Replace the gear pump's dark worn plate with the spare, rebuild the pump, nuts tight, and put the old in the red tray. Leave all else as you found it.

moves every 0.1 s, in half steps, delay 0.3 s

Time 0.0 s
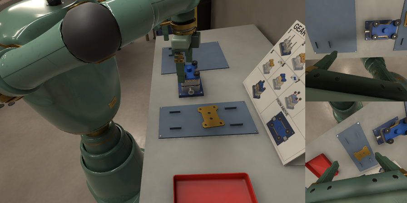C540 R512585392500600500533500595110e470524334 L505588479501600500468500405110e474552542

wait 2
Re500498500 Le498494501
R500502500e499496503 Le496488502
Re499492503 L497502499e495484503
Re499490503 Le492480502
Re497488504 Le492476502
Re497486504 Le492474502
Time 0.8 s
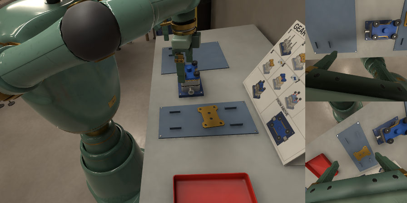C540 R512585392500600500532500595110e470523334 L505588479501600499468500405110e473549542

Re497486504 Le492472502
Re497484504 Le492470502
Re496484505 L497500499e494470501
Re496482505 Le494472501
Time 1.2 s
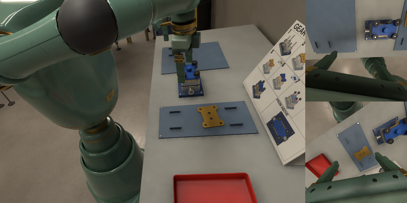C540 R512585392500600500533500595110e469520335 L505588479501600500468500405110e472545542

Re496482506 Le494474501
R498498501e496484506 L498498501e496474500
Re497488504 L498498501e496478500
Re497488504 Le496480500
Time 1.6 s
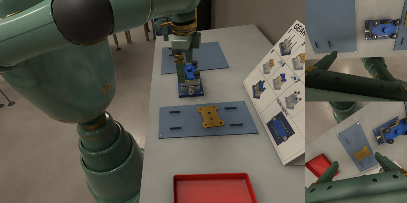C540 R512585391500600500533500595110e468516336 L505588479501600500468500405110e470538542

Re497486504 Le496482497
Re497490504 L497498499e497486499
R498496501e498492501 Le497488499
Re497494499 L500496500
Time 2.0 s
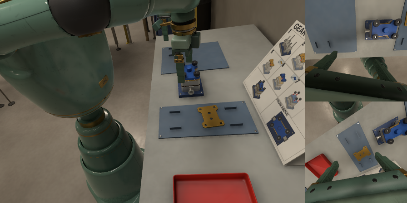C540 R512585392500600500533500595110e468513337 L505588479501600500468500405110e470534542

hold
R499500498
hold
hold
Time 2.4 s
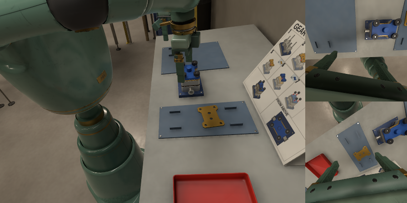C540 R512585392500600500533500595110e468512338 L505588479501600500468500405110e469532542

hold
B500501502
B503509511
B508522527
B511534542
B513544553
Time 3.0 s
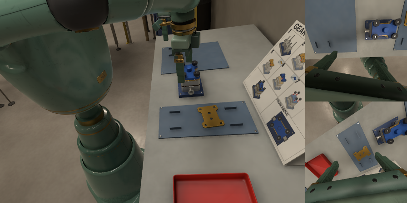C540 R512585392500600500532500595110e470512340 L505588480501600500469500405110e469532544

B514548558
B514546557
B512539549
B509529536
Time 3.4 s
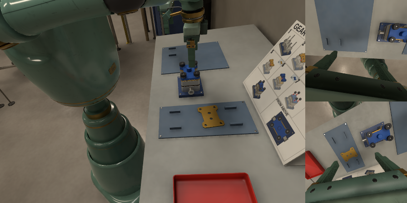C540 R525585422500600500519500598110e492512367 L506588508501600500482500402110e460532568

B505515519
hold
hold
hold
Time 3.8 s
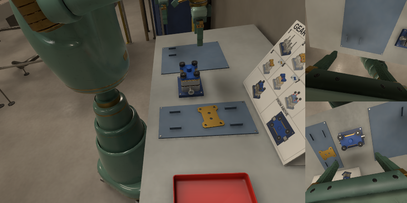C540 R533585452500600499506501600110e505512388 L502588534501600499495499400110e450532585

hold
hold
hold
L498498496
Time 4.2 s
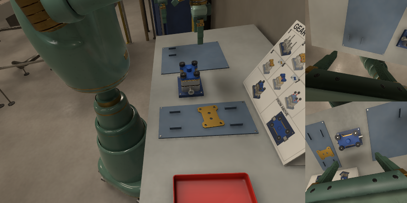C540 R533585451500600500505500600110e505512388 L502588534501600500495500400110e450532585

hold
hold
hold
L499500498
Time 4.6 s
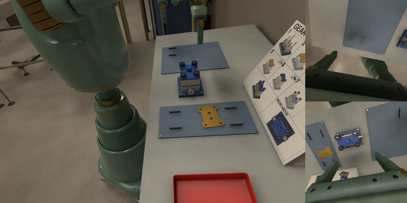C540 R533585451500600500505500600110e505512388 L502588534501600500495500400110e450532585

L504502494498506501500
L507506487496514500500e510504497
L512508480494520501500e518504495
L516510474494528501500e525510492
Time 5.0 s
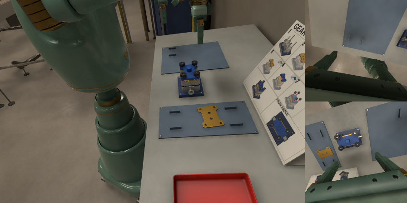C540 R533585452500600500505500600110e505512388 L502588534501600500495500400110e451532585

L520512469494536501500e534512487
L525514465493540499500e537504488
L529512465493544499500e544498484
L530510467496548497500e547492483
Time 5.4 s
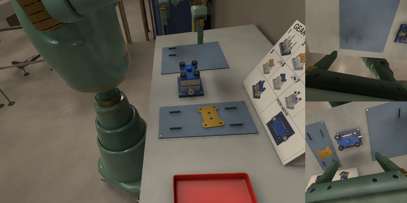C540 R533585452500600500505500600110e505512388 L505590530500600496480496402110e454534583

L532508470498550496500e548486480
L532504479503548496500e546478481
L532502488504544495500e542474481
L530500493507540496500e537472484
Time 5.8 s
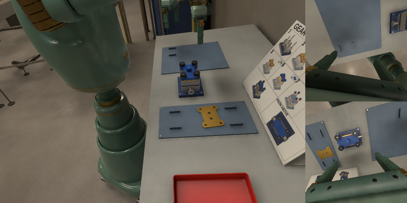C540 R533585452500600500505500600110e505512388 L512593521498600492444492417110e467533579

L527498500507534496500e530470485
L520496503507526496500e520474490
L514496506505518497500e512478494
L508496503504510498500
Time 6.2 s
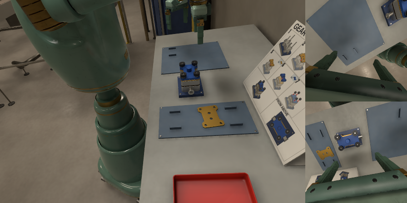C540 R533585452500600500505500600110e505512388 L518594519498600496422496437110e474528575

hold
hold
hold
hold
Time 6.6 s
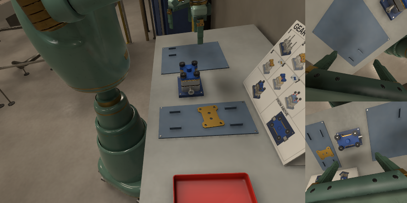C540 R533585452500600500505500600110e505512388 L522594519500600500414500450110e477524574

R497502490500508500460 L500500500500544500460
R494506480500518500460 L500500500498590501460
R493510472500526500460 L499500498498604501460
R491514464500534500469 L497498499498604501466
R489514461500538500500 L498498501501604502500
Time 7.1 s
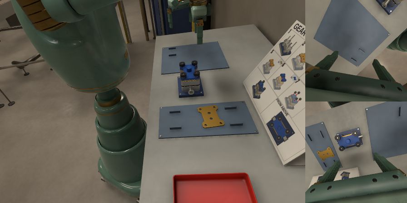C540 R533585450500600500510500600086e505512387 L522594520500600500404500471089e477524574

R489514461500538500500 L500500500500604500500
R491516460500538500500 L500500500498606501500
R491516460500538500500 L498500501498606501500e498500501
R489514461500538500500 L499498498498604501500
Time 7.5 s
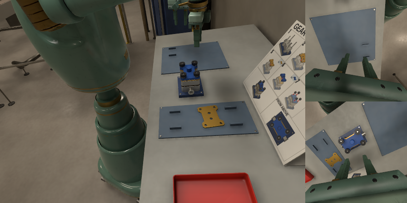C540 R530589441500600500539500592040e504514377 L522594519500600500418500557040e477527574

R489514461500538500500 L499498498500604500500
R489514461501538502500 L499500498500604500500
R491514460501538502500 L499500498498598501500
R491514460500538500500 L497502486498568501500
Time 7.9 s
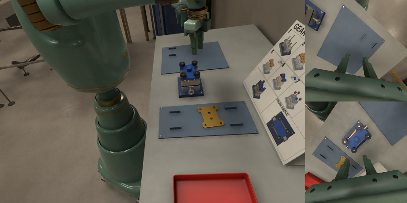C540 R528592433500600500564500577040e503516369 L522594519500600500484500599040e476528574

R489514461500536500500 L497506468500534500500
R488514459498536501500 L495512446500524500500
R490516458498538501500 L491516430500528500500
R491516460500538500500 L491518421500534500500
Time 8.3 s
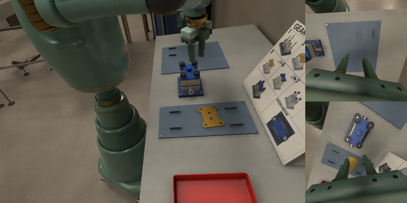C540 R526595424500600501583500555040e500518360 L522594516500600500536500593040e478530572

R491514460500538500500 L493518416500536500500
R491514460500538500500 L492518414500536500500
R489516461500538500500 L491518412500536500500
R489514461500538500500 L491518412499536498500
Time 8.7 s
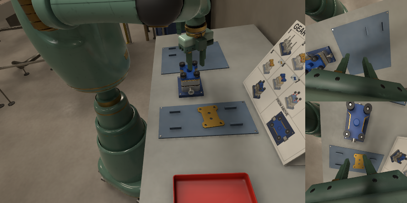C540 R524599416500600500595500532040e497520354 L521598502500600500555500583040e486533566

R489514461500538500500 L492518414499536498500
R489514461498538501500 L490520415498536501500
R491514460498538501500 L490520415498538501500
R491514460500538500500 L494518418499536498500
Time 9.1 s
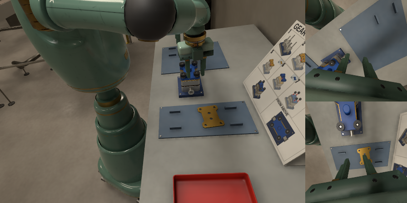C540 R522602407500600500600500503040e493523346 L519602482500600501576500565040e496538552

R489516461500538500500 L492516423499532498500
R490514463500536500500 L492512437498526501500
R491512464500534500500 L495508455498518501500
R493510472500528500500 L497504477499510498500
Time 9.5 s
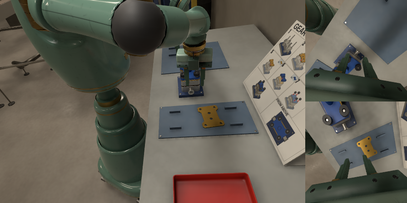C540 R520606398500600500596500473040e488526340 L518607464500600501591500541040e503544535

R494508480500520500500 L498502492499506498500
R496504488 L499500498
hold
hold
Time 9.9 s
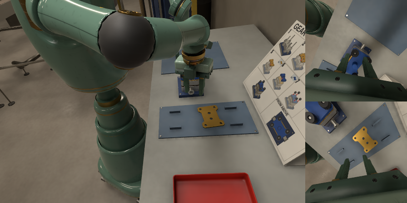C540 R518608391500600500587500450040e482529333 L517609455500600500596500529040e505546526

hold
R499500503500502500500 L495514503
R501500502500508500500 L489526505
R500498500500544500500 L491534505
R498498501500582500500 L496534502
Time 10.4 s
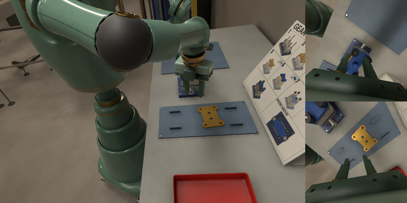C540 R518609390500600500586500449040e482529333 L517609455500600500596500529040e505546526

R498500501500598500500 L498522501
R500500500500602500500 L500508500500500500460
R500498500498602501500 L500502500
R500498500498602501500 L499500498500492500500
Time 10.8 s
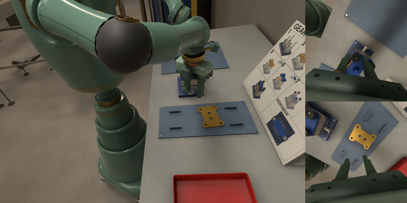C540 R518609390500600500565500424040e481531333 L515616456500600500596500529040e504551526

R500500500500602500500 L497500499499454498500
R499500498500602500500 L497500499499412498500
R497500499500602500500 L498500501501392497500
R498500501500594500500 L498500501501390497500
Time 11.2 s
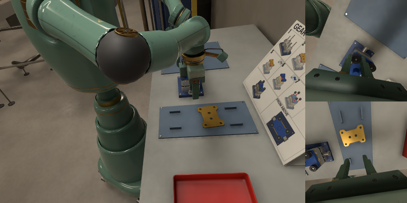C540 R519609390500600500483500402040e479537332 L515617456500600500593500536025e503551526

R498500501500558500500 L498500501501390497500
R498498501500520500500 L498500501502390499500
L498500501502392499500
R500500500 L498500501502392499500
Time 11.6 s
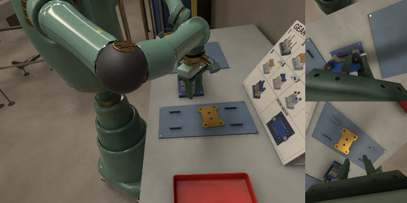C540 R519609390500600500426500433040e478541332 L515617456500600500549500587025e504550526

L498500501502390499500
L498500501501390497500
L498500501501392497500
L498500501502392499500
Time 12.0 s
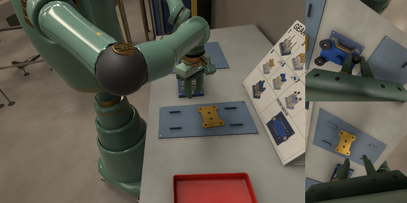C540 R518609390500600500420500440040e478541332 L515617456500600499468501595025e505547526

L498500501502390499500
L498500501501390497500
L498500501501392497500
L498500501501392497500
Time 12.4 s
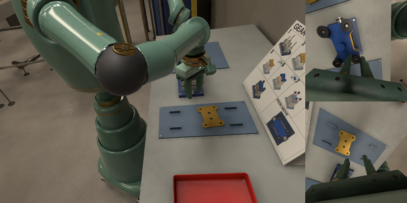C540 R518609390500600500420500440040e478541332 L515617456500600500408500540025e506545525

L498500501501390497500
L498500501501390497500
L498500501501392497500
L499500503501392497500
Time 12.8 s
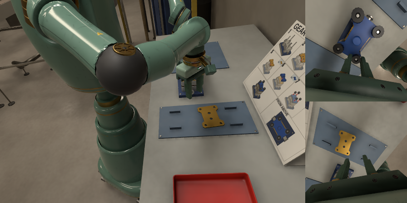C540 R519609390500600500420500440040e478541332 L515617456499600500409499458025e507542524

L499500503501392497500
L499500503503390496500
L499500503501390497500
L499500503502398499500
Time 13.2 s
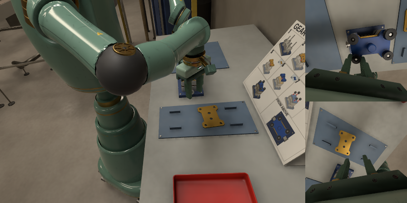C540 R519609390500600500420500440040e478541332 L515617456499600499470499405025e508539524

L499500503502438499500
hold
L499500503502498499500
hold
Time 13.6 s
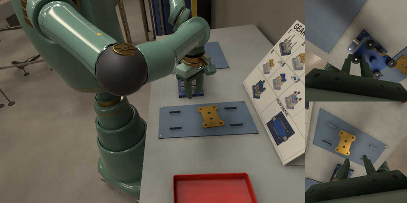C540 R518609390500600500420500440040e478541332 L515617455500600499554500416025e509536523

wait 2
R498498501
hold
R499498503
R499498503
R498498501
hold
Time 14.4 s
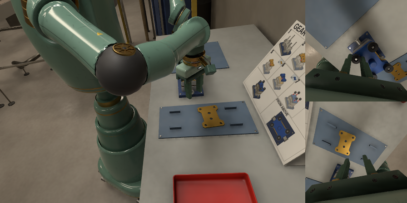C540 R518609390500600500420500440040e478541332 L515617455500600499557500418025e509536523

L499500503500526500514
L499500503501570502510e496514505
L500498500501600502500
L500498500500610500500
L502498499500610500500
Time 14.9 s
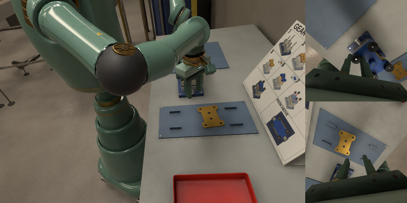C540 R518608390500600500420500440040e478541332 L515617456500600500544500410039e508538523

L500500500501608502500
L497500499501608502500
L500500500501610502500
L500500500501610502500
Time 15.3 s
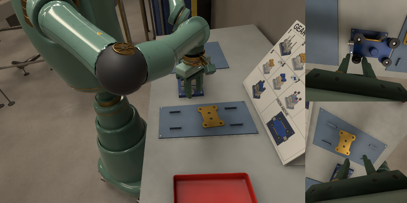C540 R518608390500600500420500440040e478541332 L515617456500600500464500407035e508540524

L498500501499608503500
L498498501498608501500
L500498500500608500500
L499500498501608502500
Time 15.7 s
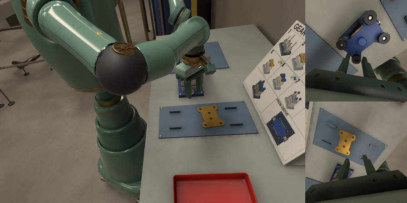C540 R518608390500600500420500440040e478541332 L515617456500600500406500465035e507543524

L499500498501610502500
L498498501498610501500
L498498501498608501500
L500500500500608500500
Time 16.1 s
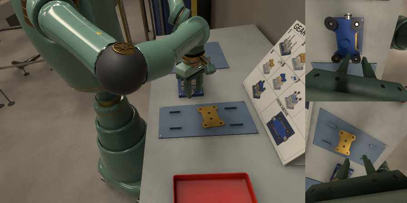C540 R518608390500600500420500440040e478541332 L515617456500600500411500545035e506545525

L500500500501610502500
L499500498501610502500
L499500498500608500500
L498500501498608501500
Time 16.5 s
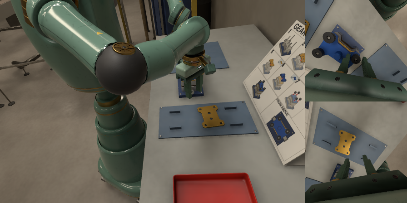C540 R518608390500600500420500440040e478541332 L515617456500600500474500597035e505547525

L498498501499608503500
L500498500501608502500e494516501
L500500500500610500500
L500500500500584500500
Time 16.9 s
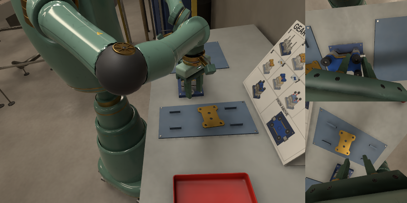C540 R518608390500600500420500440040e478541332 L515617456500600500545500589035e505548525

L500498500500540500500
L498500501500484500465
L498500501500430500500
L498500501499400498500
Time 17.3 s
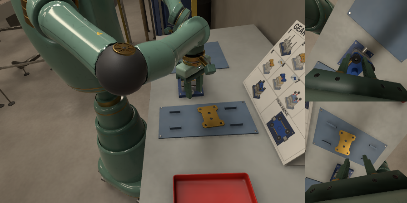C540 R518608390500600500420500440040e478541332 L515617456500600500594500534035e504551526

L498500501499392498500
L498500501499390498500
L498500501501390497500
L497500499501392497500
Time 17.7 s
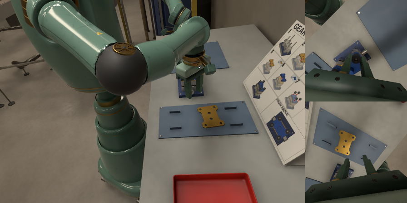C540 R518609390500600500420500440040e478541332 L515617456500600500573500568026e504550526

L497500499501392497500
L497500499502390499500
L497500499502390499500
L497500499502392499500
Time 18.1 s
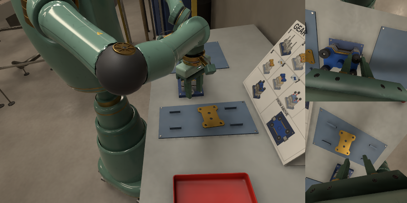C540 R518609390500600500420500440040e478541332 L515616456500600500488500599026e505547525

L497500499501392497500
L497500499501390497500
L497500499499390498500
L499500498499392498500
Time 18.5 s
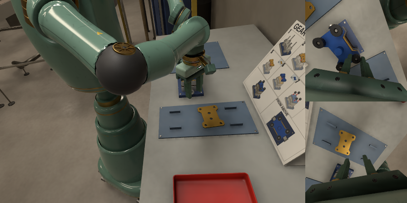C540 R518608390500600500420500440040e478541332 L515616456500600500425500566026e506545525

L499500498499392498500
L499500498499390498500
L499500498500390496500
L500500500500392496500
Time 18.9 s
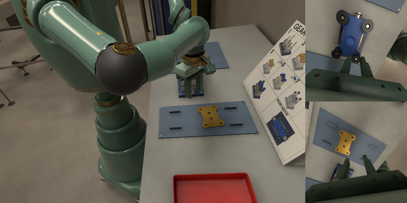C540 R518608391500600500420500440040e478541332 L515616456499600500402499478026e507542524

L500500500501392497500e502496499
L500500500501390497500
L500500500501390497500
L500500500503392496500
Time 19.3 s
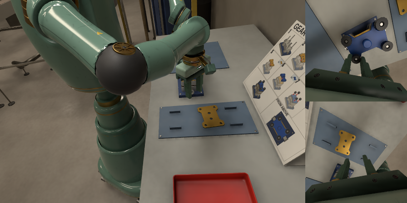C540 R518608390500600500420500440040e478541332 L515616456499600500442499418026e508540524

L500500500503392496500
L500500500501416497500
L500500500502460499500
hold
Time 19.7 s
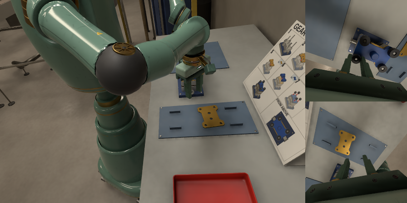C540 R518608390500600500420500440040e478541332 L515616455499600499522499402026e508538523

hold
L500500500502546499515
L500500500501594502509
L500500500501608502500
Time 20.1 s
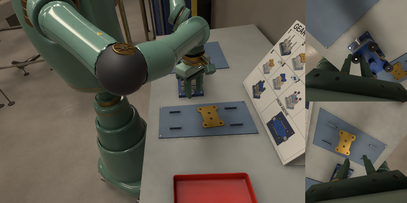C540 R518608390500600500420500440040e478541332 L515616455500600499557500418026e509537523

L498500501501608502500
L498498501500610500500
L500498500500610500500
L500500500501608502500
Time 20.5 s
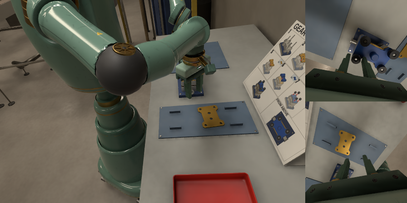C540 R518608390500600500420500440040e478541332 L515616455500600500505500400035e508538523

L500500500501608502500
L498500501501608502500
L498500501501608502500
L500498500501610502500
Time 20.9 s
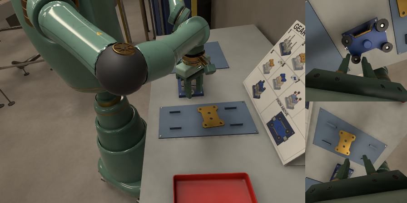C540 R518608390500600500420500440040e478541332 L515616455500600500422500437035e507541524

L500498500498610501500
L498500501498608501500
L498500501501608502500
L500500500501610502500
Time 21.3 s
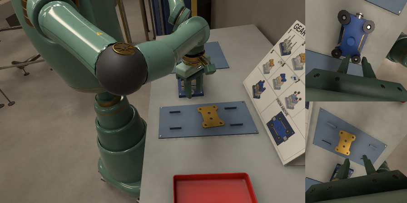C540 R518608390500600500420500440040e478541332 L515616455500600500401500516035e507543525

L499500498500610500500
L497500499498608501500
L498498501499608503500
L501498502500608500500
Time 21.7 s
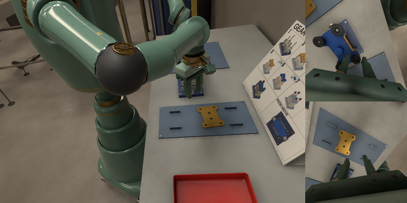C540 R518608390500600500420500440040e478541332 L515616456500600500437500578035e506545525

L500500500500608500500e494516501
L497500499501610502500
L500498500501610502500
L500500500498608501500
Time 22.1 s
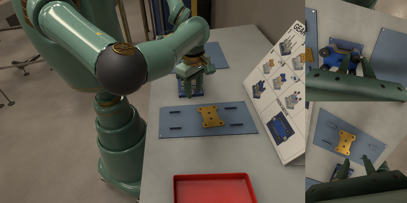C540 R518608390500600500420500440040e478541332 L515616456500600500515500599035e505547525

L500500500498600501500
L500498500500562500500
L498500501500514500465
L498500501500458500500
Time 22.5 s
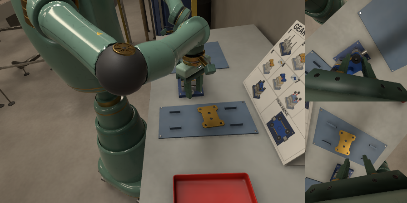C540 R518608390500600500420500440040e478541332 L515616456500600500584500555035e504550526

L498500501500412500500
L498500501499392498500
L497500499501390497500
L497500499502390499500
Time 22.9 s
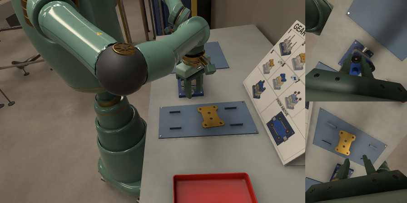C540 R518609390500600500420500440040e478541332 L515616456500600500590500543026e504550526

L497500499502390499500
L497500499501392497500
L497500499501392497500
L497500499502392499500
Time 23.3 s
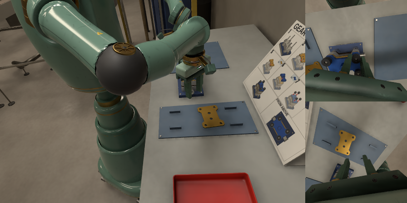C540 R518608391500600500420500440040e478541332 L516616456500600500519500598026e505547525

L497500499500390500500e503496496
L497500499501390497500
L497500499501392497500
L497500499499392498500
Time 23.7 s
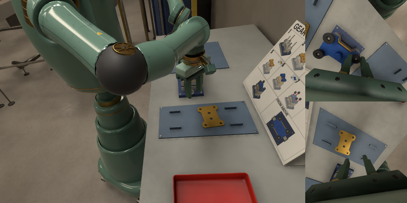C540 R518608390500600500420500440040e478541332 L515616456500600500440500580026e506545525

L499500498499390498500
L499500498499390498500
L499500498501392497500
L499500498501392497500
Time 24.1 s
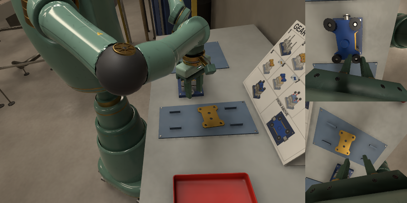C540 R518608390500600500420500440040e478541332 L515616456500600500402500520026e507543525

L499500498500390496500
L499500498500390496500
L499500498501392497500
L499500498501392497500
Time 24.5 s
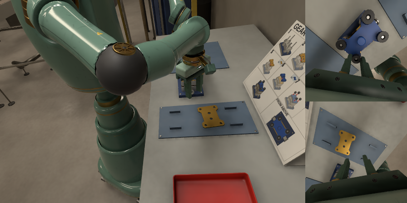C540 R518608390500600500420500440040e478541332 L515616456499600500426499432026e508540524

L500500500501390497500e502494495
L500500500501390497500
L500500500501400497500
L500500500502438499500
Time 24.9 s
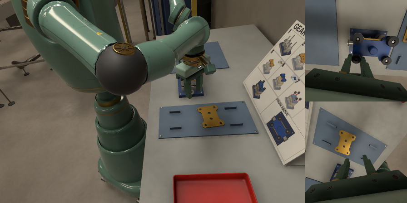C540 R518608391500600500420500440040e478541332 L515616456499600499490499400026e508538523

L500500500502478499500
hold
hold
L500500500500548500515
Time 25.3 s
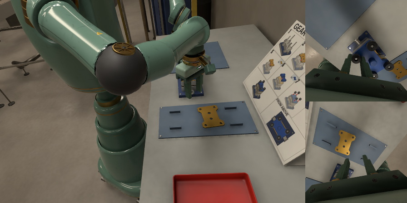C540 R518608390500600500420500440040e478541332 L515616455500600499555500417026e509536523

L500500500501594502509
L500500500501608502500
L498500501501608502500
L498498501500608500500
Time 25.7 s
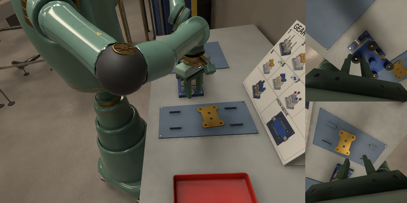C540 R518608390500600500420500440040e478541332 L515616455500600499544499410040e509537523

L500498500500610500500
L500500500501610502500
L500500500501608502500
L498500501501608502500
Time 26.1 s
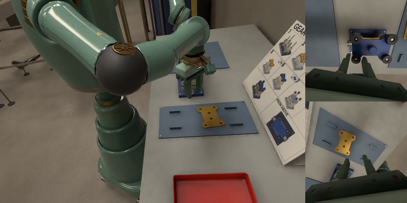C540 R518608390500600500420500440040e478541332 L515616455500600500464500407035e508539524

L498500501501608502500
L498500501501608502500
L500498500498610501500
L500498500498610501500
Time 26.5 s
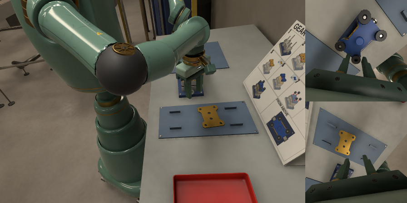C540 R518608390500600500420500440040e478541332 L515616455500600500407500464035e507542524

L498500501501608502500
L497500499501608502500
L499498498500610500500
L500500500500610500500e493518504
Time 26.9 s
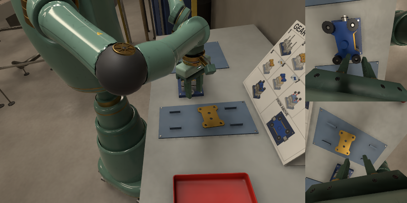C540 R518608390500600500420500440040e478541332 L515616456500600500411500546035e506544525

L500500500501608502500
L500498500499608503500
L498500501499608503500
L498500501498608501500
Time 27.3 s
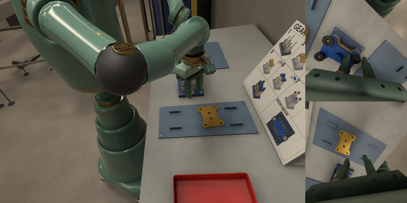C540 R518608390500600500420500440040e478541332 L515616456500600500475500597035e505547525

L500500500500610500500
L500500500500610500500
L500498500498600501500
L500498500500562500500
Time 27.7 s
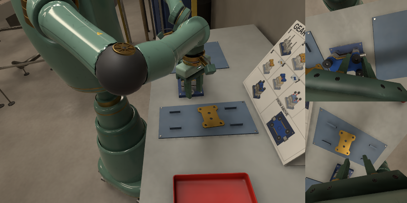C540 R518608390500600500420500440040e478541332 L515616456500600500563500578035e504550526

L498500501500514500465
L498500501500456500500
L500498500500412500500
L498498501500394500500
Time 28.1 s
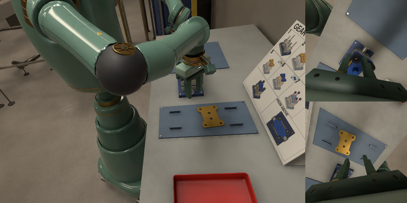C540 R518608390500600500420500440040e478541332 L515616456500600500595500530035e504551526

L497498499501390497500
L497498499501390497500
L497498499501392497500
L497498499501392497500
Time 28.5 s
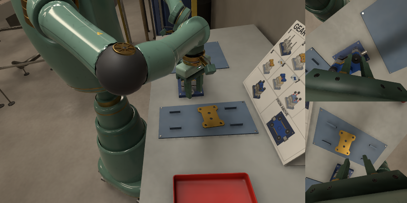C540 R518609390500600500420500440040e478541332 L515616456500600500557500582025e505548526

L497498499501390497500
L497498499502390499500
L497498499502392499500e503494496
L497498499501392497500
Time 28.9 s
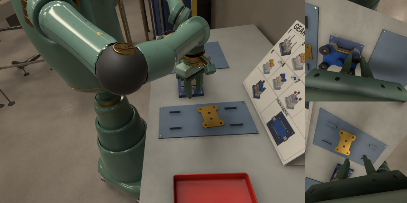C540 R518609390500600500420500440040e478541332 L515616456500600500488500599025e505547525

L497496499501392497500
L497496499499390498500
L499496498499390498500
L499496498499392498500
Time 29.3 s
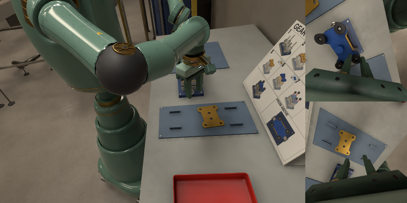C540 R518608390500600500420500440040e478541332 L515616456500600500418500558025e506545525

L499496498499392498500
L499496498501390497500
L499496498500390496500
L499496498500392496500
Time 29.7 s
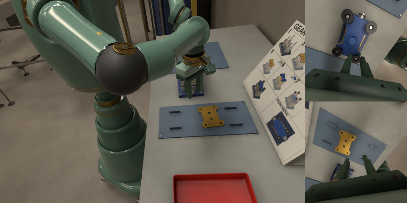C540 R518608390500600500420500440040e478541332 L515616456499600500405499468025e507541524

L499496498501392497500
L500496500501390497500
L500494500503390496500
L500496500501392497500
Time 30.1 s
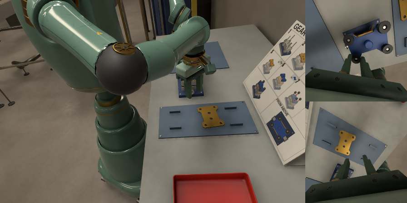C540 R518608391500600500420500440040e478541332 L515616456499600500451499413025e508539524

L500500500499398498500
L498500501499438498500
L498498501500478500500
hold
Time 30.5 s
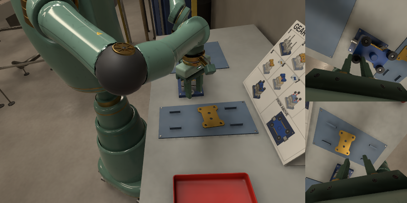C540 R518609390500600500420500440040e478541332 L515615455500600500541500409025e509535522

hold
R502498513500506500500 L500482500
R505500527500514500500 L501462502500502500500
R508500541500522500500 L508454512500510500500e500476518
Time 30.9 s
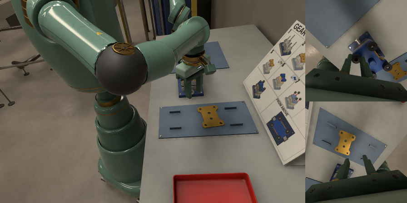C540 R518609390500600500420500440040e478541332 L515615455500600500557500418025e509535522

R511500553500528500500 L514456522500520500500
R514500562500532500500 L521472532501530502500
R513500565500534500500 L527490540501536502500
R513500565500534500500 L530500541500538500500
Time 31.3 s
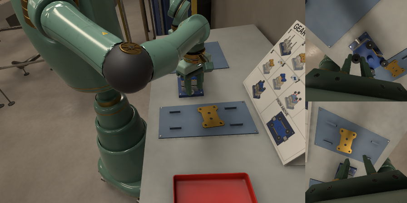C540 R519609396500600500414500448040e481543336 L516609456500600500554500416025e509531524

R514498567500532500500 L527504540500538500500
R514498567500534500500 L526508538500538500500
R513500565500534500500 L525514536500538500500
R512500563500532500500 L522520534501538502500
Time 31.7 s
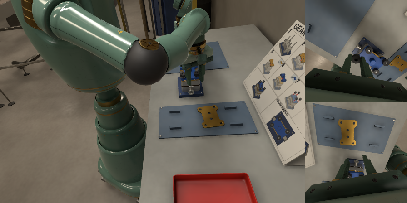C540 R523609411499600500403499475040e490548350 L522605466500600500527500404025e507530534

R513500561501530497500 L521526532500538500500
R511500548501526497500e517498543 L522532529500538500500
R507498535500518500500e515488530 L518536527500538500500
R504498521500510500500e509490518 L517538525500540500500
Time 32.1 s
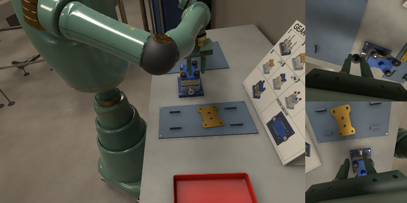C540 R526609424499600500400499497040e494550360 L527608473499600500502500400025e505533538

R502500508 L517538525500540500500
R499498503502502499500 L517538525500538500500
L515540526500536500500
L513546520499528498500
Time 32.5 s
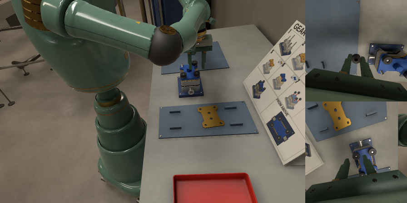C540 R528609432500600499401500512040e497549368 L532616479499600500472500404025e503539540

R500500500 L509548513499520498500
L505532504
L500514500
hold
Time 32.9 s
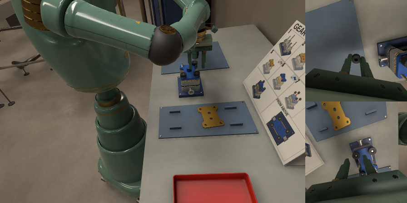C540 R528609433500600500401500513040e497549368 L536626484500600500448500414025e500545541

L498500501500502500500
hold
hold
R499512498 L499520498
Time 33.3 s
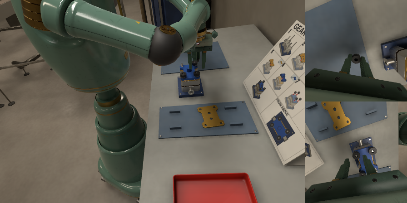C540 R528609433500600500401500513040e497549368 L536631485500600500445500417025e500548540

R496526497 L499538498
R497534499 L499538498
R500532500 L499526498
R498520501 L498512501
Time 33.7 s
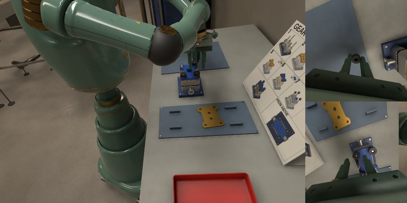C540 R528610433500600500401500513040e497550368 L536632485500600500444500417025e500549540

R497508499 L498504501
hold
R502500499
R500500500
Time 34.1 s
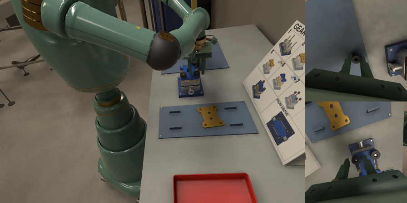C540 R528616433500600500401500513040e495553369 L536638485500600500444500417025e499552538

R500500500500500500460
R500500500
hold
hold
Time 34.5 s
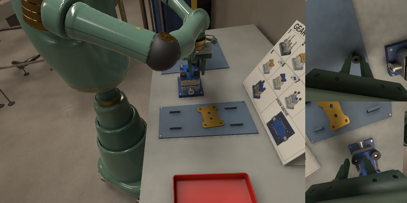C540 R528617432500600500401500513040e495553368 L536638485500600500444500417025e499552538

R500500500500474500500
R498500501500430500500
R498500501500400500500
R498500501499392498500
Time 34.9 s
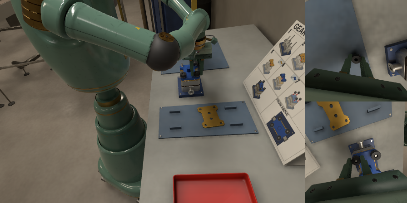C540 R528617432500600500400500505025e496553368 L536638485500600500444500417025e499552538

R498500501499392498500
R498500501500392500500
R498500501500390500500
R498500501500390500500
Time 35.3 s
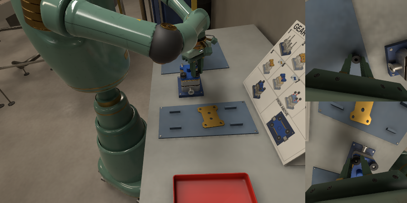C540 R528617432500600500420500440025e498548368 L536638485500600500444500417025e499552538

R497500499502392499500
R497500499502392499500
R497500499500390500500
R497500499500390500500
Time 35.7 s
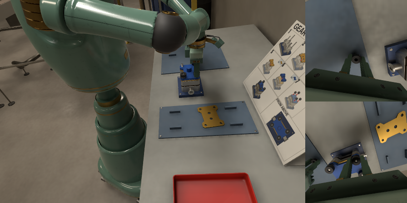C540 R528617432500600500491500400025e500542369 L536638485500600500444500417025e499552538

R497500499500392500500
R497500499502392499500
R497500499502392499500
R499500498500390500500
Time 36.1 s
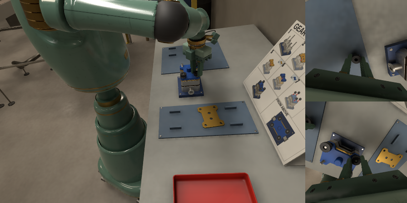C540 R528617433500600500568500426025e502536371 L536638485500600500444500417025e499552538

R499500498499390498500
R499500498499392498500
R499500498499392498500
R499500498499390498500
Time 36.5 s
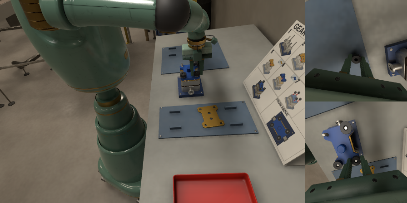C540 R528617433500600500600500501025e503532372 L536638485500600500444500417025e499552538

R499500498499390498500
R499500498499392498500
R499500498502392499500
R499500498502390499500
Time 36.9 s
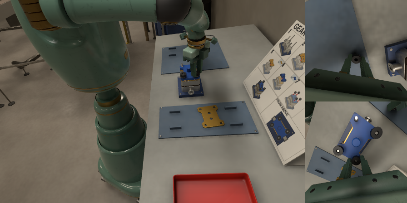C540 R528617433500600500566500575025e504527374 L536638485500600500444500417025e499552538

R499500498500416500500
R499500498500460500500
hold
hold
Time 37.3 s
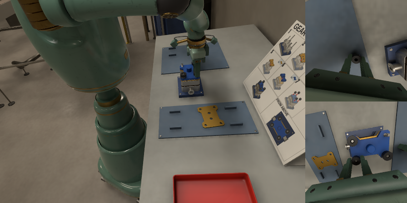C540 R528617433500600500486500599025e504523376 L536638485500600500444500417025e499552538

R500500500500548500515 L498502501500500500515
R500500500500594500509 L498500501
R500500500500610500500 L498498501
R500498500500610500500 L500492500
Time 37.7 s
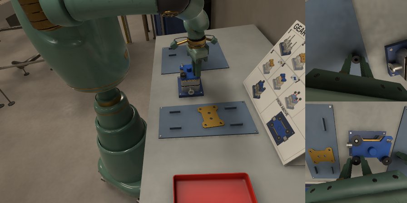C540 R528617433500600500486500599025e504523376 L536638485500600500444500417025e499552538

R498498501500608500500 L498476501
R500498500500608500500e495522487 L497458504500502500500
R499500498500610500500 L490440512500508500500
R500500500500610500500 L480428519501514502500
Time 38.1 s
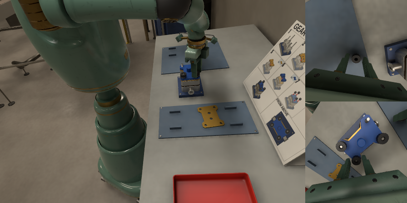C540 R528617432500600500564500577034e504526375 L536637485500600500444500417040e499552538

R498500501500608500500 L471426531501520502500
R498500501500608500500 L463430541501526502500
R498500501500608500500 L463440541501528502500
R500498500500608500500 L468450534501526502500
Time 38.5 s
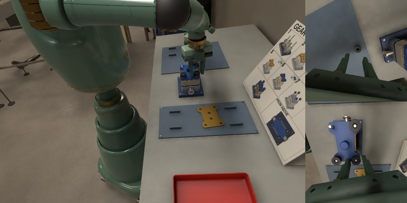C540 R528617432500600500600500504034e503530372 L533623488500600500438500422040e499545545

R500500500500610500500 L475462526501518502500
R500500500500610500500 L482476518499518503500
R497500499498608501500 L491488509499548503500
R497500499498608501500 L497496504501582502500
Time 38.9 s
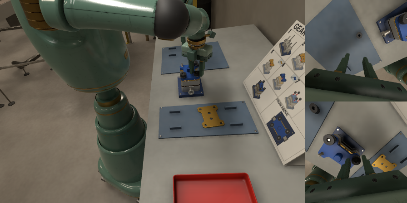C540 R528617432500600500570501429034e502535371 L526611496501600500424501435040e494537556

R500500500500608500500 L498500501501598502500
R500500500500608500500 L499500498498600501500
R500498500500610500500 L497500499498598501500
R498498501500610500500 L498498501500598500500
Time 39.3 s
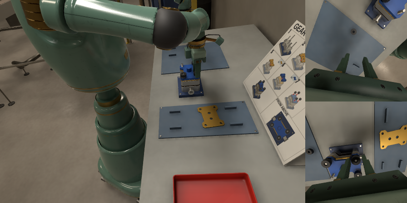C540 R528617432500600500494500400034e501540369 L524608498500600500403500475040e491535559

R498500501500608500500 L500500500501600502500
R500500500498608501500 L500500500501600502500
R500500500498608501500 L499500498498598501500
R498500501500600500500 L498498501498598501500
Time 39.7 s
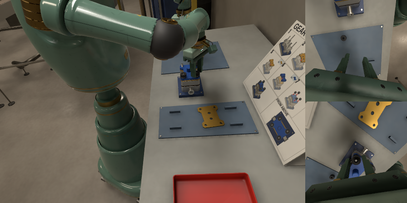C540 R528616433500600500422500438034e499545368 L524608498500600500413500549040e491537560

R497500499500562500500 L498498501498600501500
R499500498500514500465 L499500498498600501500
R500498500500456500500 L500500500500598500500
R498498501500412500500 L500500500500592500500
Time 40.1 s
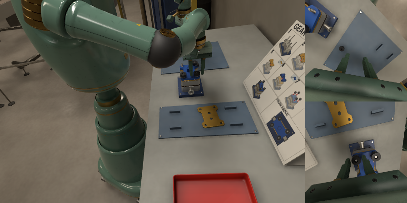C540 R528617433500600500400500509034e496551368 L524608498500600500471500596040e490539559

R498498501500394500500 L500498500500556500500e502498499
R498498501500390500500 L500500500500518500500
R498498501500390500500
R498498501500392500500
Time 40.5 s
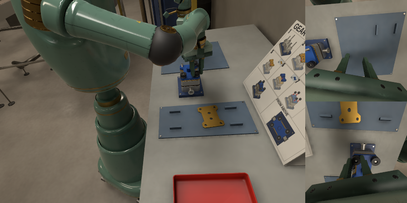C540 R528617432500600500405500468025e497550368 L524608498500600500539500592040e489541559

R498498501500392500500 L498498501500500500500
R497498499502390499500
R497498499502390499500
R497498499502392499500
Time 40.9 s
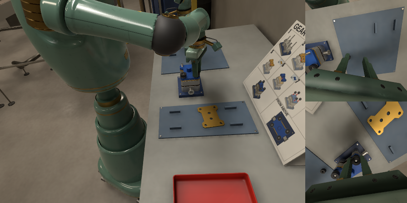C540 R528617432499600500460500408025e500543369 L524608498500600500542500591040e490541559

R497498499502392499500
R497498499502392499500
R497498499502390499500
R497498499502390499500
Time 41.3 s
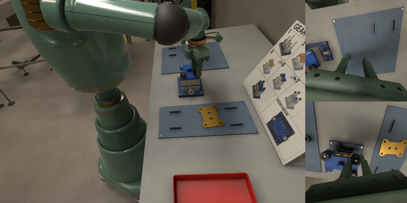C540 R528617433500600500541500409025e501537370 L524608498500600500542500591040e490541560

R499498498500392500500
R499498498500392500500
R499498498500392500500
R499498498500392500500
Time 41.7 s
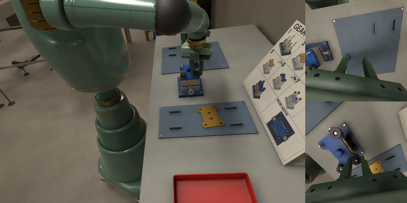C540 R528617433500600500595500470025e503532372 L524608498500600500542500591040e490541560

R499498498502390499500
R499498498502390499500
R499498498499392498500
R499498498501392497500
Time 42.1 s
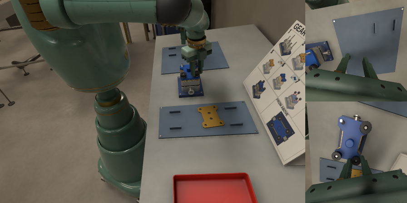C540 R528616433499600500586500550025e503528374 L524608498500600500542500591040e490541559

R499498498501390497500
R499498498499398498500
R499498498500438500500
R499498498500478500500
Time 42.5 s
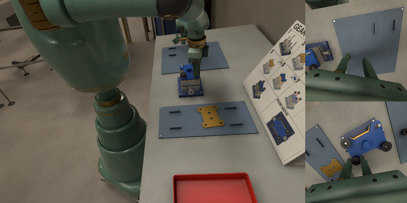C540 R528616433500600500521500598025e504524375 L524608498500600500542500591040e490541559

hold
hold
hold
hold
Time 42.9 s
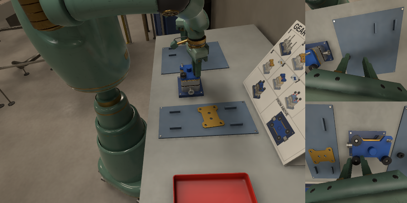C540 R528616433500600500481500598025e504523376 L524608498500600500542500591040e490541559

hold
L497498499
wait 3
R499498498500548500514
R500498500500594500510
R499498498500610500500
R499498498500612500500e496520484
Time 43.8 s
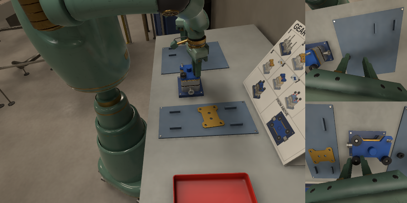C540 R528616433500600500481500598025e504523376 L524608498500600500542500591040e490541560

R499498498500610500500
R499498498500610500500
R498500501500610500500
R499500503500608500500
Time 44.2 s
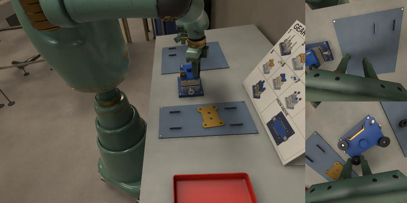C540 R528616433500600500555500584030e504526374 L524608498500600500542500591040e490541560

R501500502500608500500
R499500498500610500500 L499500498
R499498498500610500500
R498500501500608500500
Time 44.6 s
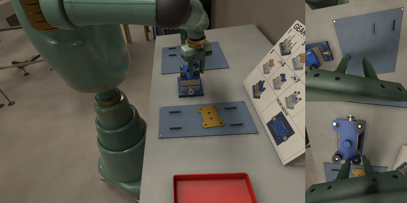C540 R528616433500600500599500515035e503530373 L524608498500600500542500591040e490541560

R500500500500608500500
R500500500500608500500
R500498500500608500500
R498498501500608500500
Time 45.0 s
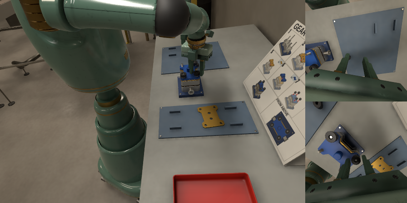C540 R528616432500600500577500436035e502534371 L524608498500600500542500591040e490541559

R498500501500610500500
R500500500500610500500
R499500498500608500500
R497500499500608500500
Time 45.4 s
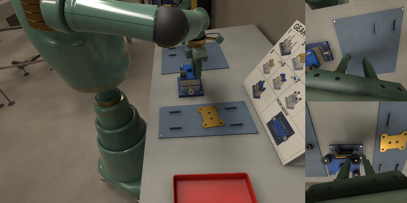C540 R528616432500600500505500400035e501539369 L524608498500600500542500591040e490541559

R498500501500608500500
R500500500498608501500
R500500500498610501500
R498500501500602500500
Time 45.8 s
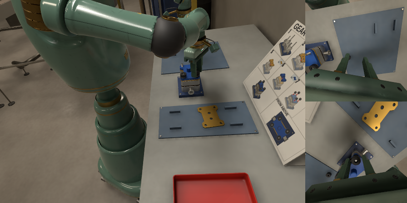C540 R528616432500600500429500430035e499545368 L524608498500600500542500591040e490541559

R498498501500562500500
R499498498500512500465
R500500500500456500500
R500500500500412500500
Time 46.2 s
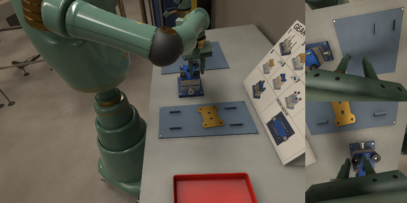C540 R528616432500600500400500509035e496551368 L524608498500600500542500591040e490541559

R500500500500394500500
R498500501500390500500
R498500501500390500500
R498500501500392500500
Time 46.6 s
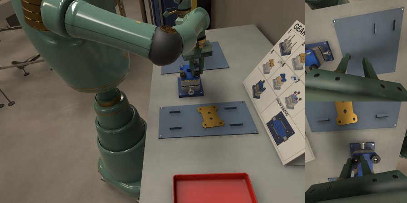C540 R528616432500600500405500468025e498547368 L524608498500600500542500591040e490541559

R500500500500392500500
R500500500501390497500
R500500500501390497500
R498500501500392500500
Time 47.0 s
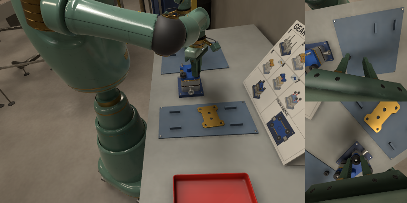C540 R528616432500600500451500413025e500543369 L524608498500600500542500591040e490541559

R498500501500392500500
R498500501500392500500
R498500501500392500500
R498500501502390499500
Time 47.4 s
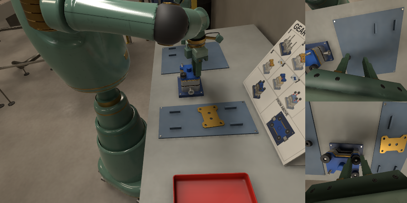C540 R528616432500600500532500405025e502537370 L524608498500600500542500591040e490541559

R498500501502390499500
R498500501500392500500
R498500501500392500500
R498500501500390500500
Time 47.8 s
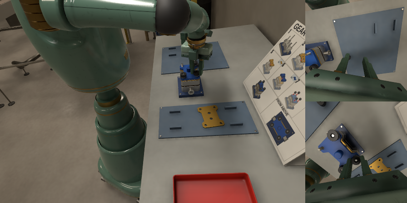C540 R528616432500600500592500460025e503532372 L524608498500600500542500591040e490541559

R498500501500390500500
R498500501500392500500
R498500501500392500500
R498500501502390499500
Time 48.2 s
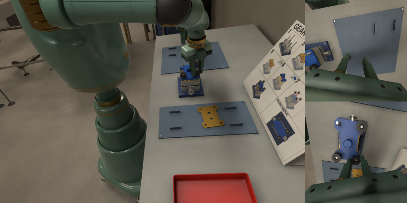C540 R528616433500600500591500541025e504527373 L524608498500600500542500591040e490541559

R498500501502390499500
R498500501501398497500
R498500501502438499500
R498500501500478500500
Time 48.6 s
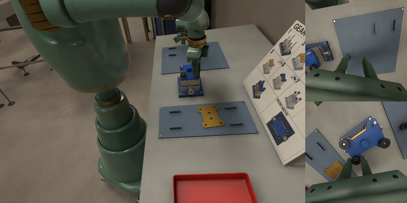C540 R528616433499600500531500595025e504524375 L524608498500600500542500591040e490541559

hold
hold
R498500501500548500515
R498500501500594500510
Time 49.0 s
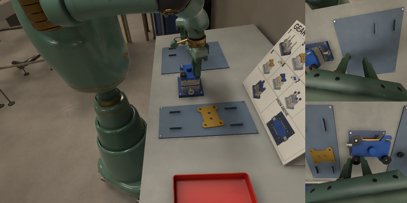C540 R528616433500600500482500598025e504522377 L524608498500600500542500591040e490541559

R500500500500610500500
R499500498500610500500
R500498500502610499500
R500498500500610500500
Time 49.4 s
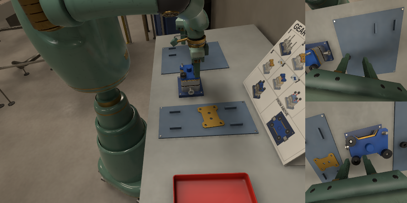C540 R528616433500600499526501596035e504524376 L524608498500600500542500591040e490541559

R500498500500608500500e495524487
R500500500500608500500
R499500498500610500500
R499500498500610500500
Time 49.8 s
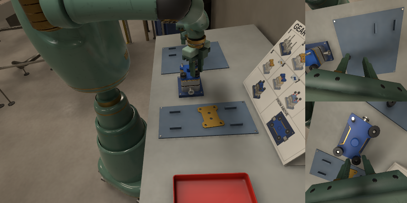C540 R528616433500600500584500554035e504526374 L524608498500600500542500591040e490541559

R500500500500608500500
R498500501500608500500
R498498501500608500500
R499500498500608500500
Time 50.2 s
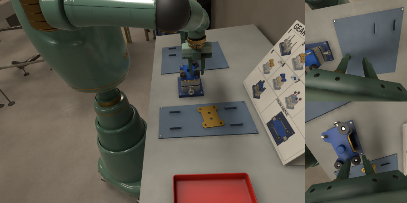C540 R528616432500600500596500473035e503532372 L524608498500600500542500591040e490541559

R500500500500610500500
R500500500500610500500
R500500500498608501500
R500498500498608501500
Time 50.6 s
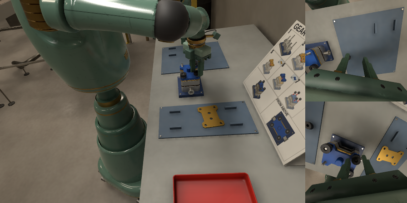C540 R528616432500600500545500411035e502536370 L524608498500600500542500591040e490541559

R498500501500608500500
R497500499500608500500
R499500498500610500500
R500500500500610500500
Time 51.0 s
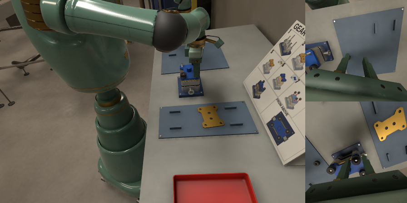C540 R528616432500600500464500407035e500542369 L524608498500600500542500591040e490541559

R498500501500608500500
R498498501498600501500
R500498500500562500500
R500500500500514500465
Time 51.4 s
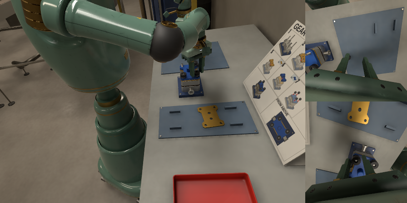C540 R528616432500600500403500475035e497549368 L524608498500600500542500591040e490541559

R497500499500456500500
R498500501500412500500
R500498500500394500500
R498498501499390498500
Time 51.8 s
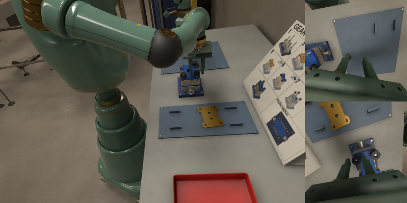C540 R528616432500600500401500511030e497551368 L524608498500600500542500591040e490541559

R498498501499390498500
R498498501500390500500
R498498501502390499500
R498498501502392499500
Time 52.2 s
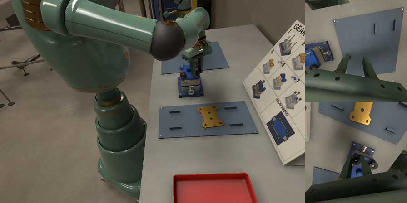C540 R528616432500600500419500441026e499545368 L524608498500600500542500591040e490541559

R498498501500392500500
R498498501502390499500
R498498501502390499500
R498498501500392500500
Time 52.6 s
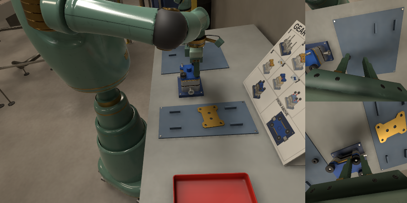C540 R528616432500600500501500400026e501538370 L524608498500600500542500591040e490541559

R498496501500392500500
R498496501502392499500
R498496501502390499500
R498496501500390500500
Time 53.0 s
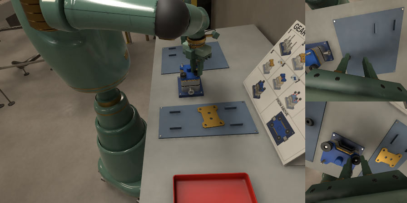C540 R528616433500600500575500434026e503533371 L524608498500600500542500591040e490541559

R498496501500392500500
R498496501500392500500
R498496501500390500500
R498496501500390500500
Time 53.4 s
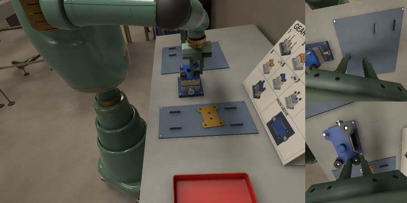C540 R528616433500600500600500501026e503529373 L524608498500600500542500591040e490541559

R498496501502392499500
R500496500502392499500
R500494500500392500500
R500494500502398499500
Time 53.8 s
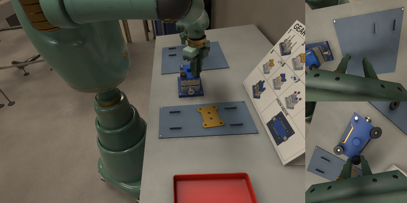C540 R528616433500600500566500575026e504525375 L524608498500600500542500591040e490541559

R498494501502436499500
hold
hold
R500500500
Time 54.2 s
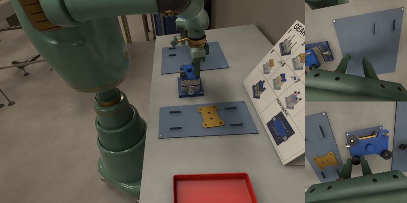C540 R528615433500600500486500599026e504522376 L524608498500600500542500591040e490541559

R500498500 L499498498
R500482500 L501498488500506500500
R498462496 L502500474500514500500
R493452477500506500500 L503500458500522500500
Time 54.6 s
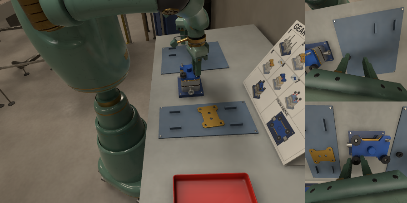C540 R528615433500600500482500598026e504522376 L524608498500600500542500591040e490541559

R489456452500512500500 L504500446500528500500
R483478423500520500500 L506498436500532500500
R477504402498526501500 L507498434500534500500
R477528397498528501500 L507500434500534500500
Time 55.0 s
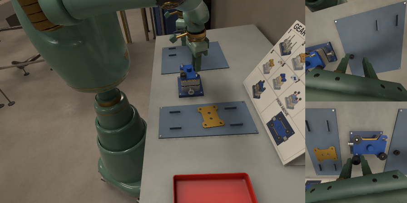C540 R527607429500600500485500599026e503515369 L525608491500600500553500585040e494542553

R477544402499530503500 L507500434499534498500
R476550405500530500500 L507500434499534498500
R477550406500528500500e455544424 L507500434500534500500
R477552406500528500500e449548427 L507498434500532500500
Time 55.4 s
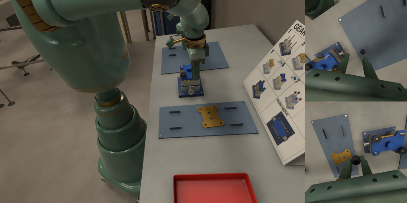C540 R523608411500600500502500600026e498514356 L526608478499600501571500571040e500544544

R480552409500526500500e448544437 L506498436498530501500
R485552431500520500500e458546457 L504498451497526499500
R490550458497512499500e476540479 L502500465499518498500
R494534480497506499500e494522496 L502500481500510500500
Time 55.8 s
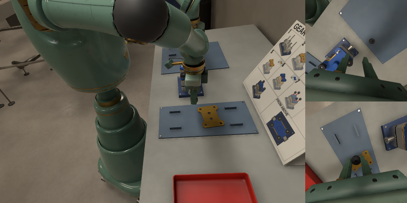C540 R518620390500600501524499597026e488523340 L528609464500600501586500550040e504546530

R497514495e497510499 L501500493500504500500
R498504501e501504502
hold
hold
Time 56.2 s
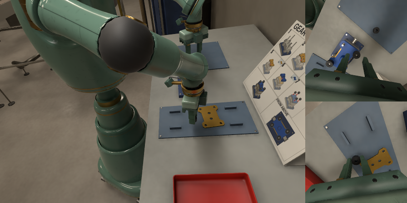C540 R516630379500600500535500594026e482531334 L529609455500600500593500537040e506547522

hold
R501520502 L501512502
R503540501 L504526503
R502538499 L503534501
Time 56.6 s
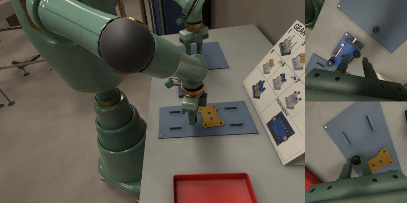C540 R516631380500600500535500594026e482531334 L529609455500600500593500537040e506547522

R500524500 L500532500
R498512501 L498520501
L498508501
hold
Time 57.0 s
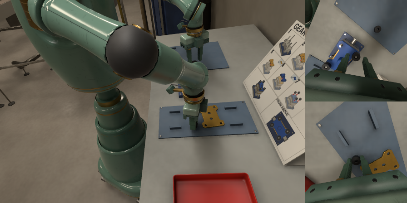C540 R516638379499600500535500594026e483535336 L530615455500600500593500537040e505550522

hold
L500500500500502500460
hold
hold
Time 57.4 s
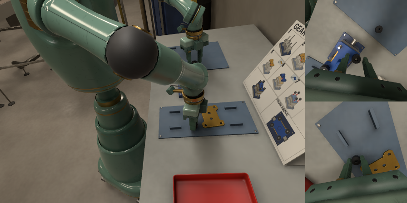C540 R516638379500600500535500594026e483536336 L529617455500600500593500537040e504552521

hold
L500500500500492500500
L500500500500454500500
L500500500499412498500
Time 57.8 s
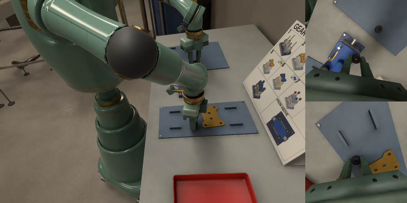C540 R516638379500600500535500594026e483536336 L529617455500600500593500536026e504552521

L500500500499392498500
L500500500501390497500
L500500500501392497500
L500500500501392497500
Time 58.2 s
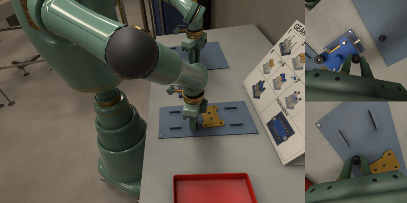C540 R516638379500600500535500594026e483536336 L529617455500600500568500573026e505551521

L500500500501390497500
L500500500502390499500
L500500500502392499500
L500500500502392499500
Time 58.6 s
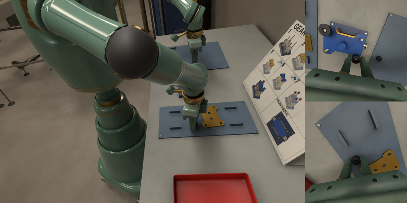C540 R516638379500600500535500594026e483536336 L529617455500600499481501598026e506548522

L500500500502390499500
L500500500501390497500
L500500500501392497500
L500500500501392497500
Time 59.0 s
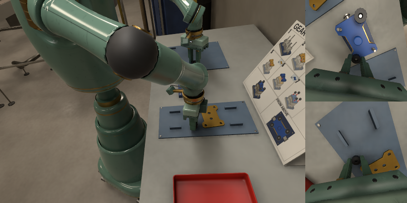C540 R516638379500600500535500594026e483536336 L529617455500600500420500560026e506546521

L500500500501390497500
L500500500501390497500
L500500500501392497500
L500500500501392497500
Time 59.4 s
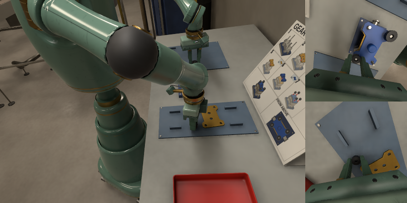C540 R516638379500600500535500594026e483536336 L529616455500600500402500481026e507544521

L500500500501390497500
L500500500503390496500
L500500500503392496500
L500500500501392497500e506480490
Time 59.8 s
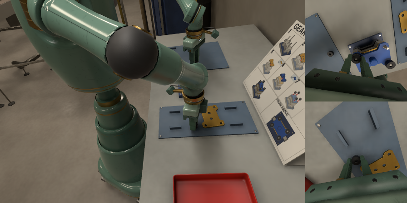C540 R516638379500600500535500594026e483536336 L529616455499600499448499415026e508541520

L500500500502390499500
L500500500502398499500
L500500500502438499500
L500500500502478499500
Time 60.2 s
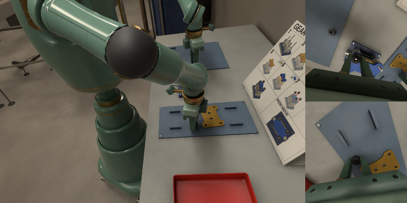C540 R516638379500600500535500594026e483536336 L529616455500600499529499404026e509537520

hold
hold
hold
hold
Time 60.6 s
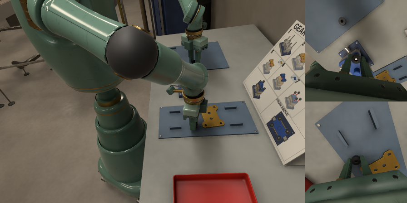C540 R516638379500600500535500594026e483536336 L529616455500600500563500422026e510535519

hold
L501502502
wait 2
R498502501500500500514 L501502502501546502515
R498500501 L501502502501594502509
R498498501 L500500500501610502500
R498490501 L500498500501608502500
R500470500500502500500 L498498501499608503500
R500448504500504500500 L500498500499610503500
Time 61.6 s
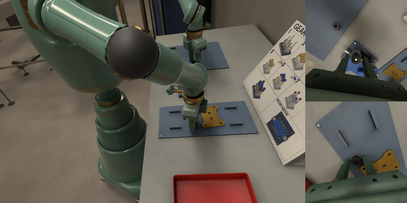C540 R516638380500600500535500594040e483536336 L530617455500600500532500405036e509537519

R504426516500512500500 L500500500500610500500
R505414527500520500500 L497500499500608500500
R507414535500524500500 L498500501501608502500
R509424540501528502500 L500500500501608502500
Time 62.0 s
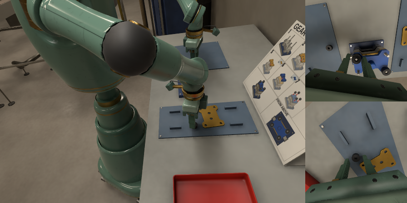C540 R516632380500600500536500593040e483532334 L530616455500600500451500413035e508540520

R507442535501524502500 L500500500499610503500
R505462522500524500500 L500500500499610503500
R501480511500554500500 L498500501500608500500
R500494504501588502500 L500498500500608500500
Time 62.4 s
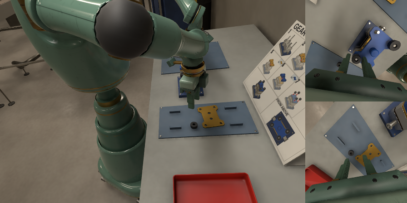C540 R518614387500600500552500585040e483523334 L530617455500600500403500477035e507543521

R500500500501604502500 L500500500501610502500
R500500500500606500500 L499500498499608503500
R500500500500606500500 L498500501498608501500
R498500501500608500500 L498500501500610500500
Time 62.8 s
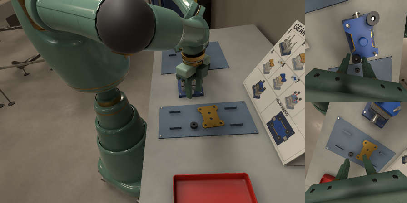C540 R518608390500600500588500548040e483524334 L530616455500600500424500566035e506546521

R497500499500608500500 L498500501500610500500
R497500499500606500500 L500498500501608502500
R498500501500606500500e498514501 L500500500501608502500
R500500500500608500500 L500500500498610501500
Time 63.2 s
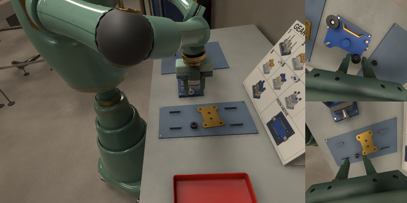C540 R519608390500600500598500478040e482528333 L530617455500600500488500599035e505548521

R500500500500608500500 L500498500498608501500
R500500500500606500500 L498498501501600502500
R498498501501606502500 L497500499501562502500
R498498501500608500500 L499500498500514500465
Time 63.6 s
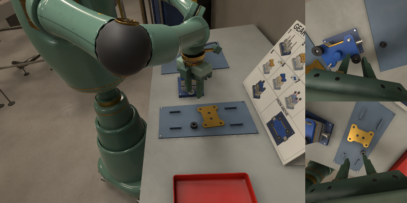C540 R518608390500600500550500414040e481532332 L530617455500600500566500575035e505551522

R500500500500608500500 L500500500499456498500
R500500500500600500500 L498498501499412498500
R500500500500560500500 L501498502499394498500
R498500501500520500500 L498498501501390497500
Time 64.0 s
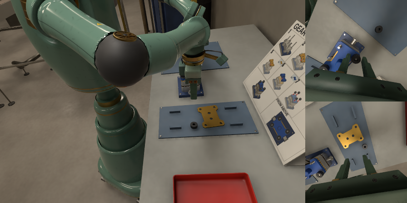C540 R518608390500600500471500404040e479537332 L530617455500600500592500538033e504552521

L498498501501390497500
L498498501501392497500
L498500501501392497500
L498500501501390497500e507482496
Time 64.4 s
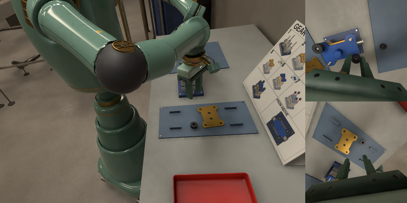C540 R519608390500600500430500429040e478540332 L530617455500600500542500591026e505550522

L500500500502390499500
L500500500502392499500
L499500498502392499500
L499500498502390499500
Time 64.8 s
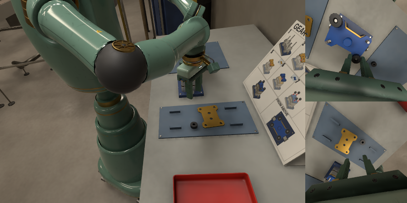C540 R518608390500600500430500429040e478540332 L530617455500600499461501592026e506547522

L499500498501390497500
L499500498501392497500
L502500499499392498500
L502500499499390498500
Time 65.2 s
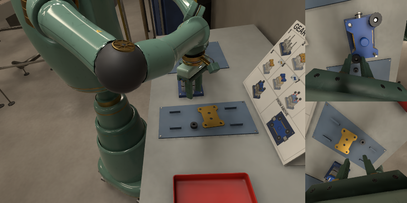C540 R518608390500600500430500429040e478540332 L529616455500600500405500533025e507544521

L502500499501390497500
L502500499500392496500
L502500499500390496500
L502500499501390497500
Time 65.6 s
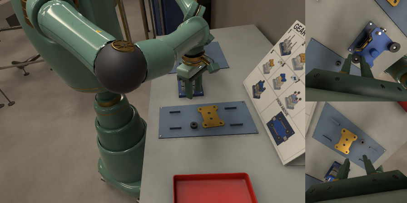C540 R518608390500600500430500429040e478540332 L529616455499600500418499443025e508541520

L503500501503392496500
L503500501503392496500
L503498501503390496500
L503498501503398496500
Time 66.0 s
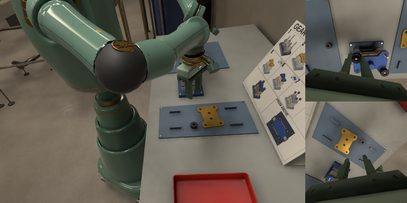C540 R518608390500600500430500429040e478540332 L529616455499600499487499401025e509538520

L503498501503438496500
L503500501502478499500
hold
hold
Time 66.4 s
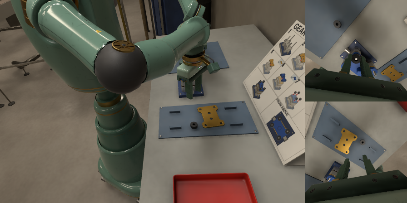C540 R518608390500600500430500429040e478540332 L529616455500600499559500420025e509535519

hold
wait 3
R502500499 L503500501502548499514
L503500501501594502510
R501500502 L501500502501610502500
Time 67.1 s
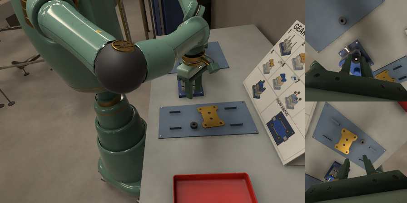C540 R518608390500600500430500429040e478540332 L529616455500600499563500422025e509535519

L500498500501610502500
L498498501501610502500
L497498499500610500500
L498500501500608500500
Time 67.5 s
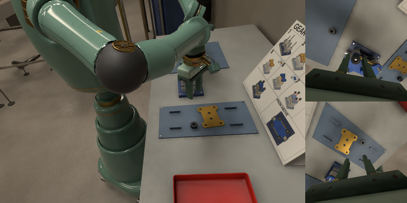C540 R519609390500600500430500429040e478540332 L530616455500600500512500401035e509538520

L500500500501608502500
L500500500501608502500
L497500499499610503500
L500498500499610503500
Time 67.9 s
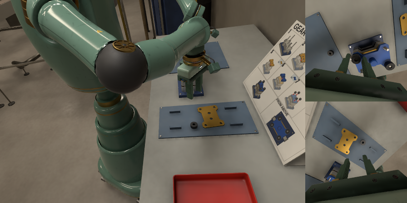C540 R519609390500600500430500429040e478540332 L530616455500600500427500432035e508541521

L500500500501608502500
L500500500500608500500
L498498501500610500500
L498498501500610500500
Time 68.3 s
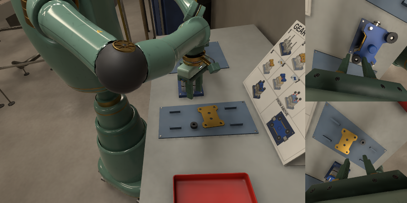C540 R519609390500600500430500429040e478540332 L530616455499600500400499509035e507545521

L500500500499608503500
L500500500499608503500
L498500501500608500500
L498498501500608500500
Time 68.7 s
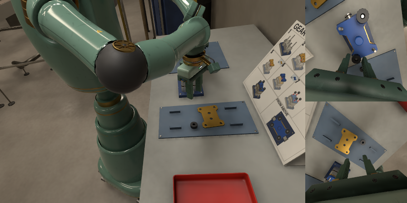C540 R519609390500600500430500429040e478540332 L530616455500600500432500573035e506546521

L500498500501610502500
L500500500501610502500
L500500500498608501500
L498500501498608501500
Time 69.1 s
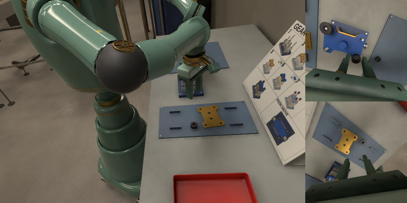C540 R519609390500600500430500429040e478540332 L530616455500600500519500598035e505550521

L498500501501602502500
L499500498501562502500
L499498498500514500465
L498498501499456498500
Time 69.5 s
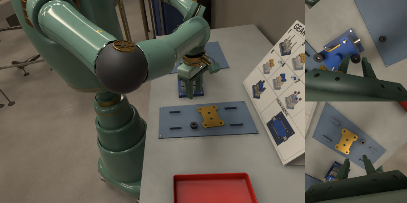C540 R519609390500600500430500429040e478540332 L530616455500600500585500553035e504552521

L499498503499412498500
L501498502499394498500
L498500501501390497500
L498500501501390497500
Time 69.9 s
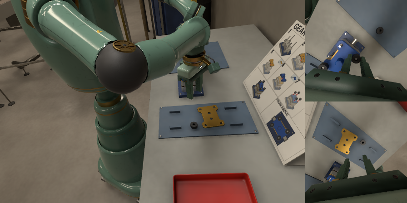C540 R519609390500600500430500429040e478540332 L530616455500600500587500550026e504552521

L498500501501390497500
L498500501501390497500e508482498
L498500501502390499500
L500500500502392499500
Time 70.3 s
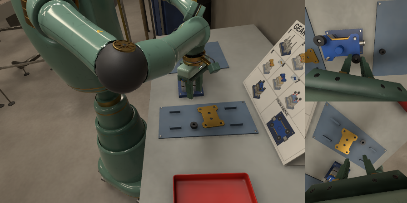C540 R519609390500600500430500429040e478540332 L530616455500600500512500599026e505549522

L500500500502392499500
L499500498501390497500
L499500498501390497500
L499500498501392497500
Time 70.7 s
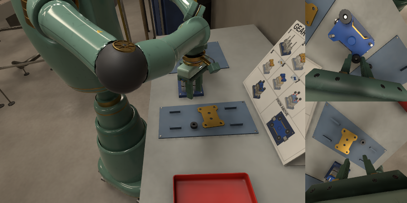C540 R519609390500600500430500429040e478540332 L530616455500600499443500582026e506546522

L499500498501392497500
L501500497501390497500
L502500499501390497500
L502500499500392496500
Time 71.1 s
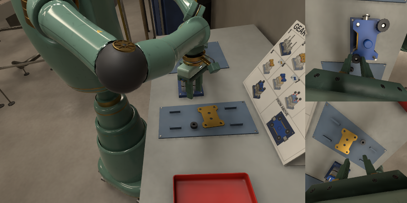C540 R519609390500600500430500429040e478540332 L529616455500600500401500513026e507544521

L502500499500392496500
L502500499501390497500
L502500499501390497500
L502500499503392496500
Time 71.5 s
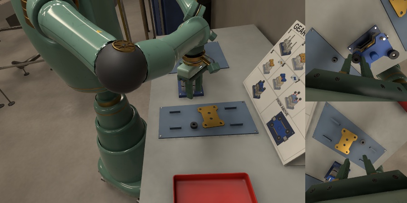C540 R519609390500600500430500429040e478540332 L529616455499600500431499427026e508540520

L503500501503392496500
L503500501503390496500
L503500501503398496500
L503500501503438496500
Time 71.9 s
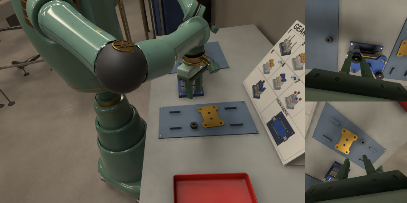C540 R519609390500600500430500429040e478540332 L529616455499600499508499400026e509537520

L503500501502478499500
hold
hold
L503500501500548500515
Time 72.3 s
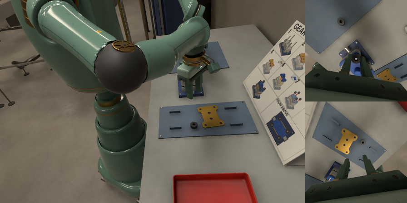C540 R519609390500600500430500429040e478540332 L529616455500600499561500421026e510535519

L503500501501594502509
L501500502501610502500
L498498501500610500500
L498498501501610502500
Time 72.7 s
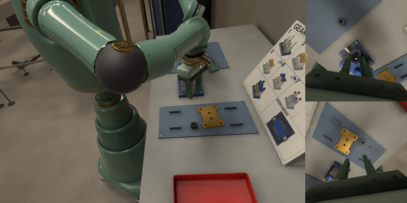C540 R519609390500600500430500429040e478540332 L529616455500600499552499414038e509536519

L499498498501610502500
L499500498501608502500
L498500501501608502500
L500498500498608501500
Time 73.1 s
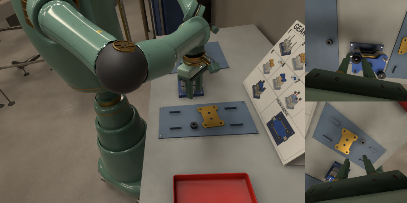C540 R519609390500600500430500429040e478540332 L530616455500600500461500408035e508540520

L498500501498610501500
L500500500501610502500
L500500500501608502500
L500500500501608502500
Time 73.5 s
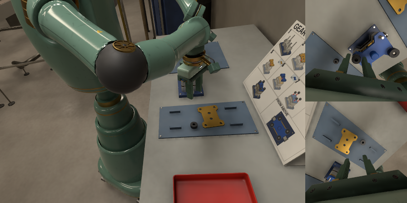C540 R519609390500600500430500429040e478540332 L530616455500600500405500467035e507543521

L498500501500610500500
L498498501498610501500
L498498501499608503500
L500500500501608502500
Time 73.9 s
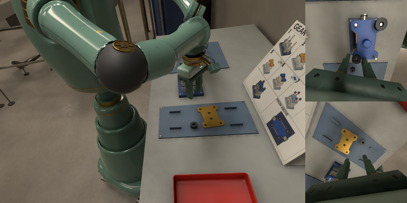C540 R519609390500600500430500429040e478540332 L530616455500600500413500548035e506546521

L499500498500608500500
L500498500498608501500
L498498501499610503500
L498500501501610502500
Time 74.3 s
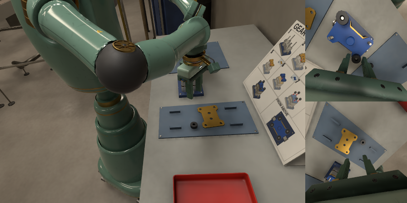C540 R519609390500600500430500429040e478540332 L530616455500600500477500597035e506548521

L500500500500608500500
L500500500498608501500
L500500500498602501500
L498500501500562500500
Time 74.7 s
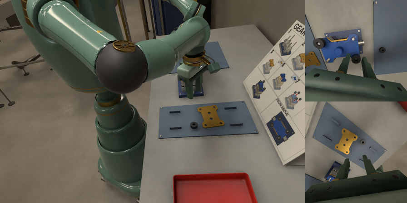C540 R519609390500600500430500429040e478540332 L530616455500600500557500582035e505551521

L498498501500514500465
L500498500500456500500
L500498500500412500500
L500498500501394497500
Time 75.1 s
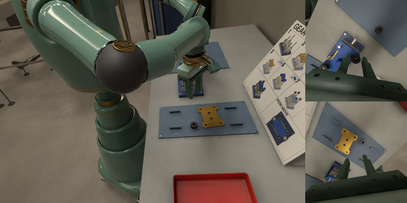C540 R519609390500600500430500429040e478540332 L530616455500600500593500538035e504552522

L500498500501390497500
L500498500501390497500
L500498500501390497500
L500498500501392497500e507480496
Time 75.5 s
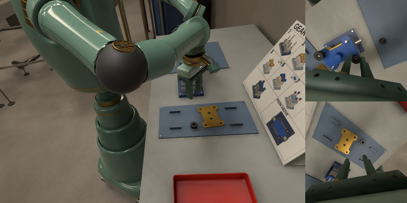C540 R519609390500600500430500429040e478540332 L529616455500600500560500580025e505551522

L500498500501392497500
L500498500501392497500
L500498500502390499500
L500496500502390499500
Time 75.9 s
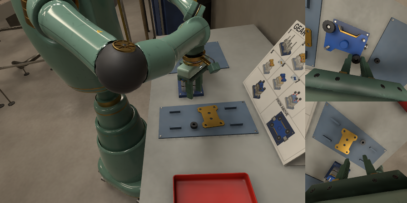C540 R519609390500600500430500429040e478540332 L529616455500600499481501598025e506548522

L500496500501392497500
L500496500501392497500
L500496500501390497500
L500496500501390497500
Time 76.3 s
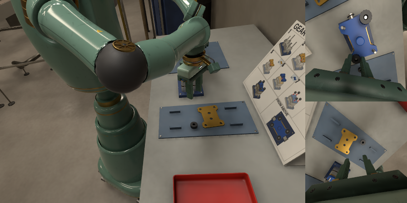C540 R519609390500600500430500429040e478540332 L529616455499600499414500551025e507545521

L500496500501392497500
L500496500503392496500
L500496500503390496500
L500496500501390497500
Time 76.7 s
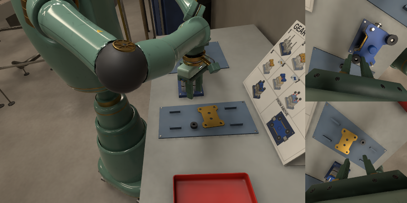C540 R519609390500600500430500429040e478540332 L529616455499600499408499461025e508541521

L500496500501392497500
L500496500501392497500
L500496500503390496500
L500496500501390497500
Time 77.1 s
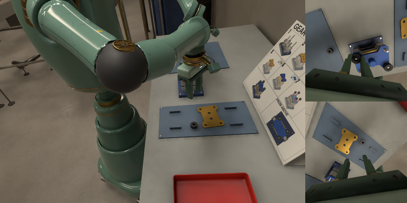C540 R519609390500600500430500429040e478540332 L529616455499600499467499406025e509538520

L501498502499398498500
L500498500500438500500
L500500500500480500500
hold
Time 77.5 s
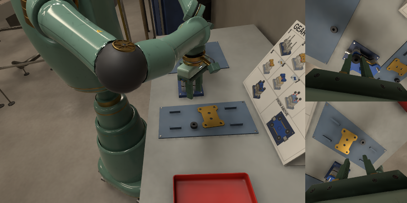C540 R519609390500600500430500429040e478540332 L529615455500600500539500408025e509535519

hold
R497500515500508500500 L500480500
R496500531500516500500 L499462503
R492500551500524500500 L498454514500508500500
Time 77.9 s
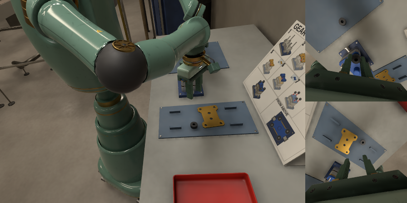C540 R519609390500600500430500429040e478540332 L529615455500600500562500422025e510534519

R492500567500532500500 L493456526500520500500
R492498576500536500500 L491470536501530502500
R492498581500536500500 L491488543501536502500
R492500581500536500500 L489500544501538502500
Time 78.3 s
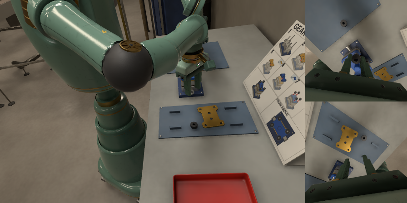C540 R518609397500600500422500437040e481542336 L529609456500600500560500420025e510530521

R491500579500538500500 L489506544500538500500
R490500577501538502500 L490510541500538500500
R491500574501534502500 L491516539501538502500
R493500562500528500500e524504551 L491522536501538502500
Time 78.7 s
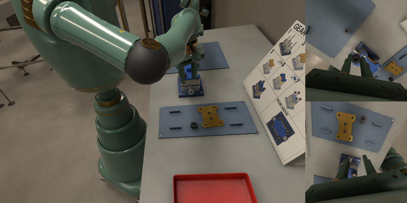C540 R516609414500600500408500461040e488547348 L527605465500600500538500407025e508528530

R494500546500522500500e519494537 L492526533501536502500
R495498525500512500500e510494520 L492532529500536500500
R498498510502504499500e504496507 L493536526500538500500
L493538526500538500500
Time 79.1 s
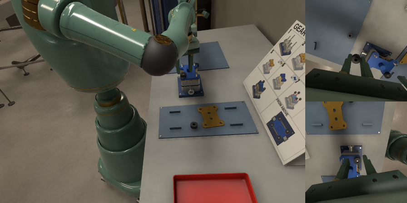C540 R515609430499600500401499486040e494551361 L525608473500600500509500400025e505531539

L493538526500538500500
L493538526500538500500
L495540525500536500500
L495544521500528500500
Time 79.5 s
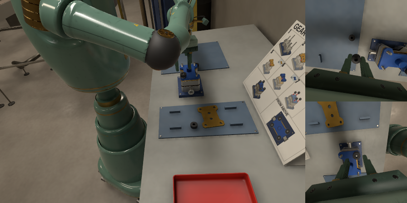C540 R514609433500600500400500492040e496550364 L524616480500600500480500402025e502537543

L495544512500518500500
L496532506500510500500
L498516501
hold
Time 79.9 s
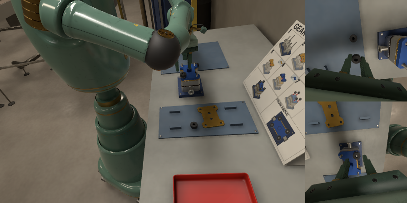C540 R514609433500600500400500492040e495550364 L523626485500600500455500411025e499543546

hold
hold
hold
R496512502 L498520501
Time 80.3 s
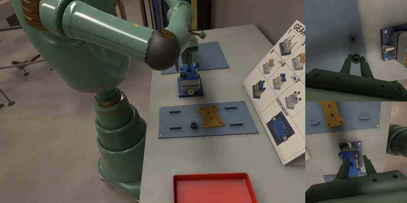C540 R514609433500600500400500492040e495550364 L523631486500600500451500413025e498545546

R495526503 L497540499
R496534500 L496538497
R499532498 L497526499
R500522500 L500512500
R498510501
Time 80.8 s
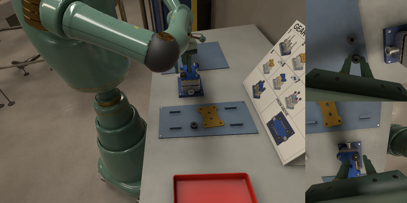C540 R514613434500600500400500492040e495552364 L523636486500600500452500413025e497548545

hold
hold
R502500499500500500460
hold
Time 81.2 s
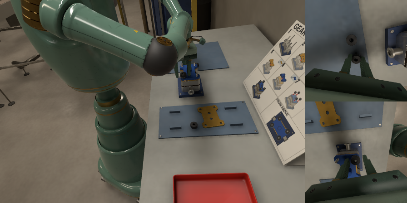C540 R513617433500600500400500492040e494554364 L522638486500600500452500413025e497550544

hold
hold
R498500501500494500500
R498500501500454500500
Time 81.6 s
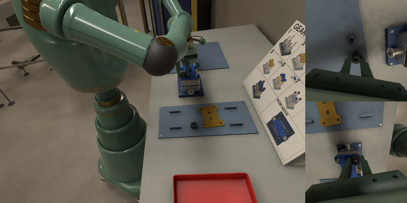C540 R514617433500600500400500492025e494554364 L522638486500600500452500413025e497550544

R498500501499412498500
R498500501499394498500
R498500501499390498500
R498500501499390498500
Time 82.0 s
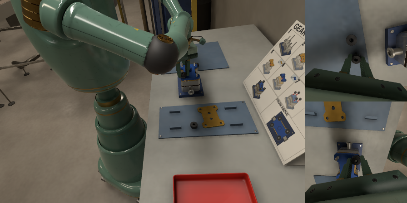C540 R514617433500600500405500468025e494553364 L523638486500600500452500413025e497550544

R498500501500390500500
R498500501502390499500
R498500501502392499500
R499500503502392499500
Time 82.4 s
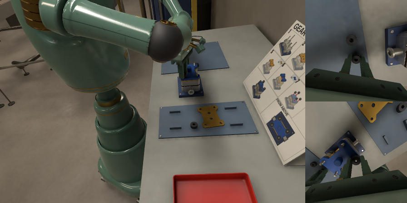C540 R514617433500600500460500408025e498545365 L523638486500600500452500413025e497550544

R499500503502390499500
R499500503502390499500
R499500503502392499500
R499500503500392500500
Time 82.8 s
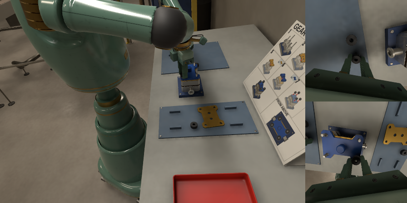C540 R514617433500600500541500409025e500538367 L523638486500600500452500413025e497550544

R499500503500390500500
R499500503502390499500
R499500503502390499500
R497500504500390500500
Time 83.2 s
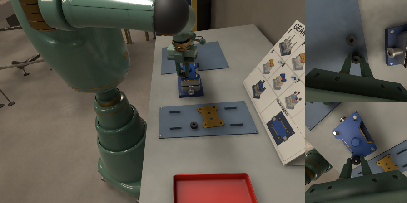C540 R514617433500600500595500469025e502532369 L523638486500600500452500413025e497550544

R497500504500392500500
R497500504502392499500
R497500504502390499500
R497500504500390500500
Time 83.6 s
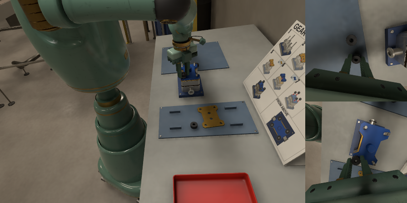C540 R514617433500600500581500559025e504524373 L523638486500600500452500413025e497550544

R496500502502390499500
R496500502502390499500
R496500502500398500500
R496500502500438500500
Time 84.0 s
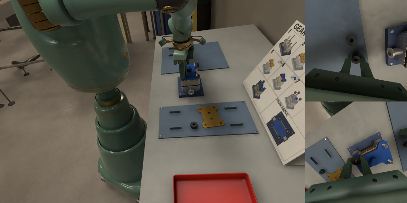C540 R514617433500600500510500599025e504519376 L523638486500600500452500413025e497550544

R496500502500480500500
hold
hold
R496500502500546500514 L498502501500500500515
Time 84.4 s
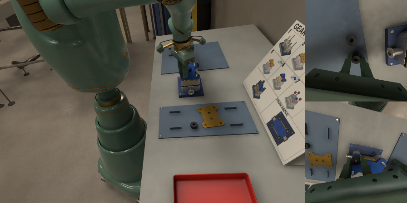C540 R514617433500600500463500593025e504517378 L523638486500600500452500413025e497550544

R496500502500594500510 L498500501
R500498500500610500500 L500498500
R500498500500610500500 L500490500
R500500500500608500500 L498470501
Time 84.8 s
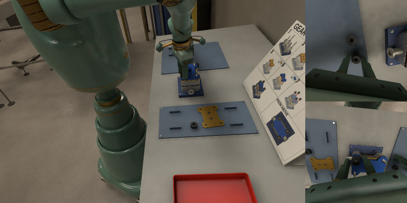C540 R514617434500600500485500599039e504518377 L522638486500600500452500413040e497550544

R498500501500608500500 L500448504500502500527
R500500500500610500500 L503426519500512500500
R500500500500610500500 L504412534500520500500e494440541
R500498500500608500500 L507412544501526502500
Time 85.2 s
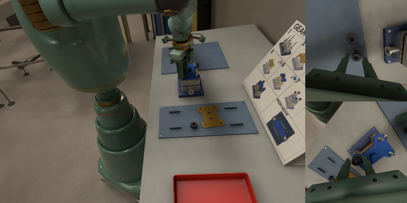C540 R514617434500600500571500570035e504523374 L523632486500600500451500413067e497546546

R498500501500608500500 L506424546501530502500
R498500501500608500500 L505442536501524502500
R500500500500608500500 L504462525501522502500
R499500498500610500500 L502480513501540502500
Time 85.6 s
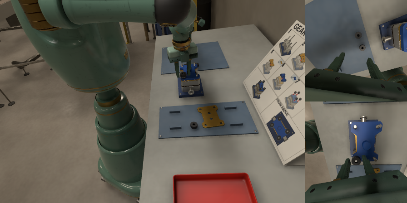C540 R514617434499600500600501494035e503529371 L524614495501600500435500424067e494534556

R499500498500610500500 L500494504501560502500
R500500500500608500500 L498500501499570503500
R498500501500608500500 L500500500498572501500
R498500501498608501500 L500500500500572500500
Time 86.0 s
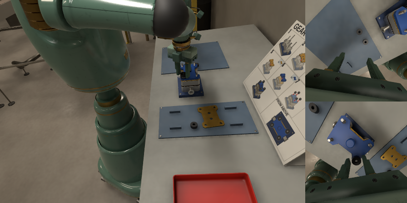C540 R514617433500600500570501428035e502533368 L524608498500600500419500442067e493532559

R500500500498608501500 L498500501500568500500
R500500500500608500500 L497500499500542500500
R497498499500610500500
R497498499500610500500 L500498500
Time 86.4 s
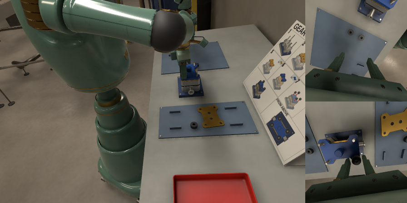C540 R514617433500600500484500401035e499542366 L524608498500600500400500499067e492534559

R500500500500608500500 L500498500500500500500
R500500500500608500500
R500500500498600501500
R500500500498562501500
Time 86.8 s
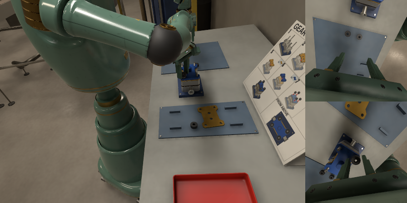C540 R514617433500600500422500438035e497547365 L524608498500600500400500505067e492534559

R498500501500514500465
R498500501502456499500
R500500500500410500500
R500500500499394498500
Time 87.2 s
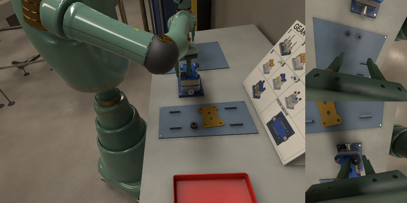C540 R514617433500600500400500491035e494553365 L524608498500600500400500505067e492534559

R500500500499390498500
R500500500500390500500
R500500500502390499500
R500500500501390497500
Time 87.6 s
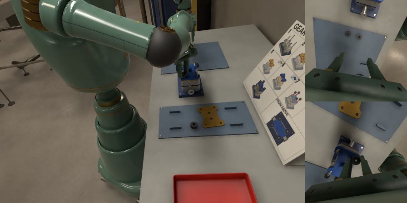C540 R514617433500600500434500425025e497546365 L524608498500600500400500505067e492534559

R500500500501392497500
R501500502502392499500
R501500502502392499500
R501500502502390499500
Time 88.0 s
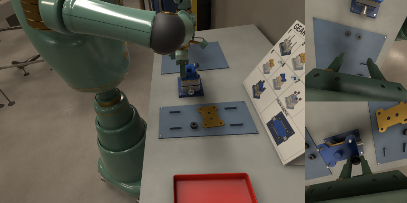C540 R514617433500600500511500401025e500539366 L524608498500600500400500505067e492534559

R501500502502390499500
R499500503502392499500
R499500503502392499500
R499500503502390499500
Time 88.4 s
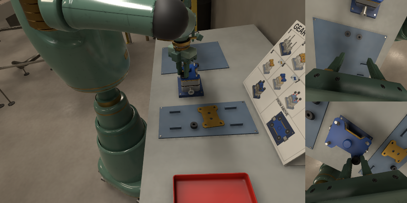C540 R514617433500600500575500434025e501534368 L524608498500600500400500505067e492534559

R499500503502390499500
R499500503502390499500
R499500503502392499500
R499500503502392499500
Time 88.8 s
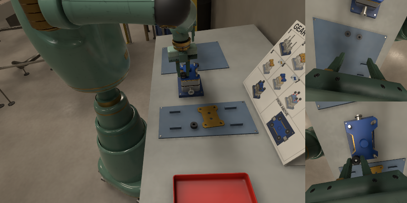C540 R514617433500600500598500521025e503526371 L524608498500600500400500505067e492534559

R499500503502390499500
R499500503502390499500
R499500503502392499500
R498500501502392499500
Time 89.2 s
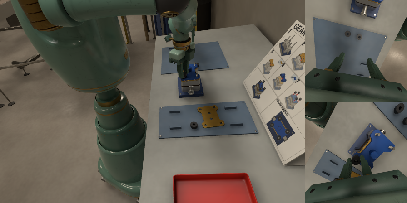C540 R514617433499600500550501587025e504521375 L524608498500600500400500505067e492534559

R498500501502398499500
R498500501502436499500
hold
hold
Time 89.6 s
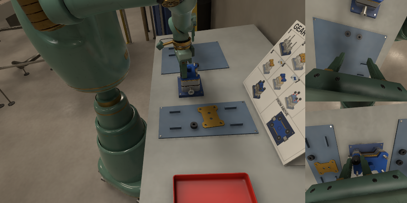C540 R514617433500600500480500598025e504518377 L524608498500600500400500505067e492534559

hold
R498500501502546499514
R498500501500592500509
R498500501500608500500
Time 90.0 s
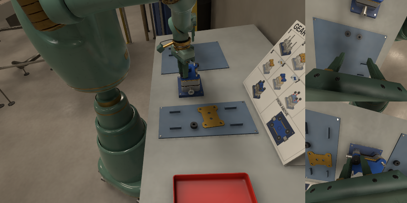C540 R514617433500600500462500593025e504517378 L524608498500600500400500505067e492534559

R500500500500610500500
R500498500500610500500
R499498498500610500500
R499500498500608500500
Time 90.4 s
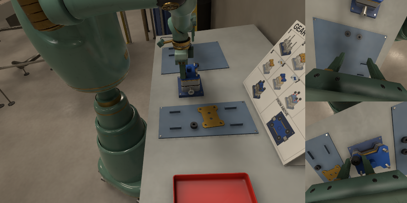C540 R514617434500600500527500596034e504519376 L524608498500600500400500505067e492534559

R498500501500608500500
R500500500500610500500
R500500500500610500500
R500500500500608500500
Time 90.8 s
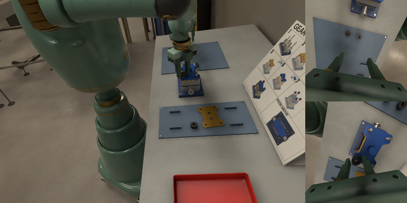C540 R514617433499600500589501545034e504524373 L524608498500600500400500505067e492534559

R497500499500608500500
R497500499500608500500
R500498500499608498500
R500498500500610500500
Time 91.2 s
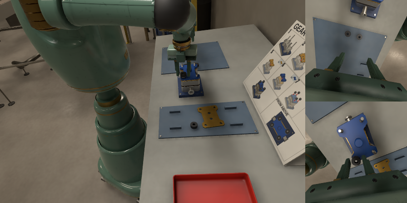C540 R514617433499600500593501463034e503529370 L524608498500600500400500505067e492534559

R498500501500610500500
R498500501498608501500
R500500500498608501500
R499500498500608500500
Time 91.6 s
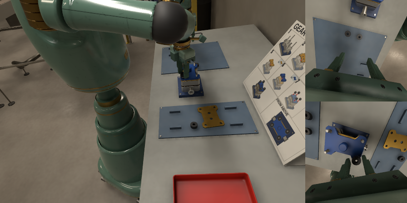C540 R514616433500600501535501406034e501536367 L524608498500600500400500505067e492534559

R499500498500608500500
R498500501500608500500
R498500501500608500500
R498500501500610500500
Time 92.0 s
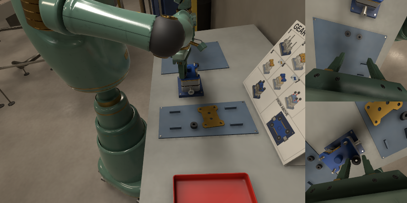C540 R514617433500600500454500411034e499543365 L524608498500600500400500505067e492534559

R500500500500602500500
R499500498500562500500
R499500498500512500465
R500498500500456500500
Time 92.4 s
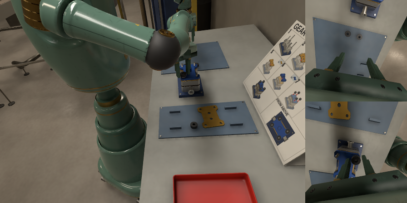C540 R514617434500600500403500474034e496550364 L524608498500600500400500505067e492534559

R498498501500412500500
R498498501500394500500
R498498501499390498500
R498498501499390498500
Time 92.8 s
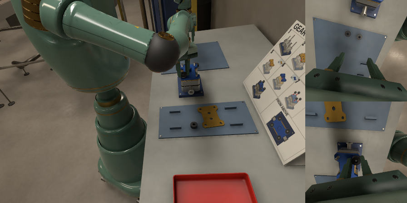C540 R514617433500600500405500468025e495552364 L524608498500600500400500505067e492534559

R498498501500390500500
R498498501500392500500
R498498501499392498500
R498498501501390497500
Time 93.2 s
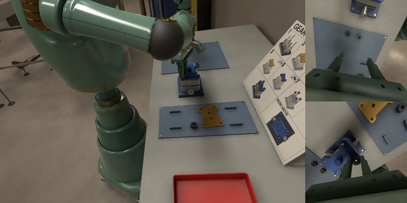C540 R514617433500600500460500408025e498544365 L524608498500600500400500505067e492534559

R498498501500390500500
R499498503500392500500
R499498503502392499500
R499498503502390499500
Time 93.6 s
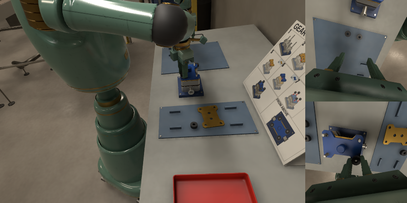C540 R514617433500600500551500414025e501535368 L524608498500600500400500505067e492534559

R499498503502390499500
R499498503502392499500
R499498503502392499500
R499498503502390499500
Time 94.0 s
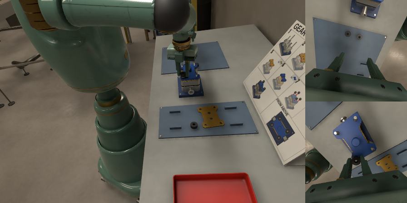C540 R514616433500600500595500470025e502530369 L524608498500600500400500505067e492534559

R499498503502390499500
R499498503502392499500
R499498503502392499500
R499498503502390499500
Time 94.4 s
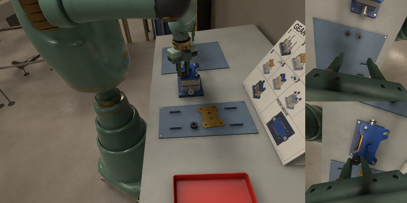C540 R514616433500600500586501551025e504525372 L524608498500600500400500505067e492534559

R499498503502390499500
R499498503502392499500
R499498503502400499500
R499498503502436499500
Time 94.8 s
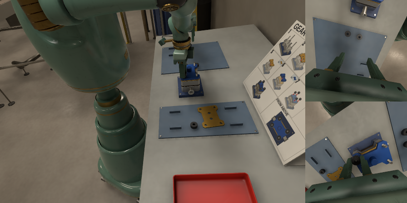C540 R514616433500600499520501598025e504520376 L524608498500600500400500505067e492534559

hold
hold
hold
R499498503502546499515
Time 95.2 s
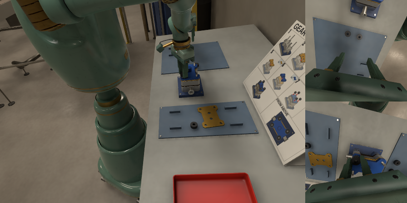C540 R514616433500600499462501593025e504516378 L524608498500600500400500505067e492534559

R499498503502594499510
R498500501502610499500
R499500498501610502500
R499500498501610502500
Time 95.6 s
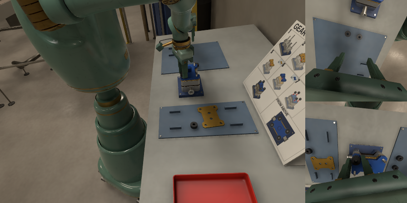C540 R514616434500600499485501599040e504517378 L524608498500600500400500505067e492534559

R500500500500610500500
R500500500500610500500
R500498500500608500500
R498498501500608500500
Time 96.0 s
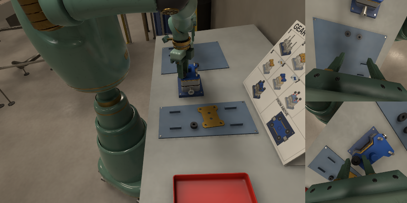C540 R514616434499600500564500577035e504521375 L524608498500600500400500505067e492534559

R497500499500608500500
R499500498500608500500
R500500500500610500500
R500500500498610501500
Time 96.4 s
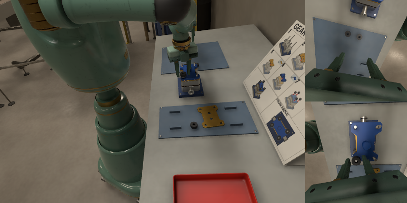C540 R514616434499600500600501504035e503526371 L524608498500600500400500505067e492534559

R498500501498608501500
R498500501499608498500
R499500498499608498500
R499498498500608500500
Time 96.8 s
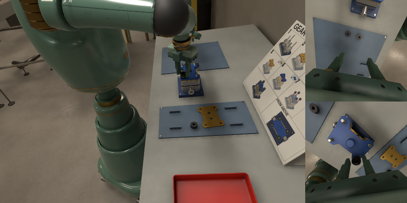C540 R514616433499600500570500429035e502532369 L524608498500600500400500505067e492534559

R500498500500610500500
R500500500500610500500
R498500501500608500500
R497500499500608500500
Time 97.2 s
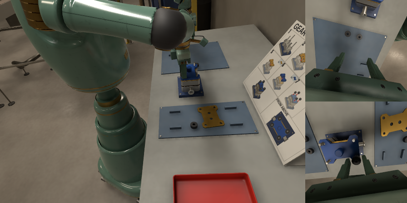C540 R514616433500600500494500400035e500539366 L524608498500600500400500505067e492534559

R497500499500608500500
R498500501501608502500
R500500500501602502500
R500500500498562501500
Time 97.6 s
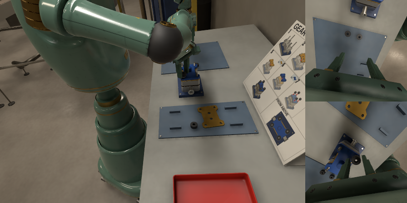C540 R514616433500600500422500438035e497546365 L524608498500600500400500505067e492534559

R500500500498512501465
R500498500500456500500
R498498501501412497500
R498498501501394497500
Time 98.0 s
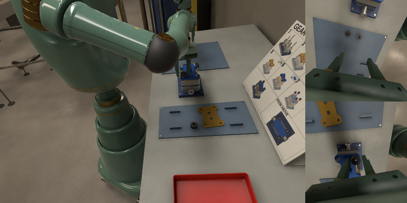C540 R514616433500600500400500491035e495552364 L524608498500600500400500505067e492534559

R500498500500390500500
R500498500500390500500
R500498500501390497500
R500498500501392497500
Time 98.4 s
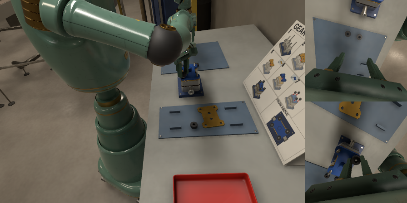C540 R514616433500600500426500433025e497547365 L524608498500600500400500505067e492534559

R500498500502392499500
R501498502502390499500
R501498502502390499500
R499496503502392499500
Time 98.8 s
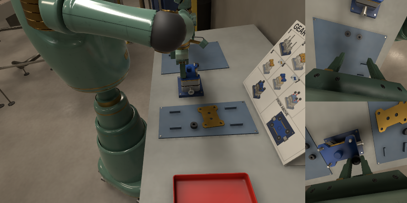C540 R514616433499600500501500400025e500540366 L524608498500600500400500505067e492534559

R499496503502392499500
R499496503502390499500
R499496503502390499500
R499496503502392499500
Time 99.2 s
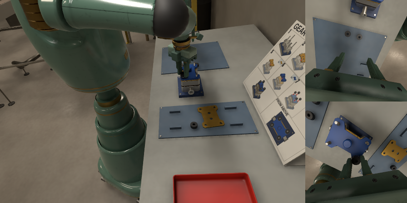C540 R514616433499600499575500433025e502533368 L524608498500600500400500505067e492534559

R499496503502392499500
R499496503502390499500
R499496503502390499500
R497496504502392499500
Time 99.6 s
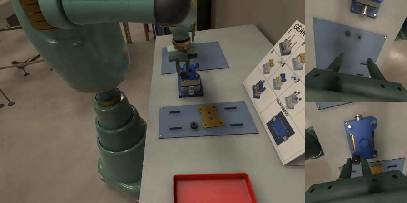C540 R514616433500600499598500521025e503526372 L524608498500600500400500505067e492534559

R497496504500392500500
R497494504500390500500
R497494504502390499500
R498496501500392500500
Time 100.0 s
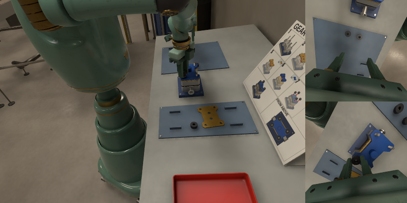C540 R514616433500600500559500581025e504522374 L524608498500600500400500505067e492534559

R498498501500400500500
R498498501500438500500
R498498501500478500500
hold
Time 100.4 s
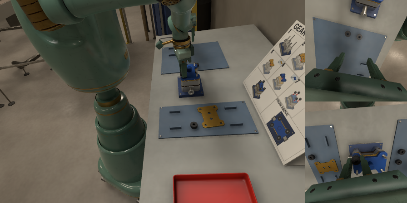C540 R514615433500600500480500598025e504517377 L524608498500600500400500505067e492534559

hold
R498480501
R498462501
R498452501
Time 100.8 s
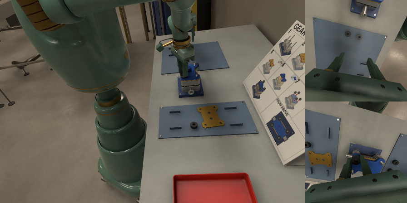C540 R514615434500600500462500593025e504515378 L524608498500600500400500505067e492534559

R499454498500508500500
R499472498500546500500
R500490500499586503500
R500500500499604503500
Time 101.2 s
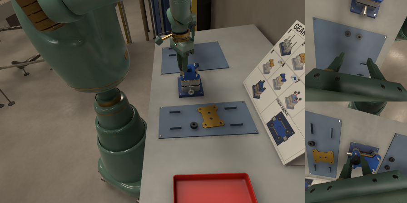C540 R514607434500600500463500593025e504511377 L524608498500600500400500505067e492534559

R500500500500606500500
R499500498500606500500
R500498500500606500500
R500500500500606500500
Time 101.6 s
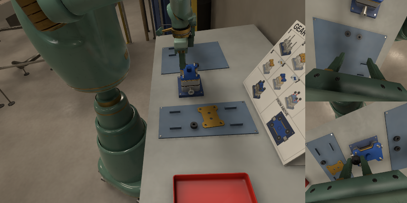C540 R514605434499600500526500596025e503510374 L524608498500600500400500505067e492534559

R498500501500608500500
R500500500500608500500
R498500501500606500500
R497498499500606500500
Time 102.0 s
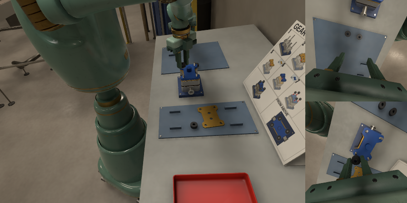C540 R514605434499600500588500547025e503514372 L524608498500600500400500505067e492534559

R499498498500608500500 L498500496
R500500500500608500500 L498498479
R499500498498600501500 L498496456
R500500482498568501500 L497494432
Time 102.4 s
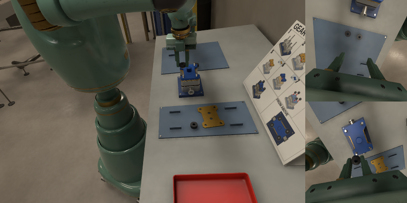C540 R514605434500600501590500457025e503520369 L524608498500600500400500505067e492534559

R502500461500534500500 L496492412
R502506438500524500500 L495492402
R503516422500530500500 L494494400
R504536419500534500500 L495494402
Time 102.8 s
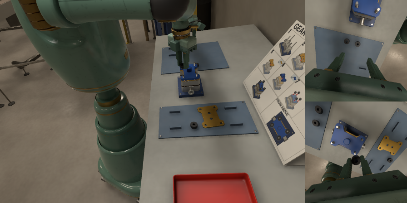C540 R514605430500600500556500417025e501523364 L524607484500600500400500505067e499534549

R503554422500536500500 L495496402499500498500
R505568430499538498500 L495498402
R504576442499534498500 L495500406
R501572459500524500500 L494514427
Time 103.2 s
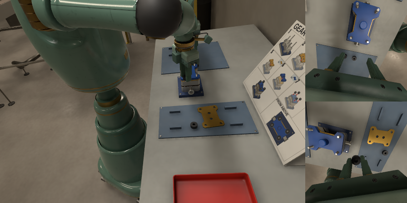C540 R515611414500600500537501407025e497526353 L523606465500600500400499505067e506535535

R501560475500516500500 L495526451
R499538489 L499522476
R499516498 L499514494
R498504501
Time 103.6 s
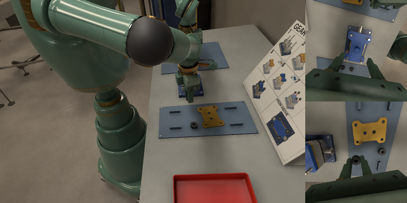C540 R516627403499600500515501401025e491535346 L522609446500600500400499505067e510536516

hold
hold
hold
R500520500 L500514500
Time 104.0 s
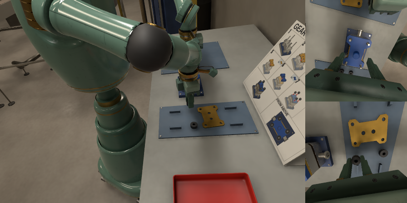C540 R516631402500600500513500401025e490539346 L522611444500600500400500505067e509539513

R500540500 L499530498
R500538500 L499538498
R500526500 L499534498
L498522501
L498510501
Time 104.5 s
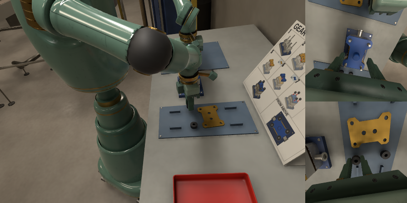C540 R516637402499600500513500401025e490543347 L522616444500600500400500505067e508542512

R500506500500502500500
hold
L500500500500500500460
L500500500500500500460
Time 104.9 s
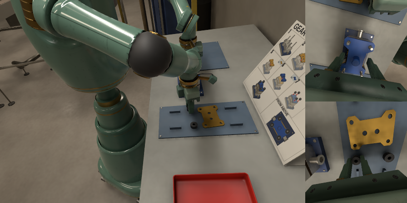C540 R516638402500600500513500401025e490544348 L522620444500600500400500505067e508545511

L500500500500500500460
L500500500500500500490
L500500500500500500490
L500500500500500500490
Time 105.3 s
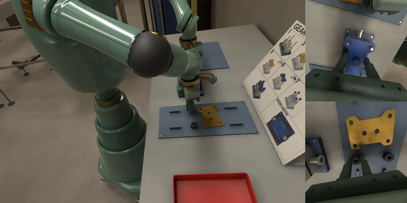C540 R516638402500600500512500401025e490544348 L522620444500600500400500505049e508545511

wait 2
R498502501500500500514 L500486500
R500500500e503494501 L500472500
R500496500 L500458500
R498490501 L502448504
R497474499 L512446519
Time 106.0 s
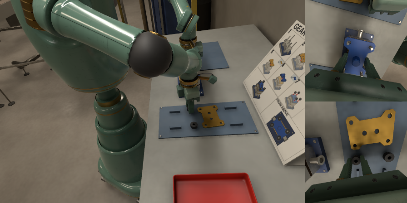C540 R516639402500600500512500401039e490543348 L522618444500600500400500505049e508543512

R500458500 L526452538
R500454500 L542472560
R498458501500506500500 L552490575
R498474501500540500500 L558498583
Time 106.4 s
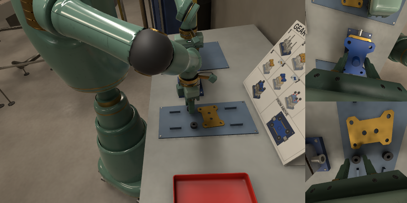C540 R516634402500600500512500401039e490540347 L524608447500600500400500505049e510536517

R500490500500578500500 L558500583
R498500501501594502500 L557508581
R500500500501596502500e491520496 L555520577
R500500500500596500500 L551538573
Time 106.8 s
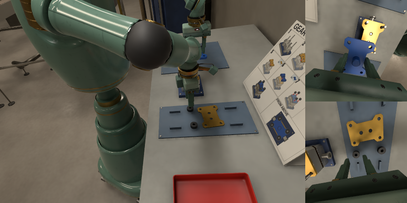C540 R516627402500600500491500400039e489539344 L535606464500600500400500505049e507535529

R499498503500592500535 L547552566
R498486510500562500500 L542564560
R502468521498532501500 L536570553
R506448538498524501500 L526568538
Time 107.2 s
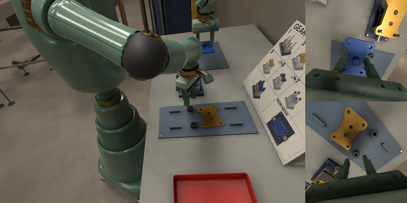C540 R516627402500600500433500426039e487542343 L546611479500600500400500505049e505538535

R506432551500528500500 L516560523
R508432563500534500500 L507538510
R509440574501538502500 L501516502500500500500
R511458587501538502500 L499504498
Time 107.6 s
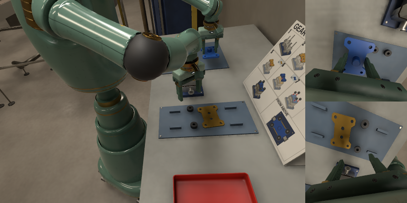C540 R517621407500600500411500454074e489542345 L554626490500600500400500505049e503547534

R512476597500536500500
R513494601500536500500
R512508595500534500500
R509532565502524499500
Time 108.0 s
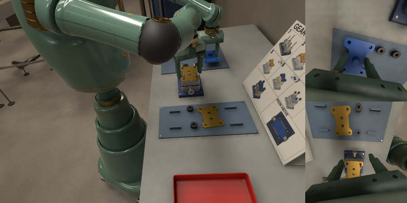C540 R519607426500600500401500484074e498540361 L555631492500600500400500505049e502550532

R503552532501512497500
R501542511
R498520501
R499506498
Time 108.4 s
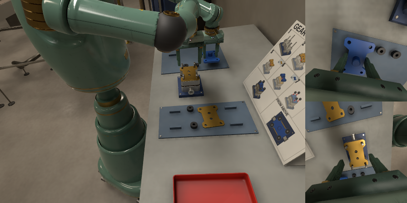C540 R522612443499600500400499506074e500547376 L555632492500600500400500505049e502550532

hold
hold
hold
hold
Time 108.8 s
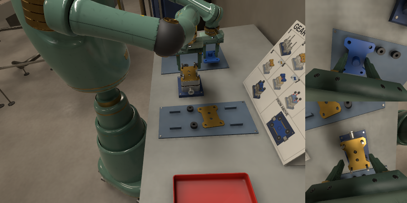C540 R522616444500600500400500507074e500548377 L555631492500600500400500505049e502550532

hold
L497496499
R497498499
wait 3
R498512501 L499518498
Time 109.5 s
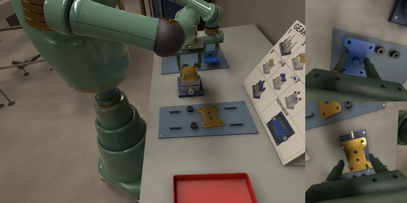C540 R522616444500600500400500506074e499548376 L555631492500600500400500505049e502550532

R498524501 L498538496
R497530499 L497538499
R497530499 L500524500
R498520501
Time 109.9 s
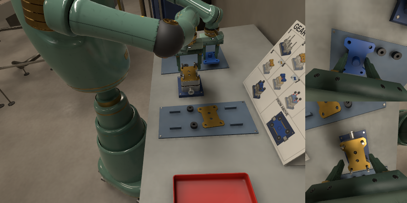C540 R521618444500600500400500506074e499549377 L555634491499600500400499505049e502551531

R500508500 L498500501
L498500501
hold
R498500501500498500460
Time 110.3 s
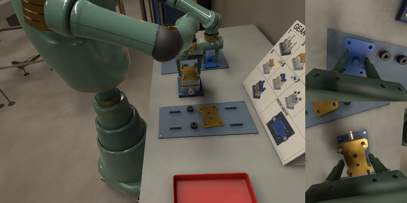C540 R522623444500600500400500506074e498552378 L555639491500600500400500505049e501554529

R498500501500498500460
R500500500500500500460
R500498500500500500490
R499498498500500500490
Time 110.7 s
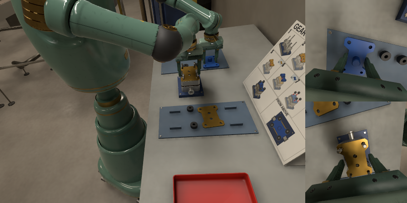C540 R521624444500600500400500506057e498552378 L555639491500600500400500505049e501554529

R499498498500500500490
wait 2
R498482501 L498500501500500500518
R498464501 Le504492498
R500448500 L500496500
R498438496 L499490498
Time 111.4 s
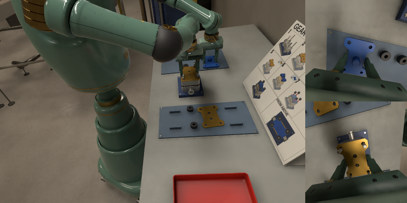C540 R521624444500600500400500506057e498552378 L555639491500600500400500505049e501554529

R492438480 L497474499
R483448462 L496452497
R471470439 L486432482
R463490418e479486419 L475420468
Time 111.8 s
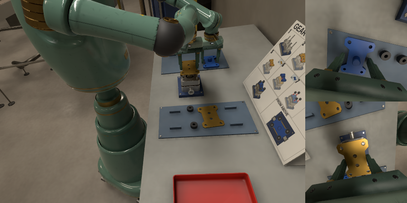C540 R521614443500600500400500506057e500547376 L555638491500600500400500505067e502553529

R461498410e471486412 L465422453
R461502410 L458430440
R462512412 L453436434
R461524414 L449442432
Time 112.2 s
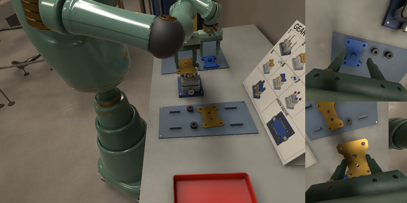C540 R515607428501600500400501506057e496541357 L552622486501600500400501505067e503544535

R463540420 L445456427
R467552427 L441470420
R468560433 L440484418
R473560438 L440496418500500500500
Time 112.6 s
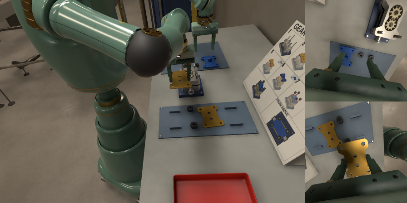C540 R508610411500600500400500506057e488541343 L543610474500600500400501505067e506538533

R476556449 L440508418
R482548464 L446518424
R491530482 L464538451
R497514495 L482554478
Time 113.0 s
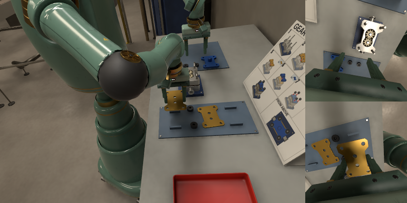C540 R501623396500600500400500506057e476546332 L530607456500600500400500505067e509536523

L495542494
L498518501
L498504501
hold
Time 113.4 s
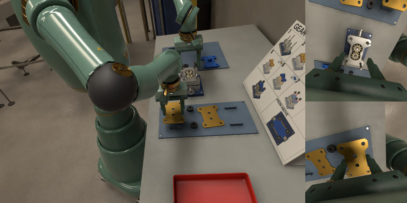C540 R499631391500600500400500506057e472549330 L522615444500600500400500504067e509541513

hold
hold
hold
R498518501500502500500 L501512502
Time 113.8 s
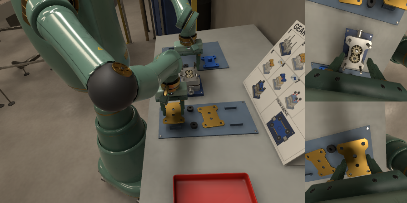C540 R499631391500600500400500506057e472549330 L521617444500600500400500505067e508543512

R498536501 L503528501
R499536503e503514510 L500536500500502500500
R500524500 L500534500
R500510500 L498522501
L498508501
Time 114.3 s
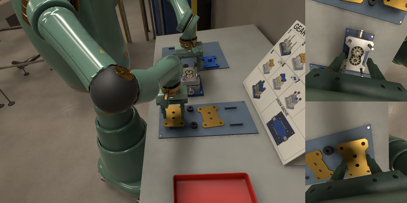C540 R499637391500600500400500506057e472552332 L522622444500600500400500505067e507546511

hold
hold
hold
L500500500500500500460
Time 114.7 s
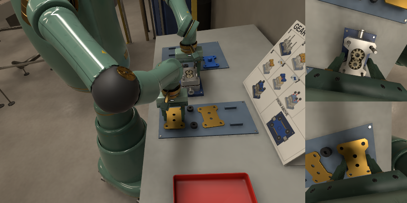C540 R499638391500600500400500507057e472552332 L522625444500600500400500505067e507548511

L500500500500500500460
L497500499500500500460
L498500501500500500490
L500500500500500500490
L500500500500500500490
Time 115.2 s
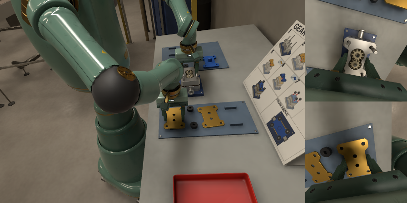C540 R499638391500600500400500506057e472552332 L522626444500600500400500505050e507548511

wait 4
R498502501500500500518 L500474500
R498498501 L500446500
R500496500 L500424500
R500490500 L497416504
R501470502 L494424519
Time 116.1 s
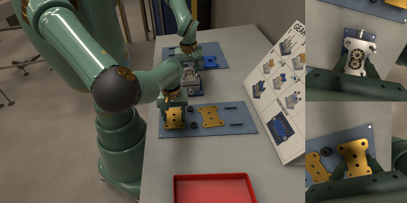C540 R499638391500600500400500506075e472552332 L522622444500600500400500505050e508545512

R503448510500500500475 L485442541
R511432530 L475466565
R521422550 L469488583
R532424567 L466498592
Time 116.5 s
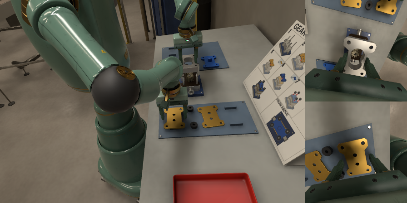C540 R499634392500600500400500506075e473549331 L521606447500600500400500506050e510535518

R536432578e564476555 L464500592
R538440584e565478566 L463508591
R539448586e560482573 L463522586
R540462592e555490582 L467540580
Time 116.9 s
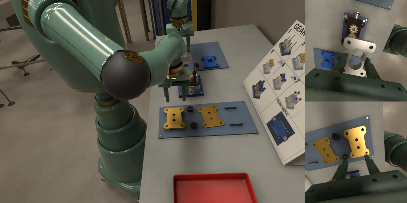C540 R504619401500600500400500506050e480546336 L515604462500600499400500506050e507533532

R544478594e550496589 L471552571
R544496594 L474564563
R541512589 L476568555
R526538561 L481564541
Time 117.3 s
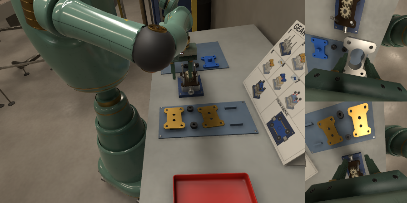C540 R514608423500600500400500507050e496542358 L506611483500600500400500506050e496538553

R513558529 L488554524
R505546509 L494534510
R500522500 L498514501
R498508496 L500502500500498500500
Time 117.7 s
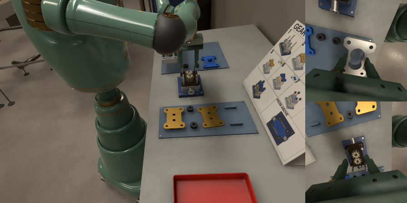C540 R521613440499600499400499507050e500546373 L502626494500600500400500506050e488545559

hold
hold
hold
R500502500500506500500 L496518497
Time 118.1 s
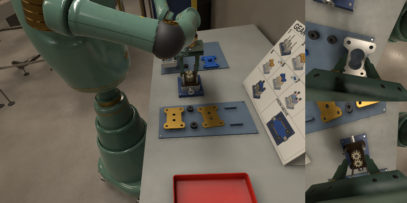C540 R521618440500600500400500507050e499548373 L502630495500600500400500505050e488546559

R500502500500514500500 L495536496
R499504498500522500500 L498534496
R499508498500528500500 L499524498
R499512498500530500500
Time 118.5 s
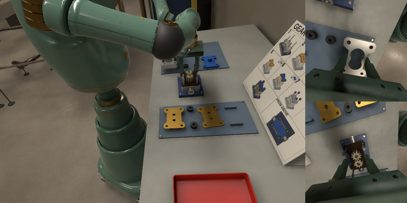C540 R521618440500600500401500512050e499549373 L502634494500600500400500505050e488549558

R498516501500528500500 L497500499500502500500
R498528501500518500500 L498500501
R498536501500508500500
R499524498
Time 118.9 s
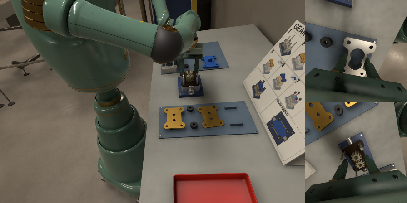C540 R521620440500600500405500530050e498551373 L502637494500600500400500505050e488551557

R500510500
hold
hold
hold
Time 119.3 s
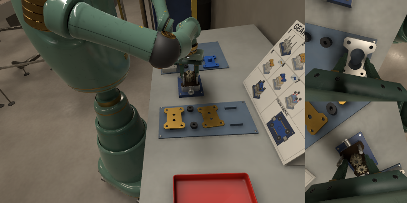C540 R521626440499600500407500536050e496555374 L501637494500600500400500505050e488550557

R499498498502500499460
R499500498502500499460
R498500501500500500460
R500500500498500501490
R500500500500500500490
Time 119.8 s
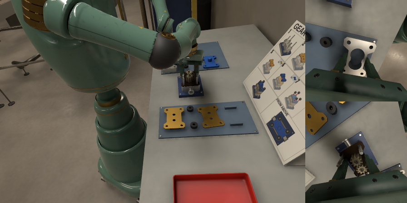C540 R521626440500600500407500536036e496556374 L501637494500600500400500505050e488550557

R500500500500500500490
hold
hold
R500474500 L500500500500500500517
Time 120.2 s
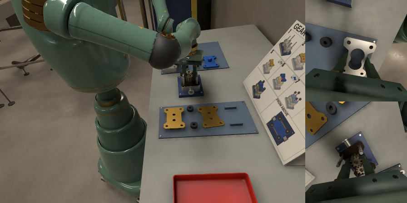C540 R521626440500600500407500536033e496556374 L501637494500600500400500505050e488550557

R500446500
R500428500 L500498500
R503420496500500500500 L499490498
R511428478500498500500 L501472497
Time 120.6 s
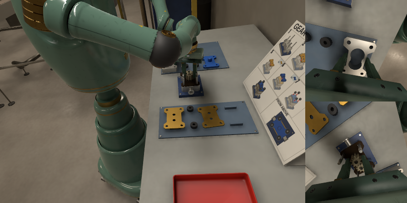C540 R521621440500600500407500536033e497553373 L501637494500600500400500505067e488551557

R524446459500494500500 L503452492500500500484
R539472435500490500500 L511432474e524462490
R550492418498488501500 L521422453
R556506411498486501500 L527424439
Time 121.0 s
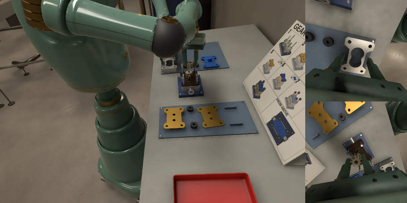C540 R523607437500600500406500535033e499545370 L502633494500600500400500506067e488549558

R556516411500486500500 L531430428
R553526415499486498500 L534440422
R550538418499486498500 L536450416
R548546419499488498500 L538464411
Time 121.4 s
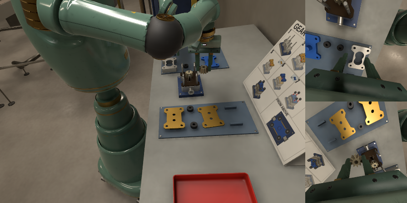C540 R534606419499600500403499525033e497540360 L506617483500600500400500506051e495541552

R548552422499488498500 L540480408
R546554423499486498500 L539498406
R544554428499486498500 L536516412
R534554444499490498500 L525540443
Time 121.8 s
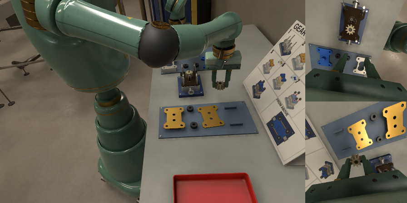C540 R546615401499600500401499516033e494542354 L515607464500600500400500506051e505535536

R520552465499494498500 L510556475
R509534487 L502544495
R502516499 L500520500
L498506501
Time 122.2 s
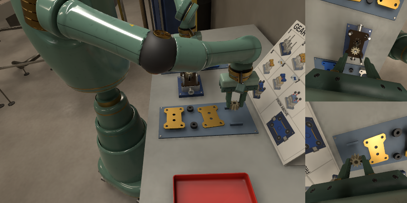C540 R554627386499600500400499507033e493547356 L521613448499600500400499505051e509538517

hold
hold
hold
hold
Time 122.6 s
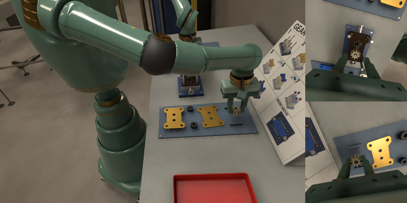C540 R555630385500600500400500506033e493549358 L521617448499600500400499506051e508543516

R498520501 L501514502500498500500
R498538501 L503530501
R498538501 L500536500500498500500
R500526500 L500534500
R500514500 L498522501
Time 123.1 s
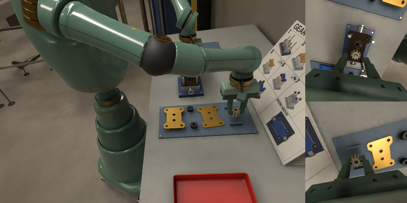C540 R555634386500600500400500506033e493550359 L522619448500600500400500505051e508543516

L498510501
R499506498500500500500
hold
L500500500500500500460
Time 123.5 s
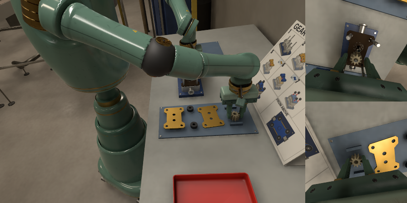C540 R555638386500600500400500506033e493554362 L522626448500600500400500504051e506548514

L500500500500500500460
L500500500500500500460
L500500500500500500490
L500500500500500500490
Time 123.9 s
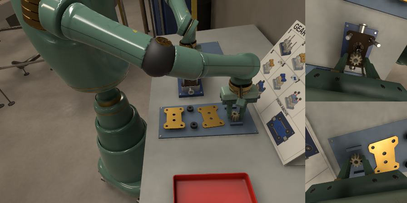C540 R555638386500600500400500506033e493554362 L522626448500600500400500504033e506548514

L500500500500500500490
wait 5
L502500499
hold
hold
hold
R500502500500500500517 L500476500
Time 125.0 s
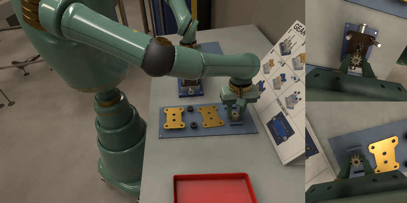C540 R555638386500600500400500506033e493554362 L522626448500600500400500504033e506548514

R500500500 L500448500
R500496500 L500428500
R498490501 L500420504
R496472502 L502428526
R495452507500500500525 L505446554
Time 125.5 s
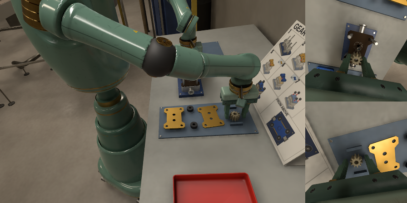C540 R555638386499600500400499506050e493554362 L522619448500600500400500504033e508542516

R484438526 L508472581
R473430548 L509496601
R461434565 L508518608
R457442574 L507532606
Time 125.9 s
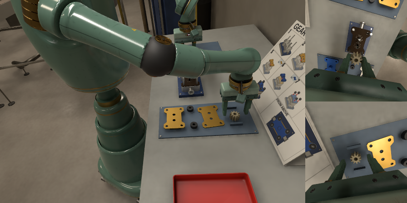C540 R554632386500600500400500506075e493550359 L523606454500600499400500504033e509535523

R454446577 L508544599
R453448580 L507554593
R452456581 L506560591
R451464584 L506560587500500500500
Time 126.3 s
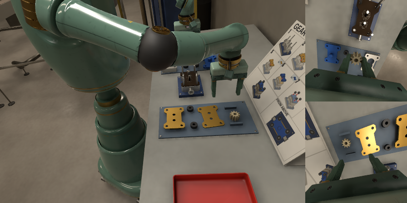C540 R547618399500600500400500506075e494544354 L525608477500600499400500504033e502536543

R449476589 L506560569
R449488589 L503556546
R449496589 L502538521
R450504586 L501516506
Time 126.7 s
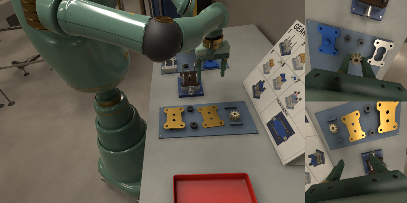C540 R537608417500600500400500506075e497540358 L526621497500600500400500504033e493541555

R456530572 L500504500
R466556553
R481568530
R493566508
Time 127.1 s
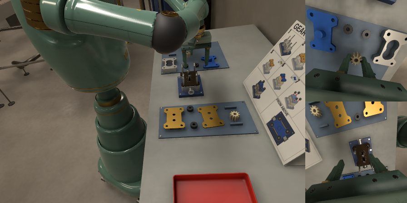C540 R525608439500600500400500506075e500544373 L527630503500600500400500504033e490545557

R500544500
R499518498
R499504498
hold
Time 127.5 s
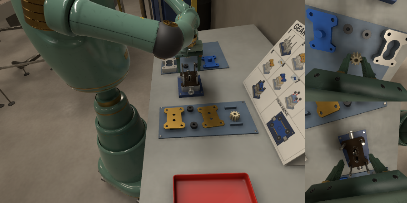C540 R521621444500600500400500506075e498551378 L527630503500600500400500504033e490545557

R500500500
hold
R500502500 L497502499
R499520498 L497518499500502500500
R499538498 L497536499
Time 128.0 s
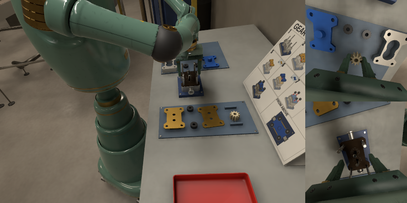C540 R522624444500600500400500506075e498553378 L527630503500600500400500504033e490545557

R499530498 L499536498
R499512498 L499524498
L499512498
hold
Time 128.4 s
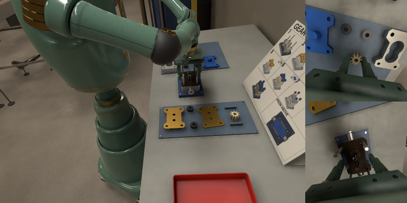C540 R521629444499600500400499506075e497555379 L527636503500600500400500505033e490548556

L498504501
R501500502500500500460
R500500500500500500460
R498500501500500500460
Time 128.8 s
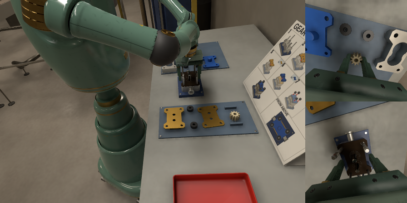C540 R521630444500600500400500506075e496556379 L527637503501600500400501505033e490549555

R500500500500500500490
R500500500500500500490
R500500500500500500490
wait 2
R500472500 L498502501501500502517
R500442500 L498500501
R500420500 L499496498
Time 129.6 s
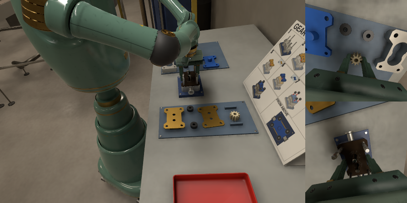C540 R521630444500600500400500506057e496556379 L527637503501600500400501505033e490549555

R498410496 L499490498
R498420474 L498474501
R498442447 L498458501
R495468420 L499444498
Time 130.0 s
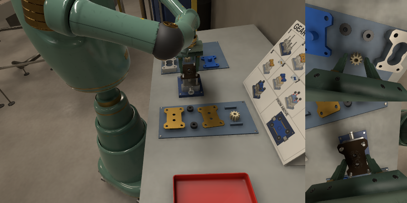C540 R521614443500600500400500506057e500548376 L527637503500600500400500505050e490549555

R493490398 L499442498
R493500389e465484406 L499460498500500500500
R493506389e458484409 L499482498
R495512393 L498494501
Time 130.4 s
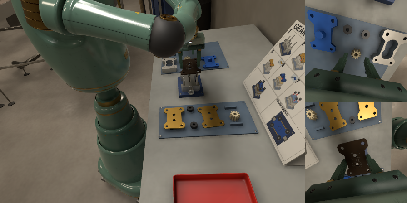C540 R521607427500600500400500506057e497542359 L527626503500600500400500505050e490543558

R495520393
R493528394
R492532396
R493532398
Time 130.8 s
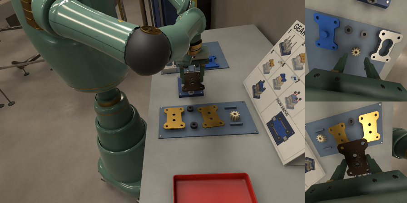C540 R519610403500600500400500506057e486540341 L527623503500600500400500505050e490542559

R495532397
R494532395
R494532395
R493534398
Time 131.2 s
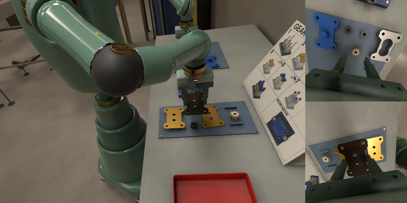C540 R518617383500600500400500506057e476540331 L527623503500600500400500505050e490542558

R493534403e463494476
R494542427e478502489
R497548454499500498500e491514500
R498534479
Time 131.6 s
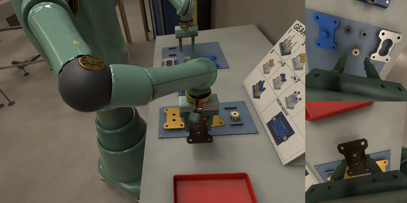C540 R517625360499600501400499506057e465540322 L527623503500600500400500505050e490542558

R499514494
hold
R499498503
hold
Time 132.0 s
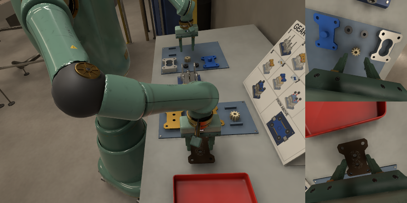C540 R516634351500600500400500506057e461542321 L527623503500600500400500505050e490542558

R498498501
R498500501
R498518501
R498536501
R498534501
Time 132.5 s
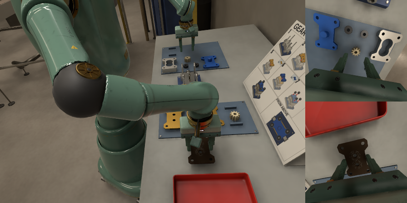C540 R516634351500600500400500506057e461542321 L527623503500600500400500505050e490542558

R497522499
R498510501
hold
hold
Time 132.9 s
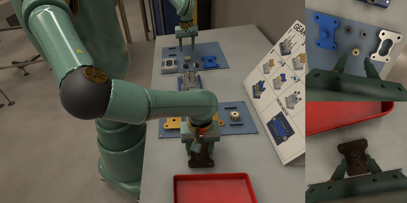C540 R516640351500600500400500506057e463546323 L527623503500600500400500505050e490542558

hold
R498502501500500500518
R498500501
R499496498
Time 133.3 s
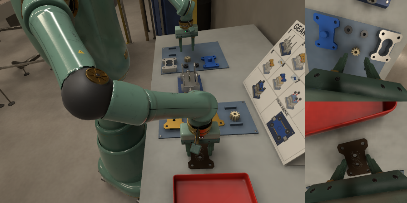C540 R516641351500600500400500506057e463546323 L527623503500600500400500505050e490542558

R499492498
R498476501
R500458504
R509442518
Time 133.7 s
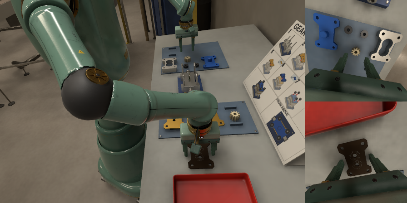C540 R516641351500600500400500506075e463546323 L527623503500600500400500505050e490542558

R516438537500498500500
R526454561500494500500
R534476579500494500500
R537488585501494502500e559506541
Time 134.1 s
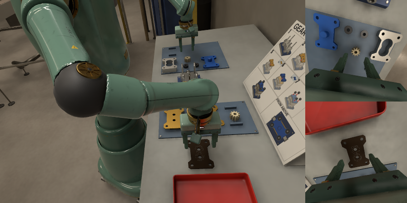C540 R517631354500600500400500506075e462542322 L527623503500600500400500505050e490542558

R537492585501494502500
R537490586500494500500
R535490586499494498500
R530492572499494498500
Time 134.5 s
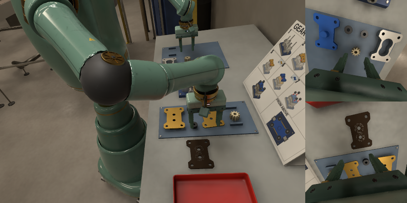C540 R525626371500600500400500501075e472542328 L527623503500600500400500505050e490542558

R522494556500496500500
R513496534
R506498515
R503498505
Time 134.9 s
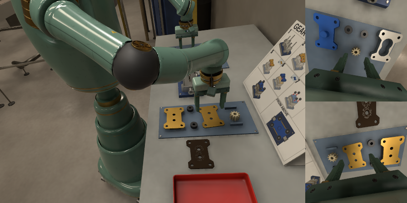C540 R532624389500600500400500496075e485544341 L527623503500600500400500505050e490542558

hold
hold
hold
R497516499500498500500
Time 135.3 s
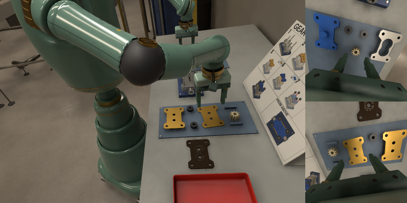C540 R533624391500600500400500496075e486545343 L527623503500600500400500505050e490542558

R498534501
R500550500
R500558500
R498552501
R498540501
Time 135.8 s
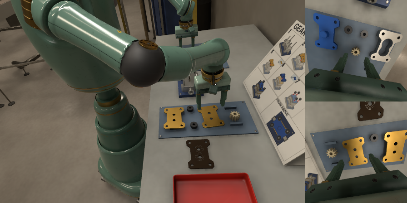C540 R533627391500600500400500495075e486547344 L527623503500600500400500505050e490542558

R500524500
R500510500
hold
hold
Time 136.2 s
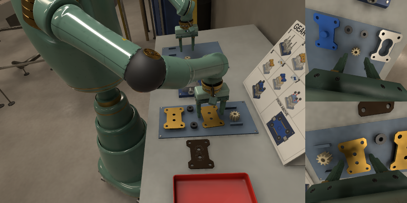C540 R533640391499600500400499495075e486554348 L527623503500600500400500505050e490542558

R500502500500500500460
R500502500500500500460
R497502499500500500460
R497502499500500500490
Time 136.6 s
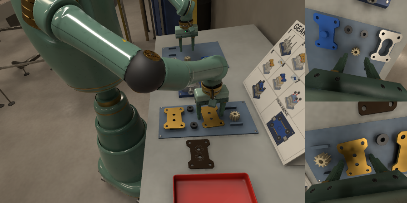C540 R534640391500600500400500495070e485554348 L527623503500600500400500505050e490542558

R497502499500500500490
R498502501500500500490
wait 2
R497480499
R498454501
R499428512
R492412524
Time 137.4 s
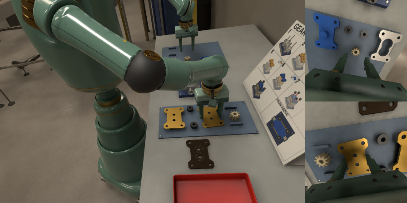C540 R534640391500600500400500496057e486554348 L527623503500600500400500505050e490542558

R488410542501502502500e519454497
R486418556501504502500e523460511
R484428569500506500500e525470523
R483436576500506500500e528476533
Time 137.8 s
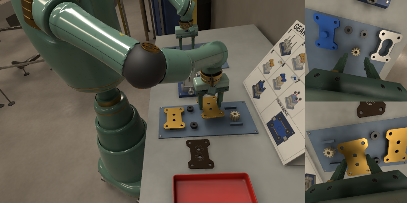C540 R533626394500600500400500495057e486547344 L527623503500600500400500505050e490542558

R480450584500504500500e532484544
R477466591501504502500
R477482595501504502500
R478492597500504500500
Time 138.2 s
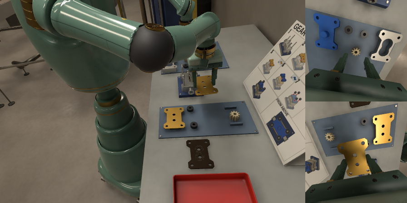C540 R530611408500600500400500500057e492540349 L527623503500600500400500505050e490542558

R475498596502504499500
R475504591502504499500
R484522565500504500500
R491536536
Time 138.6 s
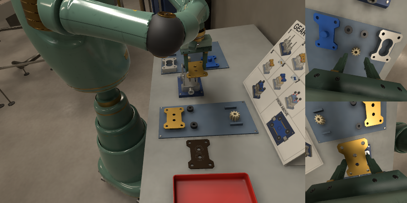C540 R524606431500600500400500503057e500541367 L527623503500600500400500505050e490542558

R496528513502500499500
R496512502
R499502498
hold
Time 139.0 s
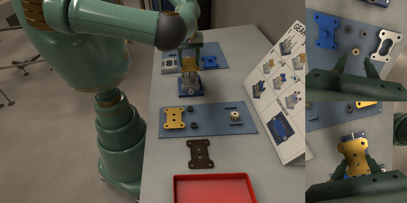C540 R521612444499600500400499505057e500545376 L527623503500600500400500505050e490542558

hold
hold
R499500498
R502504499500502500500
R502506499
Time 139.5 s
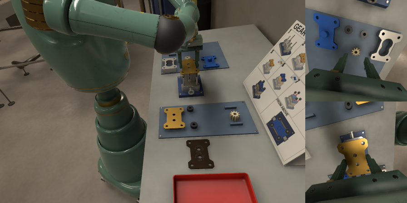C540 R521613444500600500400500505057e500546376 L527623503500600500400500505050e490542559

R500506500
R498506501
R497506499
R499504498
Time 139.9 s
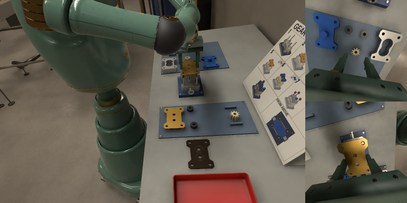C540 R522615444500600500400500506057e500547376 L527623503500600500400500505050e490542559

hold
hold
R497518499 L499524498
R497538499 L501550497
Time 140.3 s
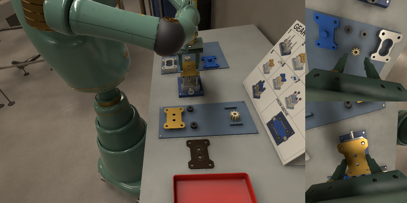C540 R522616444500600500400500506057e500548376 L527623503500600500400500505050e490542559

R500548500 L501560497
R499546498 L500556500
R497538499 L497534499
R497528499 L497512499
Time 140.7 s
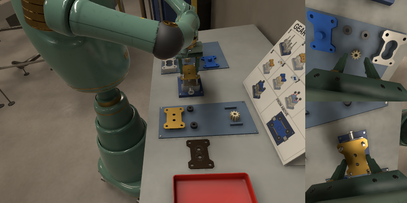C540 R521622444500600500400500506057e499550377 L527631503500600500400500505050e490545557

R499514498
hold
hold
L500500500500498500460
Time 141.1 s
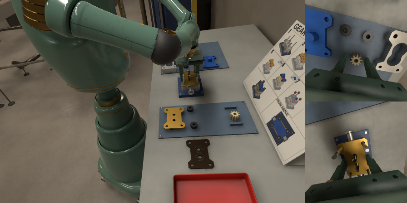C540 R521630444500600500400500506057e497555379 L527637502500600500400500505050e490550555

L500500500500498500460
L500498500500500500467
hold
hold
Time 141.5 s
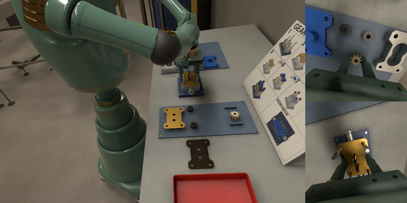C540 R521630444500600500400500506057e497555379 L527637503500600500400500504033e490550555

L499500498
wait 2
R499500498500500500518
hold
R500496500
R499490503 L498496501
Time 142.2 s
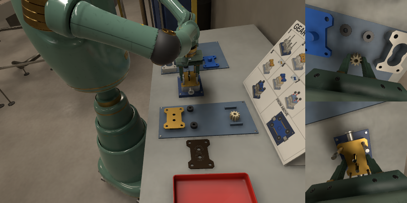C540 R521630444500600500400500506058e497555379 L527637502500600500400500505033e490550554

R498468501 L498476501
R500444500 L498452496
R500426500 L499430480500498500500e513460504
R500418496 L496420462500496500500
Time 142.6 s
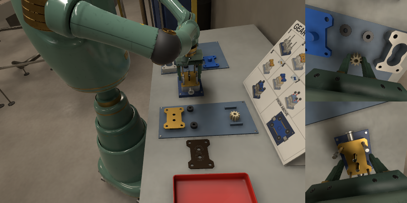C540 R521627444500600500400500506075e497554378 L527635502500600500400500505033e490549555

R510426479 L493426438500494500500
R522446460498500501475 L492436423501494502500
R535472437 L493440416501494502500
R547492420 L493444412500492500500
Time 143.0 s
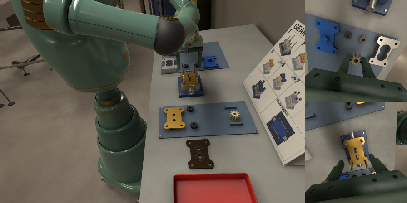C540 R522610442500600500400500506075e500544374 L526620494501600500400501502033e494541554

R550500414 L491452408500492500500
R549506412 L490462406500492500500
R549514412 L491474403499492498500
R548522415 L490490402499494498500
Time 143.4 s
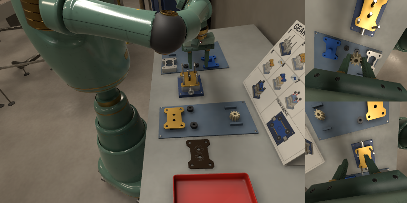C540 R531607428500600500400500506050e499541366 L525609477500600500400500497033e501537545

R546532418 L489516409500494500500
R545540421 L490540424500494500500
R545542421 L495556455
R544542424 L497558486
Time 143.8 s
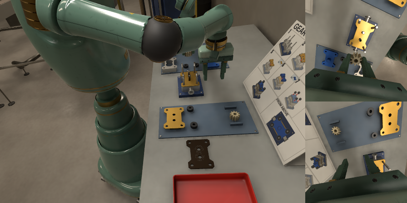C540 R541611409499600500400499506050e496540357 L523605456500600500400500491033e508534527

R539536435 L500540500
R531530446 L499518503
R518518466 L499504503499500498500
R508506485
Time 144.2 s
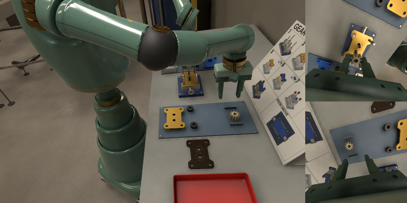C540 R551620392499600500400499506050e494544354 L522616448499600501401499489033e509541515

hold
hold
hold
R500500500
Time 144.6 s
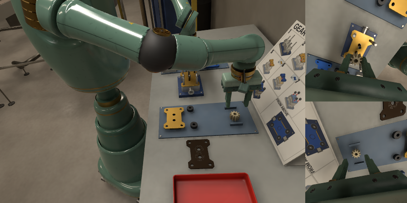C540 R555624385500600500400500506050e494545355 L522618448500600500401500489033e508543515

hold
L500500500
L500502500
L499504498
L499506498
L498508501
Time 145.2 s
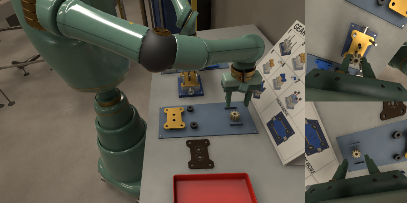C540 R555624385500600500400500506050e494546355 L522618448500600500401500489033e508543515

L498508501
L498508501
hold
hold
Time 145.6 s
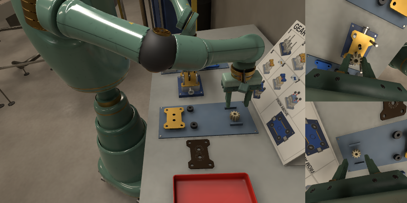C540 R555624386500600500400500506050e494546355 L522619448500600500401500489033e508544515

L500500500
hold
R498504501 L500502500
R498526501 L500512500
R499548503 L498526501
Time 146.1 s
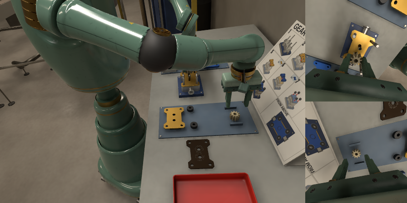C540 R555624386500600500400500506050e494546355 L522620448500600500401500489033e508545515

R499558503 L498526501
R498556501 L500520500
R498534501 L500510500
R498512501
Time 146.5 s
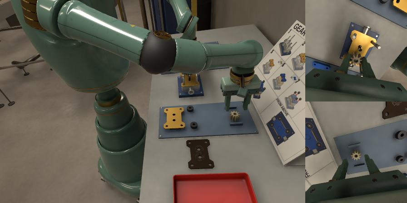C540 R555629386500600500400500506050e494549358 L522624448500600500401500489033e507546514

R500502500
hold
hold
R500498500500500500460
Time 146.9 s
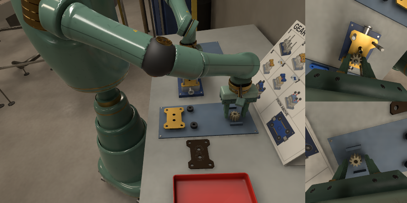C540 R555638386500600500400500506050e493553362 L522626448500600500401500489033e506548514

R500500500500500500460
R500500500500500500461
hold
hold
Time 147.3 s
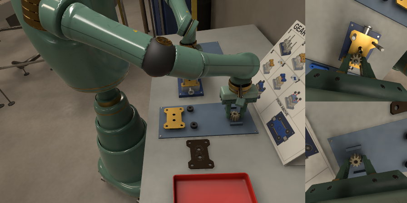C540 R555638386500600500400500506033e493553362 L522626448500600500401500489033e506548514

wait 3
L498502501500500500517
R498496501 L498500501
R498478501 L500498500
R497454504 L500492500
R489434514500498500500 L497476499
R480422531500496500500 L498456501
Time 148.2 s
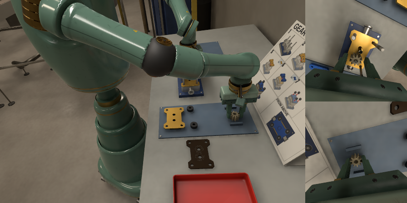C540 R555637386500600500400500506033e493552361 L522626448500600500401500489050e506548514

R466428553501496502500 L501440502
R458440567501494502500 L497432504
R454448573501494502500 L491436518500502500500
R453450576501494502500 L483448538500504500517
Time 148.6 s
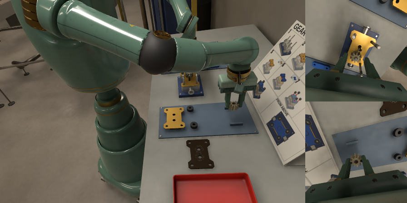C540 R552622391501600500400501504033e493544354 L522619448500600500401500489050e508543516

R452452578500494500500 L471472562501506502500
R450456582501494502500 L463492582501506502500
R448468583501494502500 L461506587501506502500
R446478584501494502500 L461516587501508502500
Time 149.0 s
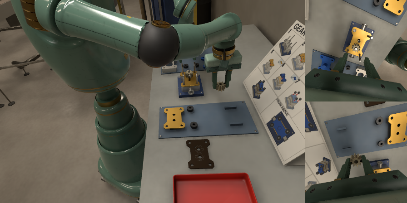C540 R543612404500600500400500501033e495541354 L520607452501600500400501491050e509536521

R446488584500494500500 L462528584501508502500
R449498585500494500500 L462538580501508502500
R453522576501494502500 L464548575501508502500
R462542562501494502500 L467552571500508500500
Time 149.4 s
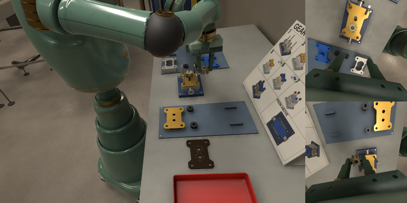C540 R532605423500600500400500496033e498538360 L512608470500600500400500496067e504535539

R477556534 L472546559500506500500
R492556511 L477536548501506502500
R498538501 L485522528
R499516498 L493510513
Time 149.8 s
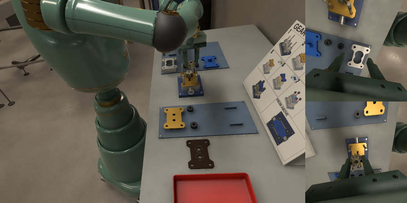C540 R522609439499600500400499492033e500543371 L505618487500600500400500502067e494541554

R499504498
hold
hold
R501502497
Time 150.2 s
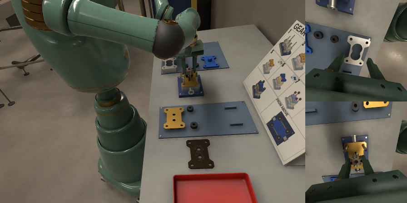C540 R521618440499600500400499491033e499548374 L501624494500600500400500505067e489543560

hold
R499504498
R499508498
R500510500
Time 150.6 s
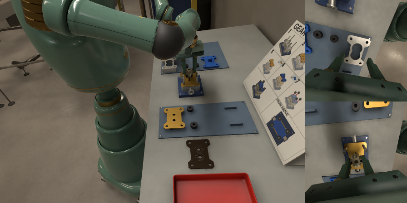C540 R521619440499600500400499491033e499548373 L501624494500600500400500505067e489543560

R500508500
hold
hold
hold
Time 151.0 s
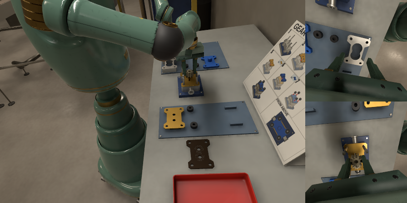C540 R521620440499600500400499491033e498549373 L501624494500600500400500505067e489543560

R500514500 L499524498
R500528500 L498550496
R498528501 L498558496
R498520501499500498500 L499554498
R499510498 L498534501499500498500
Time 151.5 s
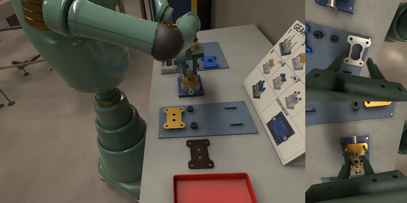C540 R521622440500600500400500491033e498550374 L501626494500600500400500505067e489544559

L498512501
hold
hold
L500500500500500500460
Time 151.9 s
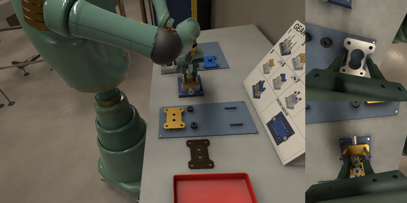C540 R521626440500600500400500491033e497553375 L501637494500600500400500505067e488550557

L500500500500500500460
L499500498500500500460
L499500498500500500490
L499500498500500500490
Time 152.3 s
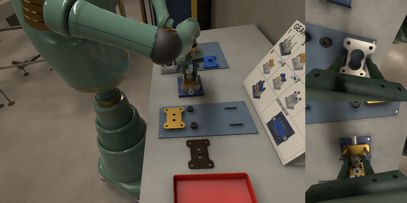C540 R521626440500600500400500491033e497553375 L501637494500600500400500505050e488550557

L500500500500500500490
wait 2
R498502501500500500517
R498500501 L500496500
R500498500e504492500 L499478498
R500490500 L501454497
R497474499 L503430489
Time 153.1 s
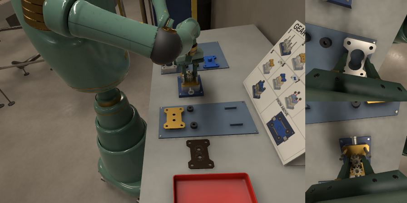C540 R521627440500600500400500491050e497553375 L501637494500600500400500505050e488550557

R499456498 L509412478
R500442500 L517410462
R498432496 L521416449
R490436480500502500500 L526426437
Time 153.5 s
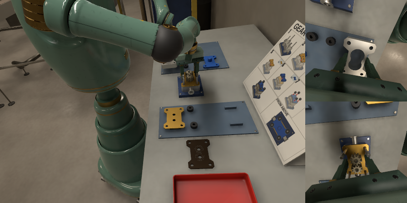C540 R521624440500600500400500491050e498550374 L502628493500600500400500505050e489546558

R482448460500504500525 L531438428
R472472436501504502500 L532456418
R463494418501506502500 L535472410501500497500
R457508412498508501500 L536486408
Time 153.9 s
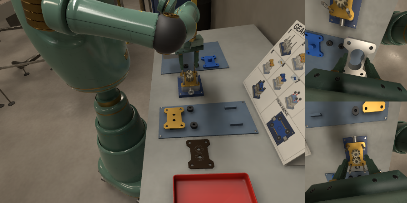C540 R520610438501600500400501492050e500543370 L506610482500600500400500505050e497537551

R457516412498508501500 L536494408
R459526415498506501500 L537498409
R460532417498506501500 L534504413
R461538419501508502500 L523522439
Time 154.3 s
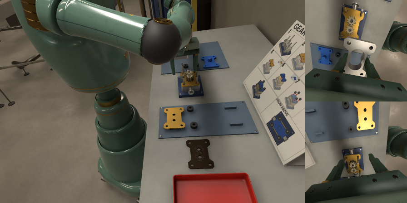C540 R512608420501600500400501497075e492541349 L515604461500600501400500505050e508533528

R463540423501508502500 L512538467
R468536433498506501500 L504530487
R474528448498504501500 L502514499
R484518468500504500500
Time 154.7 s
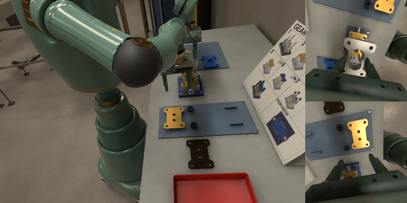C540 R504615401500600501400500503075e479543334 L521608445500600501400499505050e510538513

R492508484
hold
hold
hold
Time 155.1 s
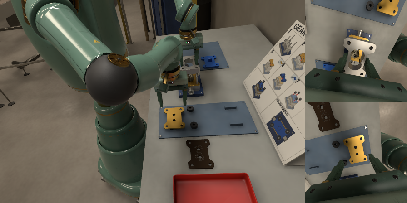C540 R499621392500600500400500506075e472544328 L522611444500600500400500505050e509539513

hold
L498500501500502500500
L497502499
L499504498
L500504500
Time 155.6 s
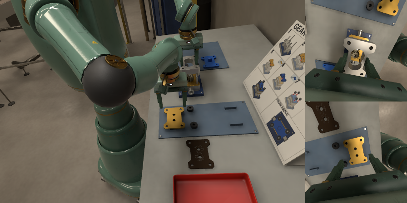C540 R499621391500600500400500506075e472544328 L522611444500600500400500505050e509539513

L498506501
L498508501
hold
hold
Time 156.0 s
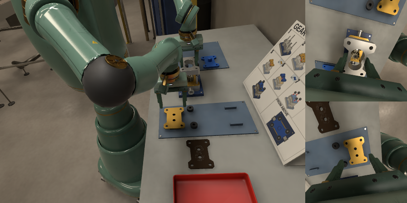C540 R499621391500600500400500506075e472544328 L522612444500600500400500505050e509540512

hold
hold
hold
L498496501
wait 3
R498516501e505502504 L498516501
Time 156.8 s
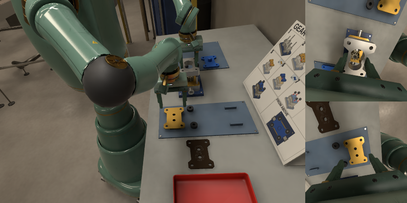C540 R499621391500600500400500506075e472544328 L522613444500600500400500505050e509541512

R498536501 L498534501
R498552501 L498542501
R496560502 L498542501
R498556501 L497534499
R498544501 L497524499
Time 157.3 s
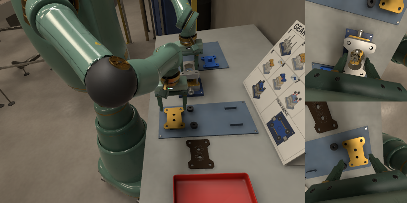C540 R499626391500600500400500506075e472545329 L522618444500600500400500505050e508543512

R498524501 L498512501
R498508501
hold
R500500500
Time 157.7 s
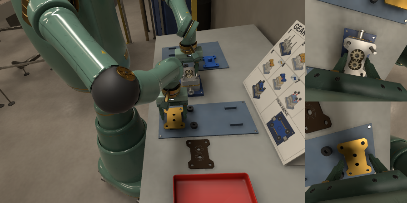C540 R498638391499600500400499506075e472552332 L522626444500600500400500505050e507548511

R500500500500500500460
R500500500500500500460
R498498501500500500460
R498498501499500498490
R498498501499500498490
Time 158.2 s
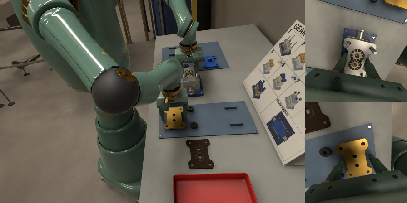C540 R499638391500600500400500506059e472552332 L522626444500600500400500505050e507549511

R500500500500500500490
hold
hold
L497500499500500500517
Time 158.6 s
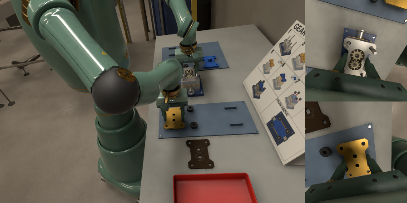C540 R499638392500600500400500506057e472553332 L522626444500600500400500505050e507549511

R498496501 L497498499
R498476501 L500496500
R502452504 L501492502
R509430518e518466500 L500476500
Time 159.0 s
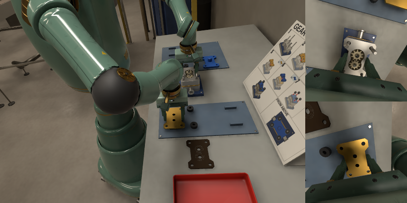C540 R499638391500600500400500506057e472552332 L522626444500600500400500505052e507549511

R513416534e532464510 L500458500
R521416550e543468523 L501442502
R525426561 L503434505
R529434570 L514436520
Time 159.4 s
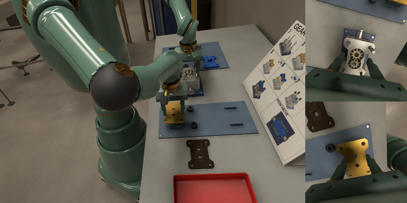C540 R500627394500600500400500506057e475546332 L522622444500600500400500505067e508545511

R533444578 L528450542
R537458585 L544472565
R537472589 L554490580
R538484591 L560504586
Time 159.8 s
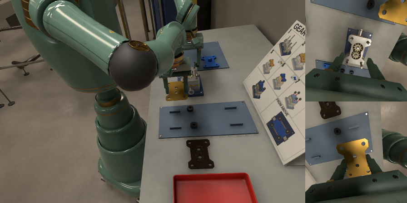C540 R506611408500600500400500506057e487542342 L524608447500600500400500505067e509537517

R538494593 L559510584
R538500593 L558522583
R536506587 L557534581500500500500
R524526560501498497500 L553548576
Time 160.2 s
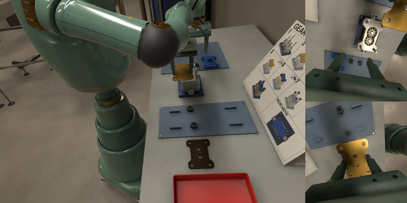C540 R514607428499600500400499506057e497542361 L536607465500600500400500505067e507537530

R513544529 L549554569
R505534509 L542550560
R500514500 L535540547
R499504498500500500500 L522526529
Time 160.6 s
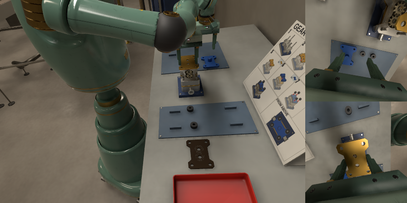C540 R521609443500600500400500506057e500544374 L547614480499600500400499505067e504541535

L509510513
hold
L499500498
hold
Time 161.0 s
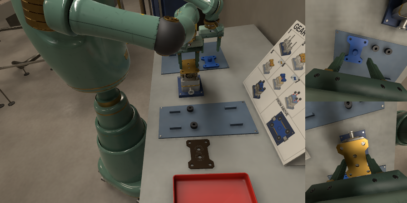C540 R521615444500600500400500506057e500547376 L555623492500600500400500505067e503546535

hold
hold
hold
hold
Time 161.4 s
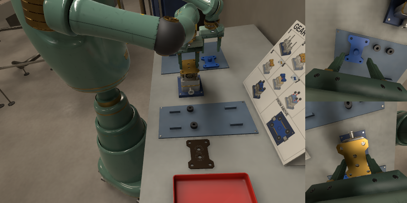C540 R521615444500600500400500506057e500547376 L555624492500600500400500505067e503546535

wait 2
R499498498
R499502498
R499504498
R500506500
R500508500
R498506501
R497502499
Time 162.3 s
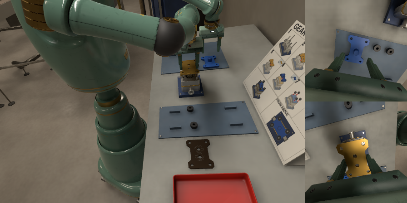C540 R521616444500600500400500506057e500548376 L555624492500600500400500505067e503546535

hold
hold
R500514500 L498526496
R500530500 L497556495
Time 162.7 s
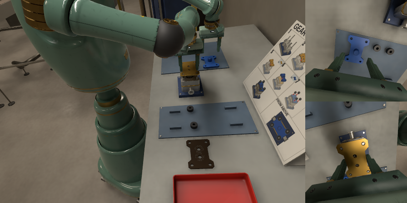C540 R521617444500600500400500505057e499549377 L555624492500600500400500505067e503546535

R498530501 L498568496500498500500
R497520499 L499562498
R497508499 L499538498
L499514498
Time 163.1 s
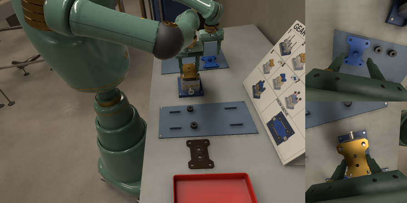C540 R521622444500600500400500505057e498552377 L555632491500600500400500505067e502552531

hold
hold
L498498501500500500460
L498498501500500500460
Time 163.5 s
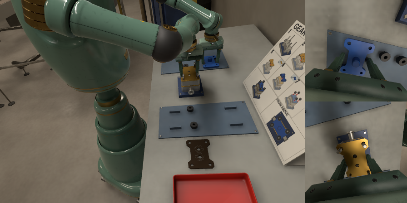C540 R521624444500600500400500506057e498553377 L555639491500600500400500504067e501555528

L498500501500500500460
L498500501500500500490
L497500499500500500490
L497500499500500500490
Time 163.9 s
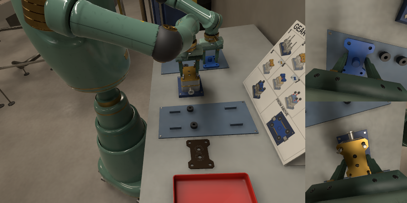C540 R521624444500600500400500505057e498553377 L555639491500600500400500504050e501555528

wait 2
R500500500500500500518 L500500500
R500498500
R498496501
R500492500 L500496500
R499480498 L498476501
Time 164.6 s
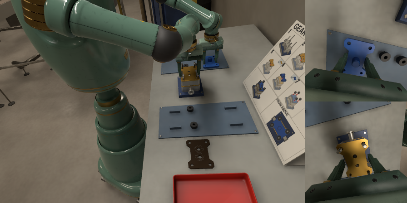C540 R521624444500600500400500505075e498553378 L555639491500600500400500504049e501555528

R499466498 L496450497
R498450501 L493424490e510456529
R499442498 L485410479e512446528
R499442480500492500500 L475408464
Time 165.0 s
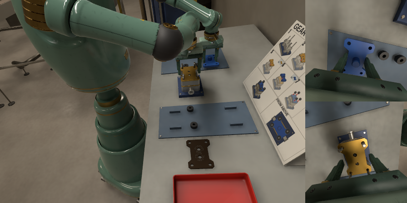C540 R521620444500600500400500505075e499550377 L555634491500600500400500504049e502552531

R495452460500484500465 L464416451
R493472438500474500500 L456426440500500500500
R491492421498464501500 L452438432
R492502414498462501500e481474427 L446456424
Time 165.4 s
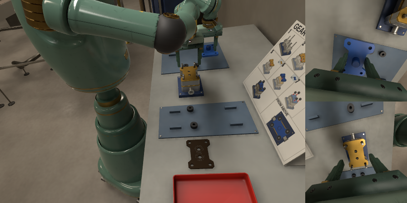C540 R521609441500600500400500501075e500545374 L551617485500600500400500504049e503544535

R492506414500462500500 L440474418
R493510416500462500500 L439488416
R491518417498462501500 L438494415
R492526419498462501500 L439498416
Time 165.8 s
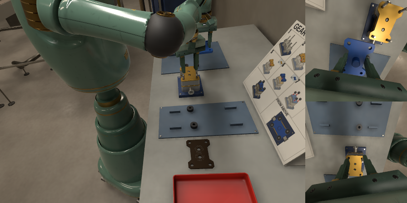C540 R520607424500600500403500475040e497539359 L540606469500600500400500504049e506537533

R492530419500462500500 L441504420
R490532420500462500500 L457522441
R491532421500462500500 L475538468
R493534425500462500500 L489530488499500498500
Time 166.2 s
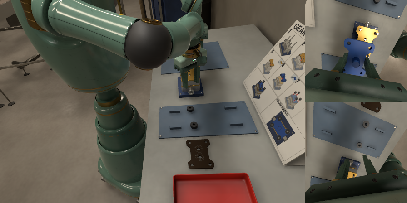C540 R518612406500600500415500448040e490536344 L526606451500600500400500504049e509536521

R494532427500464500500 L496512497
R493526438499470498500 L500502500
R494518454499478498500
R498510474500488500500
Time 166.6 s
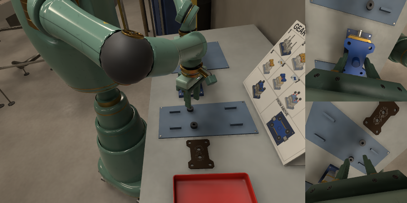C540 R517619388500600501434500425040e481536334 L522612444500600500400500504049e509540513

R499504489498496501500
hold
hold
R498498501500500500500
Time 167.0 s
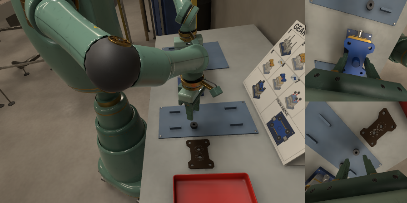C540 R516623380500600501445500417040e476536329 L522612444500600500400500504049e509540513

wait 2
L499502498500502500500
L498504496
L496506497
L497506499
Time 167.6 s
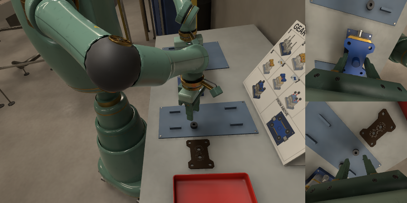C540 R516623379500600500445500416040e476536329 L522613444500600500400500505049e509541513

L498508501
L498508501
hold
hold
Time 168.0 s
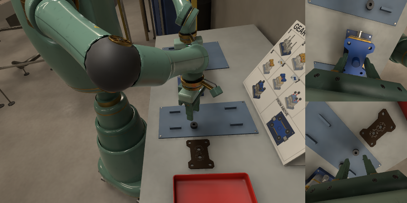C540 R516623379500600500445500416040e476536329 L522614444500600500400500505049e509542512

L500498500
hold
R500504500 L498500501
R500528500 L498512501
R500552500 L498522501
R500562500e508528516 L500522500
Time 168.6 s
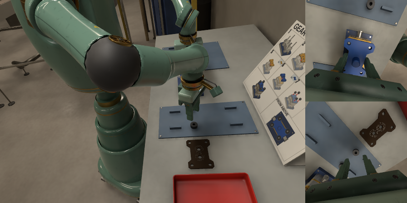C540 R516623379500600500445500416040e476536329 L522615444500600500400500505049e509542512

R500558500e509526518 L500518500
R500536500 L498508501
R498514501
hold
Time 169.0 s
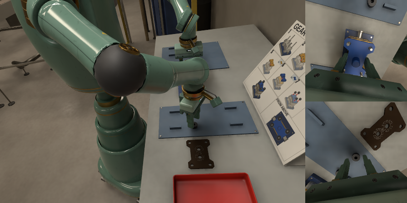C540 R516635379499600500445500416040e477541331 L522620444500600500400500505049e508545511

R500500500 L498502501500502500500
hold
R500498500500500500460
hold
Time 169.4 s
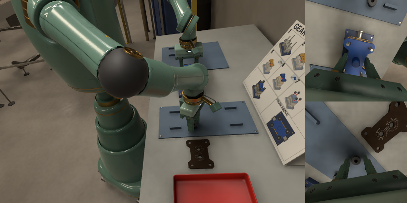C540 R516638379500600500445500416040e478544333 L522620444500600500400500505049e507546511

hold
hold
hold
hold
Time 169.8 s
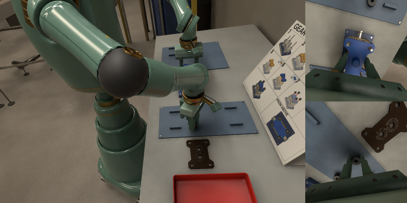C540 R516638379500600500445500416025e478544333 L522620444499600500400499506049e507546511

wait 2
R498476501 L498500501502500499518
R498452501
R497444499 L498498501
R500450500500492500500 L498490501
R500470500500456500500 L500464500
R498490501500420500500 L502442504499498498500
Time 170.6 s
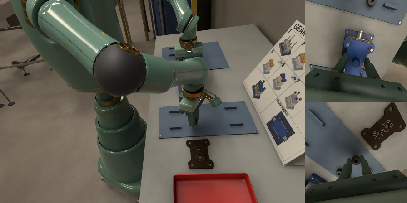C540 R516631379500600500445500416025e477541331 L522620444500600500400499505052e508546511

R500498500500402500500 L506440515500492500500
R500498500500400500500e512478505 L510450529500482500473
R500498500500400500500 L516470544500472500500
R500500500500400500500 L519490555500466500500
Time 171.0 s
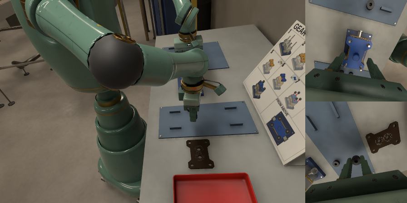C540 R516626379500600500484500401025e477536330 L522612444500600500400500504067e509541512

R500500500500400500500 L520500562500464500500
R498498501500400500500 L520500562500462500500
R498498501502398499500e514476511 L519504560501462502500
R498500501500398500500e507488505 L520508557501462502500
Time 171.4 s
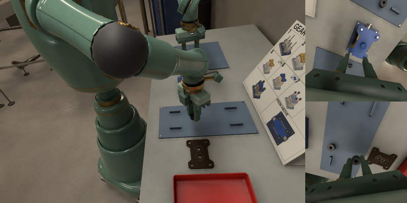C540 R516626379500600500565500424025e480531332 L526606456501600500402500479040e509535524

R500498500500400500500 L518516553500462500500
R499500498500400500500e500500500 L517522550502464499500
R500498500500400500500 L516528548502464499500
R498500501500400500500e500500500 L516534544499462498500
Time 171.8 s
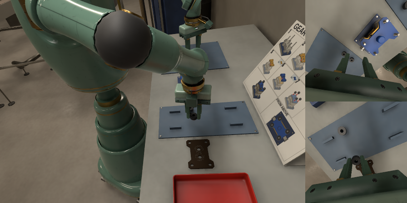C540 R516626379500600500598500482025e482528333 L530608468500600500411500454040e507534532

R500498500500398500500e496504497 L513542543499462498500
R499500498500398500500e496504497 L511544539500464500500
R500500500500400500500 L509538531500470500500
R499498503500406500500 L508530525500476500500
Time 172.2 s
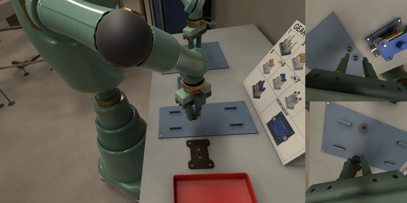C540 R516626379500600500583500556025e482528333 L534615478500600500428500431040e504536538

R501490515500436500500 L506518515500486500500
R504482529500468500500 L503506505
R509472549500478500500
R513464565500474500500
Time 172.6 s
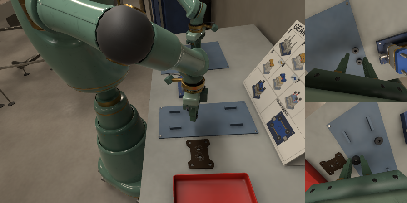C540 R516626380500600500526500597025e483527334 L536623484499600500444500417040e502541541

R517456577500468500500
R517452586500466500500 L499500503500498500500
R518450587500464500500
R518452587500464500500 L500498500
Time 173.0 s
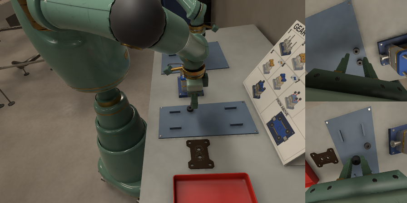C540 R519618394500600500502500600025e490522342 L536623485500600500445500417040e502541541

R519458589502466499500 L499498498
R518468592502466499500
R519482589500466500500
R518498583500468500500
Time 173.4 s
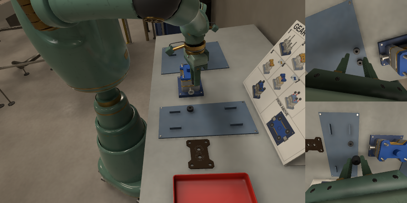C540 R523608414500600500475500597025e498516357 L536623485500600500446500416040e502541541

R510522560502478499500
R505538531502490499500
R501532511502496499500
R501516502
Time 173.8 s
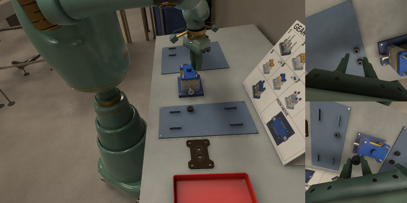C540 R527606430499600500455500589025e503516370 L536623485500600500446500416040e502541541

hold
hold
hold
R500500500
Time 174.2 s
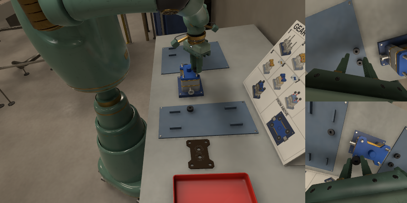C540 R527612432500600500452500588025e504521375 L536623485500600500446500416040e502541541

R502502499
R500504500
R498508501
R498510501
R500508500
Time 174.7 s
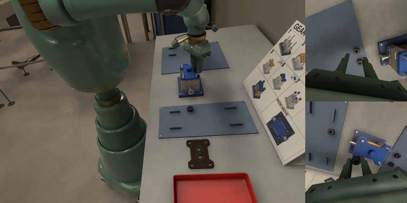C540 R528613432500600500452500588025e504522375 L536623485500600500446500416040e502541541

R500504500
hold
hold
R500504500
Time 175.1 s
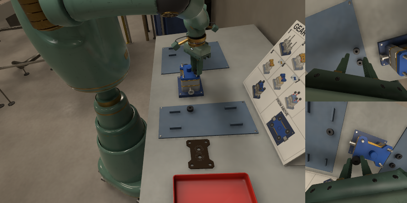C540 R528615432500600500452500588025e504523375 L536623485500600500446500416040e502541541

R500508500
R497508499
R497506499499508498500
R499506498500546500500
R497506499500586500500
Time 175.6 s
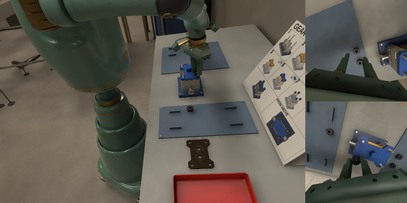C540 R528616433500600500452500588025e504524375 L536623485500600500446500416040e502541541

R497506499500606500500e497524490
R497506499501610502500
R499506498501610502500
R497506499501610502500
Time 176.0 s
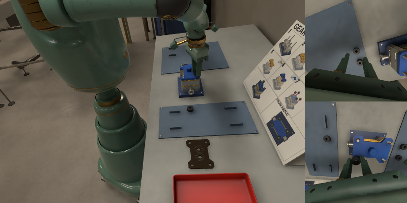C540 R528616433501600500494500600025e504526374 L536623485500600500446500416040e502541541

R497506499501612502500
R497506499501612502500
R497506499501610502500
R497506499501610502500
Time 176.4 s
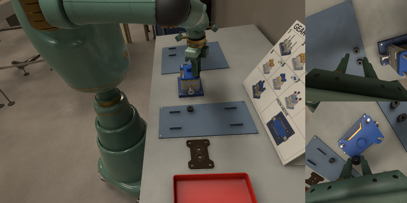C540 R528616433500600500570500571025e503530372 L536623485500600500446500416040e502541541

R497506499501610502500
R497506499501612502500
R497506499501612502500
R497506499501610502500e490536489
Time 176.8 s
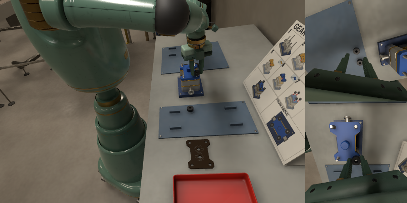C540 R528616433500600500600500495025e502534371 L536623485500600500446500416040e502541541

R497506499501610502500
R497506499501610502500
R497506499501610502500
R497506499501612502500
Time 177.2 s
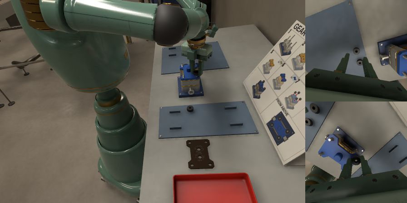C540 R528616432500600500571500430025e501539369 L536623485500600500446500416040e502541541

R497506499501612502500
R497506499501610502500
R497506499501610502500
R497506499501612502500
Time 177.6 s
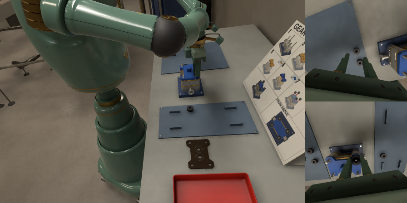C540 R528616432500600500495500400025e499545368 L536623485500600500446500416040e502541541

R497506499501612502500
R497506499501610502500e490518498
R497506499500610500500e495506498
R497506499500602500500
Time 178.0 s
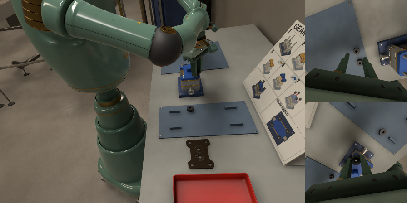C540 R528616432500600500423500437025e497551368 L536623485500600500446500416040e502541541

R497506499501564502500
R497506499500524500500
hold
hold
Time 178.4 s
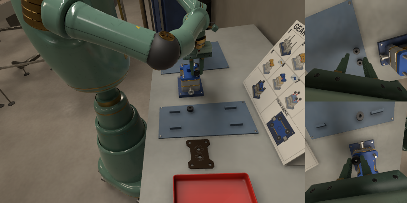C540 R528616432500600500401500512025e495554369 L536623485500600500446500416040e502541541

R497506499500454500515
R497506499500408500510
R499502498500392500500
R500498500500390500500
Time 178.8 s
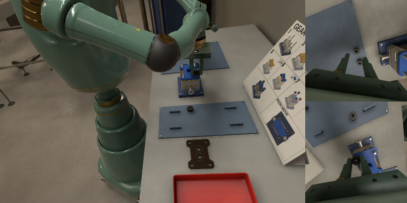C540 R528616432500600500403500523025e495554369 L536623485500600500446500416040e502541541

R498498501502390499500
R500498500502392499500
R499498498500392500500
R500498500500392500500
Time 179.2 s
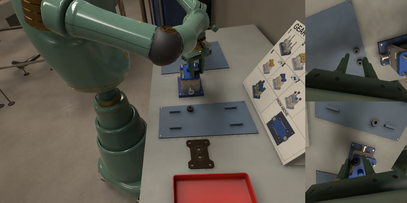C540 R528617432500600500420500440035e498547368 L536623485500600500446500416040e502541541

R500500500500390500500
R498500501500390500500
R498498501502392499500
R500498500502392499500
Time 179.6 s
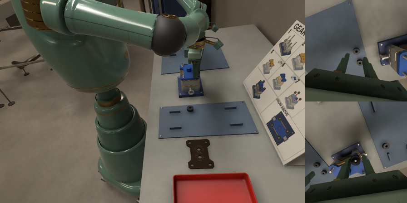C540 R528617432500600500480500402035e500543369 L536623485500600500446500416040e502541541

R499500498500392500500
R498500501500392500500
R500498500500390500500
R500498500500390500500
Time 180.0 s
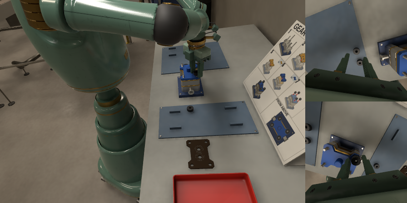C540 R528617432500600500560500420035e501537370 L536623485500600500446500416040e502541541

R498498501502392499500
R498498501502392499500
R499500498500392500500
R500498500500392500500
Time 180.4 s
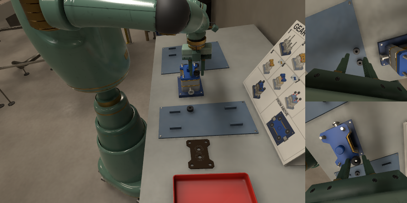C540 R528617432500600500600500491035e503532372 L536623485500600500446500416040e502541541

R498498501500390500500
R500500500500390500500
R500500500500392500500
R500498500500400500500
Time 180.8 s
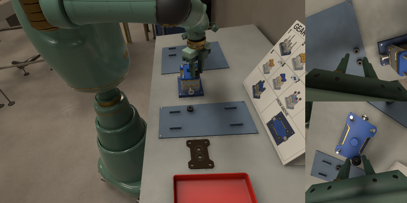C540 R528617432500600500574500567035e504528374 L536623485500600500446500416040e502541541

R498498501500438500500
R498500501500486500465
R497500499500542500500
R499500498500588500500
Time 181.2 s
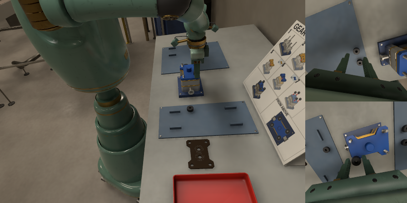C540 R528617432500600500502500600035e504524376 L536623485500600500446500416040e502541541

R499500498500608500500
R499500498500610500500
R499500498500610500500
R499500498500610500500
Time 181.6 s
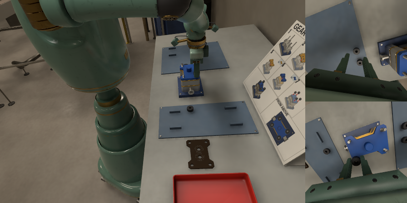C540 R528617433500600500536500593026e504526375 L536623485500600500446500416040e502541541

R499500498500608500500
R499500498500608500500
R499500498501610502500
R497500499501610502500
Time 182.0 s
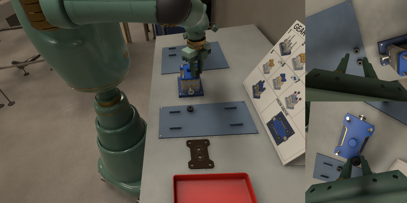C540 R528617433500600500593500536026e503529373 L536623485500600500446500416040e502541541

R497500499501610502500
R497500499501608502500e493528490
R497500499501608502500
R497500499501610502500
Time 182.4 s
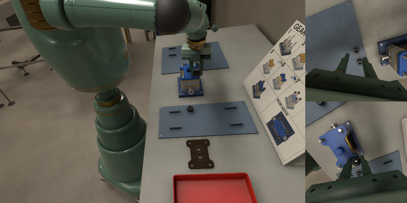C540 R528617433500600500589500454026e502534371 L536623485500600500446500416040e502541541

R497500499501610502500
R497500499501610502500
R497500499501610502500
R497500499503608501500
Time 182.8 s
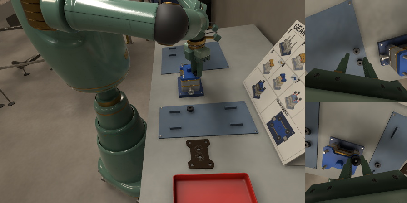C540 R528617432501600500526499403026e501539370 L536623485500600500446500416040e502541541

R497500499503608501500
R498500501503610501500
R498500501503610501500
R498500501503608501500
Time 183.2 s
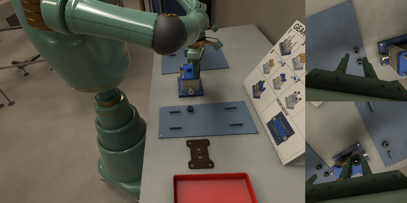C540 R528617432500600499446500416026e499545369 L536623485500600500446500416040e502541541

R498500501500608500500
R498500501500602500500
R498500501500562500500
R498500501502520499500
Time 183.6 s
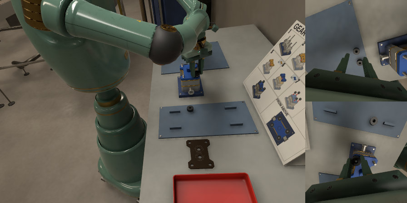C540 R528617432500600500401500484026e496551369 L536623485500600500446500416040e502541541

hold
R498500501500500500500
hold
R498500501500492500515 L500504500
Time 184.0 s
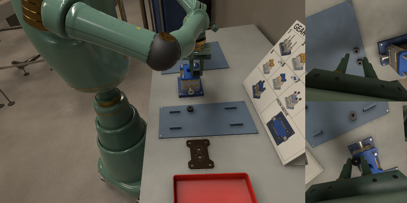C540 R528617432500600500403500523026e495554369 L536623485500600500446500416040e502541541

R498500501500454500509 L499526498
R500498500500412500500 L499550498
R502498499500394500500 L499562498
R500498500500392500500 L499558498
R498498501502392499500 L497536499
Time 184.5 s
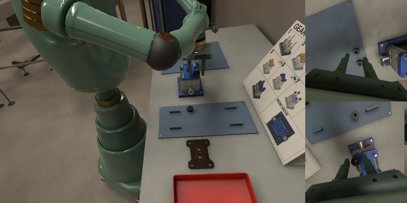C540 R528618433500600500400500498041e497551369 L536628485499600500446500416040e501545540

R498498501502390499500 L498514501499500498460
R499498498500390500500
R499498498500392500500 L500500500
R500500500500392500500
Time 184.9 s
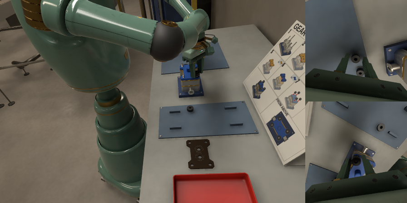C540 R528617433500600500426500432035e498546369 L536638484499600500446500416040e500550537

R500500500500390500500
R500498500502390499500
R498498501502392499500
R498498501500392500500
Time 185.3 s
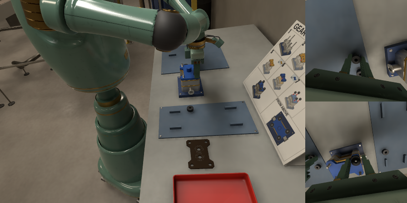C540 R528618432500600500512500401035e501539370 L536638484500600500446500416025e500550537

R500498500499392498500
R500498500500392500500
R500498500500390500500
R500500500502390499500
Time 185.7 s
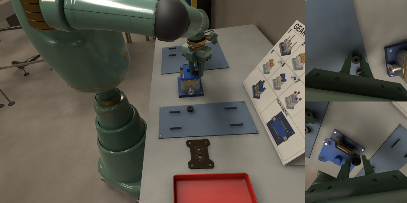C540 R528617432500600500575500434035e502535371 L536638484500600500446500416025e500550537

R497500499500392500500
R497498499500392500500
R500498500500392500500
R500500500500392500500
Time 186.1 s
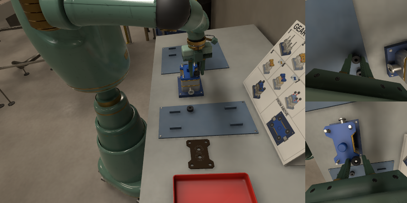C540 R528617433500600500599500512035e503530373 L536638484500600500446500416025e500550537

R500500500500390500500
R500498500500390500500
R500498500500400500500
R498500501500438500500
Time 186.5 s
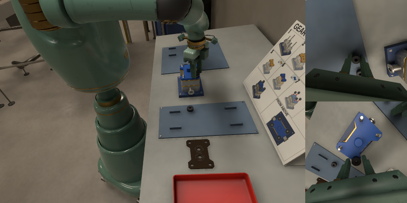C540 R528618432500600500549500587035e504525375 L536638484500600500446500416025e500550537

R497500499500486500465
R499498498500544500500
R500498500500588500500
R500498500500606500500
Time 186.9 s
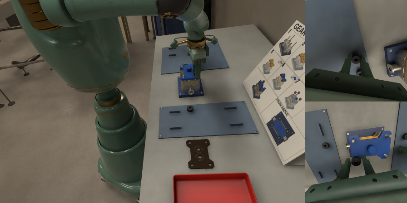C540 R528618433500600500493500600035e504524376 L536638484500600500446500416025e500550537

R499498498500610500500e497522490
R499498498500610500500
R499498498501610502500
R499498498501610502500
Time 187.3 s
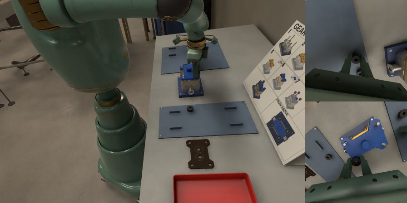C540 R528618433500600500554500584025e504527375 L536638484500600500446500416025e500550537

R499498498501610502500
R499498498501608502500
R499498498501608502500
R497498499501610502500
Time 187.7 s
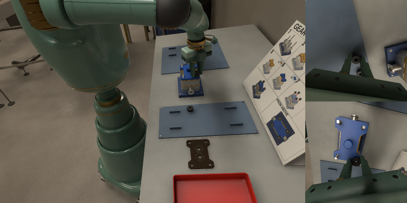C540 R528618433500600500597500525025e503530373 L536638485500600500446500416025e500550537

R497498499501610502500
R497498499501610502500
R497498499501610502500
R497498499501608502500
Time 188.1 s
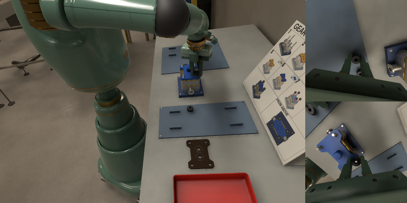C540 R528618433501600500584500445025e502534371 L536638485500600500446500416025e500550537

R497498499501608502500
R497498499501608502500
R497498499501610502500
R496498500503610501500
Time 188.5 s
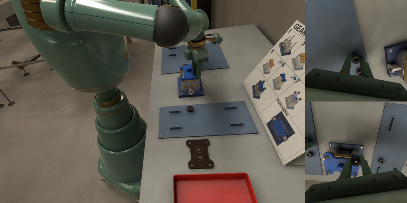C540 R528618432501600500515499401025e501539370 L536638484500600500446500416025e500550537

R496498502503608501500
R498498501503608501500
R498498501503608501500
R498498501503610501500
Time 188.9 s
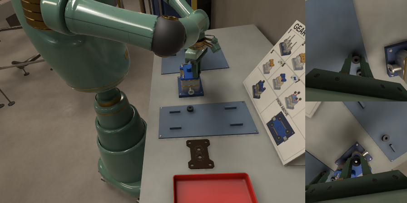C540 R528618432500600499437500423025e499545369 L536638484500600500446500416025e500550537

R498498501502602499500
R498498501500562500500
hold
R498498501500502500500
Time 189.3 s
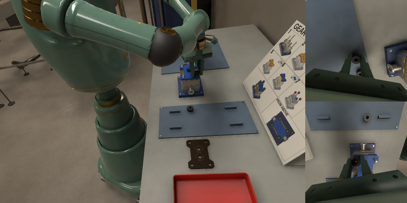C540 R528618432500600500400500495025e496551369 L536638484500600500446500416025e500550537

hold
R498498501500492500514 L498496501
R498498501500454500510 L498478501
R498498501500412500500 L498458501
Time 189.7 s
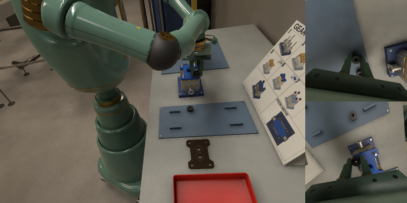C540 R528618432500600500403500522025e495553369 L536638484500600500446500416025e500550537

R500498500500394500500 L493438508500496500500
R500500500500392500500 L483424520500488500500
R498500501502392499500 L470422533501478502500
R497498499502392499500 L462430544501472502500
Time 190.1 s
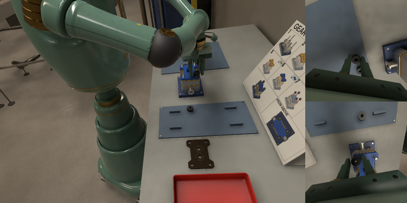C540 R528618432500600500401500488035e497550369 L536633484500600500446500416025e501547539

R499498498500390500500 L462440544501472502500
R500498500500390500500 L466450540501476502500
R500500500500392500500 L475464531501482502500
R497500499500392500500 L481476521501486502500
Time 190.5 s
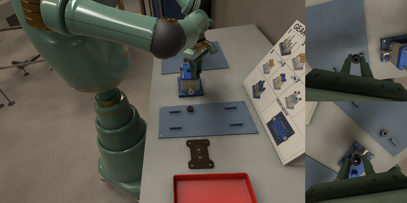C540 R528618432500600500451500413035e500543369 L529615492501600500461500408025e496535553

R499498498500392500500 L489488510
R500498500502392499500
R500498500502390499500
R500498500500390500500
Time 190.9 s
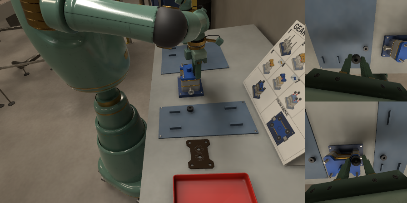C540 R527618432499600500532500405035e501537370 L525608498500600500473500404025e493531559

R498500501500392500500 L498498501
R498498501500392500500
R499498498502392499500
R499498498502390499500
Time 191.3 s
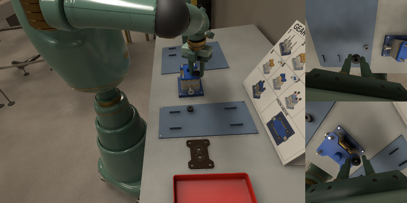C540 R528618432500600500592500461035e503532372 L524608498500600500473500404025e493531559

R500500500499390498500
R498500501499392498500
R498498501500392500500
R500498500500392500500
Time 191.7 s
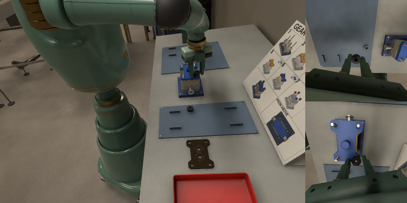C540 R528618432500600500591500542035e504528374 L524608498500600500473500404025e493531559

R499500498500392500500
R499500498500390500500
R498498501500390500500
R500498500500400500500
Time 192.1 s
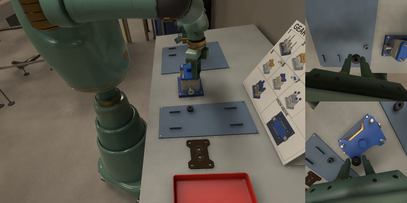C540 R528618432500600500530500595035e504525376 L524608498500600500473500404025e493531559

R500498500500438500500
R499500498500486500465
R498500501500542500500
R498500501498588501500
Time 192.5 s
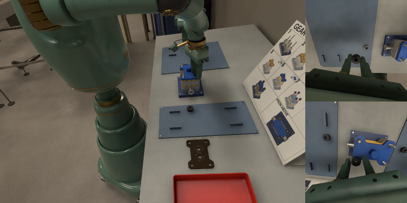C540 R528618432500600500456500590035e504522377 L524608498500600500473500404025e493531559

R500500500498608501500
R500500500500610500500e498520487
R499500498500610500500 Le502494499
R499500498500608500500
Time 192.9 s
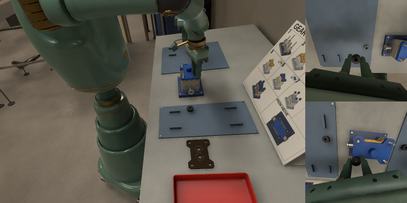C540 R528618433500600500495500600025e504524376 L524608498500600500473500404025e493531559

R499500498500608500500
R499500498500610500500
R499500498501610502500
R499500498501610502500
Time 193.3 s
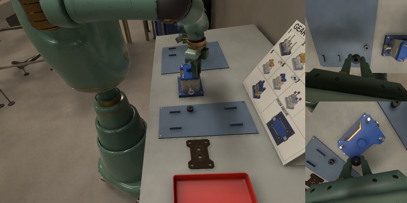C540 R528618433500600500571500571025e504528374 L524608498500600500473500404025e493530558

R499500498501610502500
R499500498499608503500
R497500499499608503500
R497500499501610502500
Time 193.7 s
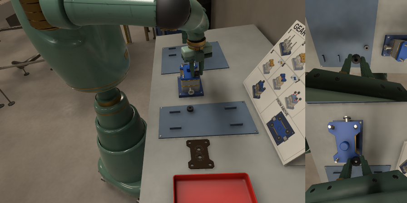C540 R528618433500600500600500494025e503532372 L524608498500600500473500404025e493530558

R497500499501610502500
R497500499501608502500
R497500499501608502500
R497500499501610502500
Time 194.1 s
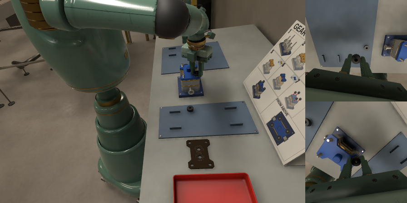C540 R528618433500600500570500429025e502535371 L524608498500600500473500404025e493530558

R497500499501610502500
R497500499501610502500
R498500501500610500500
R500500500500612500500
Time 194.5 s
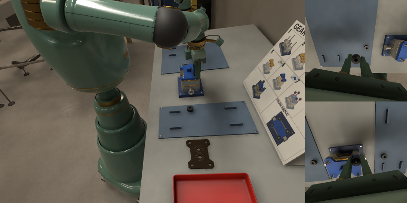C540 R528618432500600500495500400025e501540370 L524608498500600500473500404025e493530558

R500500500500612500500
R497500499500612500500
R498500501500614500500
R498500501500606500500
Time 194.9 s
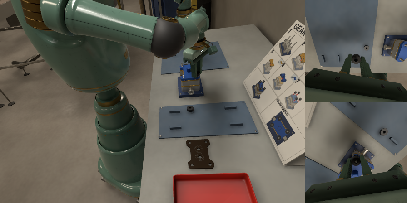C540 R528618432500600500423500436025e499546369 L524608498500600500473500404025e493530558

R499500498500566500500
hold
hold
hold
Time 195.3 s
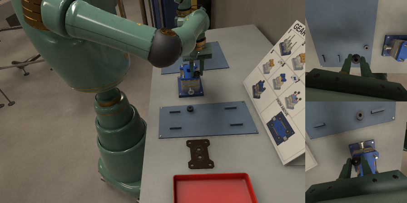C540 R528618432500600500401500513027e496552369 L524608498500600500473500404025e493530558

R498500501500528500500
R498500501500550500500
R498500501500538500500
hold
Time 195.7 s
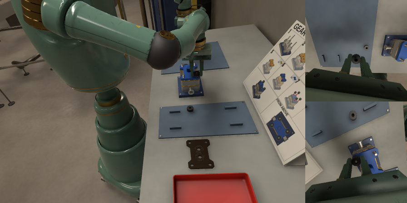C540 R528618432500600500403500525025e495553369 L524608498500600500473500404025e493530558

hold
R497500499500504500515 L496498488500492500500
L494496476500484500500
R500498500 L492494462502476499500
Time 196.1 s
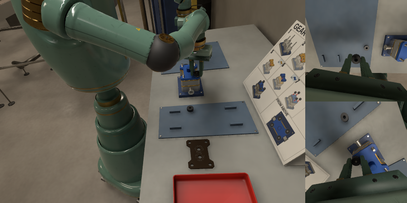C540 R528618432500600500410500544025e495554369 L524608498500600500473500404025e493530558

R500492500 L489492452501468497500
R500476500 L488492446499464498500
R498462496 L487490444499462498500
R494454483500494500500 L487490444500462500500
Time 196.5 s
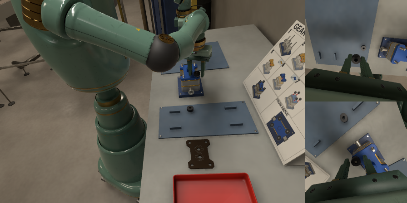C540 R528618432500600500411500545040e495554369 L523608493500600500484500401025e496530555

R484454465500486500500 L487492444500464500500
R475474439501476502500 L487494444499464498500
R469502422501468502500 L486494442499464498500
R468530420500466500500 L486494442500462500500
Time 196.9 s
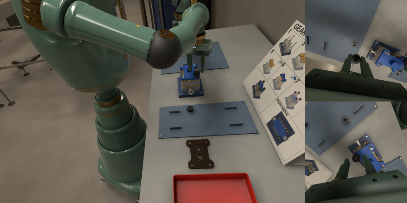C540 R527611431500600500410500544040e496551366 L521606481500600500512500401025e502528546

R469548426500466500500 L487496444500462500500
R474556437498468501500 L488500446499464498500
R478556448498472501500 L486506446499466498500
R483544462500478500500 L489524461499474498500
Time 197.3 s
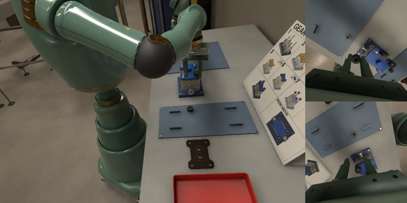C540 R520612414500600500402500520040e488549347 L517605467500600501543501410025e508526532

R489528474500478500500 L493538477497484499500
R494514488500454500500 L497530490
R499504498500426500500 L499512498
R500500500499412498500 L500502500500500500500
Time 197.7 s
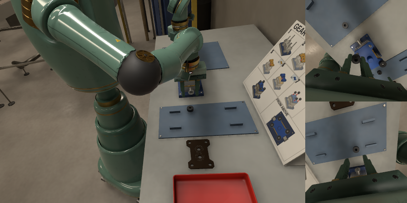C540 R516623403500600500400500500040e482551342 L515609456500600500562500422025e510529523

R500498500499414498500
R498498501500444500500 L498500501
R498498501500476500500
hold
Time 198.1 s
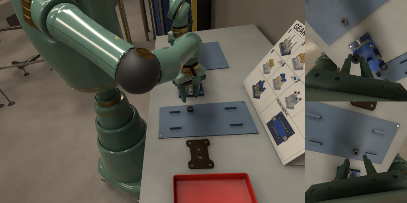C540 R516624402500600500411500454040e483548341 L515612456500600499564500423025e510530523

hold
hold
L501500497
L503504496
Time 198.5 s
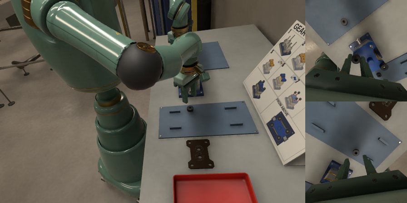C540 R516624402500600500427500432040e484546341 L515612456500600500564500423025e510530523

L501506497
L500508500
L498508501
L498508501
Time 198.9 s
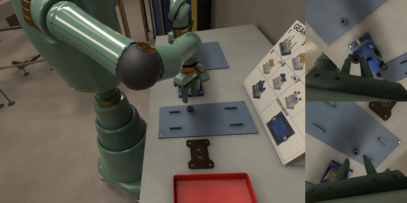C540 R516624402500600500427500432040e484546341 L515612455500600500564500423025e510531522

hold
L500502500
hold
hold
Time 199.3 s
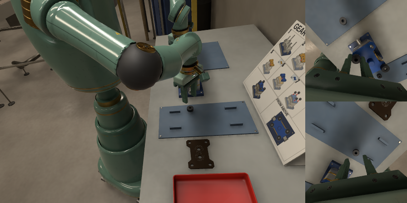C540 R516624402500600500427500432040e484546341 L515614455500600500564500423025e509532522

L500504500
R500500500 L500508500
L500508500
L498506501500508500500
L499504498500546500500
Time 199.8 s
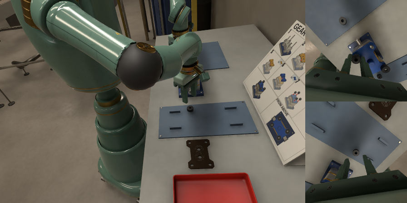C540 R516624402500600500427500432040e484546341 L515615455500600500564500423025e509533522

L499504498501588502500
L499504498501606502500
L499504498501610502500
L500504500501610502500
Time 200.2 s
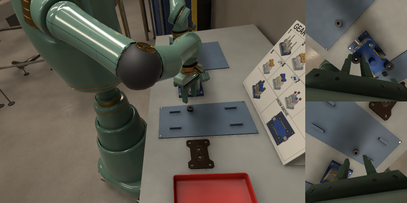C540 R516624402500600500427500432040e484546342 L515616455500600500543500410025e509534522

L500504500501610502500
L500504500502610504500
L500504500502610504500
L500504500501610502500
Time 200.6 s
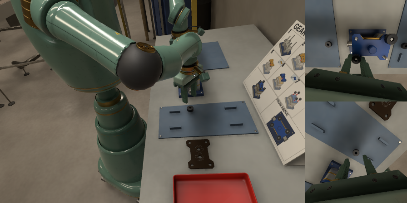C540 R516624402500600500427500432040e484546342 L515616455501600499463499407025e508537523

L500504500501612502500
L500504500501612502500
L500504500501610502500
L500504500501610502500
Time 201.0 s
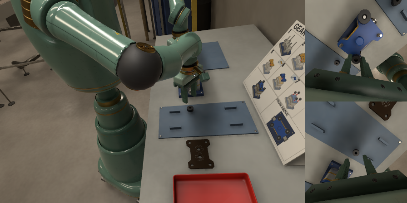C540 R516624402500600500427500432040e484546341 L515616456500600500406500465025e508539524

L500504500501610502500
L500504500501610502500
L500504500502610504500
L500504500502610504500
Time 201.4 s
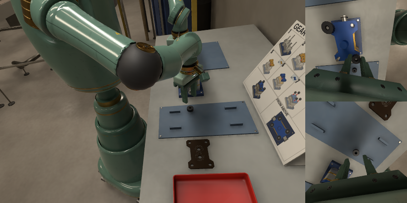C540 R516624402500600500427500432040e484546341 L515616456501600500417501555025e507542524

L500504500501612502500
L500504500501612502500
L500504500501610502500
L500504500501610502500
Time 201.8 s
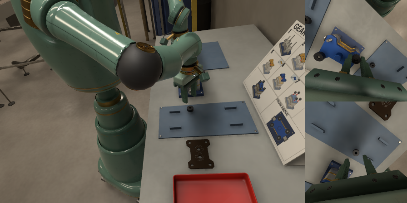C540 R516624402500600500427500432040e484546341 L515616456501600500475501597025e506544525

L500504500501610502500
L500504500501610502500
L500504500501610502500
L500504500501610502500e495518498
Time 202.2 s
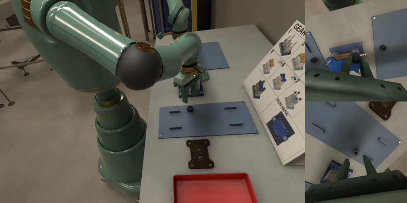C540 R516624402500600500427500432040e484546341 L515616456501600499564500577025e505547526

L500504500503604501500
L500502500501564502500
L500502500501522502500
hold
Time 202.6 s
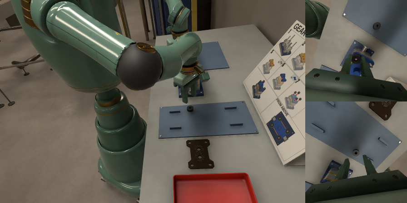C540 R516624402500600500427500432040e484546341 L515616456501600500600499506025e504549526

hold
L500502500500456500515
L500502500500408500510
L500502500500392500500
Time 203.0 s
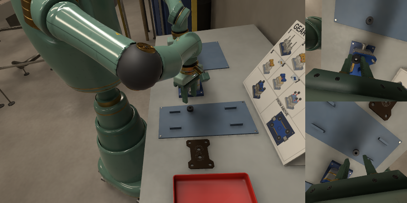C540 R516624402500600500427500432040e484546341 L515616456500600500600500497025e504550526

L499500498502392499500
L499498498501390497500
L498498501499390498500
L498500501499392498500
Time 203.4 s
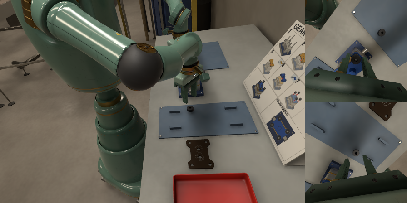C540 R516624402500600500427500432040e484546341 L516617456500600500575500566035e505548525

L500500500499392498500
L500498500500390500500
L498498501502390499500
L497500499501392497500
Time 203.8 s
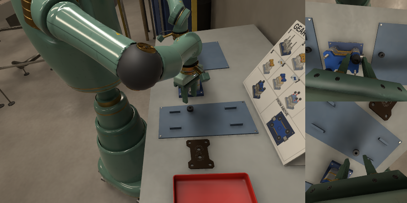C540 R516624402500600500427500432040e484546341 L515617456500600500511500599035e506546525

L499500498499392498500
L500498500500390500500
L498498501500390500500
L500500500501392497500
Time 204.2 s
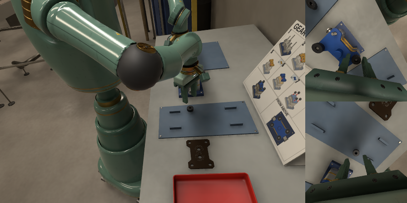C540 R516624402500600500427500432040e484546341 L515617455500600500426500567035e507543524

L500500500501392497500
L498500501499392498500
L498498501499392498500e501496502
L500498500500390500500
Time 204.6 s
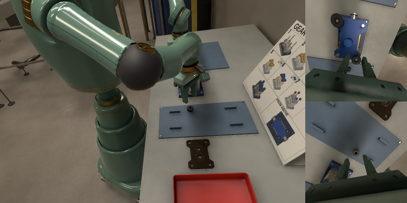C540 R516624402500600500427500432040e484546341 L515617455500600500400500501035e507541524

L500500500500390500500
L500500500499392498500
L498498501499392498500
L497498499499390498500
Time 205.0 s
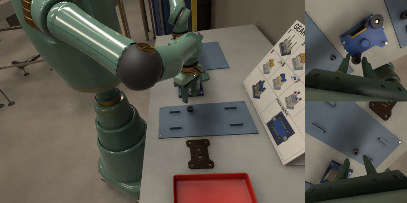C540 R516624402500600500427500432040e484546341 L516617455500600500433500426035e508539523

L498500501501398497500
L500498500502438499500
L500498500500486500465
L500500500498544501500
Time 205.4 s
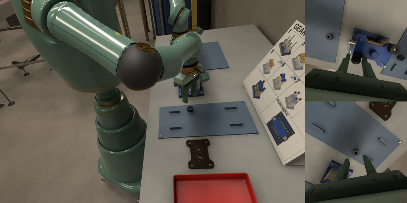C540 R516624402500600500427500432040e484546341 L515617455500600500518500402035e509536522

L499500498498588501500
L499500498501606502500
L499500498501610502500
L500500500499610503500
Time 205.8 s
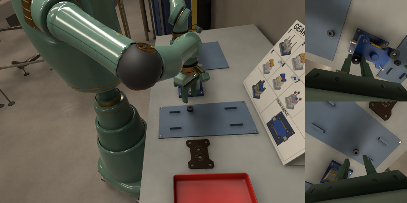C540 R516624402500600500427500432040e484546341 L515617455500600500503500400026e509536522

L500500500499610503500
L500500500501608502500
L500500500501608502500
L500500500501610502500
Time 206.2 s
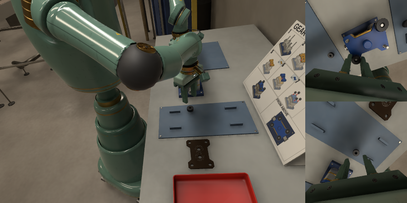C540 R516624402500600500427500432040e484546341 L515617455500600500428500431026e508538523

L500500500501610502500
L500500500502608504500
L500500500502608504500
L500500500501610502500
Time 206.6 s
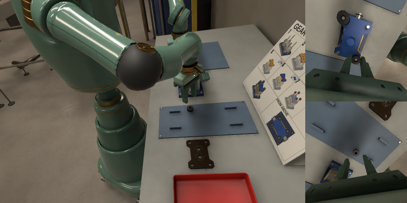C540 R516624402500600500427500432040e484546341 L515617455501600500400501507026e507541524

L500500500499610503500
L500500500502610504500
L500500500502608504500
L502500499501608502500
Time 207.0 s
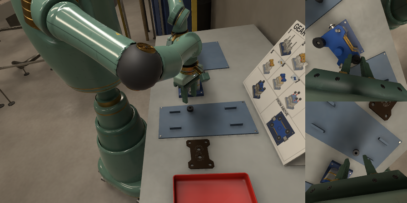C540 R516624402500600500427500432040e484546341 L515617456501600499447501585026e506544525

L502500499501610502500
L502500499501610502500
L502500499501608502500
L502500499501610502500
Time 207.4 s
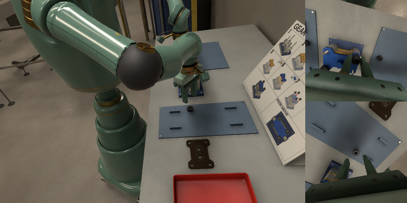C540 R516624402500600500427500432040e484546341 L515617456500600499517500599026e506546525

L502500499501610502500
L502500499500608500500
L502500499498602501500
L501500497499564503500
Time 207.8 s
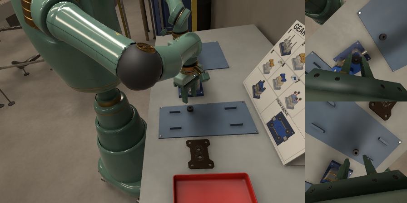C540 R516624402500600500427500432040e484546341 L515617456500600500585500553026e505548525

hold
L499500498500502500500
hold
hold
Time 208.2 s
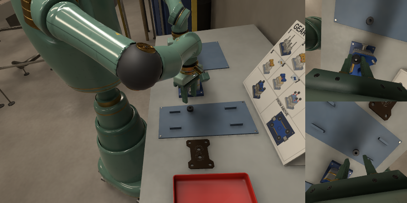C540 R516624402500600500427500432040e484546341 L515617456500600500600500496026e504550526

R500526500 L499500498500454500515
R500554500 L499500498500406500509
R501562497 L501500497499390498500
R499556498 L500498500501390497500
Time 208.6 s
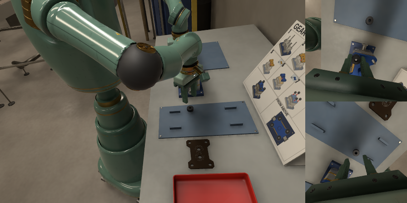C540 R516624402500600500427500432040e484546341 L515617456500600500600500501026e504550526

R498536501 L498498501501392497500
R500514500500500500460 L498500501499392498500
R500502500 L500500500499390498500
L500500500499390498500
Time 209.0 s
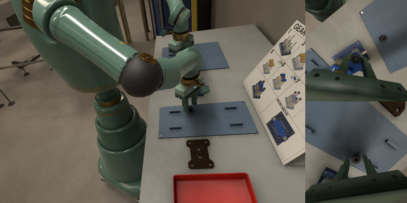C540 R516638402500600500427500432040e483554345 L516617456500600500559500581035e505547525

L497498499499392498500
L498498501500392500500e501496497
L500500500502390499500
L500500500502390499500
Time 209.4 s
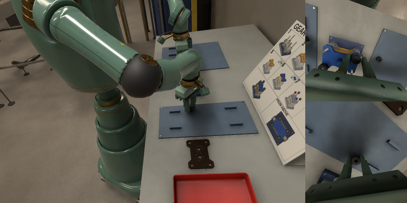C540 R516638402500600500427500432025e483554345 L515617456500600499480501598035e506545525

L500498500499392498500
L500498500499392498500
L498500501499390498500
L498500501502390499500
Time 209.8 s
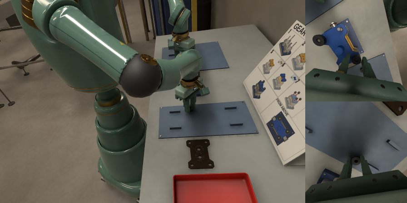C540 R516638402500600500427500432025e483554345 L516617456500600500419500559035e507544524

L500498500500392500500
L499500498499392498500
L498500501501390497500
L498498501499390498500
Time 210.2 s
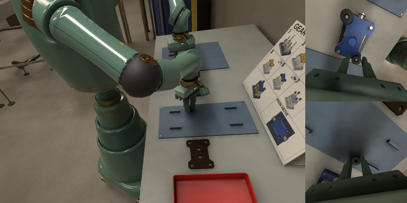C540 R516638402500600500427500432025e483554345 L516617456500600500402500480035e507541524

L497498499499392498500
L500498500500392500500
L500500500500390500500
L500500500499398498500
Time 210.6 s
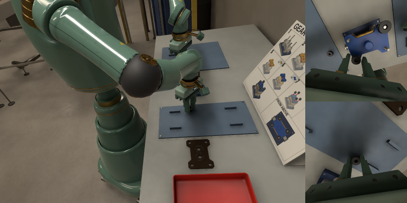C540 R516638402500600500427500432025e483554345 L515617456500600500450500414035e508538523

L500498500499438498500
L498498501500486500465
L498500501500544500500
L499500498500588500500
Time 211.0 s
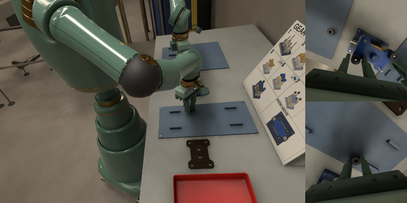C540 R516638402500600500427500432025e483554345 L515617455500600500526500403035e509535522

R500500500 L499500498501606502500
L499500498501610502500
L499500498501610502500
L500500500501610502500
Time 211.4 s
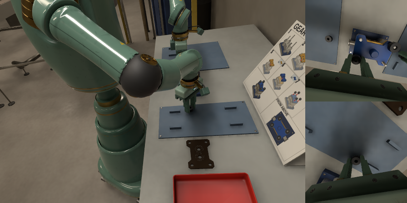C540 R516638402500600500427500432025e483554345 L515617455500600500483500401025e509536522

L500500500501610502500
L500500500501610502500
L500500500502608504500
L500500500502608504500
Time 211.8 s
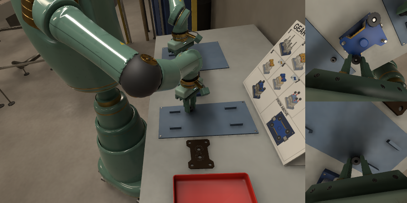C540 R516638402500600500427500432025e483554345 L515617455501600500410501457025e508540523

L500500500499610503500
L500500500499610503500e494518505
L500500500501608502500
L501500502501608502500
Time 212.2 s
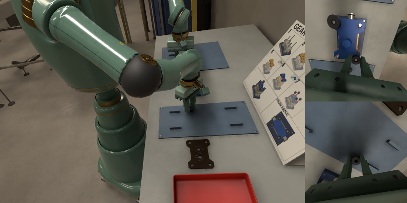C540 R516638402500600500427500432025e483554345 L515617455500600500407501538025e507542524

L501500502502610504500
L501500502502610504500
L502500499501608502500
L502500499500608500500
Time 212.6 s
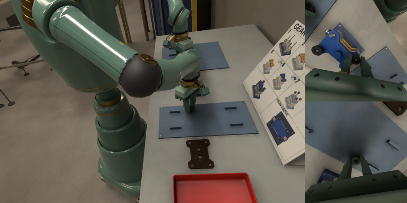C540 R516638402500600500427500432025e483554345 L515617456500600499456501590025e506545525

L502500499500610500500
L502500499501610502500
L502500499501610502500
L502500499500610500500
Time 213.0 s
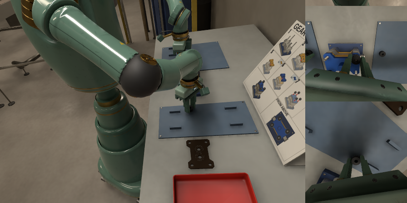C540 R516638402500600500427500432025e483554345 L515617456500600500547500588025e505547525

L502500499498608501500
L502500499499600503500
L502500499501562502500
L500500500500522500500
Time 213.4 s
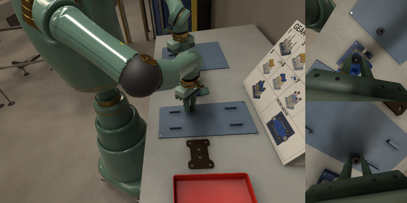C540 R516638402500600500427500432025e483554345 L515617456500600500594500534025e505549525

hold
hold
R499474498 L501500497500454500515
R500446496500498500500 L501500497500406500510
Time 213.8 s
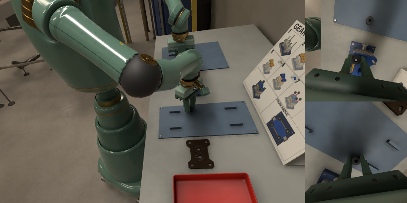C540 R516638402500600500427500432025e483554345 L515617456500600500600500496025e504550526

R503422485500490500500 L497500499499392498500
R504408473500482500500 L498498501499392498500
R507410461500476500500 L498498501499390498500
R509424453501472502500 L500500500501390497500
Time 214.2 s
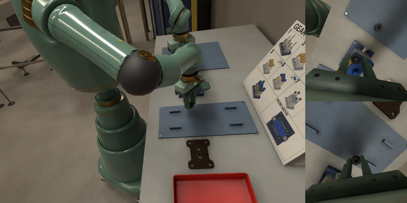C540 R516628401500600500429500430025e483548341 L516617456500600500587500550035e505548525

R507444461499476503500 L500500500502392499500
R504462473498476501500 L499498498500392500500
R503480487500448500500 L498498501499390498500
R503494496500418500500 L498500501501390497500
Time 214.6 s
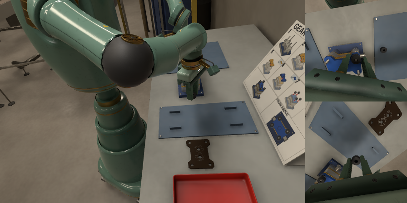C540 R518611392500600500443500418025e480537333 L516617456500600500521500598035e506546525

R500498500500406500500 L500500500501392497500
R500498500500402500500 L500498500499392498500
R497500499500402500500 L498498501499390498500
R498500501502402499500e509474504 L498500501500390500500
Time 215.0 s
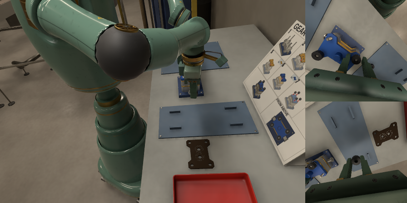C540 R518609390500600500485500401025e480533332 L515617456500600500450500587035e506544524

R500498500502402499500 L500500500500392500500
R500498500499400498500 L500498500501392497500
R498498501500400500500 L497498499501390497500e501494497
R500498500500402500500 L497498499499390498500
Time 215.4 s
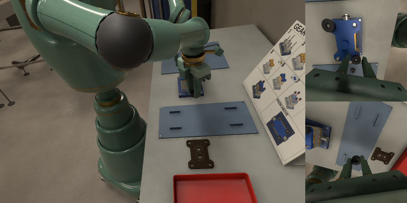C540 R518609390500600500564500423025e482527333 L516617456500600500401500511035e507542524

R500500500500402500500 L500500500499392498500
R500500500500402500500 L500500500500392500500
R500498500500402500500 L500500500500390500500
R498498501500402500500 L498500501499390498500
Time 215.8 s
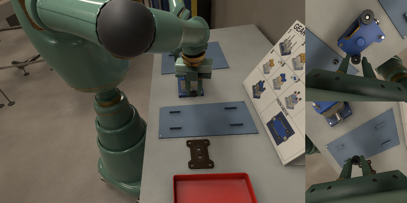C540 R518609390500600500598500479025e484524334 L515617455500600500419500442035e508540523

R497498499500402500500 L498498501499392498500
R497498499500400500500 L500498500499392498500
R500498500500400500500 L499498498501390497500
R500500500500408500500 L498500501501398497500
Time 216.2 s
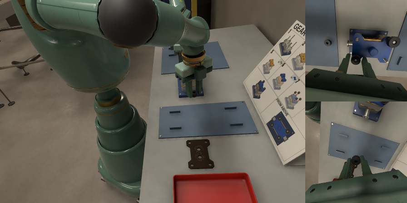C540 R518609390500600500585500552025e485520336 L515617455500600500489500401035e508538522

R500500500500444500500 L500500500499438498500
R498498501500482500500 L500498500498488501465
L498498501501544502500
R500500500500500500500 L498500501501588502500
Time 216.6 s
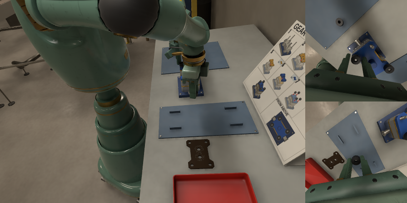C540 R518609390500600500530500595025e486516337 L515617455500600500563500422035e509535521

L500500500501606502500
L500500500501610502500
L500500500501610502500
L500500500501610502500
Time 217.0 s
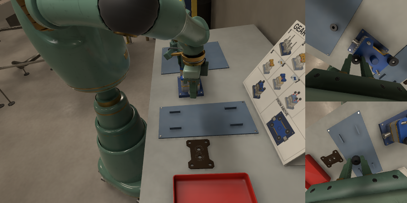C540 R518609390500600500529500596025e486516338 L515617455500600500524500403025e509536522

L500500500502610504500
L500500500502610504500
L500500500501608502500
L500500500500608500500
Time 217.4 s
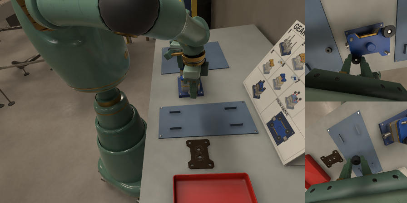C540 R518609390500600500529500596025e486516338 L515617456500600500444500417025e508538523

L500500500501610502500
L500500500501610502500
L500500500499610503500
L500500500499608503500
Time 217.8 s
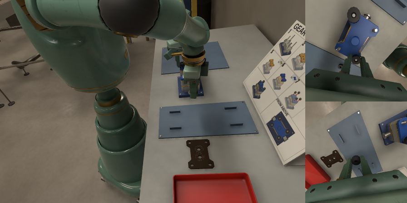C540 R518609390500600500529500596025e486516338 L515617456500600500401500486025e507541524

L500500500501608502500
L500500500502610504500
L500500500502610504500
L500500500501610502500
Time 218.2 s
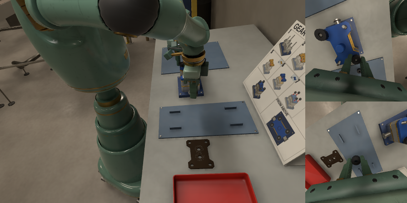C540 R518609390500600500529500596025e486516338 L515617456501600500431501572025e506544525

L500500500501610502500
L500500500501610502500
L498500501501612502500
L498500501501612502500
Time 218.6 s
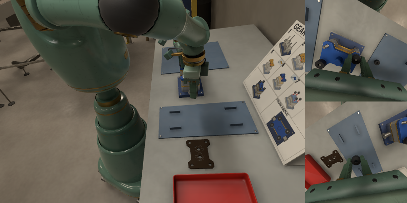C540 R518609390500600500529500596025e486516338 L515617456500600500496501600025e506545525

L498500501501612502500
L498500501500614500500
L500500500500612500500
L500500500501604502500
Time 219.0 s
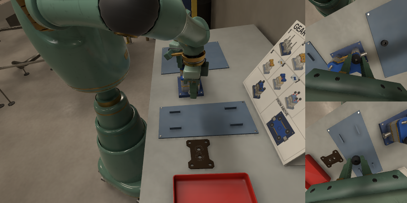C540 R518609390500600500529500596025e486516338 L515618456500600500571500571027e505547525

L500500500501566502500
L500500500500524500500
hold
hold
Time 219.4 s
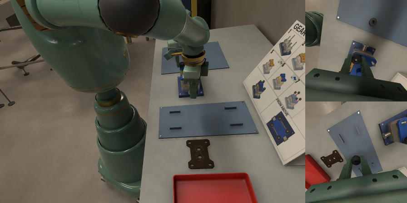C540 R518609390500600500529500596025e486516338 L515618456500600500600500502026e504549525

L501500502500504500515
hold
hold
hold
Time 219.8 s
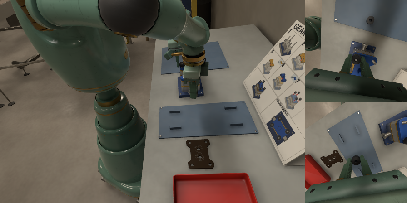C540 R518609390500600500529500596025e486516338 L516618456500600500600500497040e504549525

R498498501500498500500 L497498499
R497496511500492500500 L497496499
R497496524500484500500 L498492501
R496494540500476500500 L498478501
R494492550500470500500 L501462502500498500500
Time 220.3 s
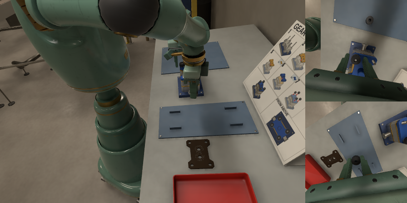C540 R518609390500600500528500596025e486516338 L516618456500600500600500496040e504549525

R492490556500466500500 L504454512500490500500
R492490558502464499500 L506456524500480500500
R493492560502464499500 L509472536500472500500e496484536
R492492558500464500500 L511490544500466500500
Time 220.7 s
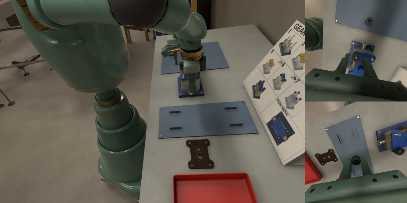C540 R518608398500600500511500599025e490515343 L515613456500600500600500497040e505546526

R492492558500464500500 L510502546500464500500
R492494558500464500500 L509506545500462500500
R492496558500464500500 L508510541500462500500
R492498558502464499500 L507516537502464499500
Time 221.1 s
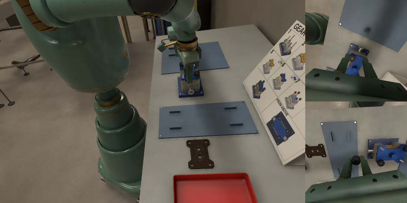C540 R516606411500600500483500599025e496514352 L517607463500600500599500517040e505542533

R492500558502464499500 L508522534502464499500
R494506555500468500500 L508528534500462500500
R496524540500476500500 L507532532500462500500
R497538524502486499500 L507534530500464500500
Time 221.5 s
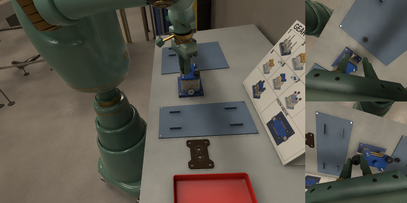C540 R514605424500600500457500590025e501514363 L519609472500600500590500544040e502542541

R498530510502494499500 L506534529500464500500
R500512500 L505534527499464498500
R497502499 L506530524501470497500
L504522521502476499500
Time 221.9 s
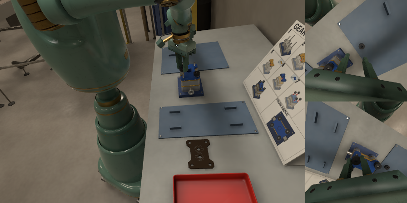C540 R513610433500600500441500580025e504517373 L521616480500600500573500568040e498545545

L502512513500486500500
L500506504500494500500
hold
hold
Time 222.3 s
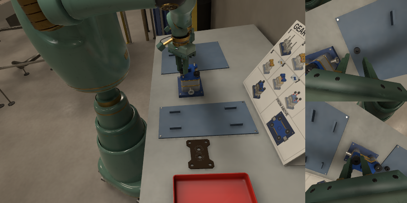C540 R513612433500600500440500580025e504518373 L523623485500600500554500584040e495548548

hold
R503502501
R504504503
R501506502
R500508500
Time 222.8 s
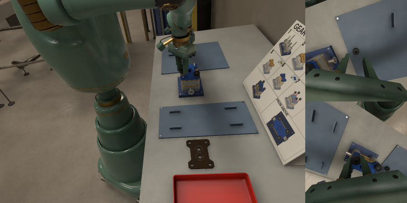C540 R513612433500600500440500580025e504518373 L523624486500600500553500585040e495548548

R500508500
R500508500
hold
hold
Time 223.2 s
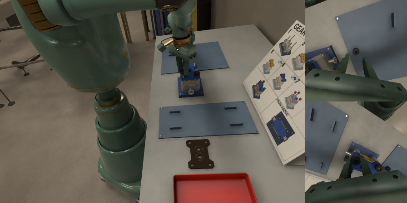C540 R514613433500600500440500580025e504519374 L523624486500600500553500585040e495548548

hold
R498504501
R498510501
R499510498
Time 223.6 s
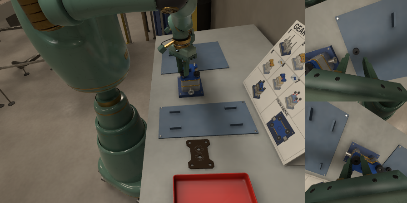C540 R514615433500600500440500580025e504520374 L523624486500600500553500585040e495548548

R500506500500506500500
R500506500500546500500
R500506500500588500500
R500506500501606502500
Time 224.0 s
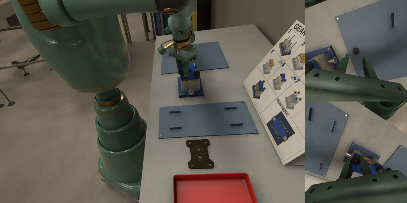C540 R514616433500600500441500580025e504521374 L523624486500600500553500585040e495548548

R500506500501610502500
R500506500500612500500
R500506500500610500500
R500506500500610500500
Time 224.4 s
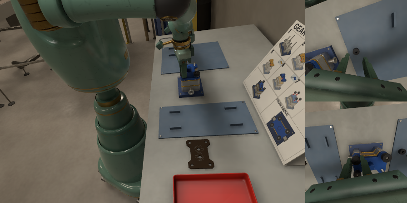C540 R514616433500600500511500599025e503525372 L523624486500600500553500585040e495548548

R500506500500612500500
R500506500501612502500
R500506500503610501500
R500506500500610500500
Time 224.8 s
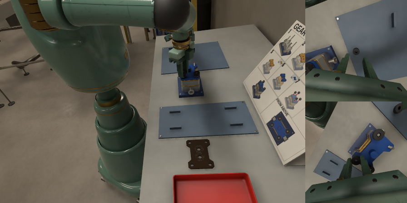C540 R514616433500600499582500558025e502531369 L523624486500600500553500585040e495548548

R500506500500610500500
R500506500501610502500
R501506502501612502500
R501506502500612500500
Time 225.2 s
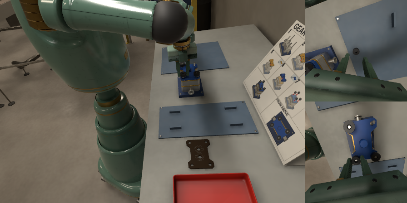C540 R514616433500600500598500479025e500537367 L523624486500600500553500585040e495548548

R501506502500610500500
R500506500500610500500
R500506500500610500500e481546494
R501506502500610500500
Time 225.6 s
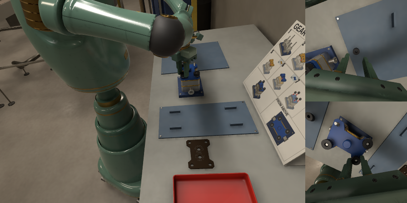C540 R514616433500600500558500419025e499542366 L523624485500600500553500585040e495548548

R501506502500612500500
R501506502501612502500e490520498
R501506502501610502500e497506499
R500506500500610500500e497504499
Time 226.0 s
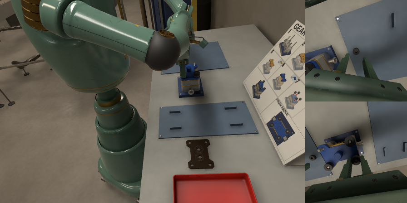C540 R514616433500600500468500405025e495553365 L523624485500600500553500585040e495548548

R500506500500610500500e497506499
R501506502500612500500e496508500
R501506502500604500500
R501506502500564500500
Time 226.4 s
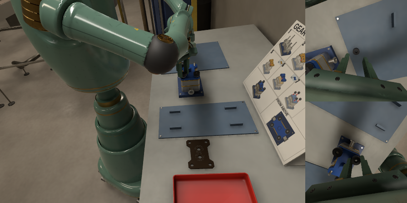C540 R514616433500600500408500460025e494553364 L523624486500600500553500585040e495548548

hold
hold
hold
R501506502500454500514
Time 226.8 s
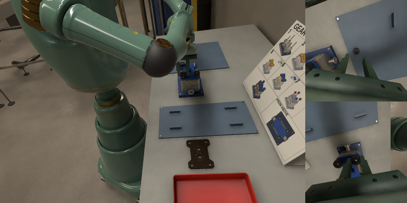C540 R514616433500600500400500508025e493555365 L523624485500600500553500585040e495548548

R501506502500408500510
R500504500500392500500
R500498500502392499500
R497498499502392499500
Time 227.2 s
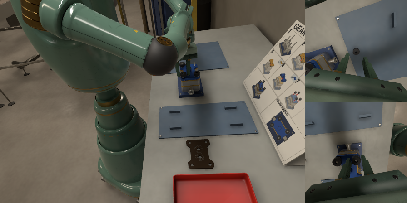C540 R514617433500600500401500484039e494554365 L523624485500600500553500585040e495548548

R497498499500392500500
R500498500500390500500
R500500500500390500500
R500500500500392500500
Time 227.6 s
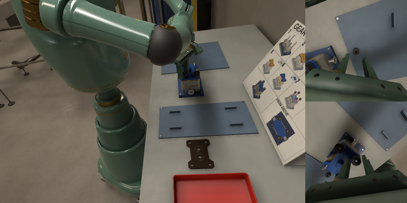C540 R514617433500600500454500411035e498545365 L523624486500600500553500585040e495548548

R499498498500392500500
R499498498502392499500
R498498501502392499500
R498498501500392500500
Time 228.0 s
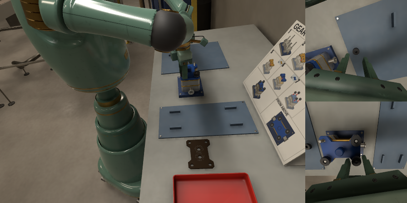C540 R514617433500600500536500407035e500538367 L523624486500600500553500585040e495548548

R500500500500390500500
R500500500500390500500
R500498500502392499500
R500498500502392499500
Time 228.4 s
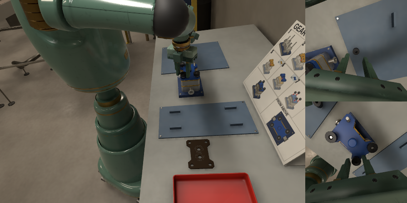C540 R514617433500600500589500454035e502533369 L523624486500600500553500585040e495548548

R499500498500392500500
R500500500500392500500
R498498501500390500500
R498498501500390500500
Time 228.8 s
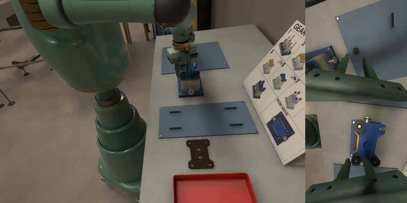C540 R514617433500600500589500545035e503526372 L523624486500600500553500585040e495548548

R500498500500392500500
R499500498500392500500
R499500498500398500500
R498500501500438500500
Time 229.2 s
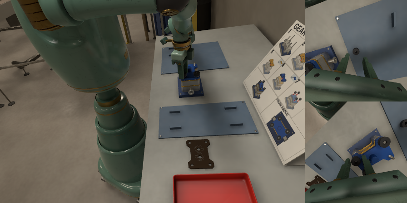C540 R514617433500600500526500597035e504521375 L523624486500600500553500585040e495548548

R500498500500486500465
R499498498500544500500
R498500501500588500500
R498500501500606500500
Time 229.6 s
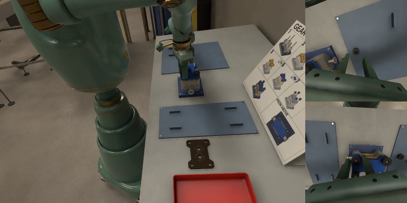C540 R514617433500600500479500598026e504518377 L523624486500600500553500585040e495548548

R498500501500610500500
R498500501500610500500
R498500501500610500500
R498500501500608500500
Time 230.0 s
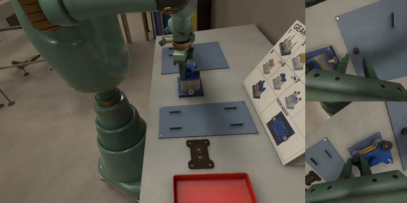C540 R514617433500600500542500591025e504521375 L523624485500600500553500585040e495548548

R498500501501608502500
R498500501501610502500
R500500500501610502500
R501500502501608502500
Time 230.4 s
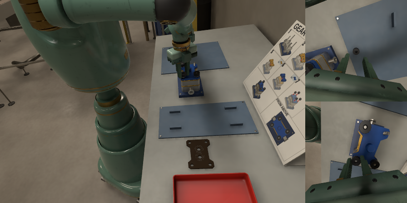C540 R514617433500600500598500519025e503527371 L523624486500600500553500585040e495548548

R501498502501608502500
R501498502501610502500
R501498502501610502500
R501498502501608502500
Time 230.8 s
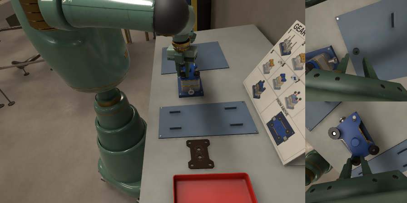C540 R514617433500600500586500449025e502532369 L523624486500600500553500585040e495548548

R501498502501608502500
R501498502501610502500
R501498502500610500500
R501498502500608500500
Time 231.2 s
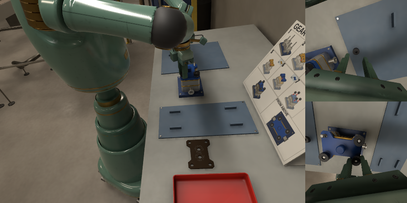C540 R514617433500600500520500402025e500538367 L523624486500600500553500585040e495548548

R501498502500608500500
R501498502500610500500
R501498502500610500500
R501498502500608500500
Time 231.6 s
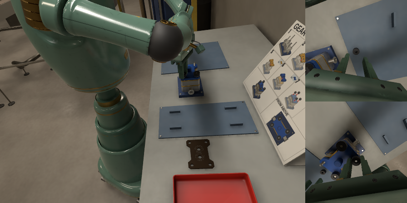C540 R514617433500600500440500420025e498545365 L523624486500600500553500585040e495548548

R500498500500600500500
R500498500502562499500
R500498500502522499500
hold
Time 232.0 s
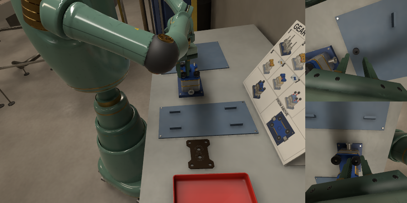C540 R514617433500600499400500499025e494555365 L523624486500600500553500585040e495548548

R500498500500500500500
hold
R500498500500492500515 L500504500
R500498500500452500510 L498526501
R500498500500412500500 L497550499
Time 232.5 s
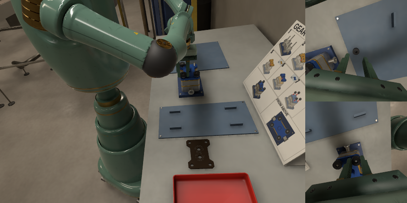C540 R514617433500600500400500509025e493556365 L523624486500600500553500585040e495548548

R498500501500394500500 L497560499
R498500501500392500500 L498556501
R498500501500392500500 L498534501
R497498499500390500500 L500514500499500498460
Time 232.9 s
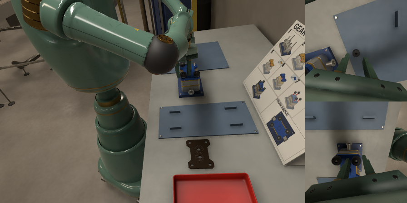C540 R514617433500600500403500474035e495552365 L523630486500600500553500585040e495551547

R499498498500390500500
R500498500502392499500
R500500500502392499500
R500500500500392500500
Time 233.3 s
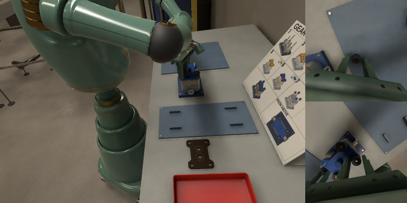C540 R514617433500600500455500411035e498545366 L523638486500600500553500585025e493556545

R500498500500392500500
R498498501500390500500
R498498501500390500500
R500498500500392500500
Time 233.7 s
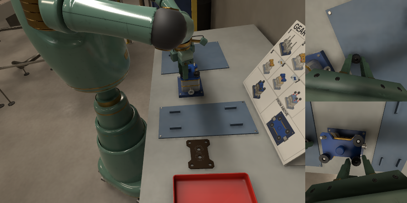C540 R514618433500600500545500411035e501536368 L523638486500600500553500585025e493556545

R500498500502392499500
R499498498502392499500
R499500498500392500500
R498500501500392500500
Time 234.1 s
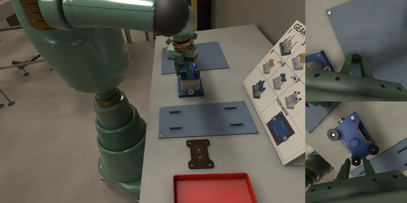C540 R514617434500600500597500474035e503530370 L523638486500600500553500585025e493556545

R498498501500390500500
R499498498500390500500
R500498500500392500500
R500498500500392500500
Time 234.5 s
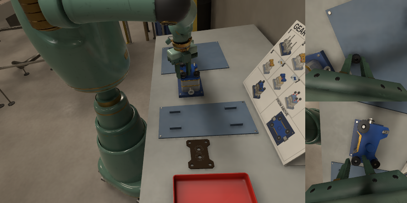C540 R514618433500600500589500545035e503526372 L523638486500600500553500585025e493556545

R500500500500392500500
R498500501500398500500
R497500499500438500500
R500498500500486500465
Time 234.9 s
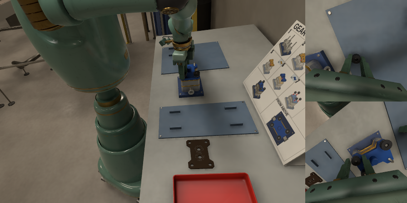C540 R514617433500600500516500599035e504519376 L523638486500600500553500585025e493556545

R500498500500544500500
R500500500500588500500
R498500501500606500500
R498500501500610500500
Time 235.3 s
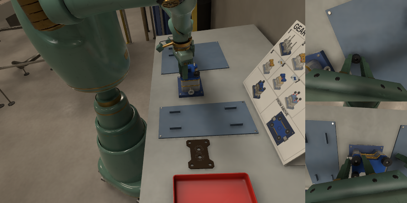C540 R514617433500600500484500599026e504519377 L523638486500600500553500585025e493556545

R498500501500610500500
R498500501500610500500
R498500501501610502500
R498500501501608502500
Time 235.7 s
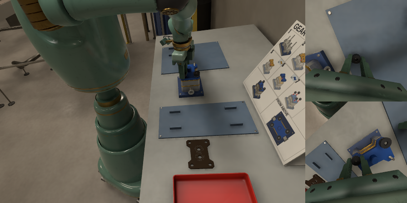C540 R514617433500600500551500586025e504522374 L523638486500600500553500585025e493556545

R499500503501608502500
R499500503501610502500
R499500503501610502500
R499500503501608502500 L498500501
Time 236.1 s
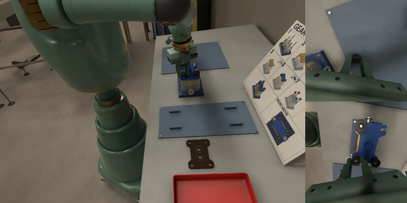C540 R514617433500600500598500519025e503527371 L523638486500600500553500585025e493556545

R501500502501608502500
R501500502501610502500
R501500502501610502500
R501500502503610501500
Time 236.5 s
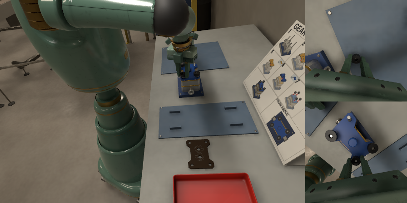C540 R514617433500600500580499440025e502533369 L523638486500600500553500585025e493556545

R501500502503608501500
R501500502502608499500
R501500502502610499500
R501500502502610499500
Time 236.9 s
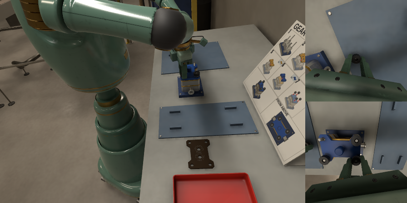C540 R514618433500600499509499400025e500540367 L522638486500600500553500585025e493556545

R501500502500608500500
R500500500500608500500
R500500500502608499500
R500500500502602499500
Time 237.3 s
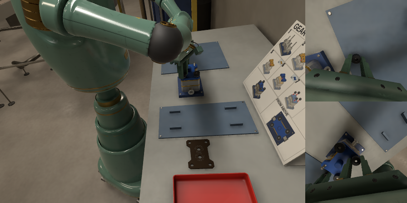C540 R514618433500600499432500427025e497547365 L523638486500600500553500585025e493556545

R500500500500564500500
hold
hold
hold
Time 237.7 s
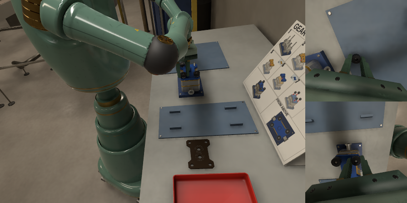C540 R514618433500600500400500499025e494555365 L523638486500600500553500585025e493556545

hold
hold
L500500500
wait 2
R500500500502454499515 L500474500
R500500500502408499509 L502446504500498500500
R500498500500392500500 L504422516500490500500
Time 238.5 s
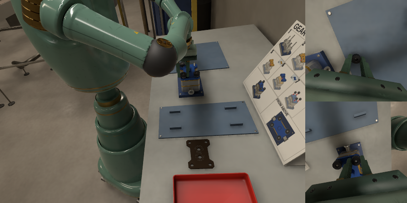C540 R514618433500600500400500508025e493555365 L523638486500600500553500585025e493556545

R498498501500390500500 L504408529501482502500
R498498501500392500500 L504410543501474502500
R499498498500392500500 L507424548501470502500
R499500498500390500500 L505444540501476502500
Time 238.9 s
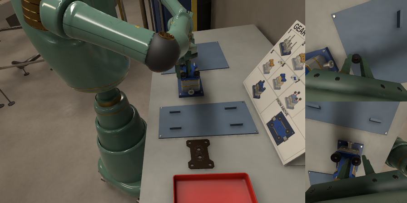C540 R514618433500600500411500455034e496551365 L523628487501600500550500586025e494550549

R498500501502390499500 L503462528501476502500
R500498500502392499500 L503480514500444500500
R500498500500392500500 L500492504502410499500
R500498500500392500500 L500498500502396499500
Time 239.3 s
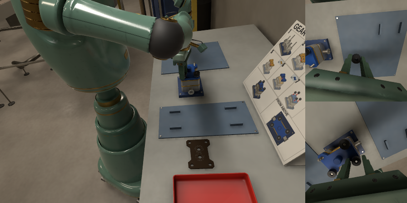C540 R514618433500600500474500403034e499543366 L524611496500600500533500594025e491540558

R500498500502392499500 L500500500502392499500
R497498499502392499500 L500500500501390497500
R497500499499392498500 L500498500501392497500
R500500500499390498500 L498498501500392500500
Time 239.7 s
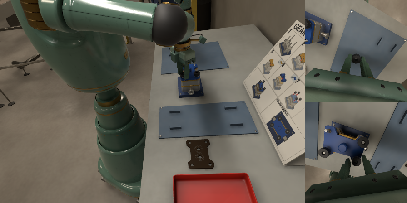C540 R514618433500600500554500416034e501536368 L525608498500600500475500597025e491537559

R500498500500390500500 L498500501500392500500
R500498500500392500500 L500500500502392499500e507484496
R498498501500392500500 L499498498502390499500
R499498498500392500500 L498498501501390497500
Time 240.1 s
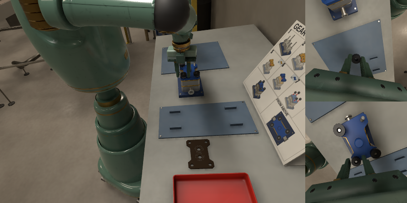C540 R514618433500600500599500484034e503530370 L525608498500600500411500546025e491535559

R499498498500392500500 L498498501501392497500
R498500501500390500500 L500498500502392499500
R500500500500390500500 L499500498500392500500
R499500498500392500500 L497500499499390498500
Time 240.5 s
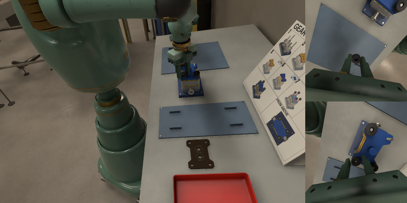C540 R514618433500600500578500563034e504524373 L525608498500600500406500465025e492532559

R498498501500392500500 L498498501501398497500
R498498501500392500500 L500498500502438499500
R499498498500398500500 L500500500500480500500
R500500500500436500500
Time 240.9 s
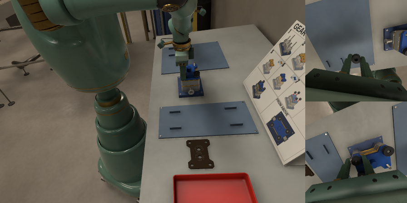C540 R514618433500600500506500600034e504519376 L524609498500600500463500407025e493531559

R500500500500486500465
R500498500500544500500 L497498499500500500500
R500498500500588500500
R500498500500606500500
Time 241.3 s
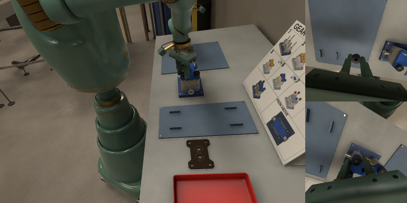C540 R514618433500600500440500580033e504516379 L525609498500600500490500401025e493530558

R500498500500610500500 L500500500
R498498501500610500500
R498498501500610500500 L500500500500498500500
R498498501501610502500
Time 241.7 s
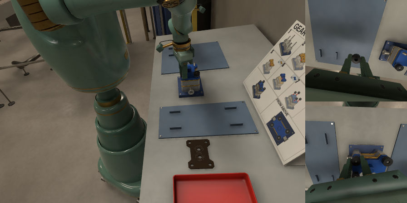C540 R514618433500600500501500600025e504520376 L524608498500600500490500401025e493530558

R498498501501608502500
R498498501501608502500
R498498501501610502500
R498498501501610502500
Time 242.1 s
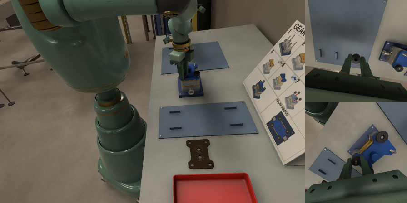C540 R514618433500600500568500573025e504523374 L525609498500600500491500400025e493530558

R498498501501608502500 L498498501
R499498503501608502500
R501498502501610502500
R501498502501610502500
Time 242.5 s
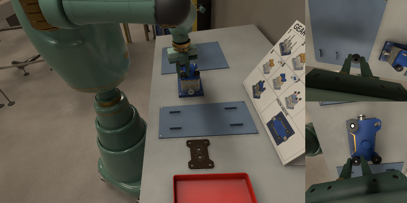C540 R514618433500600500600500498025e503529371 L525609498500600500491500400025e493530558

R501498502501608502500
R501498502501608502500
R501498502503610501500
R501498502502610499500
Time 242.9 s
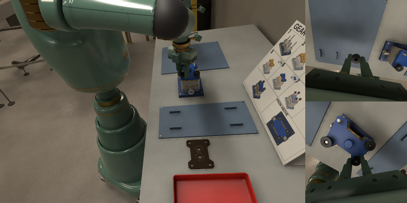C540 R514618433500600499566499425025e501535368 L524608498500600500491500400025e493530558

R501498502500608500500
R501498502500608500500
R501498502502610499500
R501498502502612499500
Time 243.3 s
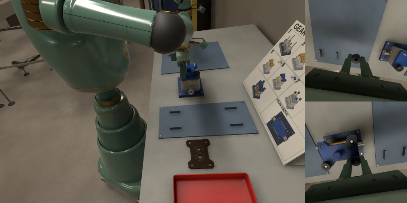C540 R514618433500600500478500402025e499543366 L525608498500600500491500400025e493530558

R501498502501614502500
R499500503500612500500
R499500503500604500500
R501500502500566500500
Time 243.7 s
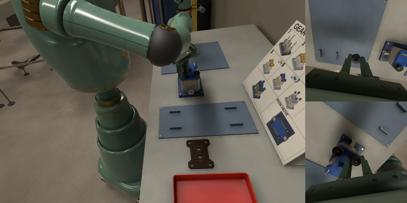C540 R514618433500600500419500441027e496549365 L525608498500600500491500400025e493530558

R500500500500524500500
hold
hold
R500500500500528500500
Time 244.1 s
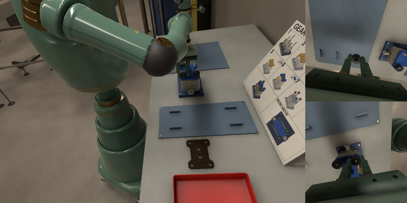C540 R514618433500600500400500506026e493555365 L525608498500600500491500400025e493530558

R500500500500550500500
R500500500500538500500
hold
R500500500500506500500
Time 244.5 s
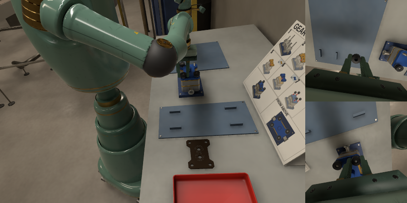C540 R514618433500600500401500516025e493556365 L525608498500600500491500400025e493530558

hold
R500500500500504500515 L499500498
L501498488500492500500
L502496474500484500500
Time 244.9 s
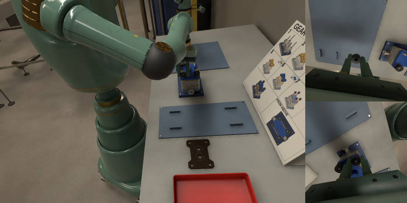C540 R514618433500600500405500531025e492557365 L525608498500600500491500400025e493530558

R500498500 L504492460502474499500
R499492498 L506492450501466497500
R497478499 L508492444499464498500
R498462496 L507490443499464498500
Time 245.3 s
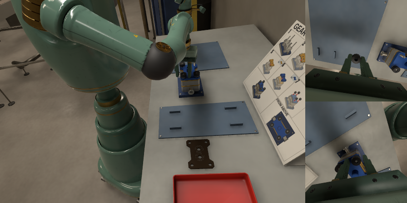C540 R514618433500600500405500532040e492558365 L525608495500600500497500400025e495530556

R502454479500496500500 L505490444499462498500
R504454455500492500534 L505492444499462498500
R506472427500486500500 L507492443500462500500
R509492408500482500500 L507494443500462500500
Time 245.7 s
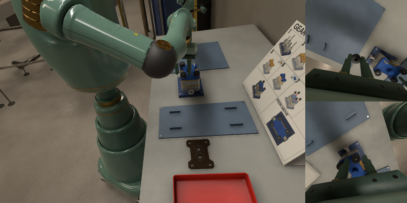C540 R514613433500600500405500533040e493555364 L526607484500600500524500403025e501528547

R509502399500482500500 L507496443499462498500
R509506399498482501500 L507498443499462498500
R509508403498484501500 L507500443499462498500
R509506408500484500500 L506504445499464498500
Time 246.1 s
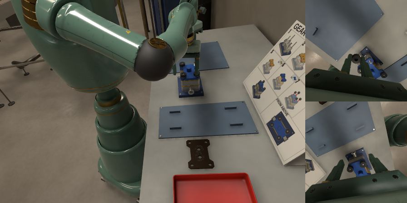C540 R515607418500600500403500523074e490549351 L528605471499600500551501414025e507527535

R507504427500488500500 L504522460499474498500
R504502451500492500500 L502538477499484498500
R502500477 L500530491
R499500494 L499514498
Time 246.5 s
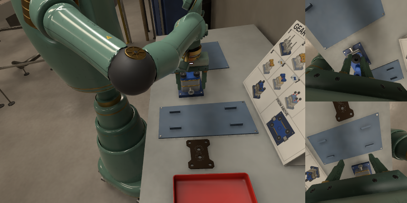C540 R518609397500600500401500510074e480545336 L529606458500600500574500432025e510526523

L498504501500500500500
hold
hold
L497500499
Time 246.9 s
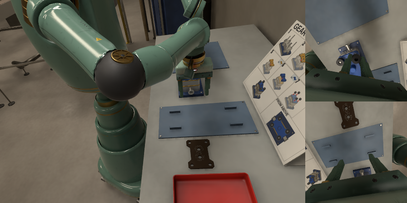C540 R518609390500600501400500506074e476544332 L530612455500600500578500438025e510530519

L495502498
L496504497
L497506499
L498508501
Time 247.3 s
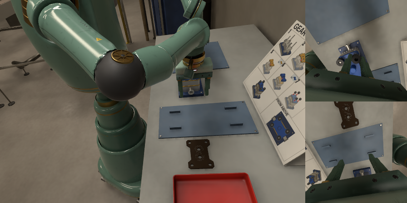C540 R518609390500600501400500507074e476544332 L530612455500600500578500438025e510530519

L500508500
L500504500
hold
hold
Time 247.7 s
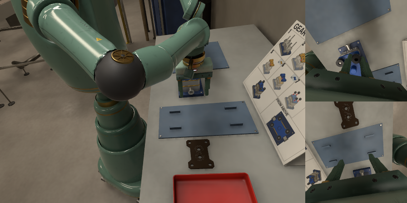C540 R518609390500600501400500507074e476544332 L529614455500600500578500438025e510531519

L500504500
L500508500
L500510500
L498508501500508500500
L501502502500546500500
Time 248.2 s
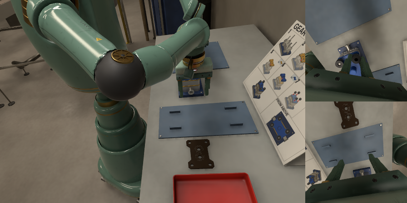C540 R518609390500600501400500507074e476544332 L529615455500600500578500438025e510533518

L501502502501588502500
L500502500501606502500
L500502500501610502500
L500502500502610504500
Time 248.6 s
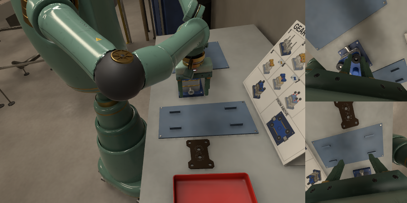C540 R518609390500600501400500507074e476544332 L529616455500600500561500421025e510534518

L500502500502610504500
L500502500501610502500
L500502500501610502500
L500502500501612502500
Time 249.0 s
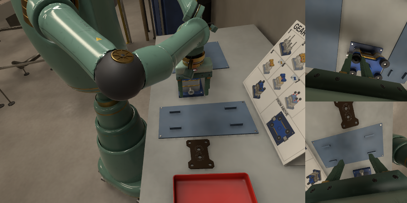C540 R518609390500600501400500507074e476544332 L529616455500600500473500404025e509538520

L500502500501612502500
L500502500501610502500
L499502498501610502500
L499502498502610504500
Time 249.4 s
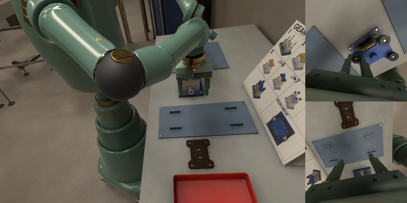C540 R518609390500600501400500507074e476544332 L529616455501600500410500456025e508541521

L499502498502610504500
L499502498499610503500
L497502499499612503500
L497502499500612504500
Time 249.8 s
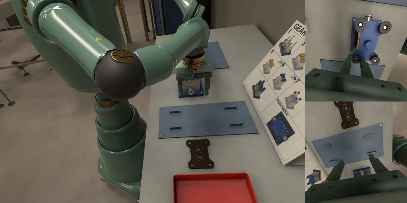C540 R518609390500600500400500507074e476544332 L529616455501600500404501527025e507543521

L497502499502610504500
L497502499501610502500
L498502501501610502500
L498502501502610504500
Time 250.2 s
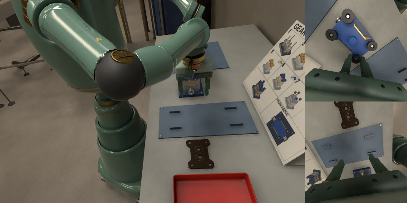C540 R518609390500600500400500507074e476544332 L530616455501600500456501590025e506546522

L498502501502610504500
L498502501501610502500
L498502501501612502500
L498502501501612502500
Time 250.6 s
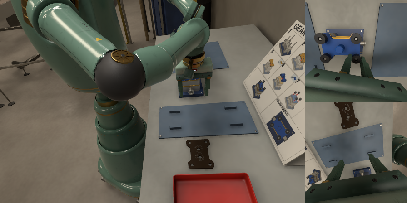C540 R518609390500600501400500507074e476544332 L530616455500600500546500589025e505550522

L498502501501602502500
L498502501501564502500
hold
hold
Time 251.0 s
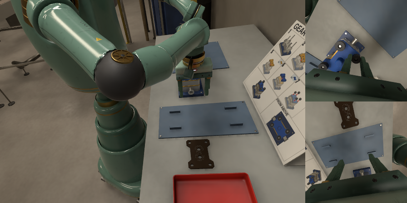C540 R518609390500600501400500507074e476544332 L529616455501600499596500527025e504552522

hold
R500506482 L499502503501454502515
R498516461e481492480 L499502503500408500510
R495524442 L498502501502392499500e506484499
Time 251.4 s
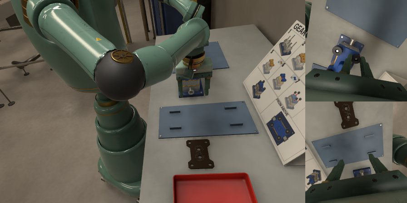C540 R518609390500600501400500507074e476544332 L529616455501600499598499518025e504552522

R494528427 L497500499502390499500
R494532418 L497498499500390500500
R495534415 L500498500499392498500
R494534418 L501500502501392497500
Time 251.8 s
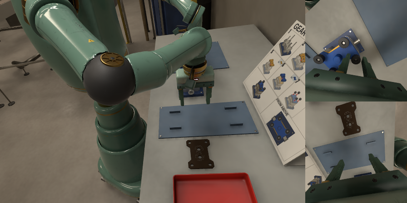C540 R518613380500600501400500507074e472543328 L529617455500600500567500574035e505550522

R495534420 L500500500501392497500
R495528428 L500498500499390498500
R494522445 L498498501500390500500
R497512468 L498498501500392500500
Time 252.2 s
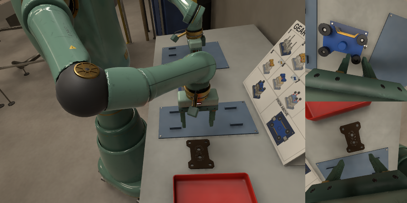C540 R517621362500600501400500506074e462543322 L529617455500600500490500600035e506548522

R499506485 L498500501499392498500
L500500500501390497500
L500500500502390499500
L499498498500392500500
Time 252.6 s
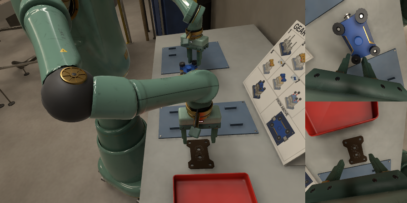C540 R516625351500600501400500507074e457542319 L529617455500600500414500551035e507545521

L498498501499392498500
R498498501 L498500501499390498500
L500498500499390498500
L500498500501392497500
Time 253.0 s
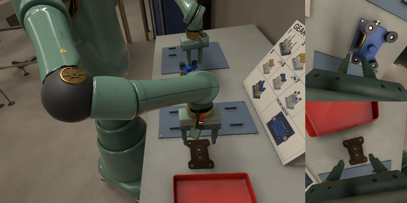C540 R516626351500600501400500507074e457542319 L529617455500600500402500480035e507543521

L498500501502392499500
L498500501499390498500
L500498500499390498500
L500498500499392498500
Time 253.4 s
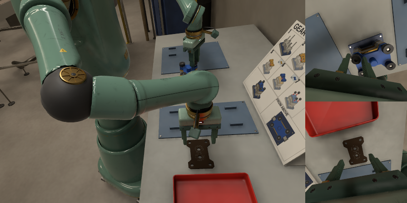C540 R516625351500600501400500507074e457542319 L529617455500600500449501414035e508540520

L500498500499400498500
L498500501500438500500
L498500501500486500465
L500500500500544500500
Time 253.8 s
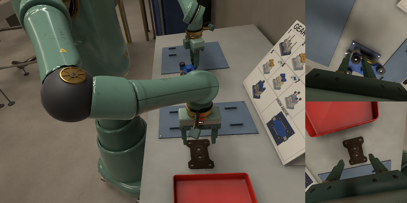C540 R516625351500600501400500507074e457542319 L529616455500600500529500404035e509537519

L500500500500588500500
L500500500499606503500
L500500500499610503500
L500500500501610502500
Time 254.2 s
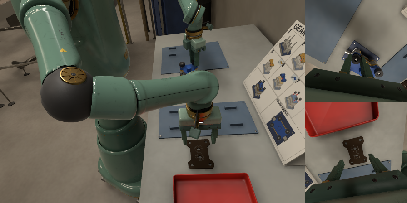C540 R516625351500600501400500507074e457542319 L529617455500600500524500403026e509537519

L500500500501610502500
L499500498501608502500
L499500498501608502500
L499500498499610503500
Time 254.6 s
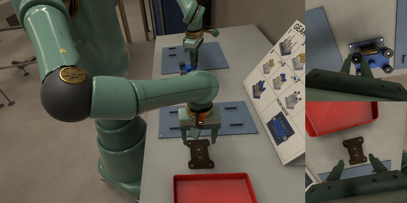C540 R516625351500600501400500507074e457542319 L529617455500600500435500424026e508541520

L499500498499610503500e498506501
L499500498499610503500
L499498498499610503500
L499498498501608502500
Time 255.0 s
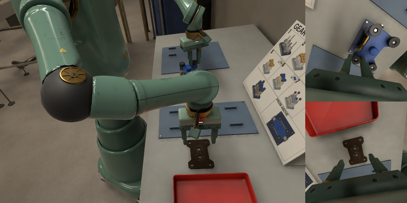C540 R516625351500600501400500507074e457542319 L529617455500600500400500497026e507543521

L499498498502608504500
L499498498500610504500
L499498498500610504500
L499498498501608502500
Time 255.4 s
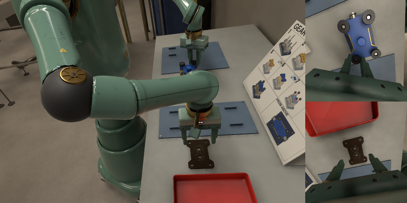C540 R516625351500600501400500507074e457542319 L529617455501600500423501564026e507545521

L499498498501608502500
L499498498501610502500
L499498498501610502500
L499498498501608502500
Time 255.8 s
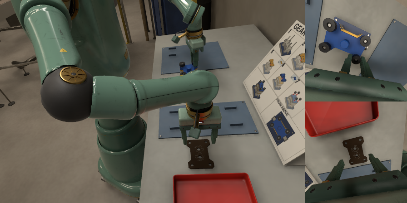C540 R516625351500600501400500507074e457542319 L529617455501600500496500600026e506548522

L499498498501608502500
L499498498501610502500
L499498498501602502500
L499498498501562502500
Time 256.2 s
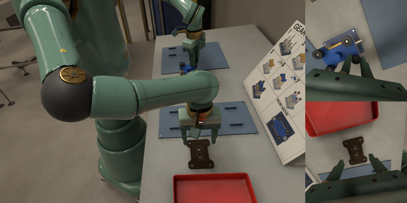C540 R516625351500600501400500507074e457542319 L529617455500600500572500570026e505550522

L499498498501522502500
hold
hold
R500528500 L499498498500452500515
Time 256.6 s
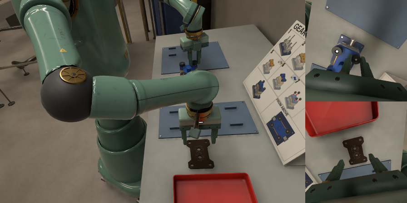C540 R516625351500600501400500507074e457542319 L529617455500600500599500517026e504552521

R502556499500498500500 L499498498499406498509
R502568499 L499498498499392498500
R500564500 L498500501500390500500
R498540501 L499500503500390500500
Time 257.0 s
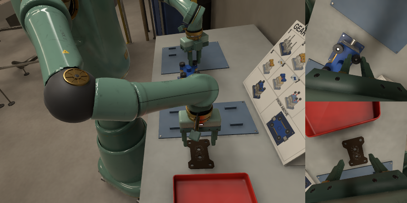C540 R516632351500600501400499506074e459545321 L529617455500600500587500549041e504551521

R498514501499500498460 L498500501501390497500
R500502500499500498460 L498500501501390497500
R502500499499500498460 L500500500499392498500
R504498500499500498490 L503498501499392498500
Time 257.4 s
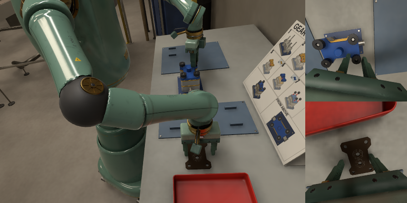C540 R516641351499600501400499506075e460550323 L530617455500600500531500595035e505550521

R504498500499500498490 L500498500500392500500
R504500500499500498490 L498500501500392500500
L500500500502390499500
L500500500502390499500
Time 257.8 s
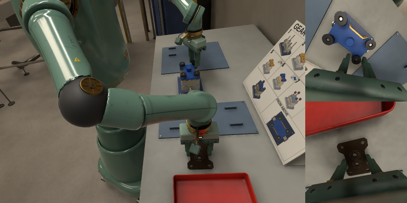C540 R515641351500600500400499506057e460550323 L529617455500600500450500587035e506547521

L500500500499390498500
L500500500499392498500
L503498501501392497500
L500498500502390499500
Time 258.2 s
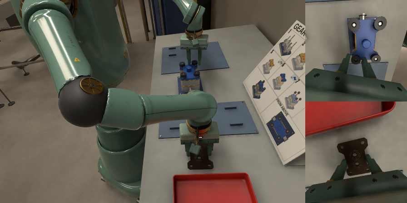C540 R515641351500600500400500506057e460550323 L529617455500600500401500511035e507544521

L497500499500390500500
L500500500499392498500
L500498500499392498500
L500498500499392498500e506478495
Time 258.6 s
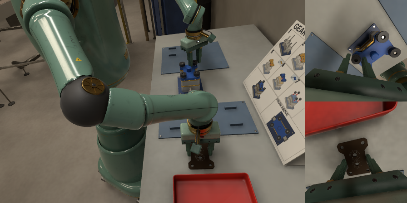C540 R516641351500600500400500506057e460550324 L529617455500600500426500433035e508541520

L500500500499390498500
L498500501501390497500
L498498501502400499500
L498498501500438500500
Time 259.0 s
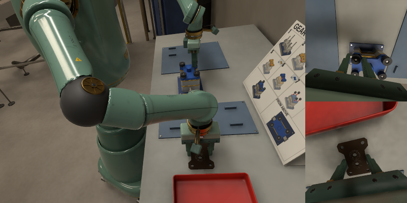C540 R516641351500600500400500506057e460550324 L529617455500600500489500401035e509538520

L500498500500486500465
L500500500498544501500
L500500500498588501500
L500500500501606502500
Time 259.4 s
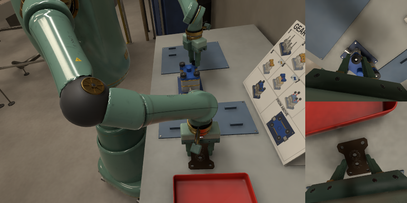C540 R516641351500600500400500506057e460550324 L529617455500600500546500411032e509535518

L500500500501610502500
L500500500499610503500
L500500500499610503500
L500500500501610502500
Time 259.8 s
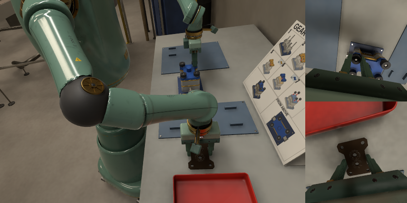C540 R516641351500600500400500506057e460550324 L529617455500600500483500401026e509538519

L500500500501608502500
L500500500499608503500
L500500500499610503500
L500500500499610503500
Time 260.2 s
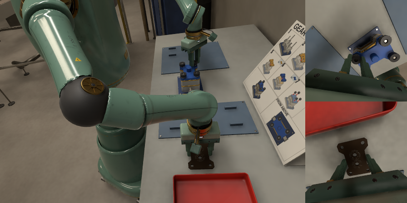C540 R516641351500600500400500506057e460550324 L529617455500600500410500456026e508542520

L500500500501608502500
L500500500501608502500
L500500500502610504500
L500500500502610504500
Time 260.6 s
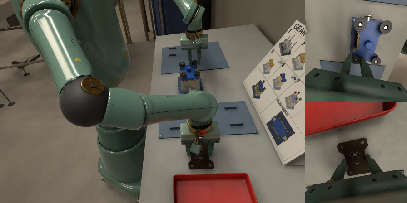C540 R516641351500600500400500506057e460550324 L529617455501600500404501528026e507544521

L500500500502610504500
L500500500501608502500
L500500500501608502500
L500498500501610502500
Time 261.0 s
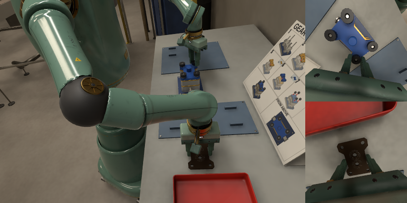C540 R516641351500600500400500506057e460550324 L529617455500600500466501594026e506548522

L500498500501610502500
L500498500501610502500
L500498500501608502500
L500498500501608502500
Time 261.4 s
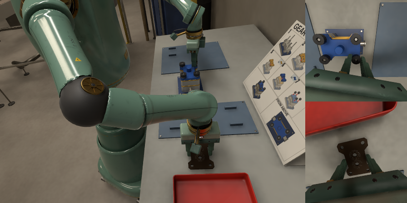C540 R516641351500600500400500506057e460550324 L529617455500600499538500593026e505550522

L500498500501602502500
L500498500501564502500
hold
hold
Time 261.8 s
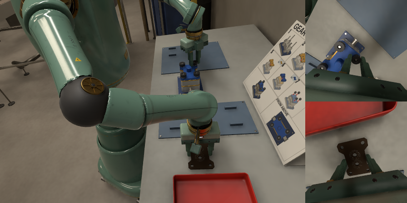C540 R516641351500600500400500506057e460550323 L529617455500600500594500535026e504552522

hold
R500478500 L500498500500454500514
R499454498 L500498500500408500509
R501436479 L498500501500390500500
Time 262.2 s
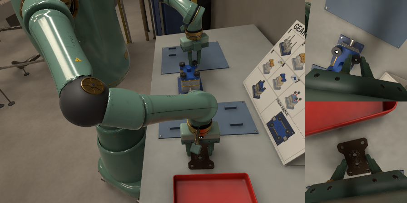C540 R516641351500600500400500506057e460550323 L529617455500600500599500517026e504552522

R503430458 L496500502499390498500
R506448432501498502500 L498500501499390498500
R505472412 L498500501502390499500
R506484402 L499498498502392499500
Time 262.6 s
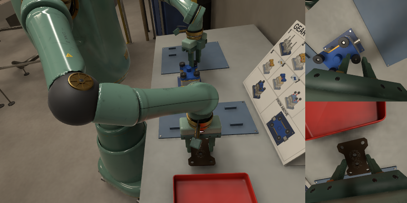C540 R516631348500600500400500506057e458546321 L530617455500600500567500574035e504551521

R506488402499500498500 L499498498499392498500
R507488404 L498500501499390498500
R505486408 L499500503499390498500
R506486419 L499500503502392499500
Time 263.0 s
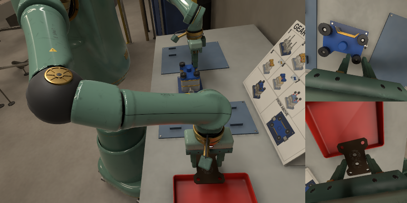C540 R518625329499600501400499505057e454540317 L530617455500600500490500600035e505549521

R505490435497500499500 L498498501502392499500
R502494461 L497498499499390498500e507482496
R500494482 L498498501499390498500
L499500503499392498500
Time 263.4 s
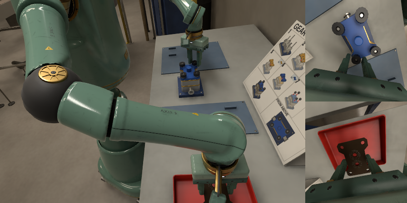C540 R519623310500600501400500505057e453539317 L529617455500600500419500559035e506547521

L500498500499392498500
L498500501500390500500
L498500501500390500500
L500498500501392497500
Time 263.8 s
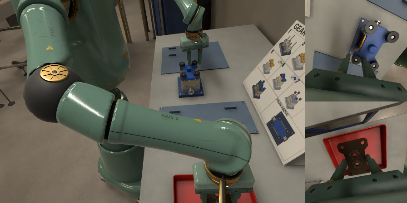C540 R519623306500600500400500505057e453539317 L529617455500600500405500470035e507543521

L500498500501392497500
L498498501499392498500
L498498501499390498500
L498500501499390498500
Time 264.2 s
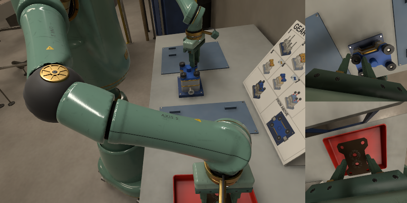C540 R519623306500600500400500505057e453539317 L529617455500600500459501409035e508540520

L500498500499392498500
L498498501499392498500
L498500501499398498500
L498500501500438500500
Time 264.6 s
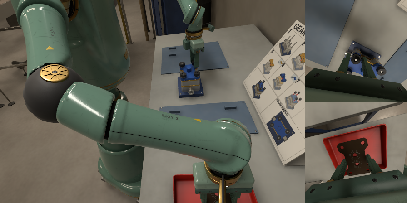C540 R519623306500600500400500505057e453539317 L529617455500600500540500408035e509537519

L498498501500486500465
L498498501500544500500
L500500500501588502500
L500500500501606502500
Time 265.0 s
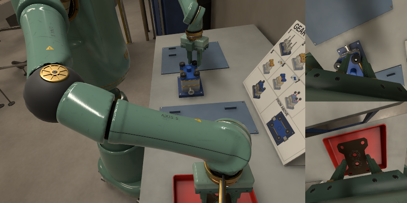C540 R519623306500600500400500505057e453539317 L529617455500600500578500437035e510535518

L500500500499610503500
L500500500499610503500
L500500500501610502500
L500500500501610502500
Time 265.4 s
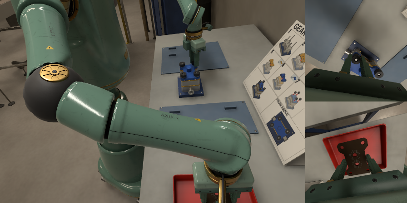C540 R519623306500600500400500505057e453539317 L529617455500600500514500401025e509538520

L500500500501610502500
L500500500501610502500
L500500500499610503500
L499500498499608503500
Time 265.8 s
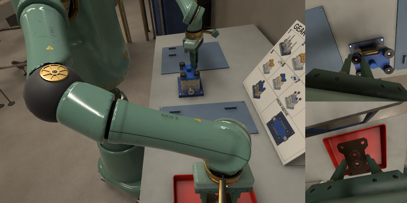C540 R519623306500600500400500505057e453539317 L529617455500600500436500424025e508541520

L499500498501608502500
L499500498501610502500
L499500498499610503500
L499500498500608504500
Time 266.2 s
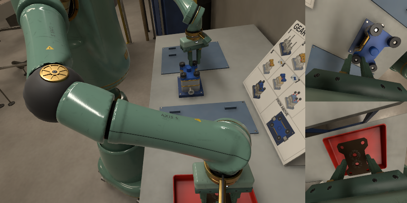C540 R519623306500600500400500505057e453539317 L529617455501600500401501486025e507544521

L497500499502608504500
L497500499501610502500
L497500499502610504500
L497500499502610504500
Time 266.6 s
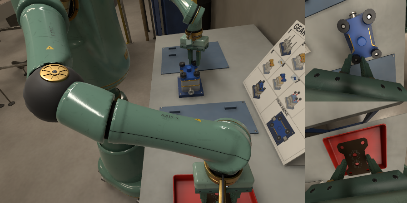C540 R519623306500600500400500505057e453539317 L530617455501600500423501564025e506546521

L497500499502610504500
L497500499501608502500
L498500501501610502500
L498500501501612502500
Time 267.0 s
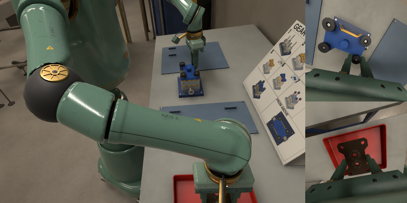C540 R519623306500600500400500505057e453539317 L530617455501600500496500600025e505549522

L498500501501614502500
L498500501501614502500
L498500501501604502500
L498500501500566500500
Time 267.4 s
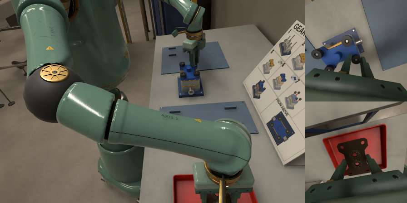C540 R519623306500600500400500505057e453539317 L530617455500600500571500570027e504551522

hold
hold
hold
hold
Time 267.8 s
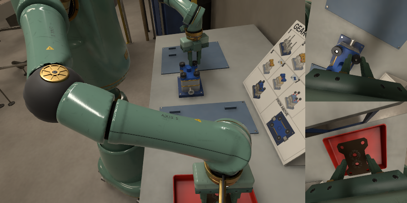C540 R519623306500600500400500505057e453539317 L529618455500600500598500518026e504553522

R496514505e505500502 L498498501500502500515
R491534509
R491546509
R492552506 L500494500
R496550505 L501476502
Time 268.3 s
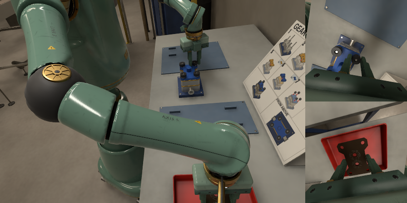C540 R518627307500600500400500505057e454540317 L529617455500600500599500517040e504553522

R499542503 L498460505500498500500
R500528500 L489452523500492500500
R498516501 L478454545500488500535
R498504501 L465472572500480500500
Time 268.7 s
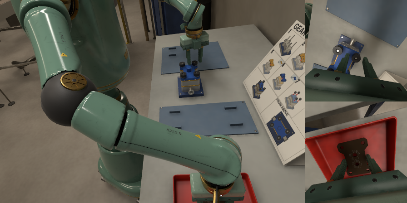C540 R518637308500600500400500505057e456545320 L529614455500600500599500517040e504551522

R498504501 L457490592501472502500
L453498601501470502500
L451500602501470502500
L453500598501470502500
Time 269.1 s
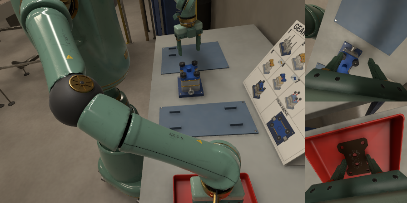C540 R518640307500600500400500504057e458547321 L522606470501600500595499532075e501545539

L457500592501472502500
L467500571501480502500
L475500549501486502500
L488500524501492502500
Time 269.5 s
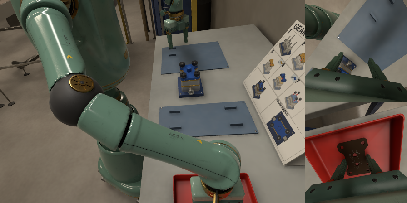C540 R518640307500600500400500504057e458547321 L514606489501600500587499550075e493543554

hold
hold
R498500501
R498500501500500500518
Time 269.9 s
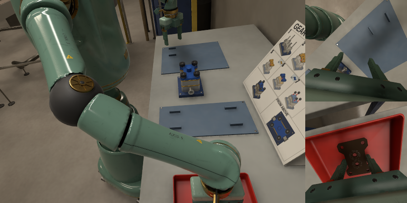C540 R518640307500600500400500504057e458547321 L509606498500600500582500557075e485541564

hold
R500498500
hold
hold
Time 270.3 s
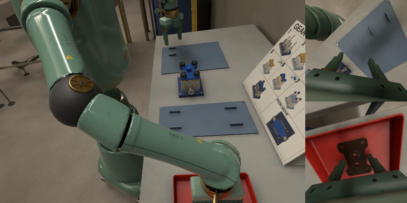C540 R518640308500600500400500504075e458547321 L509606498500600500582500557075e485541564

R498496501
R498492501
R500476500
R498458501
R486440507
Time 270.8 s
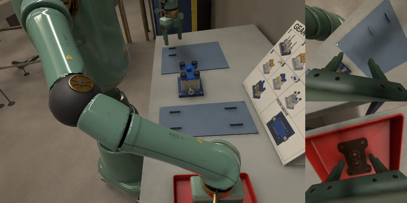C540 R517639308500600500400500505075e457547321 L509606498500600500582500557075e485541564

R472428515
R454430524 L498498501
R440440533
R437446535
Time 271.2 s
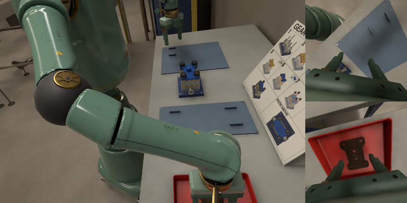C540 R516629309500600500400500505075e450539316 L509606498500600500582500557075e485541564

R438452532503502501500
R448462526
R464474521
R481488512
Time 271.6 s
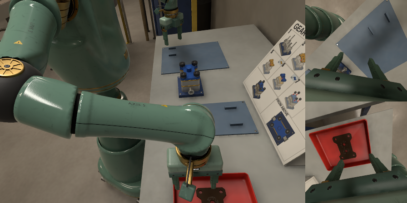C540 R505617314501600499400501504075e439531312 L509606498500600500582500557075e485541564

R493496504501500502500
hold
hold
R500500500
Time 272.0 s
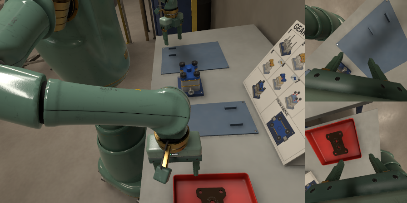C540 R497611319500600500400500505075e432526310 L509606498500600500582500557075e485541564

hold
hold
hold
hold
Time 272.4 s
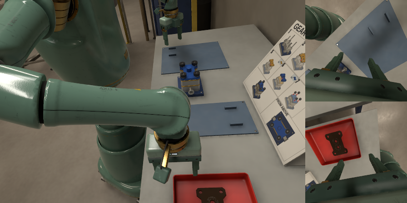C540 R497611319500600500400500505075e432526310 L509606498500600500582500557075e485541564

hold
hold
hold
hold
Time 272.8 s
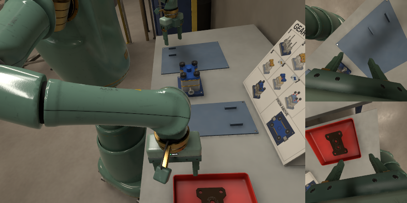C540 R497611319500600500400500505075e432526310 L509606498500600500582500557075e485541564

done
